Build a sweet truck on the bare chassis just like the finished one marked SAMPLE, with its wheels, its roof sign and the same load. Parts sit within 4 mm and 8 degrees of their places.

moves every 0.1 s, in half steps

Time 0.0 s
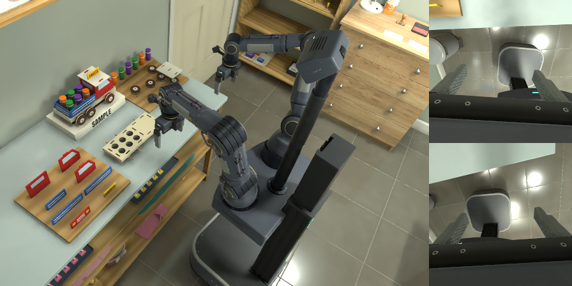C550 R548778566500600500564500576110e621697548 L492777483500600500565500576110e535696422

R502498498 L502498498
R502494498 L502494498
R502480498e500482500 L502480498e500482500
R502464498e500464500 L502462500e500464502
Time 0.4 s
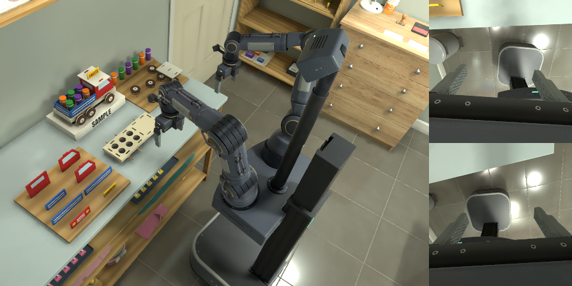C550 R548775566500600500564500576110e621696548 L492774483500600500565500576110e535695422

R500452500e500456500 L500450500e500456500
R500450500e500458500 L500450498e500460500
R502454498e500460500 L502456498e500460500
R502456498e500458500 L502458498e500458500
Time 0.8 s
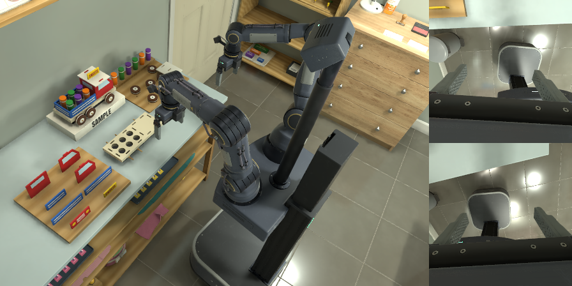C550 R548765566500600500564500576110e622687548 L492764483500600500564500576110e536686422

R502464498e498460502 L502464498e498460502
R502474498e495462503 L502474500e497462504
hold
hold
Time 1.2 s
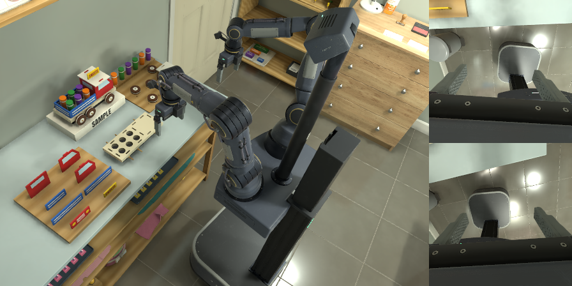C550 R548761566500600500564500576110e621679548 L492760483500600500564500576110e535678422

R502500500
L502496498
hold
B501502501
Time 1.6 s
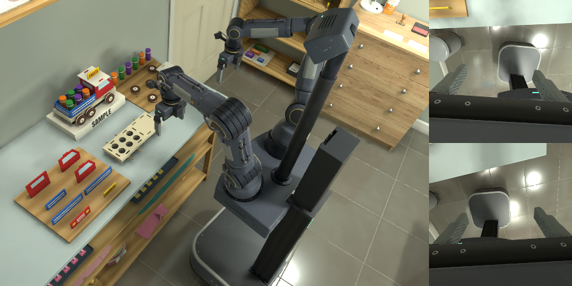C550 R548761566500600500564500576110e621680548 L492760483500600500564500576110e535679422

B506509504
B513520509
B521531513
L493502495 B526540517
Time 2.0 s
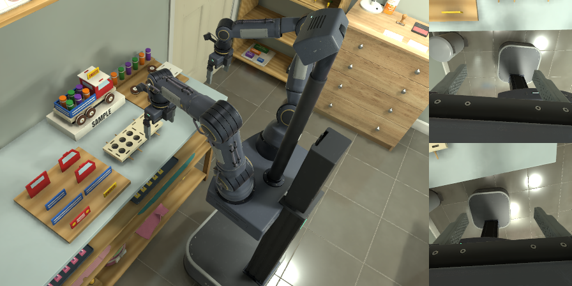C550 R534761561500600500562500578110e610680546 L480760476500600500562500578110e527679418

B530547520
B533550522
B532549522
B531547521
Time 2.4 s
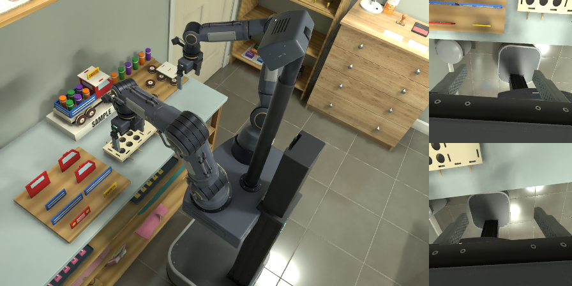C550 R503761548500600500557500582110e581680539 L455760460500600500557500582110e507679406

B527542518
R504498499 B522533515
B514522510
B507510505
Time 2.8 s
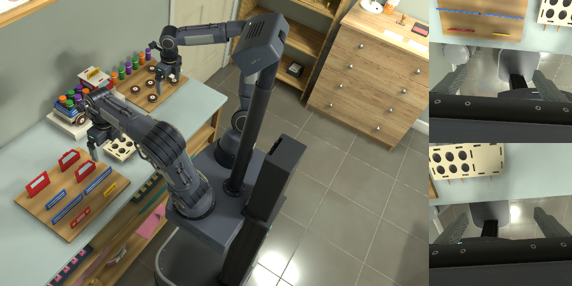C550 R485761539501600500554500584110e562680533 L441760450501600500554500584110e493679396

hold
hold
hold
hold
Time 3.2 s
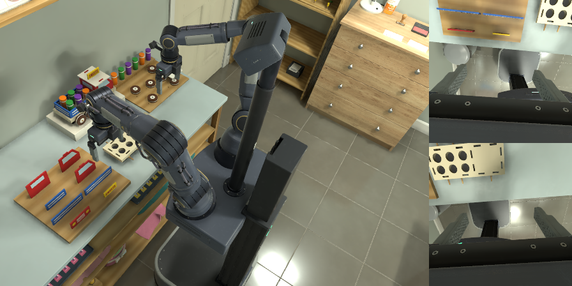C550 R486761540500600500554500584110e560680532 L441760450500600500554500584110e493679396

hold
hold
hold
R513500504 L496506497502506500460
R526502511 L487518492502514500460
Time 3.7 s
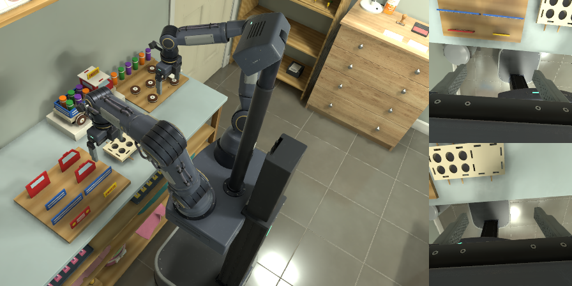C550 R486761540500600500553500585110e561680532 L440760450500600500555500584110e492679396

R549506521 L476536486504528501460
R568508530 L465550481508540501460
R585512538 L457562478509550504460
R596512542 L452570475511556504460
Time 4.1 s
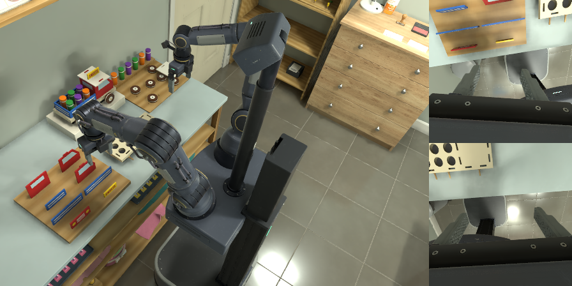C550 R498763546500600500553500584110e572679530 L434769447500600504573497568067e488679398

R589512538 L450570473511558504468
R577510534 L446572472511560504500
R555506524 L446572472509558504500
R534504514 L448572472509558504500
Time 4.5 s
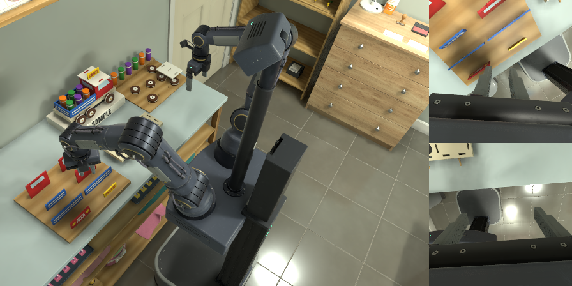C550 R516765554500600500554500584110e583679525 L421787441503599513597494525028e475684402

R517502505 L450572473511558504500
L450574473511560504500
L452570473511558504500
L450572471511558504500
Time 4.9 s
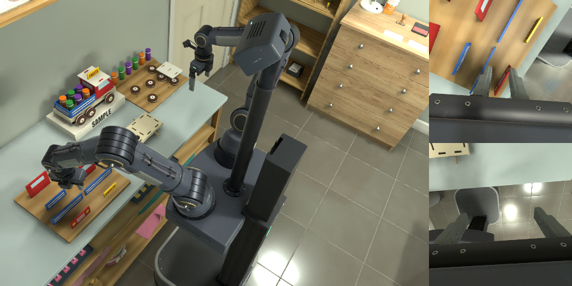C550 R518766555500600500554500584110e585679524 L410803435508598519598496481028e460694401

L456566474509554504500
R502498500 L461556477508548503500
L474536485506532503500
L485522491504518503500
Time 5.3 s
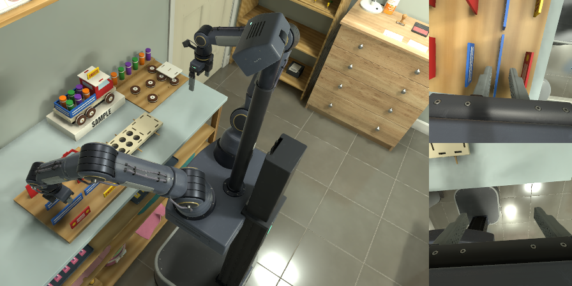C550 R518766555500600500554500584110e585679524 L402815430513597521587499451028e449706397

L495510495502508500500
hold
hold
L502498500500500502500
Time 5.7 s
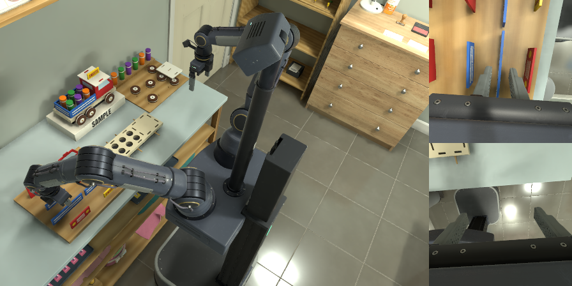C550 R518766555500600500554500584110e585679524 L401817430514597522584500446028e447708397

hold
hold
R504498501
hold
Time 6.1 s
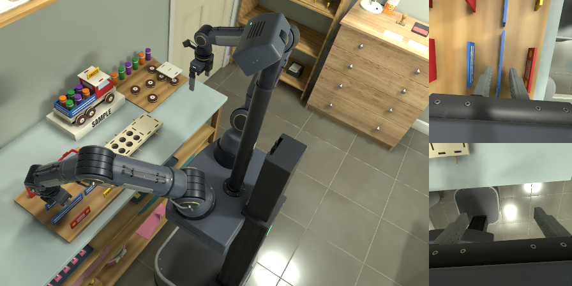C550 R518765555500600500554500584110e585679524 L401817430514597522584500446028e447708397

hold
R502500498
hold
L502504500
L502516500
L502528498500502500500
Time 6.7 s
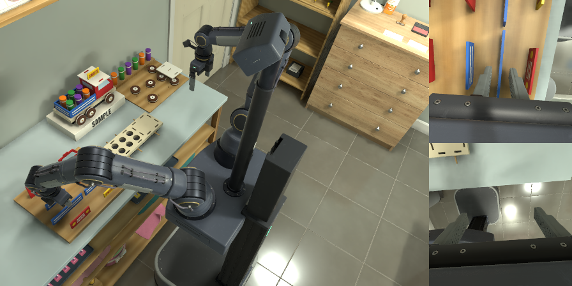C550 R518766555500600500554500584110e585679524 L401820430514597522584500446028e447709397

L502540498
L502542500500500500500
L502542498
L502534498
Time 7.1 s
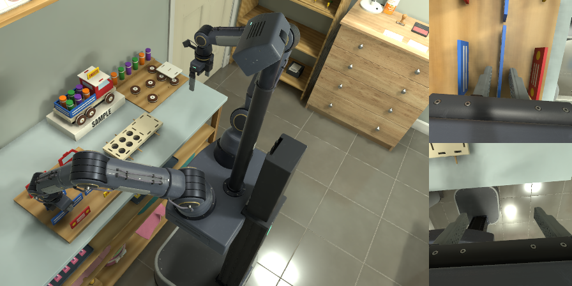C550 R518766555500600500554500584110e585679524 L401829430514597522584500445028e443715397

L502518498
L502506500
L502502500
hold
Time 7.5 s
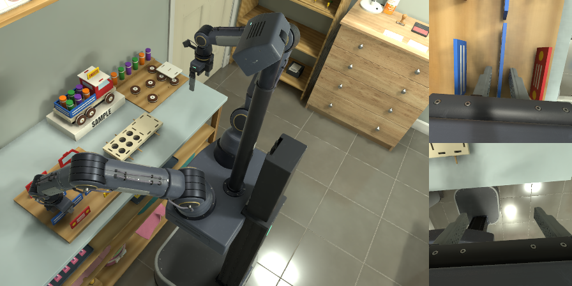C550 R518766555500600500554500584110e585679524 L401831430514597522584500445028e442716397

L502500500
L502498500500500500472
hold
hold
hold
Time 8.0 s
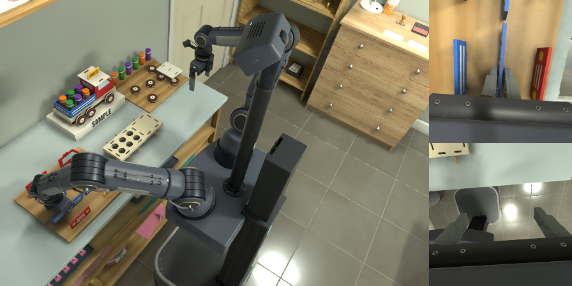C550 R518766555500600500554500584110e585679524 L401831430514597522584500445005e442717397

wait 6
L502498498
hold
hold
hold
L502484500
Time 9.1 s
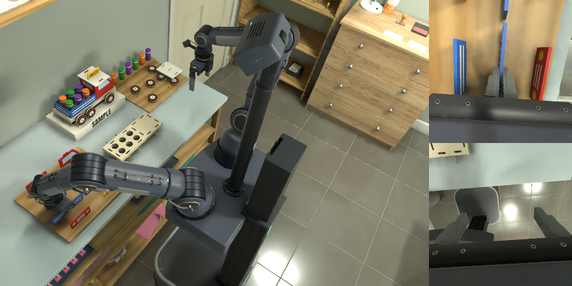C550 R518766555500600500554500584110e585679524 L401831430514597522584500445004e442716397

L502466500
L504440501
L505420505
L512412526
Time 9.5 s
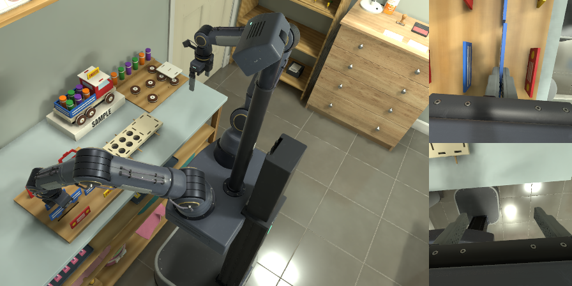C550 R518766555500600500554500584110e585679524 L401822430514597522584500446004e447709397

L521422553
L531444579
L537460598
L538470604
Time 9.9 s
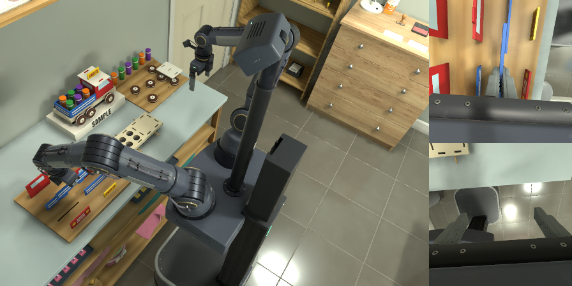C550 R518766555500600500554500584110e585679524 L407806446514597521584500445004e452701403

L540472607
L542472605
L542474605
L534480593
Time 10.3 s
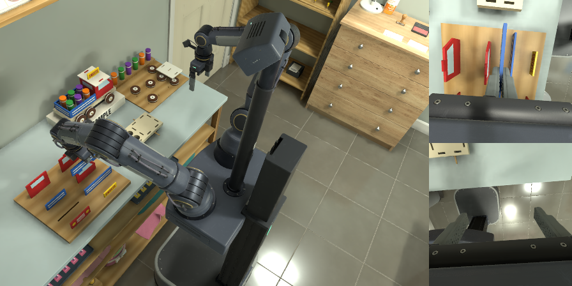C550 R518766555500600500554500584110e585679524 L415801469514597521584500445004e453698413

L531486585
L532498583
L534508592502500500500
L537518600
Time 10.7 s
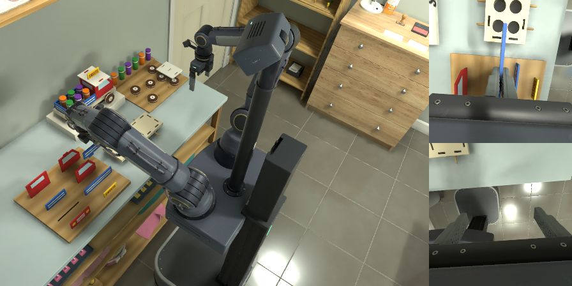C550 R518766555500600500554500584110e585679524 L422800489514597522584500445004e452700424

L540524605
L542526607
L540528605
L533536589
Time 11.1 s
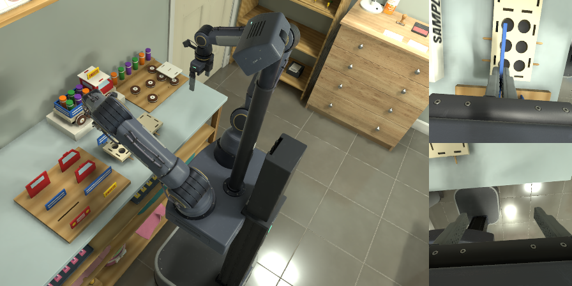C550 R518766555500600500554500584110e585679524 L430806512514597521584500445004e451706441

L526544570
L517540542
L507530516
L502514500
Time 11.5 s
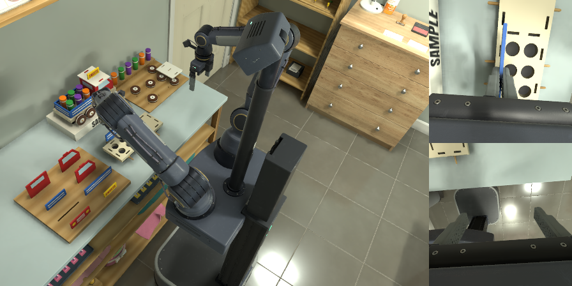C550 R519766555500600500554500584110e585679524 L434815523514597522584500445004e451712451

L500504498
hold
hold
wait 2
L501498496
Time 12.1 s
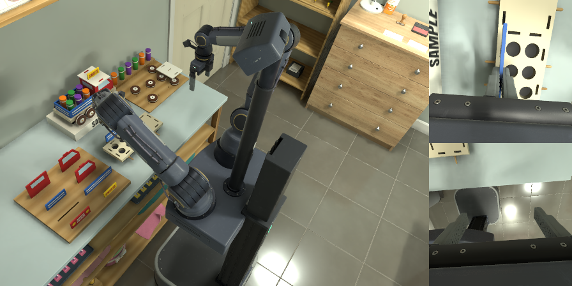C550 R519766555500600500554500584110e585679524 L434816523514597522584500445004e450713451

hold
hold
hold
L499502496
L499508496
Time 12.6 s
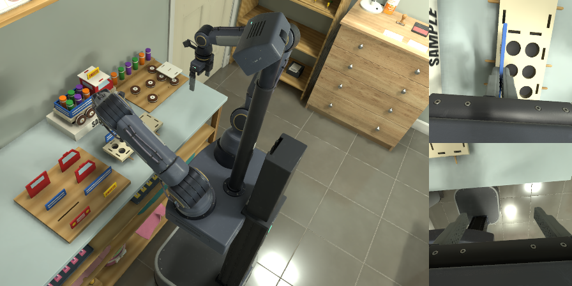C550 R519766555500600500554500584110e585679524 L434816522514597522584500445004e450713451

L499516496
L500522498
L500522498500500502500
L500520498
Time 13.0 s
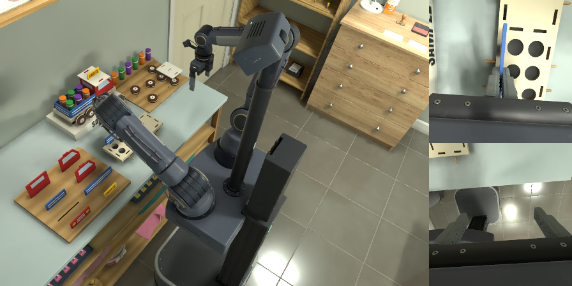C550 R519766555500600500554500584110e585679524 L434821522514597522584500445004e449715452

L502516498
L500514498
L500508498
hold
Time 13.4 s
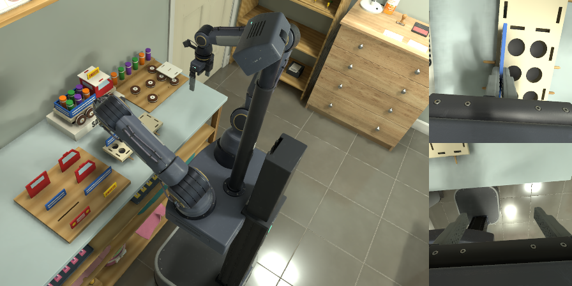C550 R519766555500600500554500584110e585679524 L434823522513597521584500445004e449717453

hold
L500500498500500498515
hold
hold
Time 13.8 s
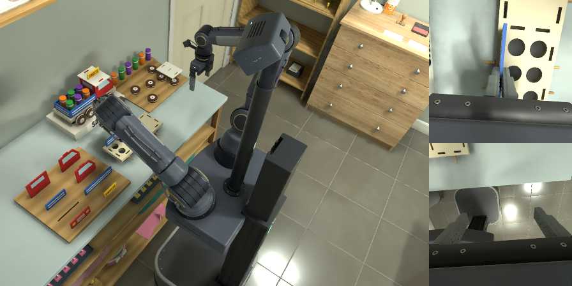C550 R519766555500600500554500584110e585679524 L434823522514597521584500446004e449717453

hold
hold
hold
L502492498
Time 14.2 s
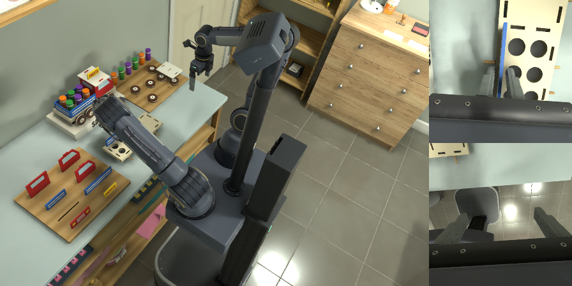C550 R518766555500600500554500584110e585679524 L434823522514597521584500445019e448717453

L502480498
L501460496
L500436490
L497432473
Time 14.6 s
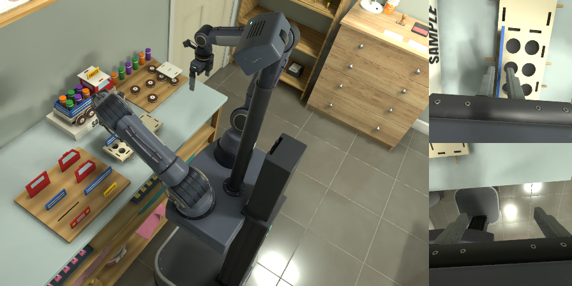C550 R519766555500600500554500584110e585679524 L433813521514597522584500445019e450712450

L493454448e511458459
L486478422500500500509e504466446
L481502401
L479514389
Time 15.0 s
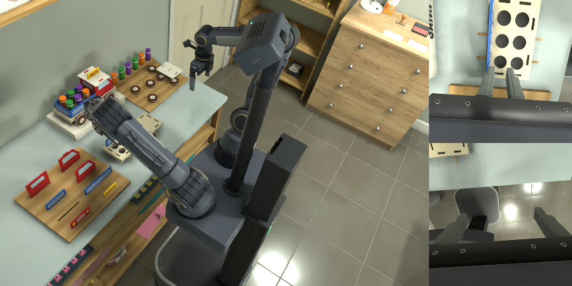C550 R519766555500600500554500584110e585679524 L430810503514597522584500446019e451705438

L480518387
L481518389
L480518385
L481516393
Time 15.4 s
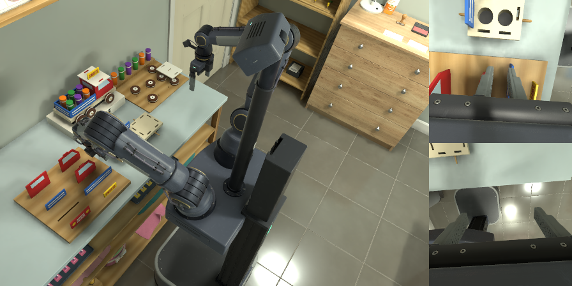C550 R518766555500600500554500584110e585679524 L426814479514597522584500446028e449702422

L483516401
L487512425
L493508450
L497504473
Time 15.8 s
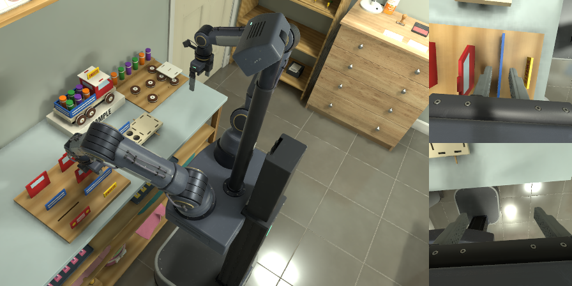C550 R518766555500600500554500584110e585679524 L423817464514597522584500445028e449702412

L498500489
hold
L502498498500498500500
hold
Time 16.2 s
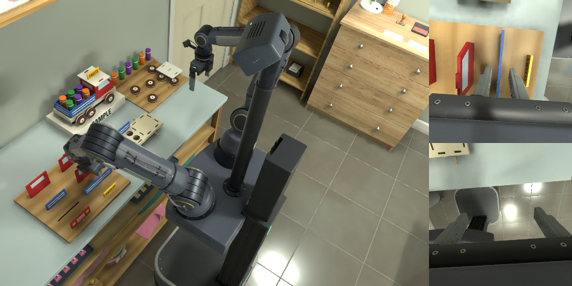C550 R518766555500600500554500584110e585679524 L423817464514597522584500446028e450702411

hold
hold
hold
L502500502
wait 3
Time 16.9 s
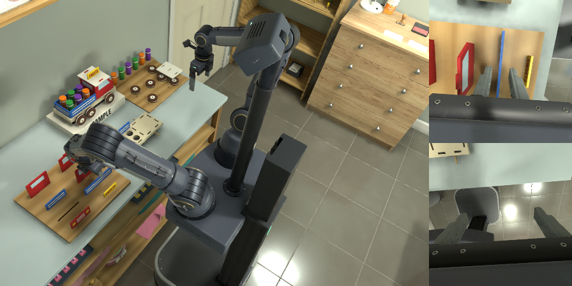C550 R518766555500600500554500584110e585679524 L423817464514597522584500446028e449702412

L502510498
L502522498500502500500
L502536498
L500544500
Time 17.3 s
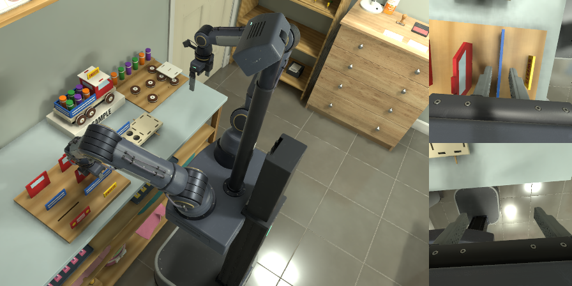C550 R518766555500600500554500584110e585679524 L423822464514597522584500445028e447705413

L500542500
L502538498
L502526498
L500514500
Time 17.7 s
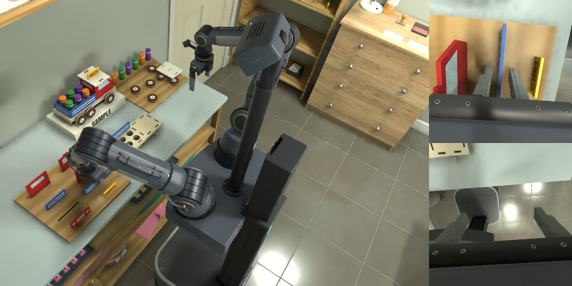C550 R518766555500600500554500584110e585679524 L423830464514597522584500445028e443710414

hold
L502502498
L502500498500500502472
hold
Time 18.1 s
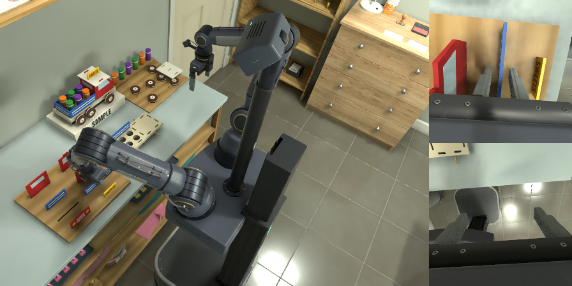C550 R518766555500600500554500584110e585679524 L423831464514597521584500445028e443711415

hold
hold
hold
hold
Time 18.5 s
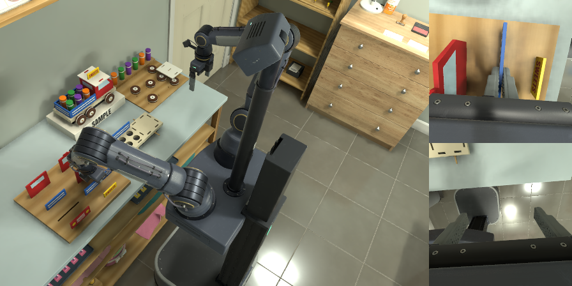C550 R518766555500600500554500584110e585679524 L423831464514597521584500445006e443711415

hold
hold
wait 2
L502484500
L504466501
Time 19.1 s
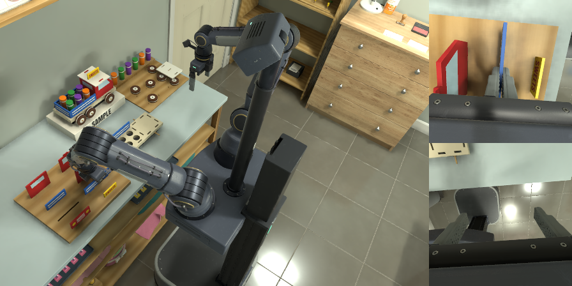C550 R518766555500600500554500584110e585679524 L423829464514597521584500445004e443710415

L510442512
L519426528
L538436558
L556460583
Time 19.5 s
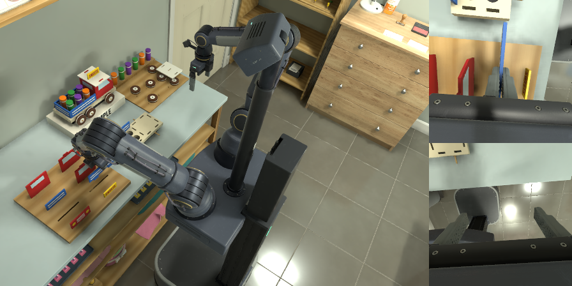C550 R519766555500600500554500584110e585679524 L429816473514597521584500445004e450702416

L566474597
L569478600
L571480604502500498500
L566484599
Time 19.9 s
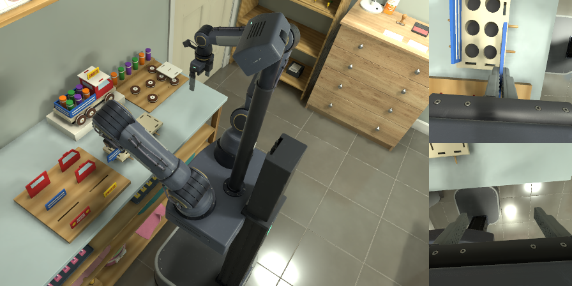C550 R518766555500600500554500584110e585679524 L443812496514597522584500445004e454699430

L561494590e523500573
L551504576e520506569
L532518546
L515524519
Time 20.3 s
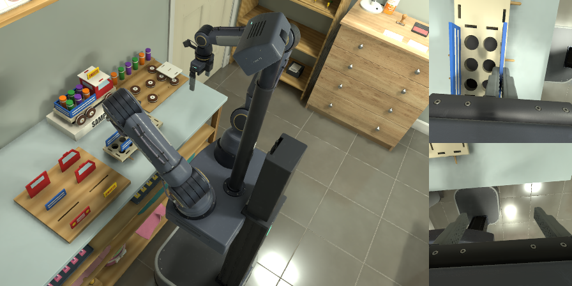C550 R519766555500600500554500584110e585679524 L453814510514597522584500445004e458700444

L504518503
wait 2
L502498498
hold
L500502498
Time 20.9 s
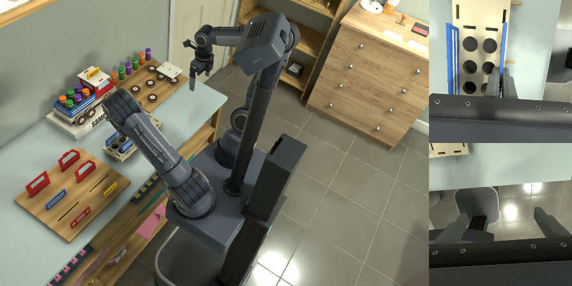C550 R519766555500600500554500584110e585679524 L453816510514597522584500445004e457701445

L500508498498500502500
L500516498
L502522498
L500522498
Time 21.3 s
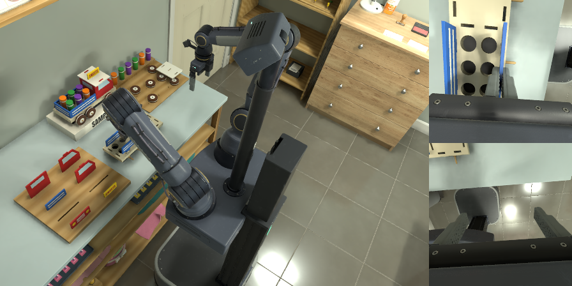C550 R519766555500600500554500584110e585679524 L453819510514597521584500445004e457703447

L500520498
L500516498
L500514498
L500508498
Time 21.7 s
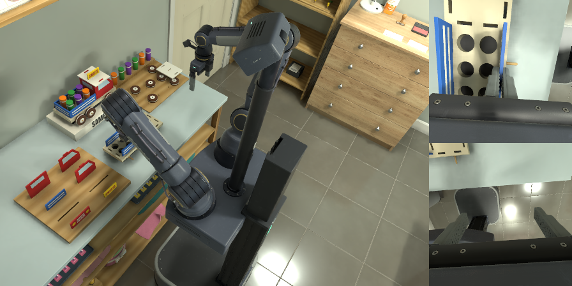C550 R519766555500600500554500584110e585679524 L453823510513597521584500445004e455706449

hold
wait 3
L500500498500500500514
hold
hold
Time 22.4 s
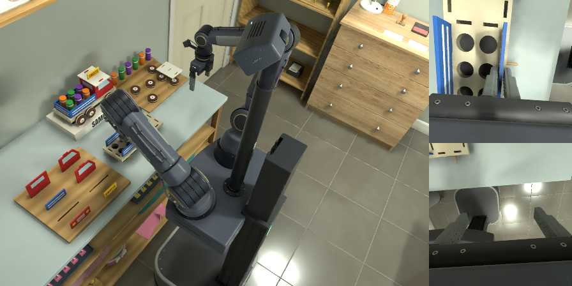C550 R519766555500600500554500584110e585679524 L453824510514597521584500445016e455706449

hold
L502498498
hold
L500490498
L500476498
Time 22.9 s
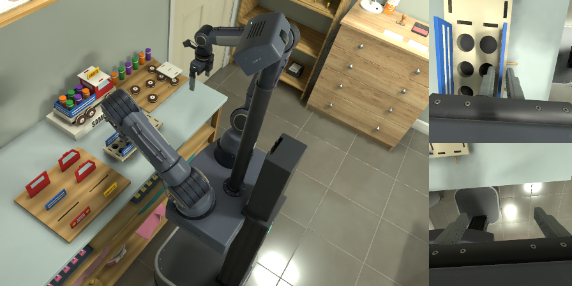C550 R519766555500600500554500584110e585679524 L453823510514597521584500445018e455706449

L499452494
L492428488
L475428471
L453450445
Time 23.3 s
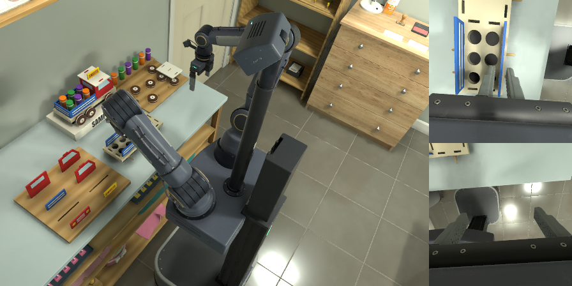C550 R519766555500600500554500584110e585679524 L450810507513597521584500446018e458699441

L433474423500500500510
L421490411
L419496408
L417498408
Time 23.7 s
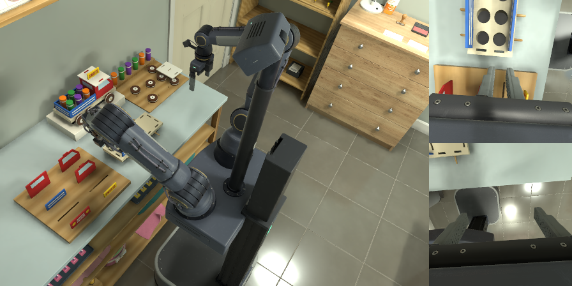C550 R518766555500600500554500584110e585679524 L431807487514597521584500445023e454698426

L417500408
L417500406
L417504408
L417510408
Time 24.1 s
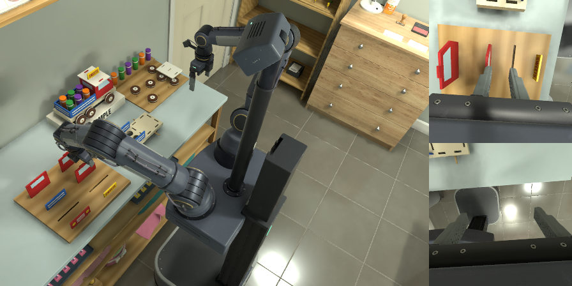C550 R518766555500600500554500584110e585679524 L412807466514597521584500446028e451701413

L419518408
L421526411500498500500
L422528413
L429528420
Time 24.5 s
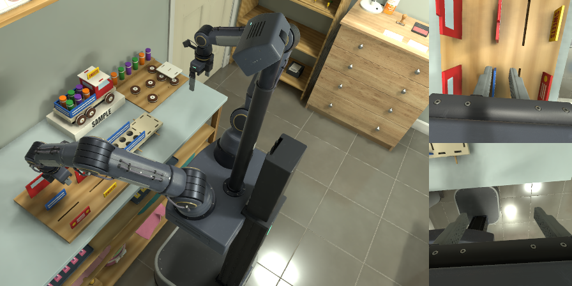C550 R518766555500600500554500584110e585679524 L395813447514597522584500446028e444710406

L444524437
L463516457
L480508476
hold
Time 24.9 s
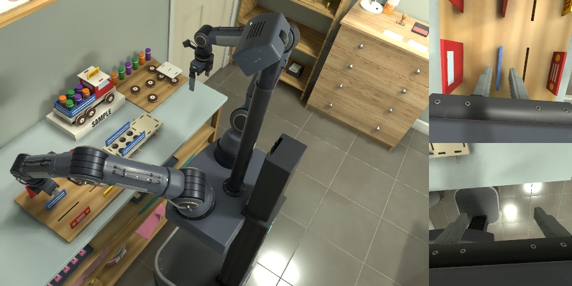C550 R518766555500600500554500584110e585679524 L388816439514597522584500446028e441716402

hold
L502498500
hold
L502504500
L502516500500502500500
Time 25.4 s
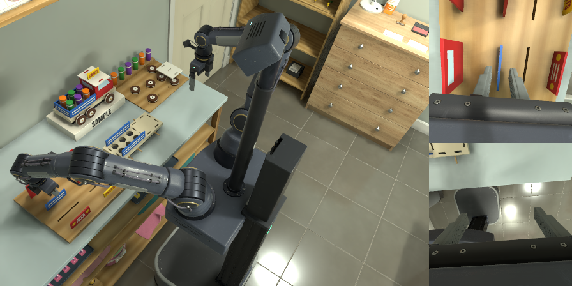C550 R518766555500600500554500584110e585679524 L387817439514597522584500446028e440717402

L502532500
L500542502
L500546500
L500544498
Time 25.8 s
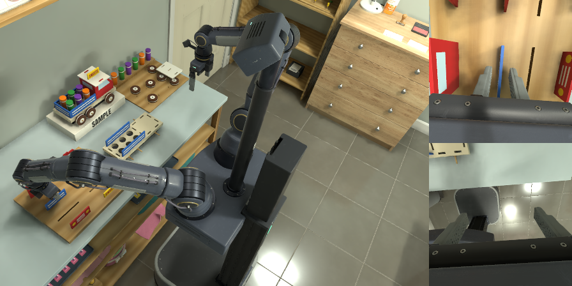C550 R518766555500600500554500584110e585679524 L387826439514597521584500445028e437722403

L502536498
L502522500
L502508500
L502504500
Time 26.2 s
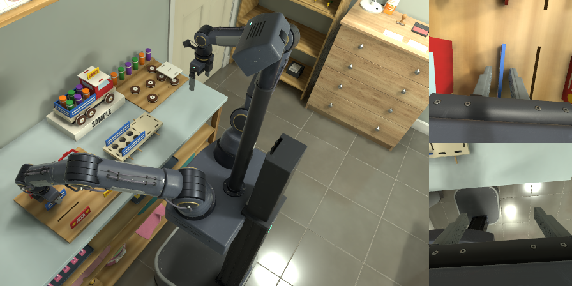C550 R518766555500600500554500584110e585679524 L387831439514597521584500445028e436725403

hold
hold
L502498500500500500472
hold
hold
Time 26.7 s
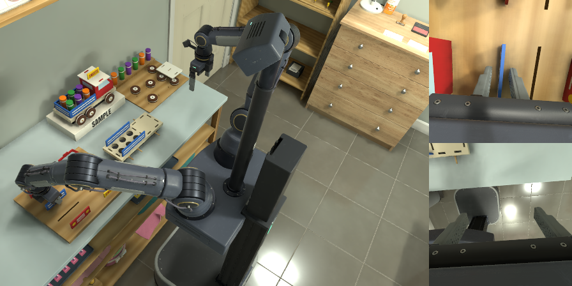C550 R518766555500600500554500584110e585679524 L387832439514597521584500445028e436726403

hold
hold
hold
hold
hold
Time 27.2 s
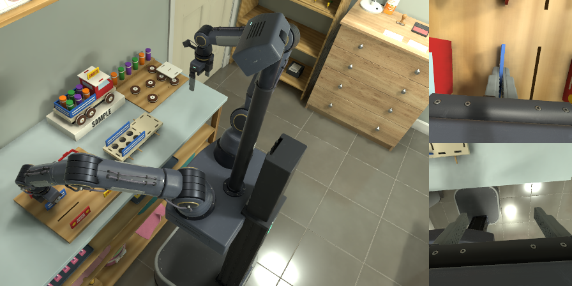C550 R518766555500600500554500584110e585679524 L387832439514597521584500445004e436726403

L502482498
L504464501
L509434508500498500500e519456506
L515410517500494500500e531438508
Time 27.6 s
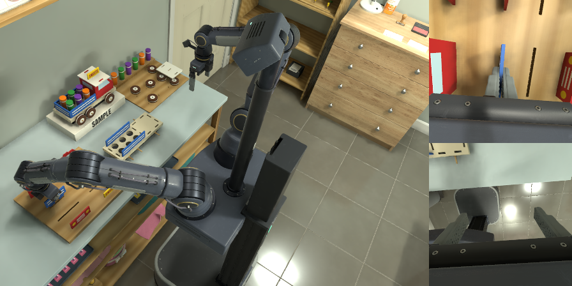C550 R518766555500600500554500584110e585679524 L388824439514597522584500446004e438720404

L528400536500478500500e543424512
L541410552500462500500
L543428556500460500500
L536450547500466498500
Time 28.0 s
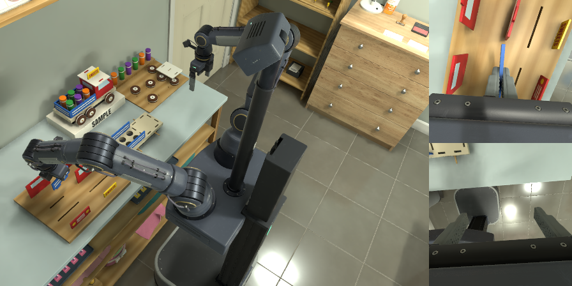C550 R519766555500600500554500584110e585679524 L395805449508597524594500467004e448704407

L529468540502468498500
L528480536502464500500
L535488545500452500500
L544490561500444500500
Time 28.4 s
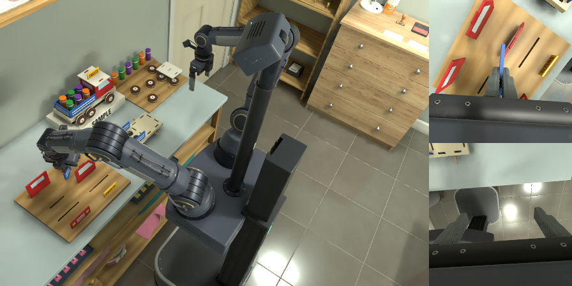C550 R518766555500600500554500584110e585679524 L401801458501597526600500496004e454697410

L556494575500444500500
L561496578500448500500
L558498573500452500500
L550498564500454500500
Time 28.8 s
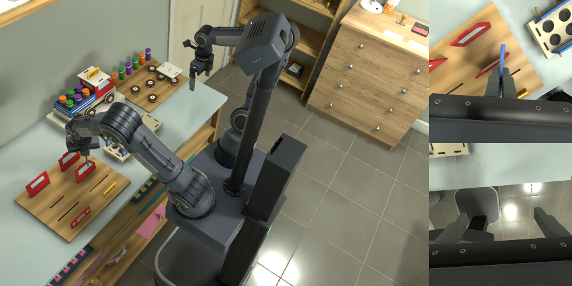C550 R519766555500600500554500584110e585679524 L413800475491597524594500535004e462690422

L553498568500448500500
L560500576500440500500
L558504573500440500500
L551510564502444500500
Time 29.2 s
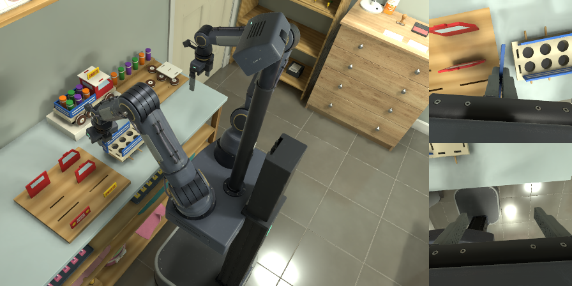C550 R519766555500600500554500584110e585679524 L425800491482597518571500570004e473687440

L537516543502460500500
L522524524500478500500
L514546515500490500500
L510564510
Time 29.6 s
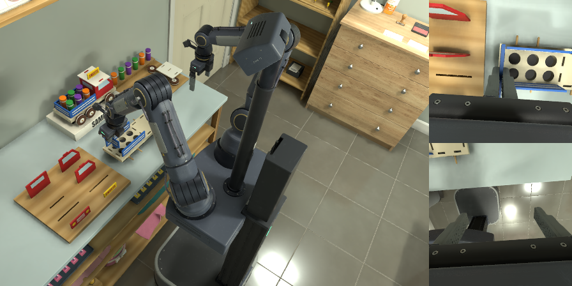C550 R519766555500600500554500584110e585679524 L431807498478597514555501583004e479690454

L505558505
L502540500
L502518498502500500500
hold
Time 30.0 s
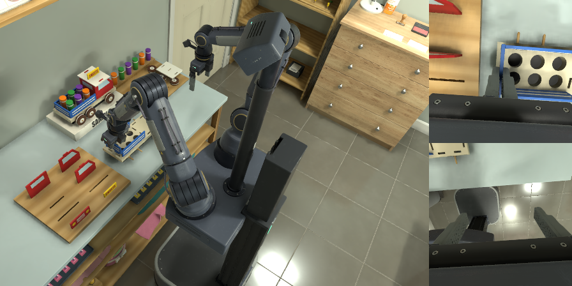C550 R519766555500600500554500584110e585679524 L431817499478596514555500584004e476695459

hold
hold
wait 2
L499498496
hold
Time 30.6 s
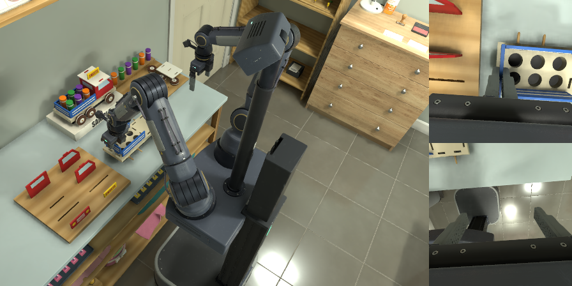C550 R519766555500600500554500584110e585679524 L431816499478596514555500584004e476695459

hold
hold
L502502502500498500500
L503504505500498498500
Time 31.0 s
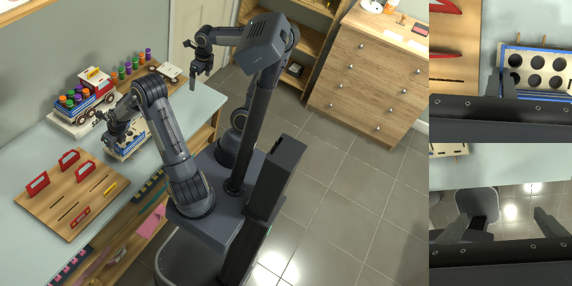C550 R519766555500600500554500584110e585679524 L431817499478596514554500584004e476695459

L504512503
L504522499
L502524498
L500520498
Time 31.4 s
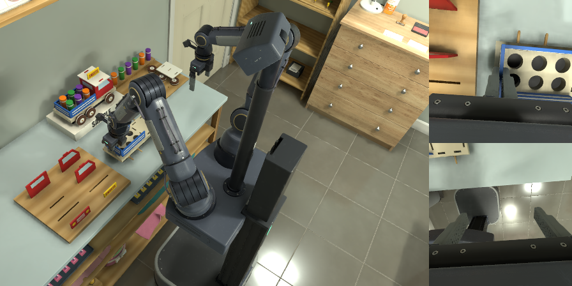C550 R519766555500600500554500584110e585679524 L432821500479597514554500584004e474698462

L500518498
L500516498
L500510498
hold
hold
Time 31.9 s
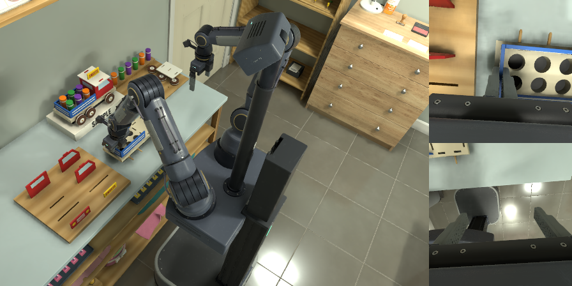C550 R519766555500600500554500584110e585679524 L432824500479597514554500584004e473700463

L502500498500500500514
hold
hold
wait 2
L500500498
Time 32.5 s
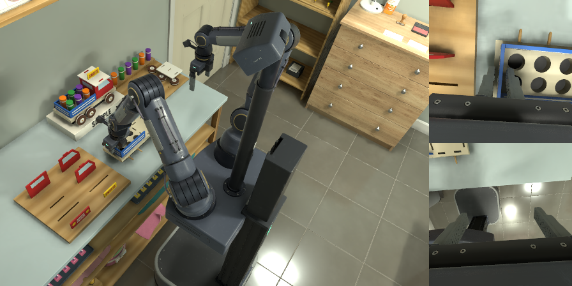C550 R519766555500600500554500584110e585679524 L432824500479597514554500584018e473700463

L500490498
L500476498
L499454496
L493434493
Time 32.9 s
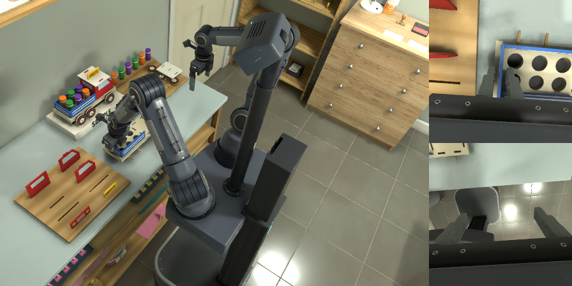C550 R519766555500600500554500584110e585679524 L431819499479597514554500584018e475697461

L488432490500504500500
L482450485500510500500
L468470474500524500510
L446480460500542500500
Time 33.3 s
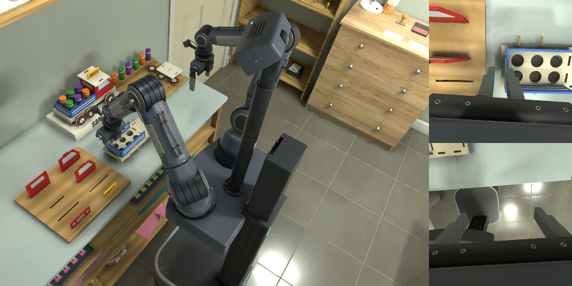C550 R519766555500600500554500584110e585679524 L427808496480597516562500578018e473691450

L427488444500556500500
L414494434500562500500
L409498431500566500500
L409498429502568500500
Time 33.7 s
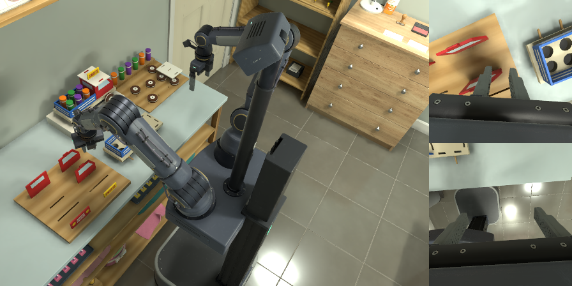C550 R518766555500600500554500584110e585679524 L409807483490597523590500543028e456697429

L411498429502566500500e441550431
L410498427500566500500
L411498429500566502500
L408498425500566502500
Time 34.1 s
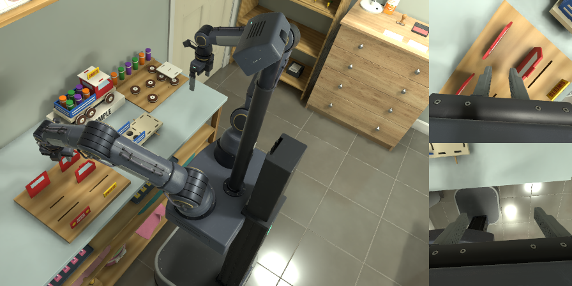C550 R518766555500600500554500584110e585679524 L389806467502597526600499494028e444709416

L415498430500562500500
L419498433500560500500
L436498448502548502500
L458498464500532502500
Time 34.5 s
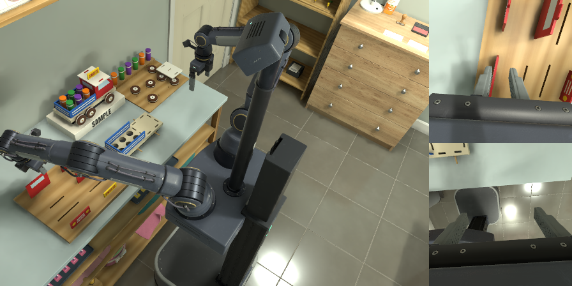C550 R518766555500600500554500584110e585679524 L373806455512597523590499456028e435726414

L479498480500518502500
L495498495
hold
L502498500500500500500
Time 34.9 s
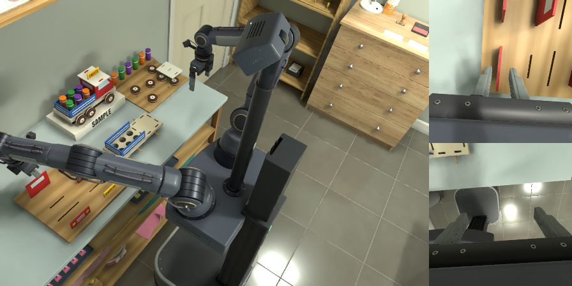C550 R518766555500600500554500584110e585679524 L369806451514597522584500446028e433730415

hold
hold
L500514502
L500530502
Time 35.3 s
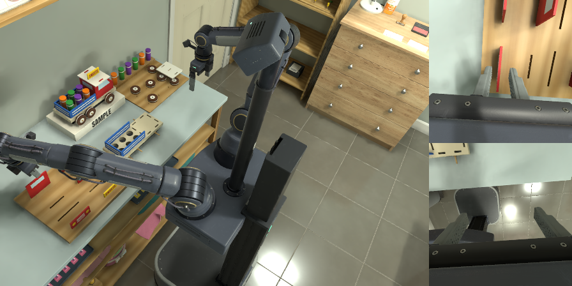C550 R518766555500600500554500584110e585679524 L369806451514596522584500446028e433731415

L500542502500502502500
L502546500
L502548500
L502548500
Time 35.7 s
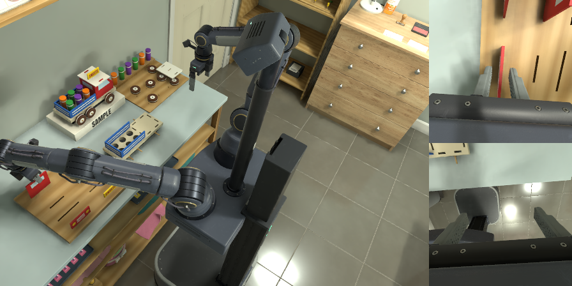C550 R518766555500600500554500584110e585679524 L368816451514597522584500445028e431736415

L502534500
L502520498
L502508498
hold
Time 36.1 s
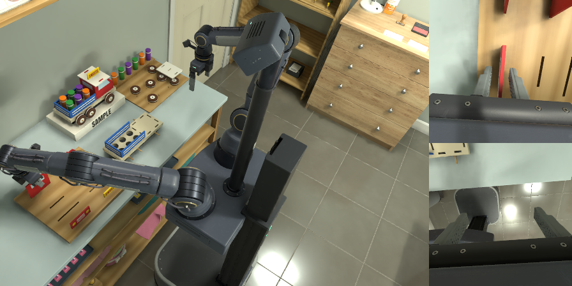C550 R518766555500600500554500584110e585679524 L368823451514597522584500445028e430739416

L502500500
L502498500500500500472
L502498500
hold
hold
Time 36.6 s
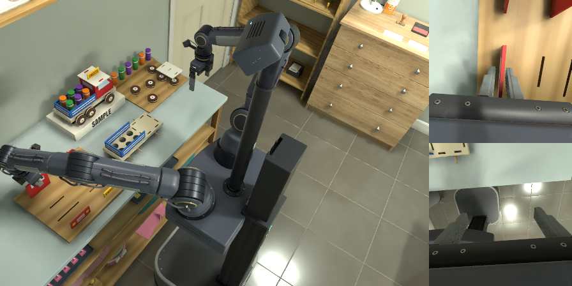C550 R518766555500600500554500584110e585679524 L368824451514597522584500445009e430740416

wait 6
L502498500
hold
hold
L504484501
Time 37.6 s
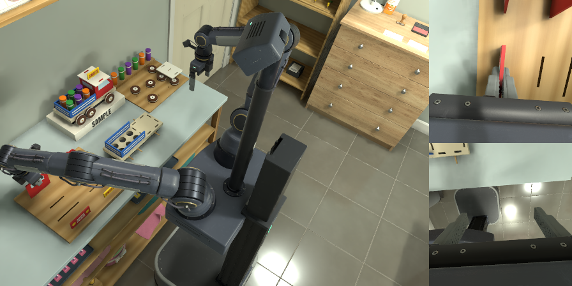C550 R518766555500600500554500584110e585679524 L368824451514597521584500445004e430740416

L504468503
L507440505
L516418513500498500500
L534408528500486500500
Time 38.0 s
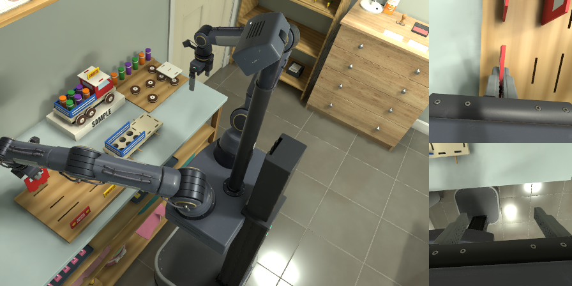C550 R518766555500600500554500584110e585679524 L370812453514597522584500446004e432731415

L549412545500476500500
L554424548500474500500
L552436548500474498500
L542460538500476498500
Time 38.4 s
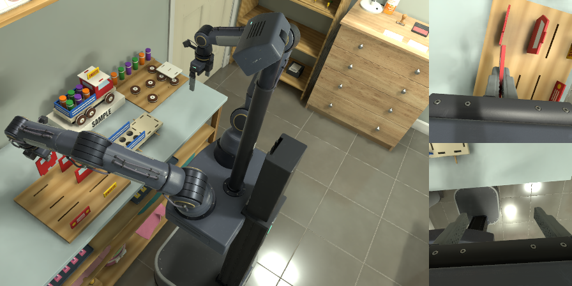C550 R519766555500600500554500584110e585679524 L380796463509597524593500463004e441714415

L533474532500474500500
L542484540500468500500
L559490555500464500500
L575494570500464500500
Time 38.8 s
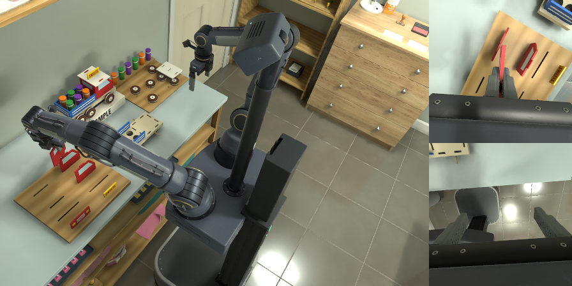C550 R518766555500600500554500584110e585679524 L390792473504597525599500485004e447705417

L583496580502464500500
L585496580500460500500
L584498578500458498500
L582498578500458498500
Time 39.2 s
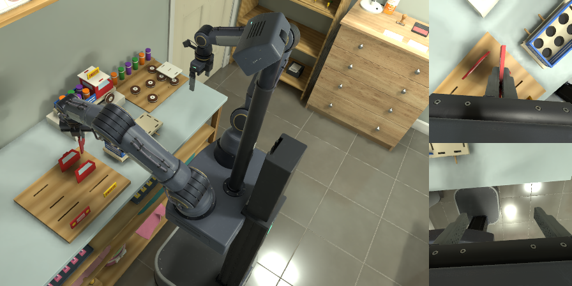C550 R518766555500600500554500584110e585679524 L405791488497597525599500511004e456696426

L584498578500456500500
L584498578500456500500
L584498578500456500500
L585500580500454500500
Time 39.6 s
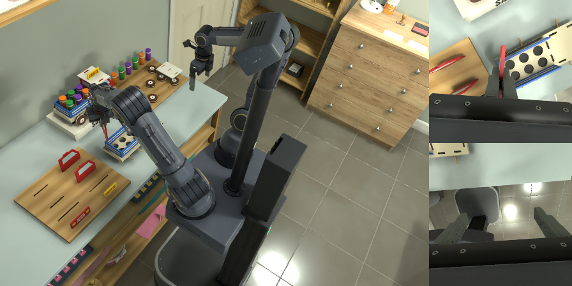C550 R518766555500600500554500584110e585679524 L426792508488597522588500547004e467691440

L586498576502454500500
L584498576502456500500
L584502576500456500500
L573514566500458500500
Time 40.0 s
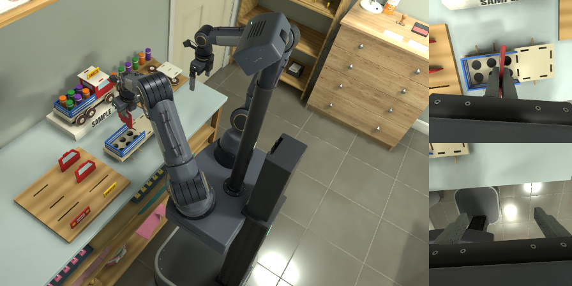C550 R519766555500600500554500584110e585679524 L444792525481597517568500573004e483690457

L563530556502464500500
L539554533502478500500
L518568515
L506560503
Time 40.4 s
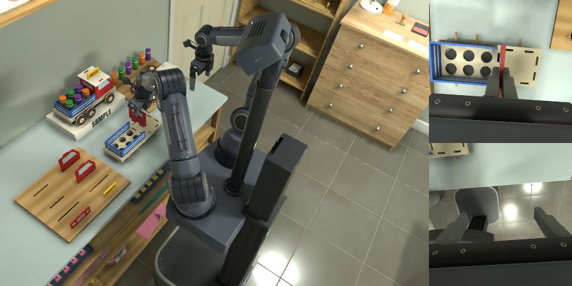C550 R519766555500600500554500584110e585679524 L453803534478597514554500584004e490697470

L502538498
L503516496
hold
hold
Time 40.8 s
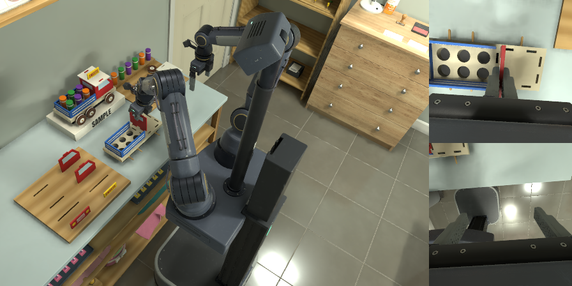C550 R519766555500600500554500584110e585679524 L453808534478596514554500584004e490699472

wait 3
L499498496
hold
L499500496
hold
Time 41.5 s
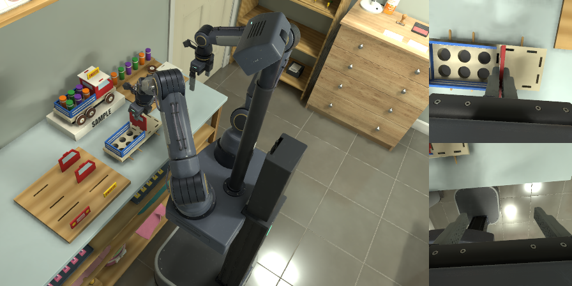C550 R519766555500600500554500584110e585679524 L453808534478597514554500584004e490699472

hold
hold
L499498494
L499500492500500498500
L497506491
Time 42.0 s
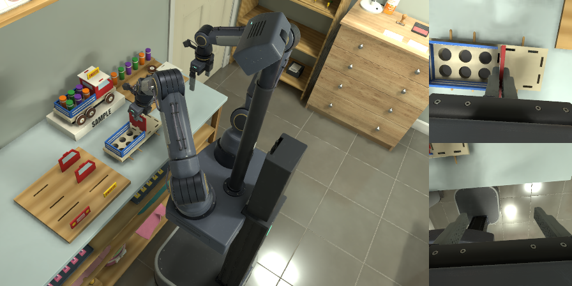C550 R519766555500600500554500584110e585679524 L453808533478597514554500584004e489699472

L499510492
L501516494
L501518496
L501520496
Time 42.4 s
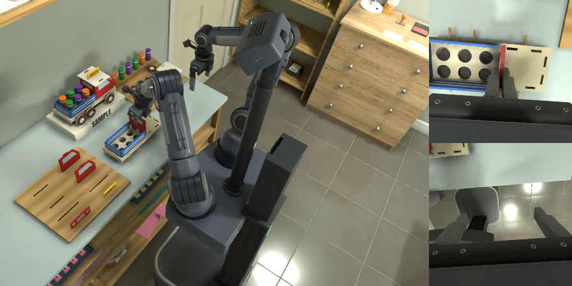C550 R519766555500600500554500584110e585679524 L453812533479597514554500584004e489700473

L501518496
L500516498
L500512498
L500506498
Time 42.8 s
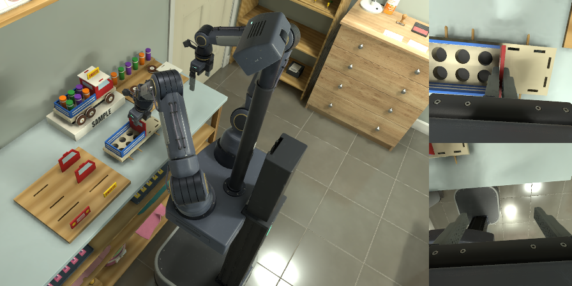C550 R519766555500600500554500584110e585679524 L452815533479597514554500584004e488702475

hold
hold
L501500496500500500515
L501500496500500500514
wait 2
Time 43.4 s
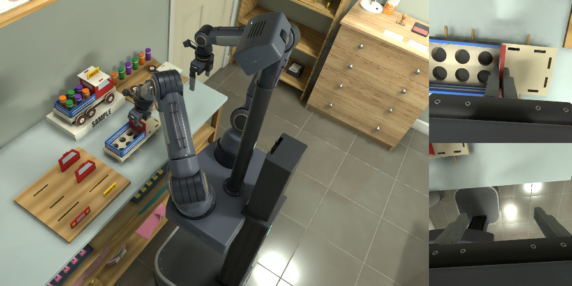C550 R519766555500600500554500584110e585679524 L452816533479597514554500584004e488702475

hold
hold
L500490498
L500478498
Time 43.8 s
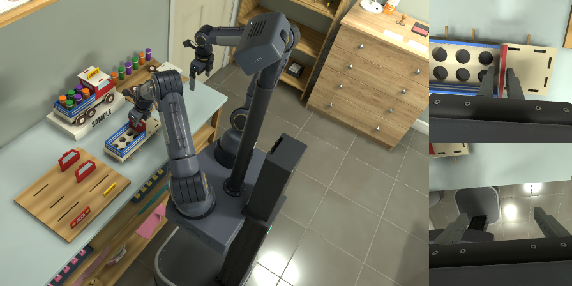C550 R519766555500600500554500584110e585679524 L452816532479597514554500584018e488702475

L500456498
L500432498
L495426493500502500500
L488440488
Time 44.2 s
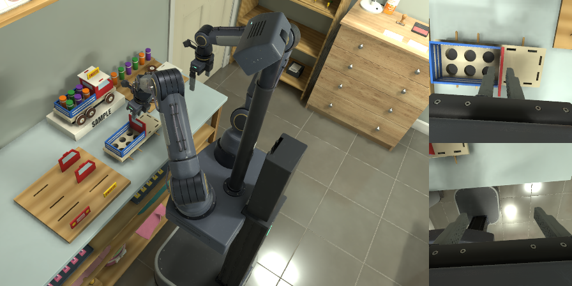C550 R519766555500600500554500584110e585679524 L452802532479597514555500584018e489696469

L477460482500510500510
L470474476500524500500
L454488463500540500500
L436500450500552500500
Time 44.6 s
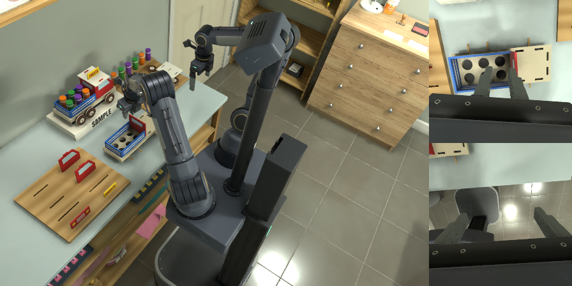C550 R519766555500600500554500584110e585679524 L443797526482597519572500569028e482693460

L422506439500558500500
L416508436500560500500
L416508434500562500500
L416508434500562500500
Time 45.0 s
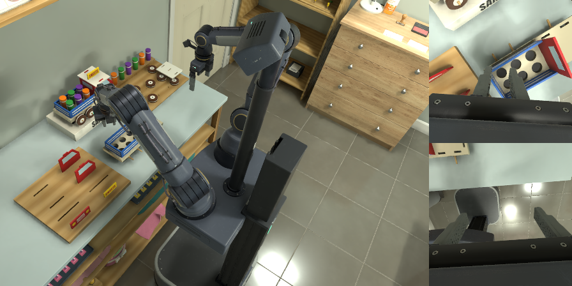C550 R518766555500600500554500584110e585679524 L427799514491597524593500536028e463696444

L417508432500562500500
L417510432500562500500
L418510435502562500500
L415510432502564500500
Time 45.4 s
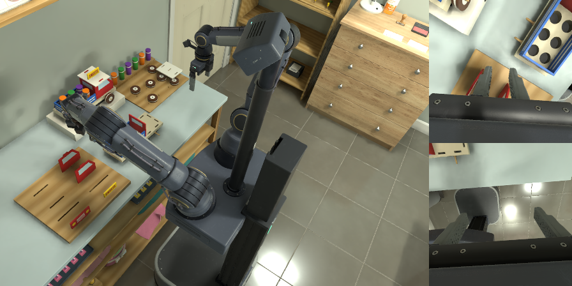C550 R519766555500600500554500584110e585679524 L409801500503597525599499490028e448706430

L420508435500560500500
L429508441500552502500
L444506451500542502500
L465504469500530500500
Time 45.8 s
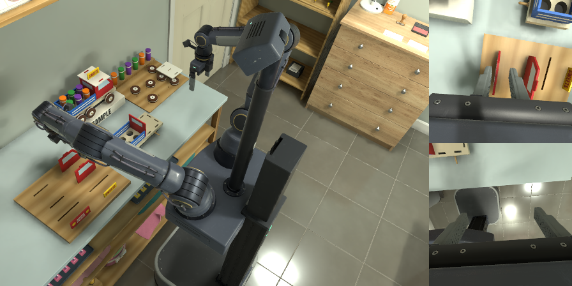C550 R518766555500600500554500584110e585679524 L392803486514597522587499450028e439717424

L483502483500516500500
L493500493
hold
hold
hold
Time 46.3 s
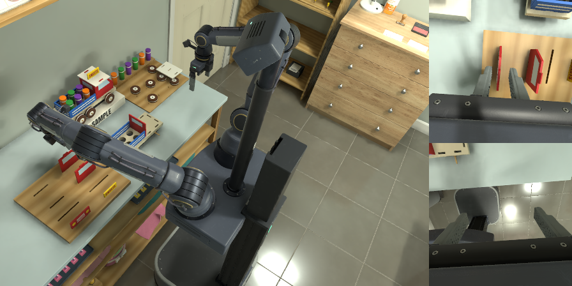C550 R518766555500600500554500584110e585679524 L390804485515597521584499446028e438720424

hold
L504498501
hold
hold
L502498500
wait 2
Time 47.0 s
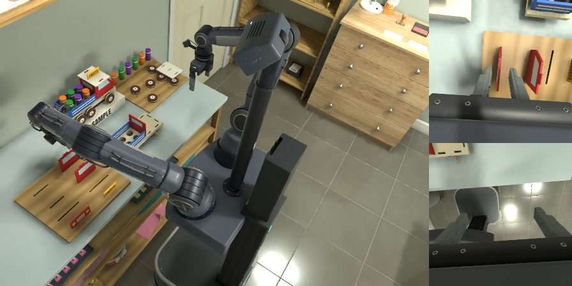C550 R518766555500600500554500584110e585679524 L390803485515597521584499446028e438720424

L502510500
L502524500502502502500
L502536500
L502542500
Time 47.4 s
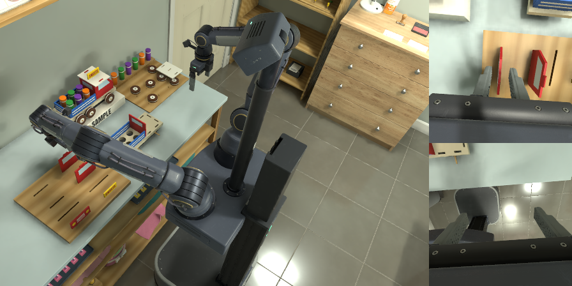C550 R518766555500600500554500584110e585679524 L390808485514597522584500445028e437721425

L502546498
L500544498
L500542498
L500536500
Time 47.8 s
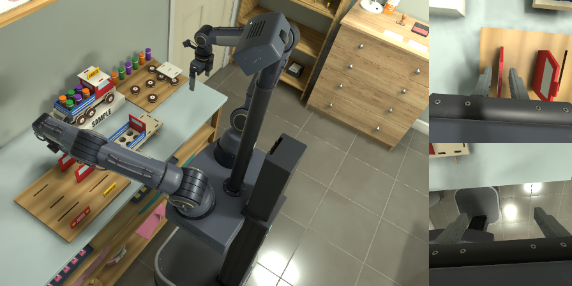C550 R518766555500600500554500584110e585679524 L390818485514597522584500445028e435727425

L502524500
L502512498
L502506498
hold
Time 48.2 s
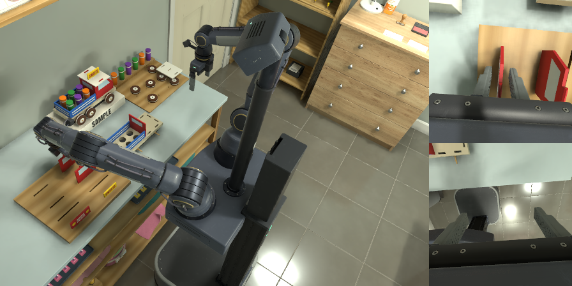C550 R518766555500600500554500584110e585679524 L390822485514597522584500445028e434729426

hold
L502498498500500500472
hold
hold
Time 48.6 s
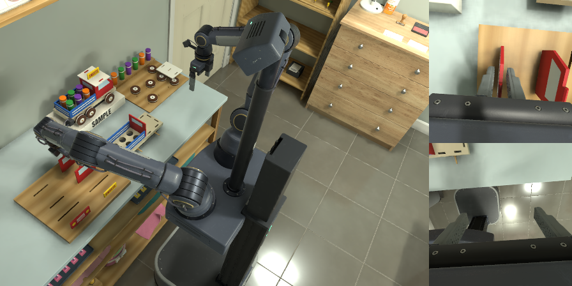C550 R518766555500600500554500584110e585679524 L390822485514597522584500445012e434729426

hold
hold
hold
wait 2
L502484500
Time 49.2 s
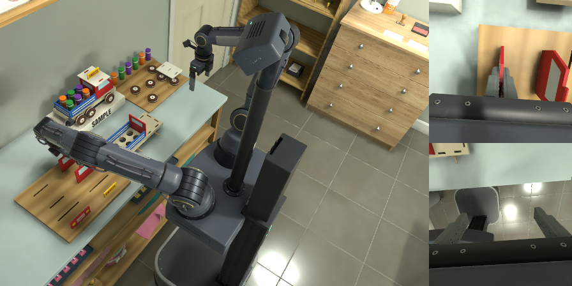C550 R518766555500600500554500584110e585679524 L390822485514597522584500445004e434729426

L504466501
L511440508
L522422522
L546424547
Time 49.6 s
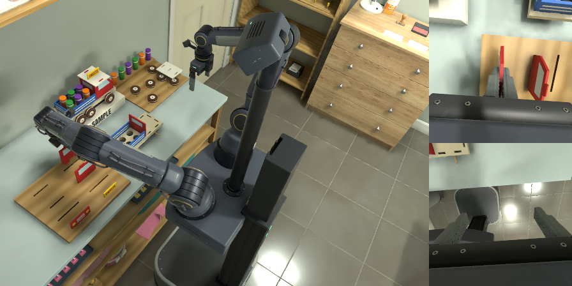C550 R518766555500600500554500584110e585679524 L394809489514597522584501445004e437722426

L567440567
L577452579
L582456584
L581458582
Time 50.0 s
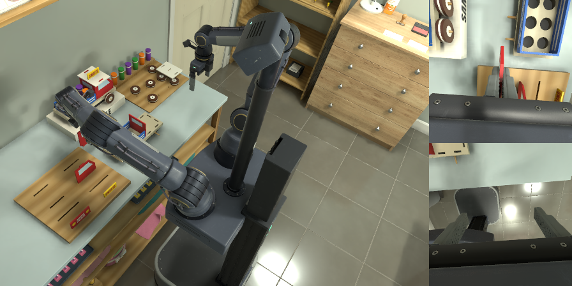C550 R518766555500600500554500584110e585679524 L410799506514597522584500445004e443713433

L581458582
L582458584
L581460582
L582460584
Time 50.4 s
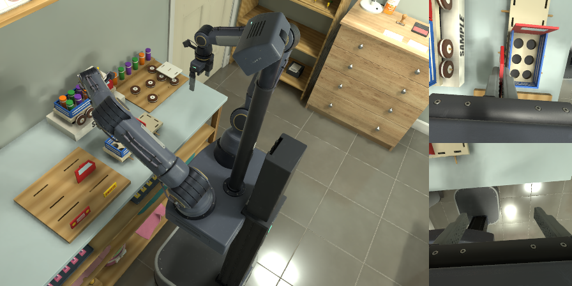C550 R519766555500600500554500584110e585679524 L428790525514597522584500445004e450708443

L580462584
L582464584
L579468579
L574480574
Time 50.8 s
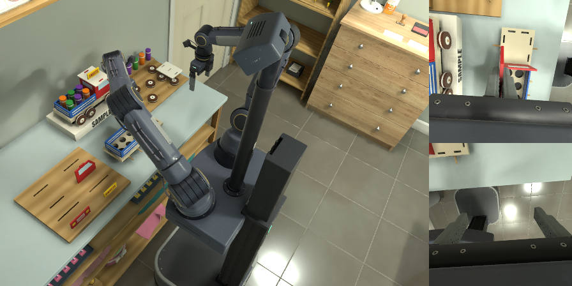C550 R519766555500600500554500584110e585679524 L445783543514597522584500445004e458707456

L560500560
L540536540
L522572522
L509592506
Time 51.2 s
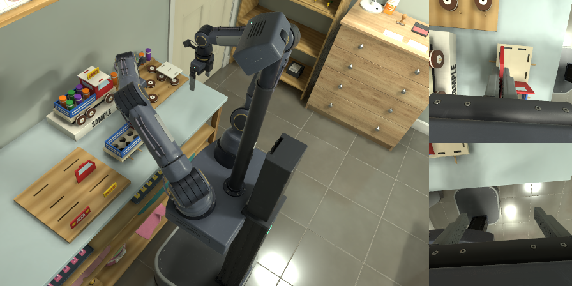C550 R519766555500600500554500584110e585679524 L453794552514597521584500445004e462712465

L502592498
L499568496
L499544496
L500516498
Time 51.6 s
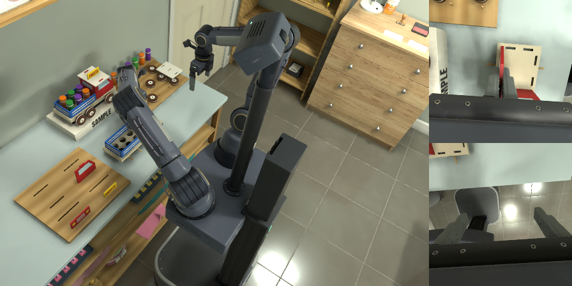C550 R519766555500600500554500584110e585679524 L453806552514597522584500445004e459718468

hold
L501498496
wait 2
L499498496
L497500493
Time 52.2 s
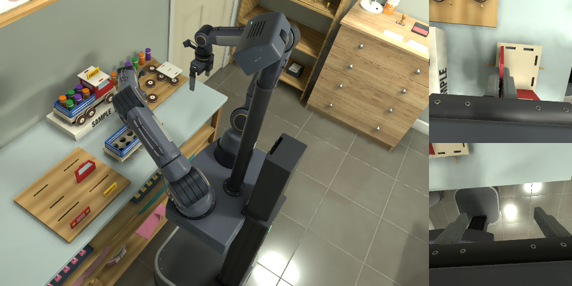C550 R519766555500600500554500584110e585679524 L453807551514597522584500445004e459719468

L497504491
L497508491498498500500
L499514494
L501518496
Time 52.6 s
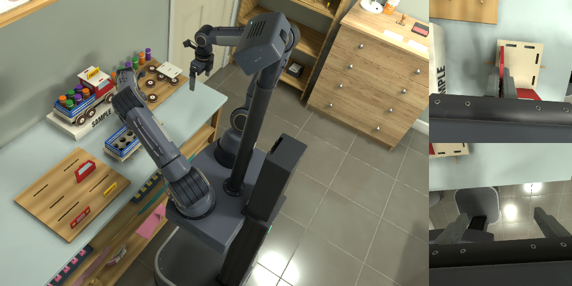C550 R519766555500600500554500584110e585679524 L452809550514597521584500446004e459719468

L500520498
L500518498
L499516496500500500500
L501514496
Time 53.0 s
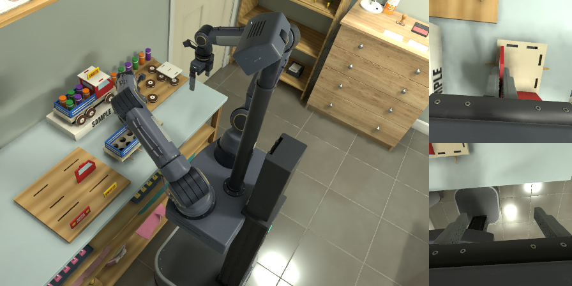C550 R519766555500600500554500584110e585679524 L452814551514597522584500446004e458722469

hold
L501500496
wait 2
L501500496500500500515
L501500496500500500514
hold
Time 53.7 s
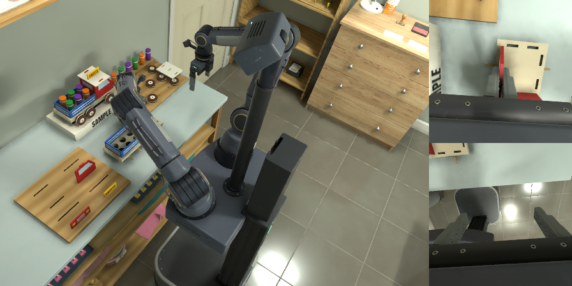C550 R519766555500600500554500584110e585679524 L452814551514597522584500446004e458722469

hold
hold
hold
L500490498
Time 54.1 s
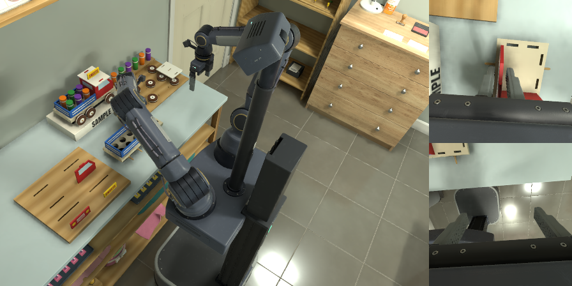C550 R519766555500600500554500584110e585679524 L452815550514597522584500446018e458722469

L500476498
L500452498
L499424496
L493414482
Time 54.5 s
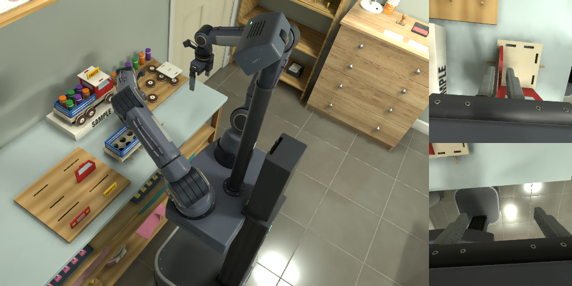C550 R519766555500600500554500584110e585679524 L452805550514597522584500446018e459717467

L483430460
L467460435500500500510
L451488412
L443506396
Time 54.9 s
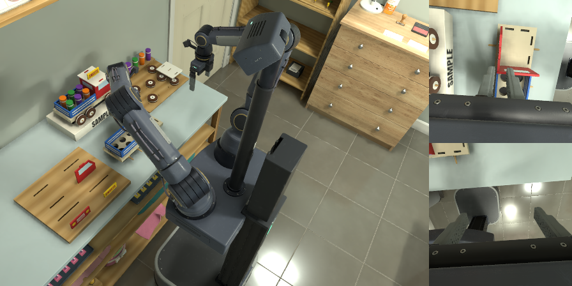C550 R519766555500600500554500584110e585679524 L445795537514597522584500446018e456708454

L442512392
L441512390
L441512388
L444512392
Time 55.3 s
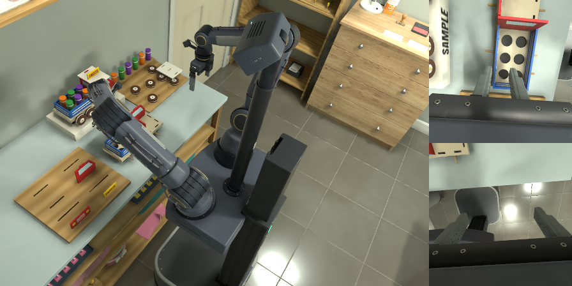C550 R519766555500600500554500584110e585679524 L432798514514597522584500446028e451705437

L444512394
L442512392
L444512392
L444512394
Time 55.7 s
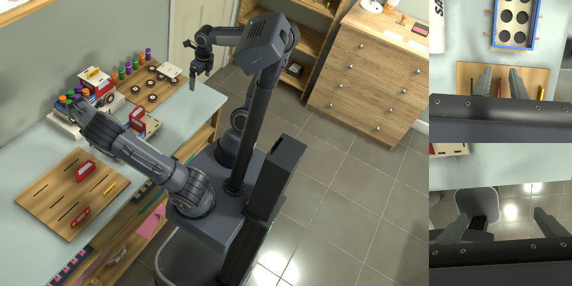C550 R518766555500600500554500584110e585679524 L421801493514597522584500446028e448704421

L450512406
L457508421
L473504448
L487502473
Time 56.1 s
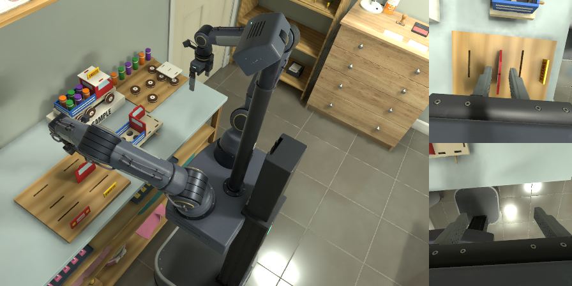C550 R518766555500600500554500584110e585679524 L410803474514596522584500446028e447705412

hold
hold
hold
L502510500
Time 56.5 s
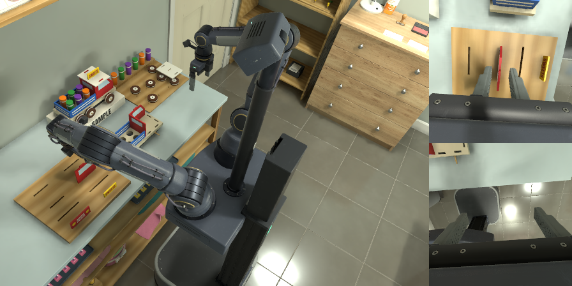C550 R518766555500600500554500584110e585679524 L409803473514597522584500446028e447705411

L502522500500502500500
L504536501
L502544500
L502544498
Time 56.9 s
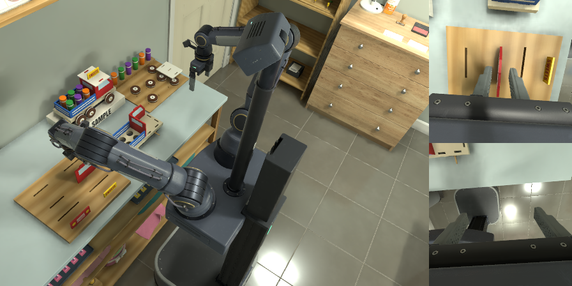C550 R518766555500600500554500584110e585679524 L409810473514597522584500445028e444709413

L502542498
L502542498
L502538500
L502524500
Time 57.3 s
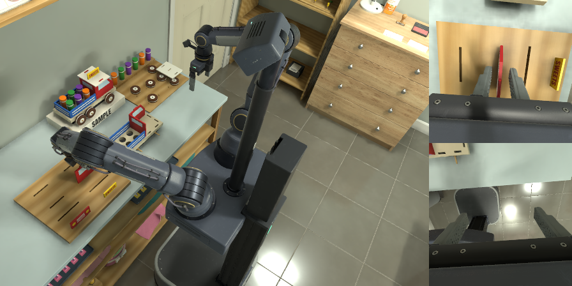C550 R518766555500600500554500584110e585679524 L409820473515597522584500445028e441714414

L500510498
L502504498
L502504500
hold
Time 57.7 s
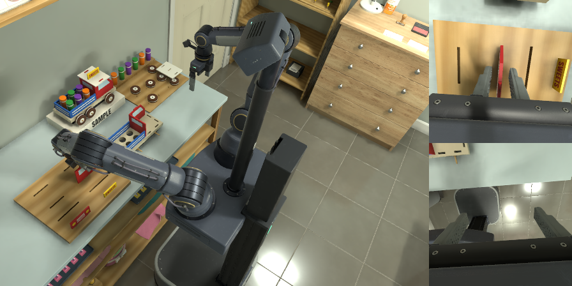C550 R518766555500600500554500584110e585679524 L409822473514597522584500445028e440715415

hold
L500498498498500500472
hold
hold
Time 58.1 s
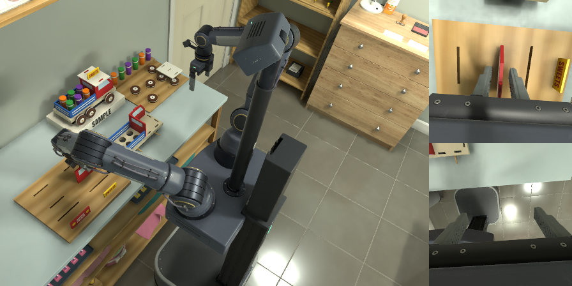C550 R518766555500600500554500584110e585679524 L409822473515597521584499445028e440715415

hold
hold
hold
hold
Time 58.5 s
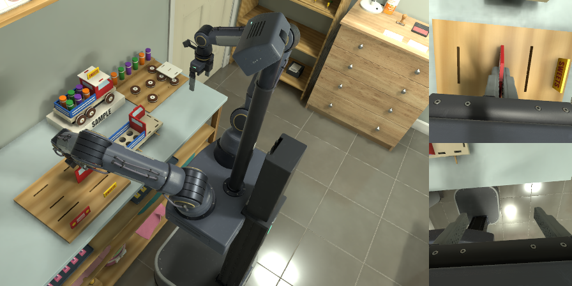C550 R518766555500600500554500584110e585679524 L409822473515597521584499445004e440715415

hold
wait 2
L502484498
L504464501
L511438508
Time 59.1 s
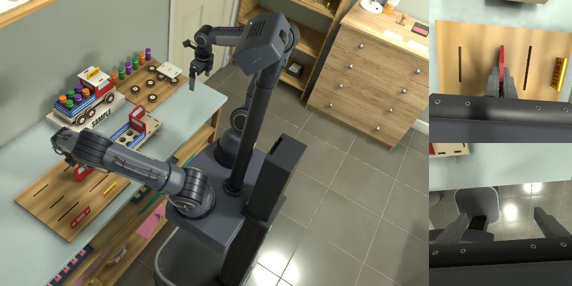C550 R518766555500600500554500584110e585679524 L409819473514597521584499445004e441713414

L521418520
L543414542
L562428562
L574440574
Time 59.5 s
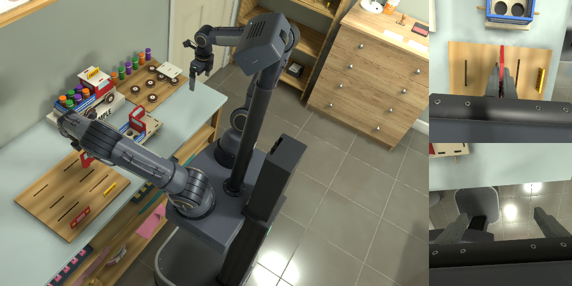C550 R519766555500600500554500584110e585679524 L418802481514597521584499445004e449703416

L579448581502500500500
L581458582
L582462584
L582466586
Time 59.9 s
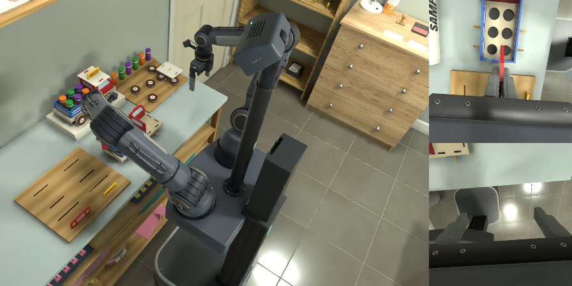C550 R518766555500600500554500584110e585679524 L435793499514597521584500445004e455697425

L584468586
L582468584
L582470584
L582472584
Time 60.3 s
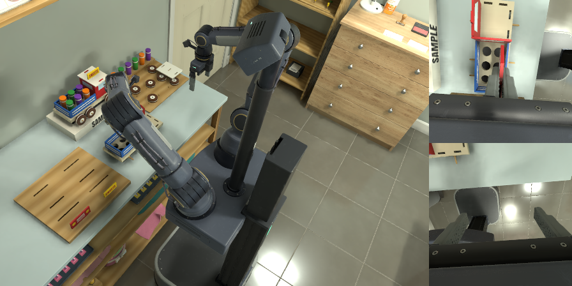C550 R519766555500600500554500584110e585679524 L450787516514597521584500445004e460695437

L580472584
L576482577
L566500565
L545536545502498500500
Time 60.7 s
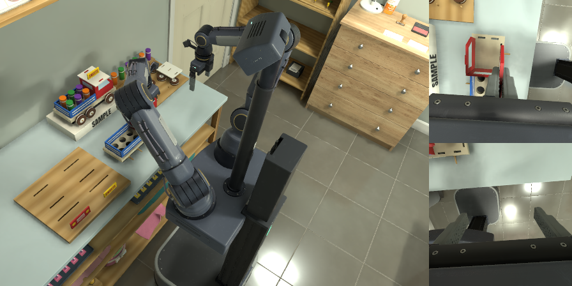C550 R519766555500600500554500584110e585679524 L469783536514597521584500445004e466697451

L522570522
L511592508
L502590500
L499568496
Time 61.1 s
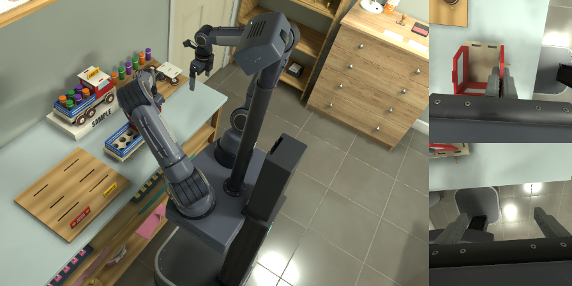C550 R519766555500600500554500584110e585679524 L472801539514597522584500446004e465703459

L501544496
L500518498
hold
hold
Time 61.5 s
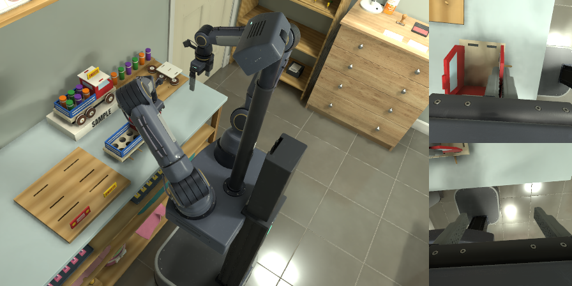C550 R519766555500600500554500584110e585679524 L472807539514597522584500446004e464706462

hold
hold
L501498496
L499498496
L499498496
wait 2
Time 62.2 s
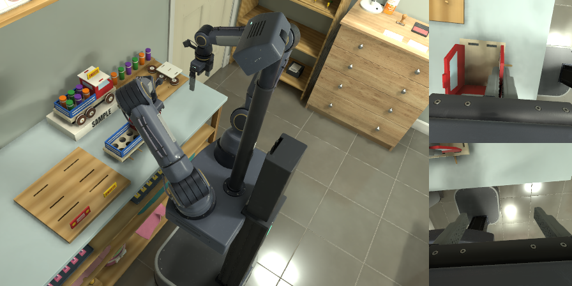C550 R519766555500600500554500584110e585679524 L472807539514597522584500446004e464706461

L499500496
L497502493
L497508491498502500500
L499512494
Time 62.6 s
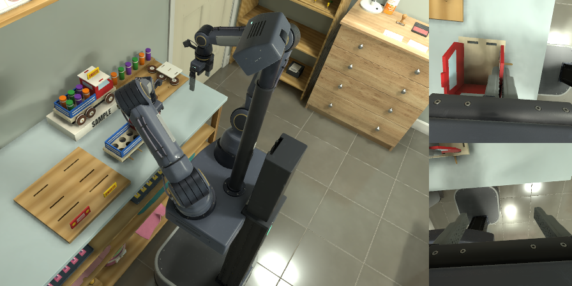C550 R519766555500600500554500584110e585679524 L471808538514597521584500445004e463706461

L501516496
L500518498
L501520496
L500516498
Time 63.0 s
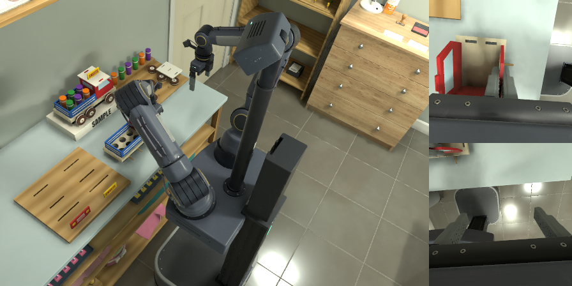C550 R519766555500600500554500584110e585679524 L471812538514597521584500445004e463708463

L501514496
L501512496
L501508496
hold
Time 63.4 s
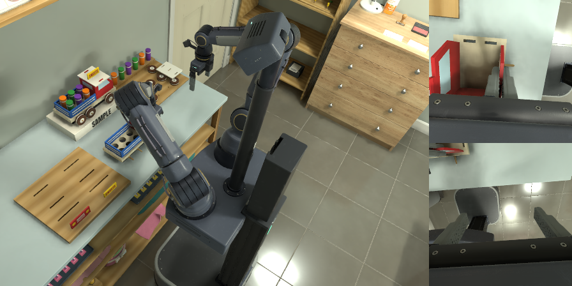C550 R519766555500600500554500584110e585679524 L471815538514597521584500445004e462710464

hold
L501500496500500500514
hold
hold
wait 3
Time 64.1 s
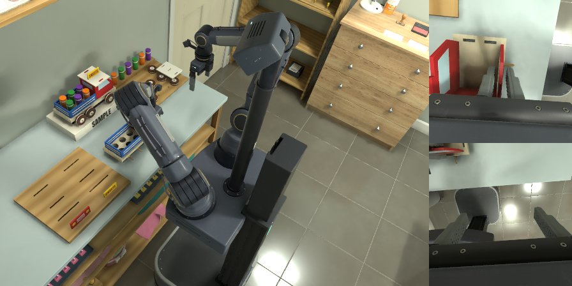C550 R519766555500600500554500584110e585679524 L471815538514597521584500445018e462710464

L502490500
L502476500
L500450498
L501424494
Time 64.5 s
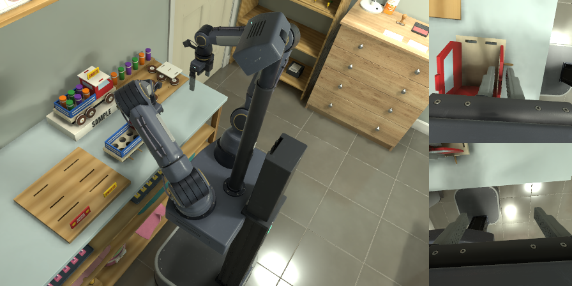C550 R519766555500600500554500584110e585679524 L471810538514597521584500445018e463707462

L493416482500500502500
L483434460498500502500
L469464434496500501510
L456494407495500503500
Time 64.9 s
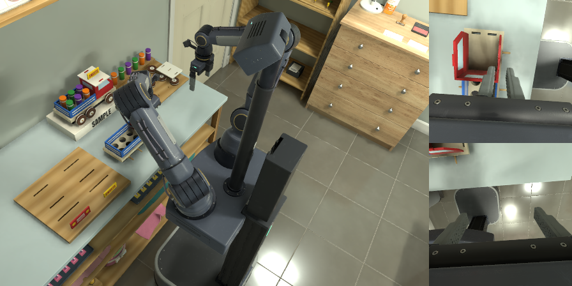C550 R519766555500600500554500584110e585679524 L467796530513597520584500445018e464699451

L448514391495500503500
L446520385493500503500
L446520385493500505500
L445520387493500505500
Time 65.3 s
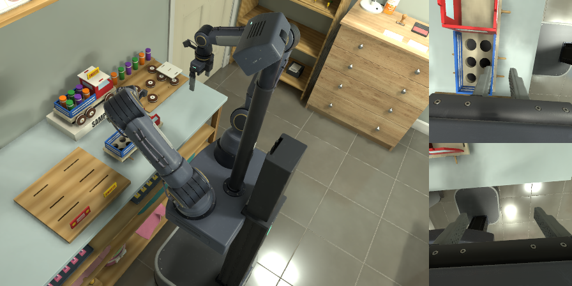C550 R518766555500600500554500584110e585679524 L456800506510598516584500445028e461694436

L445522387493500505500
L445522387493500503500
L445520387493500503500
L447520387493500505500
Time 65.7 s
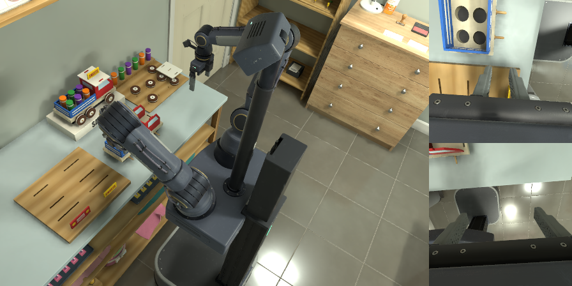C550 R518766555500600500554500584110e585679524 L443804482507599511584500445028e459693421

L449520387493500505500
L447520387493500505500
L447520389493500505500
L445520387493500505500
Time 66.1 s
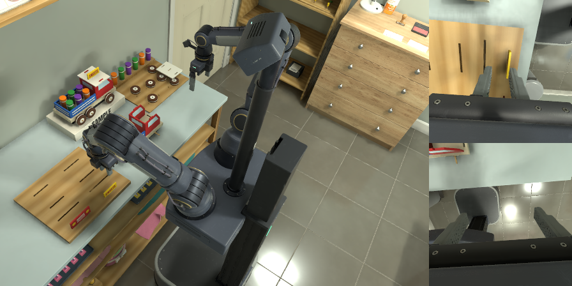C550 R518766555500600500554500584110e585679524 L432809457504600507584500445028e460693410

L447520389495500503500
L447520389495500505500
L448518393493500505500
L453516400493500503500
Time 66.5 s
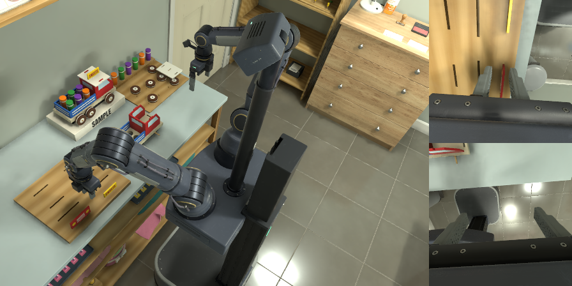C550 R518766555500600500554500584110e585679524 L420814433501600503584500445028e459695401

L464514420495500503500
L477508449
L488504474498500502500
hold
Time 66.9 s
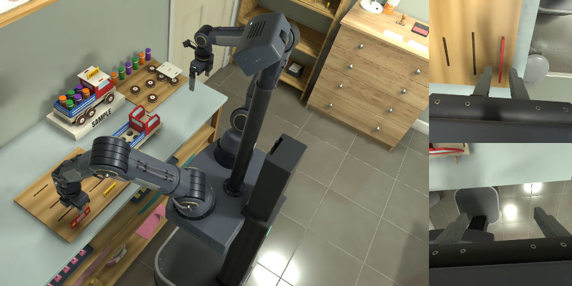C550 R518766555500600500554500584110e585679524 L414816421500600501584500445028e458697396

L501500496
L502498498
hold
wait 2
L504498503
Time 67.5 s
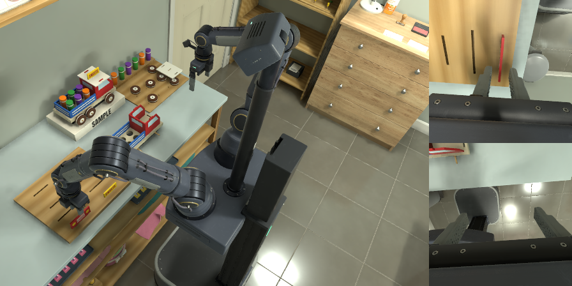C550 R518766555500600500554500584110e585679524 L414816420500600500584500445028e458697396

hold
hold
L502500500
hold
L502500500
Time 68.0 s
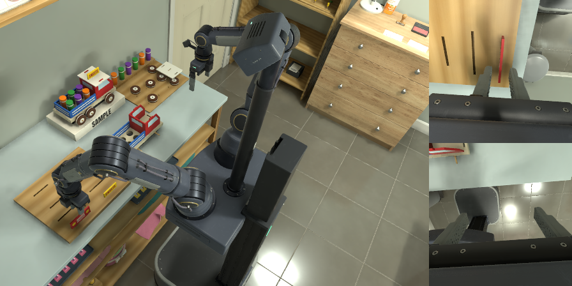C550 R518766555500600500554500584110e585679524 L414816420500600500584500445028e458697397

L502510500
L502524500500498500500
L502538500
L504546499
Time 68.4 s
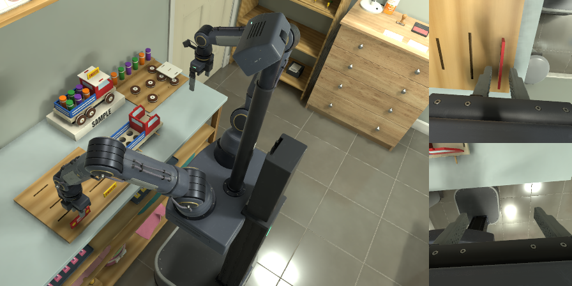C550 R518766555500600500554500584110e585679524 L414823421500600500584500446028e454700398

L502544498
L502540500
L502528498
L502514498
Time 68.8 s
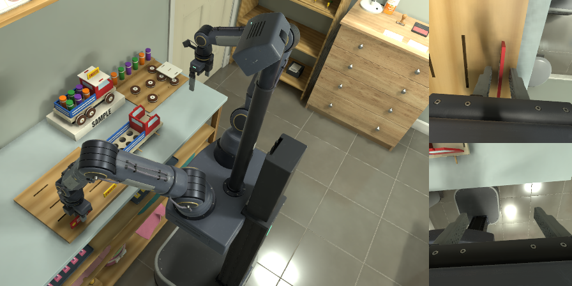C550 R518766555500600500554500584110e585679524 L414830420500600500584500446028e449705399

L502506500
hold
L502500500
L502500498500500500472
hold
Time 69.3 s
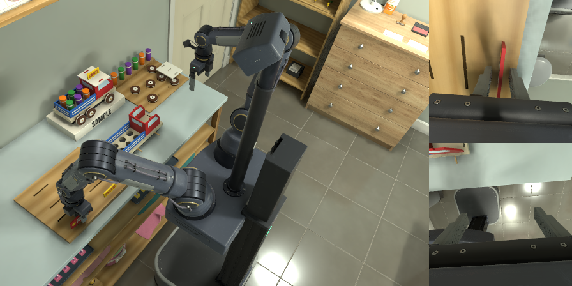C550 R518766555500600500554500584110e585679524 L414831421500600500584500446028e449706399

L500498500
hold
L502498500
hold
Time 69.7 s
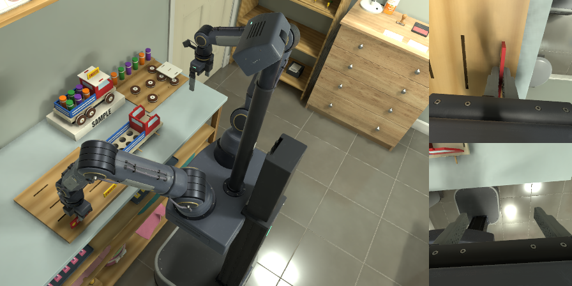C550 R518766555500600500554500584110e585679524 L414831421500600500584500446006e449706399

hold
hold
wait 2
L502484500
L504466503
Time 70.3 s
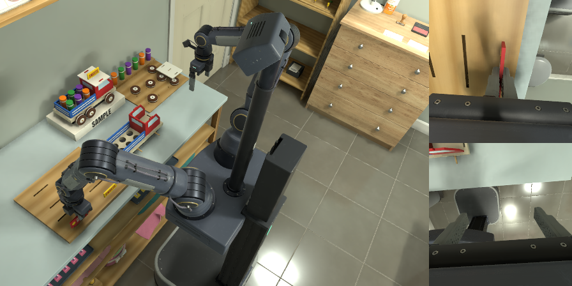C550 R518766555500600500554500584110e585679524 L414829421500600500584500446004e449705399

L508444512500498500500
L513428527500494500500
L524434559500482500500
L537452588500468500500
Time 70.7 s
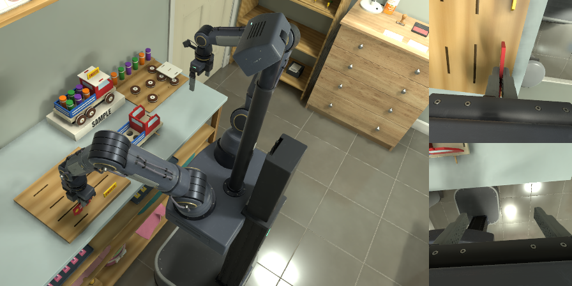C550 R519766555500600500554500584110e585679524 L417817427500600500588500452004e457696401

L544466603500462500500
L548472608500462500500
L547476610500462500500
L547476610500462500500
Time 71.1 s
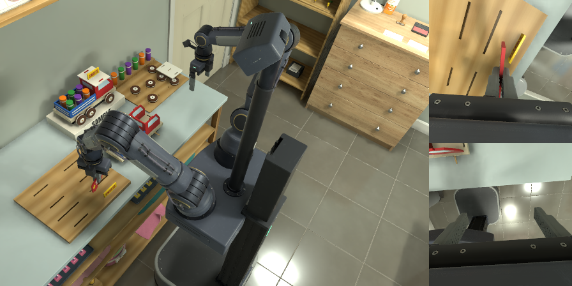C550 R518766555500600500554500584110e585679524 L428810454499600499598500482004e460692414

L547476610502464498500
L546476608502464498500
L545476610500462500500
L547476610500462500500
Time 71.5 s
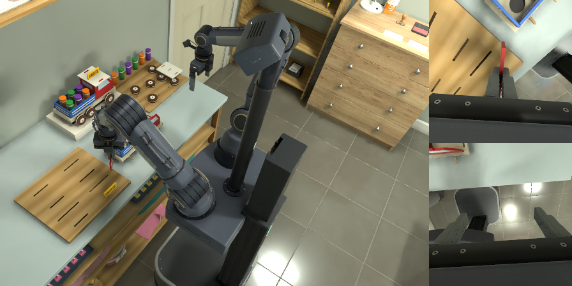C550 R518766555500600500554500584110e585679524 L437805478500600499600500510004e463691428

L547476610502462500500
L547474610502462500500
L547474610502464500500
L546476608502464500500
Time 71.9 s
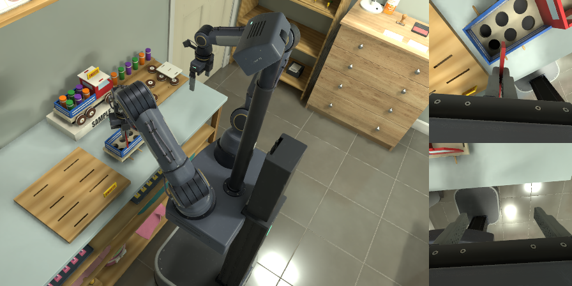C550 R519766555500600500554500584110e585679524 L447800502499600500593501537004e469691444

L544476607500464500500
L546476608500462500500
L548476608502462500500
L546476608502464500500
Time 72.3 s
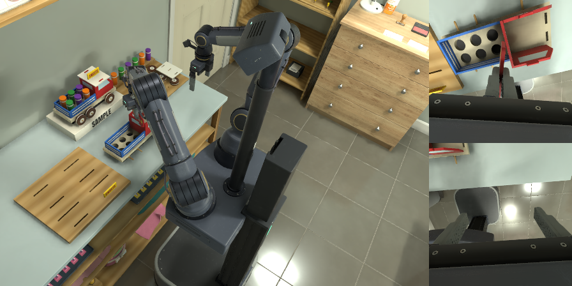C550 R519766555500600500554500584110e585679524 L457795527499600499579501561004e476696460

L544476607502464500500
L546478608502462500500
L542488597502464500500
L536504584502468500500
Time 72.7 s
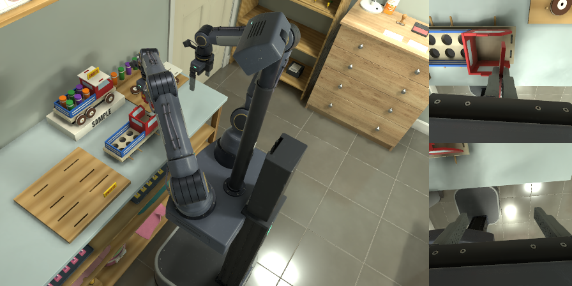C550 R519766555500600500554500584110e585679524 L466792549499600499559501581004e484706476

L523540555502480500500
L513576529
L503592509
L500590500
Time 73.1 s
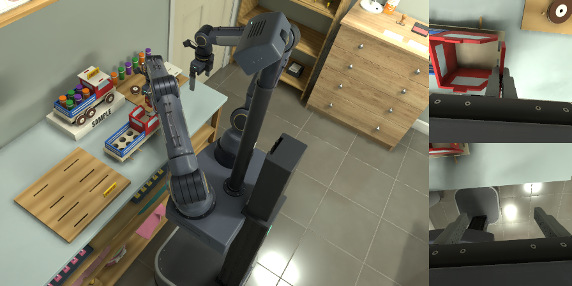C550 R519766555500600500554500584110e585679524 L469808556499600499554501584004e486717485

L498568498
L501542496
L501518496
hold
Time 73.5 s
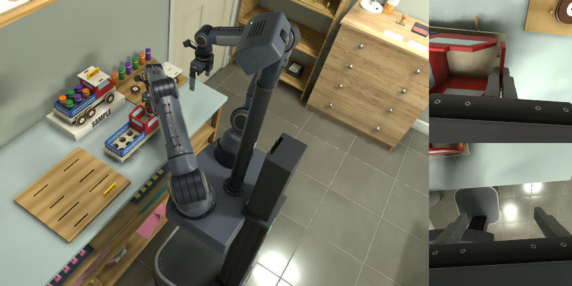C550 R519766555500600500554500584110e585679524 L469817556499600500554501584004e485722488

hold
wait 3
L499496496
hold
L499498496
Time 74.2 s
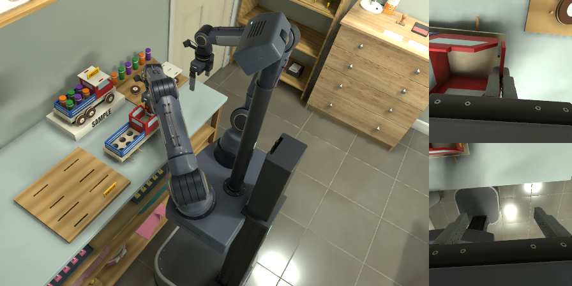C550 R519766555500600500554500584110e585679524 L468816555499600500554501584004e485722487

hold
hold
L499498494
L497502491500500498500
L499512492
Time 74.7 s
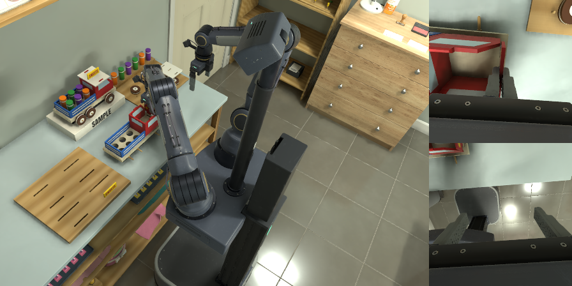C550 R519766555500600500554500584110e585679524 L468817554500600500554500584004e485721487

L501520496
L500522498
L500520498
L500518498
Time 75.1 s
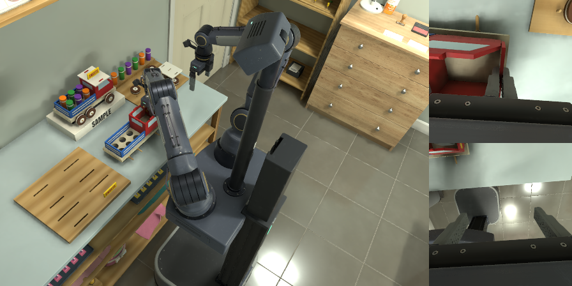C550 R519766555500600500554500584110e585679524 L468822554500600500554500584004e484724488

L500516498
L500508498
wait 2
L501500496500500500515
hold
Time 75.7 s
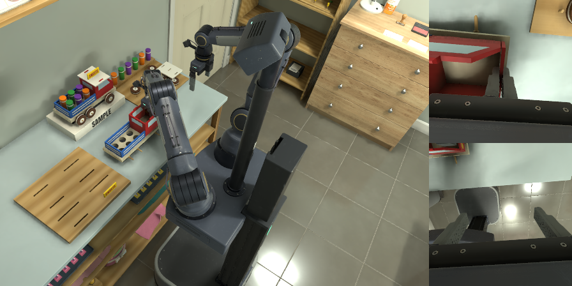C550 R519766555500600500554500584110e585679524 L468824554500600500554500584004e484725488

hold
hold
hold
hold
L502490498
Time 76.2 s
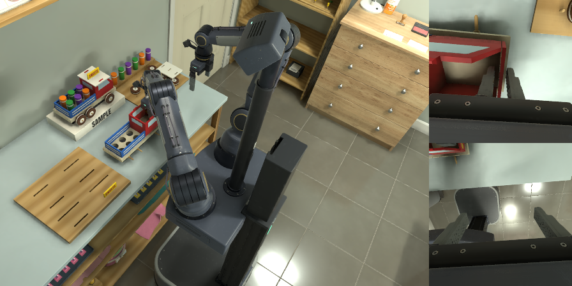C550 R519766555500600500554500584110e585679524 L468824554500600500554500584019e484725489

L500478498
L500454498
L500424498
L503402496500500500540
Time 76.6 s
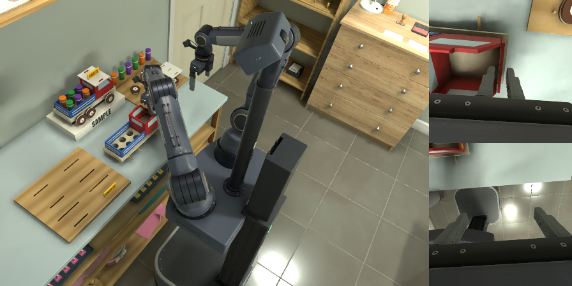C550 R519766555500600500554500584110e585679524 L468814554500600500554500584019e485720486

L501388496500500500540
L500388498500500500540
L500396498500500500540
L501416496500500500540
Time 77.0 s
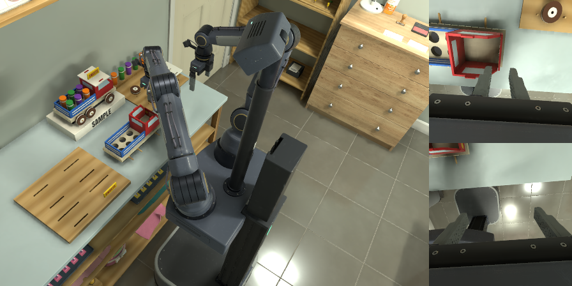C550 R519766555500600500554500584110e585679524 L468791554500600500554500584036e486710481

L501444496500498500540
L500468498500498500540
L501488496500500500540
L501498496500500500540
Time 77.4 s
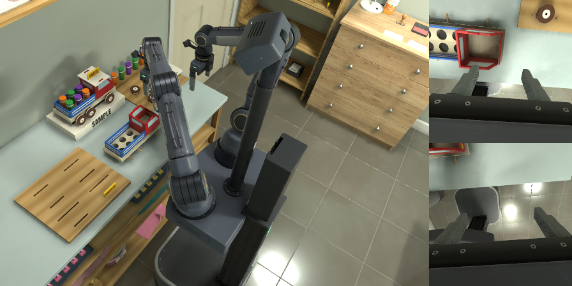C550 R519766555500600500554500584110e585679524 L468783554500600500554500584071e487708479

L500498498500500500531
L500498498
hold
hold
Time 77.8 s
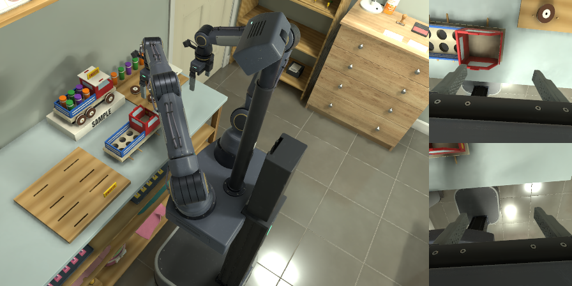C550 R519766555500600500554500584110e585679524 L468783554500600500554500584110e487708480

hold
B500499502
B498497507
B496495515
B493492524
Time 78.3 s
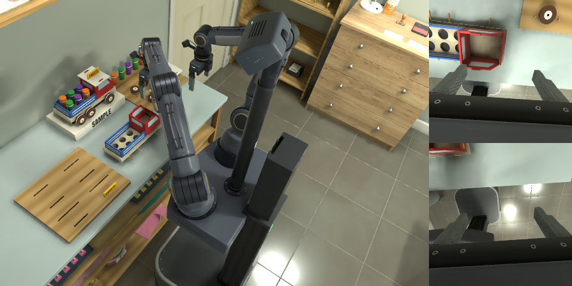C550 R517766555500600500552500586110e584679525 L467783553500600500552500585110e488708479

B491488532
B490485539
B488483546
B486480554
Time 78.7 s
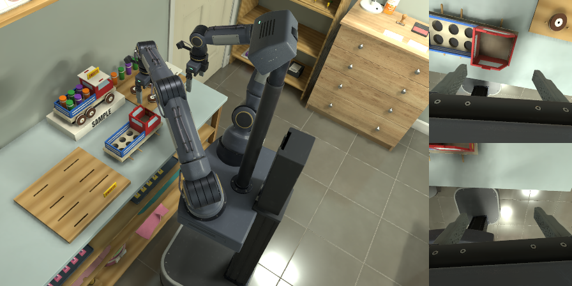C550 R513766553500600500541500591110e583679532 L462783545500600500542500591110e492708474

B485478559
B484476564
B482473570
B481472573
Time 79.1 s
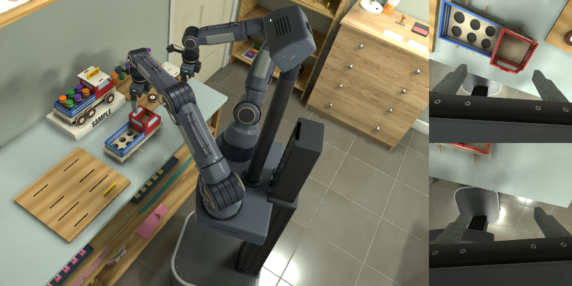C550 R506766550500600500526500597110e578679541 L458783534500600500526500597110e500708467

B481471576
B481470578
B480470580
B480469582
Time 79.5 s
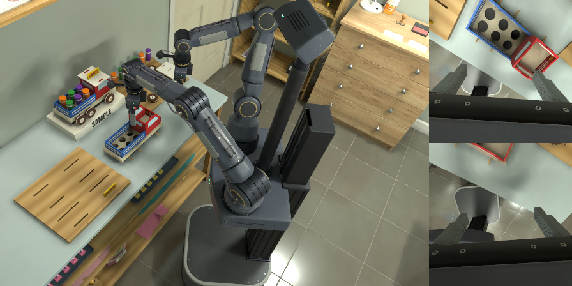C550 R497766542500600500499500600110e569679552 L455783514500600500500500600110e511708462

B479468584
B479469582
B480469581
B481470578
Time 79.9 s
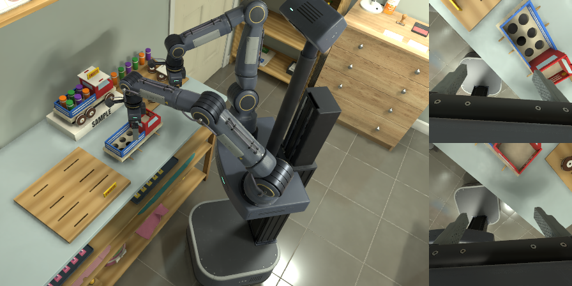C550 R491766533500600500474500597110e558679560 L457783495500600500475500597110e524708459

B481472574
B482474569
B483474568
B485477561
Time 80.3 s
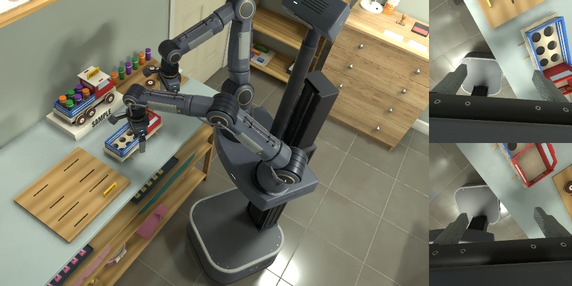C550 R487766524500600500454500589110e547679565 L462783480500600500455500589110e536708459

B486479555
B487482550
B489484543
B491487534
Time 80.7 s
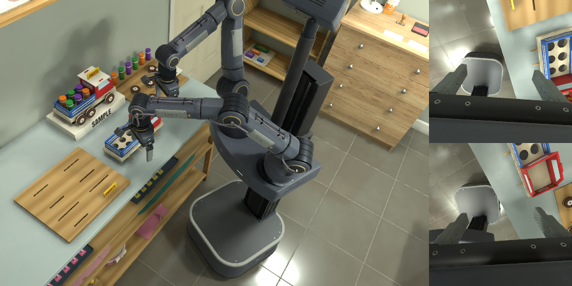C550 R485766518500600500441500581110e539679567 L467783470500600500442500581110e544708460

B493490526
B495494518
B497497510
hold
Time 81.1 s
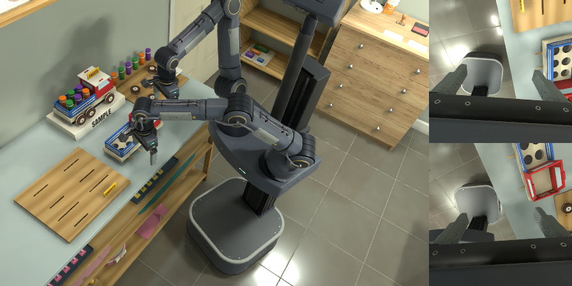C550 R485766515500600500437500577110e535679568 L470783466500600500437500578110e547708461

hold
hold
R498502512500506502460 L516496493
R491508527502514502460 L531494483
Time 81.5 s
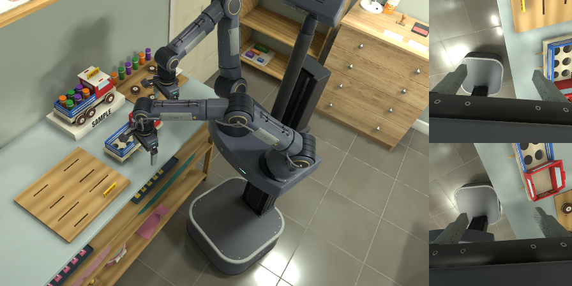C550 R485766516500600500438500578110e536679568 L471783466500600500437500578110e548707461

R481516549502524502460 L556488469
R469524570501534504500 L577486457
R460528588503542507460 L593482448
R456532598504548509460 L602482441
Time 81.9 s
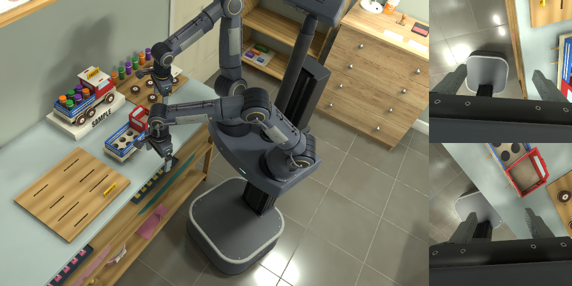C550 R479770527498600501455498589079e538679569 L483781459499600500437500578110e561695454

R455534602504550509474 L604482439
R455534604503552509500 L607480438
R453534601503550509500 L606480440
R455534602505548507500 L604482439
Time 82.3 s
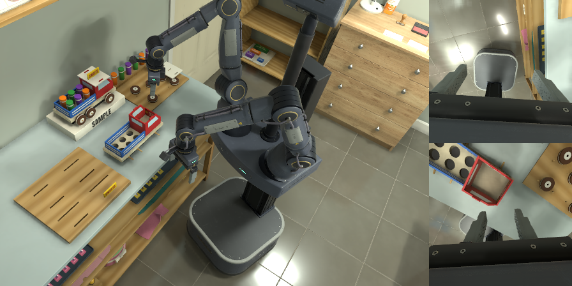C550 R467779552493600506496494600045e535678567 L509776444499600500437499578110e580684447

R453534603504550509500 L604482439
R453534601504550509500 L604482439
R453534603504552509500 L607480438
R453534603503550509500 L606480440
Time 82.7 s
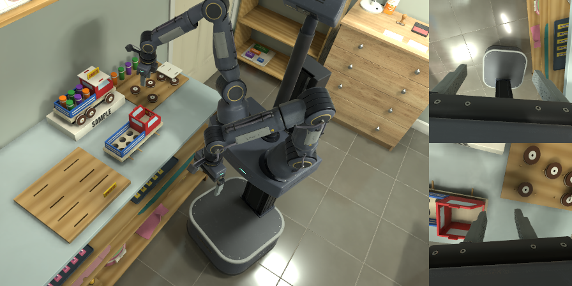C550 R458786572492599511529492595045e524681563 L528773433499600500437499578110e601678442

R453534603503550509500 L607480438
R455534604504550509500 L607482438
R455534606504552509500 L607482438
R453534603503550509500 L604482439
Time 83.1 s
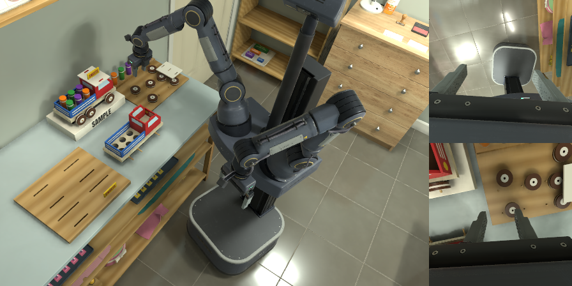C550 R447795597491598517567493574045e508688562 L554769418499600500437499578110e622678441

R453536603503550509500 L598482442
R453536601504550509500 L586484450
R453536603504550509500 L566488463
R456534600503550509500 L538492478
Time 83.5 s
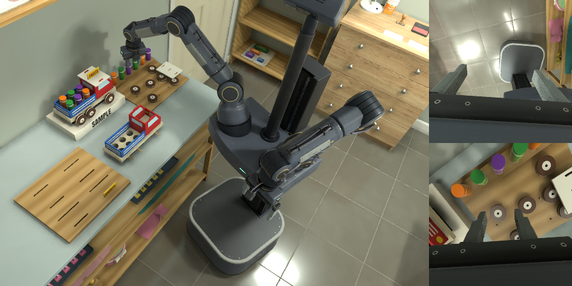C550 R438802617493597522587495548045e492703566 L571766408499600500437499578110e636679444

R457532592503546507500 L518496489
R463528579503540507500
R474520556501528506500
R484512534501516504500
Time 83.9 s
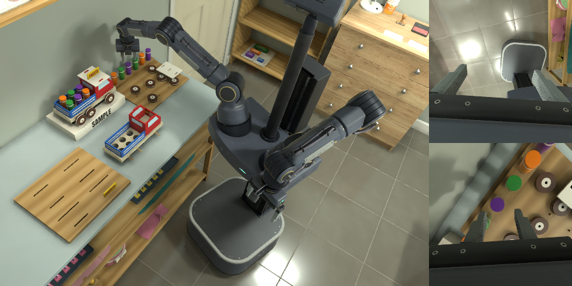C550 R429809637497597525599499516045e483719574 L574765406500600500437500578110e637679444

R494504513502508502500
hold
hold
hold
hold
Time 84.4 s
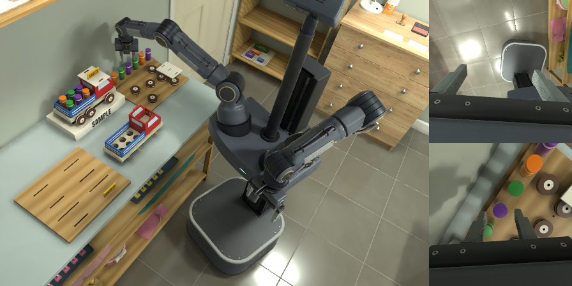C550 R428810639497597526599500512045e482722575 L574765406500600500437500578110e637679444

R502496498
R503496496 L504500501
hold
hold
hold
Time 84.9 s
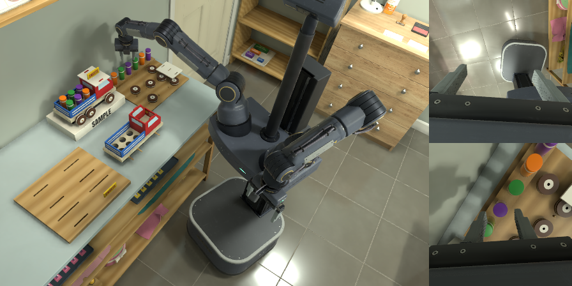C550 R428810639497597526599500512045e482722574 L574766406500600500437500578110e637679444

R502508500
R502522498
R502536498
R502544500
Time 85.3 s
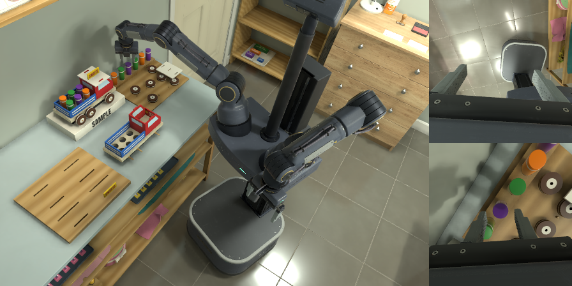C550 R427814638497597526599500512045e481724575 L574766406500600500437500578110e637679444

R502542500
R504536501
R504522501
R502512498
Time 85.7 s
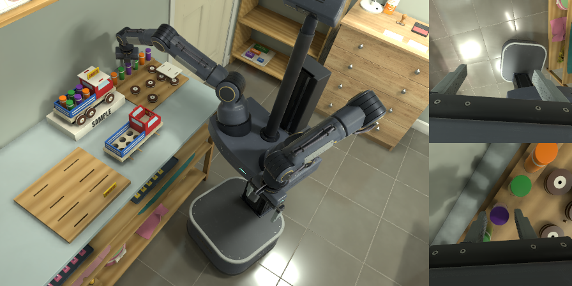C550 R428822639497597526599500512045e479729576 L574766406500600500437500578110e637679444

R500504498
hold
hold
R504498501500500502460
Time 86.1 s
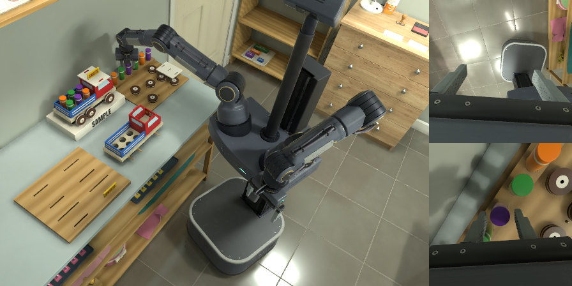C550 R427823639497597526599500512045e479729576 L574766406500600500437500578110e637679444

R504498501500500502460
R502498498500500500460
hold
hold
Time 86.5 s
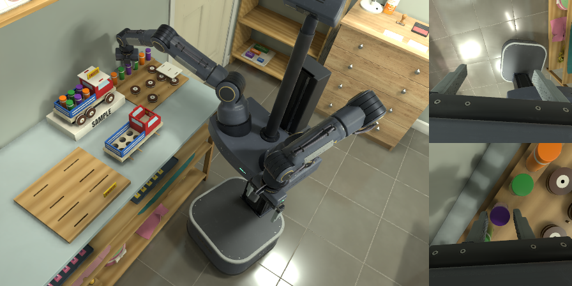C550 R427824639497597526599500512034e479729576 L574766406500600500437500578110e637679444

R504496501500500500466
hold
hold
hold
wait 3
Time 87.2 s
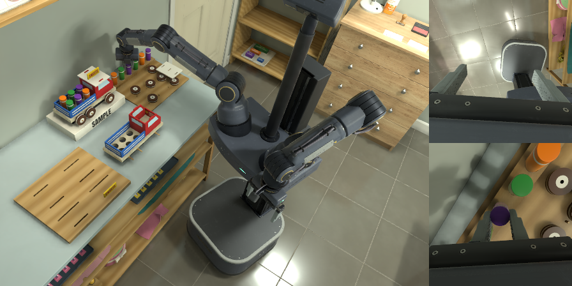C550 R428823639497597526599500512028e479729576 L574766406500600500437500578110e637679444

R502484500
R502464498
R503434496
R504410491
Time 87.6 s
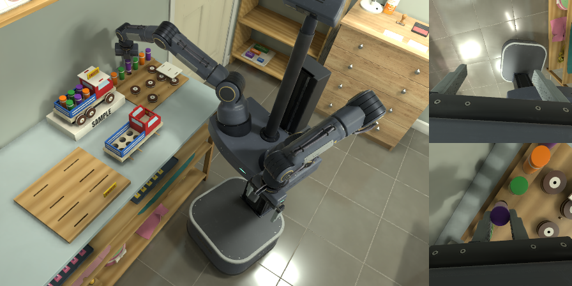C550 R427816638497597526599500512028e480725575 L574766406500600500437500578110e637679444

R509408475500498500500
R510418453
R514438421500496500500
R519456396500496500500
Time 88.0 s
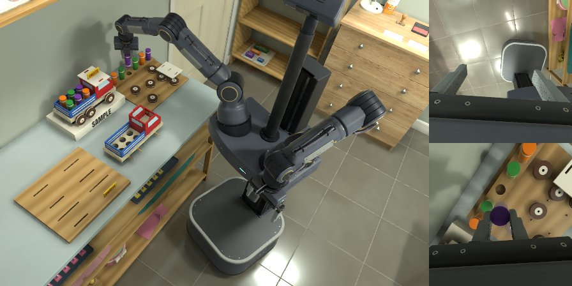C550 R430798625495597526599501515028e486710567 L574766406500600500437500578110e637679444

R521468384500496500500
R522474380500494498500
R522478378500494498500
R522480378498494500500
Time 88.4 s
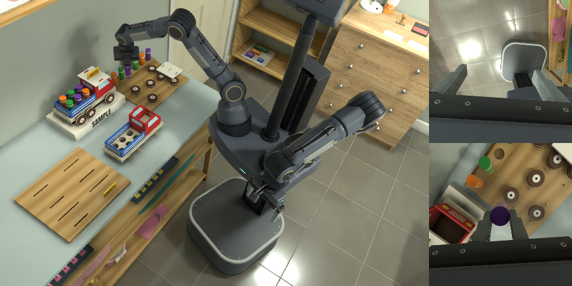C550 R434793598495596526598500519028e495696554 L574766406500600500437500578110e637679444

R522480380498496500500
R522478380500496500500
R522480380500494498500
R521480382500494498500
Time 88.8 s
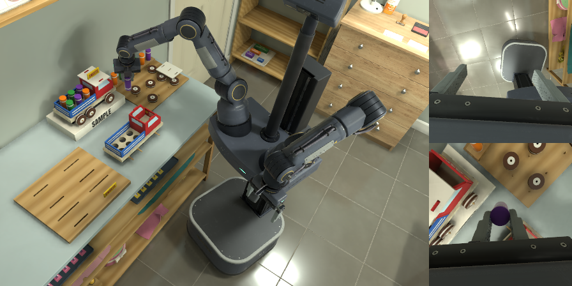C550 R438789572494596526597500523028e504688545 L574766406500600500437500578110e637679444

R519480382500494500500
R522480380
R521480382498496500500
R522482380498494500500
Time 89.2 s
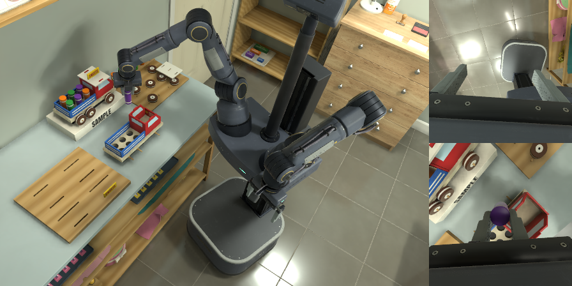C550 R442785549493597525596500526028e511684537 L574766406500600500437500578110e637679444

R519492392500494500500
R517510406500494500500
R511548437
R505582470
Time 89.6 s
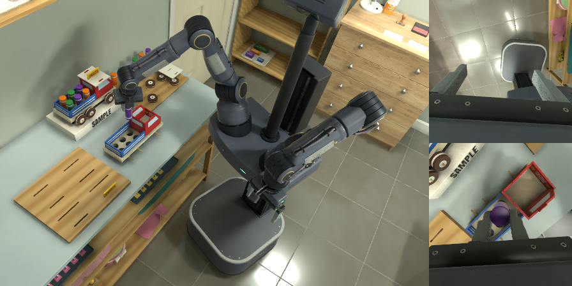C550 R445791528492596525595500530028e511685528 L574766406500600500437500578110e637679444

R502598490e453538465
R502594498
R502570502
R502542502
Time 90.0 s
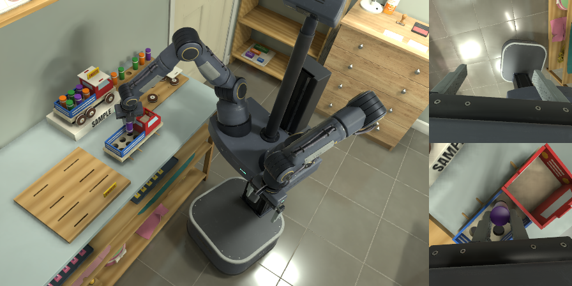C550 R445809527492597525595500530028e502693521 L574766406500600500437500578110e637679444

R502518500
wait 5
R502498502
hold
hold
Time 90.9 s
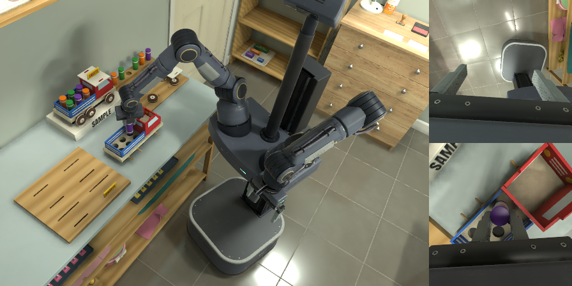C550 R445811528492597525595500530028e501695520 L574766406500600500437500578110e637679444

R502500502
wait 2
R500506502500500498500
R500516502498500498500
R500520502
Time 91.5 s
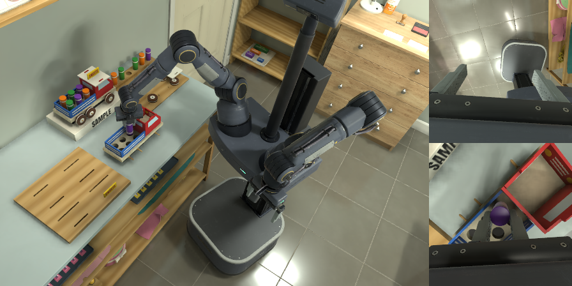C550 R445813528493597524595499530028e499696520 L574766406500600500437500578110e637679444

R500520502
R502518500
R502516500
R502510500
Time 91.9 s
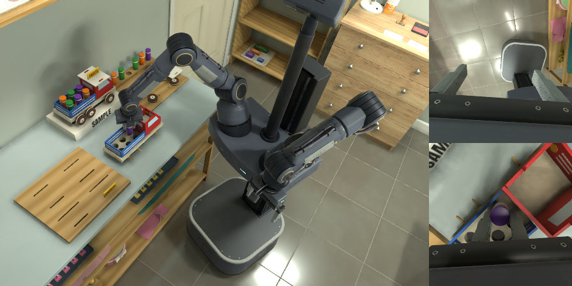C550 R445817528493597524595500530028e497698518 L574766406500600500437500578110e637679444

hold
hold
R502502500500500500514
R502502502500500500507
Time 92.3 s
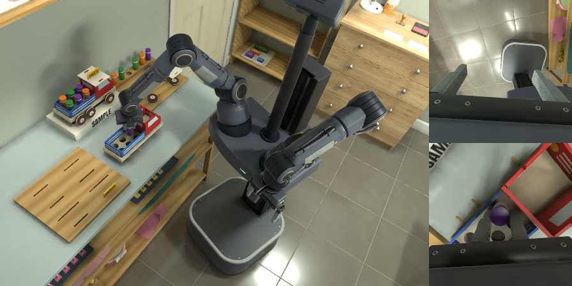C550 R445817528493597525595500530028e497699518 L574766406500600500437500578110e637679444

hold
hold
R502498500
hold
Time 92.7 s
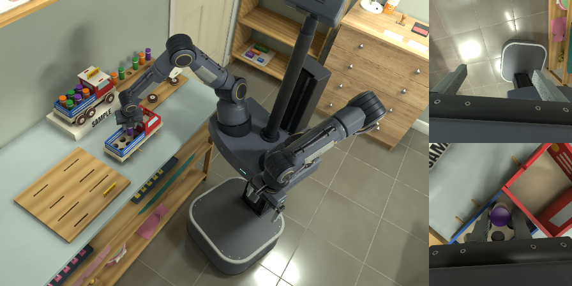C550 R445818528493597524595500530035e497699518 L574766406500600500437500578110e637679444

R500490500
R500476502
R502450502
R501422504
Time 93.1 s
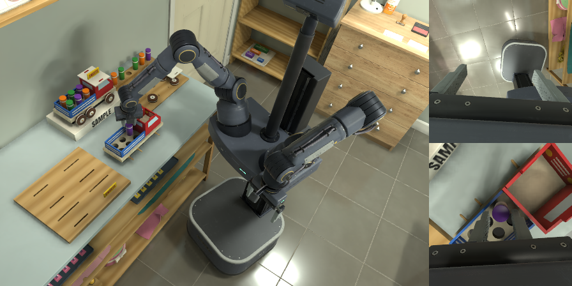C550 R445812528493597524595500530035e500695520 L574766406500600500437500578110e637679444

R496418520500498500500
R490432543500492500500
R483460574500486500510
R476492599500480500500
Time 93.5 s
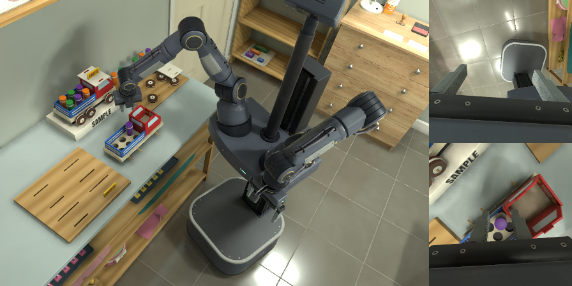C550 R442798539491597523593500537035e506689530 L574766406500600500437500578110e637679444

R471510615500478500500
R470516623500476500500
R470516621500476500500
R473514619500476500500
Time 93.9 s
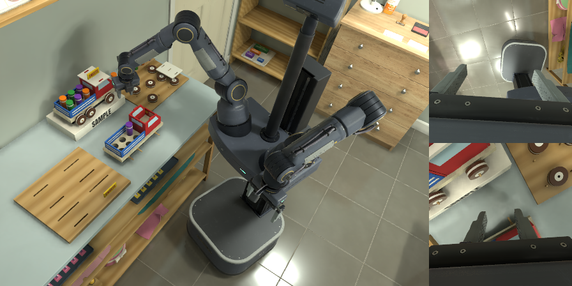C550 R435801565487597521585499553045e500691543 L574766406500600500437500578110e637679444

R472514623502476502500
R472514623502476502500
R470514621500476500500
R470514621500476500500
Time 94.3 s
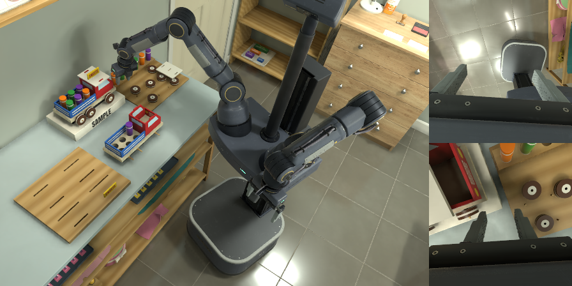C550 R429804589484597519575500566045e495697557 L574766406500600500437500578110e637679444

R473514617500476502500
R474514619500476502500
R475514617500476500500
R475514605500478500500
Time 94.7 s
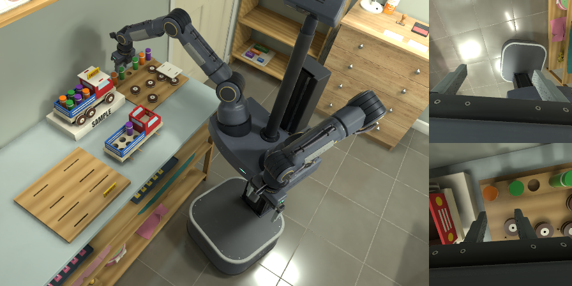C550 R422808617481597515561500580045e490708573 L574765406500600500437500578110e637679444

R481510584502482502500
R489506559502488502500
R495500530
R500500510500498500500
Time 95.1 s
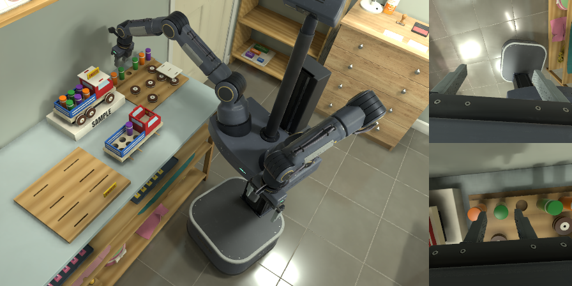C550 R419810628479597514554500584045e489716581 L574766406500600500437500578110e637679444

hold
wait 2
R502496500
R502498500
R502508498500500502500
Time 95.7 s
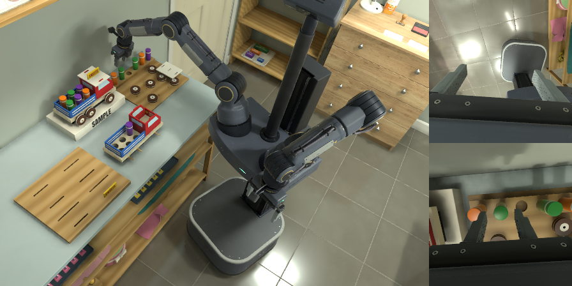C550 R419810629479597514554500584045e488716581 L574766406500600500437500578110e637679444

R504520499502500502500
R504532499
R502540498
R502542500500500502500
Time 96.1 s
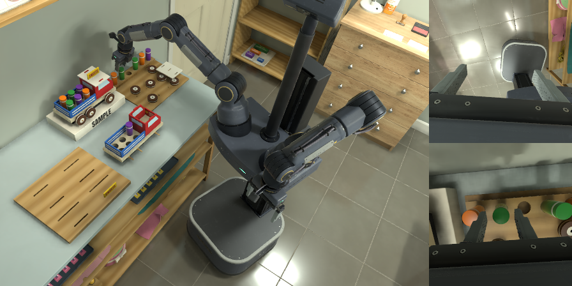C550 R419818628478597514554500584045e487719582 L574766406500600500437500578110e637679444

R502536500
R504522501
R502510498
R502502498
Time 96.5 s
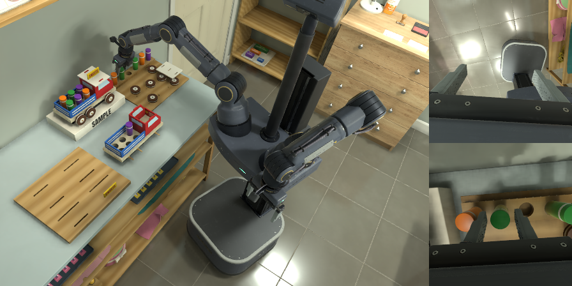C550 R419823628478596514554500584045e486723583 L574766406500600500437500578110e637679444

R502500498
R502498500500500500460
R502498500500500500460
R502498500500500500460
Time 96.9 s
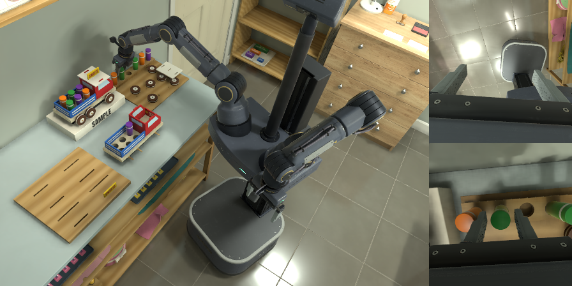C550 R419824628478596514554500584045e486723583 L574766406500600500437500578110e637679444

hold
R502496500500500500460
hold
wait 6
R504498499
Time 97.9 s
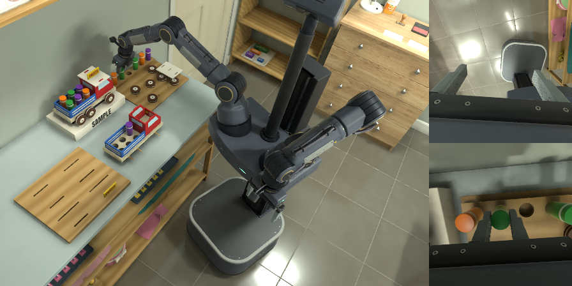C550 R419824628478597514554500584028e486723583 L574766406500600500437500578110e637679444

R505496497
hold
hold
hold
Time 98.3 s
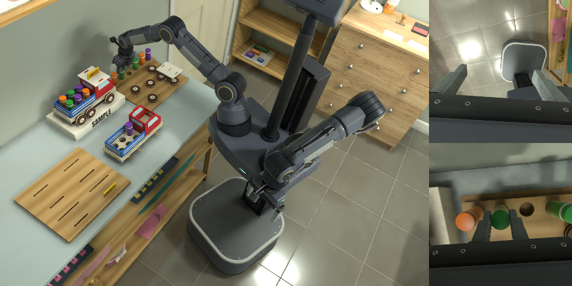C550 R419823628478596514554500584028e486723583 L574766406500600500437500578110e637679444

R504484501
R504466499
R503438496
R503418492
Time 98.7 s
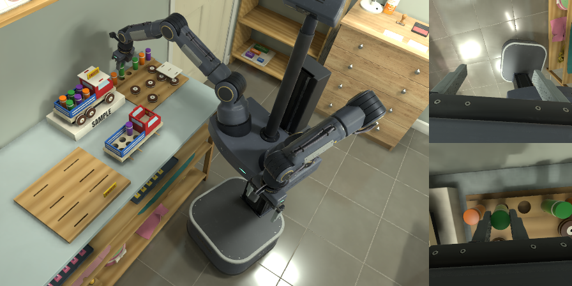C550 R419814628478596514554500584028e487718582 L574766406500600500437500578110e637679444

R506412481500496500500
R509420461500490500500
R513436427500482500500
R520454400500476500500
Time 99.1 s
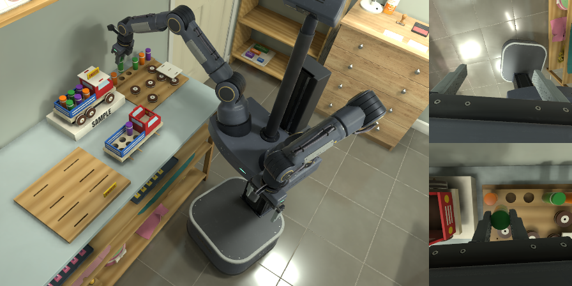C550 R421799616476596512546500589028e494706576 L574766406500600500437500578110e637679444

R522470386500474500500
R521480382500474500500
R521484382500474500500
R521484384498474500500
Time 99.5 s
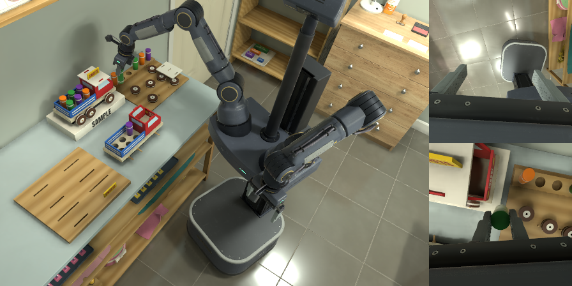C550 R425795593474596508529500596028e502694568 L574766406500600500437500578110e637679444

R521484384498474500500
R521486384500474498500
R521484382500474500500
R523484382500474500500
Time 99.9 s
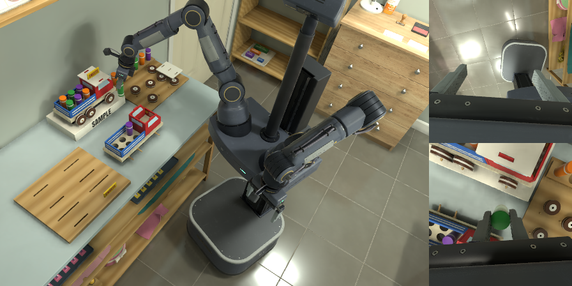C550 R429792568473596503510500600028e508689562 L574766406500600500437500578110e637679444

R523484382500472500500
R521486384498472500500
R521486384498474500500
R523486382500474500500e501496486
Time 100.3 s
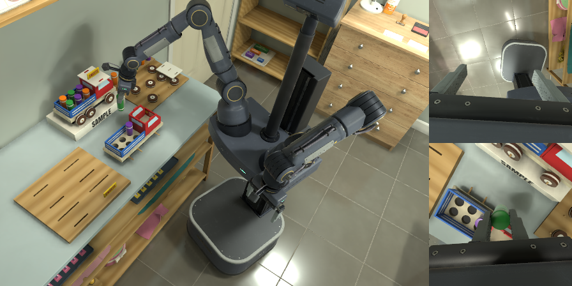C550 R434789539473596497487500599028e510686558 L574766406500600500437500578110e637679444

R522492386500474500500
R520502402500476500500
R516532424500480500500
R510560453498490500500
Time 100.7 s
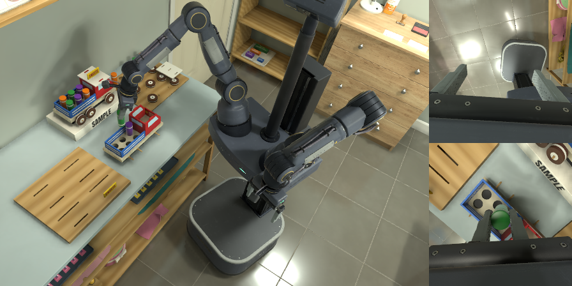C550 R438793519474596493471499596028e507687553 L574766406500600500437500578110e637679444

R506582479
R501584496
R502564502500500500500
R502540502
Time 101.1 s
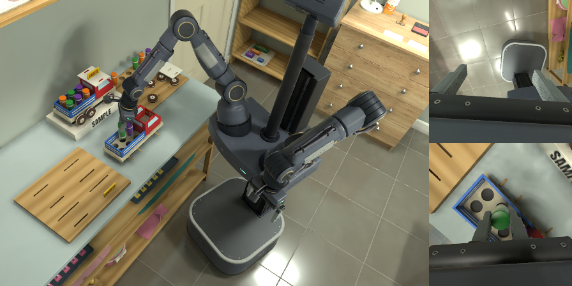C550 R438809518475597492471500596028e498693548 L574766406500600500437500578110e637679444

R502516500
hold
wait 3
R502498502
R502500502
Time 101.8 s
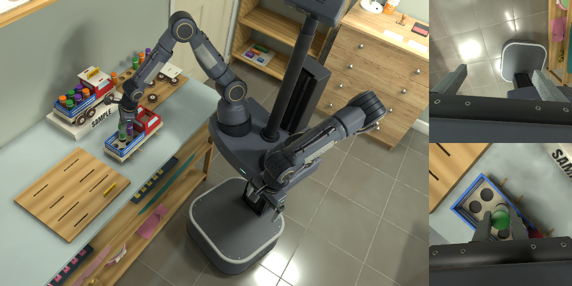C550 R438810518475596492471500596028e497694547 L574766406500600500437500578110e637679444

R502500502
hold
hold
R500506500
R500514500
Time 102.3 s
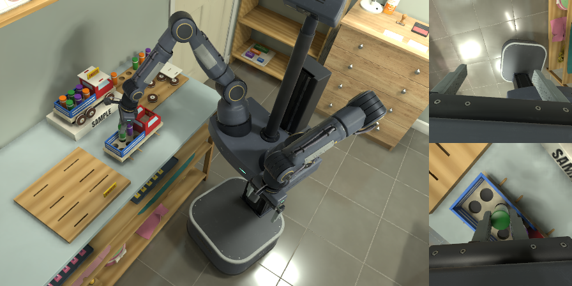C550 R438811518475596492471500596028e496694547 L574766406500600500437500578110e637679444

R500518502
R500518502
R502520500
R502516500
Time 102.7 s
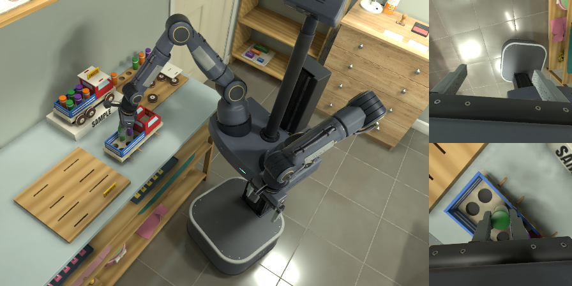C550 R438815518475597492471500596028e494696545 L574766406500600500437500578110e637679444

R502508500
hold
hold
R502498500500498500515
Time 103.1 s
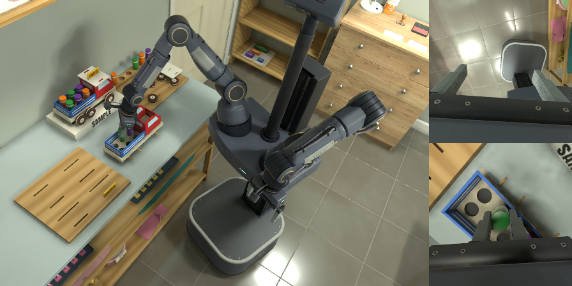C550 R438817518475596492471500596028e493697545 L574766406500600500437500578110e637679444

R502498500500498500507
hold
hold
hold
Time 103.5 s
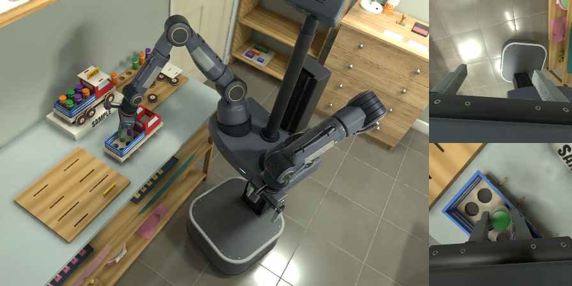C550 R438817518475597492470500595035e493697545 L574766406500600500437500578110e637679444

hold
hold
R502484500
R502466502
R500440510
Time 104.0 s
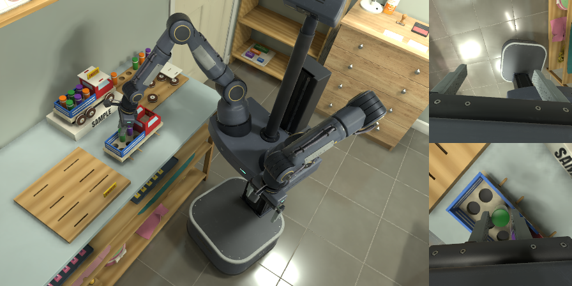C550 R438812518475597492470500595035e495695546 L574766406500600500437500578110e637679444

R496422524500502500500
R488426555500514500500
R478446588500526500510
R473464607500530500500
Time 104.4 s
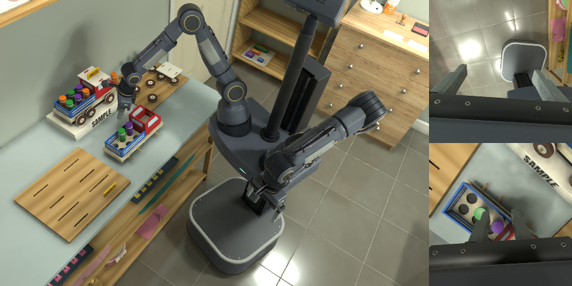C550 R434798532474596495483500598035e503689554 L574766406500600500437500578110e637679444

R471472619500530500500
R470476623500530500500
R470476621500530500500
R470476621500530500500
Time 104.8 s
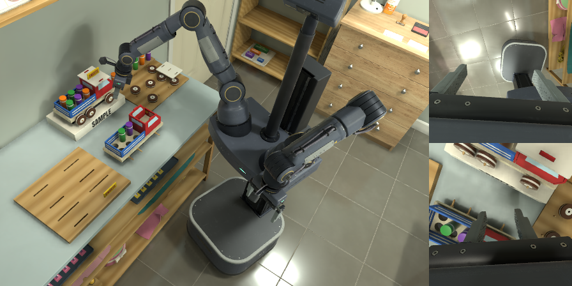C550 R427793558474597501505500600045e505689561 L574766406500600500437500578110e637679444

R470474621500530500500
R473476619500528500500
R474478609500522500500
R480482590502520500500
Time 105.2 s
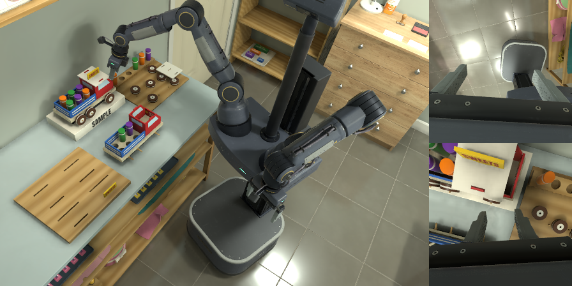C550 R421789580475597505522501597045e503693565 L574766406500600500437500578110e637679444

R485488571502522500500
R488496553500518502500
R490502543500514502500
R493510539500514500500
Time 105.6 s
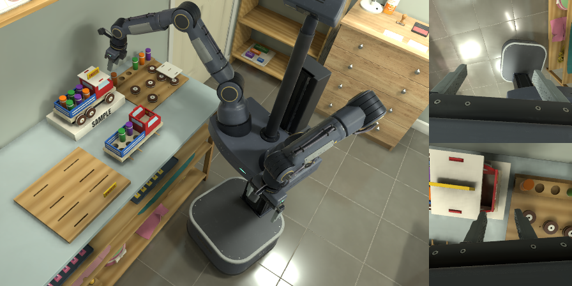C550 R417788594476597509537501593045e499696568 L574766406500600500437500578110e637679444

R493522539500514500500
R488544557502516500500
R483564570502516500500
R485572572500514502500
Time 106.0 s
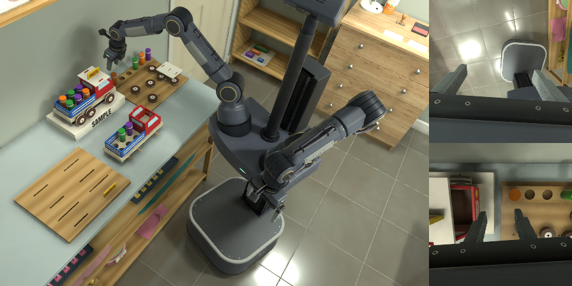C550 R414800607478597512547500588045e492705571 L574766406500600500437500578110e637679444

R486568567500514502500
R491550551500512500500
R495528530500508500500
R500510512
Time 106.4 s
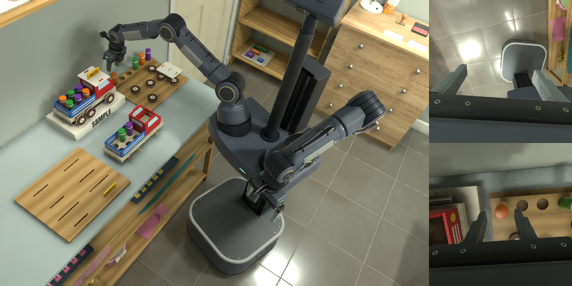C550 R412810617479597513554500584045e486716576 L574766406500600500437500578110e637679444

R501502504502500502500
hold
hold
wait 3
R505496497
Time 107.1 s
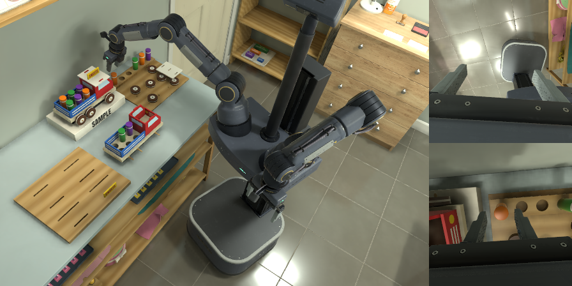C550 R412810617478596514554500584045e486716576 L574766406500600500437500578110e637679444

hold
hold
R502498500
hold
R502504500
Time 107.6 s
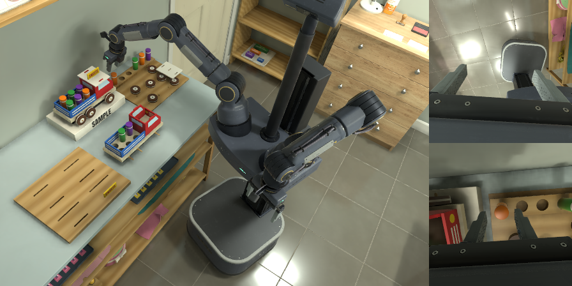C550 R412810617478596514554500584045e486716576 L574766406500600500437500578110e637679444

R504514501
R504528501
R504540501500502500500
R504544501
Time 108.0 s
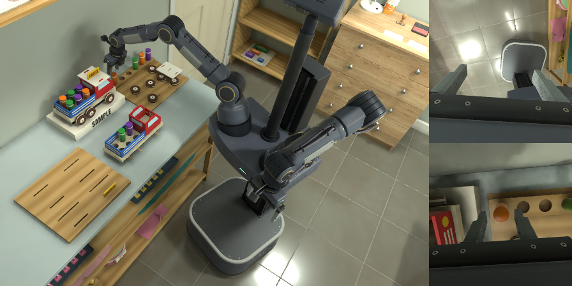C550 R412816617478597514554500584045e484719577 L574766406500600500437500578110e637679444

R504542501
R502530500
R502516500
R502506498
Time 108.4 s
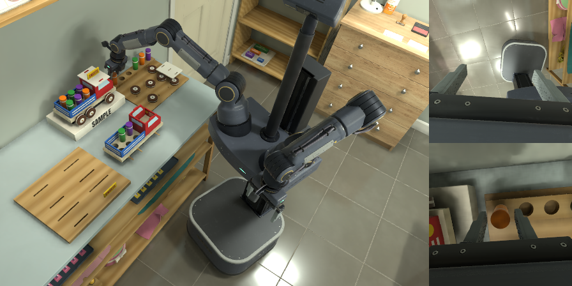C550 R412823617478597514554500584045e482723578 L574766406500600500437500578110e637679444

R502502498
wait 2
R504498501500500500460
R504498501500500500460
R504498501500500500460
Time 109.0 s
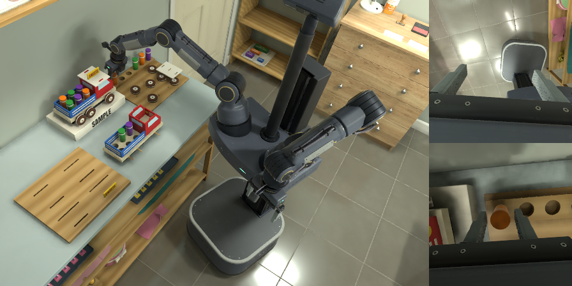C550 R412824617478597514554500584045e482724578 L574766406500600500437500578110e637679444

hold
hold
R502496498500500500470
hold
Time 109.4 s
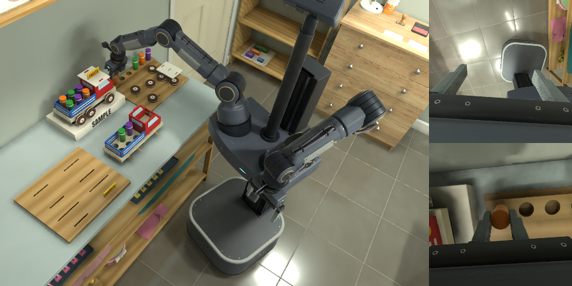C550 R412824617478597514554500584028e482724578 L574766406500600500437500578110e637679444

hold
R502498500
hold
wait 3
R502482500
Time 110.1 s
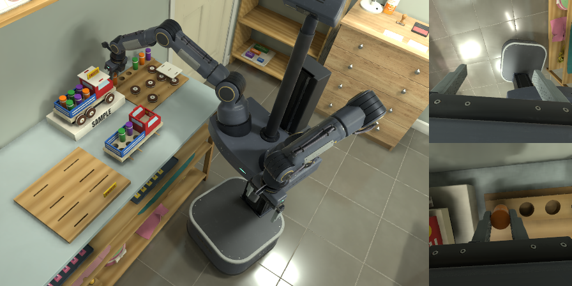C550 R412824617479597514554500584028e482724578 L574766406500600500437500578110e637679444

R502464498
R503436494
R506412487e528448493
R509396471500494500500
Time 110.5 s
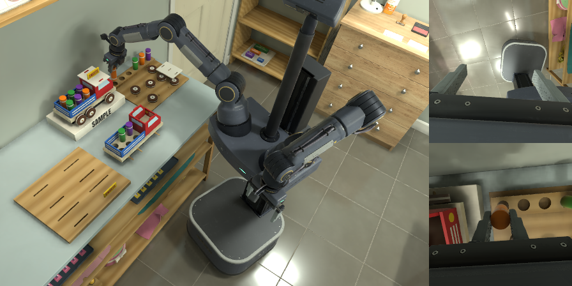C550 R412811616478597514554500584028e486716576 L574766406500600500437500578110e637679444

R512392455500490500500
R511390441498488500500
R513398437498490500500
R513402437500490500500
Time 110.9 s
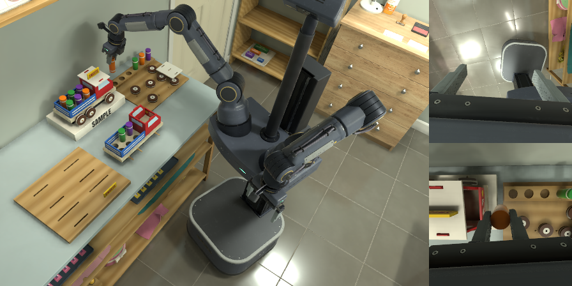C550 R415786602477597512547500588028e495701571 L574766406500600500437500578110e637679444

R515408440500490500500
R513434448500490500500
R511462451500488500500
R511478439500486500500
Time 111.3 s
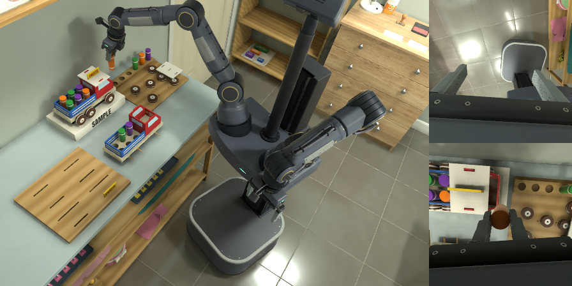C550 R417774590476596510539500592028e503693566 L574766406500600500437500578110e637679444

R514492423498484500500
R520506402500480500500
R522516388500478500500
R522522386498480500500
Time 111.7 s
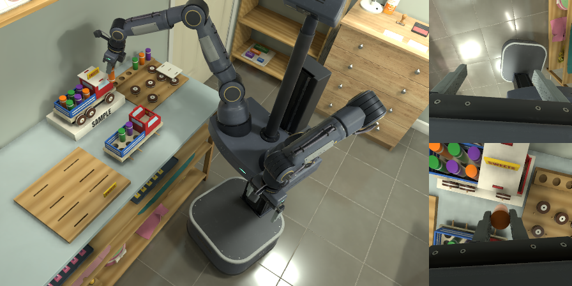C550 R421776568474596506525500597028e507689562 L574766406500600500437500578110e637679444

R523528382498480500500
R523530384500480500500
R523530384500480500500
R523530384500480500500
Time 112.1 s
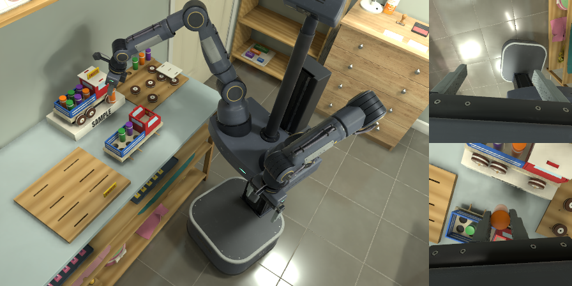C550 R425783543474597503510500599028e507687557 L574766406500600500437500578110e637679444

R522528386500478500500
R522528386498478500500
R522532388498480500500
R521544396500480500500
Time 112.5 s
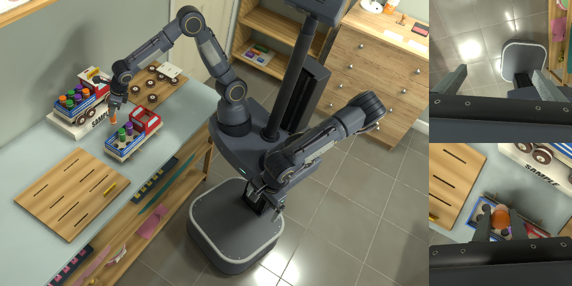C550 R430790518474597498494500600028e503689550 L574766406500600500437500578110e637679444

R518558414500482500500
R512574447
R506580479
R503566494
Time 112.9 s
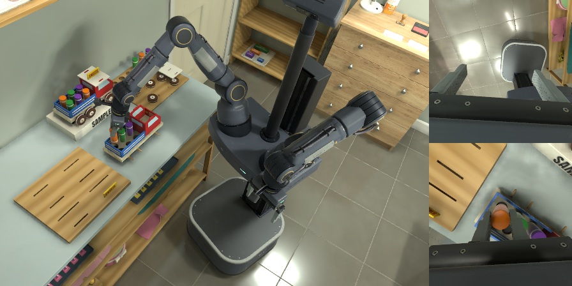C550 R431806508475597497488500599028e495695541 L574766406500600500437500578110e637679444

R502540500e479520494
R502518502
R502504502500498500500
hold
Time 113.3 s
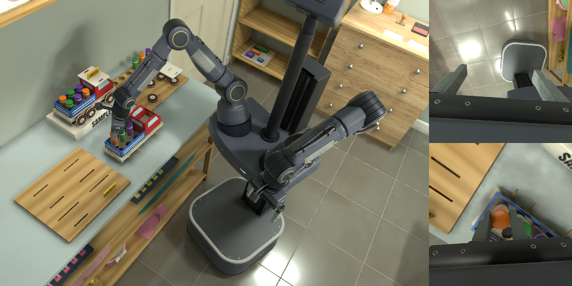C550 R432810508475597496487500599028e492698540 L574766406500600500437500578110e637679444

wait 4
R500498502
hold
R502498502
hold
hold
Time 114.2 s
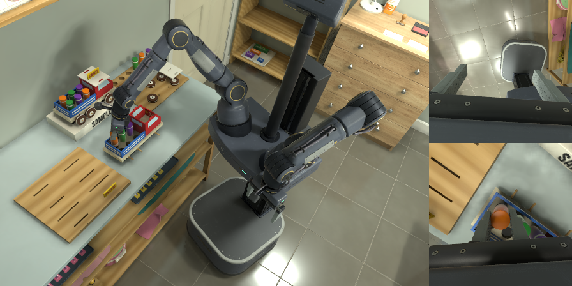C550 R431810508475597496487500599028e492698540 L574766406500600500437500578110e637679444

R502506500
R502512500
R502516502
R502516502
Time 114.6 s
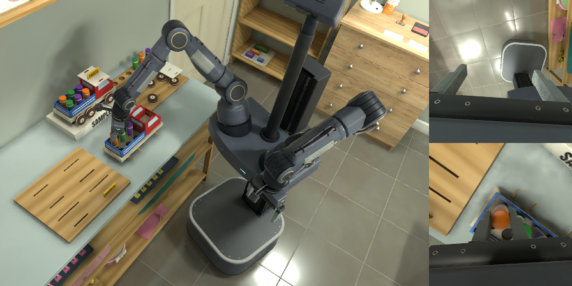C550 R431812508475597496487500599028e491699539 L574766406500600500437500578110e637679444

R502516500
R502516500
R500514500
R502512502
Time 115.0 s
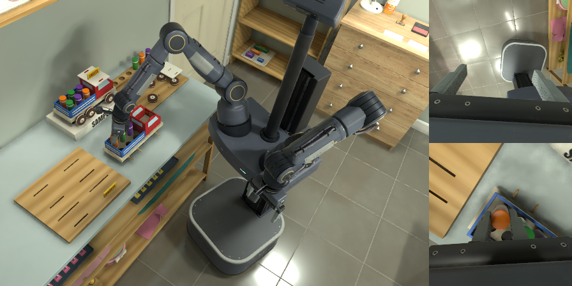C550 R431817508475597496487500599028e490701538 L574766406500600500437500578110e637679444

hold
R502500500
hold
hold
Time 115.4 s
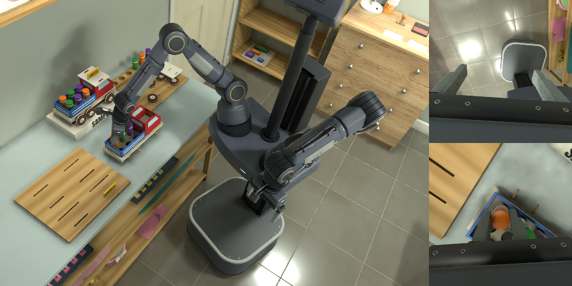C550 R431817508475597497487500599028e489701538 L574766406500600500437500578110e637679444

R502500500500500500514
R502500500500500500507
hold
hold
hold
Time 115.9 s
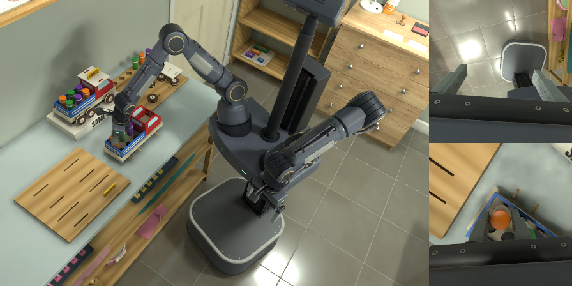C550 R431818508475597497487500599035e489701537 L574766406500600500437500578110e637679444

hold
R500490502
R500478502
R501458504
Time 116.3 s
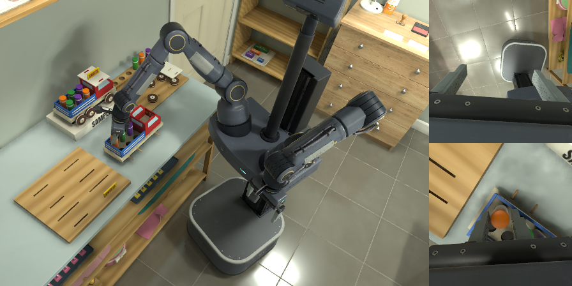C550 R431815508475597497487500599035e490700538 L574766406500600500437500578110e637679444

R504434509
R505430529500504500500
R506448558500508500500
R508472589500512500510
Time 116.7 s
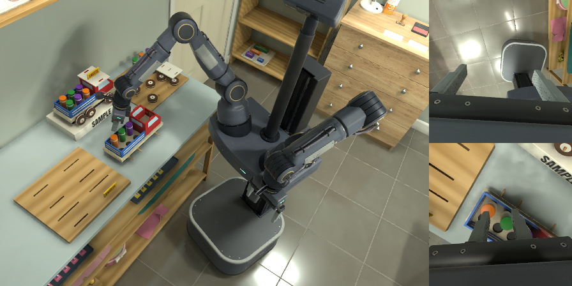C550 R432802517474597498491500600035e497693545 L574766406500600500437500578110e637679444

R509492607500514500500
R509504618500516500500
R509506618500516500500
R509506619500516500500
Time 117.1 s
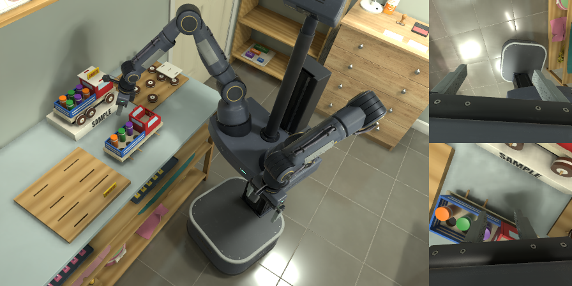C550 R433803542474597500503500600045e502691555 L574766406500600500437500578110e637679444

R511506622500516500500
R511506618500516500500
R511506620500516500500
R507504617502514500500
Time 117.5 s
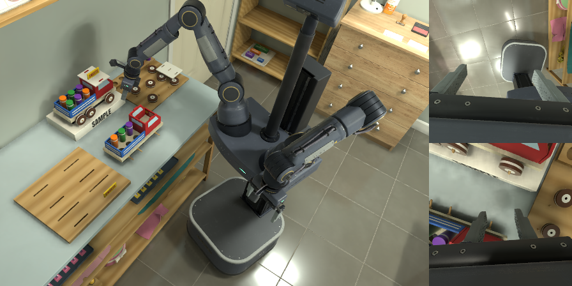C550 R435805568475597503515501599045e504691564 L574766406500600500437500578110e637679444

R509504619502514500500
R511504620500516500500
R512506616500516500500
R510506616500516500500
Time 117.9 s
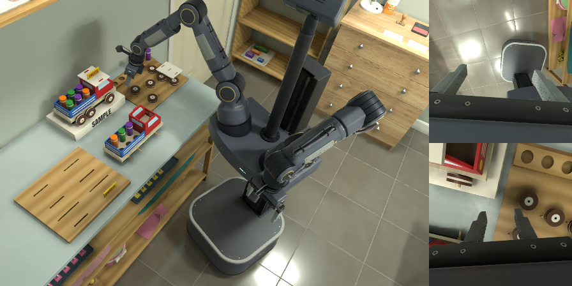C550 R437806591475597506525500597045e505694573 L574766406500600500437500578110e637679444

R511506620500516500500
R510504616502514502500
R511504618502516502500
R511504618500516500500
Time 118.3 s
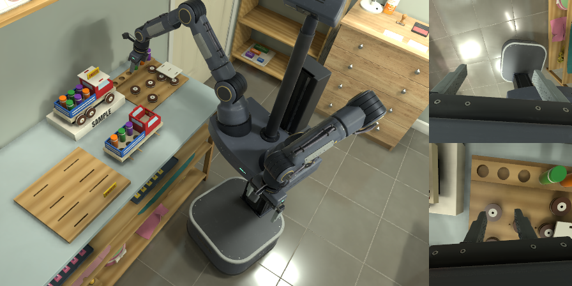C550 R439807617475597509536500593045e504699582 L574766406500600500437500578110e637679444

R512506616500514500500
R511506620502516500500e497546552
R511506618502516500500
R511504610500514500500
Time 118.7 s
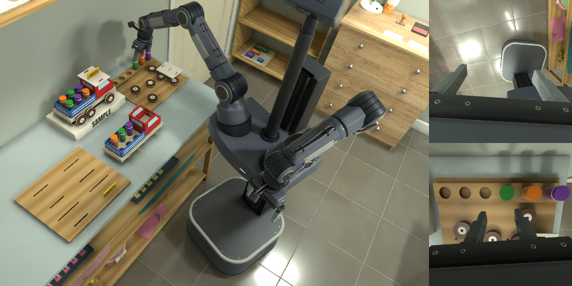C550 R441809646477597512548500588045e503709593 L574765406500600500437500578110e637679444

R508502601500514502500
R508502581502510502500
R507502554502508500500
R503500527
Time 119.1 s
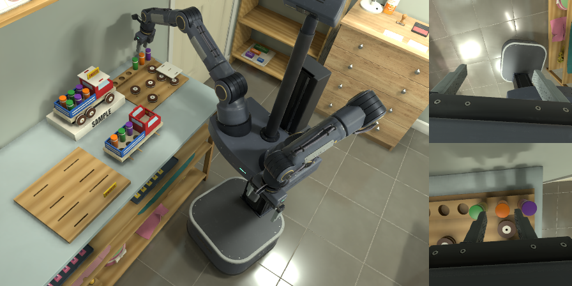C550 R442810662478597513554501584045e502720600 L574765407500600500437500578110e637679444

R502498511
hold
R502498498
hold
R502504498
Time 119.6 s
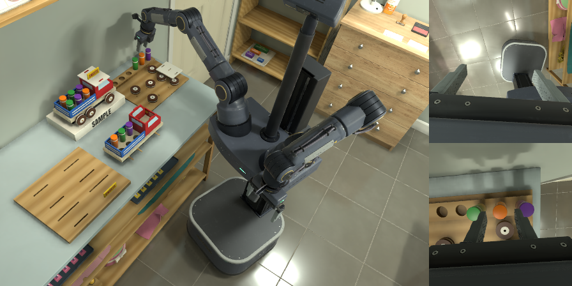C550 R442810663478597514554500584045e502721601 L574765406500600500437500578110e637679444

R500514498
R501528496
R501538496
R500542498
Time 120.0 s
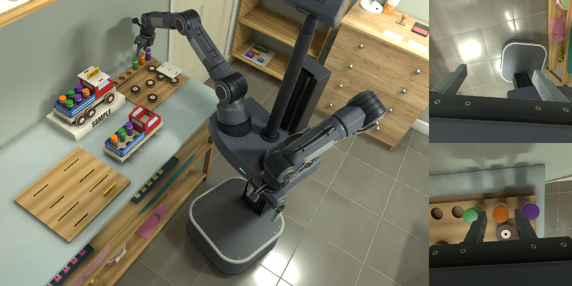C550 R442817662478597514554500584045e501724602 L574765407500600500437500578110e637679444

R500540500
R502530498
R502516498
R502506498
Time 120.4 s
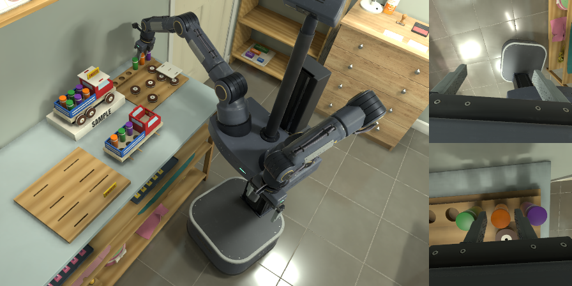C550 R441823662478597514554500584045e500728603 L574765406500600500437500578110e637679444

R502502500
hold
hold
R502498498500500500460
R502498498500500500460
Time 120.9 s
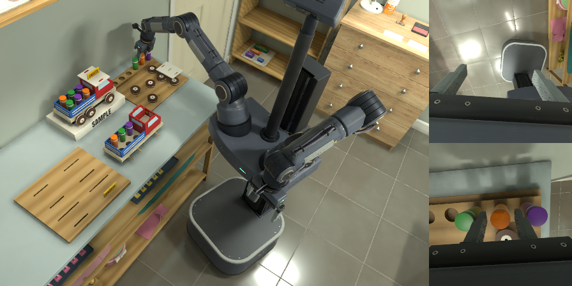C550 R442824662478597514554500584045e500728603 L574765406500600500437500578110e637679444

R500498498500500500460
R502498500500500500460
hold
R502498498
hold
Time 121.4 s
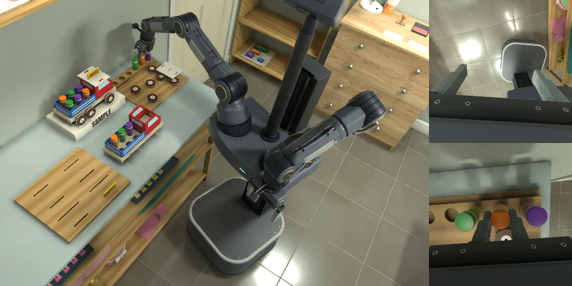C550 R441824662478597514554500584028e500728603 L574765407500600500437500578110e637679444

hold
hold
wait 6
R503484496
R503464496
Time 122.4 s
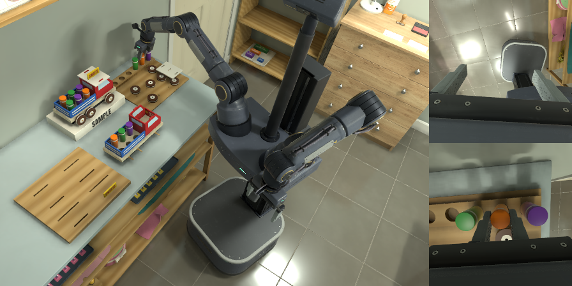C550 R441824662478597514554500584028e500727603 L574765407500600500437500578110e637679444

R501432496
R502412490
R505412472500504500500
R507422448500510500500
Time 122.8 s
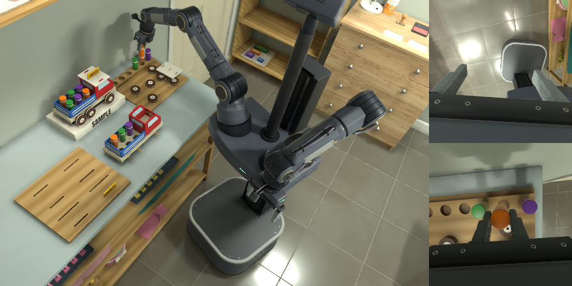C550 R442806659478597514555500583028e502716598 L574765406500600500437500578110e637679444

R509440418500514500500
R511456396500516500500
R509470382500516500500
R511478380500516500500
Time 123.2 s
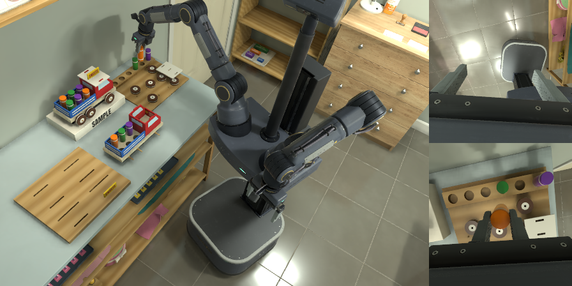C550 R443797641479596517563500577028e506700584 L574766406500600500437500578110e637679444

R512480376498516500500
R511480380498516500500
R512482378500518500500
R511482380500518498500
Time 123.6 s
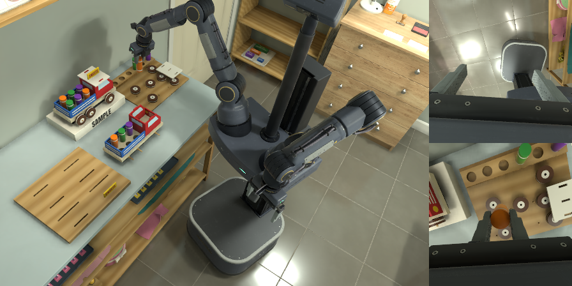C550 R446793612482596520574500568028e512689571 L574766406500600500437500578110e637679444

R510482376498518500500
R512482378498518500500
R514482379498518500500
R512482378500518500500
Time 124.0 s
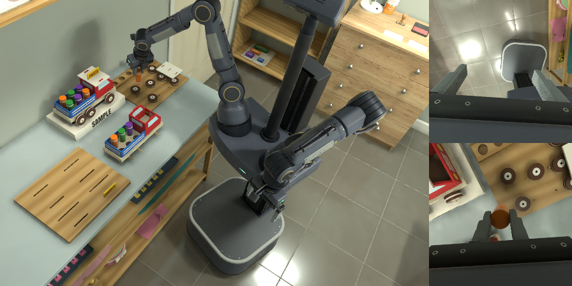C550 R448789585485596521582500558028e518684564 L574766406500600500437500578110e637679444

R512482378500518500500
R512482378498518500500
R511484380498518500500
R511486380500518500500e481504482
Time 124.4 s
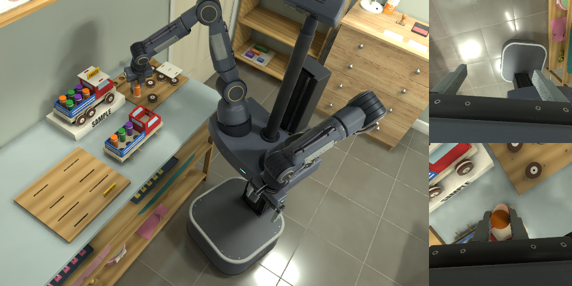C550 R450785558488596523589500546028e518682560 L574766406500600500437500578110e637679444

R511488380500518500500
R511490380498520500500
R510500388498518500500
R509518404498516500500
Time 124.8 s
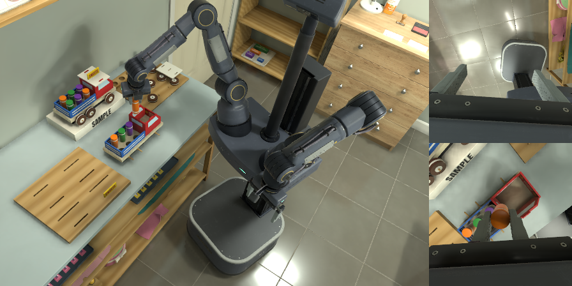C550 R452783535491596525594500535028e512684553 L574766406500600500437500578110e637679444

R507552438500510500500
R504584466
R504598489
R502596498
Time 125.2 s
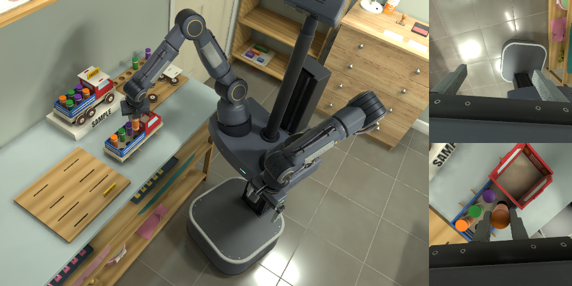C550 R453800523493596526596500529028e502690543 L574766406500600500437500578110e637679444

R502572502
R502544502
R502518502
hold
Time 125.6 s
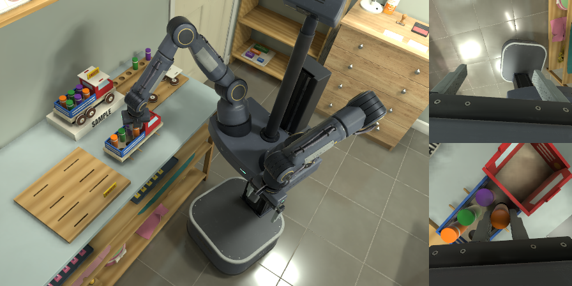C550 R453811523492596525596500529028e496694539 L574766406500600500437500578110e637679444

hold
R502498500
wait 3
R502500502
hold
R502498502
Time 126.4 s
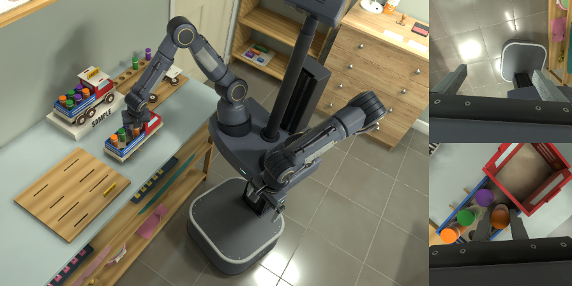C550 R453811523492596525596500529028e496694539 L574766406500600500437500578110e637679444

hold
hold
R502506502498500500500
R503514505
R503518505
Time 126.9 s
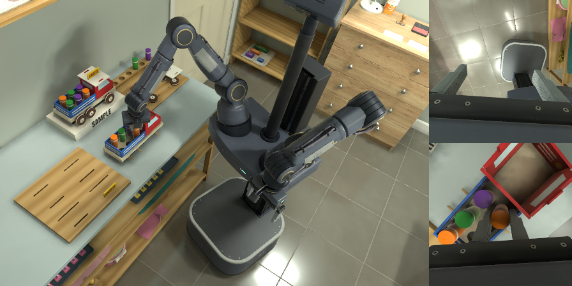C550 R453813523493597525596500529028e496695539 L574766406500600500437500578110e637679444

R502518502
R502516500
R502514500
R502510500
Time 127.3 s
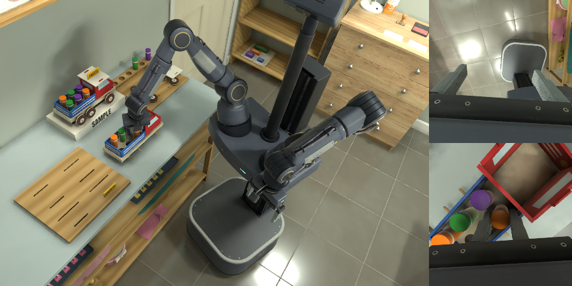C550 R453817523493597525596500529028e494697538 L574766406500600500437500578110e637679444

hold
hold
R500500500498500500514
R500500500498500500507
hold
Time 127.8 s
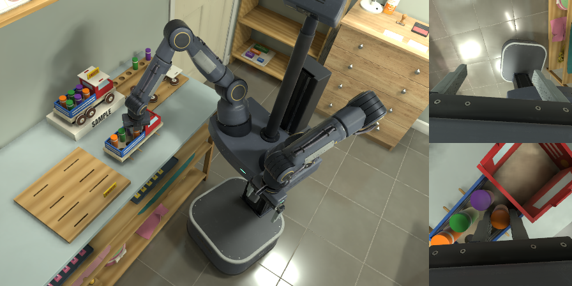C550 R453817523493597524596500529028e493697538 L574766406500600500437500578110e637679444

R502500500
hold
hold
R502492502
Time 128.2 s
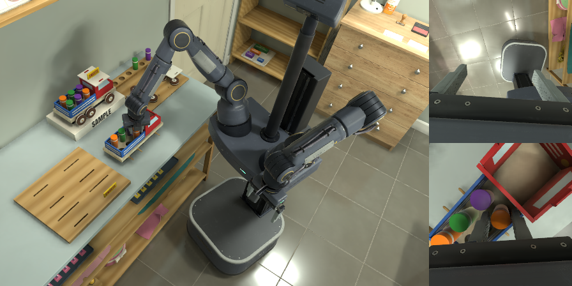C550 R453817523493597524596500529035e493697538 L574766406500600500437500578110e637679444

R502478502
R502454500
R502428502e535468531
R501420516e542466540
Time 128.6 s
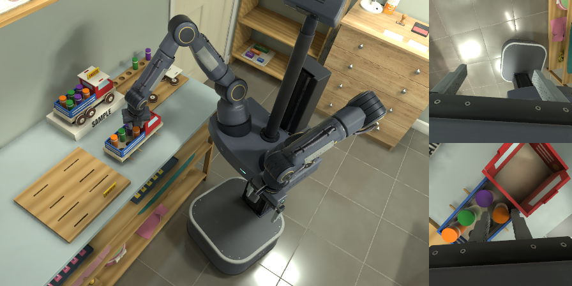C550 R453810523493597524596500529035e499692542 L574766406500600500437500578110e637679444

R499428538502500500500e541470542
R500452565504500501510
R499480595504500501500
R498502613504500501500
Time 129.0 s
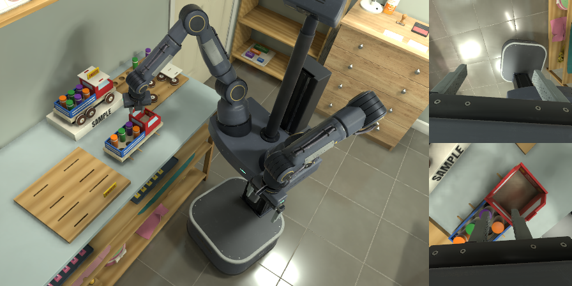C550 R453797537492596525596500529035e507687551 L574766406500600500437500578110e637679444

R497508619504500501500
R499510620504500503500
R498510622504500503500
R499510618504500501500
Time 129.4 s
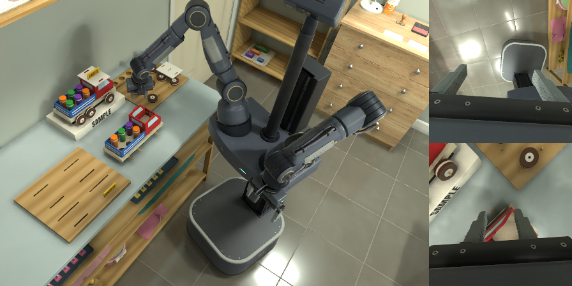C550 R452800563491596528595500530045e509686558 L574766406500600500437500578110e637679444

R498510622506500501500
R499510620
R499508620504500503500
R498508624506500503500
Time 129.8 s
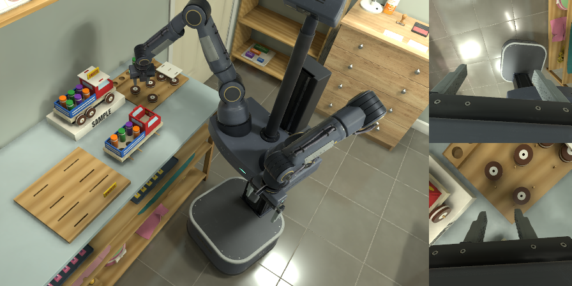C550 R451802589490595531595500530045e508688563 L574766406500600500437500578110e637679444

R498508622
R499510618504500501500
R499510620506500501500e484528544
R497510617506500503500
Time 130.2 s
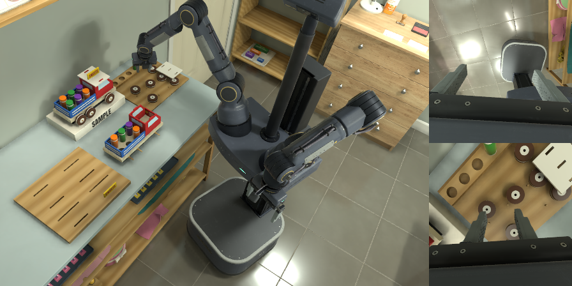C550 R451804612490594533596500530045e505693571 L574766406500600500437500578110e637679444

R498508622504500503500
R499508618504500503500
R501508620506500501500
R499510620506500501500
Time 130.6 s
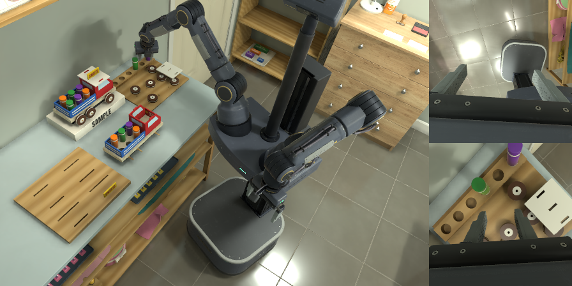C550 R450807642489592537596500530045e502702582 L574766406500600500437500578110e637679444

R499510620504500503500
R500508614504500503500
R500506604504500503500
R498506579504500503500
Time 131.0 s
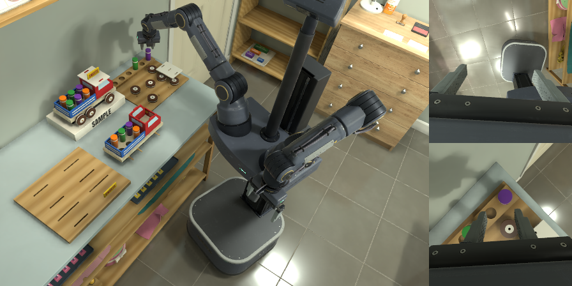C550 R449809667488591539596500529045e501714595 L574765407500600500437500578110e637679444

R501502553504500501500
R501500527
R500498510
hold
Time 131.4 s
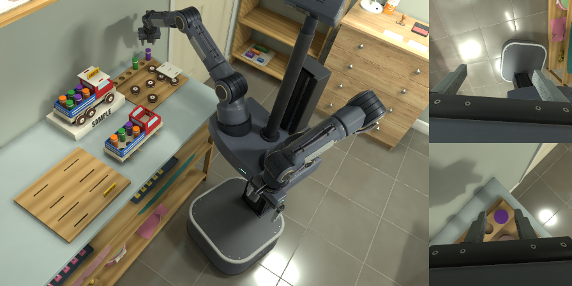C550 R449810675488591540596500529045e501719599 L574765406500600500437500578110e637679444

R502498498
hold
R502502498
R503514496
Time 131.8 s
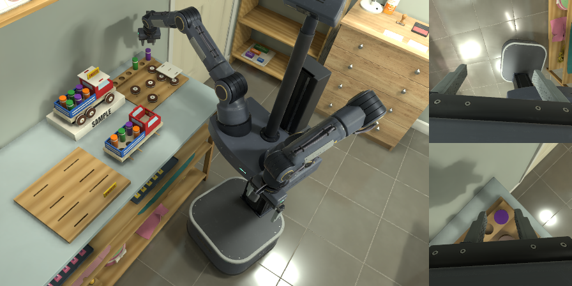C550 R449811675488591540596500529045e501719599 L574765406500600500437500578110e637679444

R503528496
R502536498
R502542498
R502540498502498500500
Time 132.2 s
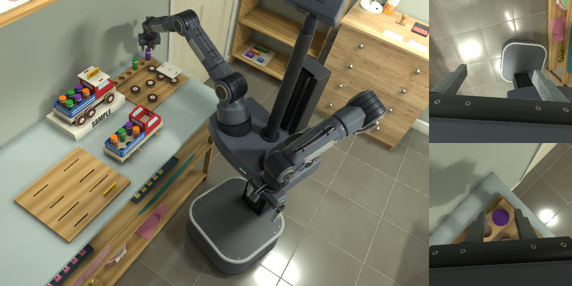C550 R449820674488591540596500530045e499723600 L574765407500600500437500578110e637679444

R502530498
R502516498
R502506498
hold
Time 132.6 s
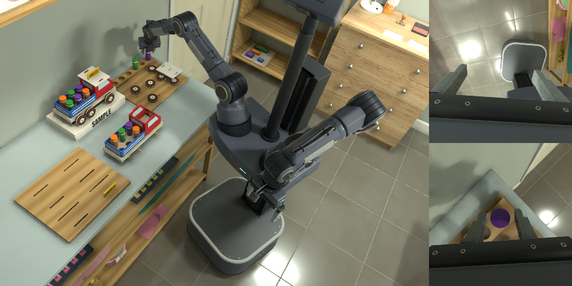C550 R449823674487590541595500530045e498726601 L574765406500600500437500578110e637679444

R502500500
R502500500500500502460
R502498498500500502460
R502496498500500500460
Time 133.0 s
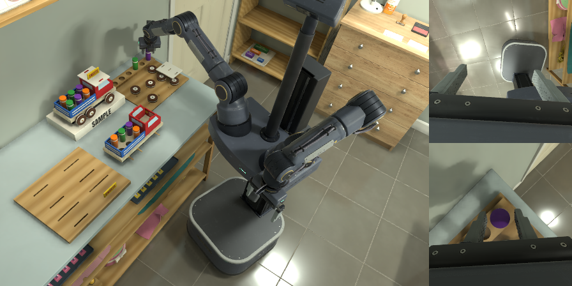C550 R449824674487590540595501530038e498726601 L574765407500600500437500578110e637679444

hold
R500498500500500500469
hold
hold
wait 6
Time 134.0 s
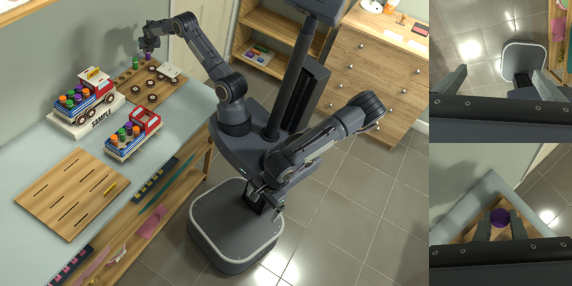C550 R449824674487591540595500530028e498726601 L574765406500600500437500578110e637679444

R503498496
hold
hold
hold
R502484500
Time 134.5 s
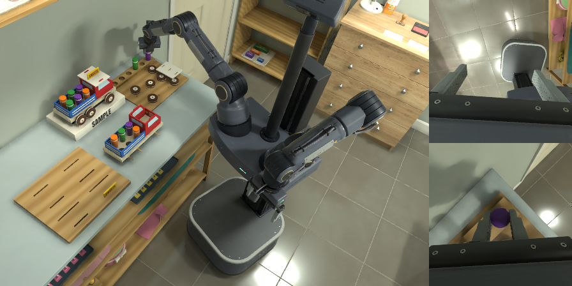C550 R449824674487591540595500530028e498726601 L574765406500600500437500578110e637679444

R502466498
R502442488e514460488
R501424472e518442477
R500430441500494500500
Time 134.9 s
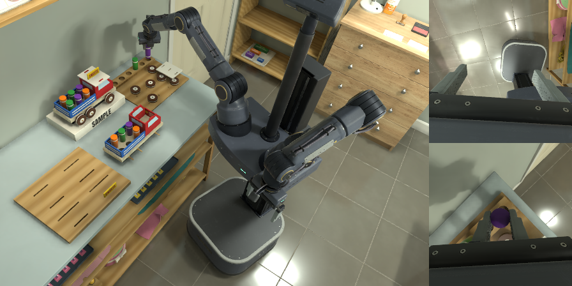C550 R449812671487590541595500530028e501717598 L574765407500600500437500578110e637679444

R498450410500488500500
R497462390500486500500
R500470384500486500500
R499474382500484500500
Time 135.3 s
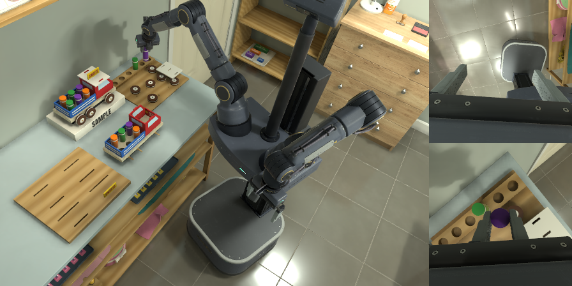C550 R448804649482590539592501540028e504702585 L574765406500600500437500578110e637679444

R499474382498486498500
R499476384498486498500
R499474380500486500500
R500474384500486500500
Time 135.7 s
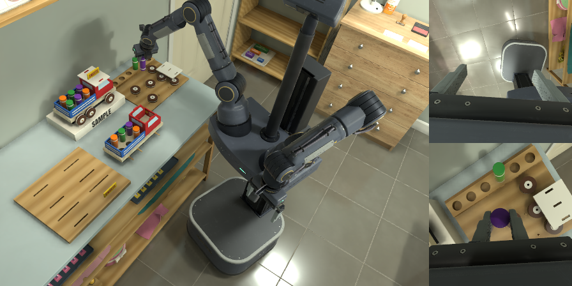C550 R448798623478590537587500550028e509691573 L574766406500600500437500578110e637679444

R499474382498486500500
R499476382498486500500e535472476
R499476382500486500500
R500476386500486500500
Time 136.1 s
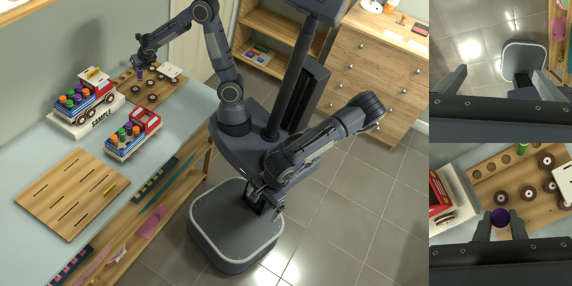C550 R447793597475590535581500559028e516685566 L574766406500600500437500578110e637679444

R499474384500484500500
R499474380500484500500
R499476382498486500500
R499476382498488500500
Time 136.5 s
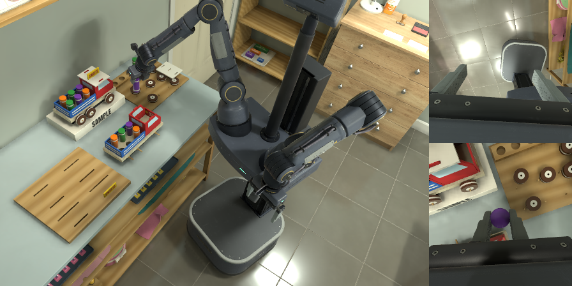C550 R447788571471590531574500568028e521682563 L574766406500600500437500578110e637679444

R499480382500488500500
R499484382500484500500
R499490380500482500500
R499498382500484500500
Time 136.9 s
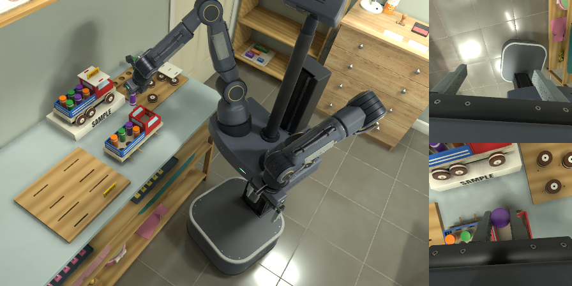C550 R446784545467590528565500576028e518682559 L574766406500600500437500578110e637679444

R499504382498484500500
R499508384498484500500
R499518394500486500500
R500544419500490500500e447528456
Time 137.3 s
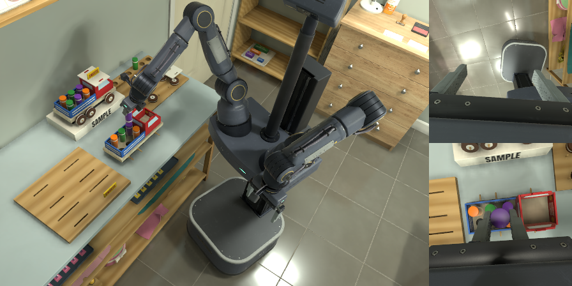C550 R446786523465590525558500582028e509685550 L574766406500600500437500578110e637679444

R501572447
R500590478
R501588496
R504566503
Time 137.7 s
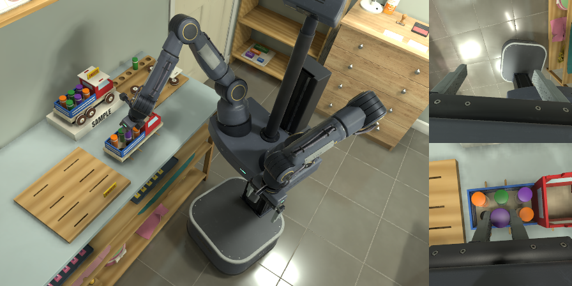C550 R445805513465590524555500583028e497693541 L574766406500600500437500578110e637679444

R502538502
R502518502
hold
hold
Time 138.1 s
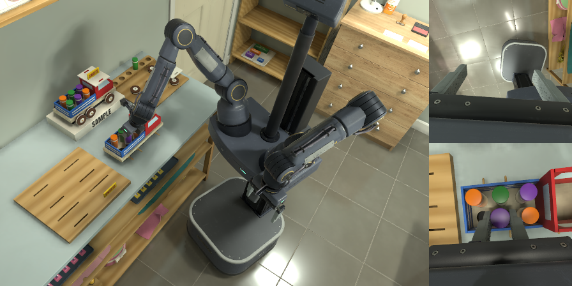C550 R445810513464590523555500584028e495696538 L574766406500600500437500578110e637679444

hold
hold
hold
R502498502
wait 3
R506506503500498500500
R508512503
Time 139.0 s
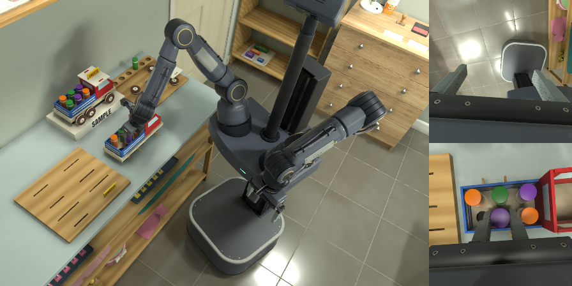C550 R446811513464590523555500584028e495696538 L574766406500600500437500578110e637679444

R506514503500498500500
R502514500
R502516500
R502516502
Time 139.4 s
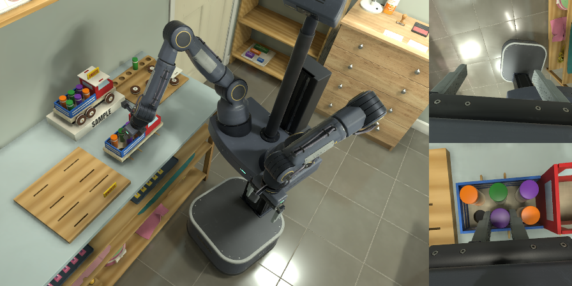C550 R446814513464591523554500584028e493697537 L574766406500600500437500578110e637679444

R502514502
R502512502
R502506500
hold
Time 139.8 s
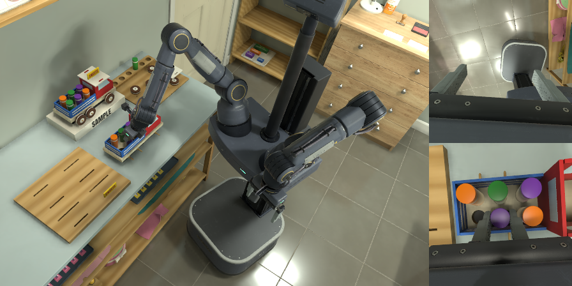C550 R446817513464590523554500584028e492699535 L574766406500600500437500578110e637679444

hold
R502500502500500500515
R502500502500500500507
hold
hold
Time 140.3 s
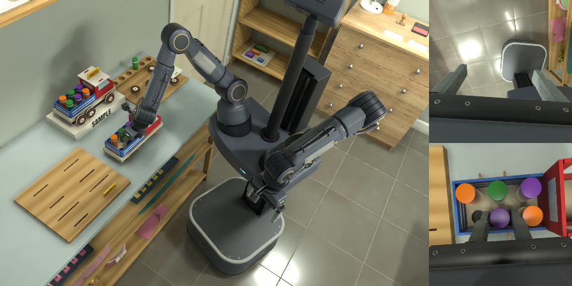C550 R446817513464590523554500584037e492699535 L574766406500600500437500578110e637679444

hold
hold
R502490500
R502476500
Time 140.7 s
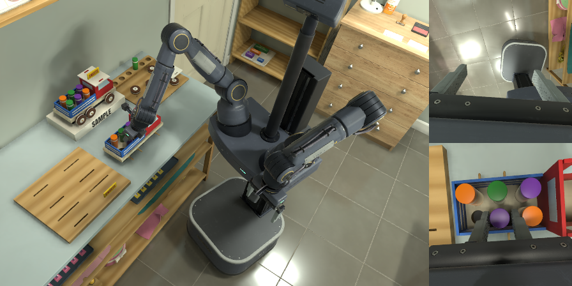C550 R446817513464590523554500584035e492698536 L574766406500600500437500578110e637679444

R501454504
R499428514
R497424540498504500500
R495444574498510498500
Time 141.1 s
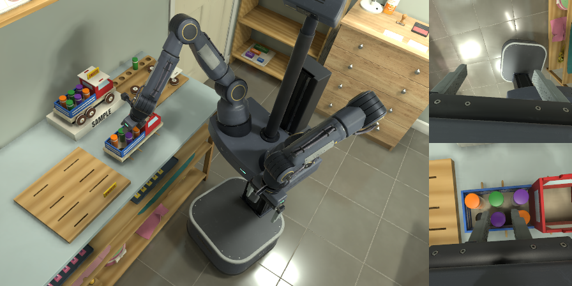C550 R446803517464591523555501584035e500691544 L574766406500600500437500578110e637679444

R492468602498514498510
R491482618496516497500
R491492628496518497500
R491500628494522497500
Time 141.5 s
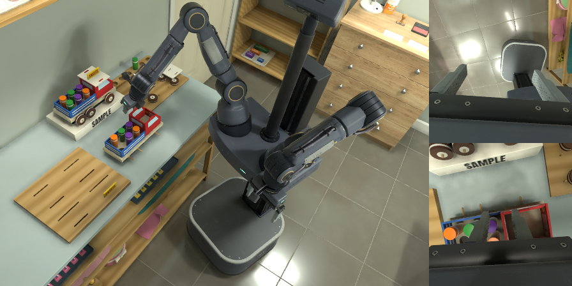C550 R444799542469592525564501577043e507687555 L574766406500600500437500578110e637679444

R490506626494524497500
R490508624496518497500e502508537
R492512626498516498500e497512538
R492512626498518498500
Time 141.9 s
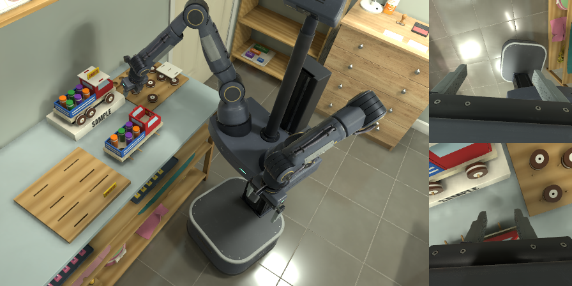C550 R441801569475593526575502566045e508688563 L574766406500600500437500578110e637679444

R492512626496518497500
R492510626496518497500
R490510624496518497500
R490512626496518497500
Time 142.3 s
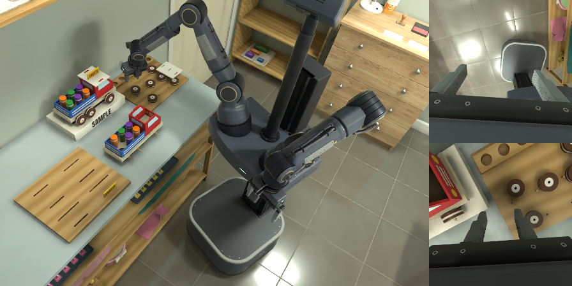C550 R439804596481595526583501555045e505693571 L574766406500600500437500578110e637679444

R492512626496518497500
R492512625498518498500
R492512625498518498500
R492512625496518499500e483558560
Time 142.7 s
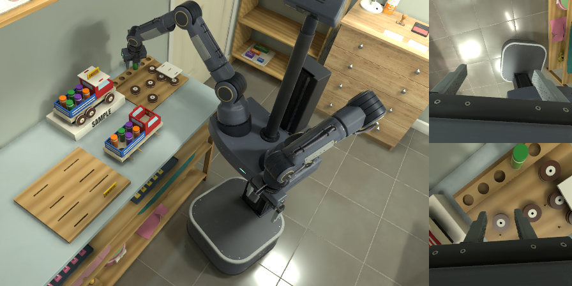C550 R436807624487596526590500543045e500703581 L574766406500600500437500578110e637679444

R493510617496516499500e487562559
R494508613498516498500e485568552
R495506586498512498500
R496504558500508500500
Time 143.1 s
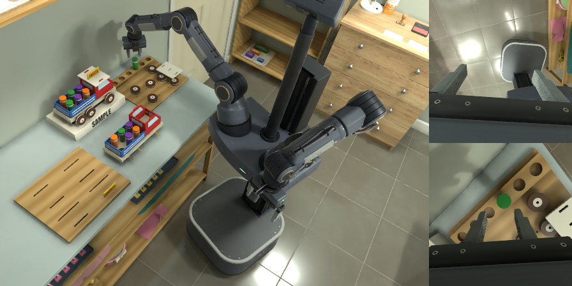C550 R434810647492597524595500532045e496717593 L574765407500600500437500578110e637679444

R499500530500504502500
R502498513
R502498502502502500500
hold
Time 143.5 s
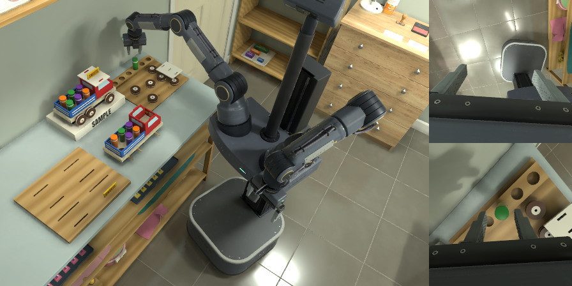C550 R434810652492597524595500530045e496721595 L574765406500600500437500578110e637679444

R502498498500500500500
R502504498
R503514496
R505526497
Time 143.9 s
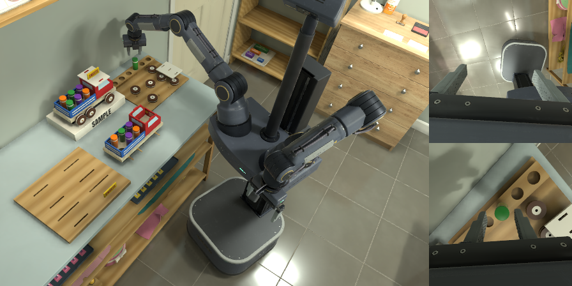C550 R434812651492597524595500530045e495721595 L574765406500600500437500578110e637679444

R505538497
R504542499502502500500
R502540498
R502530498500500500500
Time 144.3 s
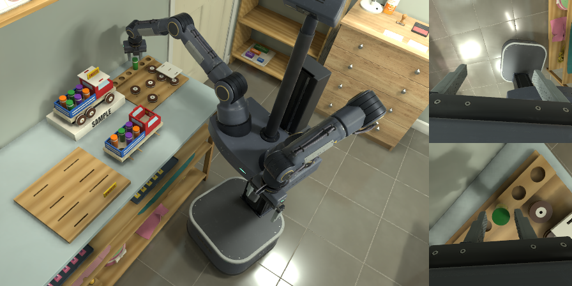C550 R434821651493597525596500529045e493725595 L574765406500600500437500578110e637679444

R502516500
R502506500
R502502498
hold
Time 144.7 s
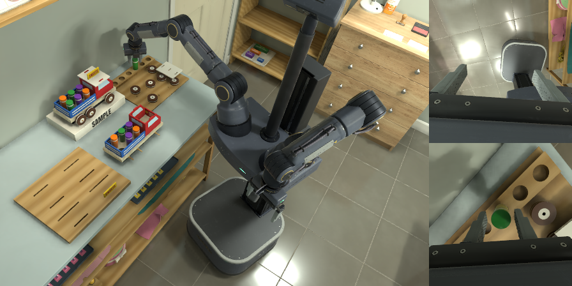C550 R434824651493597525596500530045e493727596 L574766406500600500437500578110e637679444

hold
R502498500500500500460
R502498500500500500460
R502498500500500500460
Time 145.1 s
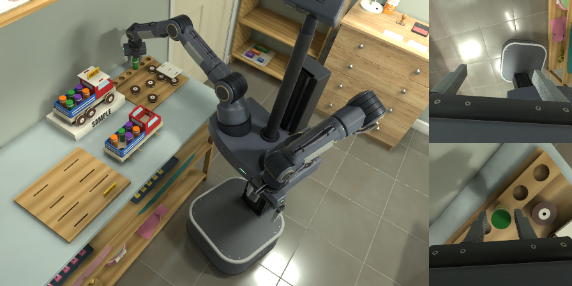C550 R434824651493597525596500530045e493727596 L574765406500600500437500578110e637679444

R502496498
hold
R502496498500500502469
hold
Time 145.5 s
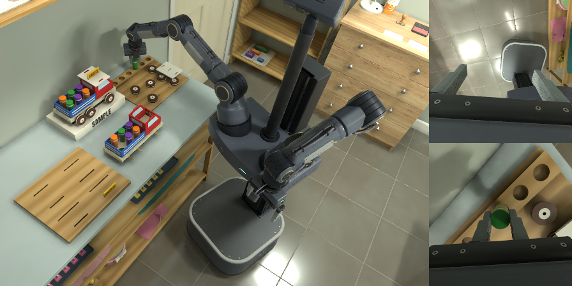C550 R434824651492597525596500530028e493727596 L574765406500600500437500578110e637679444

hold
R502498500
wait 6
R503496496
hold
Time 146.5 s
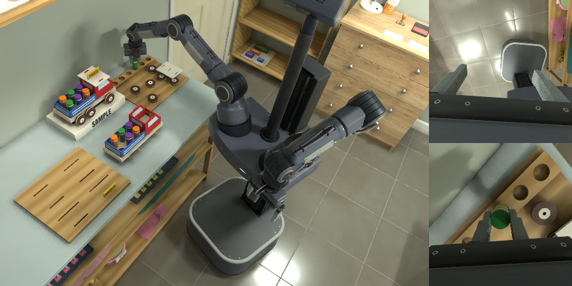C550 R434824651492597525596500530028e493727596 L574765406500600500437500578110e637679444

hold
hold
R502484498500500500500
R503466496
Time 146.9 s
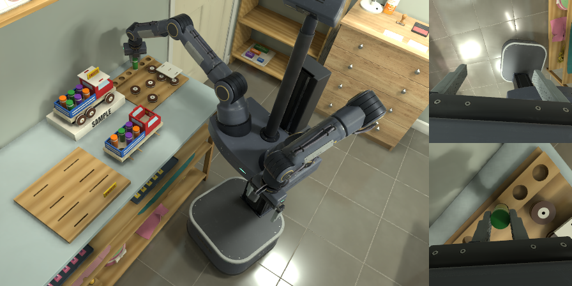C550 R434822651492597525596500530028e493726596 L574765407500600500437500578110e637679444

R502440488
R503424472500498500500
R504430442500490500500
R506450410500482500500
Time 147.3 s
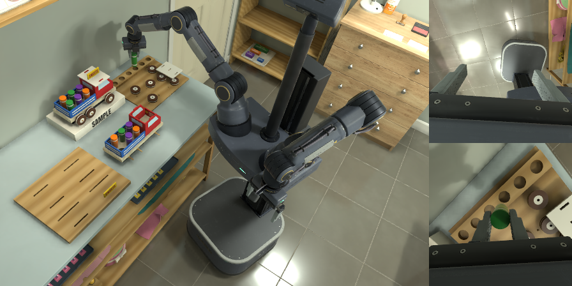C550 R435808641491596525594500535028e497715591 L574766406500600500437500578110e637679444

R505464393500480500500
R506470385500480498500
R507472383498482498500e523448461
R505472379498480500500
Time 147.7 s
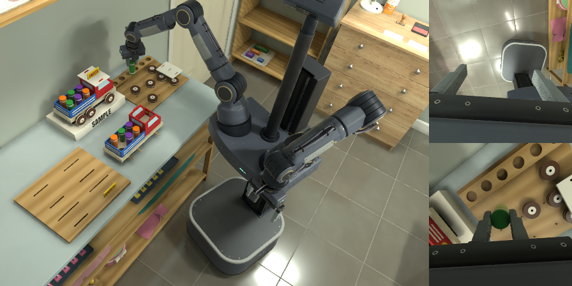C550 R435801616488596523588500548028e502701580 L574765406500600500437500578110e637679444

R506474385500480500500
R507474383500480500500
R505472379498480500500
R505472381498480500500
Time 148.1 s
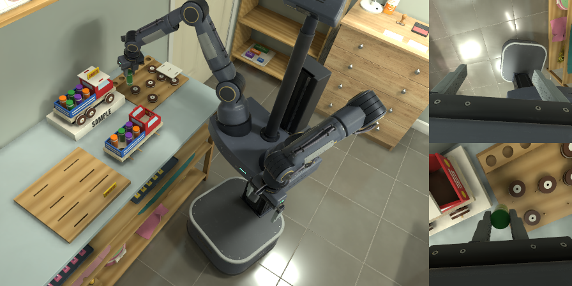C550 R436796590484596521579500561028e507692572 L574766406500600500437500578110e637679444

R507474383500480500500
R507474381500480500500
R507474383498480500500
R505474381498480500500
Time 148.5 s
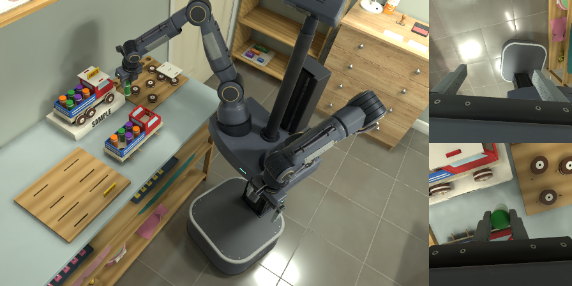C550 R437791564481597518569500573028e510688566 L574766406500600500437500578110e637679444

R507478381500480498500e499498484
R507482383500480500500e493502484
R507486381500480500500
R508490377498480500500
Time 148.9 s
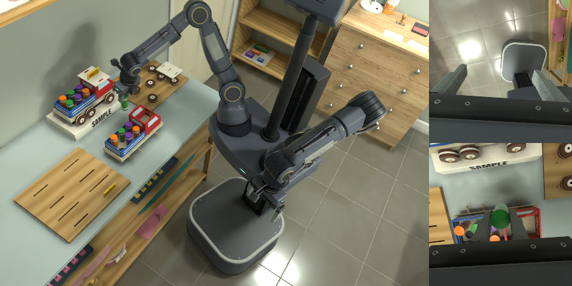C550 R439787538479597515557499582028e509687562 L574766406500600500437500578110e637679444

R506494377498480500500
R507498383500480500500
R507502383500478500500
R507510394500480500500
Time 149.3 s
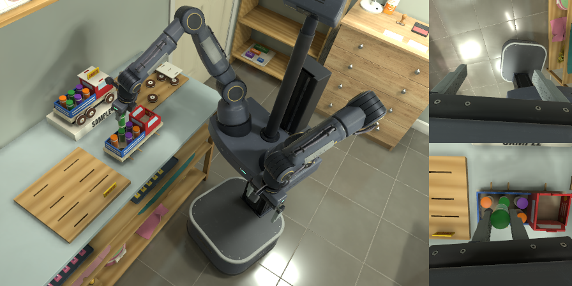C550 R440788512477597512543499590028e502690554 L574766406500600500437500578110e637679444

R504538419500486500500
R503566448498492502500
R502586476e456538474
R503588494
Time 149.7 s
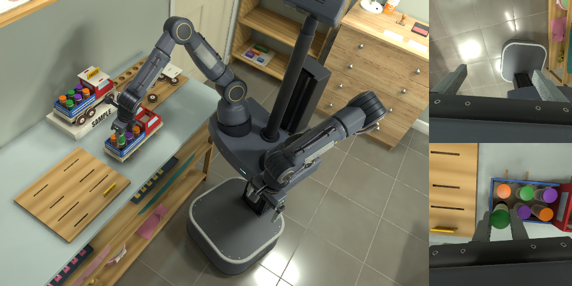C550 R440800502476597510539500592028e493697545 L574766406500600500437500578110e637679444

R502566502
R502538502500500500500
R502516502
R502504502
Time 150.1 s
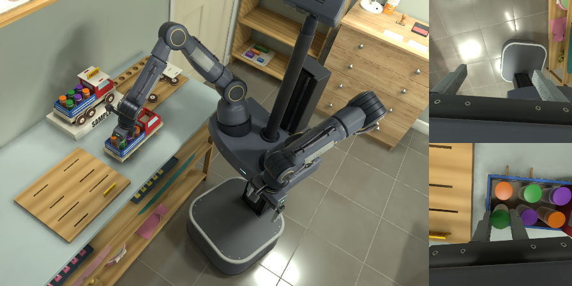C550 R440811502476597510539500592028e489701542 L574766406500600500437500578110e637679444

hold
R502498500
hold
hold
R502498502
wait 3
R502508502
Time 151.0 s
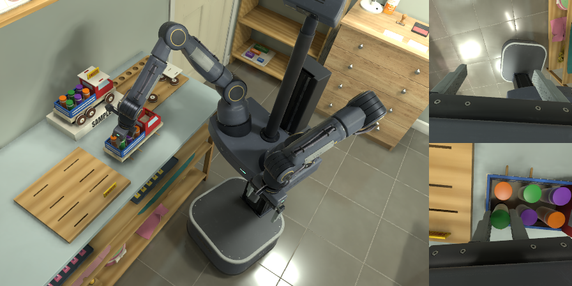C550 R440811503476597510539500592028e489701543 L574766406500600500437500578110e637679444

R501516504
R502520502
R502520502
R502518502
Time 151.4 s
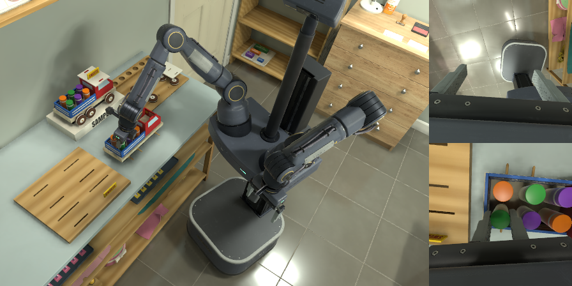C550 R440815503476597510539500592028e487703541 L574766406500600500437500578110e637679444

R502516502
hold
hold
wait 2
R502500502500498500515
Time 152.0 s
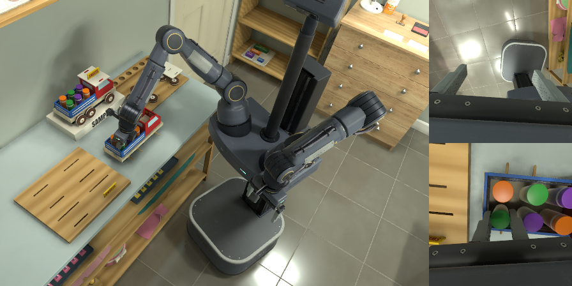C550 R440817503476597510539500592028e487704541 L574766406500600500437500578110e637679444

R502500502500498500507
R502500500500500500500
hold
hold
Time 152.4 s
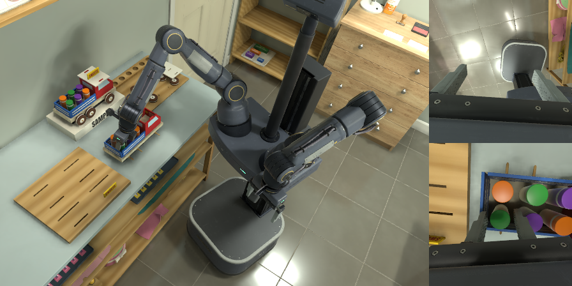C550 R440817503476597510538500592038e487704541 L574766406500600500437500578110e637679444

hold
R502496502
R502486502
R502470502
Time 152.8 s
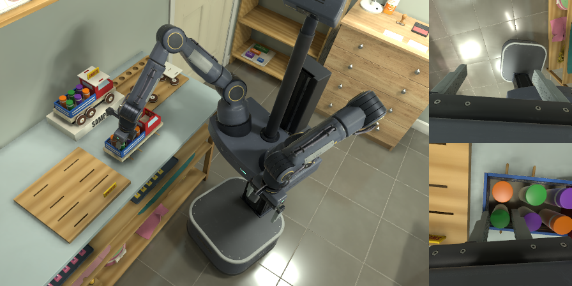C550 R440816503476597510538500592035e487704541 L574766406500600500437500578110e637679444

R503444507
R507426518
R514436545498502498500
R521454573499504496540
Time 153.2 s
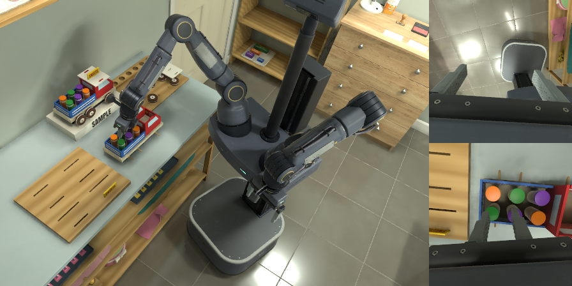C550 R442802510477597509539500592035e494696548 L574766406500600500437500578110e637679444

R527478596499504496540
R531490609497504495540e546474563
R532496615497504493540
R532496617497504493540
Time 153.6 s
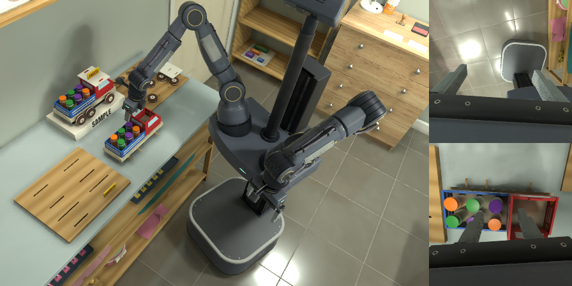C550 R447800530480598508542501591057e505690560 L574766406500600500437500578110e637679444

R533496612497504495540
R534496616499504496537
R532498614499504496500
R532500614497504493500
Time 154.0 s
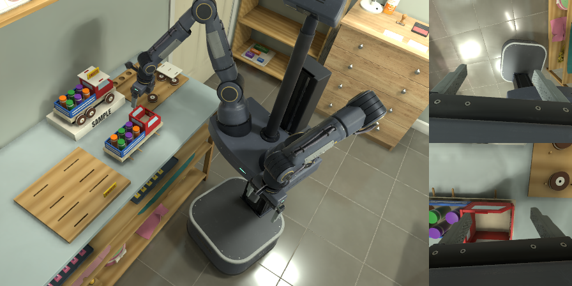C550 R455800558485599507545501589105e515686568 L574766406500600500437500578110e637679444

R533506612497504493500
R533514610497504493500
R534520614499504494500
R532524614499504496500
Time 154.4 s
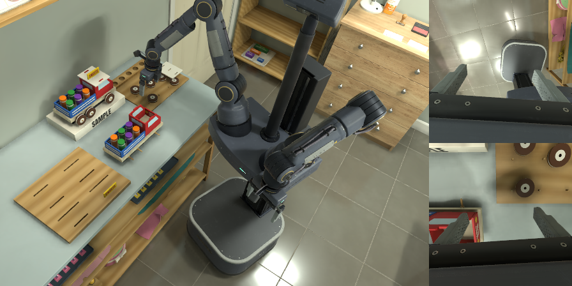C550 R462803582489599505547501588108e519685572 L574766406500600500437500578110e637679444

R533526612499504496500
R533528612499504496500
R533528610499504496500e492528545
R532526607497502495500
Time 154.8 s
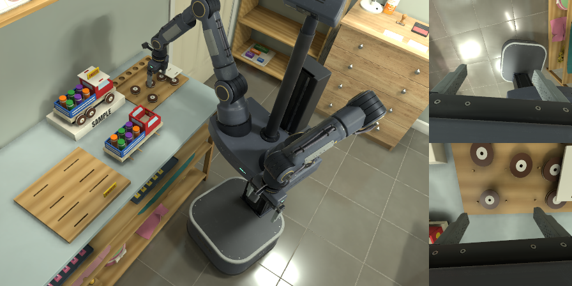C550 R469810607493600503550501586108e517690580 L574766406500600500437500578110e637679444

R533526612497502495500
R533526610499504494500
R533528612499504494500
R531526609499504496500
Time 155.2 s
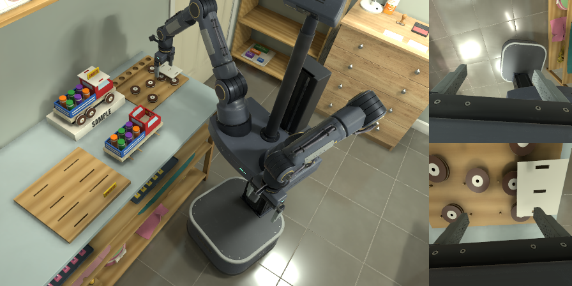C550 R475816631497600501552501585108e515699591 L574765406500600500437500578110e637679444

R529524599499504496500
R527522588499504496500
R519516562
R514508537
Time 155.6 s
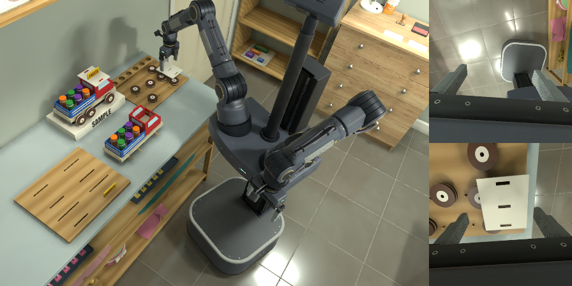C550 R480821647500600499554501584108e515708601 L574765407500600500437500578110e637679444

R505502515
R503498505
hold
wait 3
R500498498
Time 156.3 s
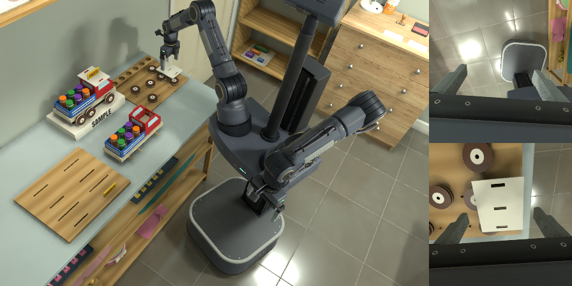C550 R480821649500600500554500584108e515709602 L574765406500600500437500578110e637679444

R498498498
hold
hold
hold
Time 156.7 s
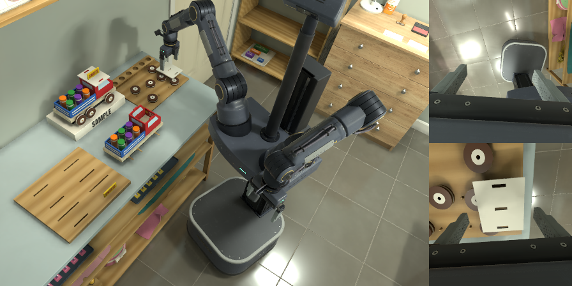C550 R480821649500600500554500584108e515709602 L574765406500600500437500578110e637679444

R505514497500502500500
R507530497
R507542497500500498500
R506546499e496528520
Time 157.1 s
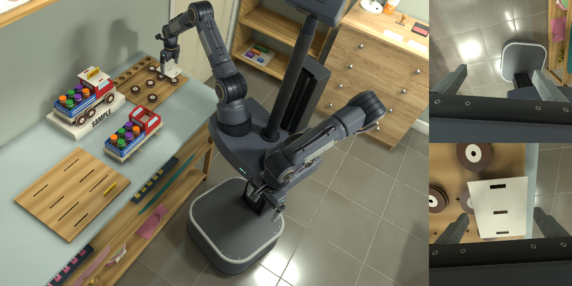C550 R481828648501600500554500584108e513713604 L574765406500600500437500578110e637679444

R504538499500500500500e499524518
R502522500
R500510500
hold
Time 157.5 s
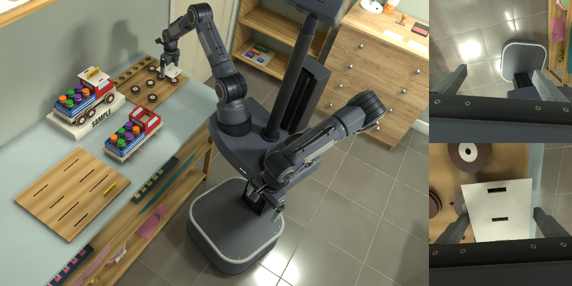C550 R481833648501600500555500584108e513716606 L574765407500600500437500578110e637679444

R502500498
R500498498500500500460
R500498498500500500460
R502498500500500500460
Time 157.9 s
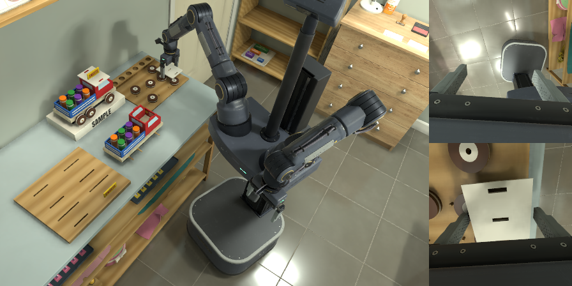C550 R481833648501600500555500584108e513717606 L574765407500600500437500578110e637679444

hold
R502498498500500500460
R500498498500500500490
R500498498500500500490
R502498500500500500490
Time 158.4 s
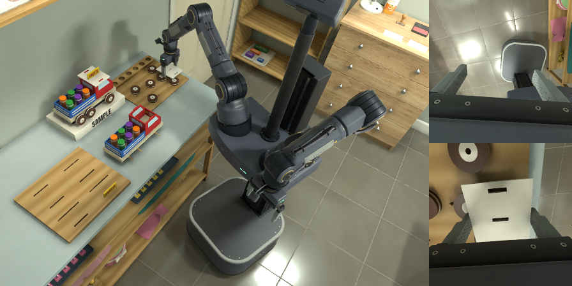C550 R481833648501600500555500584091e513717606 L574765406500600500437500578110e637679444

hold
hold
hold
R500498498
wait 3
R502484498
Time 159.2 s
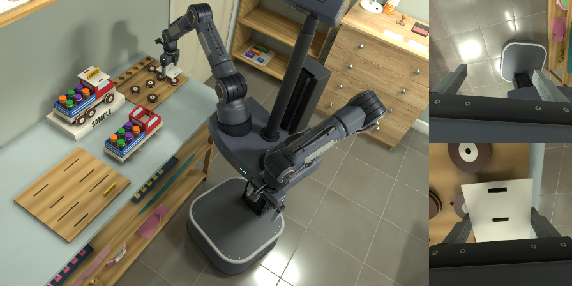C550 R481833648501600500555500584091e513717606 L574765407500600500437500578110e637679444

R501466492
R497446471
R489434447
R484442418
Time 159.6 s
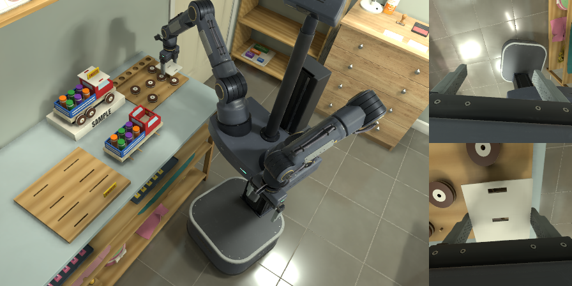C550 R480823642501600500555500584091e514708600 L574765407500600500437500578110e637679444

R481458393
R477468380
R477470380
R478470382
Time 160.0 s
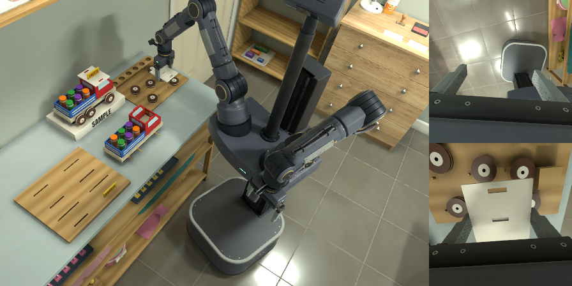C550 R475815618501600500555499584091e514696587 L574766406500600500437500578110e637679444

R477470380
R478470384
R476470382
R477470380
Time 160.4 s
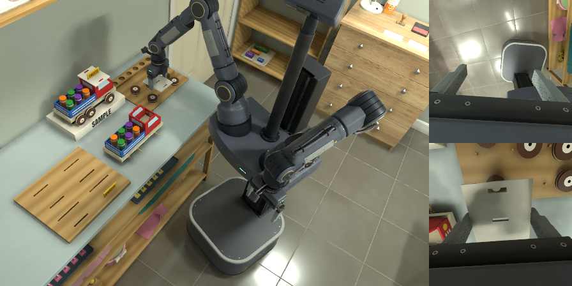C550 R470809595501600500555499584091e515689576 L574766406500600500437500578110e637679444

R476470382
R478470382e508488479
R477470380
R477470380498500502500
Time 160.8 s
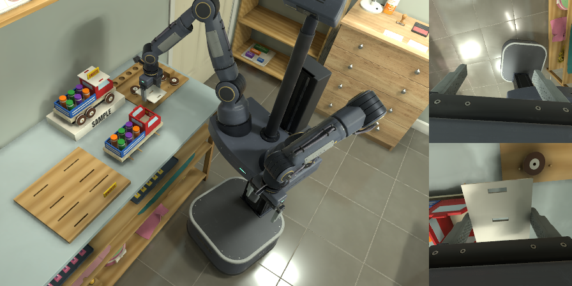C550 R464802566501600500555499584091e517686571 L574766406500600500437500578110e637679444

R478472384
R480486397
R484504418
R491520450
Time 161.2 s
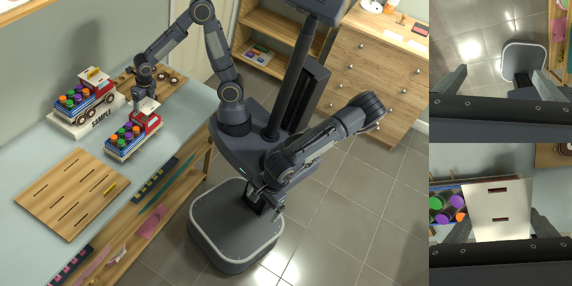C550 R460799545500600500554500584091e512687566 L574766406500600500437500578110e637679444

R498526479
R501518496
hold
hold
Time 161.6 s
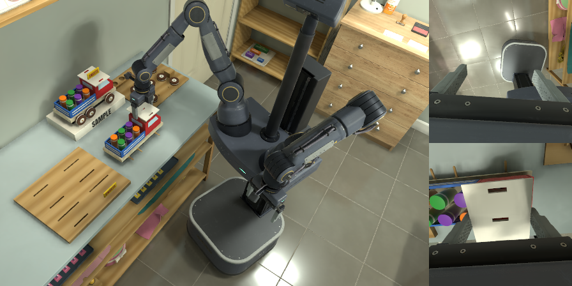C550 R459804541500600499555500584091e508689566 L574766406500600500437500578110e637679444

hold
R502498500
hold
R504498501
R504498503
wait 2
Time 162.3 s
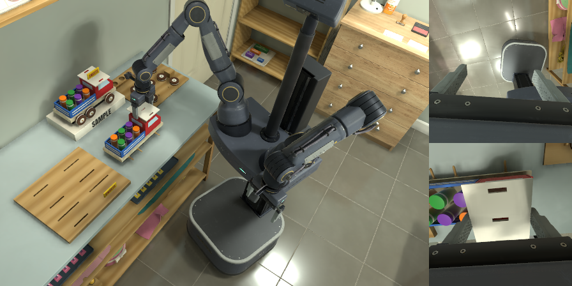C550 R459804541500600499554500584091e508689566 L574766406500600500437500578110e637679444

hold
R504506501500500498500
R504514501
R502520500498500498500
R502518500
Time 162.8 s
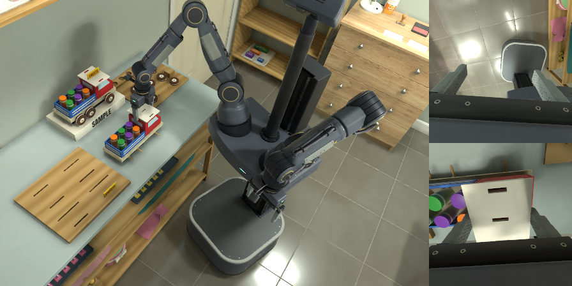C550 R460806541502600499554500584091e506690566 L574766406500600500437500578110e637679444

R502516500
R504514501
R502508500
hold
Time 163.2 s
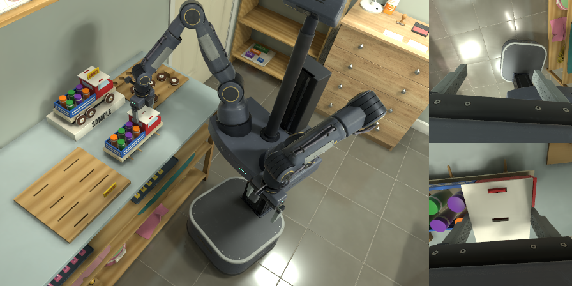C550 R460809541501600499555500584091e504691565 L574766406500600500437500578110e637679444

hold
R502502500498500500514
R502502500498500500510
hold
R504502501
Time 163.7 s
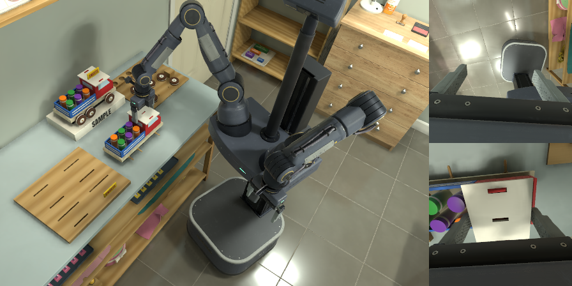C550 R459809541501600499555500584098e504692565 L574766406500600500437500578110e637679444

hold
hold
R502496500
R502486500
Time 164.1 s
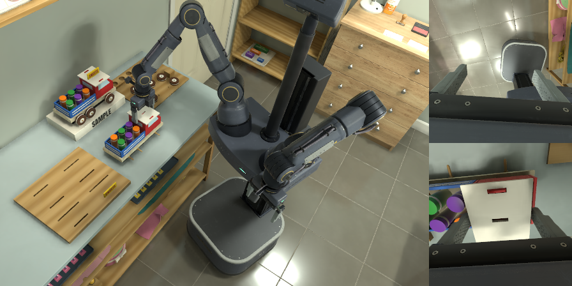C550 R460810541502600499555500584101e504692566 L574766406500600500437500578110e637679444

R502470502
R501450506
R499438516502498500500
R492452543505494507500
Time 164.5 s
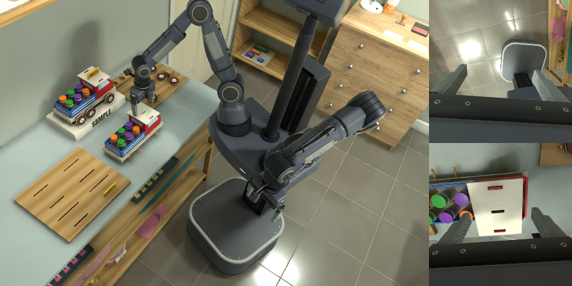C550 R459799544500600500553500585101e511688566 L574766406500600500437500578110e637679444

R487476571507490516464
R483500594508486522500
R479516608510484524500
R478528614510482524500
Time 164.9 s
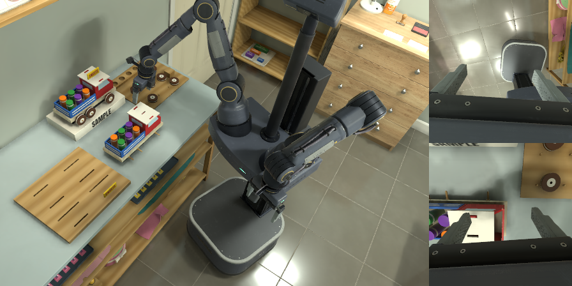C550 R455799561487599505545502589101e517685568 L574766406500600500437500578110e637679444

R478534610510484524500e495512526
R481542608512484524500
R482548602510486522500
R480554602510486522500
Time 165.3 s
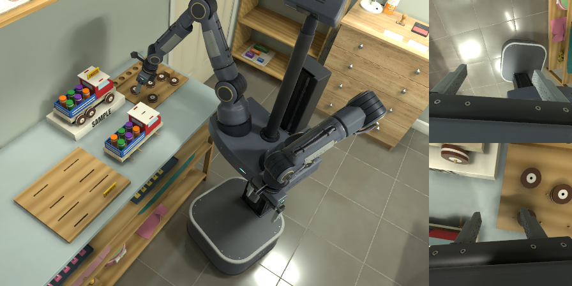C550 R450810588467594509533502595065e514689575 L574766406500600500437500578110e637679444

R480554598510486522500
R484548589509486520500
R486542579507488518500
R490530555506492513500
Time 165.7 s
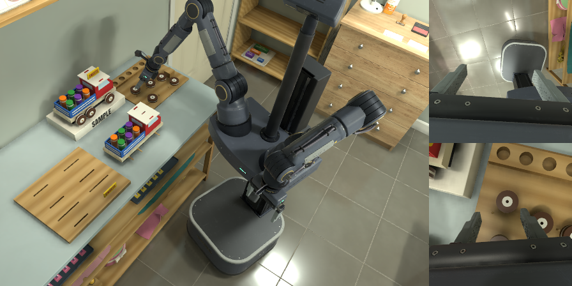C550 R446820606454588511523500597065e511699589 L574765406500600500437500578110e637679444

R494518531503496509500
R498506514501498504500
hold
R502498500
hold
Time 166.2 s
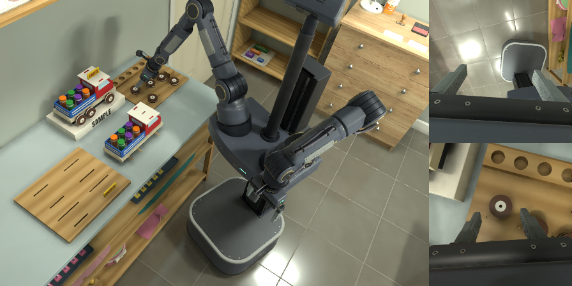C550 R445822609451587511521500598065e512703594 L574766406500600500437500578110e637679444

R502500500500500502500
R500506500501500508500
R496512499503500517500
R488522500507502532500
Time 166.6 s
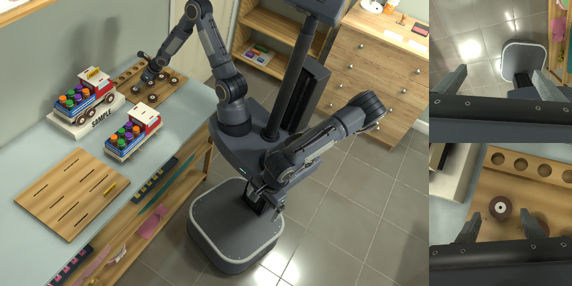C550 R445823609446583512521500598065e510704594 L574765406500600500437500578110e637679444

R483530503510502545500e447550503
R485532503512500547500
R487530504510500545500
R491528504507502532500
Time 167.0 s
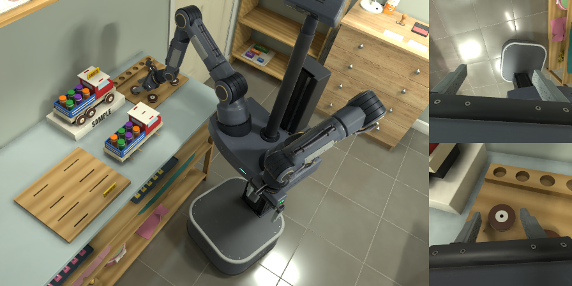C550 R441829609425564517522500598065e501718598 L574766406500600500437500578110e637679444

R493526503505502517500
R494522501
R496514501
R498506500
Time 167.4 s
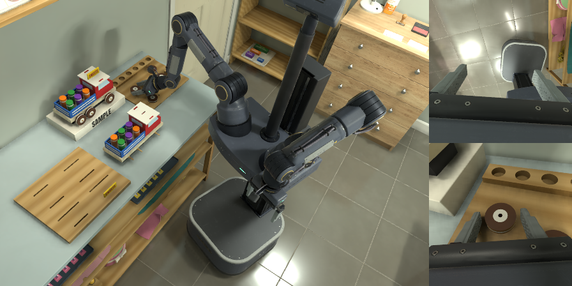C550 R439835610418554519523500597065e498726600 L574765406500600500437500578110e637679444

R500504500500500500460
R502500500500500500460
R502498500500500500460
hold
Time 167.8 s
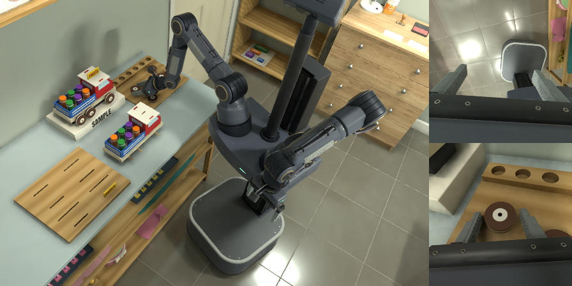C550 R439836610418554519523500597056e497727600 L574766406500600500437500578110e637679444

R502498498500500500460
R502498498500500500490
R502498500500500500490
R500498500500500500490
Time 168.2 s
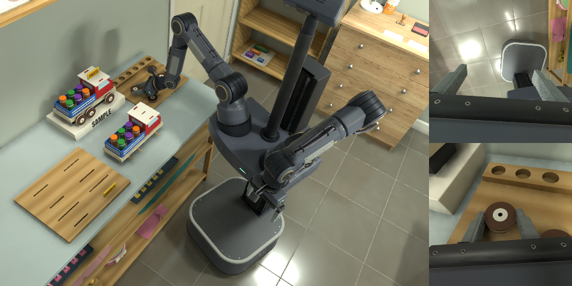C550 R439836610418554519523500597051e497727600 L574766406500600500437500578110e637679444

hold
hold
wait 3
R502486500
R502470498
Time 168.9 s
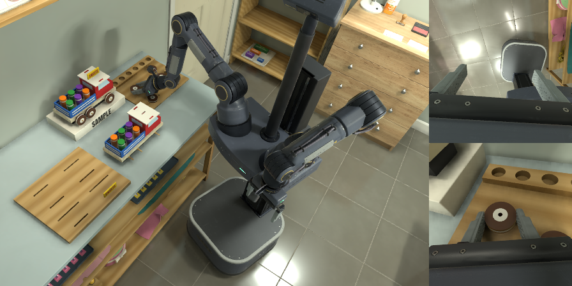C550 R439835610418554519523500597050e498726600 L574766406500600500437500578110e637679444

R501454492
R501446484498500500500
R501458482495498495500
R502474480490498488500
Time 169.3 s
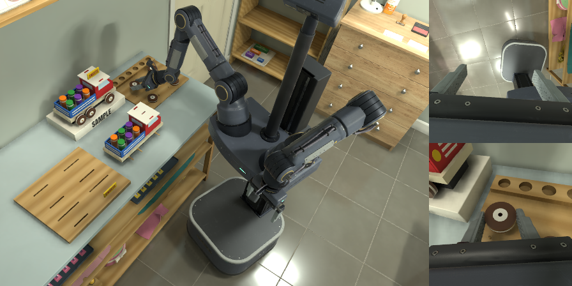C550 R439825607420557517522502598050e501716596 L574766406500600500437500578110e637679444

R501486472480498474500
R503488460474498465500
R504488456474496465500
R506494456477496467500
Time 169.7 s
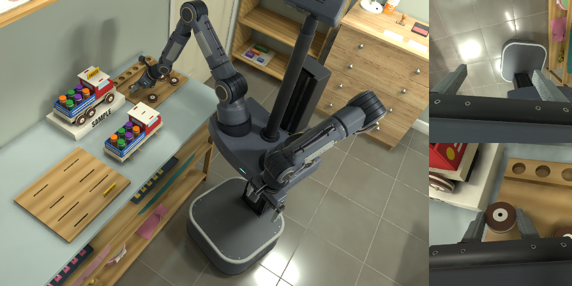C550 R439823598436577504522514597050e506706593 L574766406500600500437500578110e637679444

R505498458477498469500
R505498458477498469500
R503494460477498467500e544536561
R504492456477498467500
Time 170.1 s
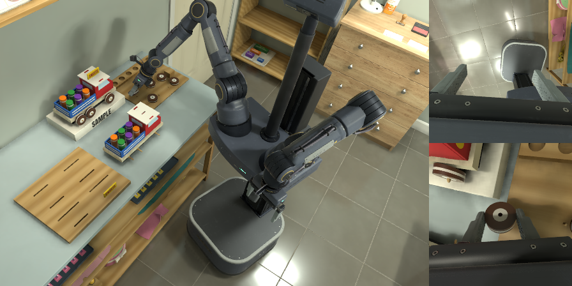C550 R440822589456589489526524594050e516710603 L574765407500600500437500578110e637679444

R505492440470496462500
R506490432465496457500
R507488428464496453500
R508488424464494451500
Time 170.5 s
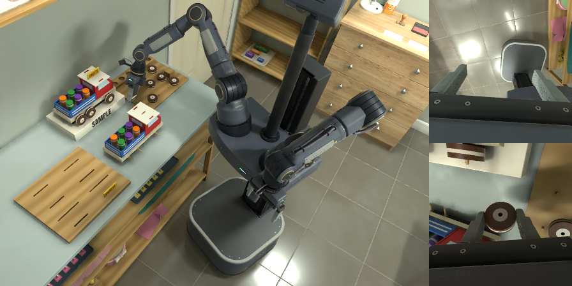C550 R441820575487593465533537587050e513719608 L574765406500600500437500578110e637679444

R507488428462494451500
R508490432462496451500
R508494446469496458500e446572492
R507500461476496465500
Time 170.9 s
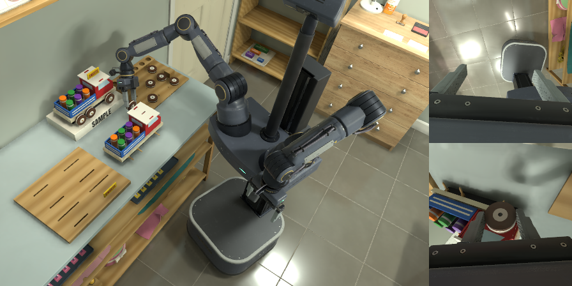C550 R442819562518580443545544578050e501733606 L574765406500600500437500578110e637679444

R507510471482498476500
R504520478492500488500
R503540484
R502562490500500500500
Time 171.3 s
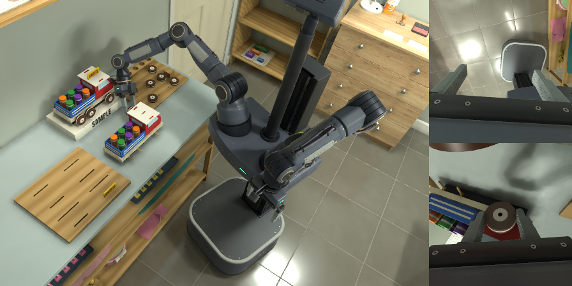C550 R442824558525575439548545575050e495742605 L574766406500600500437500578110e637679444

R501560494
R500542498
R502520500
R504506501
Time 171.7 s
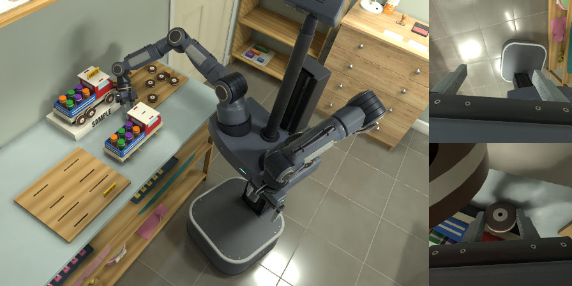C550 R442834557525575439548545575050e493749604 L574766406500600500437500578110e637679444

hold
hold
R503498494
R506498491
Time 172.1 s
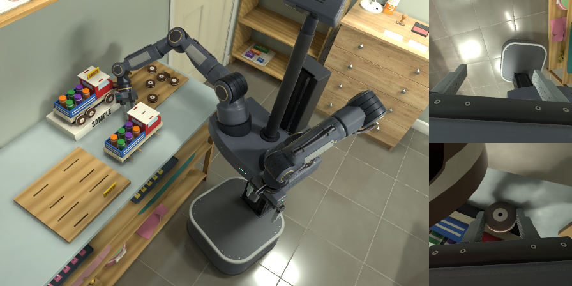C550 R442834557525575439548545575050e493749604 L574766406500600500437500578110e637679444

R512498490
R518498491e507498507
R521498487e509496508
R521496487e507498507
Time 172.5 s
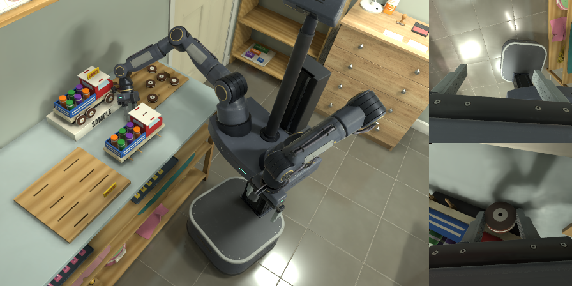C550 R445834555525575439548545575050e494748605 L574765406500600500437500578110e637679444

R518496489e505496505
R516498491
hold
R507498497
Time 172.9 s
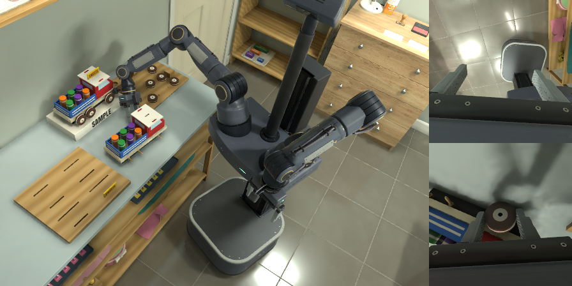C550 R447834553525575439548545575050e496747606 L574765406500600500437500578110e637679444

hold
hold
hold
hold
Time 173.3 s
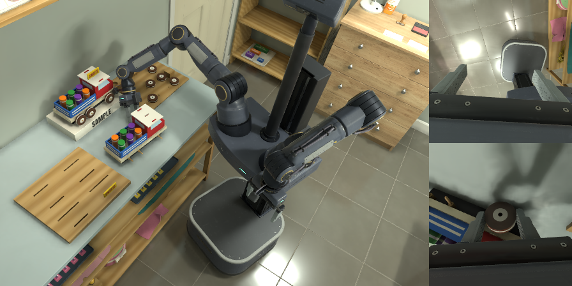C550 R447834553525575439548545575050e496747606 L574766406500600500437500578110e637679444

hold
hold
hold
hold
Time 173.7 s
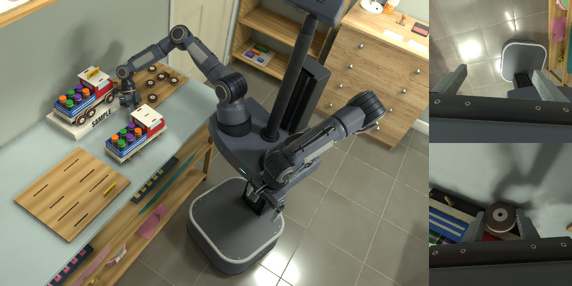C550 R447834553525575439548545575050e496747606 L574766406500600500437500578110e637679444

hold
hold
hold
hold
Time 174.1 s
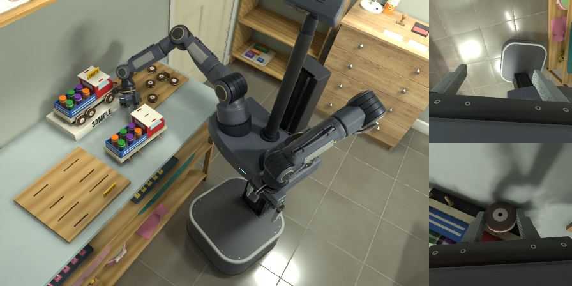C550 R447834553525575439548545575050e496747606 L574766406500600500437500578110e637679444

hold
hold
hold
R500498500
R497498504
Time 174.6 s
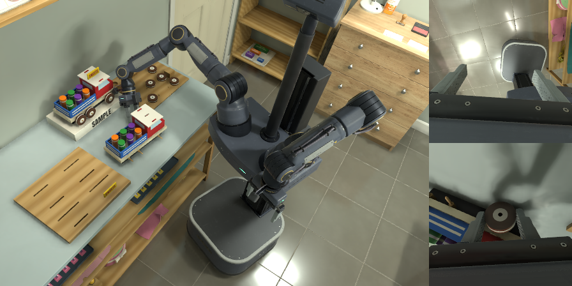C550 R447834553525575439548545575050e495747606 L574766406500600500437500578110e637679444

R497498504
hold
hold
R504500503
R507500507
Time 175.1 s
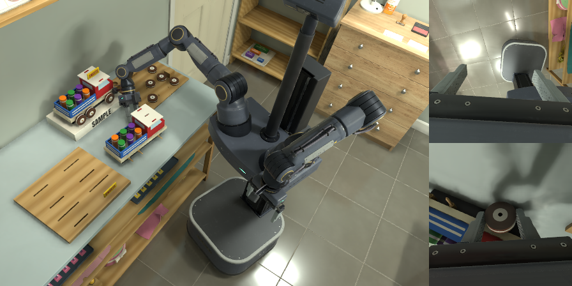C550 R447834554525575439548545575050e495747606 L574766406500600500437500578110e637679444

R509500508
R507502507500500500514
R505502505500500500507
hold
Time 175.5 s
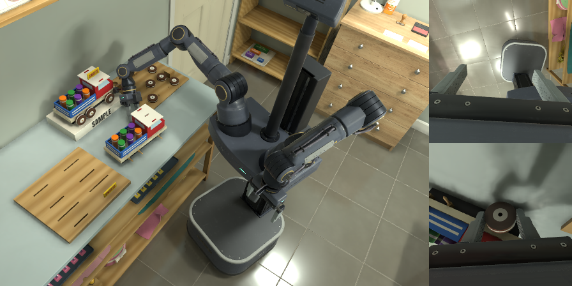C550 R447834555525575438548546575050e496747606 L574766406500600500437500578110e637679444

hold
hold
R502502502500508500500
R500500500500514500500
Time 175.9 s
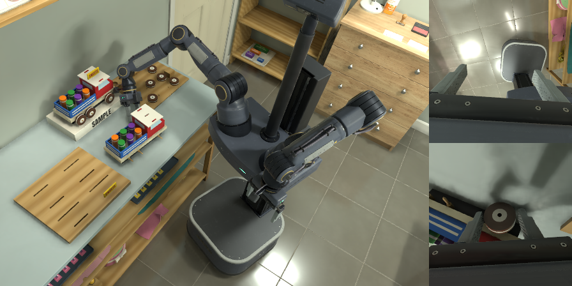C550 R447835555524575438550545574057e497747607 L574766406500600500437500578110e637679444

R502500500500512500500
R504500501500510500500
R506498501
hold
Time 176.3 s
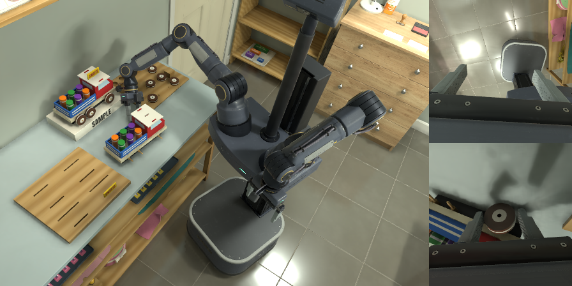C550 R447835556519575436555545570057e499746608 L574766406500600500437500578110e637679444

hold
hold
R502498500500500500460
R502498500500500500460
R502498500500500500460
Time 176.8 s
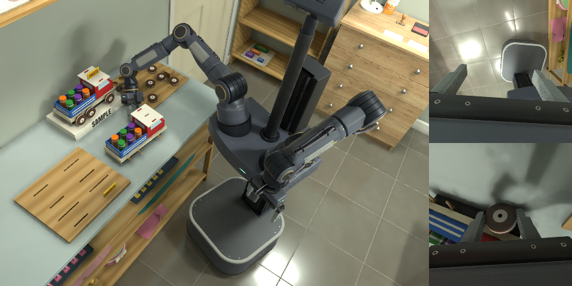C550 R448835556519575436555545570051e499746608 L574766406500600500437500578110e637679444

R502498498500500500460
R502498498500500500490
R502498498500500500490
R502498500500500500490
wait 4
R500496500505504507500
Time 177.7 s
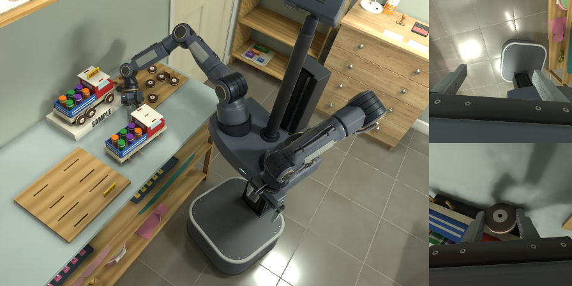C550 R448835556519575437556545570051e499746608 L574766406500600500437500578110e637679444

R500494502508508512500
R500494502510508514500
R502494502510508514500
R507496495506506509500
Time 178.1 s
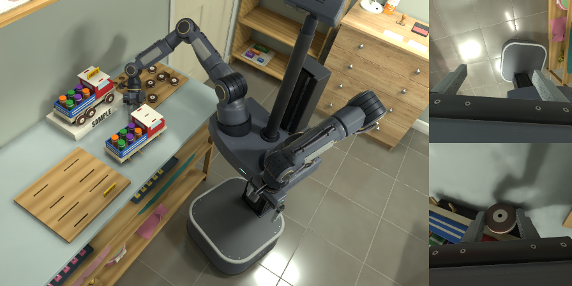C550 R447834556507581441555546570051e502739609 L574766406500600500437500578110e637679444

R514496490
R519498487
R519498487
R516498489
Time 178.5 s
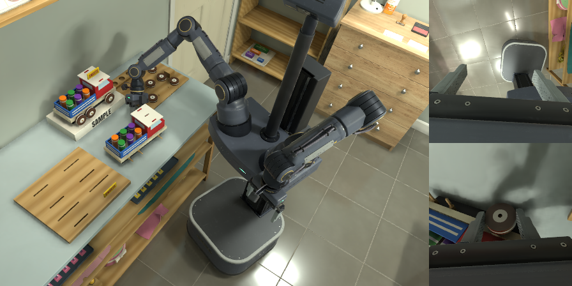C550 R450834554507581442555546570051e503737610 L574766406500600500437500578110e637679444

R514498490e506498503
R512498492e502502502
Re502502502
hold
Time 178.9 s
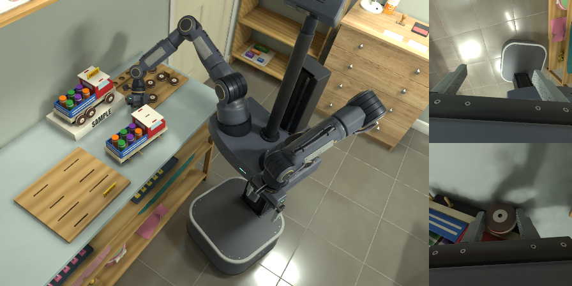C550 R452834553506581442555546570051e504737610 L574765406500600500437500578110e637679444

hold
hold
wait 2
R503498496500500500514
R503498496500500500507
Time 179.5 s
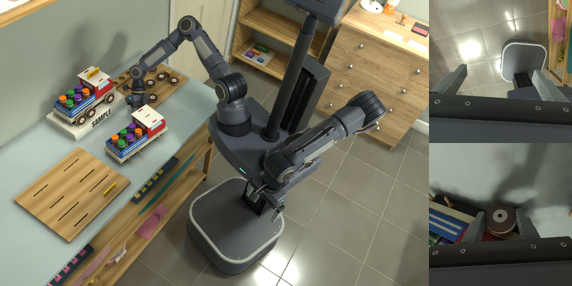C550 R452834553507581442556545570051e504737610 L574765406500600500437500578110e637679444

hold
hold
hold
R502498498
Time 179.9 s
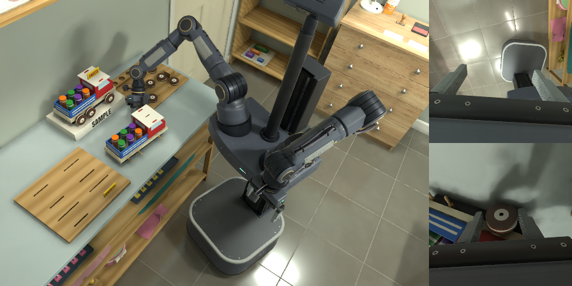C550 R452834552507581442556545570058e504737610 L574766406500600500437500578110e637679444

hold
R497498506
R490498510
R486498512
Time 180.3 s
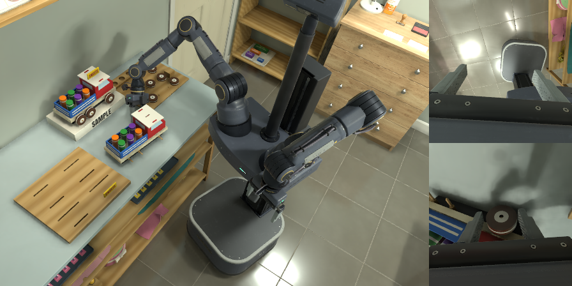C550 R450834554507581442556546570058e504737610 L574766406500600500437500578110e637679444

R488498510
R495498507
R500498502
hold
R502498500500500500460
R502498500500500500460
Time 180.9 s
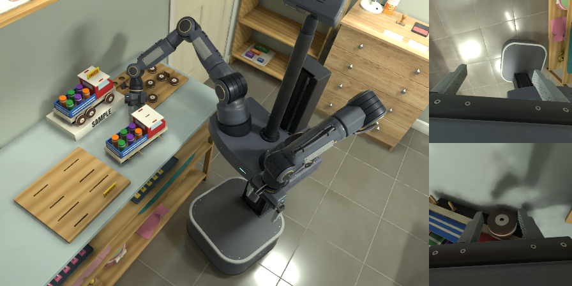C550 R449834555507581442556546570058e503738610 L574766406500600500437500578110e637679444

R502498500500500500460
R502498500500500500465
hold
hold
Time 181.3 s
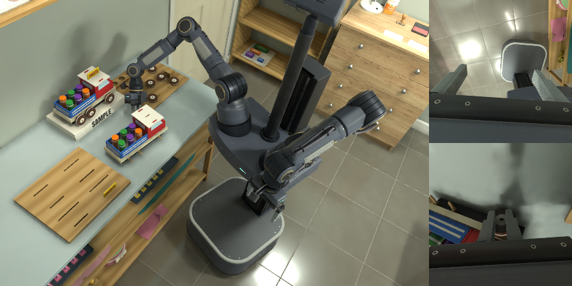C550 R449834555507581442556545570016e503738610 L574766406500600500437500578110e637679444

R502498498
R505500497
R509502494
R511502494
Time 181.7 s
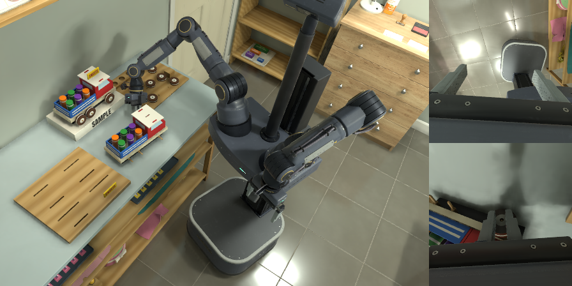C550 R450834554507581442556546570016e503738610 L574766406500600500437500578110e637679444

R511500494
R509498496
hold
hold
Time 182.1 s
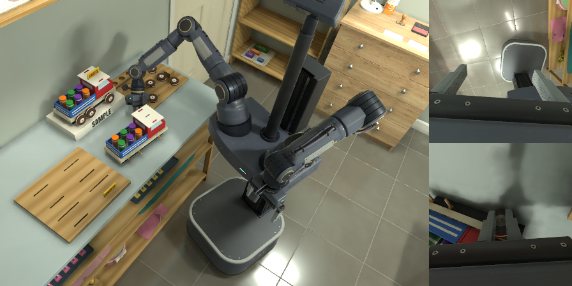C550 R451834553507581442556545570016e503737610 L574766406500600500437500578110e637679444

hold
R497490508
R493478517
R494460519
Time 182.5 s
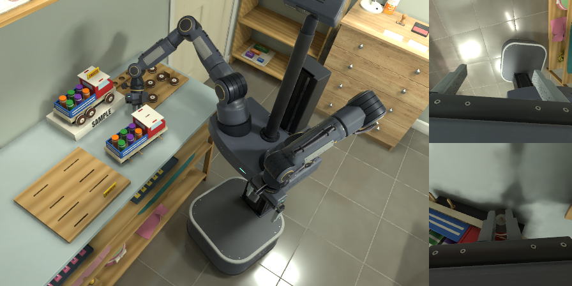C550 R450832555507581442556545570016e504736610 L574766406500600500437500578110e637679444

R496446520e518470501
R499454518502504500500e518470501
R501472518506508499540e513470496
R502482525515518497540e512458490
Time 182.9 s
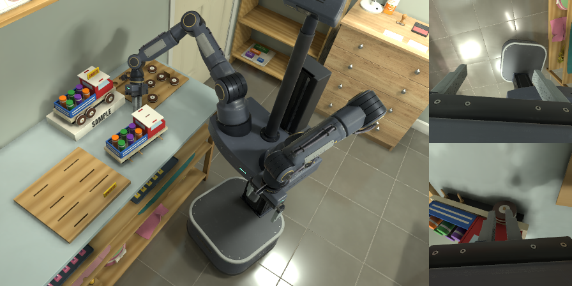C550 R449824559505582443558544569016e507729610 L574765406500600500437500578110e637679444

R503486537523530496540
R503492549529536495540
R504498558532538493540
R504500566534542494528
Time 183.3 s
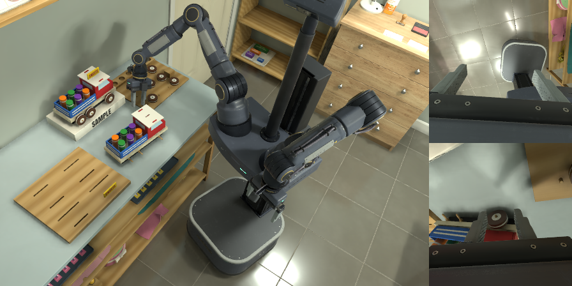C550 R449822569497592461576528559051e509717604 L574766406500600500437500578110e637679444

R508500570536544494500
R509500575538548493500
R507500572538546493500
R509498575540548493500e480472454
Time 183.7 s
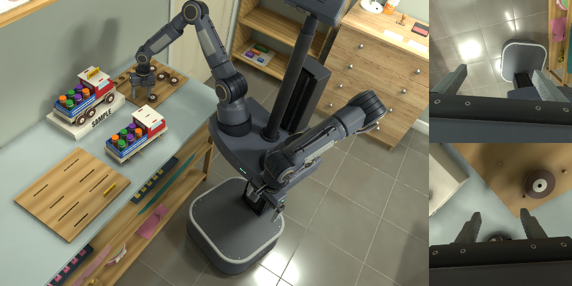C550 R451823585493599490593510534065e507706594 L574766406500600500437500578110e637679444

R509498575538548493500e477482457
R511498575538548493500e471490456
R511498573538546493500e467498459
R513496573540546493500e464506465
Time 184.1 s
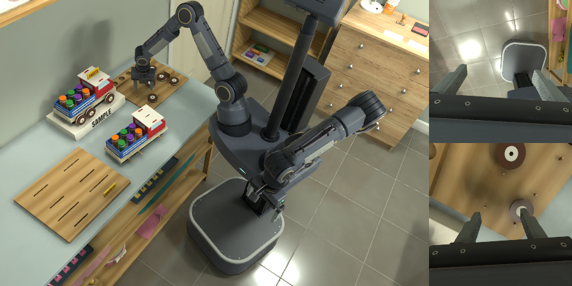C550 R453823602500598519600500501065e501704585 L574766406500600500437500578110e637679444

R514496572540546493500e463516471
R513496565536544494500
R512496557531538495500
R511496541523528496500
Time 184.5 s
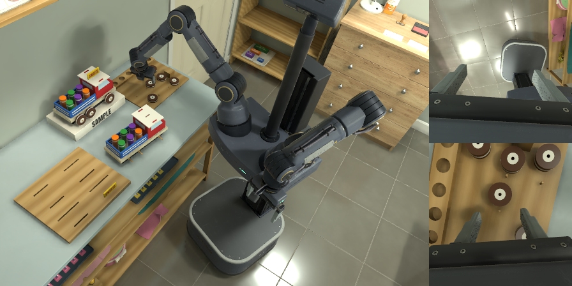C550 R455822616514590542595500469065e494708580 L574766406500600500437500578110e637679444

R508498526515516497500
R506498511506506499500
R504498503502502500500
hold
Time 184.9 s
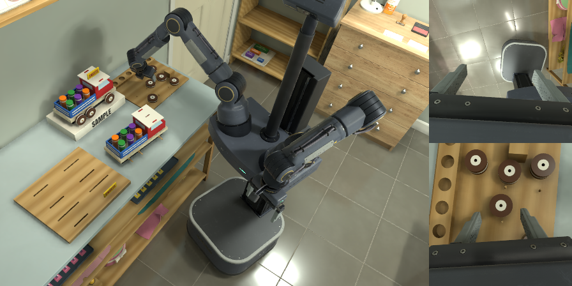C550 R456822619519587546592501461065e492710579 L574766406500600500437500578110e637679444

hold
R504506503507500497500
R507512507516500493500
R508522512529500487500
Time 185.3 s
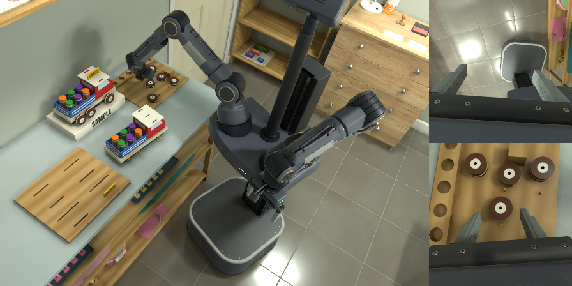C550 R456823620521583551592500461065e489712577 L574766406500600500437500578110e637679444

R509530516540500481500
R507534516544500480500
R508530514542500483500
R508528512528500489500
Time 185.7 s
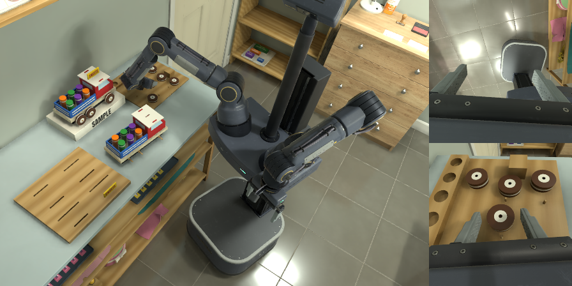C550 R458831624532558575592499461065e477727568 L574766406500600500437500578110e637679444

R506528509515500495500e481546494
R504522509
R505516505
R504508503
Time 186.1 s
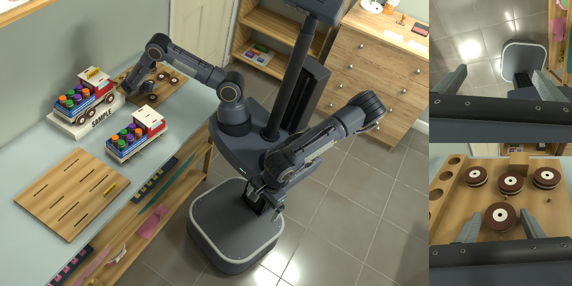C550 R458836625533555577592500461065e474735568 L574766406500600500437500578110e637679444

R504502501500498500460
R502500500500500500460
R502498500500500500460
hold
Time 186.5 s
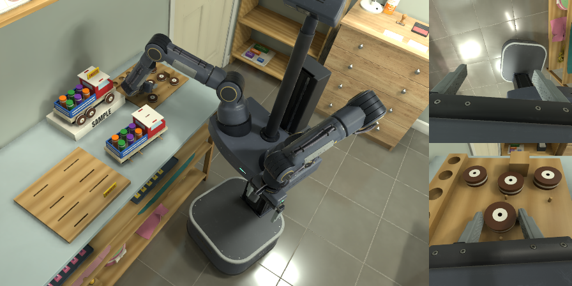C550 R458836625533554577592500461052e474735568 L574766406500600500437500578110e637679444

R502498500500500500460
R502498498500500500490
R502498498500500500490
R502498500500500500490
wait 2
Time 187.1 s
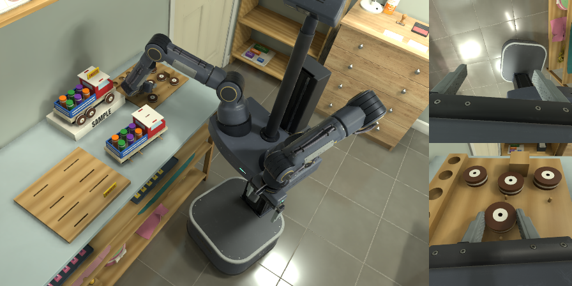C550 R458836625533554577592499461051e474735567 L574766406500600500437500578110e637679444

hold
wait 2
R502486500
R502470498
R499452492
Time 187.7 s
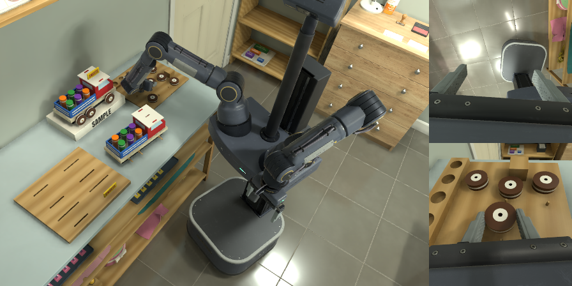C550 R458832625533554577592499461051e474732567 L574766406500600500437500578110e637679444

R497444483498500500500
R494454477490494498500
R491474470482488497500
R481484446469480492500
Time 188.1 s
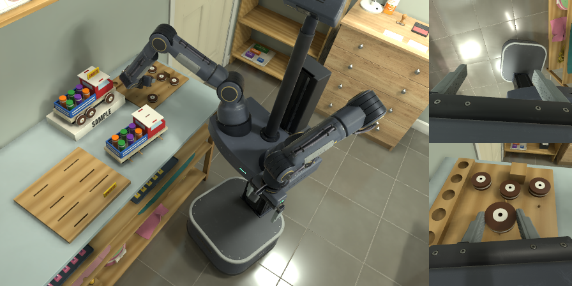C550 R457824620530559575594496466051e478722566 L574766406500600500437500578110e637679444

R473488422457474488500
R468492409451472489500e531460520
R467496403449470489500
R468496397448468487500
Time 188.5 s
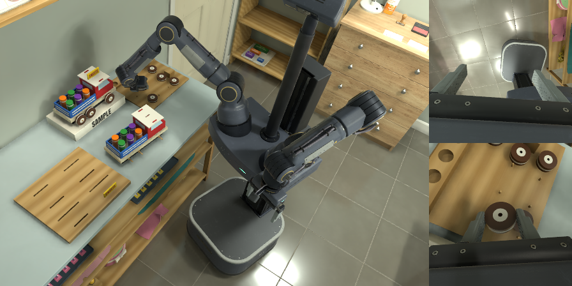C550 R449823598521582552597478495051e484714569 L574766406500600500437500578110e637679444

R468494395448468487500
R468492395447470488500
R470492395445470488500
R468492395445468488500e497522528
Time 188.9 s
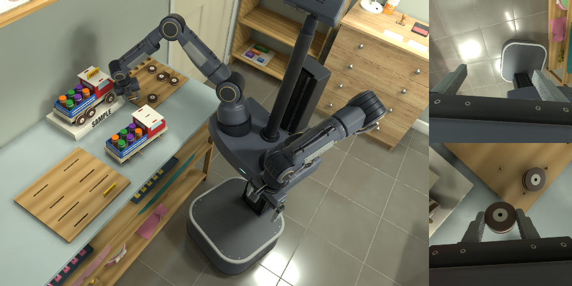C550 R441821575521595522592473528051e487712573 L574766406500600500437500578110e637679444

R468492393448468487500e489536525
R470490393448468487500
R474488396448468487500
R472488395445468488500
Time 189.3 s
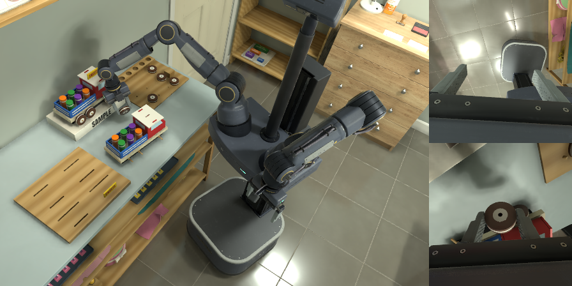C550 R435819552530595490579482559051e483721576 L574766406500600500437500578110e637679444

R474488398447470488500
R480496417455474490500
R485504434461476491500
R491516458475486493500
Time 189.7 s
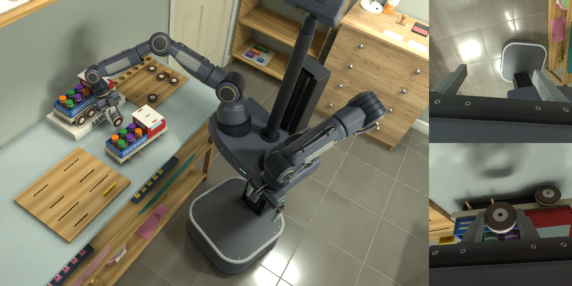C550 R430819535541585467565498576051e476736574 L574766406500600500437500578110e637679444

R495528473488494498500
R499548484
R500566490e487552494
R501556496500500500500
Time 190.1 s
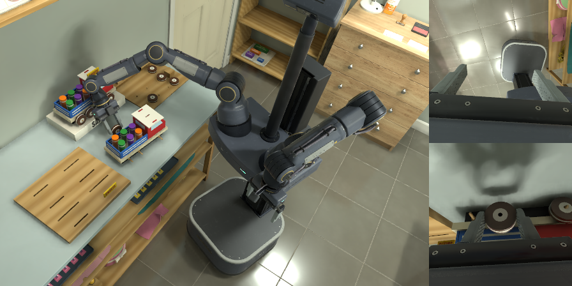C550 R429829532542584465563500577051e473746572 L574766406500600500437500578110e637679444

R500536500
R502516500
hold
R502498500
hold
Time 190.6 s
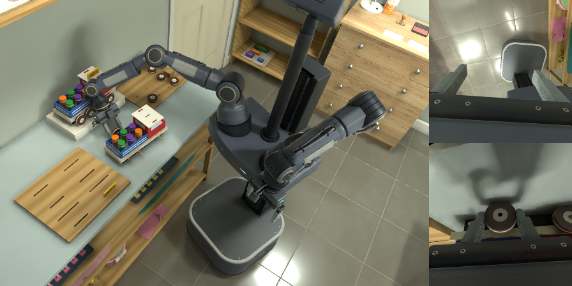C550 R429834532542584465564500577051e472750571 L574766406500600500437500578110e637679444

hold
R507498497
R514498492
R516498491
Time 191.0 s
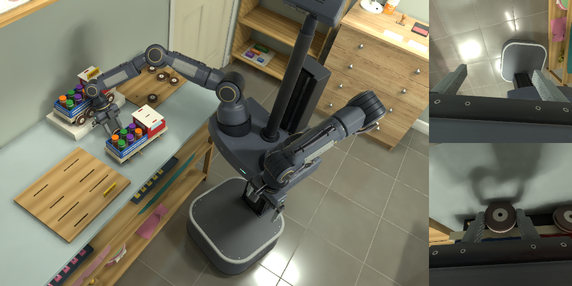C550 R430834531542584465563500577051e472749571 L574766406500600500437500578110e637679444

R514498490
R516498489
R516498489
R514498490
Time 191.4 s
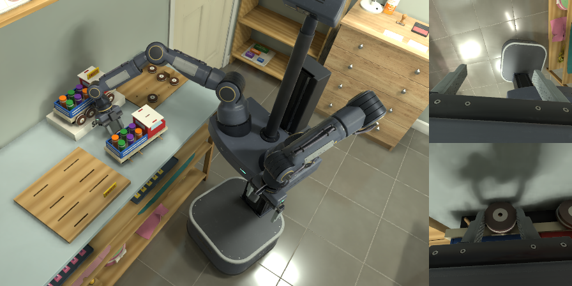C550 R433834529542584465563500577051e473746572 L574766406500600500437500578110e637679444

R514498492
R509498496
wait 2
R502498498500500500515
R502498498500500500507
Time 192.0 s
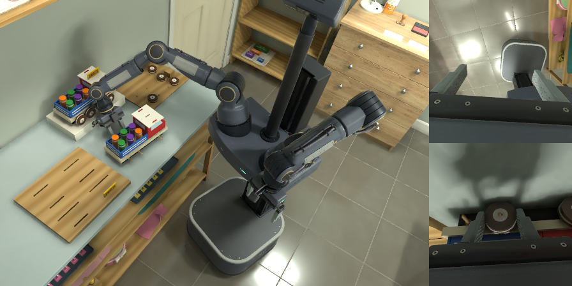C550 R434834527542584465564500577051e473745572 L574766406500600500437500578110e637679444

R502498500
hold
R502498500
hold
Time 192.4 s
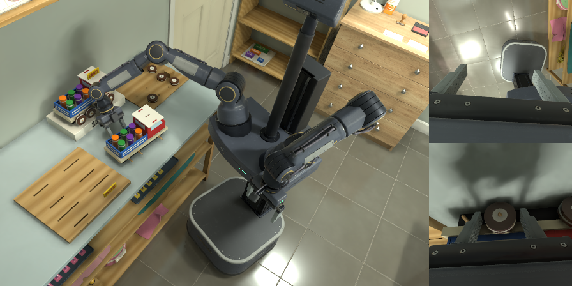C550 R434834527542584465564500577063e473746572 L574766406500600500437500578110e637679444

hold
hold
R500490502
R497478504
R493458507
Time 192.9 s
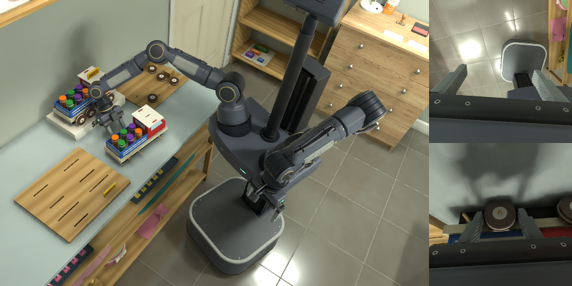C550 R434832528542584465564500577058e473744573 L574766406500600500437500578110e637679444

R490438510
R495434515502502500500
R505454519506506501500
R513474539514514502508
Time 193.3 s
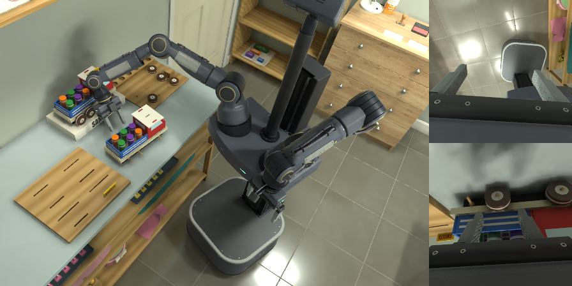C550 R433821531541585466565499576058e476736574 L574766406500600500437500578110e637679444

R523486567522524502500e532450534
R530494593528532503500e542442540
R537500612535538506500e549434535
R540504615537540507500e546438525
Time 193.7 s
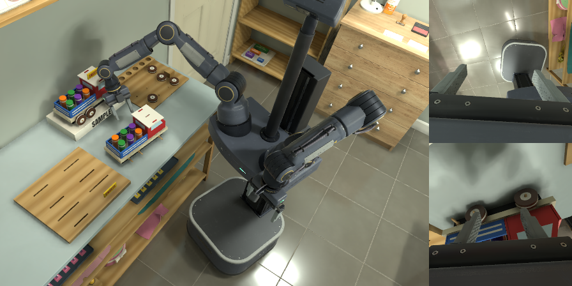C550 R438819550531592476581487557066e484724581 L574766406500600500437500578110e637679444

R542504619538542505500e544444516
R540504619538542505500e539450509
R540504619540542505500e534458504
R541502621539542507500
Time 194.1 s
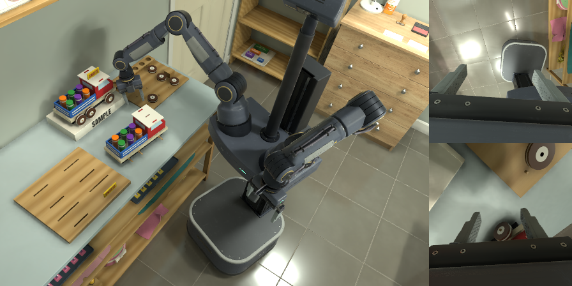C550 R447821576523597496595479523066e493713584 L574766406500600500437500578110e637679444

R544502620537540507500
R545502622540542505500
R544502620540542505500
R544500620540542505500e506494501
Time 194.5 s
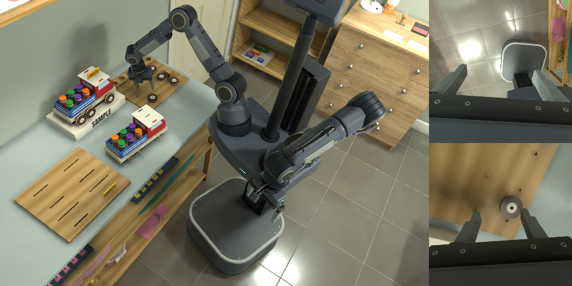C550 R456822602520596517597482486066e497708583 L574766406500600500437500578110e637679444

R544500620537540507500
R544500618537540507500
R538500602534536504500
R532498581528528503500
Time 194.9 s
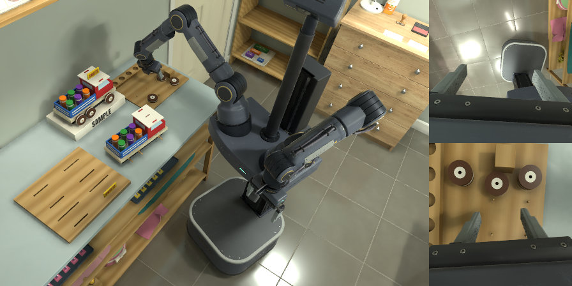C550 R465822627525590536589494454066e496709584 L574766406500600500437500578110e637679444

R523498553520518504500
R513498529512510502500
R504498511
hold
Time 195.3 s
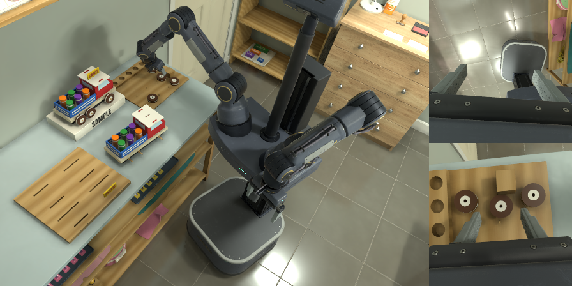C550 R468822635527587542584500446066e494711584 L574766406500600500437500578110e637679444

R502498498500500500500
hold
R504502501502500498500
R506506503509500494500
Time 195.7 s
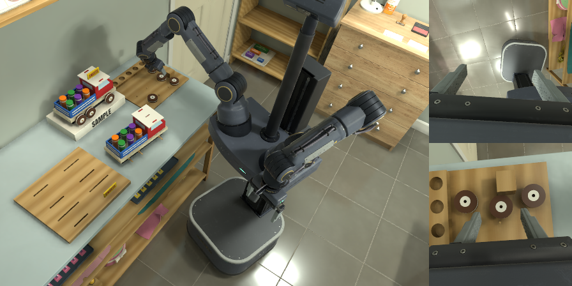C550 R468822635528586544584500446066e494711584 L574766406500600500437500578110e637679444

R509514508521500487500e468528486
R512524512534500478500e448552474
R514528515539500475500
R512528514541500473500
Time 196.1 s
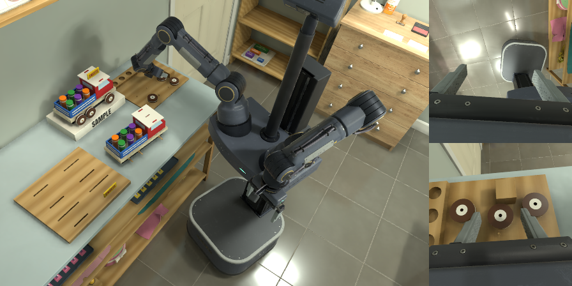C550 R470828638541567562584500446066e484721579 L574766406500600500437500578110e637679444

R510524514534500480500
R506526509518500489500
R507522507507500495500
R509518506
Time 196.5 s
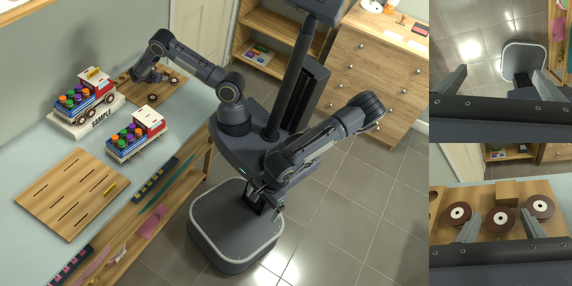C550 R472833640546555570584499446066e477734574 L574766406500600500437500578110e637679444

R506512503
R504506501
R502502500500500500460
R502500500500500500460
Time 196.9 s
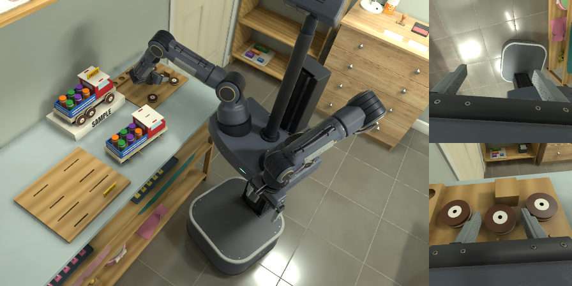C550 R472835641546555570584500446066e476735575 L574766406500600500437500578110e637679444

R502498500500500500460
hold
R502498498500500500460
R502498498500500502490
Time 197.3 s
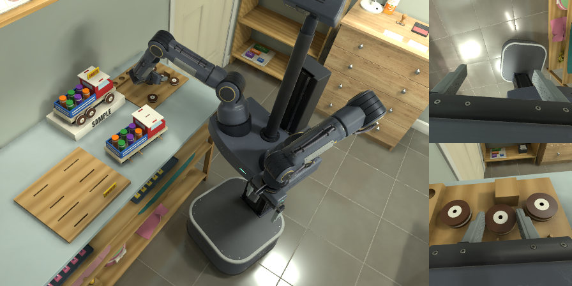C550 R472835641546554570584499446051e476736575 L574766406500600500437500578110e637679444

R504498501500500502490
R504498501500500500490
hold
hold
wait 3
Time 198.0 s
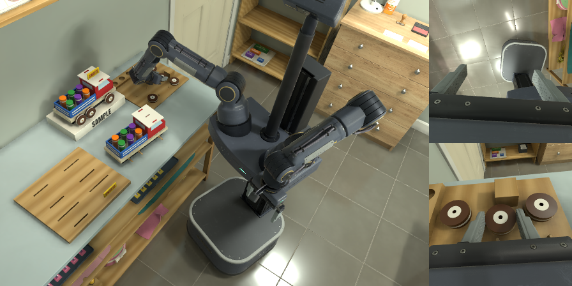C550 R472835641546555570584500446050e476735575 L574766406500600500437500578110e637679444

R502484500
R502466500
R501440496
R499424492
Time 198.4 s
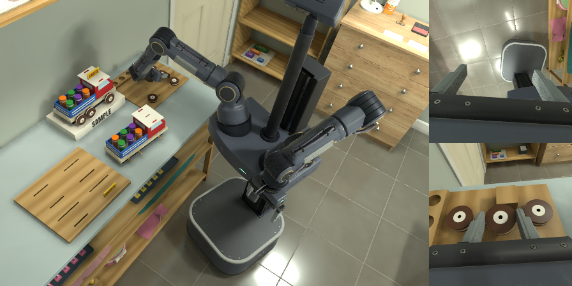C550 R472828640546555570584500446050e478729574 L574766406500600500437500578110e637679444

R495436483496496499500e523444494
R488456474490492500500
R476474451478484500500
R462486426465474500500
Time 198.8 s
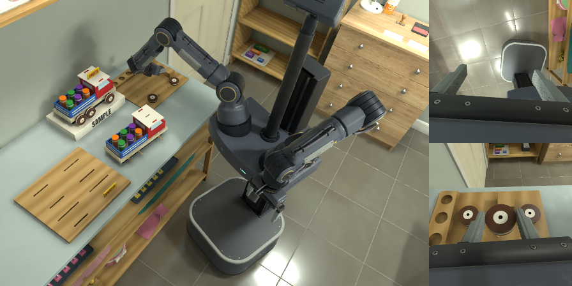C550 R468818634541561568588495452051e483717572 L574765406500600500437500578110e637679444

R454496404458468498500
R447502389452464497500
R444504380449462499500e527468509
R445504378447462499500
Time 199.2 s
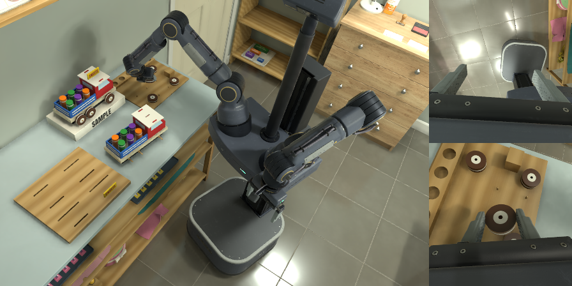C550 R457818610525582552597482481051e489708571 L574766406500600500437500578110e637679444

R444504380447462499500
R445502378447462501500
R447500379449462501500
R449500379449462499500e494522523
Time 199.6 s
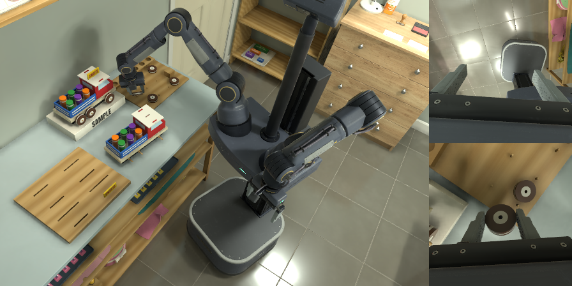C550 R444818583515596523597481518051e491707574 L574766406500600500437500578110e637679444

R449500379448464497500
R449498379447464499500
R449498375447462501500
R451496375447462499500
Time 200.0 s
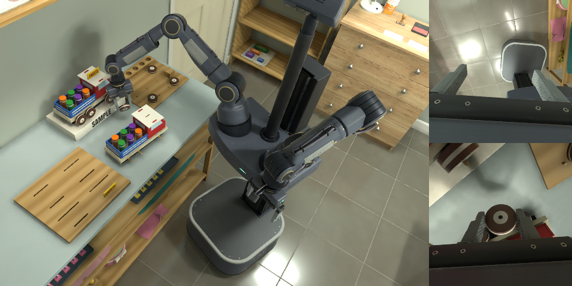C550 R433818557514598489586493550051e487715578 L574766406500600500437500578110e637679444

R451494375447462499500e457580504
R454496380449462499500e456590496
R460500393451466499500
R469506415460472499500
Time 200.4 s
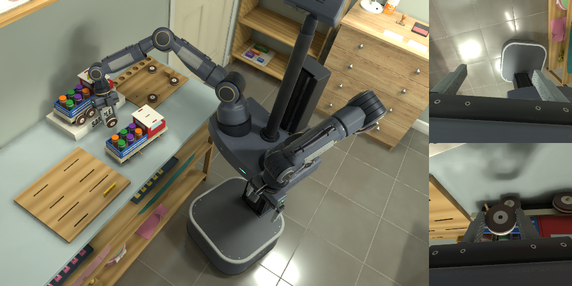C550 R423818531524588459569515571050e477734576 L574766406500600500437500578110e637679444

R478518439471480501500
R488530463486488501500
R495552481494496501500
R498572489
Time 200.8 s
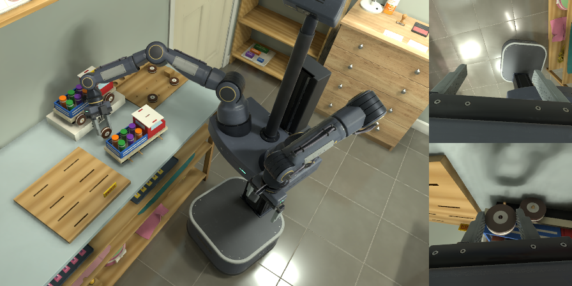C550 R419825521529581449561525575050e472747571 L574766406500600500437500578110e637679444

R500562498
R502542500
R502518500
R502504500
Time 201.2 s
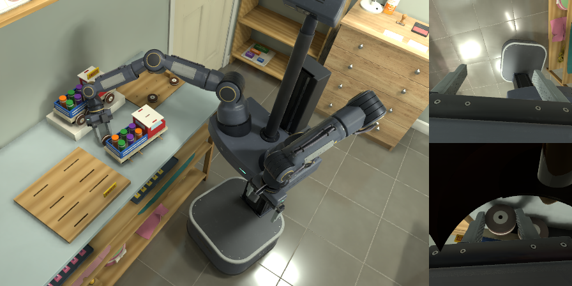C550 R419835521528581449561526575050e471754569 L574766406500600500437500578110e637679444

hold
hold
R507498495
R514496492
R516496489
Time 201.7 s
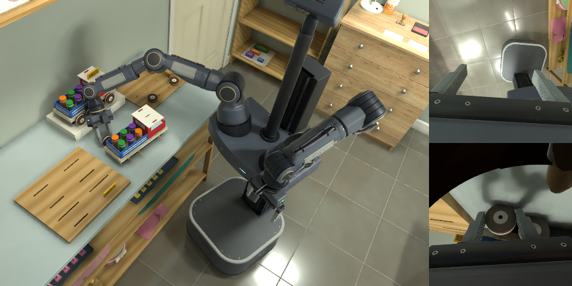C550 R419835520528581449561525575050e471753569 L574766406500600500437500578110e637679444

R516498489
hold
hold
hold
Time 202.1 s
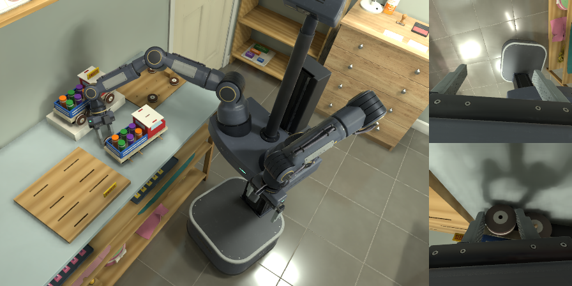C550 R422835519528581449561526575050e472752570 L574766406500600500437500578110e637679444

R502500500500500500514
R502500500500500500507
hold
hold
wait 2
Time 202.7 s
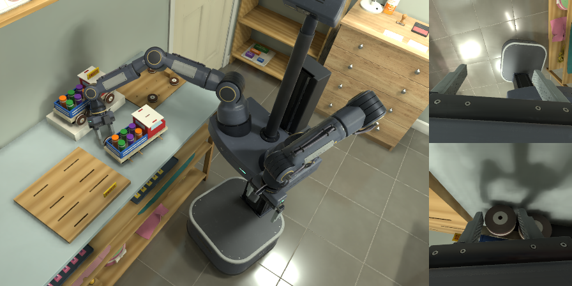C550 R422835519529581449562525575057e471752570 L574766406500600500437500578110e637679444

R500496502
R495496507
R490498510
R488498510
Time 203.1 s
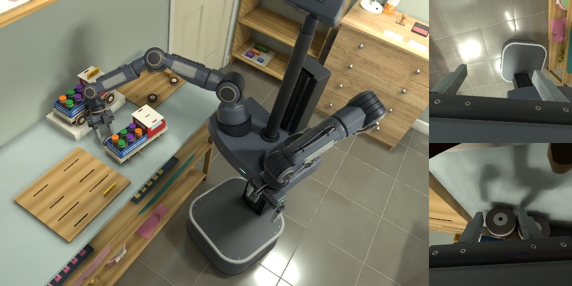C550 R420835520529581449562525575057e471753569 L574766406500600500437500578110e637679444

R493498507
hold
R502498500
R502498500500500500460
R502498500500500500460
R502498500500500500460
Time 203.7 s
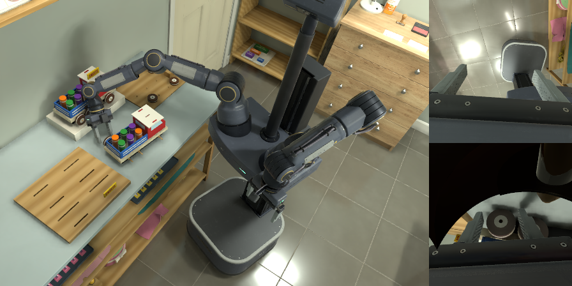C550 R419835521529581449562525575057e471754569 L574766406500600500437500578110e637679444

hold
R502498498500500500461
hold
hold
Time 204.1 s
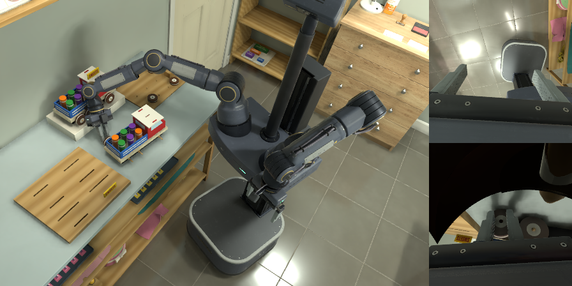C550 R419835521529581449562525575017e471754569 L574766406500600500437500578110e637679444

hold
hold
R507498495
R514500490
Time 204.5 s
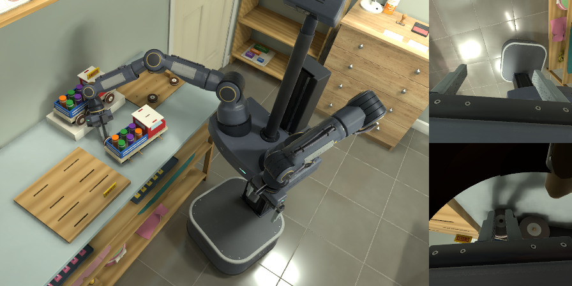C550 R419835520529581449562525575016e471754569 L574766406500600500437500578110e637679444

R516498489
R516498491
R511498494
hold
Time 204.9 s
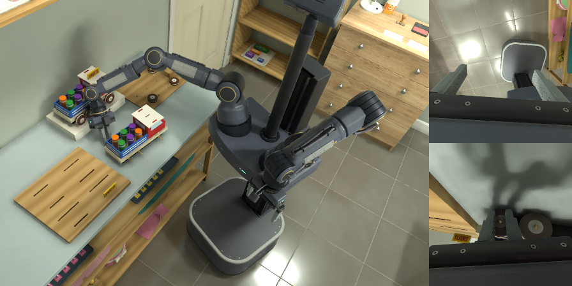C550 R422835518529581449562525575016e471752570 L574766406500600500437500578110e637679444

hold
R497488508
R491472515
R491446517e504480509
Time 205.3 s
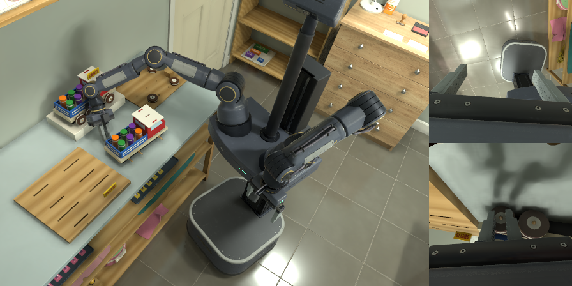C550 R421831520529581449562525575016e472751570 L574766406500600500437500578110e637679444

R495424515
R507426519502502500500
R518444526506506501540
R530466548516516501540
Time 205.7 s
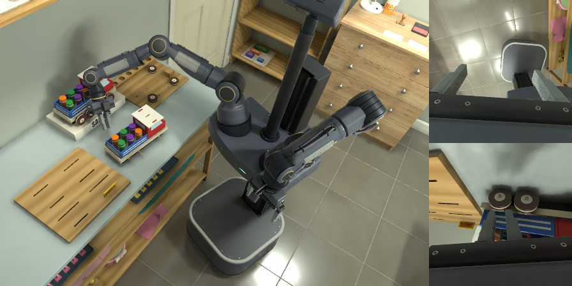C550 R421818524527582450563524574016e475740575 L574766406500600500437500578110e637679444

R542484571526526501540
R555496591531534499540
R563504603533536500536e559418535
R566508605534536502500e559424525
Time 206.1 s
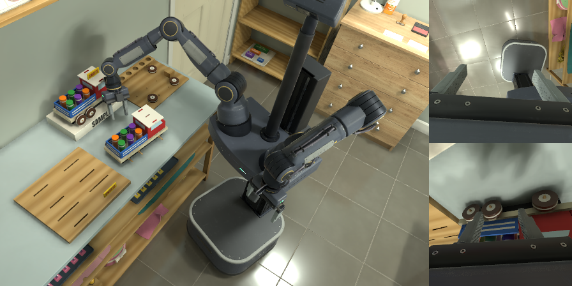C550 R432817543517592464579509561057e486722583 L574766406500600500437500578110e637679444

R568508608536536502500e557428512
R568506610536536500500
R566504607535536500500
R566504607535536500500
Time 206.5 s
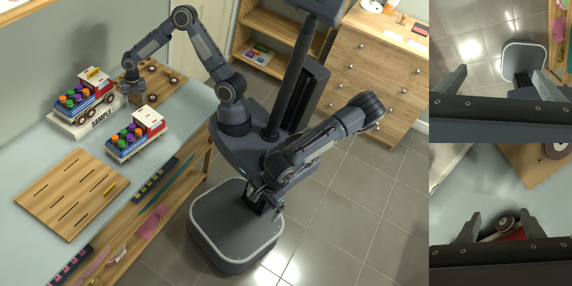C550 R448819569508599489594496534065e497707584 L574766406500600500437500578110e637679444

R568506608535536500500
R570506610536536500500e526466488
R570504610536536500500
R570502610536536500500
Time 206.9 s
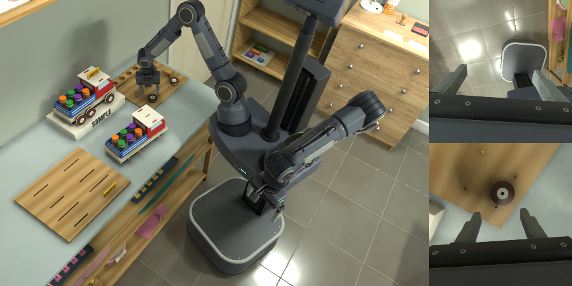C550 R463821594508599514600491505065e503700581 L574766406500600500437500578110e637679444

R568502606534536502500
R570502606534536502500
R570502606535536500500e491504494
R566502599535534500500e486510498
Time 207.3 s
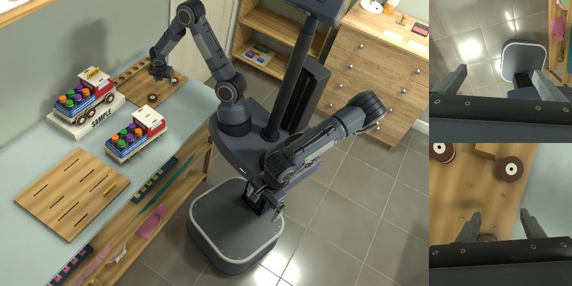C550 R476822614512594533598495479065e503698578 L574766406500600500437500578110e637679444

R559502588530530501500
R542502562522520500500
R526500537512512500500
R511498516506506499500
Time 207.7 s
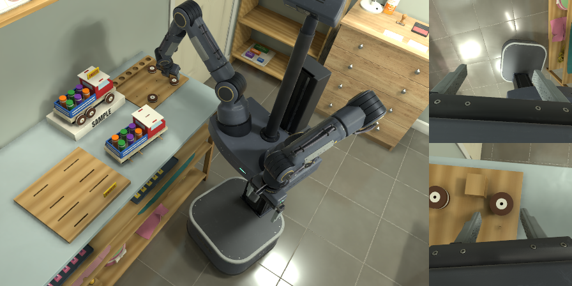C550 R486822629519587545592500462065e500701578 L574766406500600500437500578110e637679444

R505498507
hold
hold
R506508503507500497500
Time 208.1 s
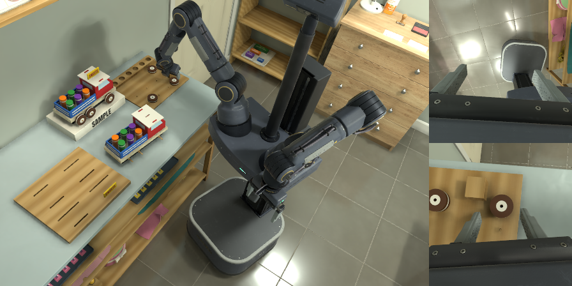C550 R486822629520586547592500461065e500701578 L574766406500600500437500578110e637679444

R508520510515500495500
R509534516524500490500
R511542520531500487500
R509544518526500490500
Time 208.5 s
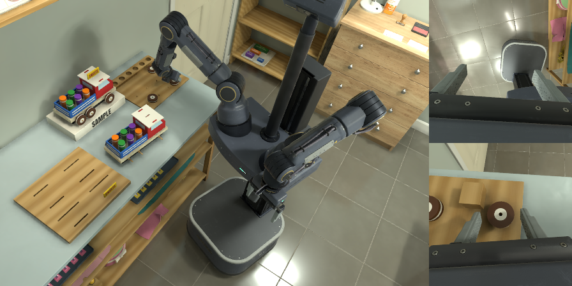C550 R488831633526575561592500461065e487711573 L574766406500600500437500578110e637679444

R506538513517498495500e458558486
R506528509e478536498
R505518505
R504506503
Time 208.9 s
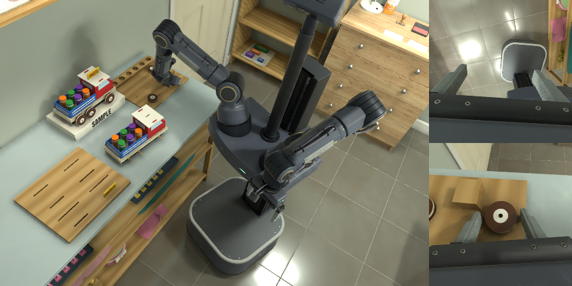C550 R489836635527571565592500462065e481720571 L574765406500600500437500578110e637679444

R504502501500500500460
R502500500500500500460
R502500500500500500460
hold
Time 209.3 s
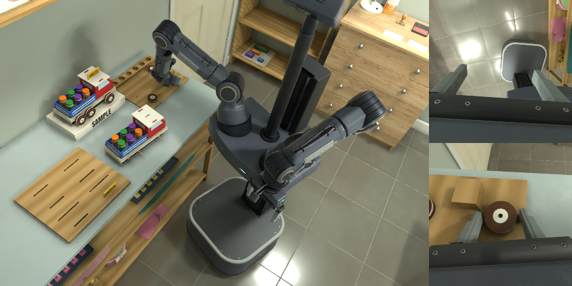C550 R489836635527571565592500462062e481721572 L574766406500600500437500578110e637679444

R502498498500500500460
R502498498500500500460
R502498500500500500490
R502498500500500500490
R502498500500500500490
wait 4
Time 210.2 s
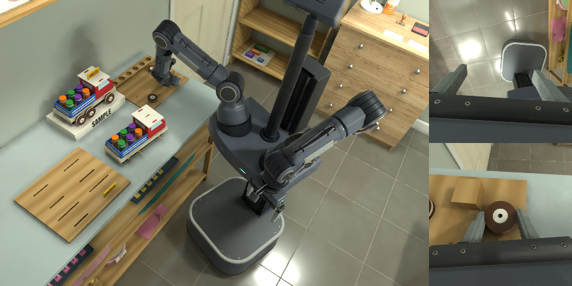C550 R489836635527571565592500462051e481721572 L574766406500600500437500578110e637679444

R502484500
R502466500
R503444496
R503428492
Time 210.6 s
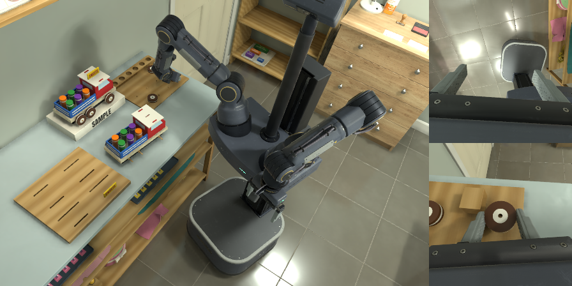C550 R489827634527571565593500462051e484715571 L574766406500600500437500578110e637679444

R502436488
R503454484501498494500
R503468482501490482500
R504474478501480472500
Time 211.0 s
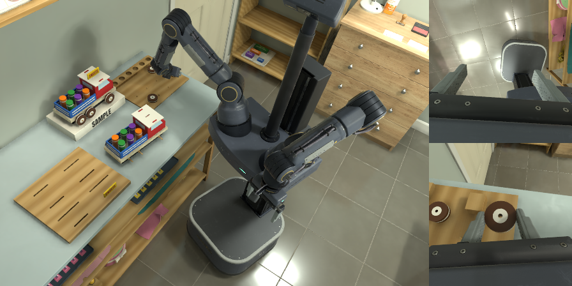C550 R489818630529568567594492467051e490705568 L574766406500600500437500578110e637679444

R503474470501474460500
R503472460501468451500
R505474450501466447500
R505478450503466448500e485506473
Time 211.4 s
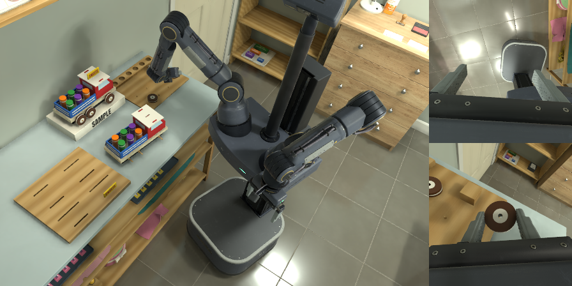C550 R490812621534556576590458490051e489705563 L574766406500600500437500578110e637679444

R503478450503468450500
R501478451500470453500
R501480449500468453500
R502478445503468452500
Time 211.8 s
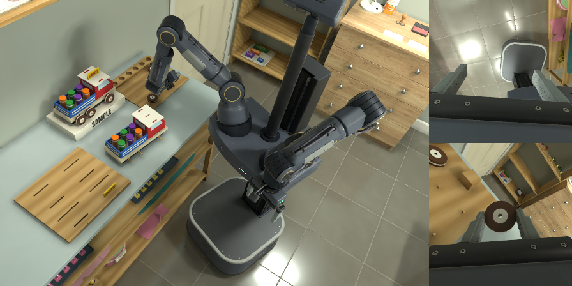C550 R490808610533542585569428509051e486706556 L574766406500600500437500578110e637679444

R500476443503466450500
R500476443501466447500
R500478445501466447500
R499480449503466450500
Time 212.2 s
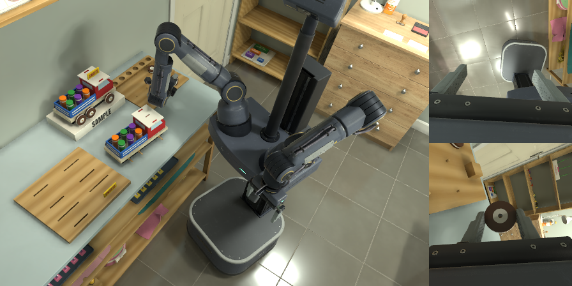C550 R489803597523530593532408522051e484707547 L574766406500600500437500578110e637679444

R496482453503466450500
R498482455501468449500
R497484461502472456500
R498488465502476464500
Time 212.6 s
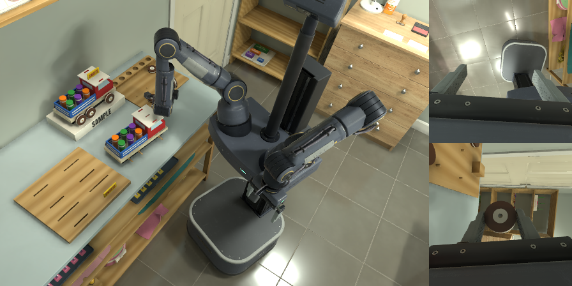C550 R488799588510522597492403523051e483708539 L574766406500600500437500578110e637679444

R498488457501474462500
R497484449500470455500e506496477
R498484445501468451500
R497488447501466449500
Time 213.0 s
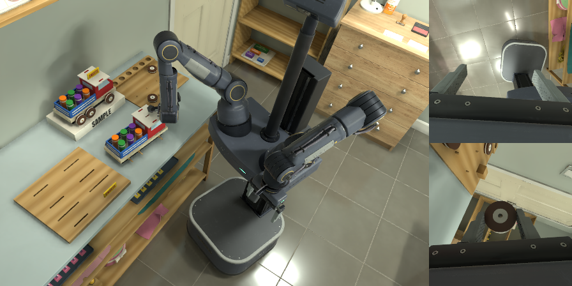C550 R487796577495521598455412517051e484707534 L574766406500600500437500578110e637679444

R496492455503466448500
R495494460503466448500
R495496459501466449500
R496496453501464447500
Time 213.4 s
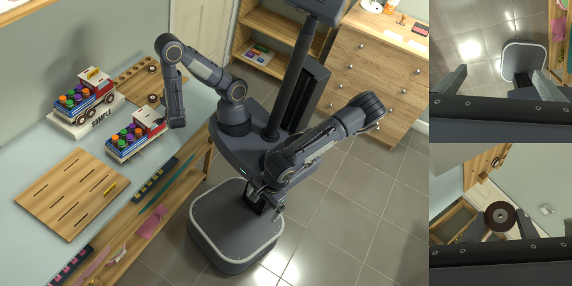C550 R486795567478525594422437499051e487706529 L574766406500600500437500578110e637679444

R497496447501464447500
R498496441501466449500
R498496435501468449500
R498496433502470454500
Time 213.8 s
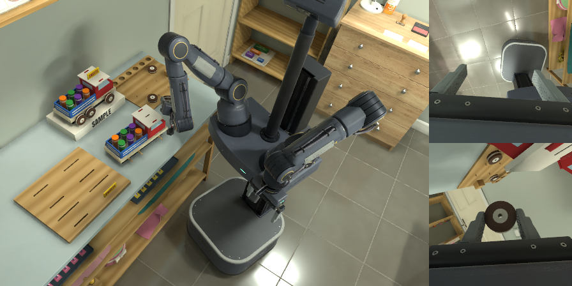C550 R485795553466535588407471476051e491702526 L574766406500600500437500578110e637679444

R499496427501468451500
R501496427501466447500
R499498437501464447500e511484516
R499500449501464449500
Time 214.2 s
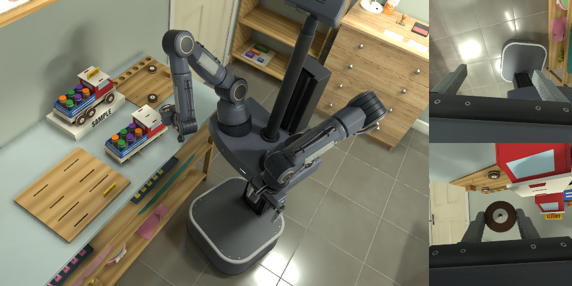C550 R485794538461548578413507452051e494698527 L574766406500600500437500578110e637679444

R500502467500470453500
R502504478501474460500
R503510484501480470500
R501520484500486480500
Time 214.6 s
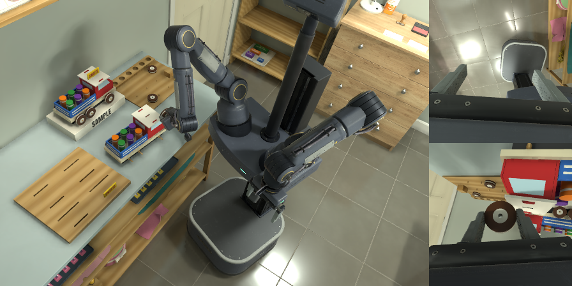C550 R485795533462557572426528439051e495696531 L574766406500600500437500578110e637679444

R502546478499488484500
R503576474499488482500
R501600474502488480500
R502610480499488482500e446592448
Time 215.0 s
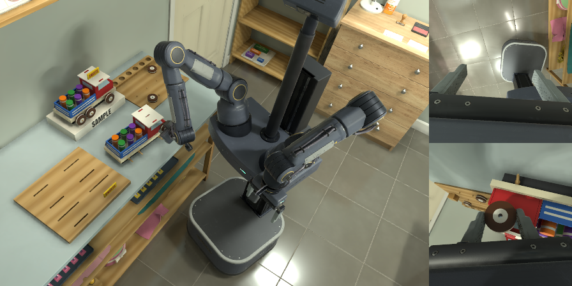C550 R485814527464563569438540432051e487707522 L574766406500600500437500578110e637679444

R502610488498492489500e454594453
R503598496e465588459
R502568500
R502544500
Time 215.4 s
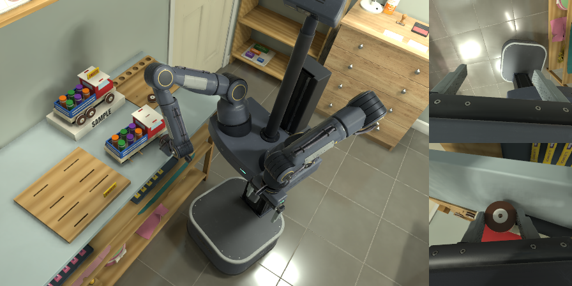C550 R485833526464564568441541431051e479726513 L574766406500600500437500578110e637679444

R500518500
R502504500
hold
hold
R497500506502498500500
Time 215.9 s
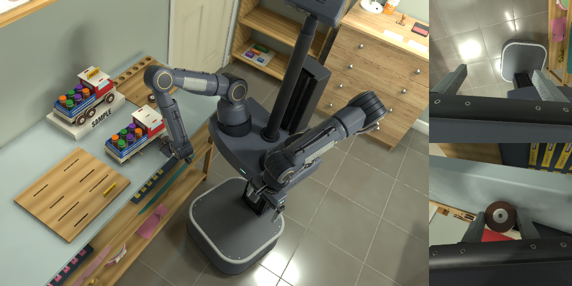C550 R485834526464564568441541430051e479728512 L574766406500600500437500578110e637679444

R494500511
R489500514500498498500
R487498514
R485500516500500500500
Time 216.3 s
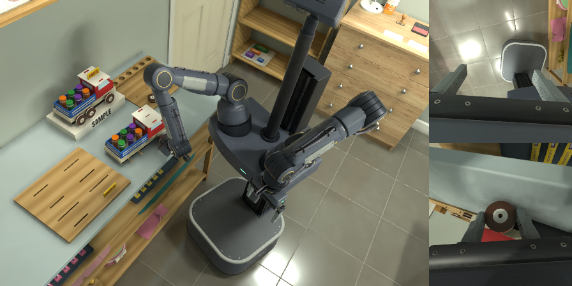C550 R483834528464564568442542430051e478727514 L574766406500600500437500578110e637679444

R485500516
R488500512
R490500510
R495500507
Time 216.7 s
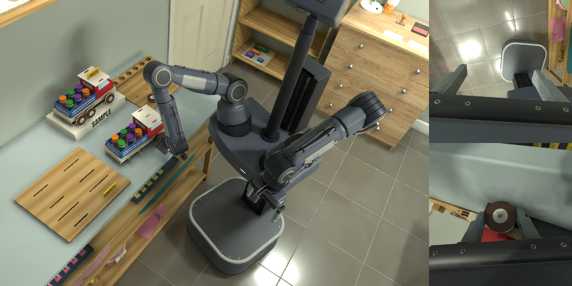C550 R480834530464564568442542430051e478727516 L574766406500600500437500578110e637679444

hold
hold
R502500502500500500514
R502500502500500500506
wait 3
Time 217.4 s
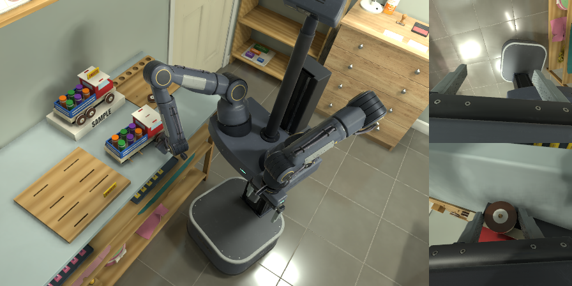C550 R480834531464564568442542430057e478727516 L574766406500600500437500578110e637679444

hold
R500496500
R501486494
R501472486
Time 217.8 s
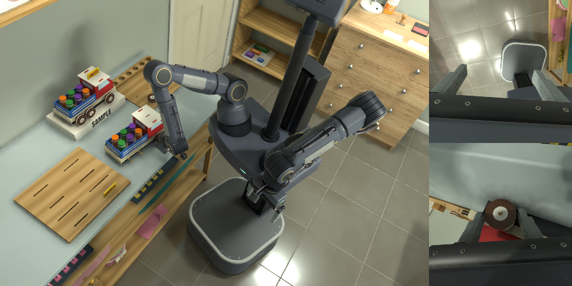C550 R480832530464564568442542430057e478726516 L574766406500600500437500578110e637679444

R502446480
R500420478
R501398486e537418541
R501388496e545412557
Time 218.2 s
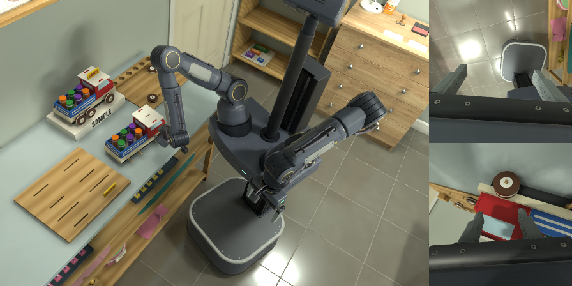C550 R480814526464564568442542430057e484712521 L574766406500600500437500578110e637679444

R499390504e550416560
R500402510e551428558
R499434516498504502500
R498462522495508503508
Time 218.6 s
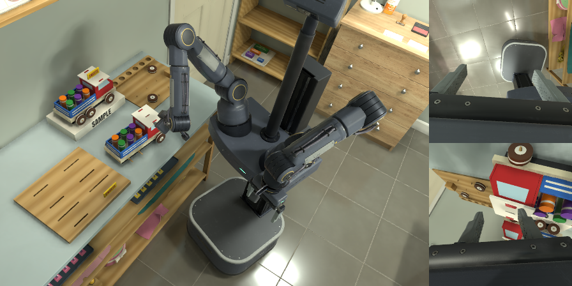C550 R479796528464565567441540430057e495696534 L574766406500600500437500578110e637679444

R499480530487518506500
R499490538474530508500
R497502552466540510500
R497510562463544512500
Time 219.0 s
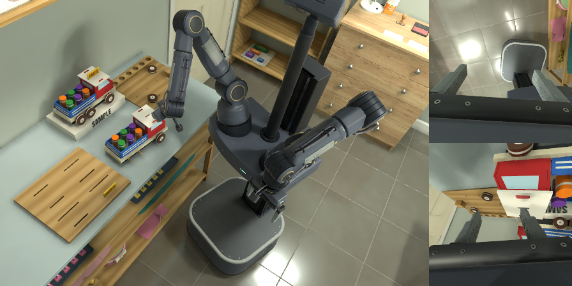C550 R479795537476576560423523440065e502690547 L574766406500600500437500578110e637679444

R495512560468538510500
R496510554472532509500
R495512562472532509500
R493514572468534508500
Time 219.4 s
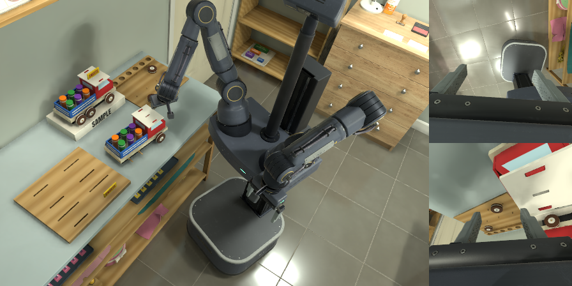C550 R477798551484587547409505460065e512685559 L574766406500600500437500578110e637679444

R493516572464540510500
R493514560461544511500
R494512544459548513500
R496514532459548513500
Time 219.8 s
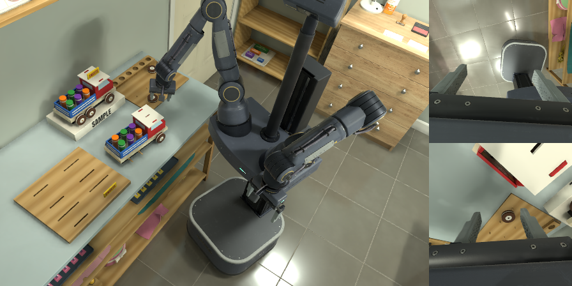C550 R476802562489596524401490494065e523681565 L574766406500600500437500578110e637679444

R495524542459548513500
R489532561461546513500
R488534567468538510500
R488534567472532509500
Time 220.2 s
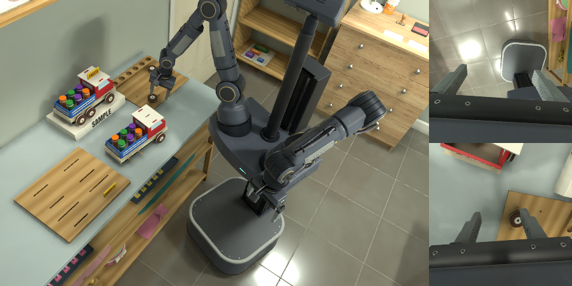C550 R473809575484599501405485529065e522683569 L574766406500600500437500578110e637679444

R489530559472532509500
R489530559468536510500
R489532563463542512500
R486534567461544513500
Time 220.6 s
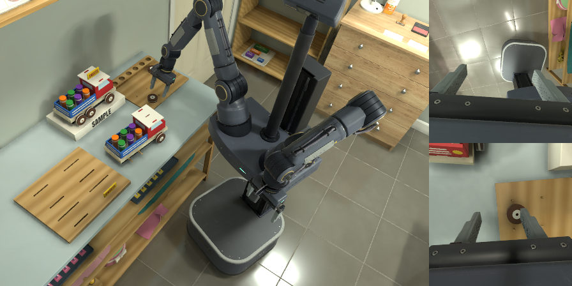C550 R471815586477596485417488554065e519690581 L574766406500600500437500578110e637679444

R486532567463544514500
R487526561465540512500e518552578
R491516541476528508500e516538556
R495510526485518505500e510524532
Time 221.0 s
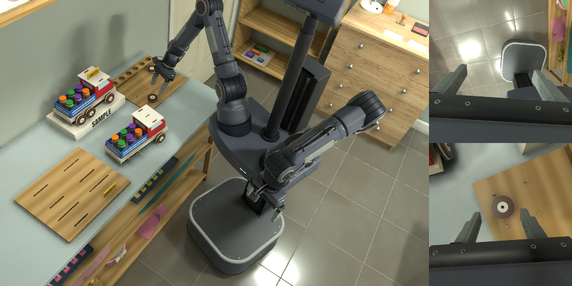C550 R467821600462588470437499578065e521700597 L574765407500600500437500578110e637679444

R498504510493508503500e505512515
Re503504505
hold
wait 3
R501500496
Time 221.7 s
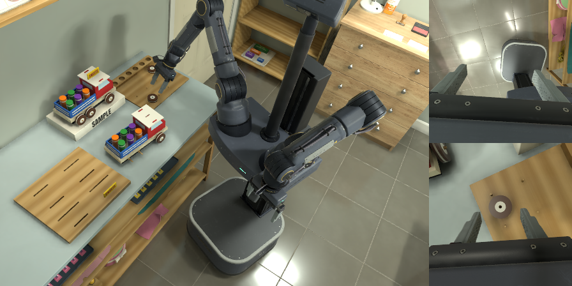C550 R467822600461587470439500579065e522702599 L574765406500600500437500578110e637679444

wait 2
R502498500
hold
R502500500
R498508498495500505500
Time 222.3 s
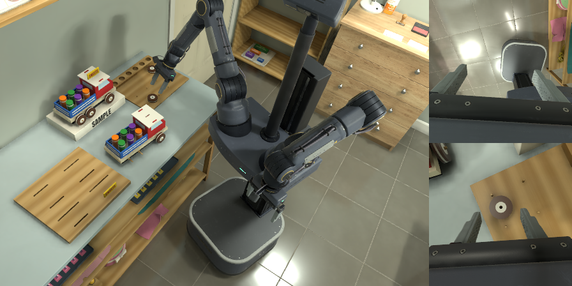C550 R467822600461587470439500579065e522702599 L574765406500600500437500578110e637679444

R493518493490500512500
R490534490484500522500
R486544487479502529500
R486544489481502525500
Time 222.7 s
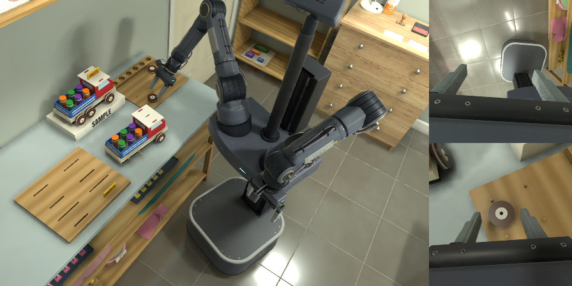C550 R465829598449576460439501579065e527714612 L574766406500600500437500578110e637679444

R489536492491500515500
R493528495497500506500
R497518495
R500508498
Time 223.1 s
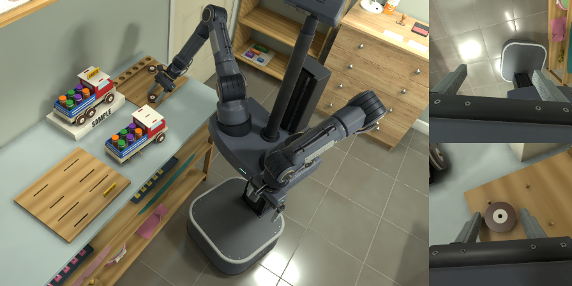C550 R463836597444571457439500579065e530724618 L574765406500600500437500578110e637679444

R502502498500500500460
R502500500500500500460
R500500500500500500460
R500500498500500500460
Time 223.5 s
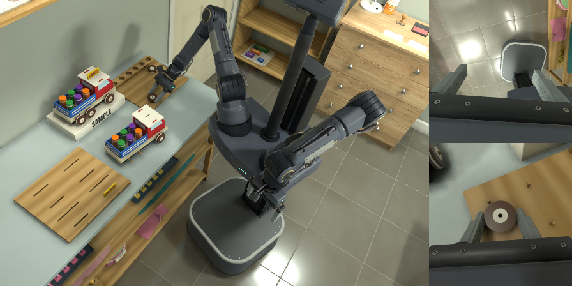C550 R463836597444571457439500579051e529724618 L574765406500600500437500578110e637679444

R502498498500500500490
R502498498500500500490
R500498500500500500490
hold
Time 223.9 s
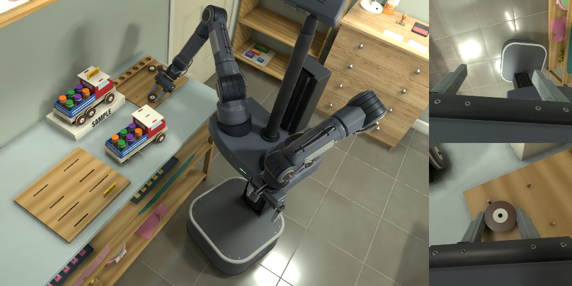C550 R463836597444571457439500580051e529724618 L574765406500600500437500578110e637679444

hold
hold
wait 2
R502486498
R502468498
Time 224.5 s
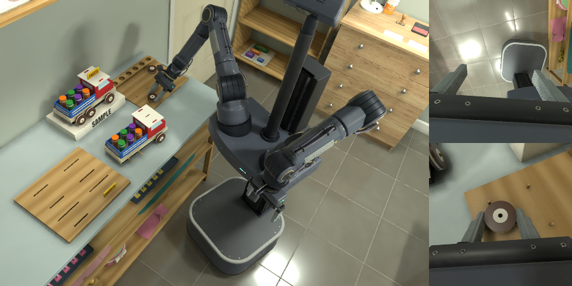C550 R463834597444571457439500580051e530723617 L574765407500600500437500578110e637679444

R502446490
R502430480502498500500
R504430466516486499500
R505430450531474497500
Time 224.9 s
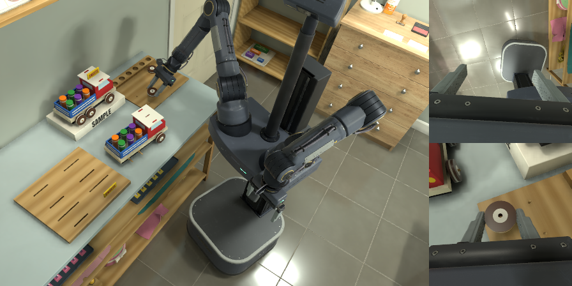C550 R463820591447575460434494575051e530709609 L574765407500600500437500578110e637679444

R505432430539466497500
R507430416543462496500
R508430410543464496500
R506430412540468495500
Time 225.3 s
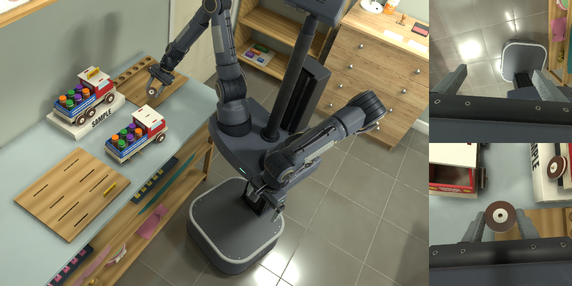C550 R464805573459587474417476550051e527689585 L574766406500600500437500578110e637679444

R506440422535470496500
R506452434533472496500
R505466450531472495500
R503482472531474497500
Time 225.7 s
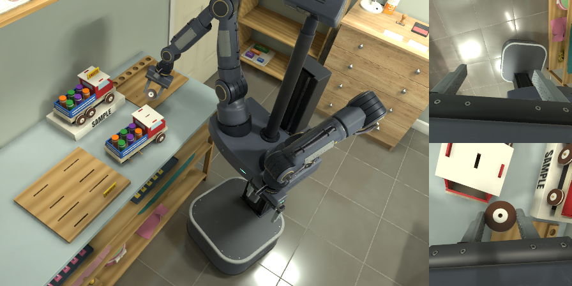C550 R465796560466593489408469524051e532679567 L574766406500600500437500578110e637679444

R503492472529476497500
R503496462527478497500
R502496456525478496500
R503496452527478497500
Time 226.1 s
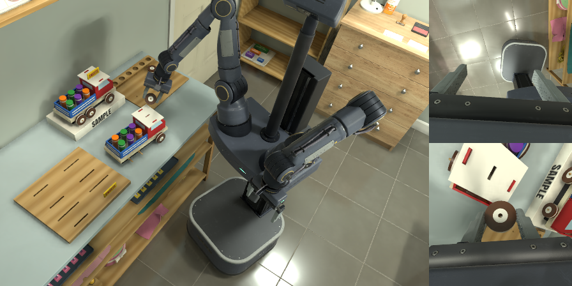C550 R466795551469595502405469500051e532679567 L574766406500600500437500578110e637679444

R503496427533472496500
R501494405539468497500
R499494402545464498500
R500496411547462498500
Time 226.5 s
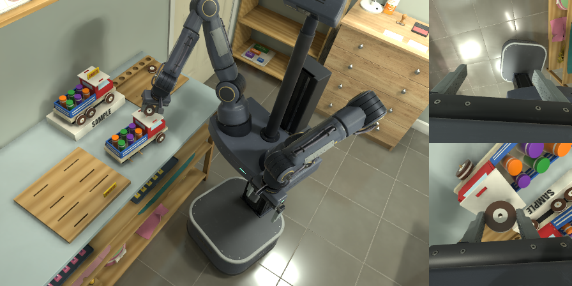C550 R466794532468592523408477468051e515687571 L574766406500600500437500578110e637679444

R500498431541466497500
R501500449533474498500
R502502454529478497500
R503504452527478497500e433546443
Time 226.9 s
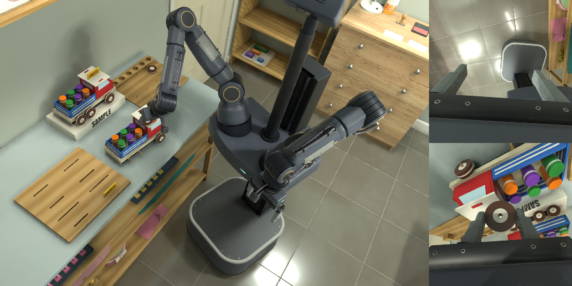C550 R466794521464586538416488448051e495698562 L574766406500600500437500578110e637679444

R500508455527476497500
R501512462527476497500
R501516472523480498500
R500524478518486499500
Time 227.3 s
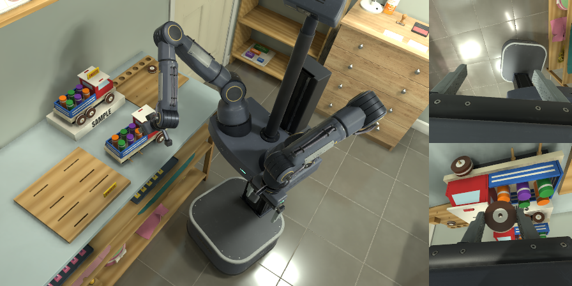C550 R466798512459577548427503432051e484707549 L574766406500600500437500578110e637679444

R501548470516486499500
R501574460516486499500
R499594459518484499500e458592415
R500604465516484499500e466600419
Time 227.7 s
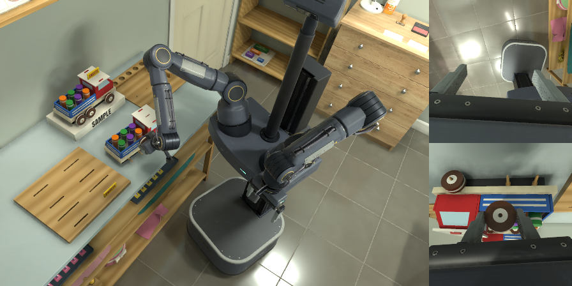C550 R465812504455572553433512427051e476721533 L574766406500600500437500578110e637679444

R502606480510490500500e474590439
R501596492e483576458
R502568500e489552482
R502540500
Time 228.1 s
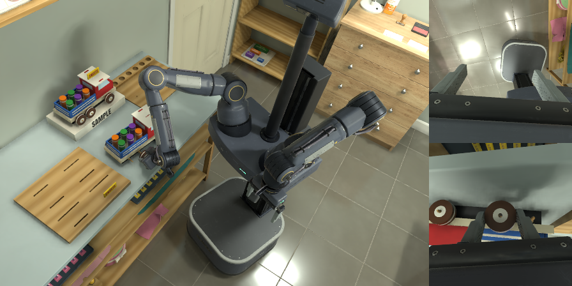C550 R465832501452569554436516424051e472738523 L574766406500600500437500578110e637679444

R502516500
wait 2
R500500502
hold
R495498505
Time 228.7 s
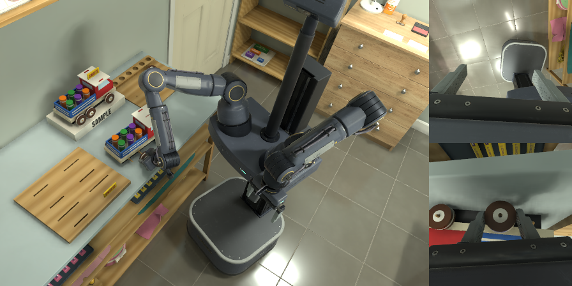C550 R465834501452569554436515424051e472740522 L574766406500600500437500578110e637679444

R492496511500500498500
R487496514
R487498514
R485500514
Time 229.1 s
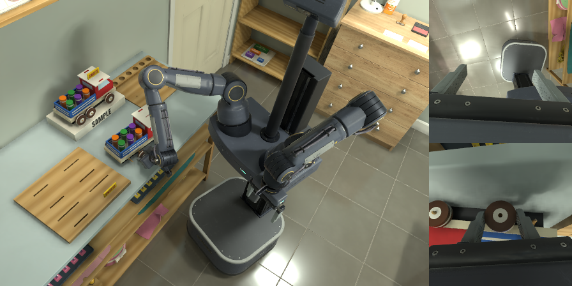C550 R463834503453570554437516424051e471738525 L574766406500600500437500578110e637679444

R488500512
R488500512
R488500512
hold
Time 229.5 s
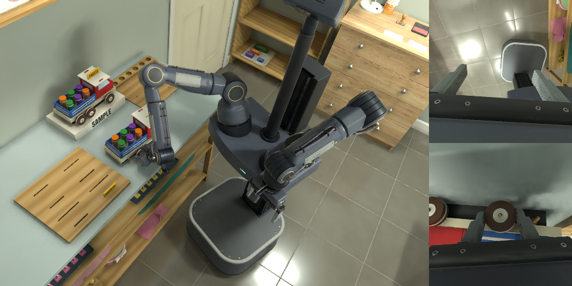C550 R460834506453570554437516424051e471738527 L574766406500600500437500578110e637679444

hold
hold
R500500502500500500515
R500500502500500500506
hold
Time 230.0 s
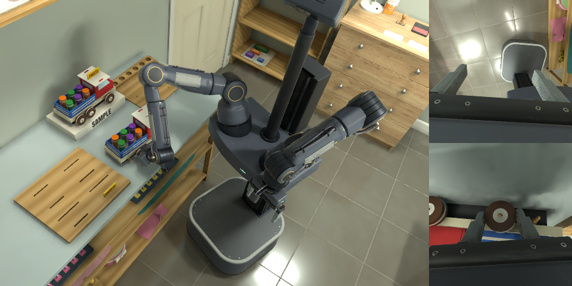C550 R460834506453570554437516424052e471737527 L574766406500600500437500578110e637679444

hold
hold
hold
hold
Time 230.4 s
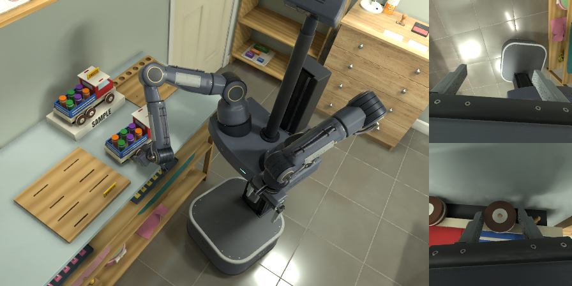C550 R459834506453570554437516424057e471738527 L574766406500600500437500578110e637679444

hold
R502490498
R505478495
R508458489e505476505
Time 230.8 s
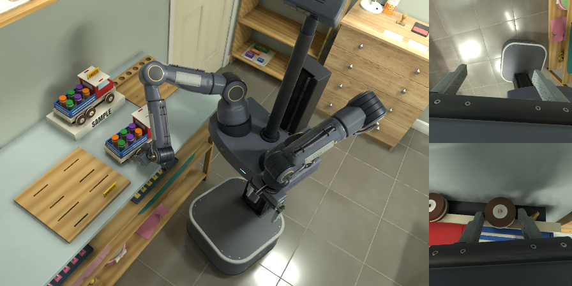C550 R460831505453569554437516424057e472736527 L574766406500600500437500578110e637679444

R509432485e510458510
R507410495498504502500e518438522
R502392511497508508500e527422533
R501394529496514511508e528424546
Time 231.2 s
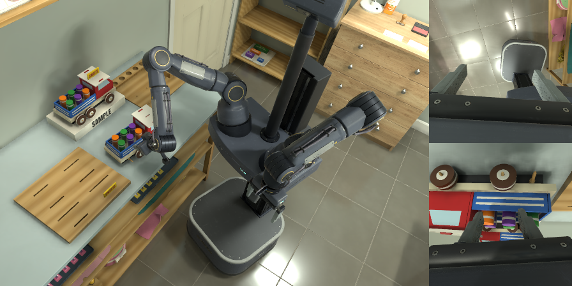C550 R461811505452569555433512427057e476723532 L574766406500600500437500578110e637679444

R500416543494518513500
R500438547493522515500
R500460543493522515500
R499476538491522515500
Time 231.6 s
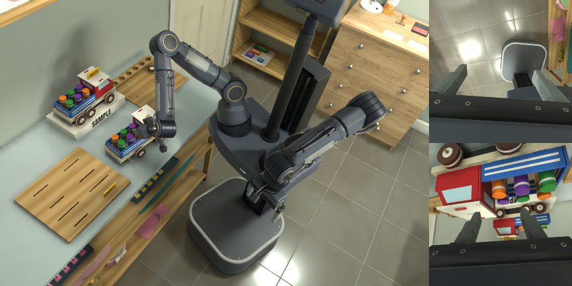C550 R461799514454567558423502436065e481711541 L574766406500600500437500578110e637679444

R500484536491522517500
R502486547491526519500
R502486559490532523500
R500488565487536526500e514484537
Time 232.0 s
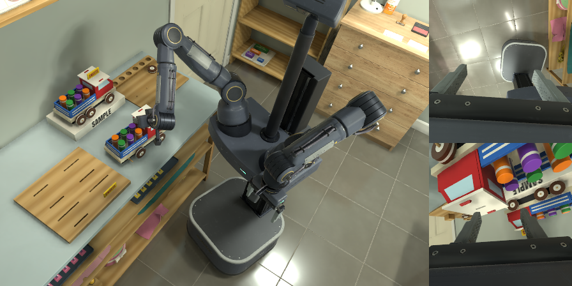C550 R460796525457565562412483456065e484707547 L574766406500600500437500578110e637679444

R502490559487538528500e512488535
R500490565484542530500e516484535
R501490584484546534500e526476545
R503492598481548535500e535472553
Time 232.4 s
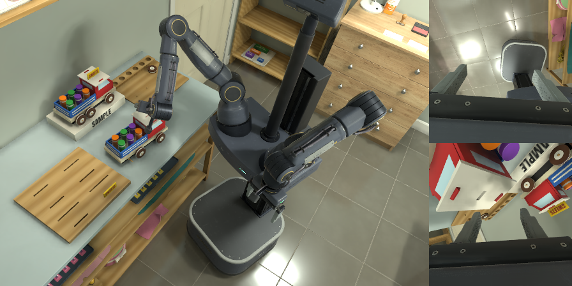C550 R460794542463563568410458489065e488703556 L574766406500600500437500578110e637679444

R501494606481548535500
R501496594482546533500
R504500568484544532500
R504504558484544532500
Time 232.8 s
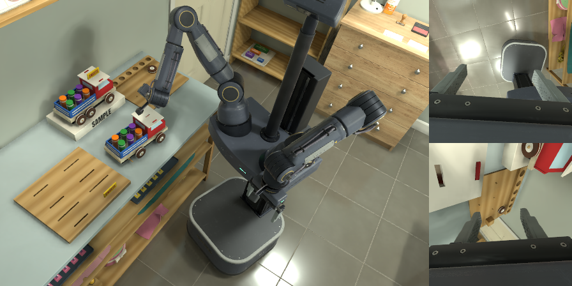C550 R460794558470564571423440522065e496698565 L574766406500600500437500578110e637679444

R502510559484544532500
R503516572484544532500
R503522584484542532500
R502522582485538528500
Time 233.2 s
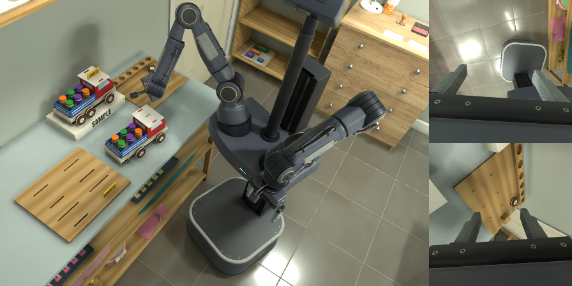C550 R461798576479567571455429554065e500696570 L574766406500600500437500578110e637679444

R502518569488532524500e517500528
R503518563488530524500e515502527
R501522571485538528500
R502524580482546531500
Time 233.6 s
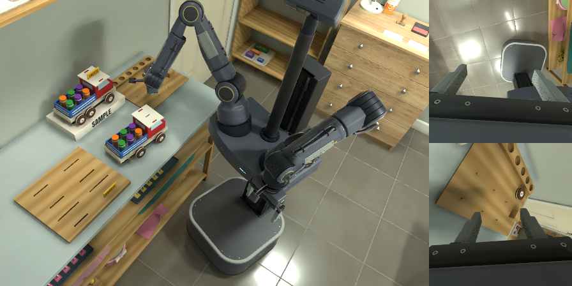C550 R460803591484571569486429569065e504696576 L574766406500600500437500578110e637679444

R503526586481548535500
R503526586481548537500
R501526584481548535500
R501526584481548535500
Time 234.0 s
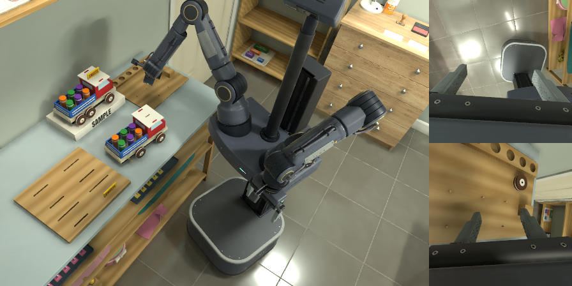C550 R460809610489577563532442575065e506697582 L574766406500600500437500578110e637679444

R499526583483548536500
R501524586483548536500e510518536
R499524583481548535500
R499526585481548537500
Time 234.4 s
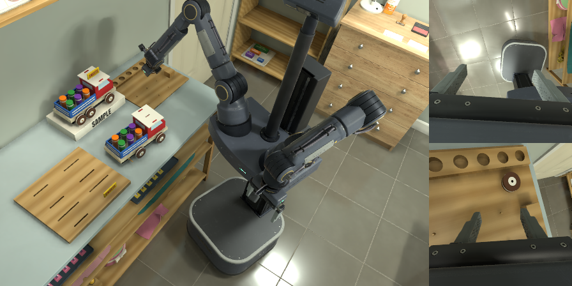C550 R460815629490582556571466562065e508701589 L574766406500600500437500578110e637679444

R499526585481548537500
R500524579484546534500
R499522573484542532500
R500516559487532526500
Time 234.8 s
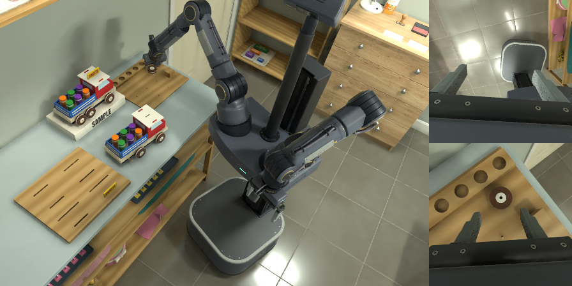C550 R459821646487586549593493537065e510707597 L574765406500600500437500578110e637679444

R501508539493522517500
R500504520496512509500
hold
hold
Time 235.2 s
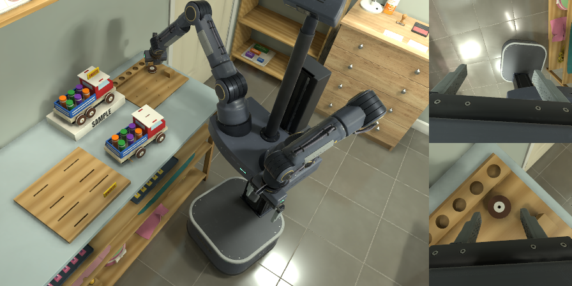C550 R459822650486587548596500529065e511710600 L574765406500600500437500578110e637679444

hold
R502504502508500501500e492504497
R501510504515500505500
R499516506523500506500
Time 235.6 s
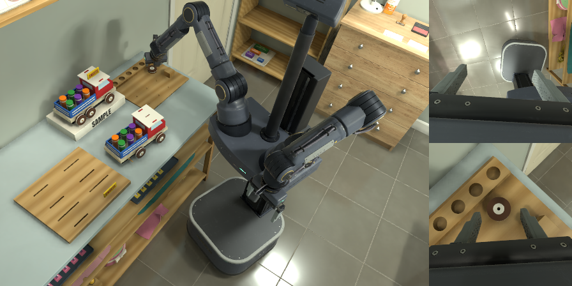C550 R459824650484582555596499529065e509711599 L574765406500600500437500578110e637679444

R497518508531500510500
R497522508533500510500
R496524509538500513500
R492524509540498515500
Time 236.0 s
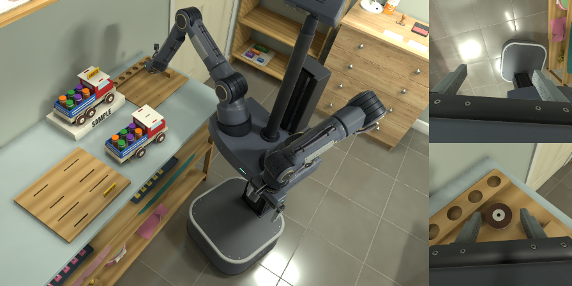C550 R458829652478564574596499529065e501718599 L574765406500600500437500578110e637679444

R493526507528498511500
R497526508515500507500
R499520506508500503500
R501514504
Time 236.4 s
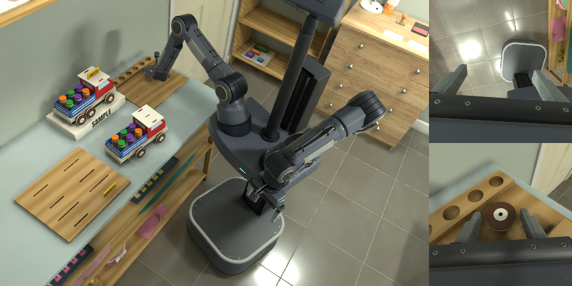C550 R457835654475554580595500530065e498729602 L574765406500600500437500578110e637679444

R502508502
R502504502500500500460
R502500500500500500460
R502498500500500500460
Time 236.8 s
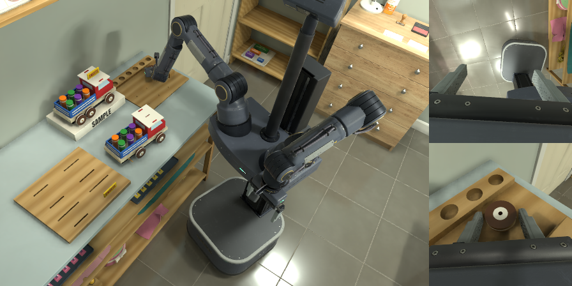C550 R457836654475554580595500530052e497730602 L574766406500600500437500578110e637679444

R502498500500500500460
R502498500500500500490
R502498498500500500490
R502498498500500500490
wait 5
R502484500
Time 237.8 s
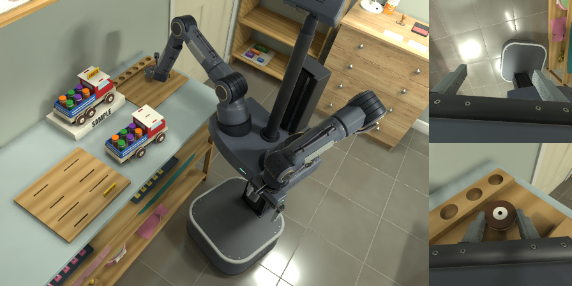C550 R457836654475554580595500530050e497730602 L574765406500600500437500578110e637679444

R502466498
R501446492
R501436484
R502444480501494492500
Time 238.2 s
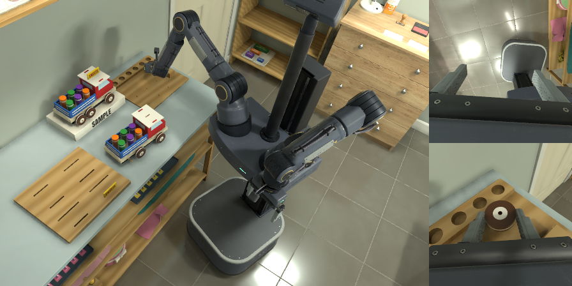C550 R457826653475554580595500530050e500721599 L574765406500600500437500578110e637679444

R501460474505486485500
R500468453509478473500
R498466433513468464500
R498466418514462456500
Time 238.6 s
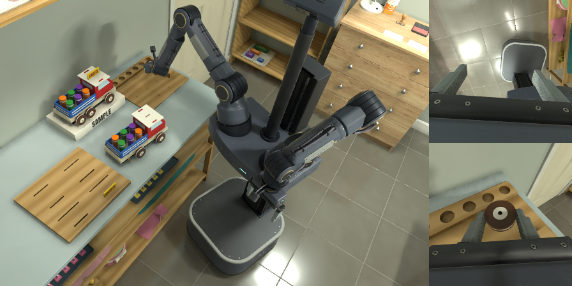C550 R456818642472555579587480545050e500712592 L574765406500600500437500578110e637679444

R499470413514460454500
R498470408514460454500
R499472406514460454500
R500472409514460454500
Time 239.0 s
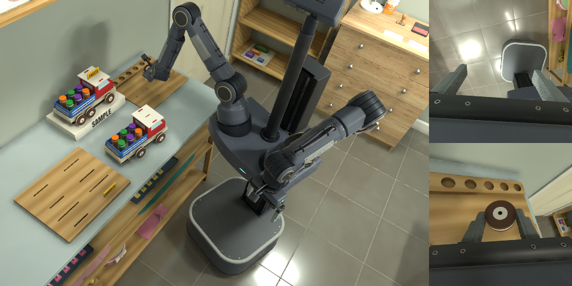C550 R456812623468557576557448564050e499704582 L574766406500600500437500578110e637679444

R499472406515458452500
R500470409514460454500
R501470407514460454500
R499472404515458452500
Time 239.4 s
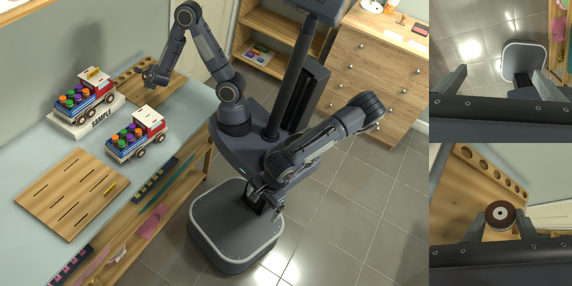C550 R455805602466561572512427568050e501697573 L574766406500600500437500578110e637679444

R500474411512460453500
R499474413512462455500
R500476421513466460500
R500476423511468463500
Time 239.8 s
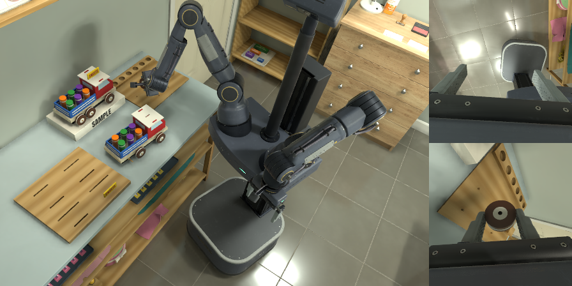C550 R455800583467565568469424557050e503693566 L574766406500600500437500578110e637679444

R501476425510470467500
R500476419511468463500
R502478411514464458500e489502482
R502482419514462458500e484506485
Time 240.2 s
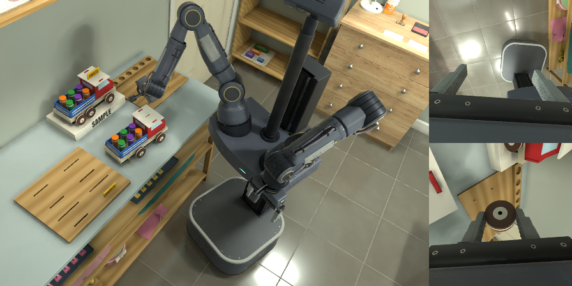C550 R455795564469569566436434539050e503692562 L574766406500600500437500578110e637679444

R502488433511464459500
R501492439511468463500
R502494441510470467500
R502496433510468465500
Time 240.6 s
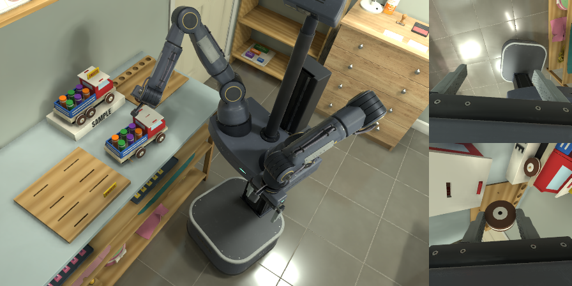C550 R455793550473571564413453515050e499694558 L574766406500600500437500578110e637679444

R501498427511466463500
R501500425513468464500
R501502427512470466500
R501504429511468463500
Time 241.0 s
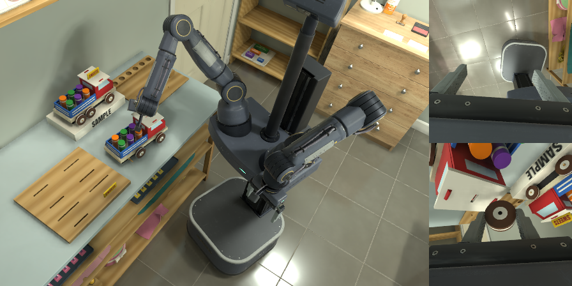C550 R455793534477573565403479489050e492699550 L574766406500600500437500578110e637679444

R503506429512464457500
R504514423512462457500
R503522415512462457500e459554444
R501530417513464460500
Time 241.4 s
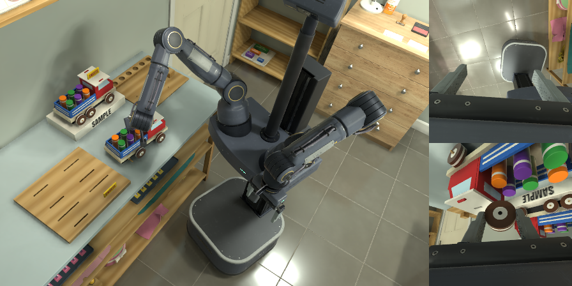C550 R455796517483573566408512463050e484708539 L574766406500600500437500578110e637679444

R500534419511464461500
R502534433510468467500
R504534446510472469500
R502538454507476473500
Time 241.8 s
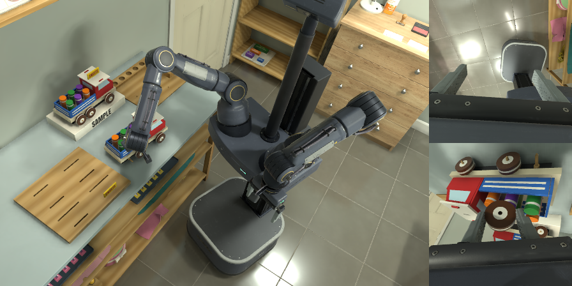C550 R456804501486571569426539445050e478720525 L574766406500600500437500578110e637679444

R500542453507476475500
R501536462506480479500
R501532470505484483500
R501540482502490490500
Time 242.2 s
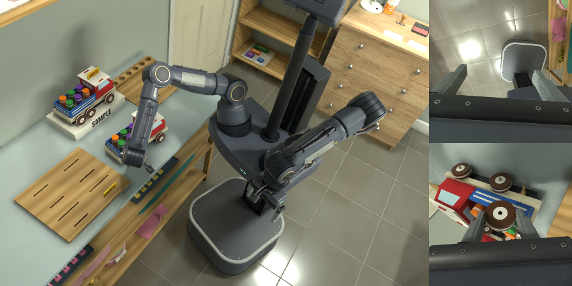C550 R456812492488570570443553437050e477729516 L574766406500600500437500578110e637679444

R501552486501494494500e491546480
R501570492e489558480
R500582498
R500568500
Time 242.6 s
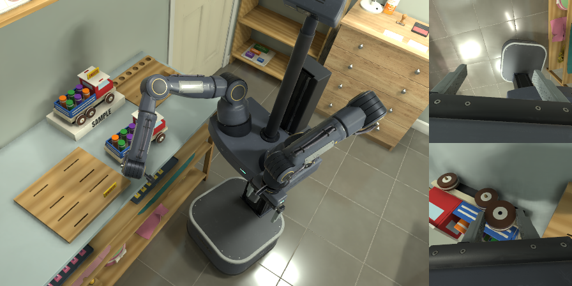C550 R455827490488570571447555436050e475741511 L574766406500600500437500578110e637679444

R502542500
R502518502
R502504502
hold
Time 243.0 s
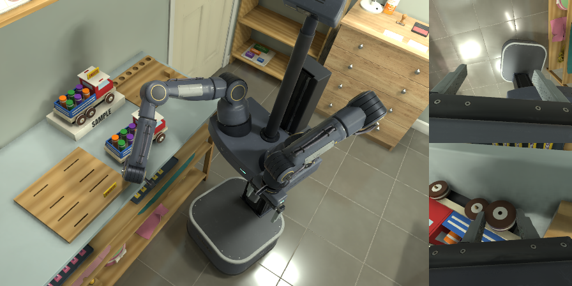C550 R456833490488570570446555436050e475744510 L574766406500600500437500578110e637679444

hold
R500498500
hold
R502500502
R502504502
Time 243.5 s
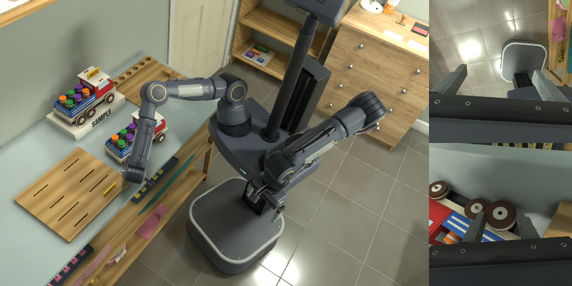C550 R456833490488570570446555436050e475744510 L574766406500600500437500578110e637679444

hold
R500502500
hold
hold
hold
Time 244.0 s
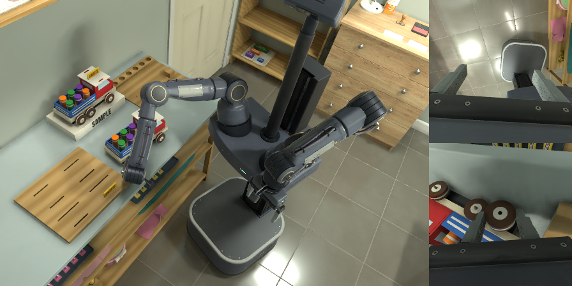C550 R455834490488570571446555436050e475745510 L574766406500600500437500578110e637679444

R499498504
R497496508
R492494511
R487496514
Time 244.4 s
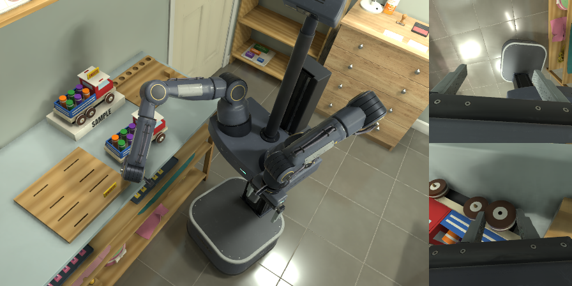C550 R454833491488570570446555436050e475744511 L574766406500600500437500578110e637679444

R485498514
R485498514
R488498512
R490498512
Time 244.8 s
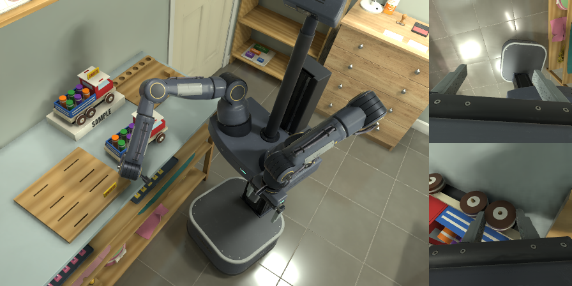C550 R451833494488570570446555436050e474744513 L574766406500600500437500578110e637679444

hold
R499498504
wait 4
R502500502
hold
hold
R502498502
hold
R502498502500500500514
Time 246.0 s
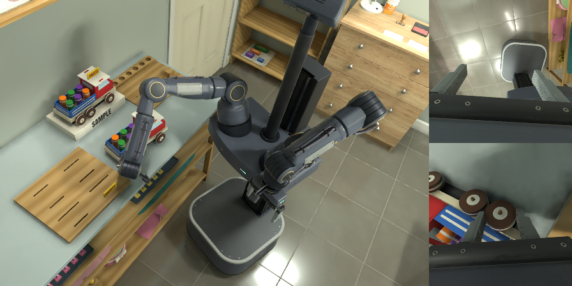C550 R451833495488570570446555436050e474743513 L574766406500600500437500578110e637679444

R502498502500500500507
hold
hold
hold
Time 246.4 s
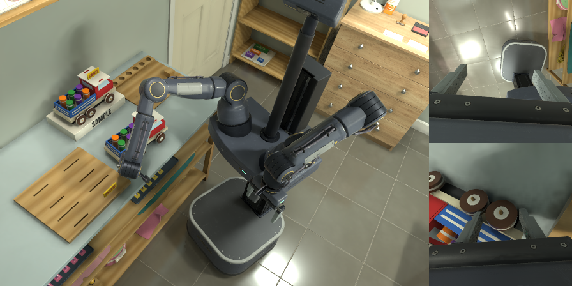C550 R451833495488570570446555436061e474743513 L574766406500600500437500578110e637679444

hold
R500498500
R499490494
R499476486
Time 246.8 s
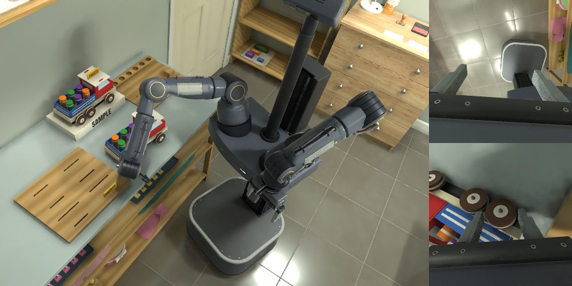C550 R450832495488570570446555436057e474743513 L574766406500600500437500578110e637679444

R498452475e505486493
R497436471
R494434475
R495442483500500502500
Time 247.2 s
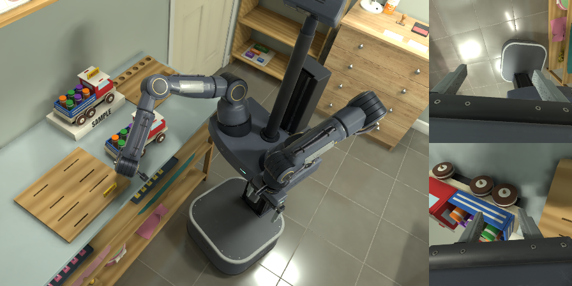C550 R449819488488570570446555436057e476738512 L574766406500600500437500578110e637679444

R496462487495506503500
R498484489489516504471
R496494487482528507500
R497496481476538512500
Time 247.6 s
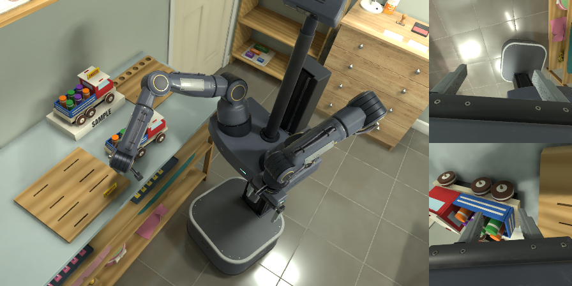C550 R448816485495577564434546440056e476735513 L574766406500600500437500578110e637679444

R494498475471546513500
R493500470469548515500e490504523
R490504466469550515500
R488504463467550514500
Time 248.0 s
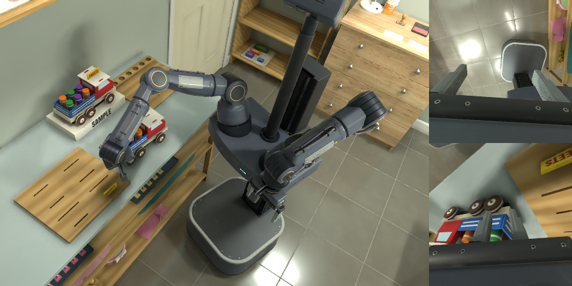C550 R446816478506589545412526460028e474735517 L574766406500600500437500578110e637679444

R487506461467550516500
R487506461467550516500
R487506461467550514500
R484504463469550515500
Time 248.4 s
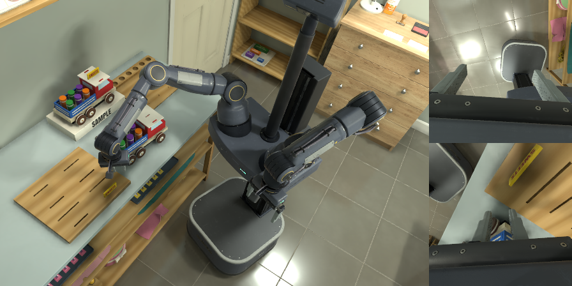C550 R443818469507598519401509493028e473734523 L574766406500600500437500578110e637679444

R483504460469550515500e494498531
R483504460467548514500
R480502462467550514500
R482500462467550514500
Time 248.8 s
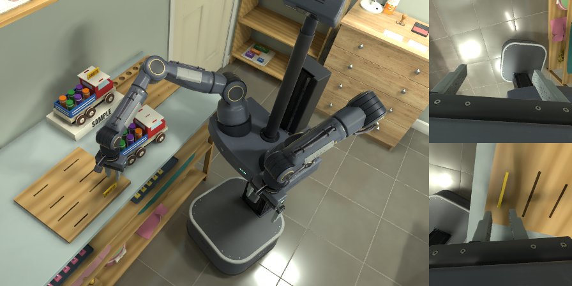C550 R439819460499600494404500530028e472732529 L574766406500600500437500578110e637679444

R484502467471544515500
R485500471475538514500
R489500480482528509500
R494498489489516504500
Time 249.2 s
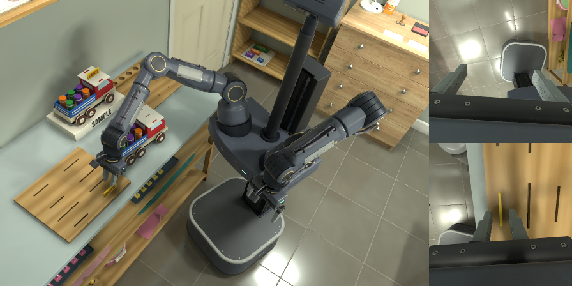C550 R436819455487597480414500552028e473729531 L574766406500600500437500578110e637679444

R499498496493508503500
R500498500
R502498502500500500500
hold
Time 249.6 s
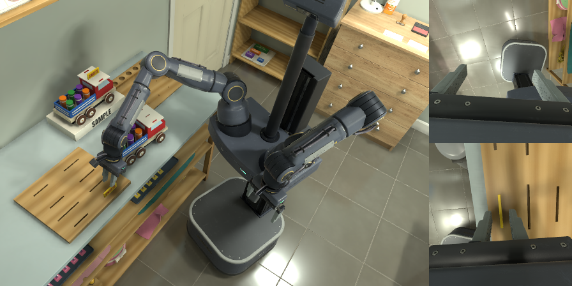C550 R435819454486597478416500555028e473729532 L574766406500600500437500578110e637679444

R502502500
R502512500
R500522500
R500534500
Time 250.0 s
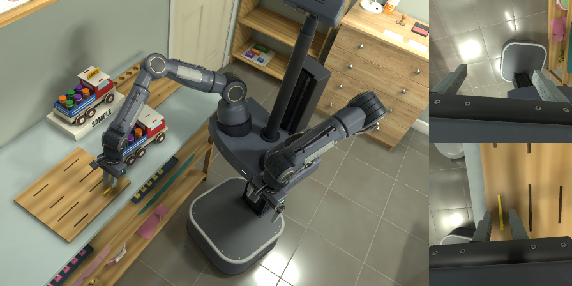C550 R435823454486597478416500554028e473730531 L574766406500600500437500578110e637679444

R502544500500498500500e489534492
R502546500
R502540500
R502526502
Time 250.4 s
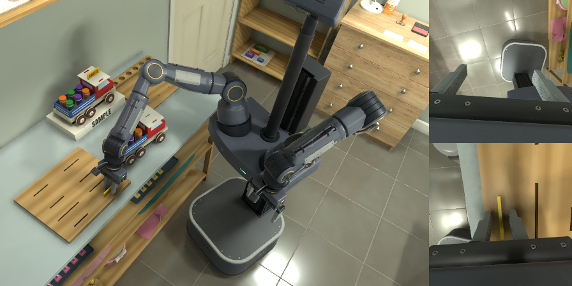C550 R436832454486597478416500554028e471736529 L574766406500600500437500578110e637679444

R502512502
R500504502
R502502500
R502500500
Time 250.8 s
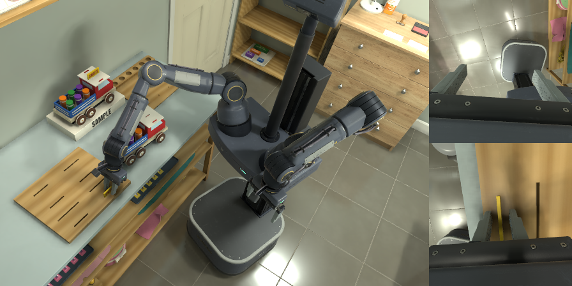C550 R435834454486597478416500554028e471738529 L574766406500600500437500578110e637679444

hold
R502498502500500500472
hold
hold
hold
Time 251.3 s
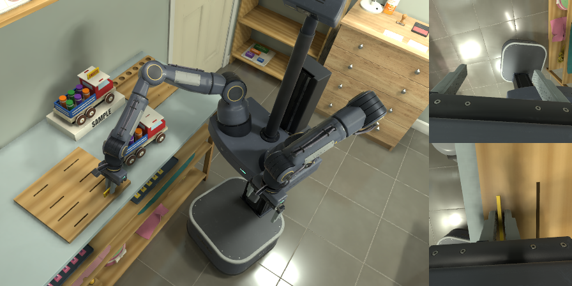C550 R435834454486597478416500554005e471738529 L574766406500600500437500578110e637679444

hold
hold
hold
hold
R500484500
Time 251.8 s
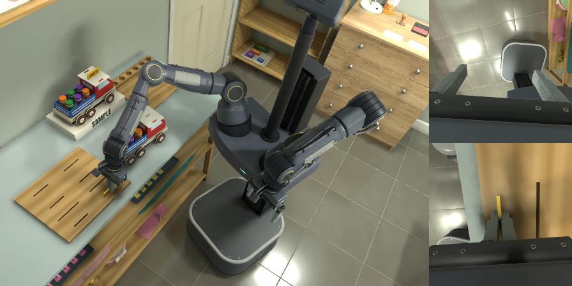C550 R435834454486597478416500554004e471738529 L574766406500600500437500578110e637679444

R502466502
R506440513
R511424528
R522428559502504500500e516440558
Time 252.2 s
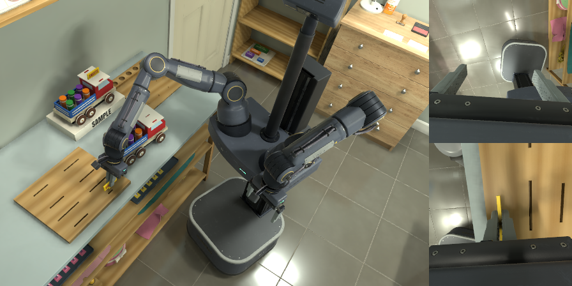C550 R436822457486597478416500554005e473729533 L574766406500600500437500578110e637679444

R531440587e524434582
R536448606500504498500
R539456609500506498500
R541460609500506498500
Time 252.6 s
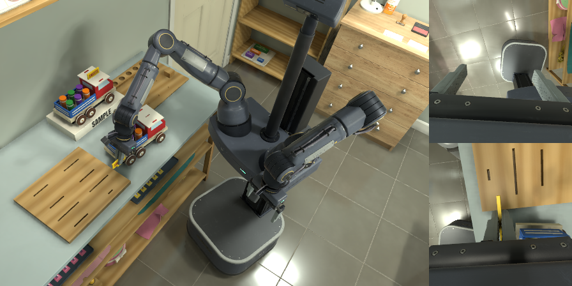C550 R443811477485597479418499557004e480714551 L574766406500600500437500578110e637679444

R541460611500504500500
R539460609500504500500
R539458611500506498500
R537460608500506498500e582450564
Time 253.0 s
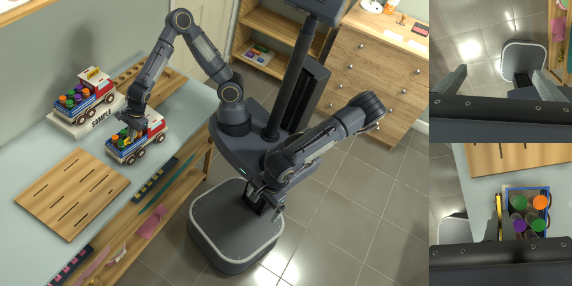C550 R452802501484597480420500560004e495700567 L574766406500600500437500578110e637679444

R539458611e594448555
R541458611500504500500e603444537
R538462606500506500500
R532478593
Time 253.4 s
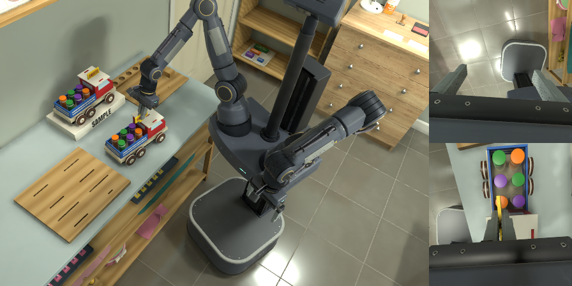C550 R460793525483597480422499563004e517688576 L574766406500600500437500578110e637679444

R527494576500502498500
R517510550
R508520522500502500500
R503514507
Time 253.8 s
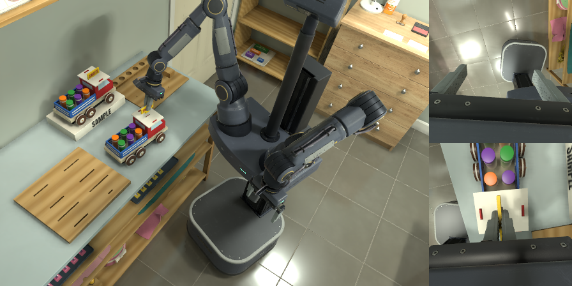C550 R464795536484597480423500564004e524685575 L574766406500600500437500578110e637679444

R502504502
hold
hold
R502502502
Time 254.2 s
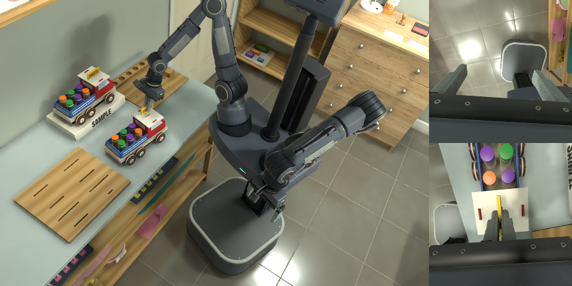C550 R464795536483597481423500564004e523685575 L574766406500600500437500578110e637679444

R502508502
R504516503
R502522502500498500500
R502522500
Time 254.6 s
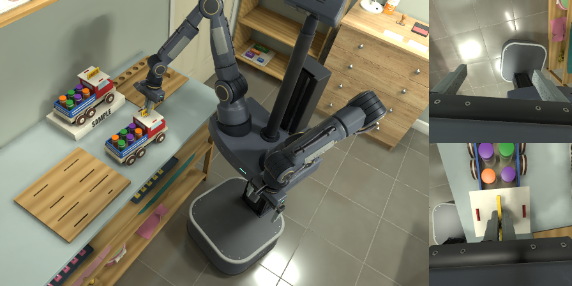C550 R464799537484597480423500564004e521687577 L574766406500600500437500578110e637679444

R502522500
R502520500
R502516500
R502508500
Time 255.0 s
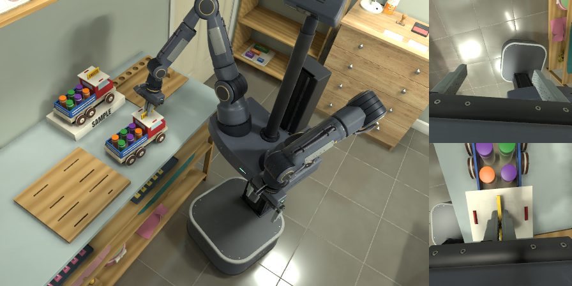C550 R464803537484597480423500564004e517689578 L574766406500600500437500578110e637679444

hold
hold
R502502502500500500514
hold
hold
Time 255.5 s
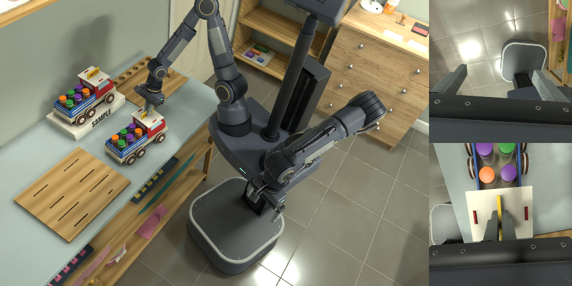C550 R464804537483597480423500564011e517689579 L574766406500600500437500578110e637679444

R502500500
hold
hold
R502492500
R502480500
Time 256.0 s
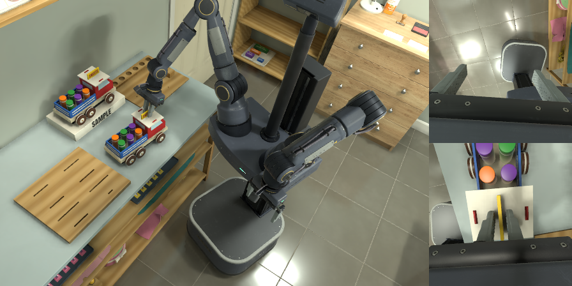C550 R464804537484597480423500564018e517689578 L574766406500600500437500578110e637679444

R502458502
R502432502
R502410502500500500540
R502400500500500500540
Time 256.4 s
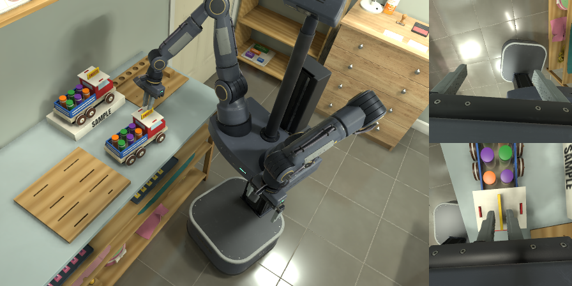C550 R464790537483597480423500564018e528682571 L574766406500600500437500578110e637679444

R502396498500500500540
R502406498498500500540e561472420
R502424500498500500540
R502450500500500500540
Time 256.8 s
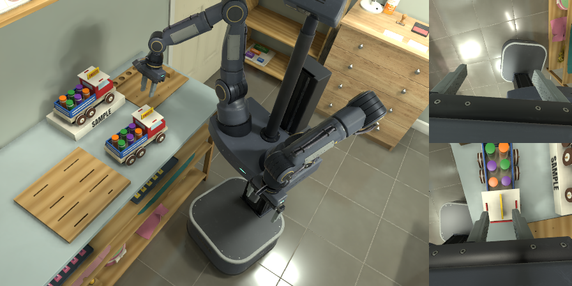C550 R464770537483597480423500564045e542675554 L574766406500600500437500578110e637679444

R502472500500500500540
R502488502500500500540
R502498502500500500540
R500500502500500500540
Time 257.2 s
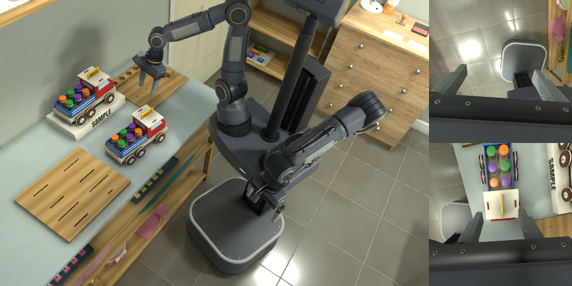C550 R464766537483597480423499564058e544674552 L574766406500600500437500578110e637679444

R502500502500500500540
R502500502500500500540
R502500500500500500532
hold
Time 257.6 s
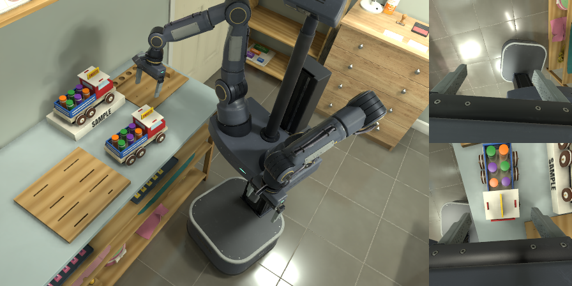C550 R464766537483597480423500564107e544674553 L574766406500600500437500578110e637679444

hold
R502498502
hold
hold
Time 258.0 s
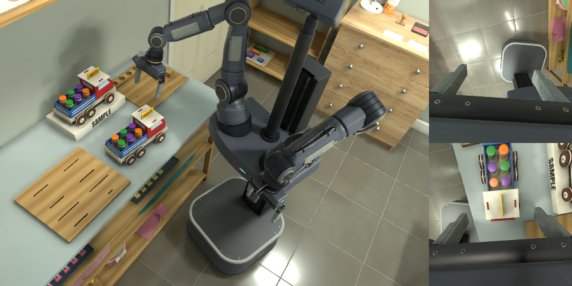C550 R464766537483597480423500564110e544674553 L574766406500600500437500578110e637679444

hold
hold
hold
hold
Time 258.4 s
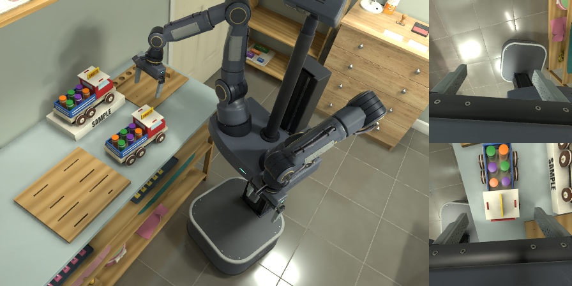C550 R464766537483597480423499564110e544674553 L574766406500600500437500578110e637679444

done
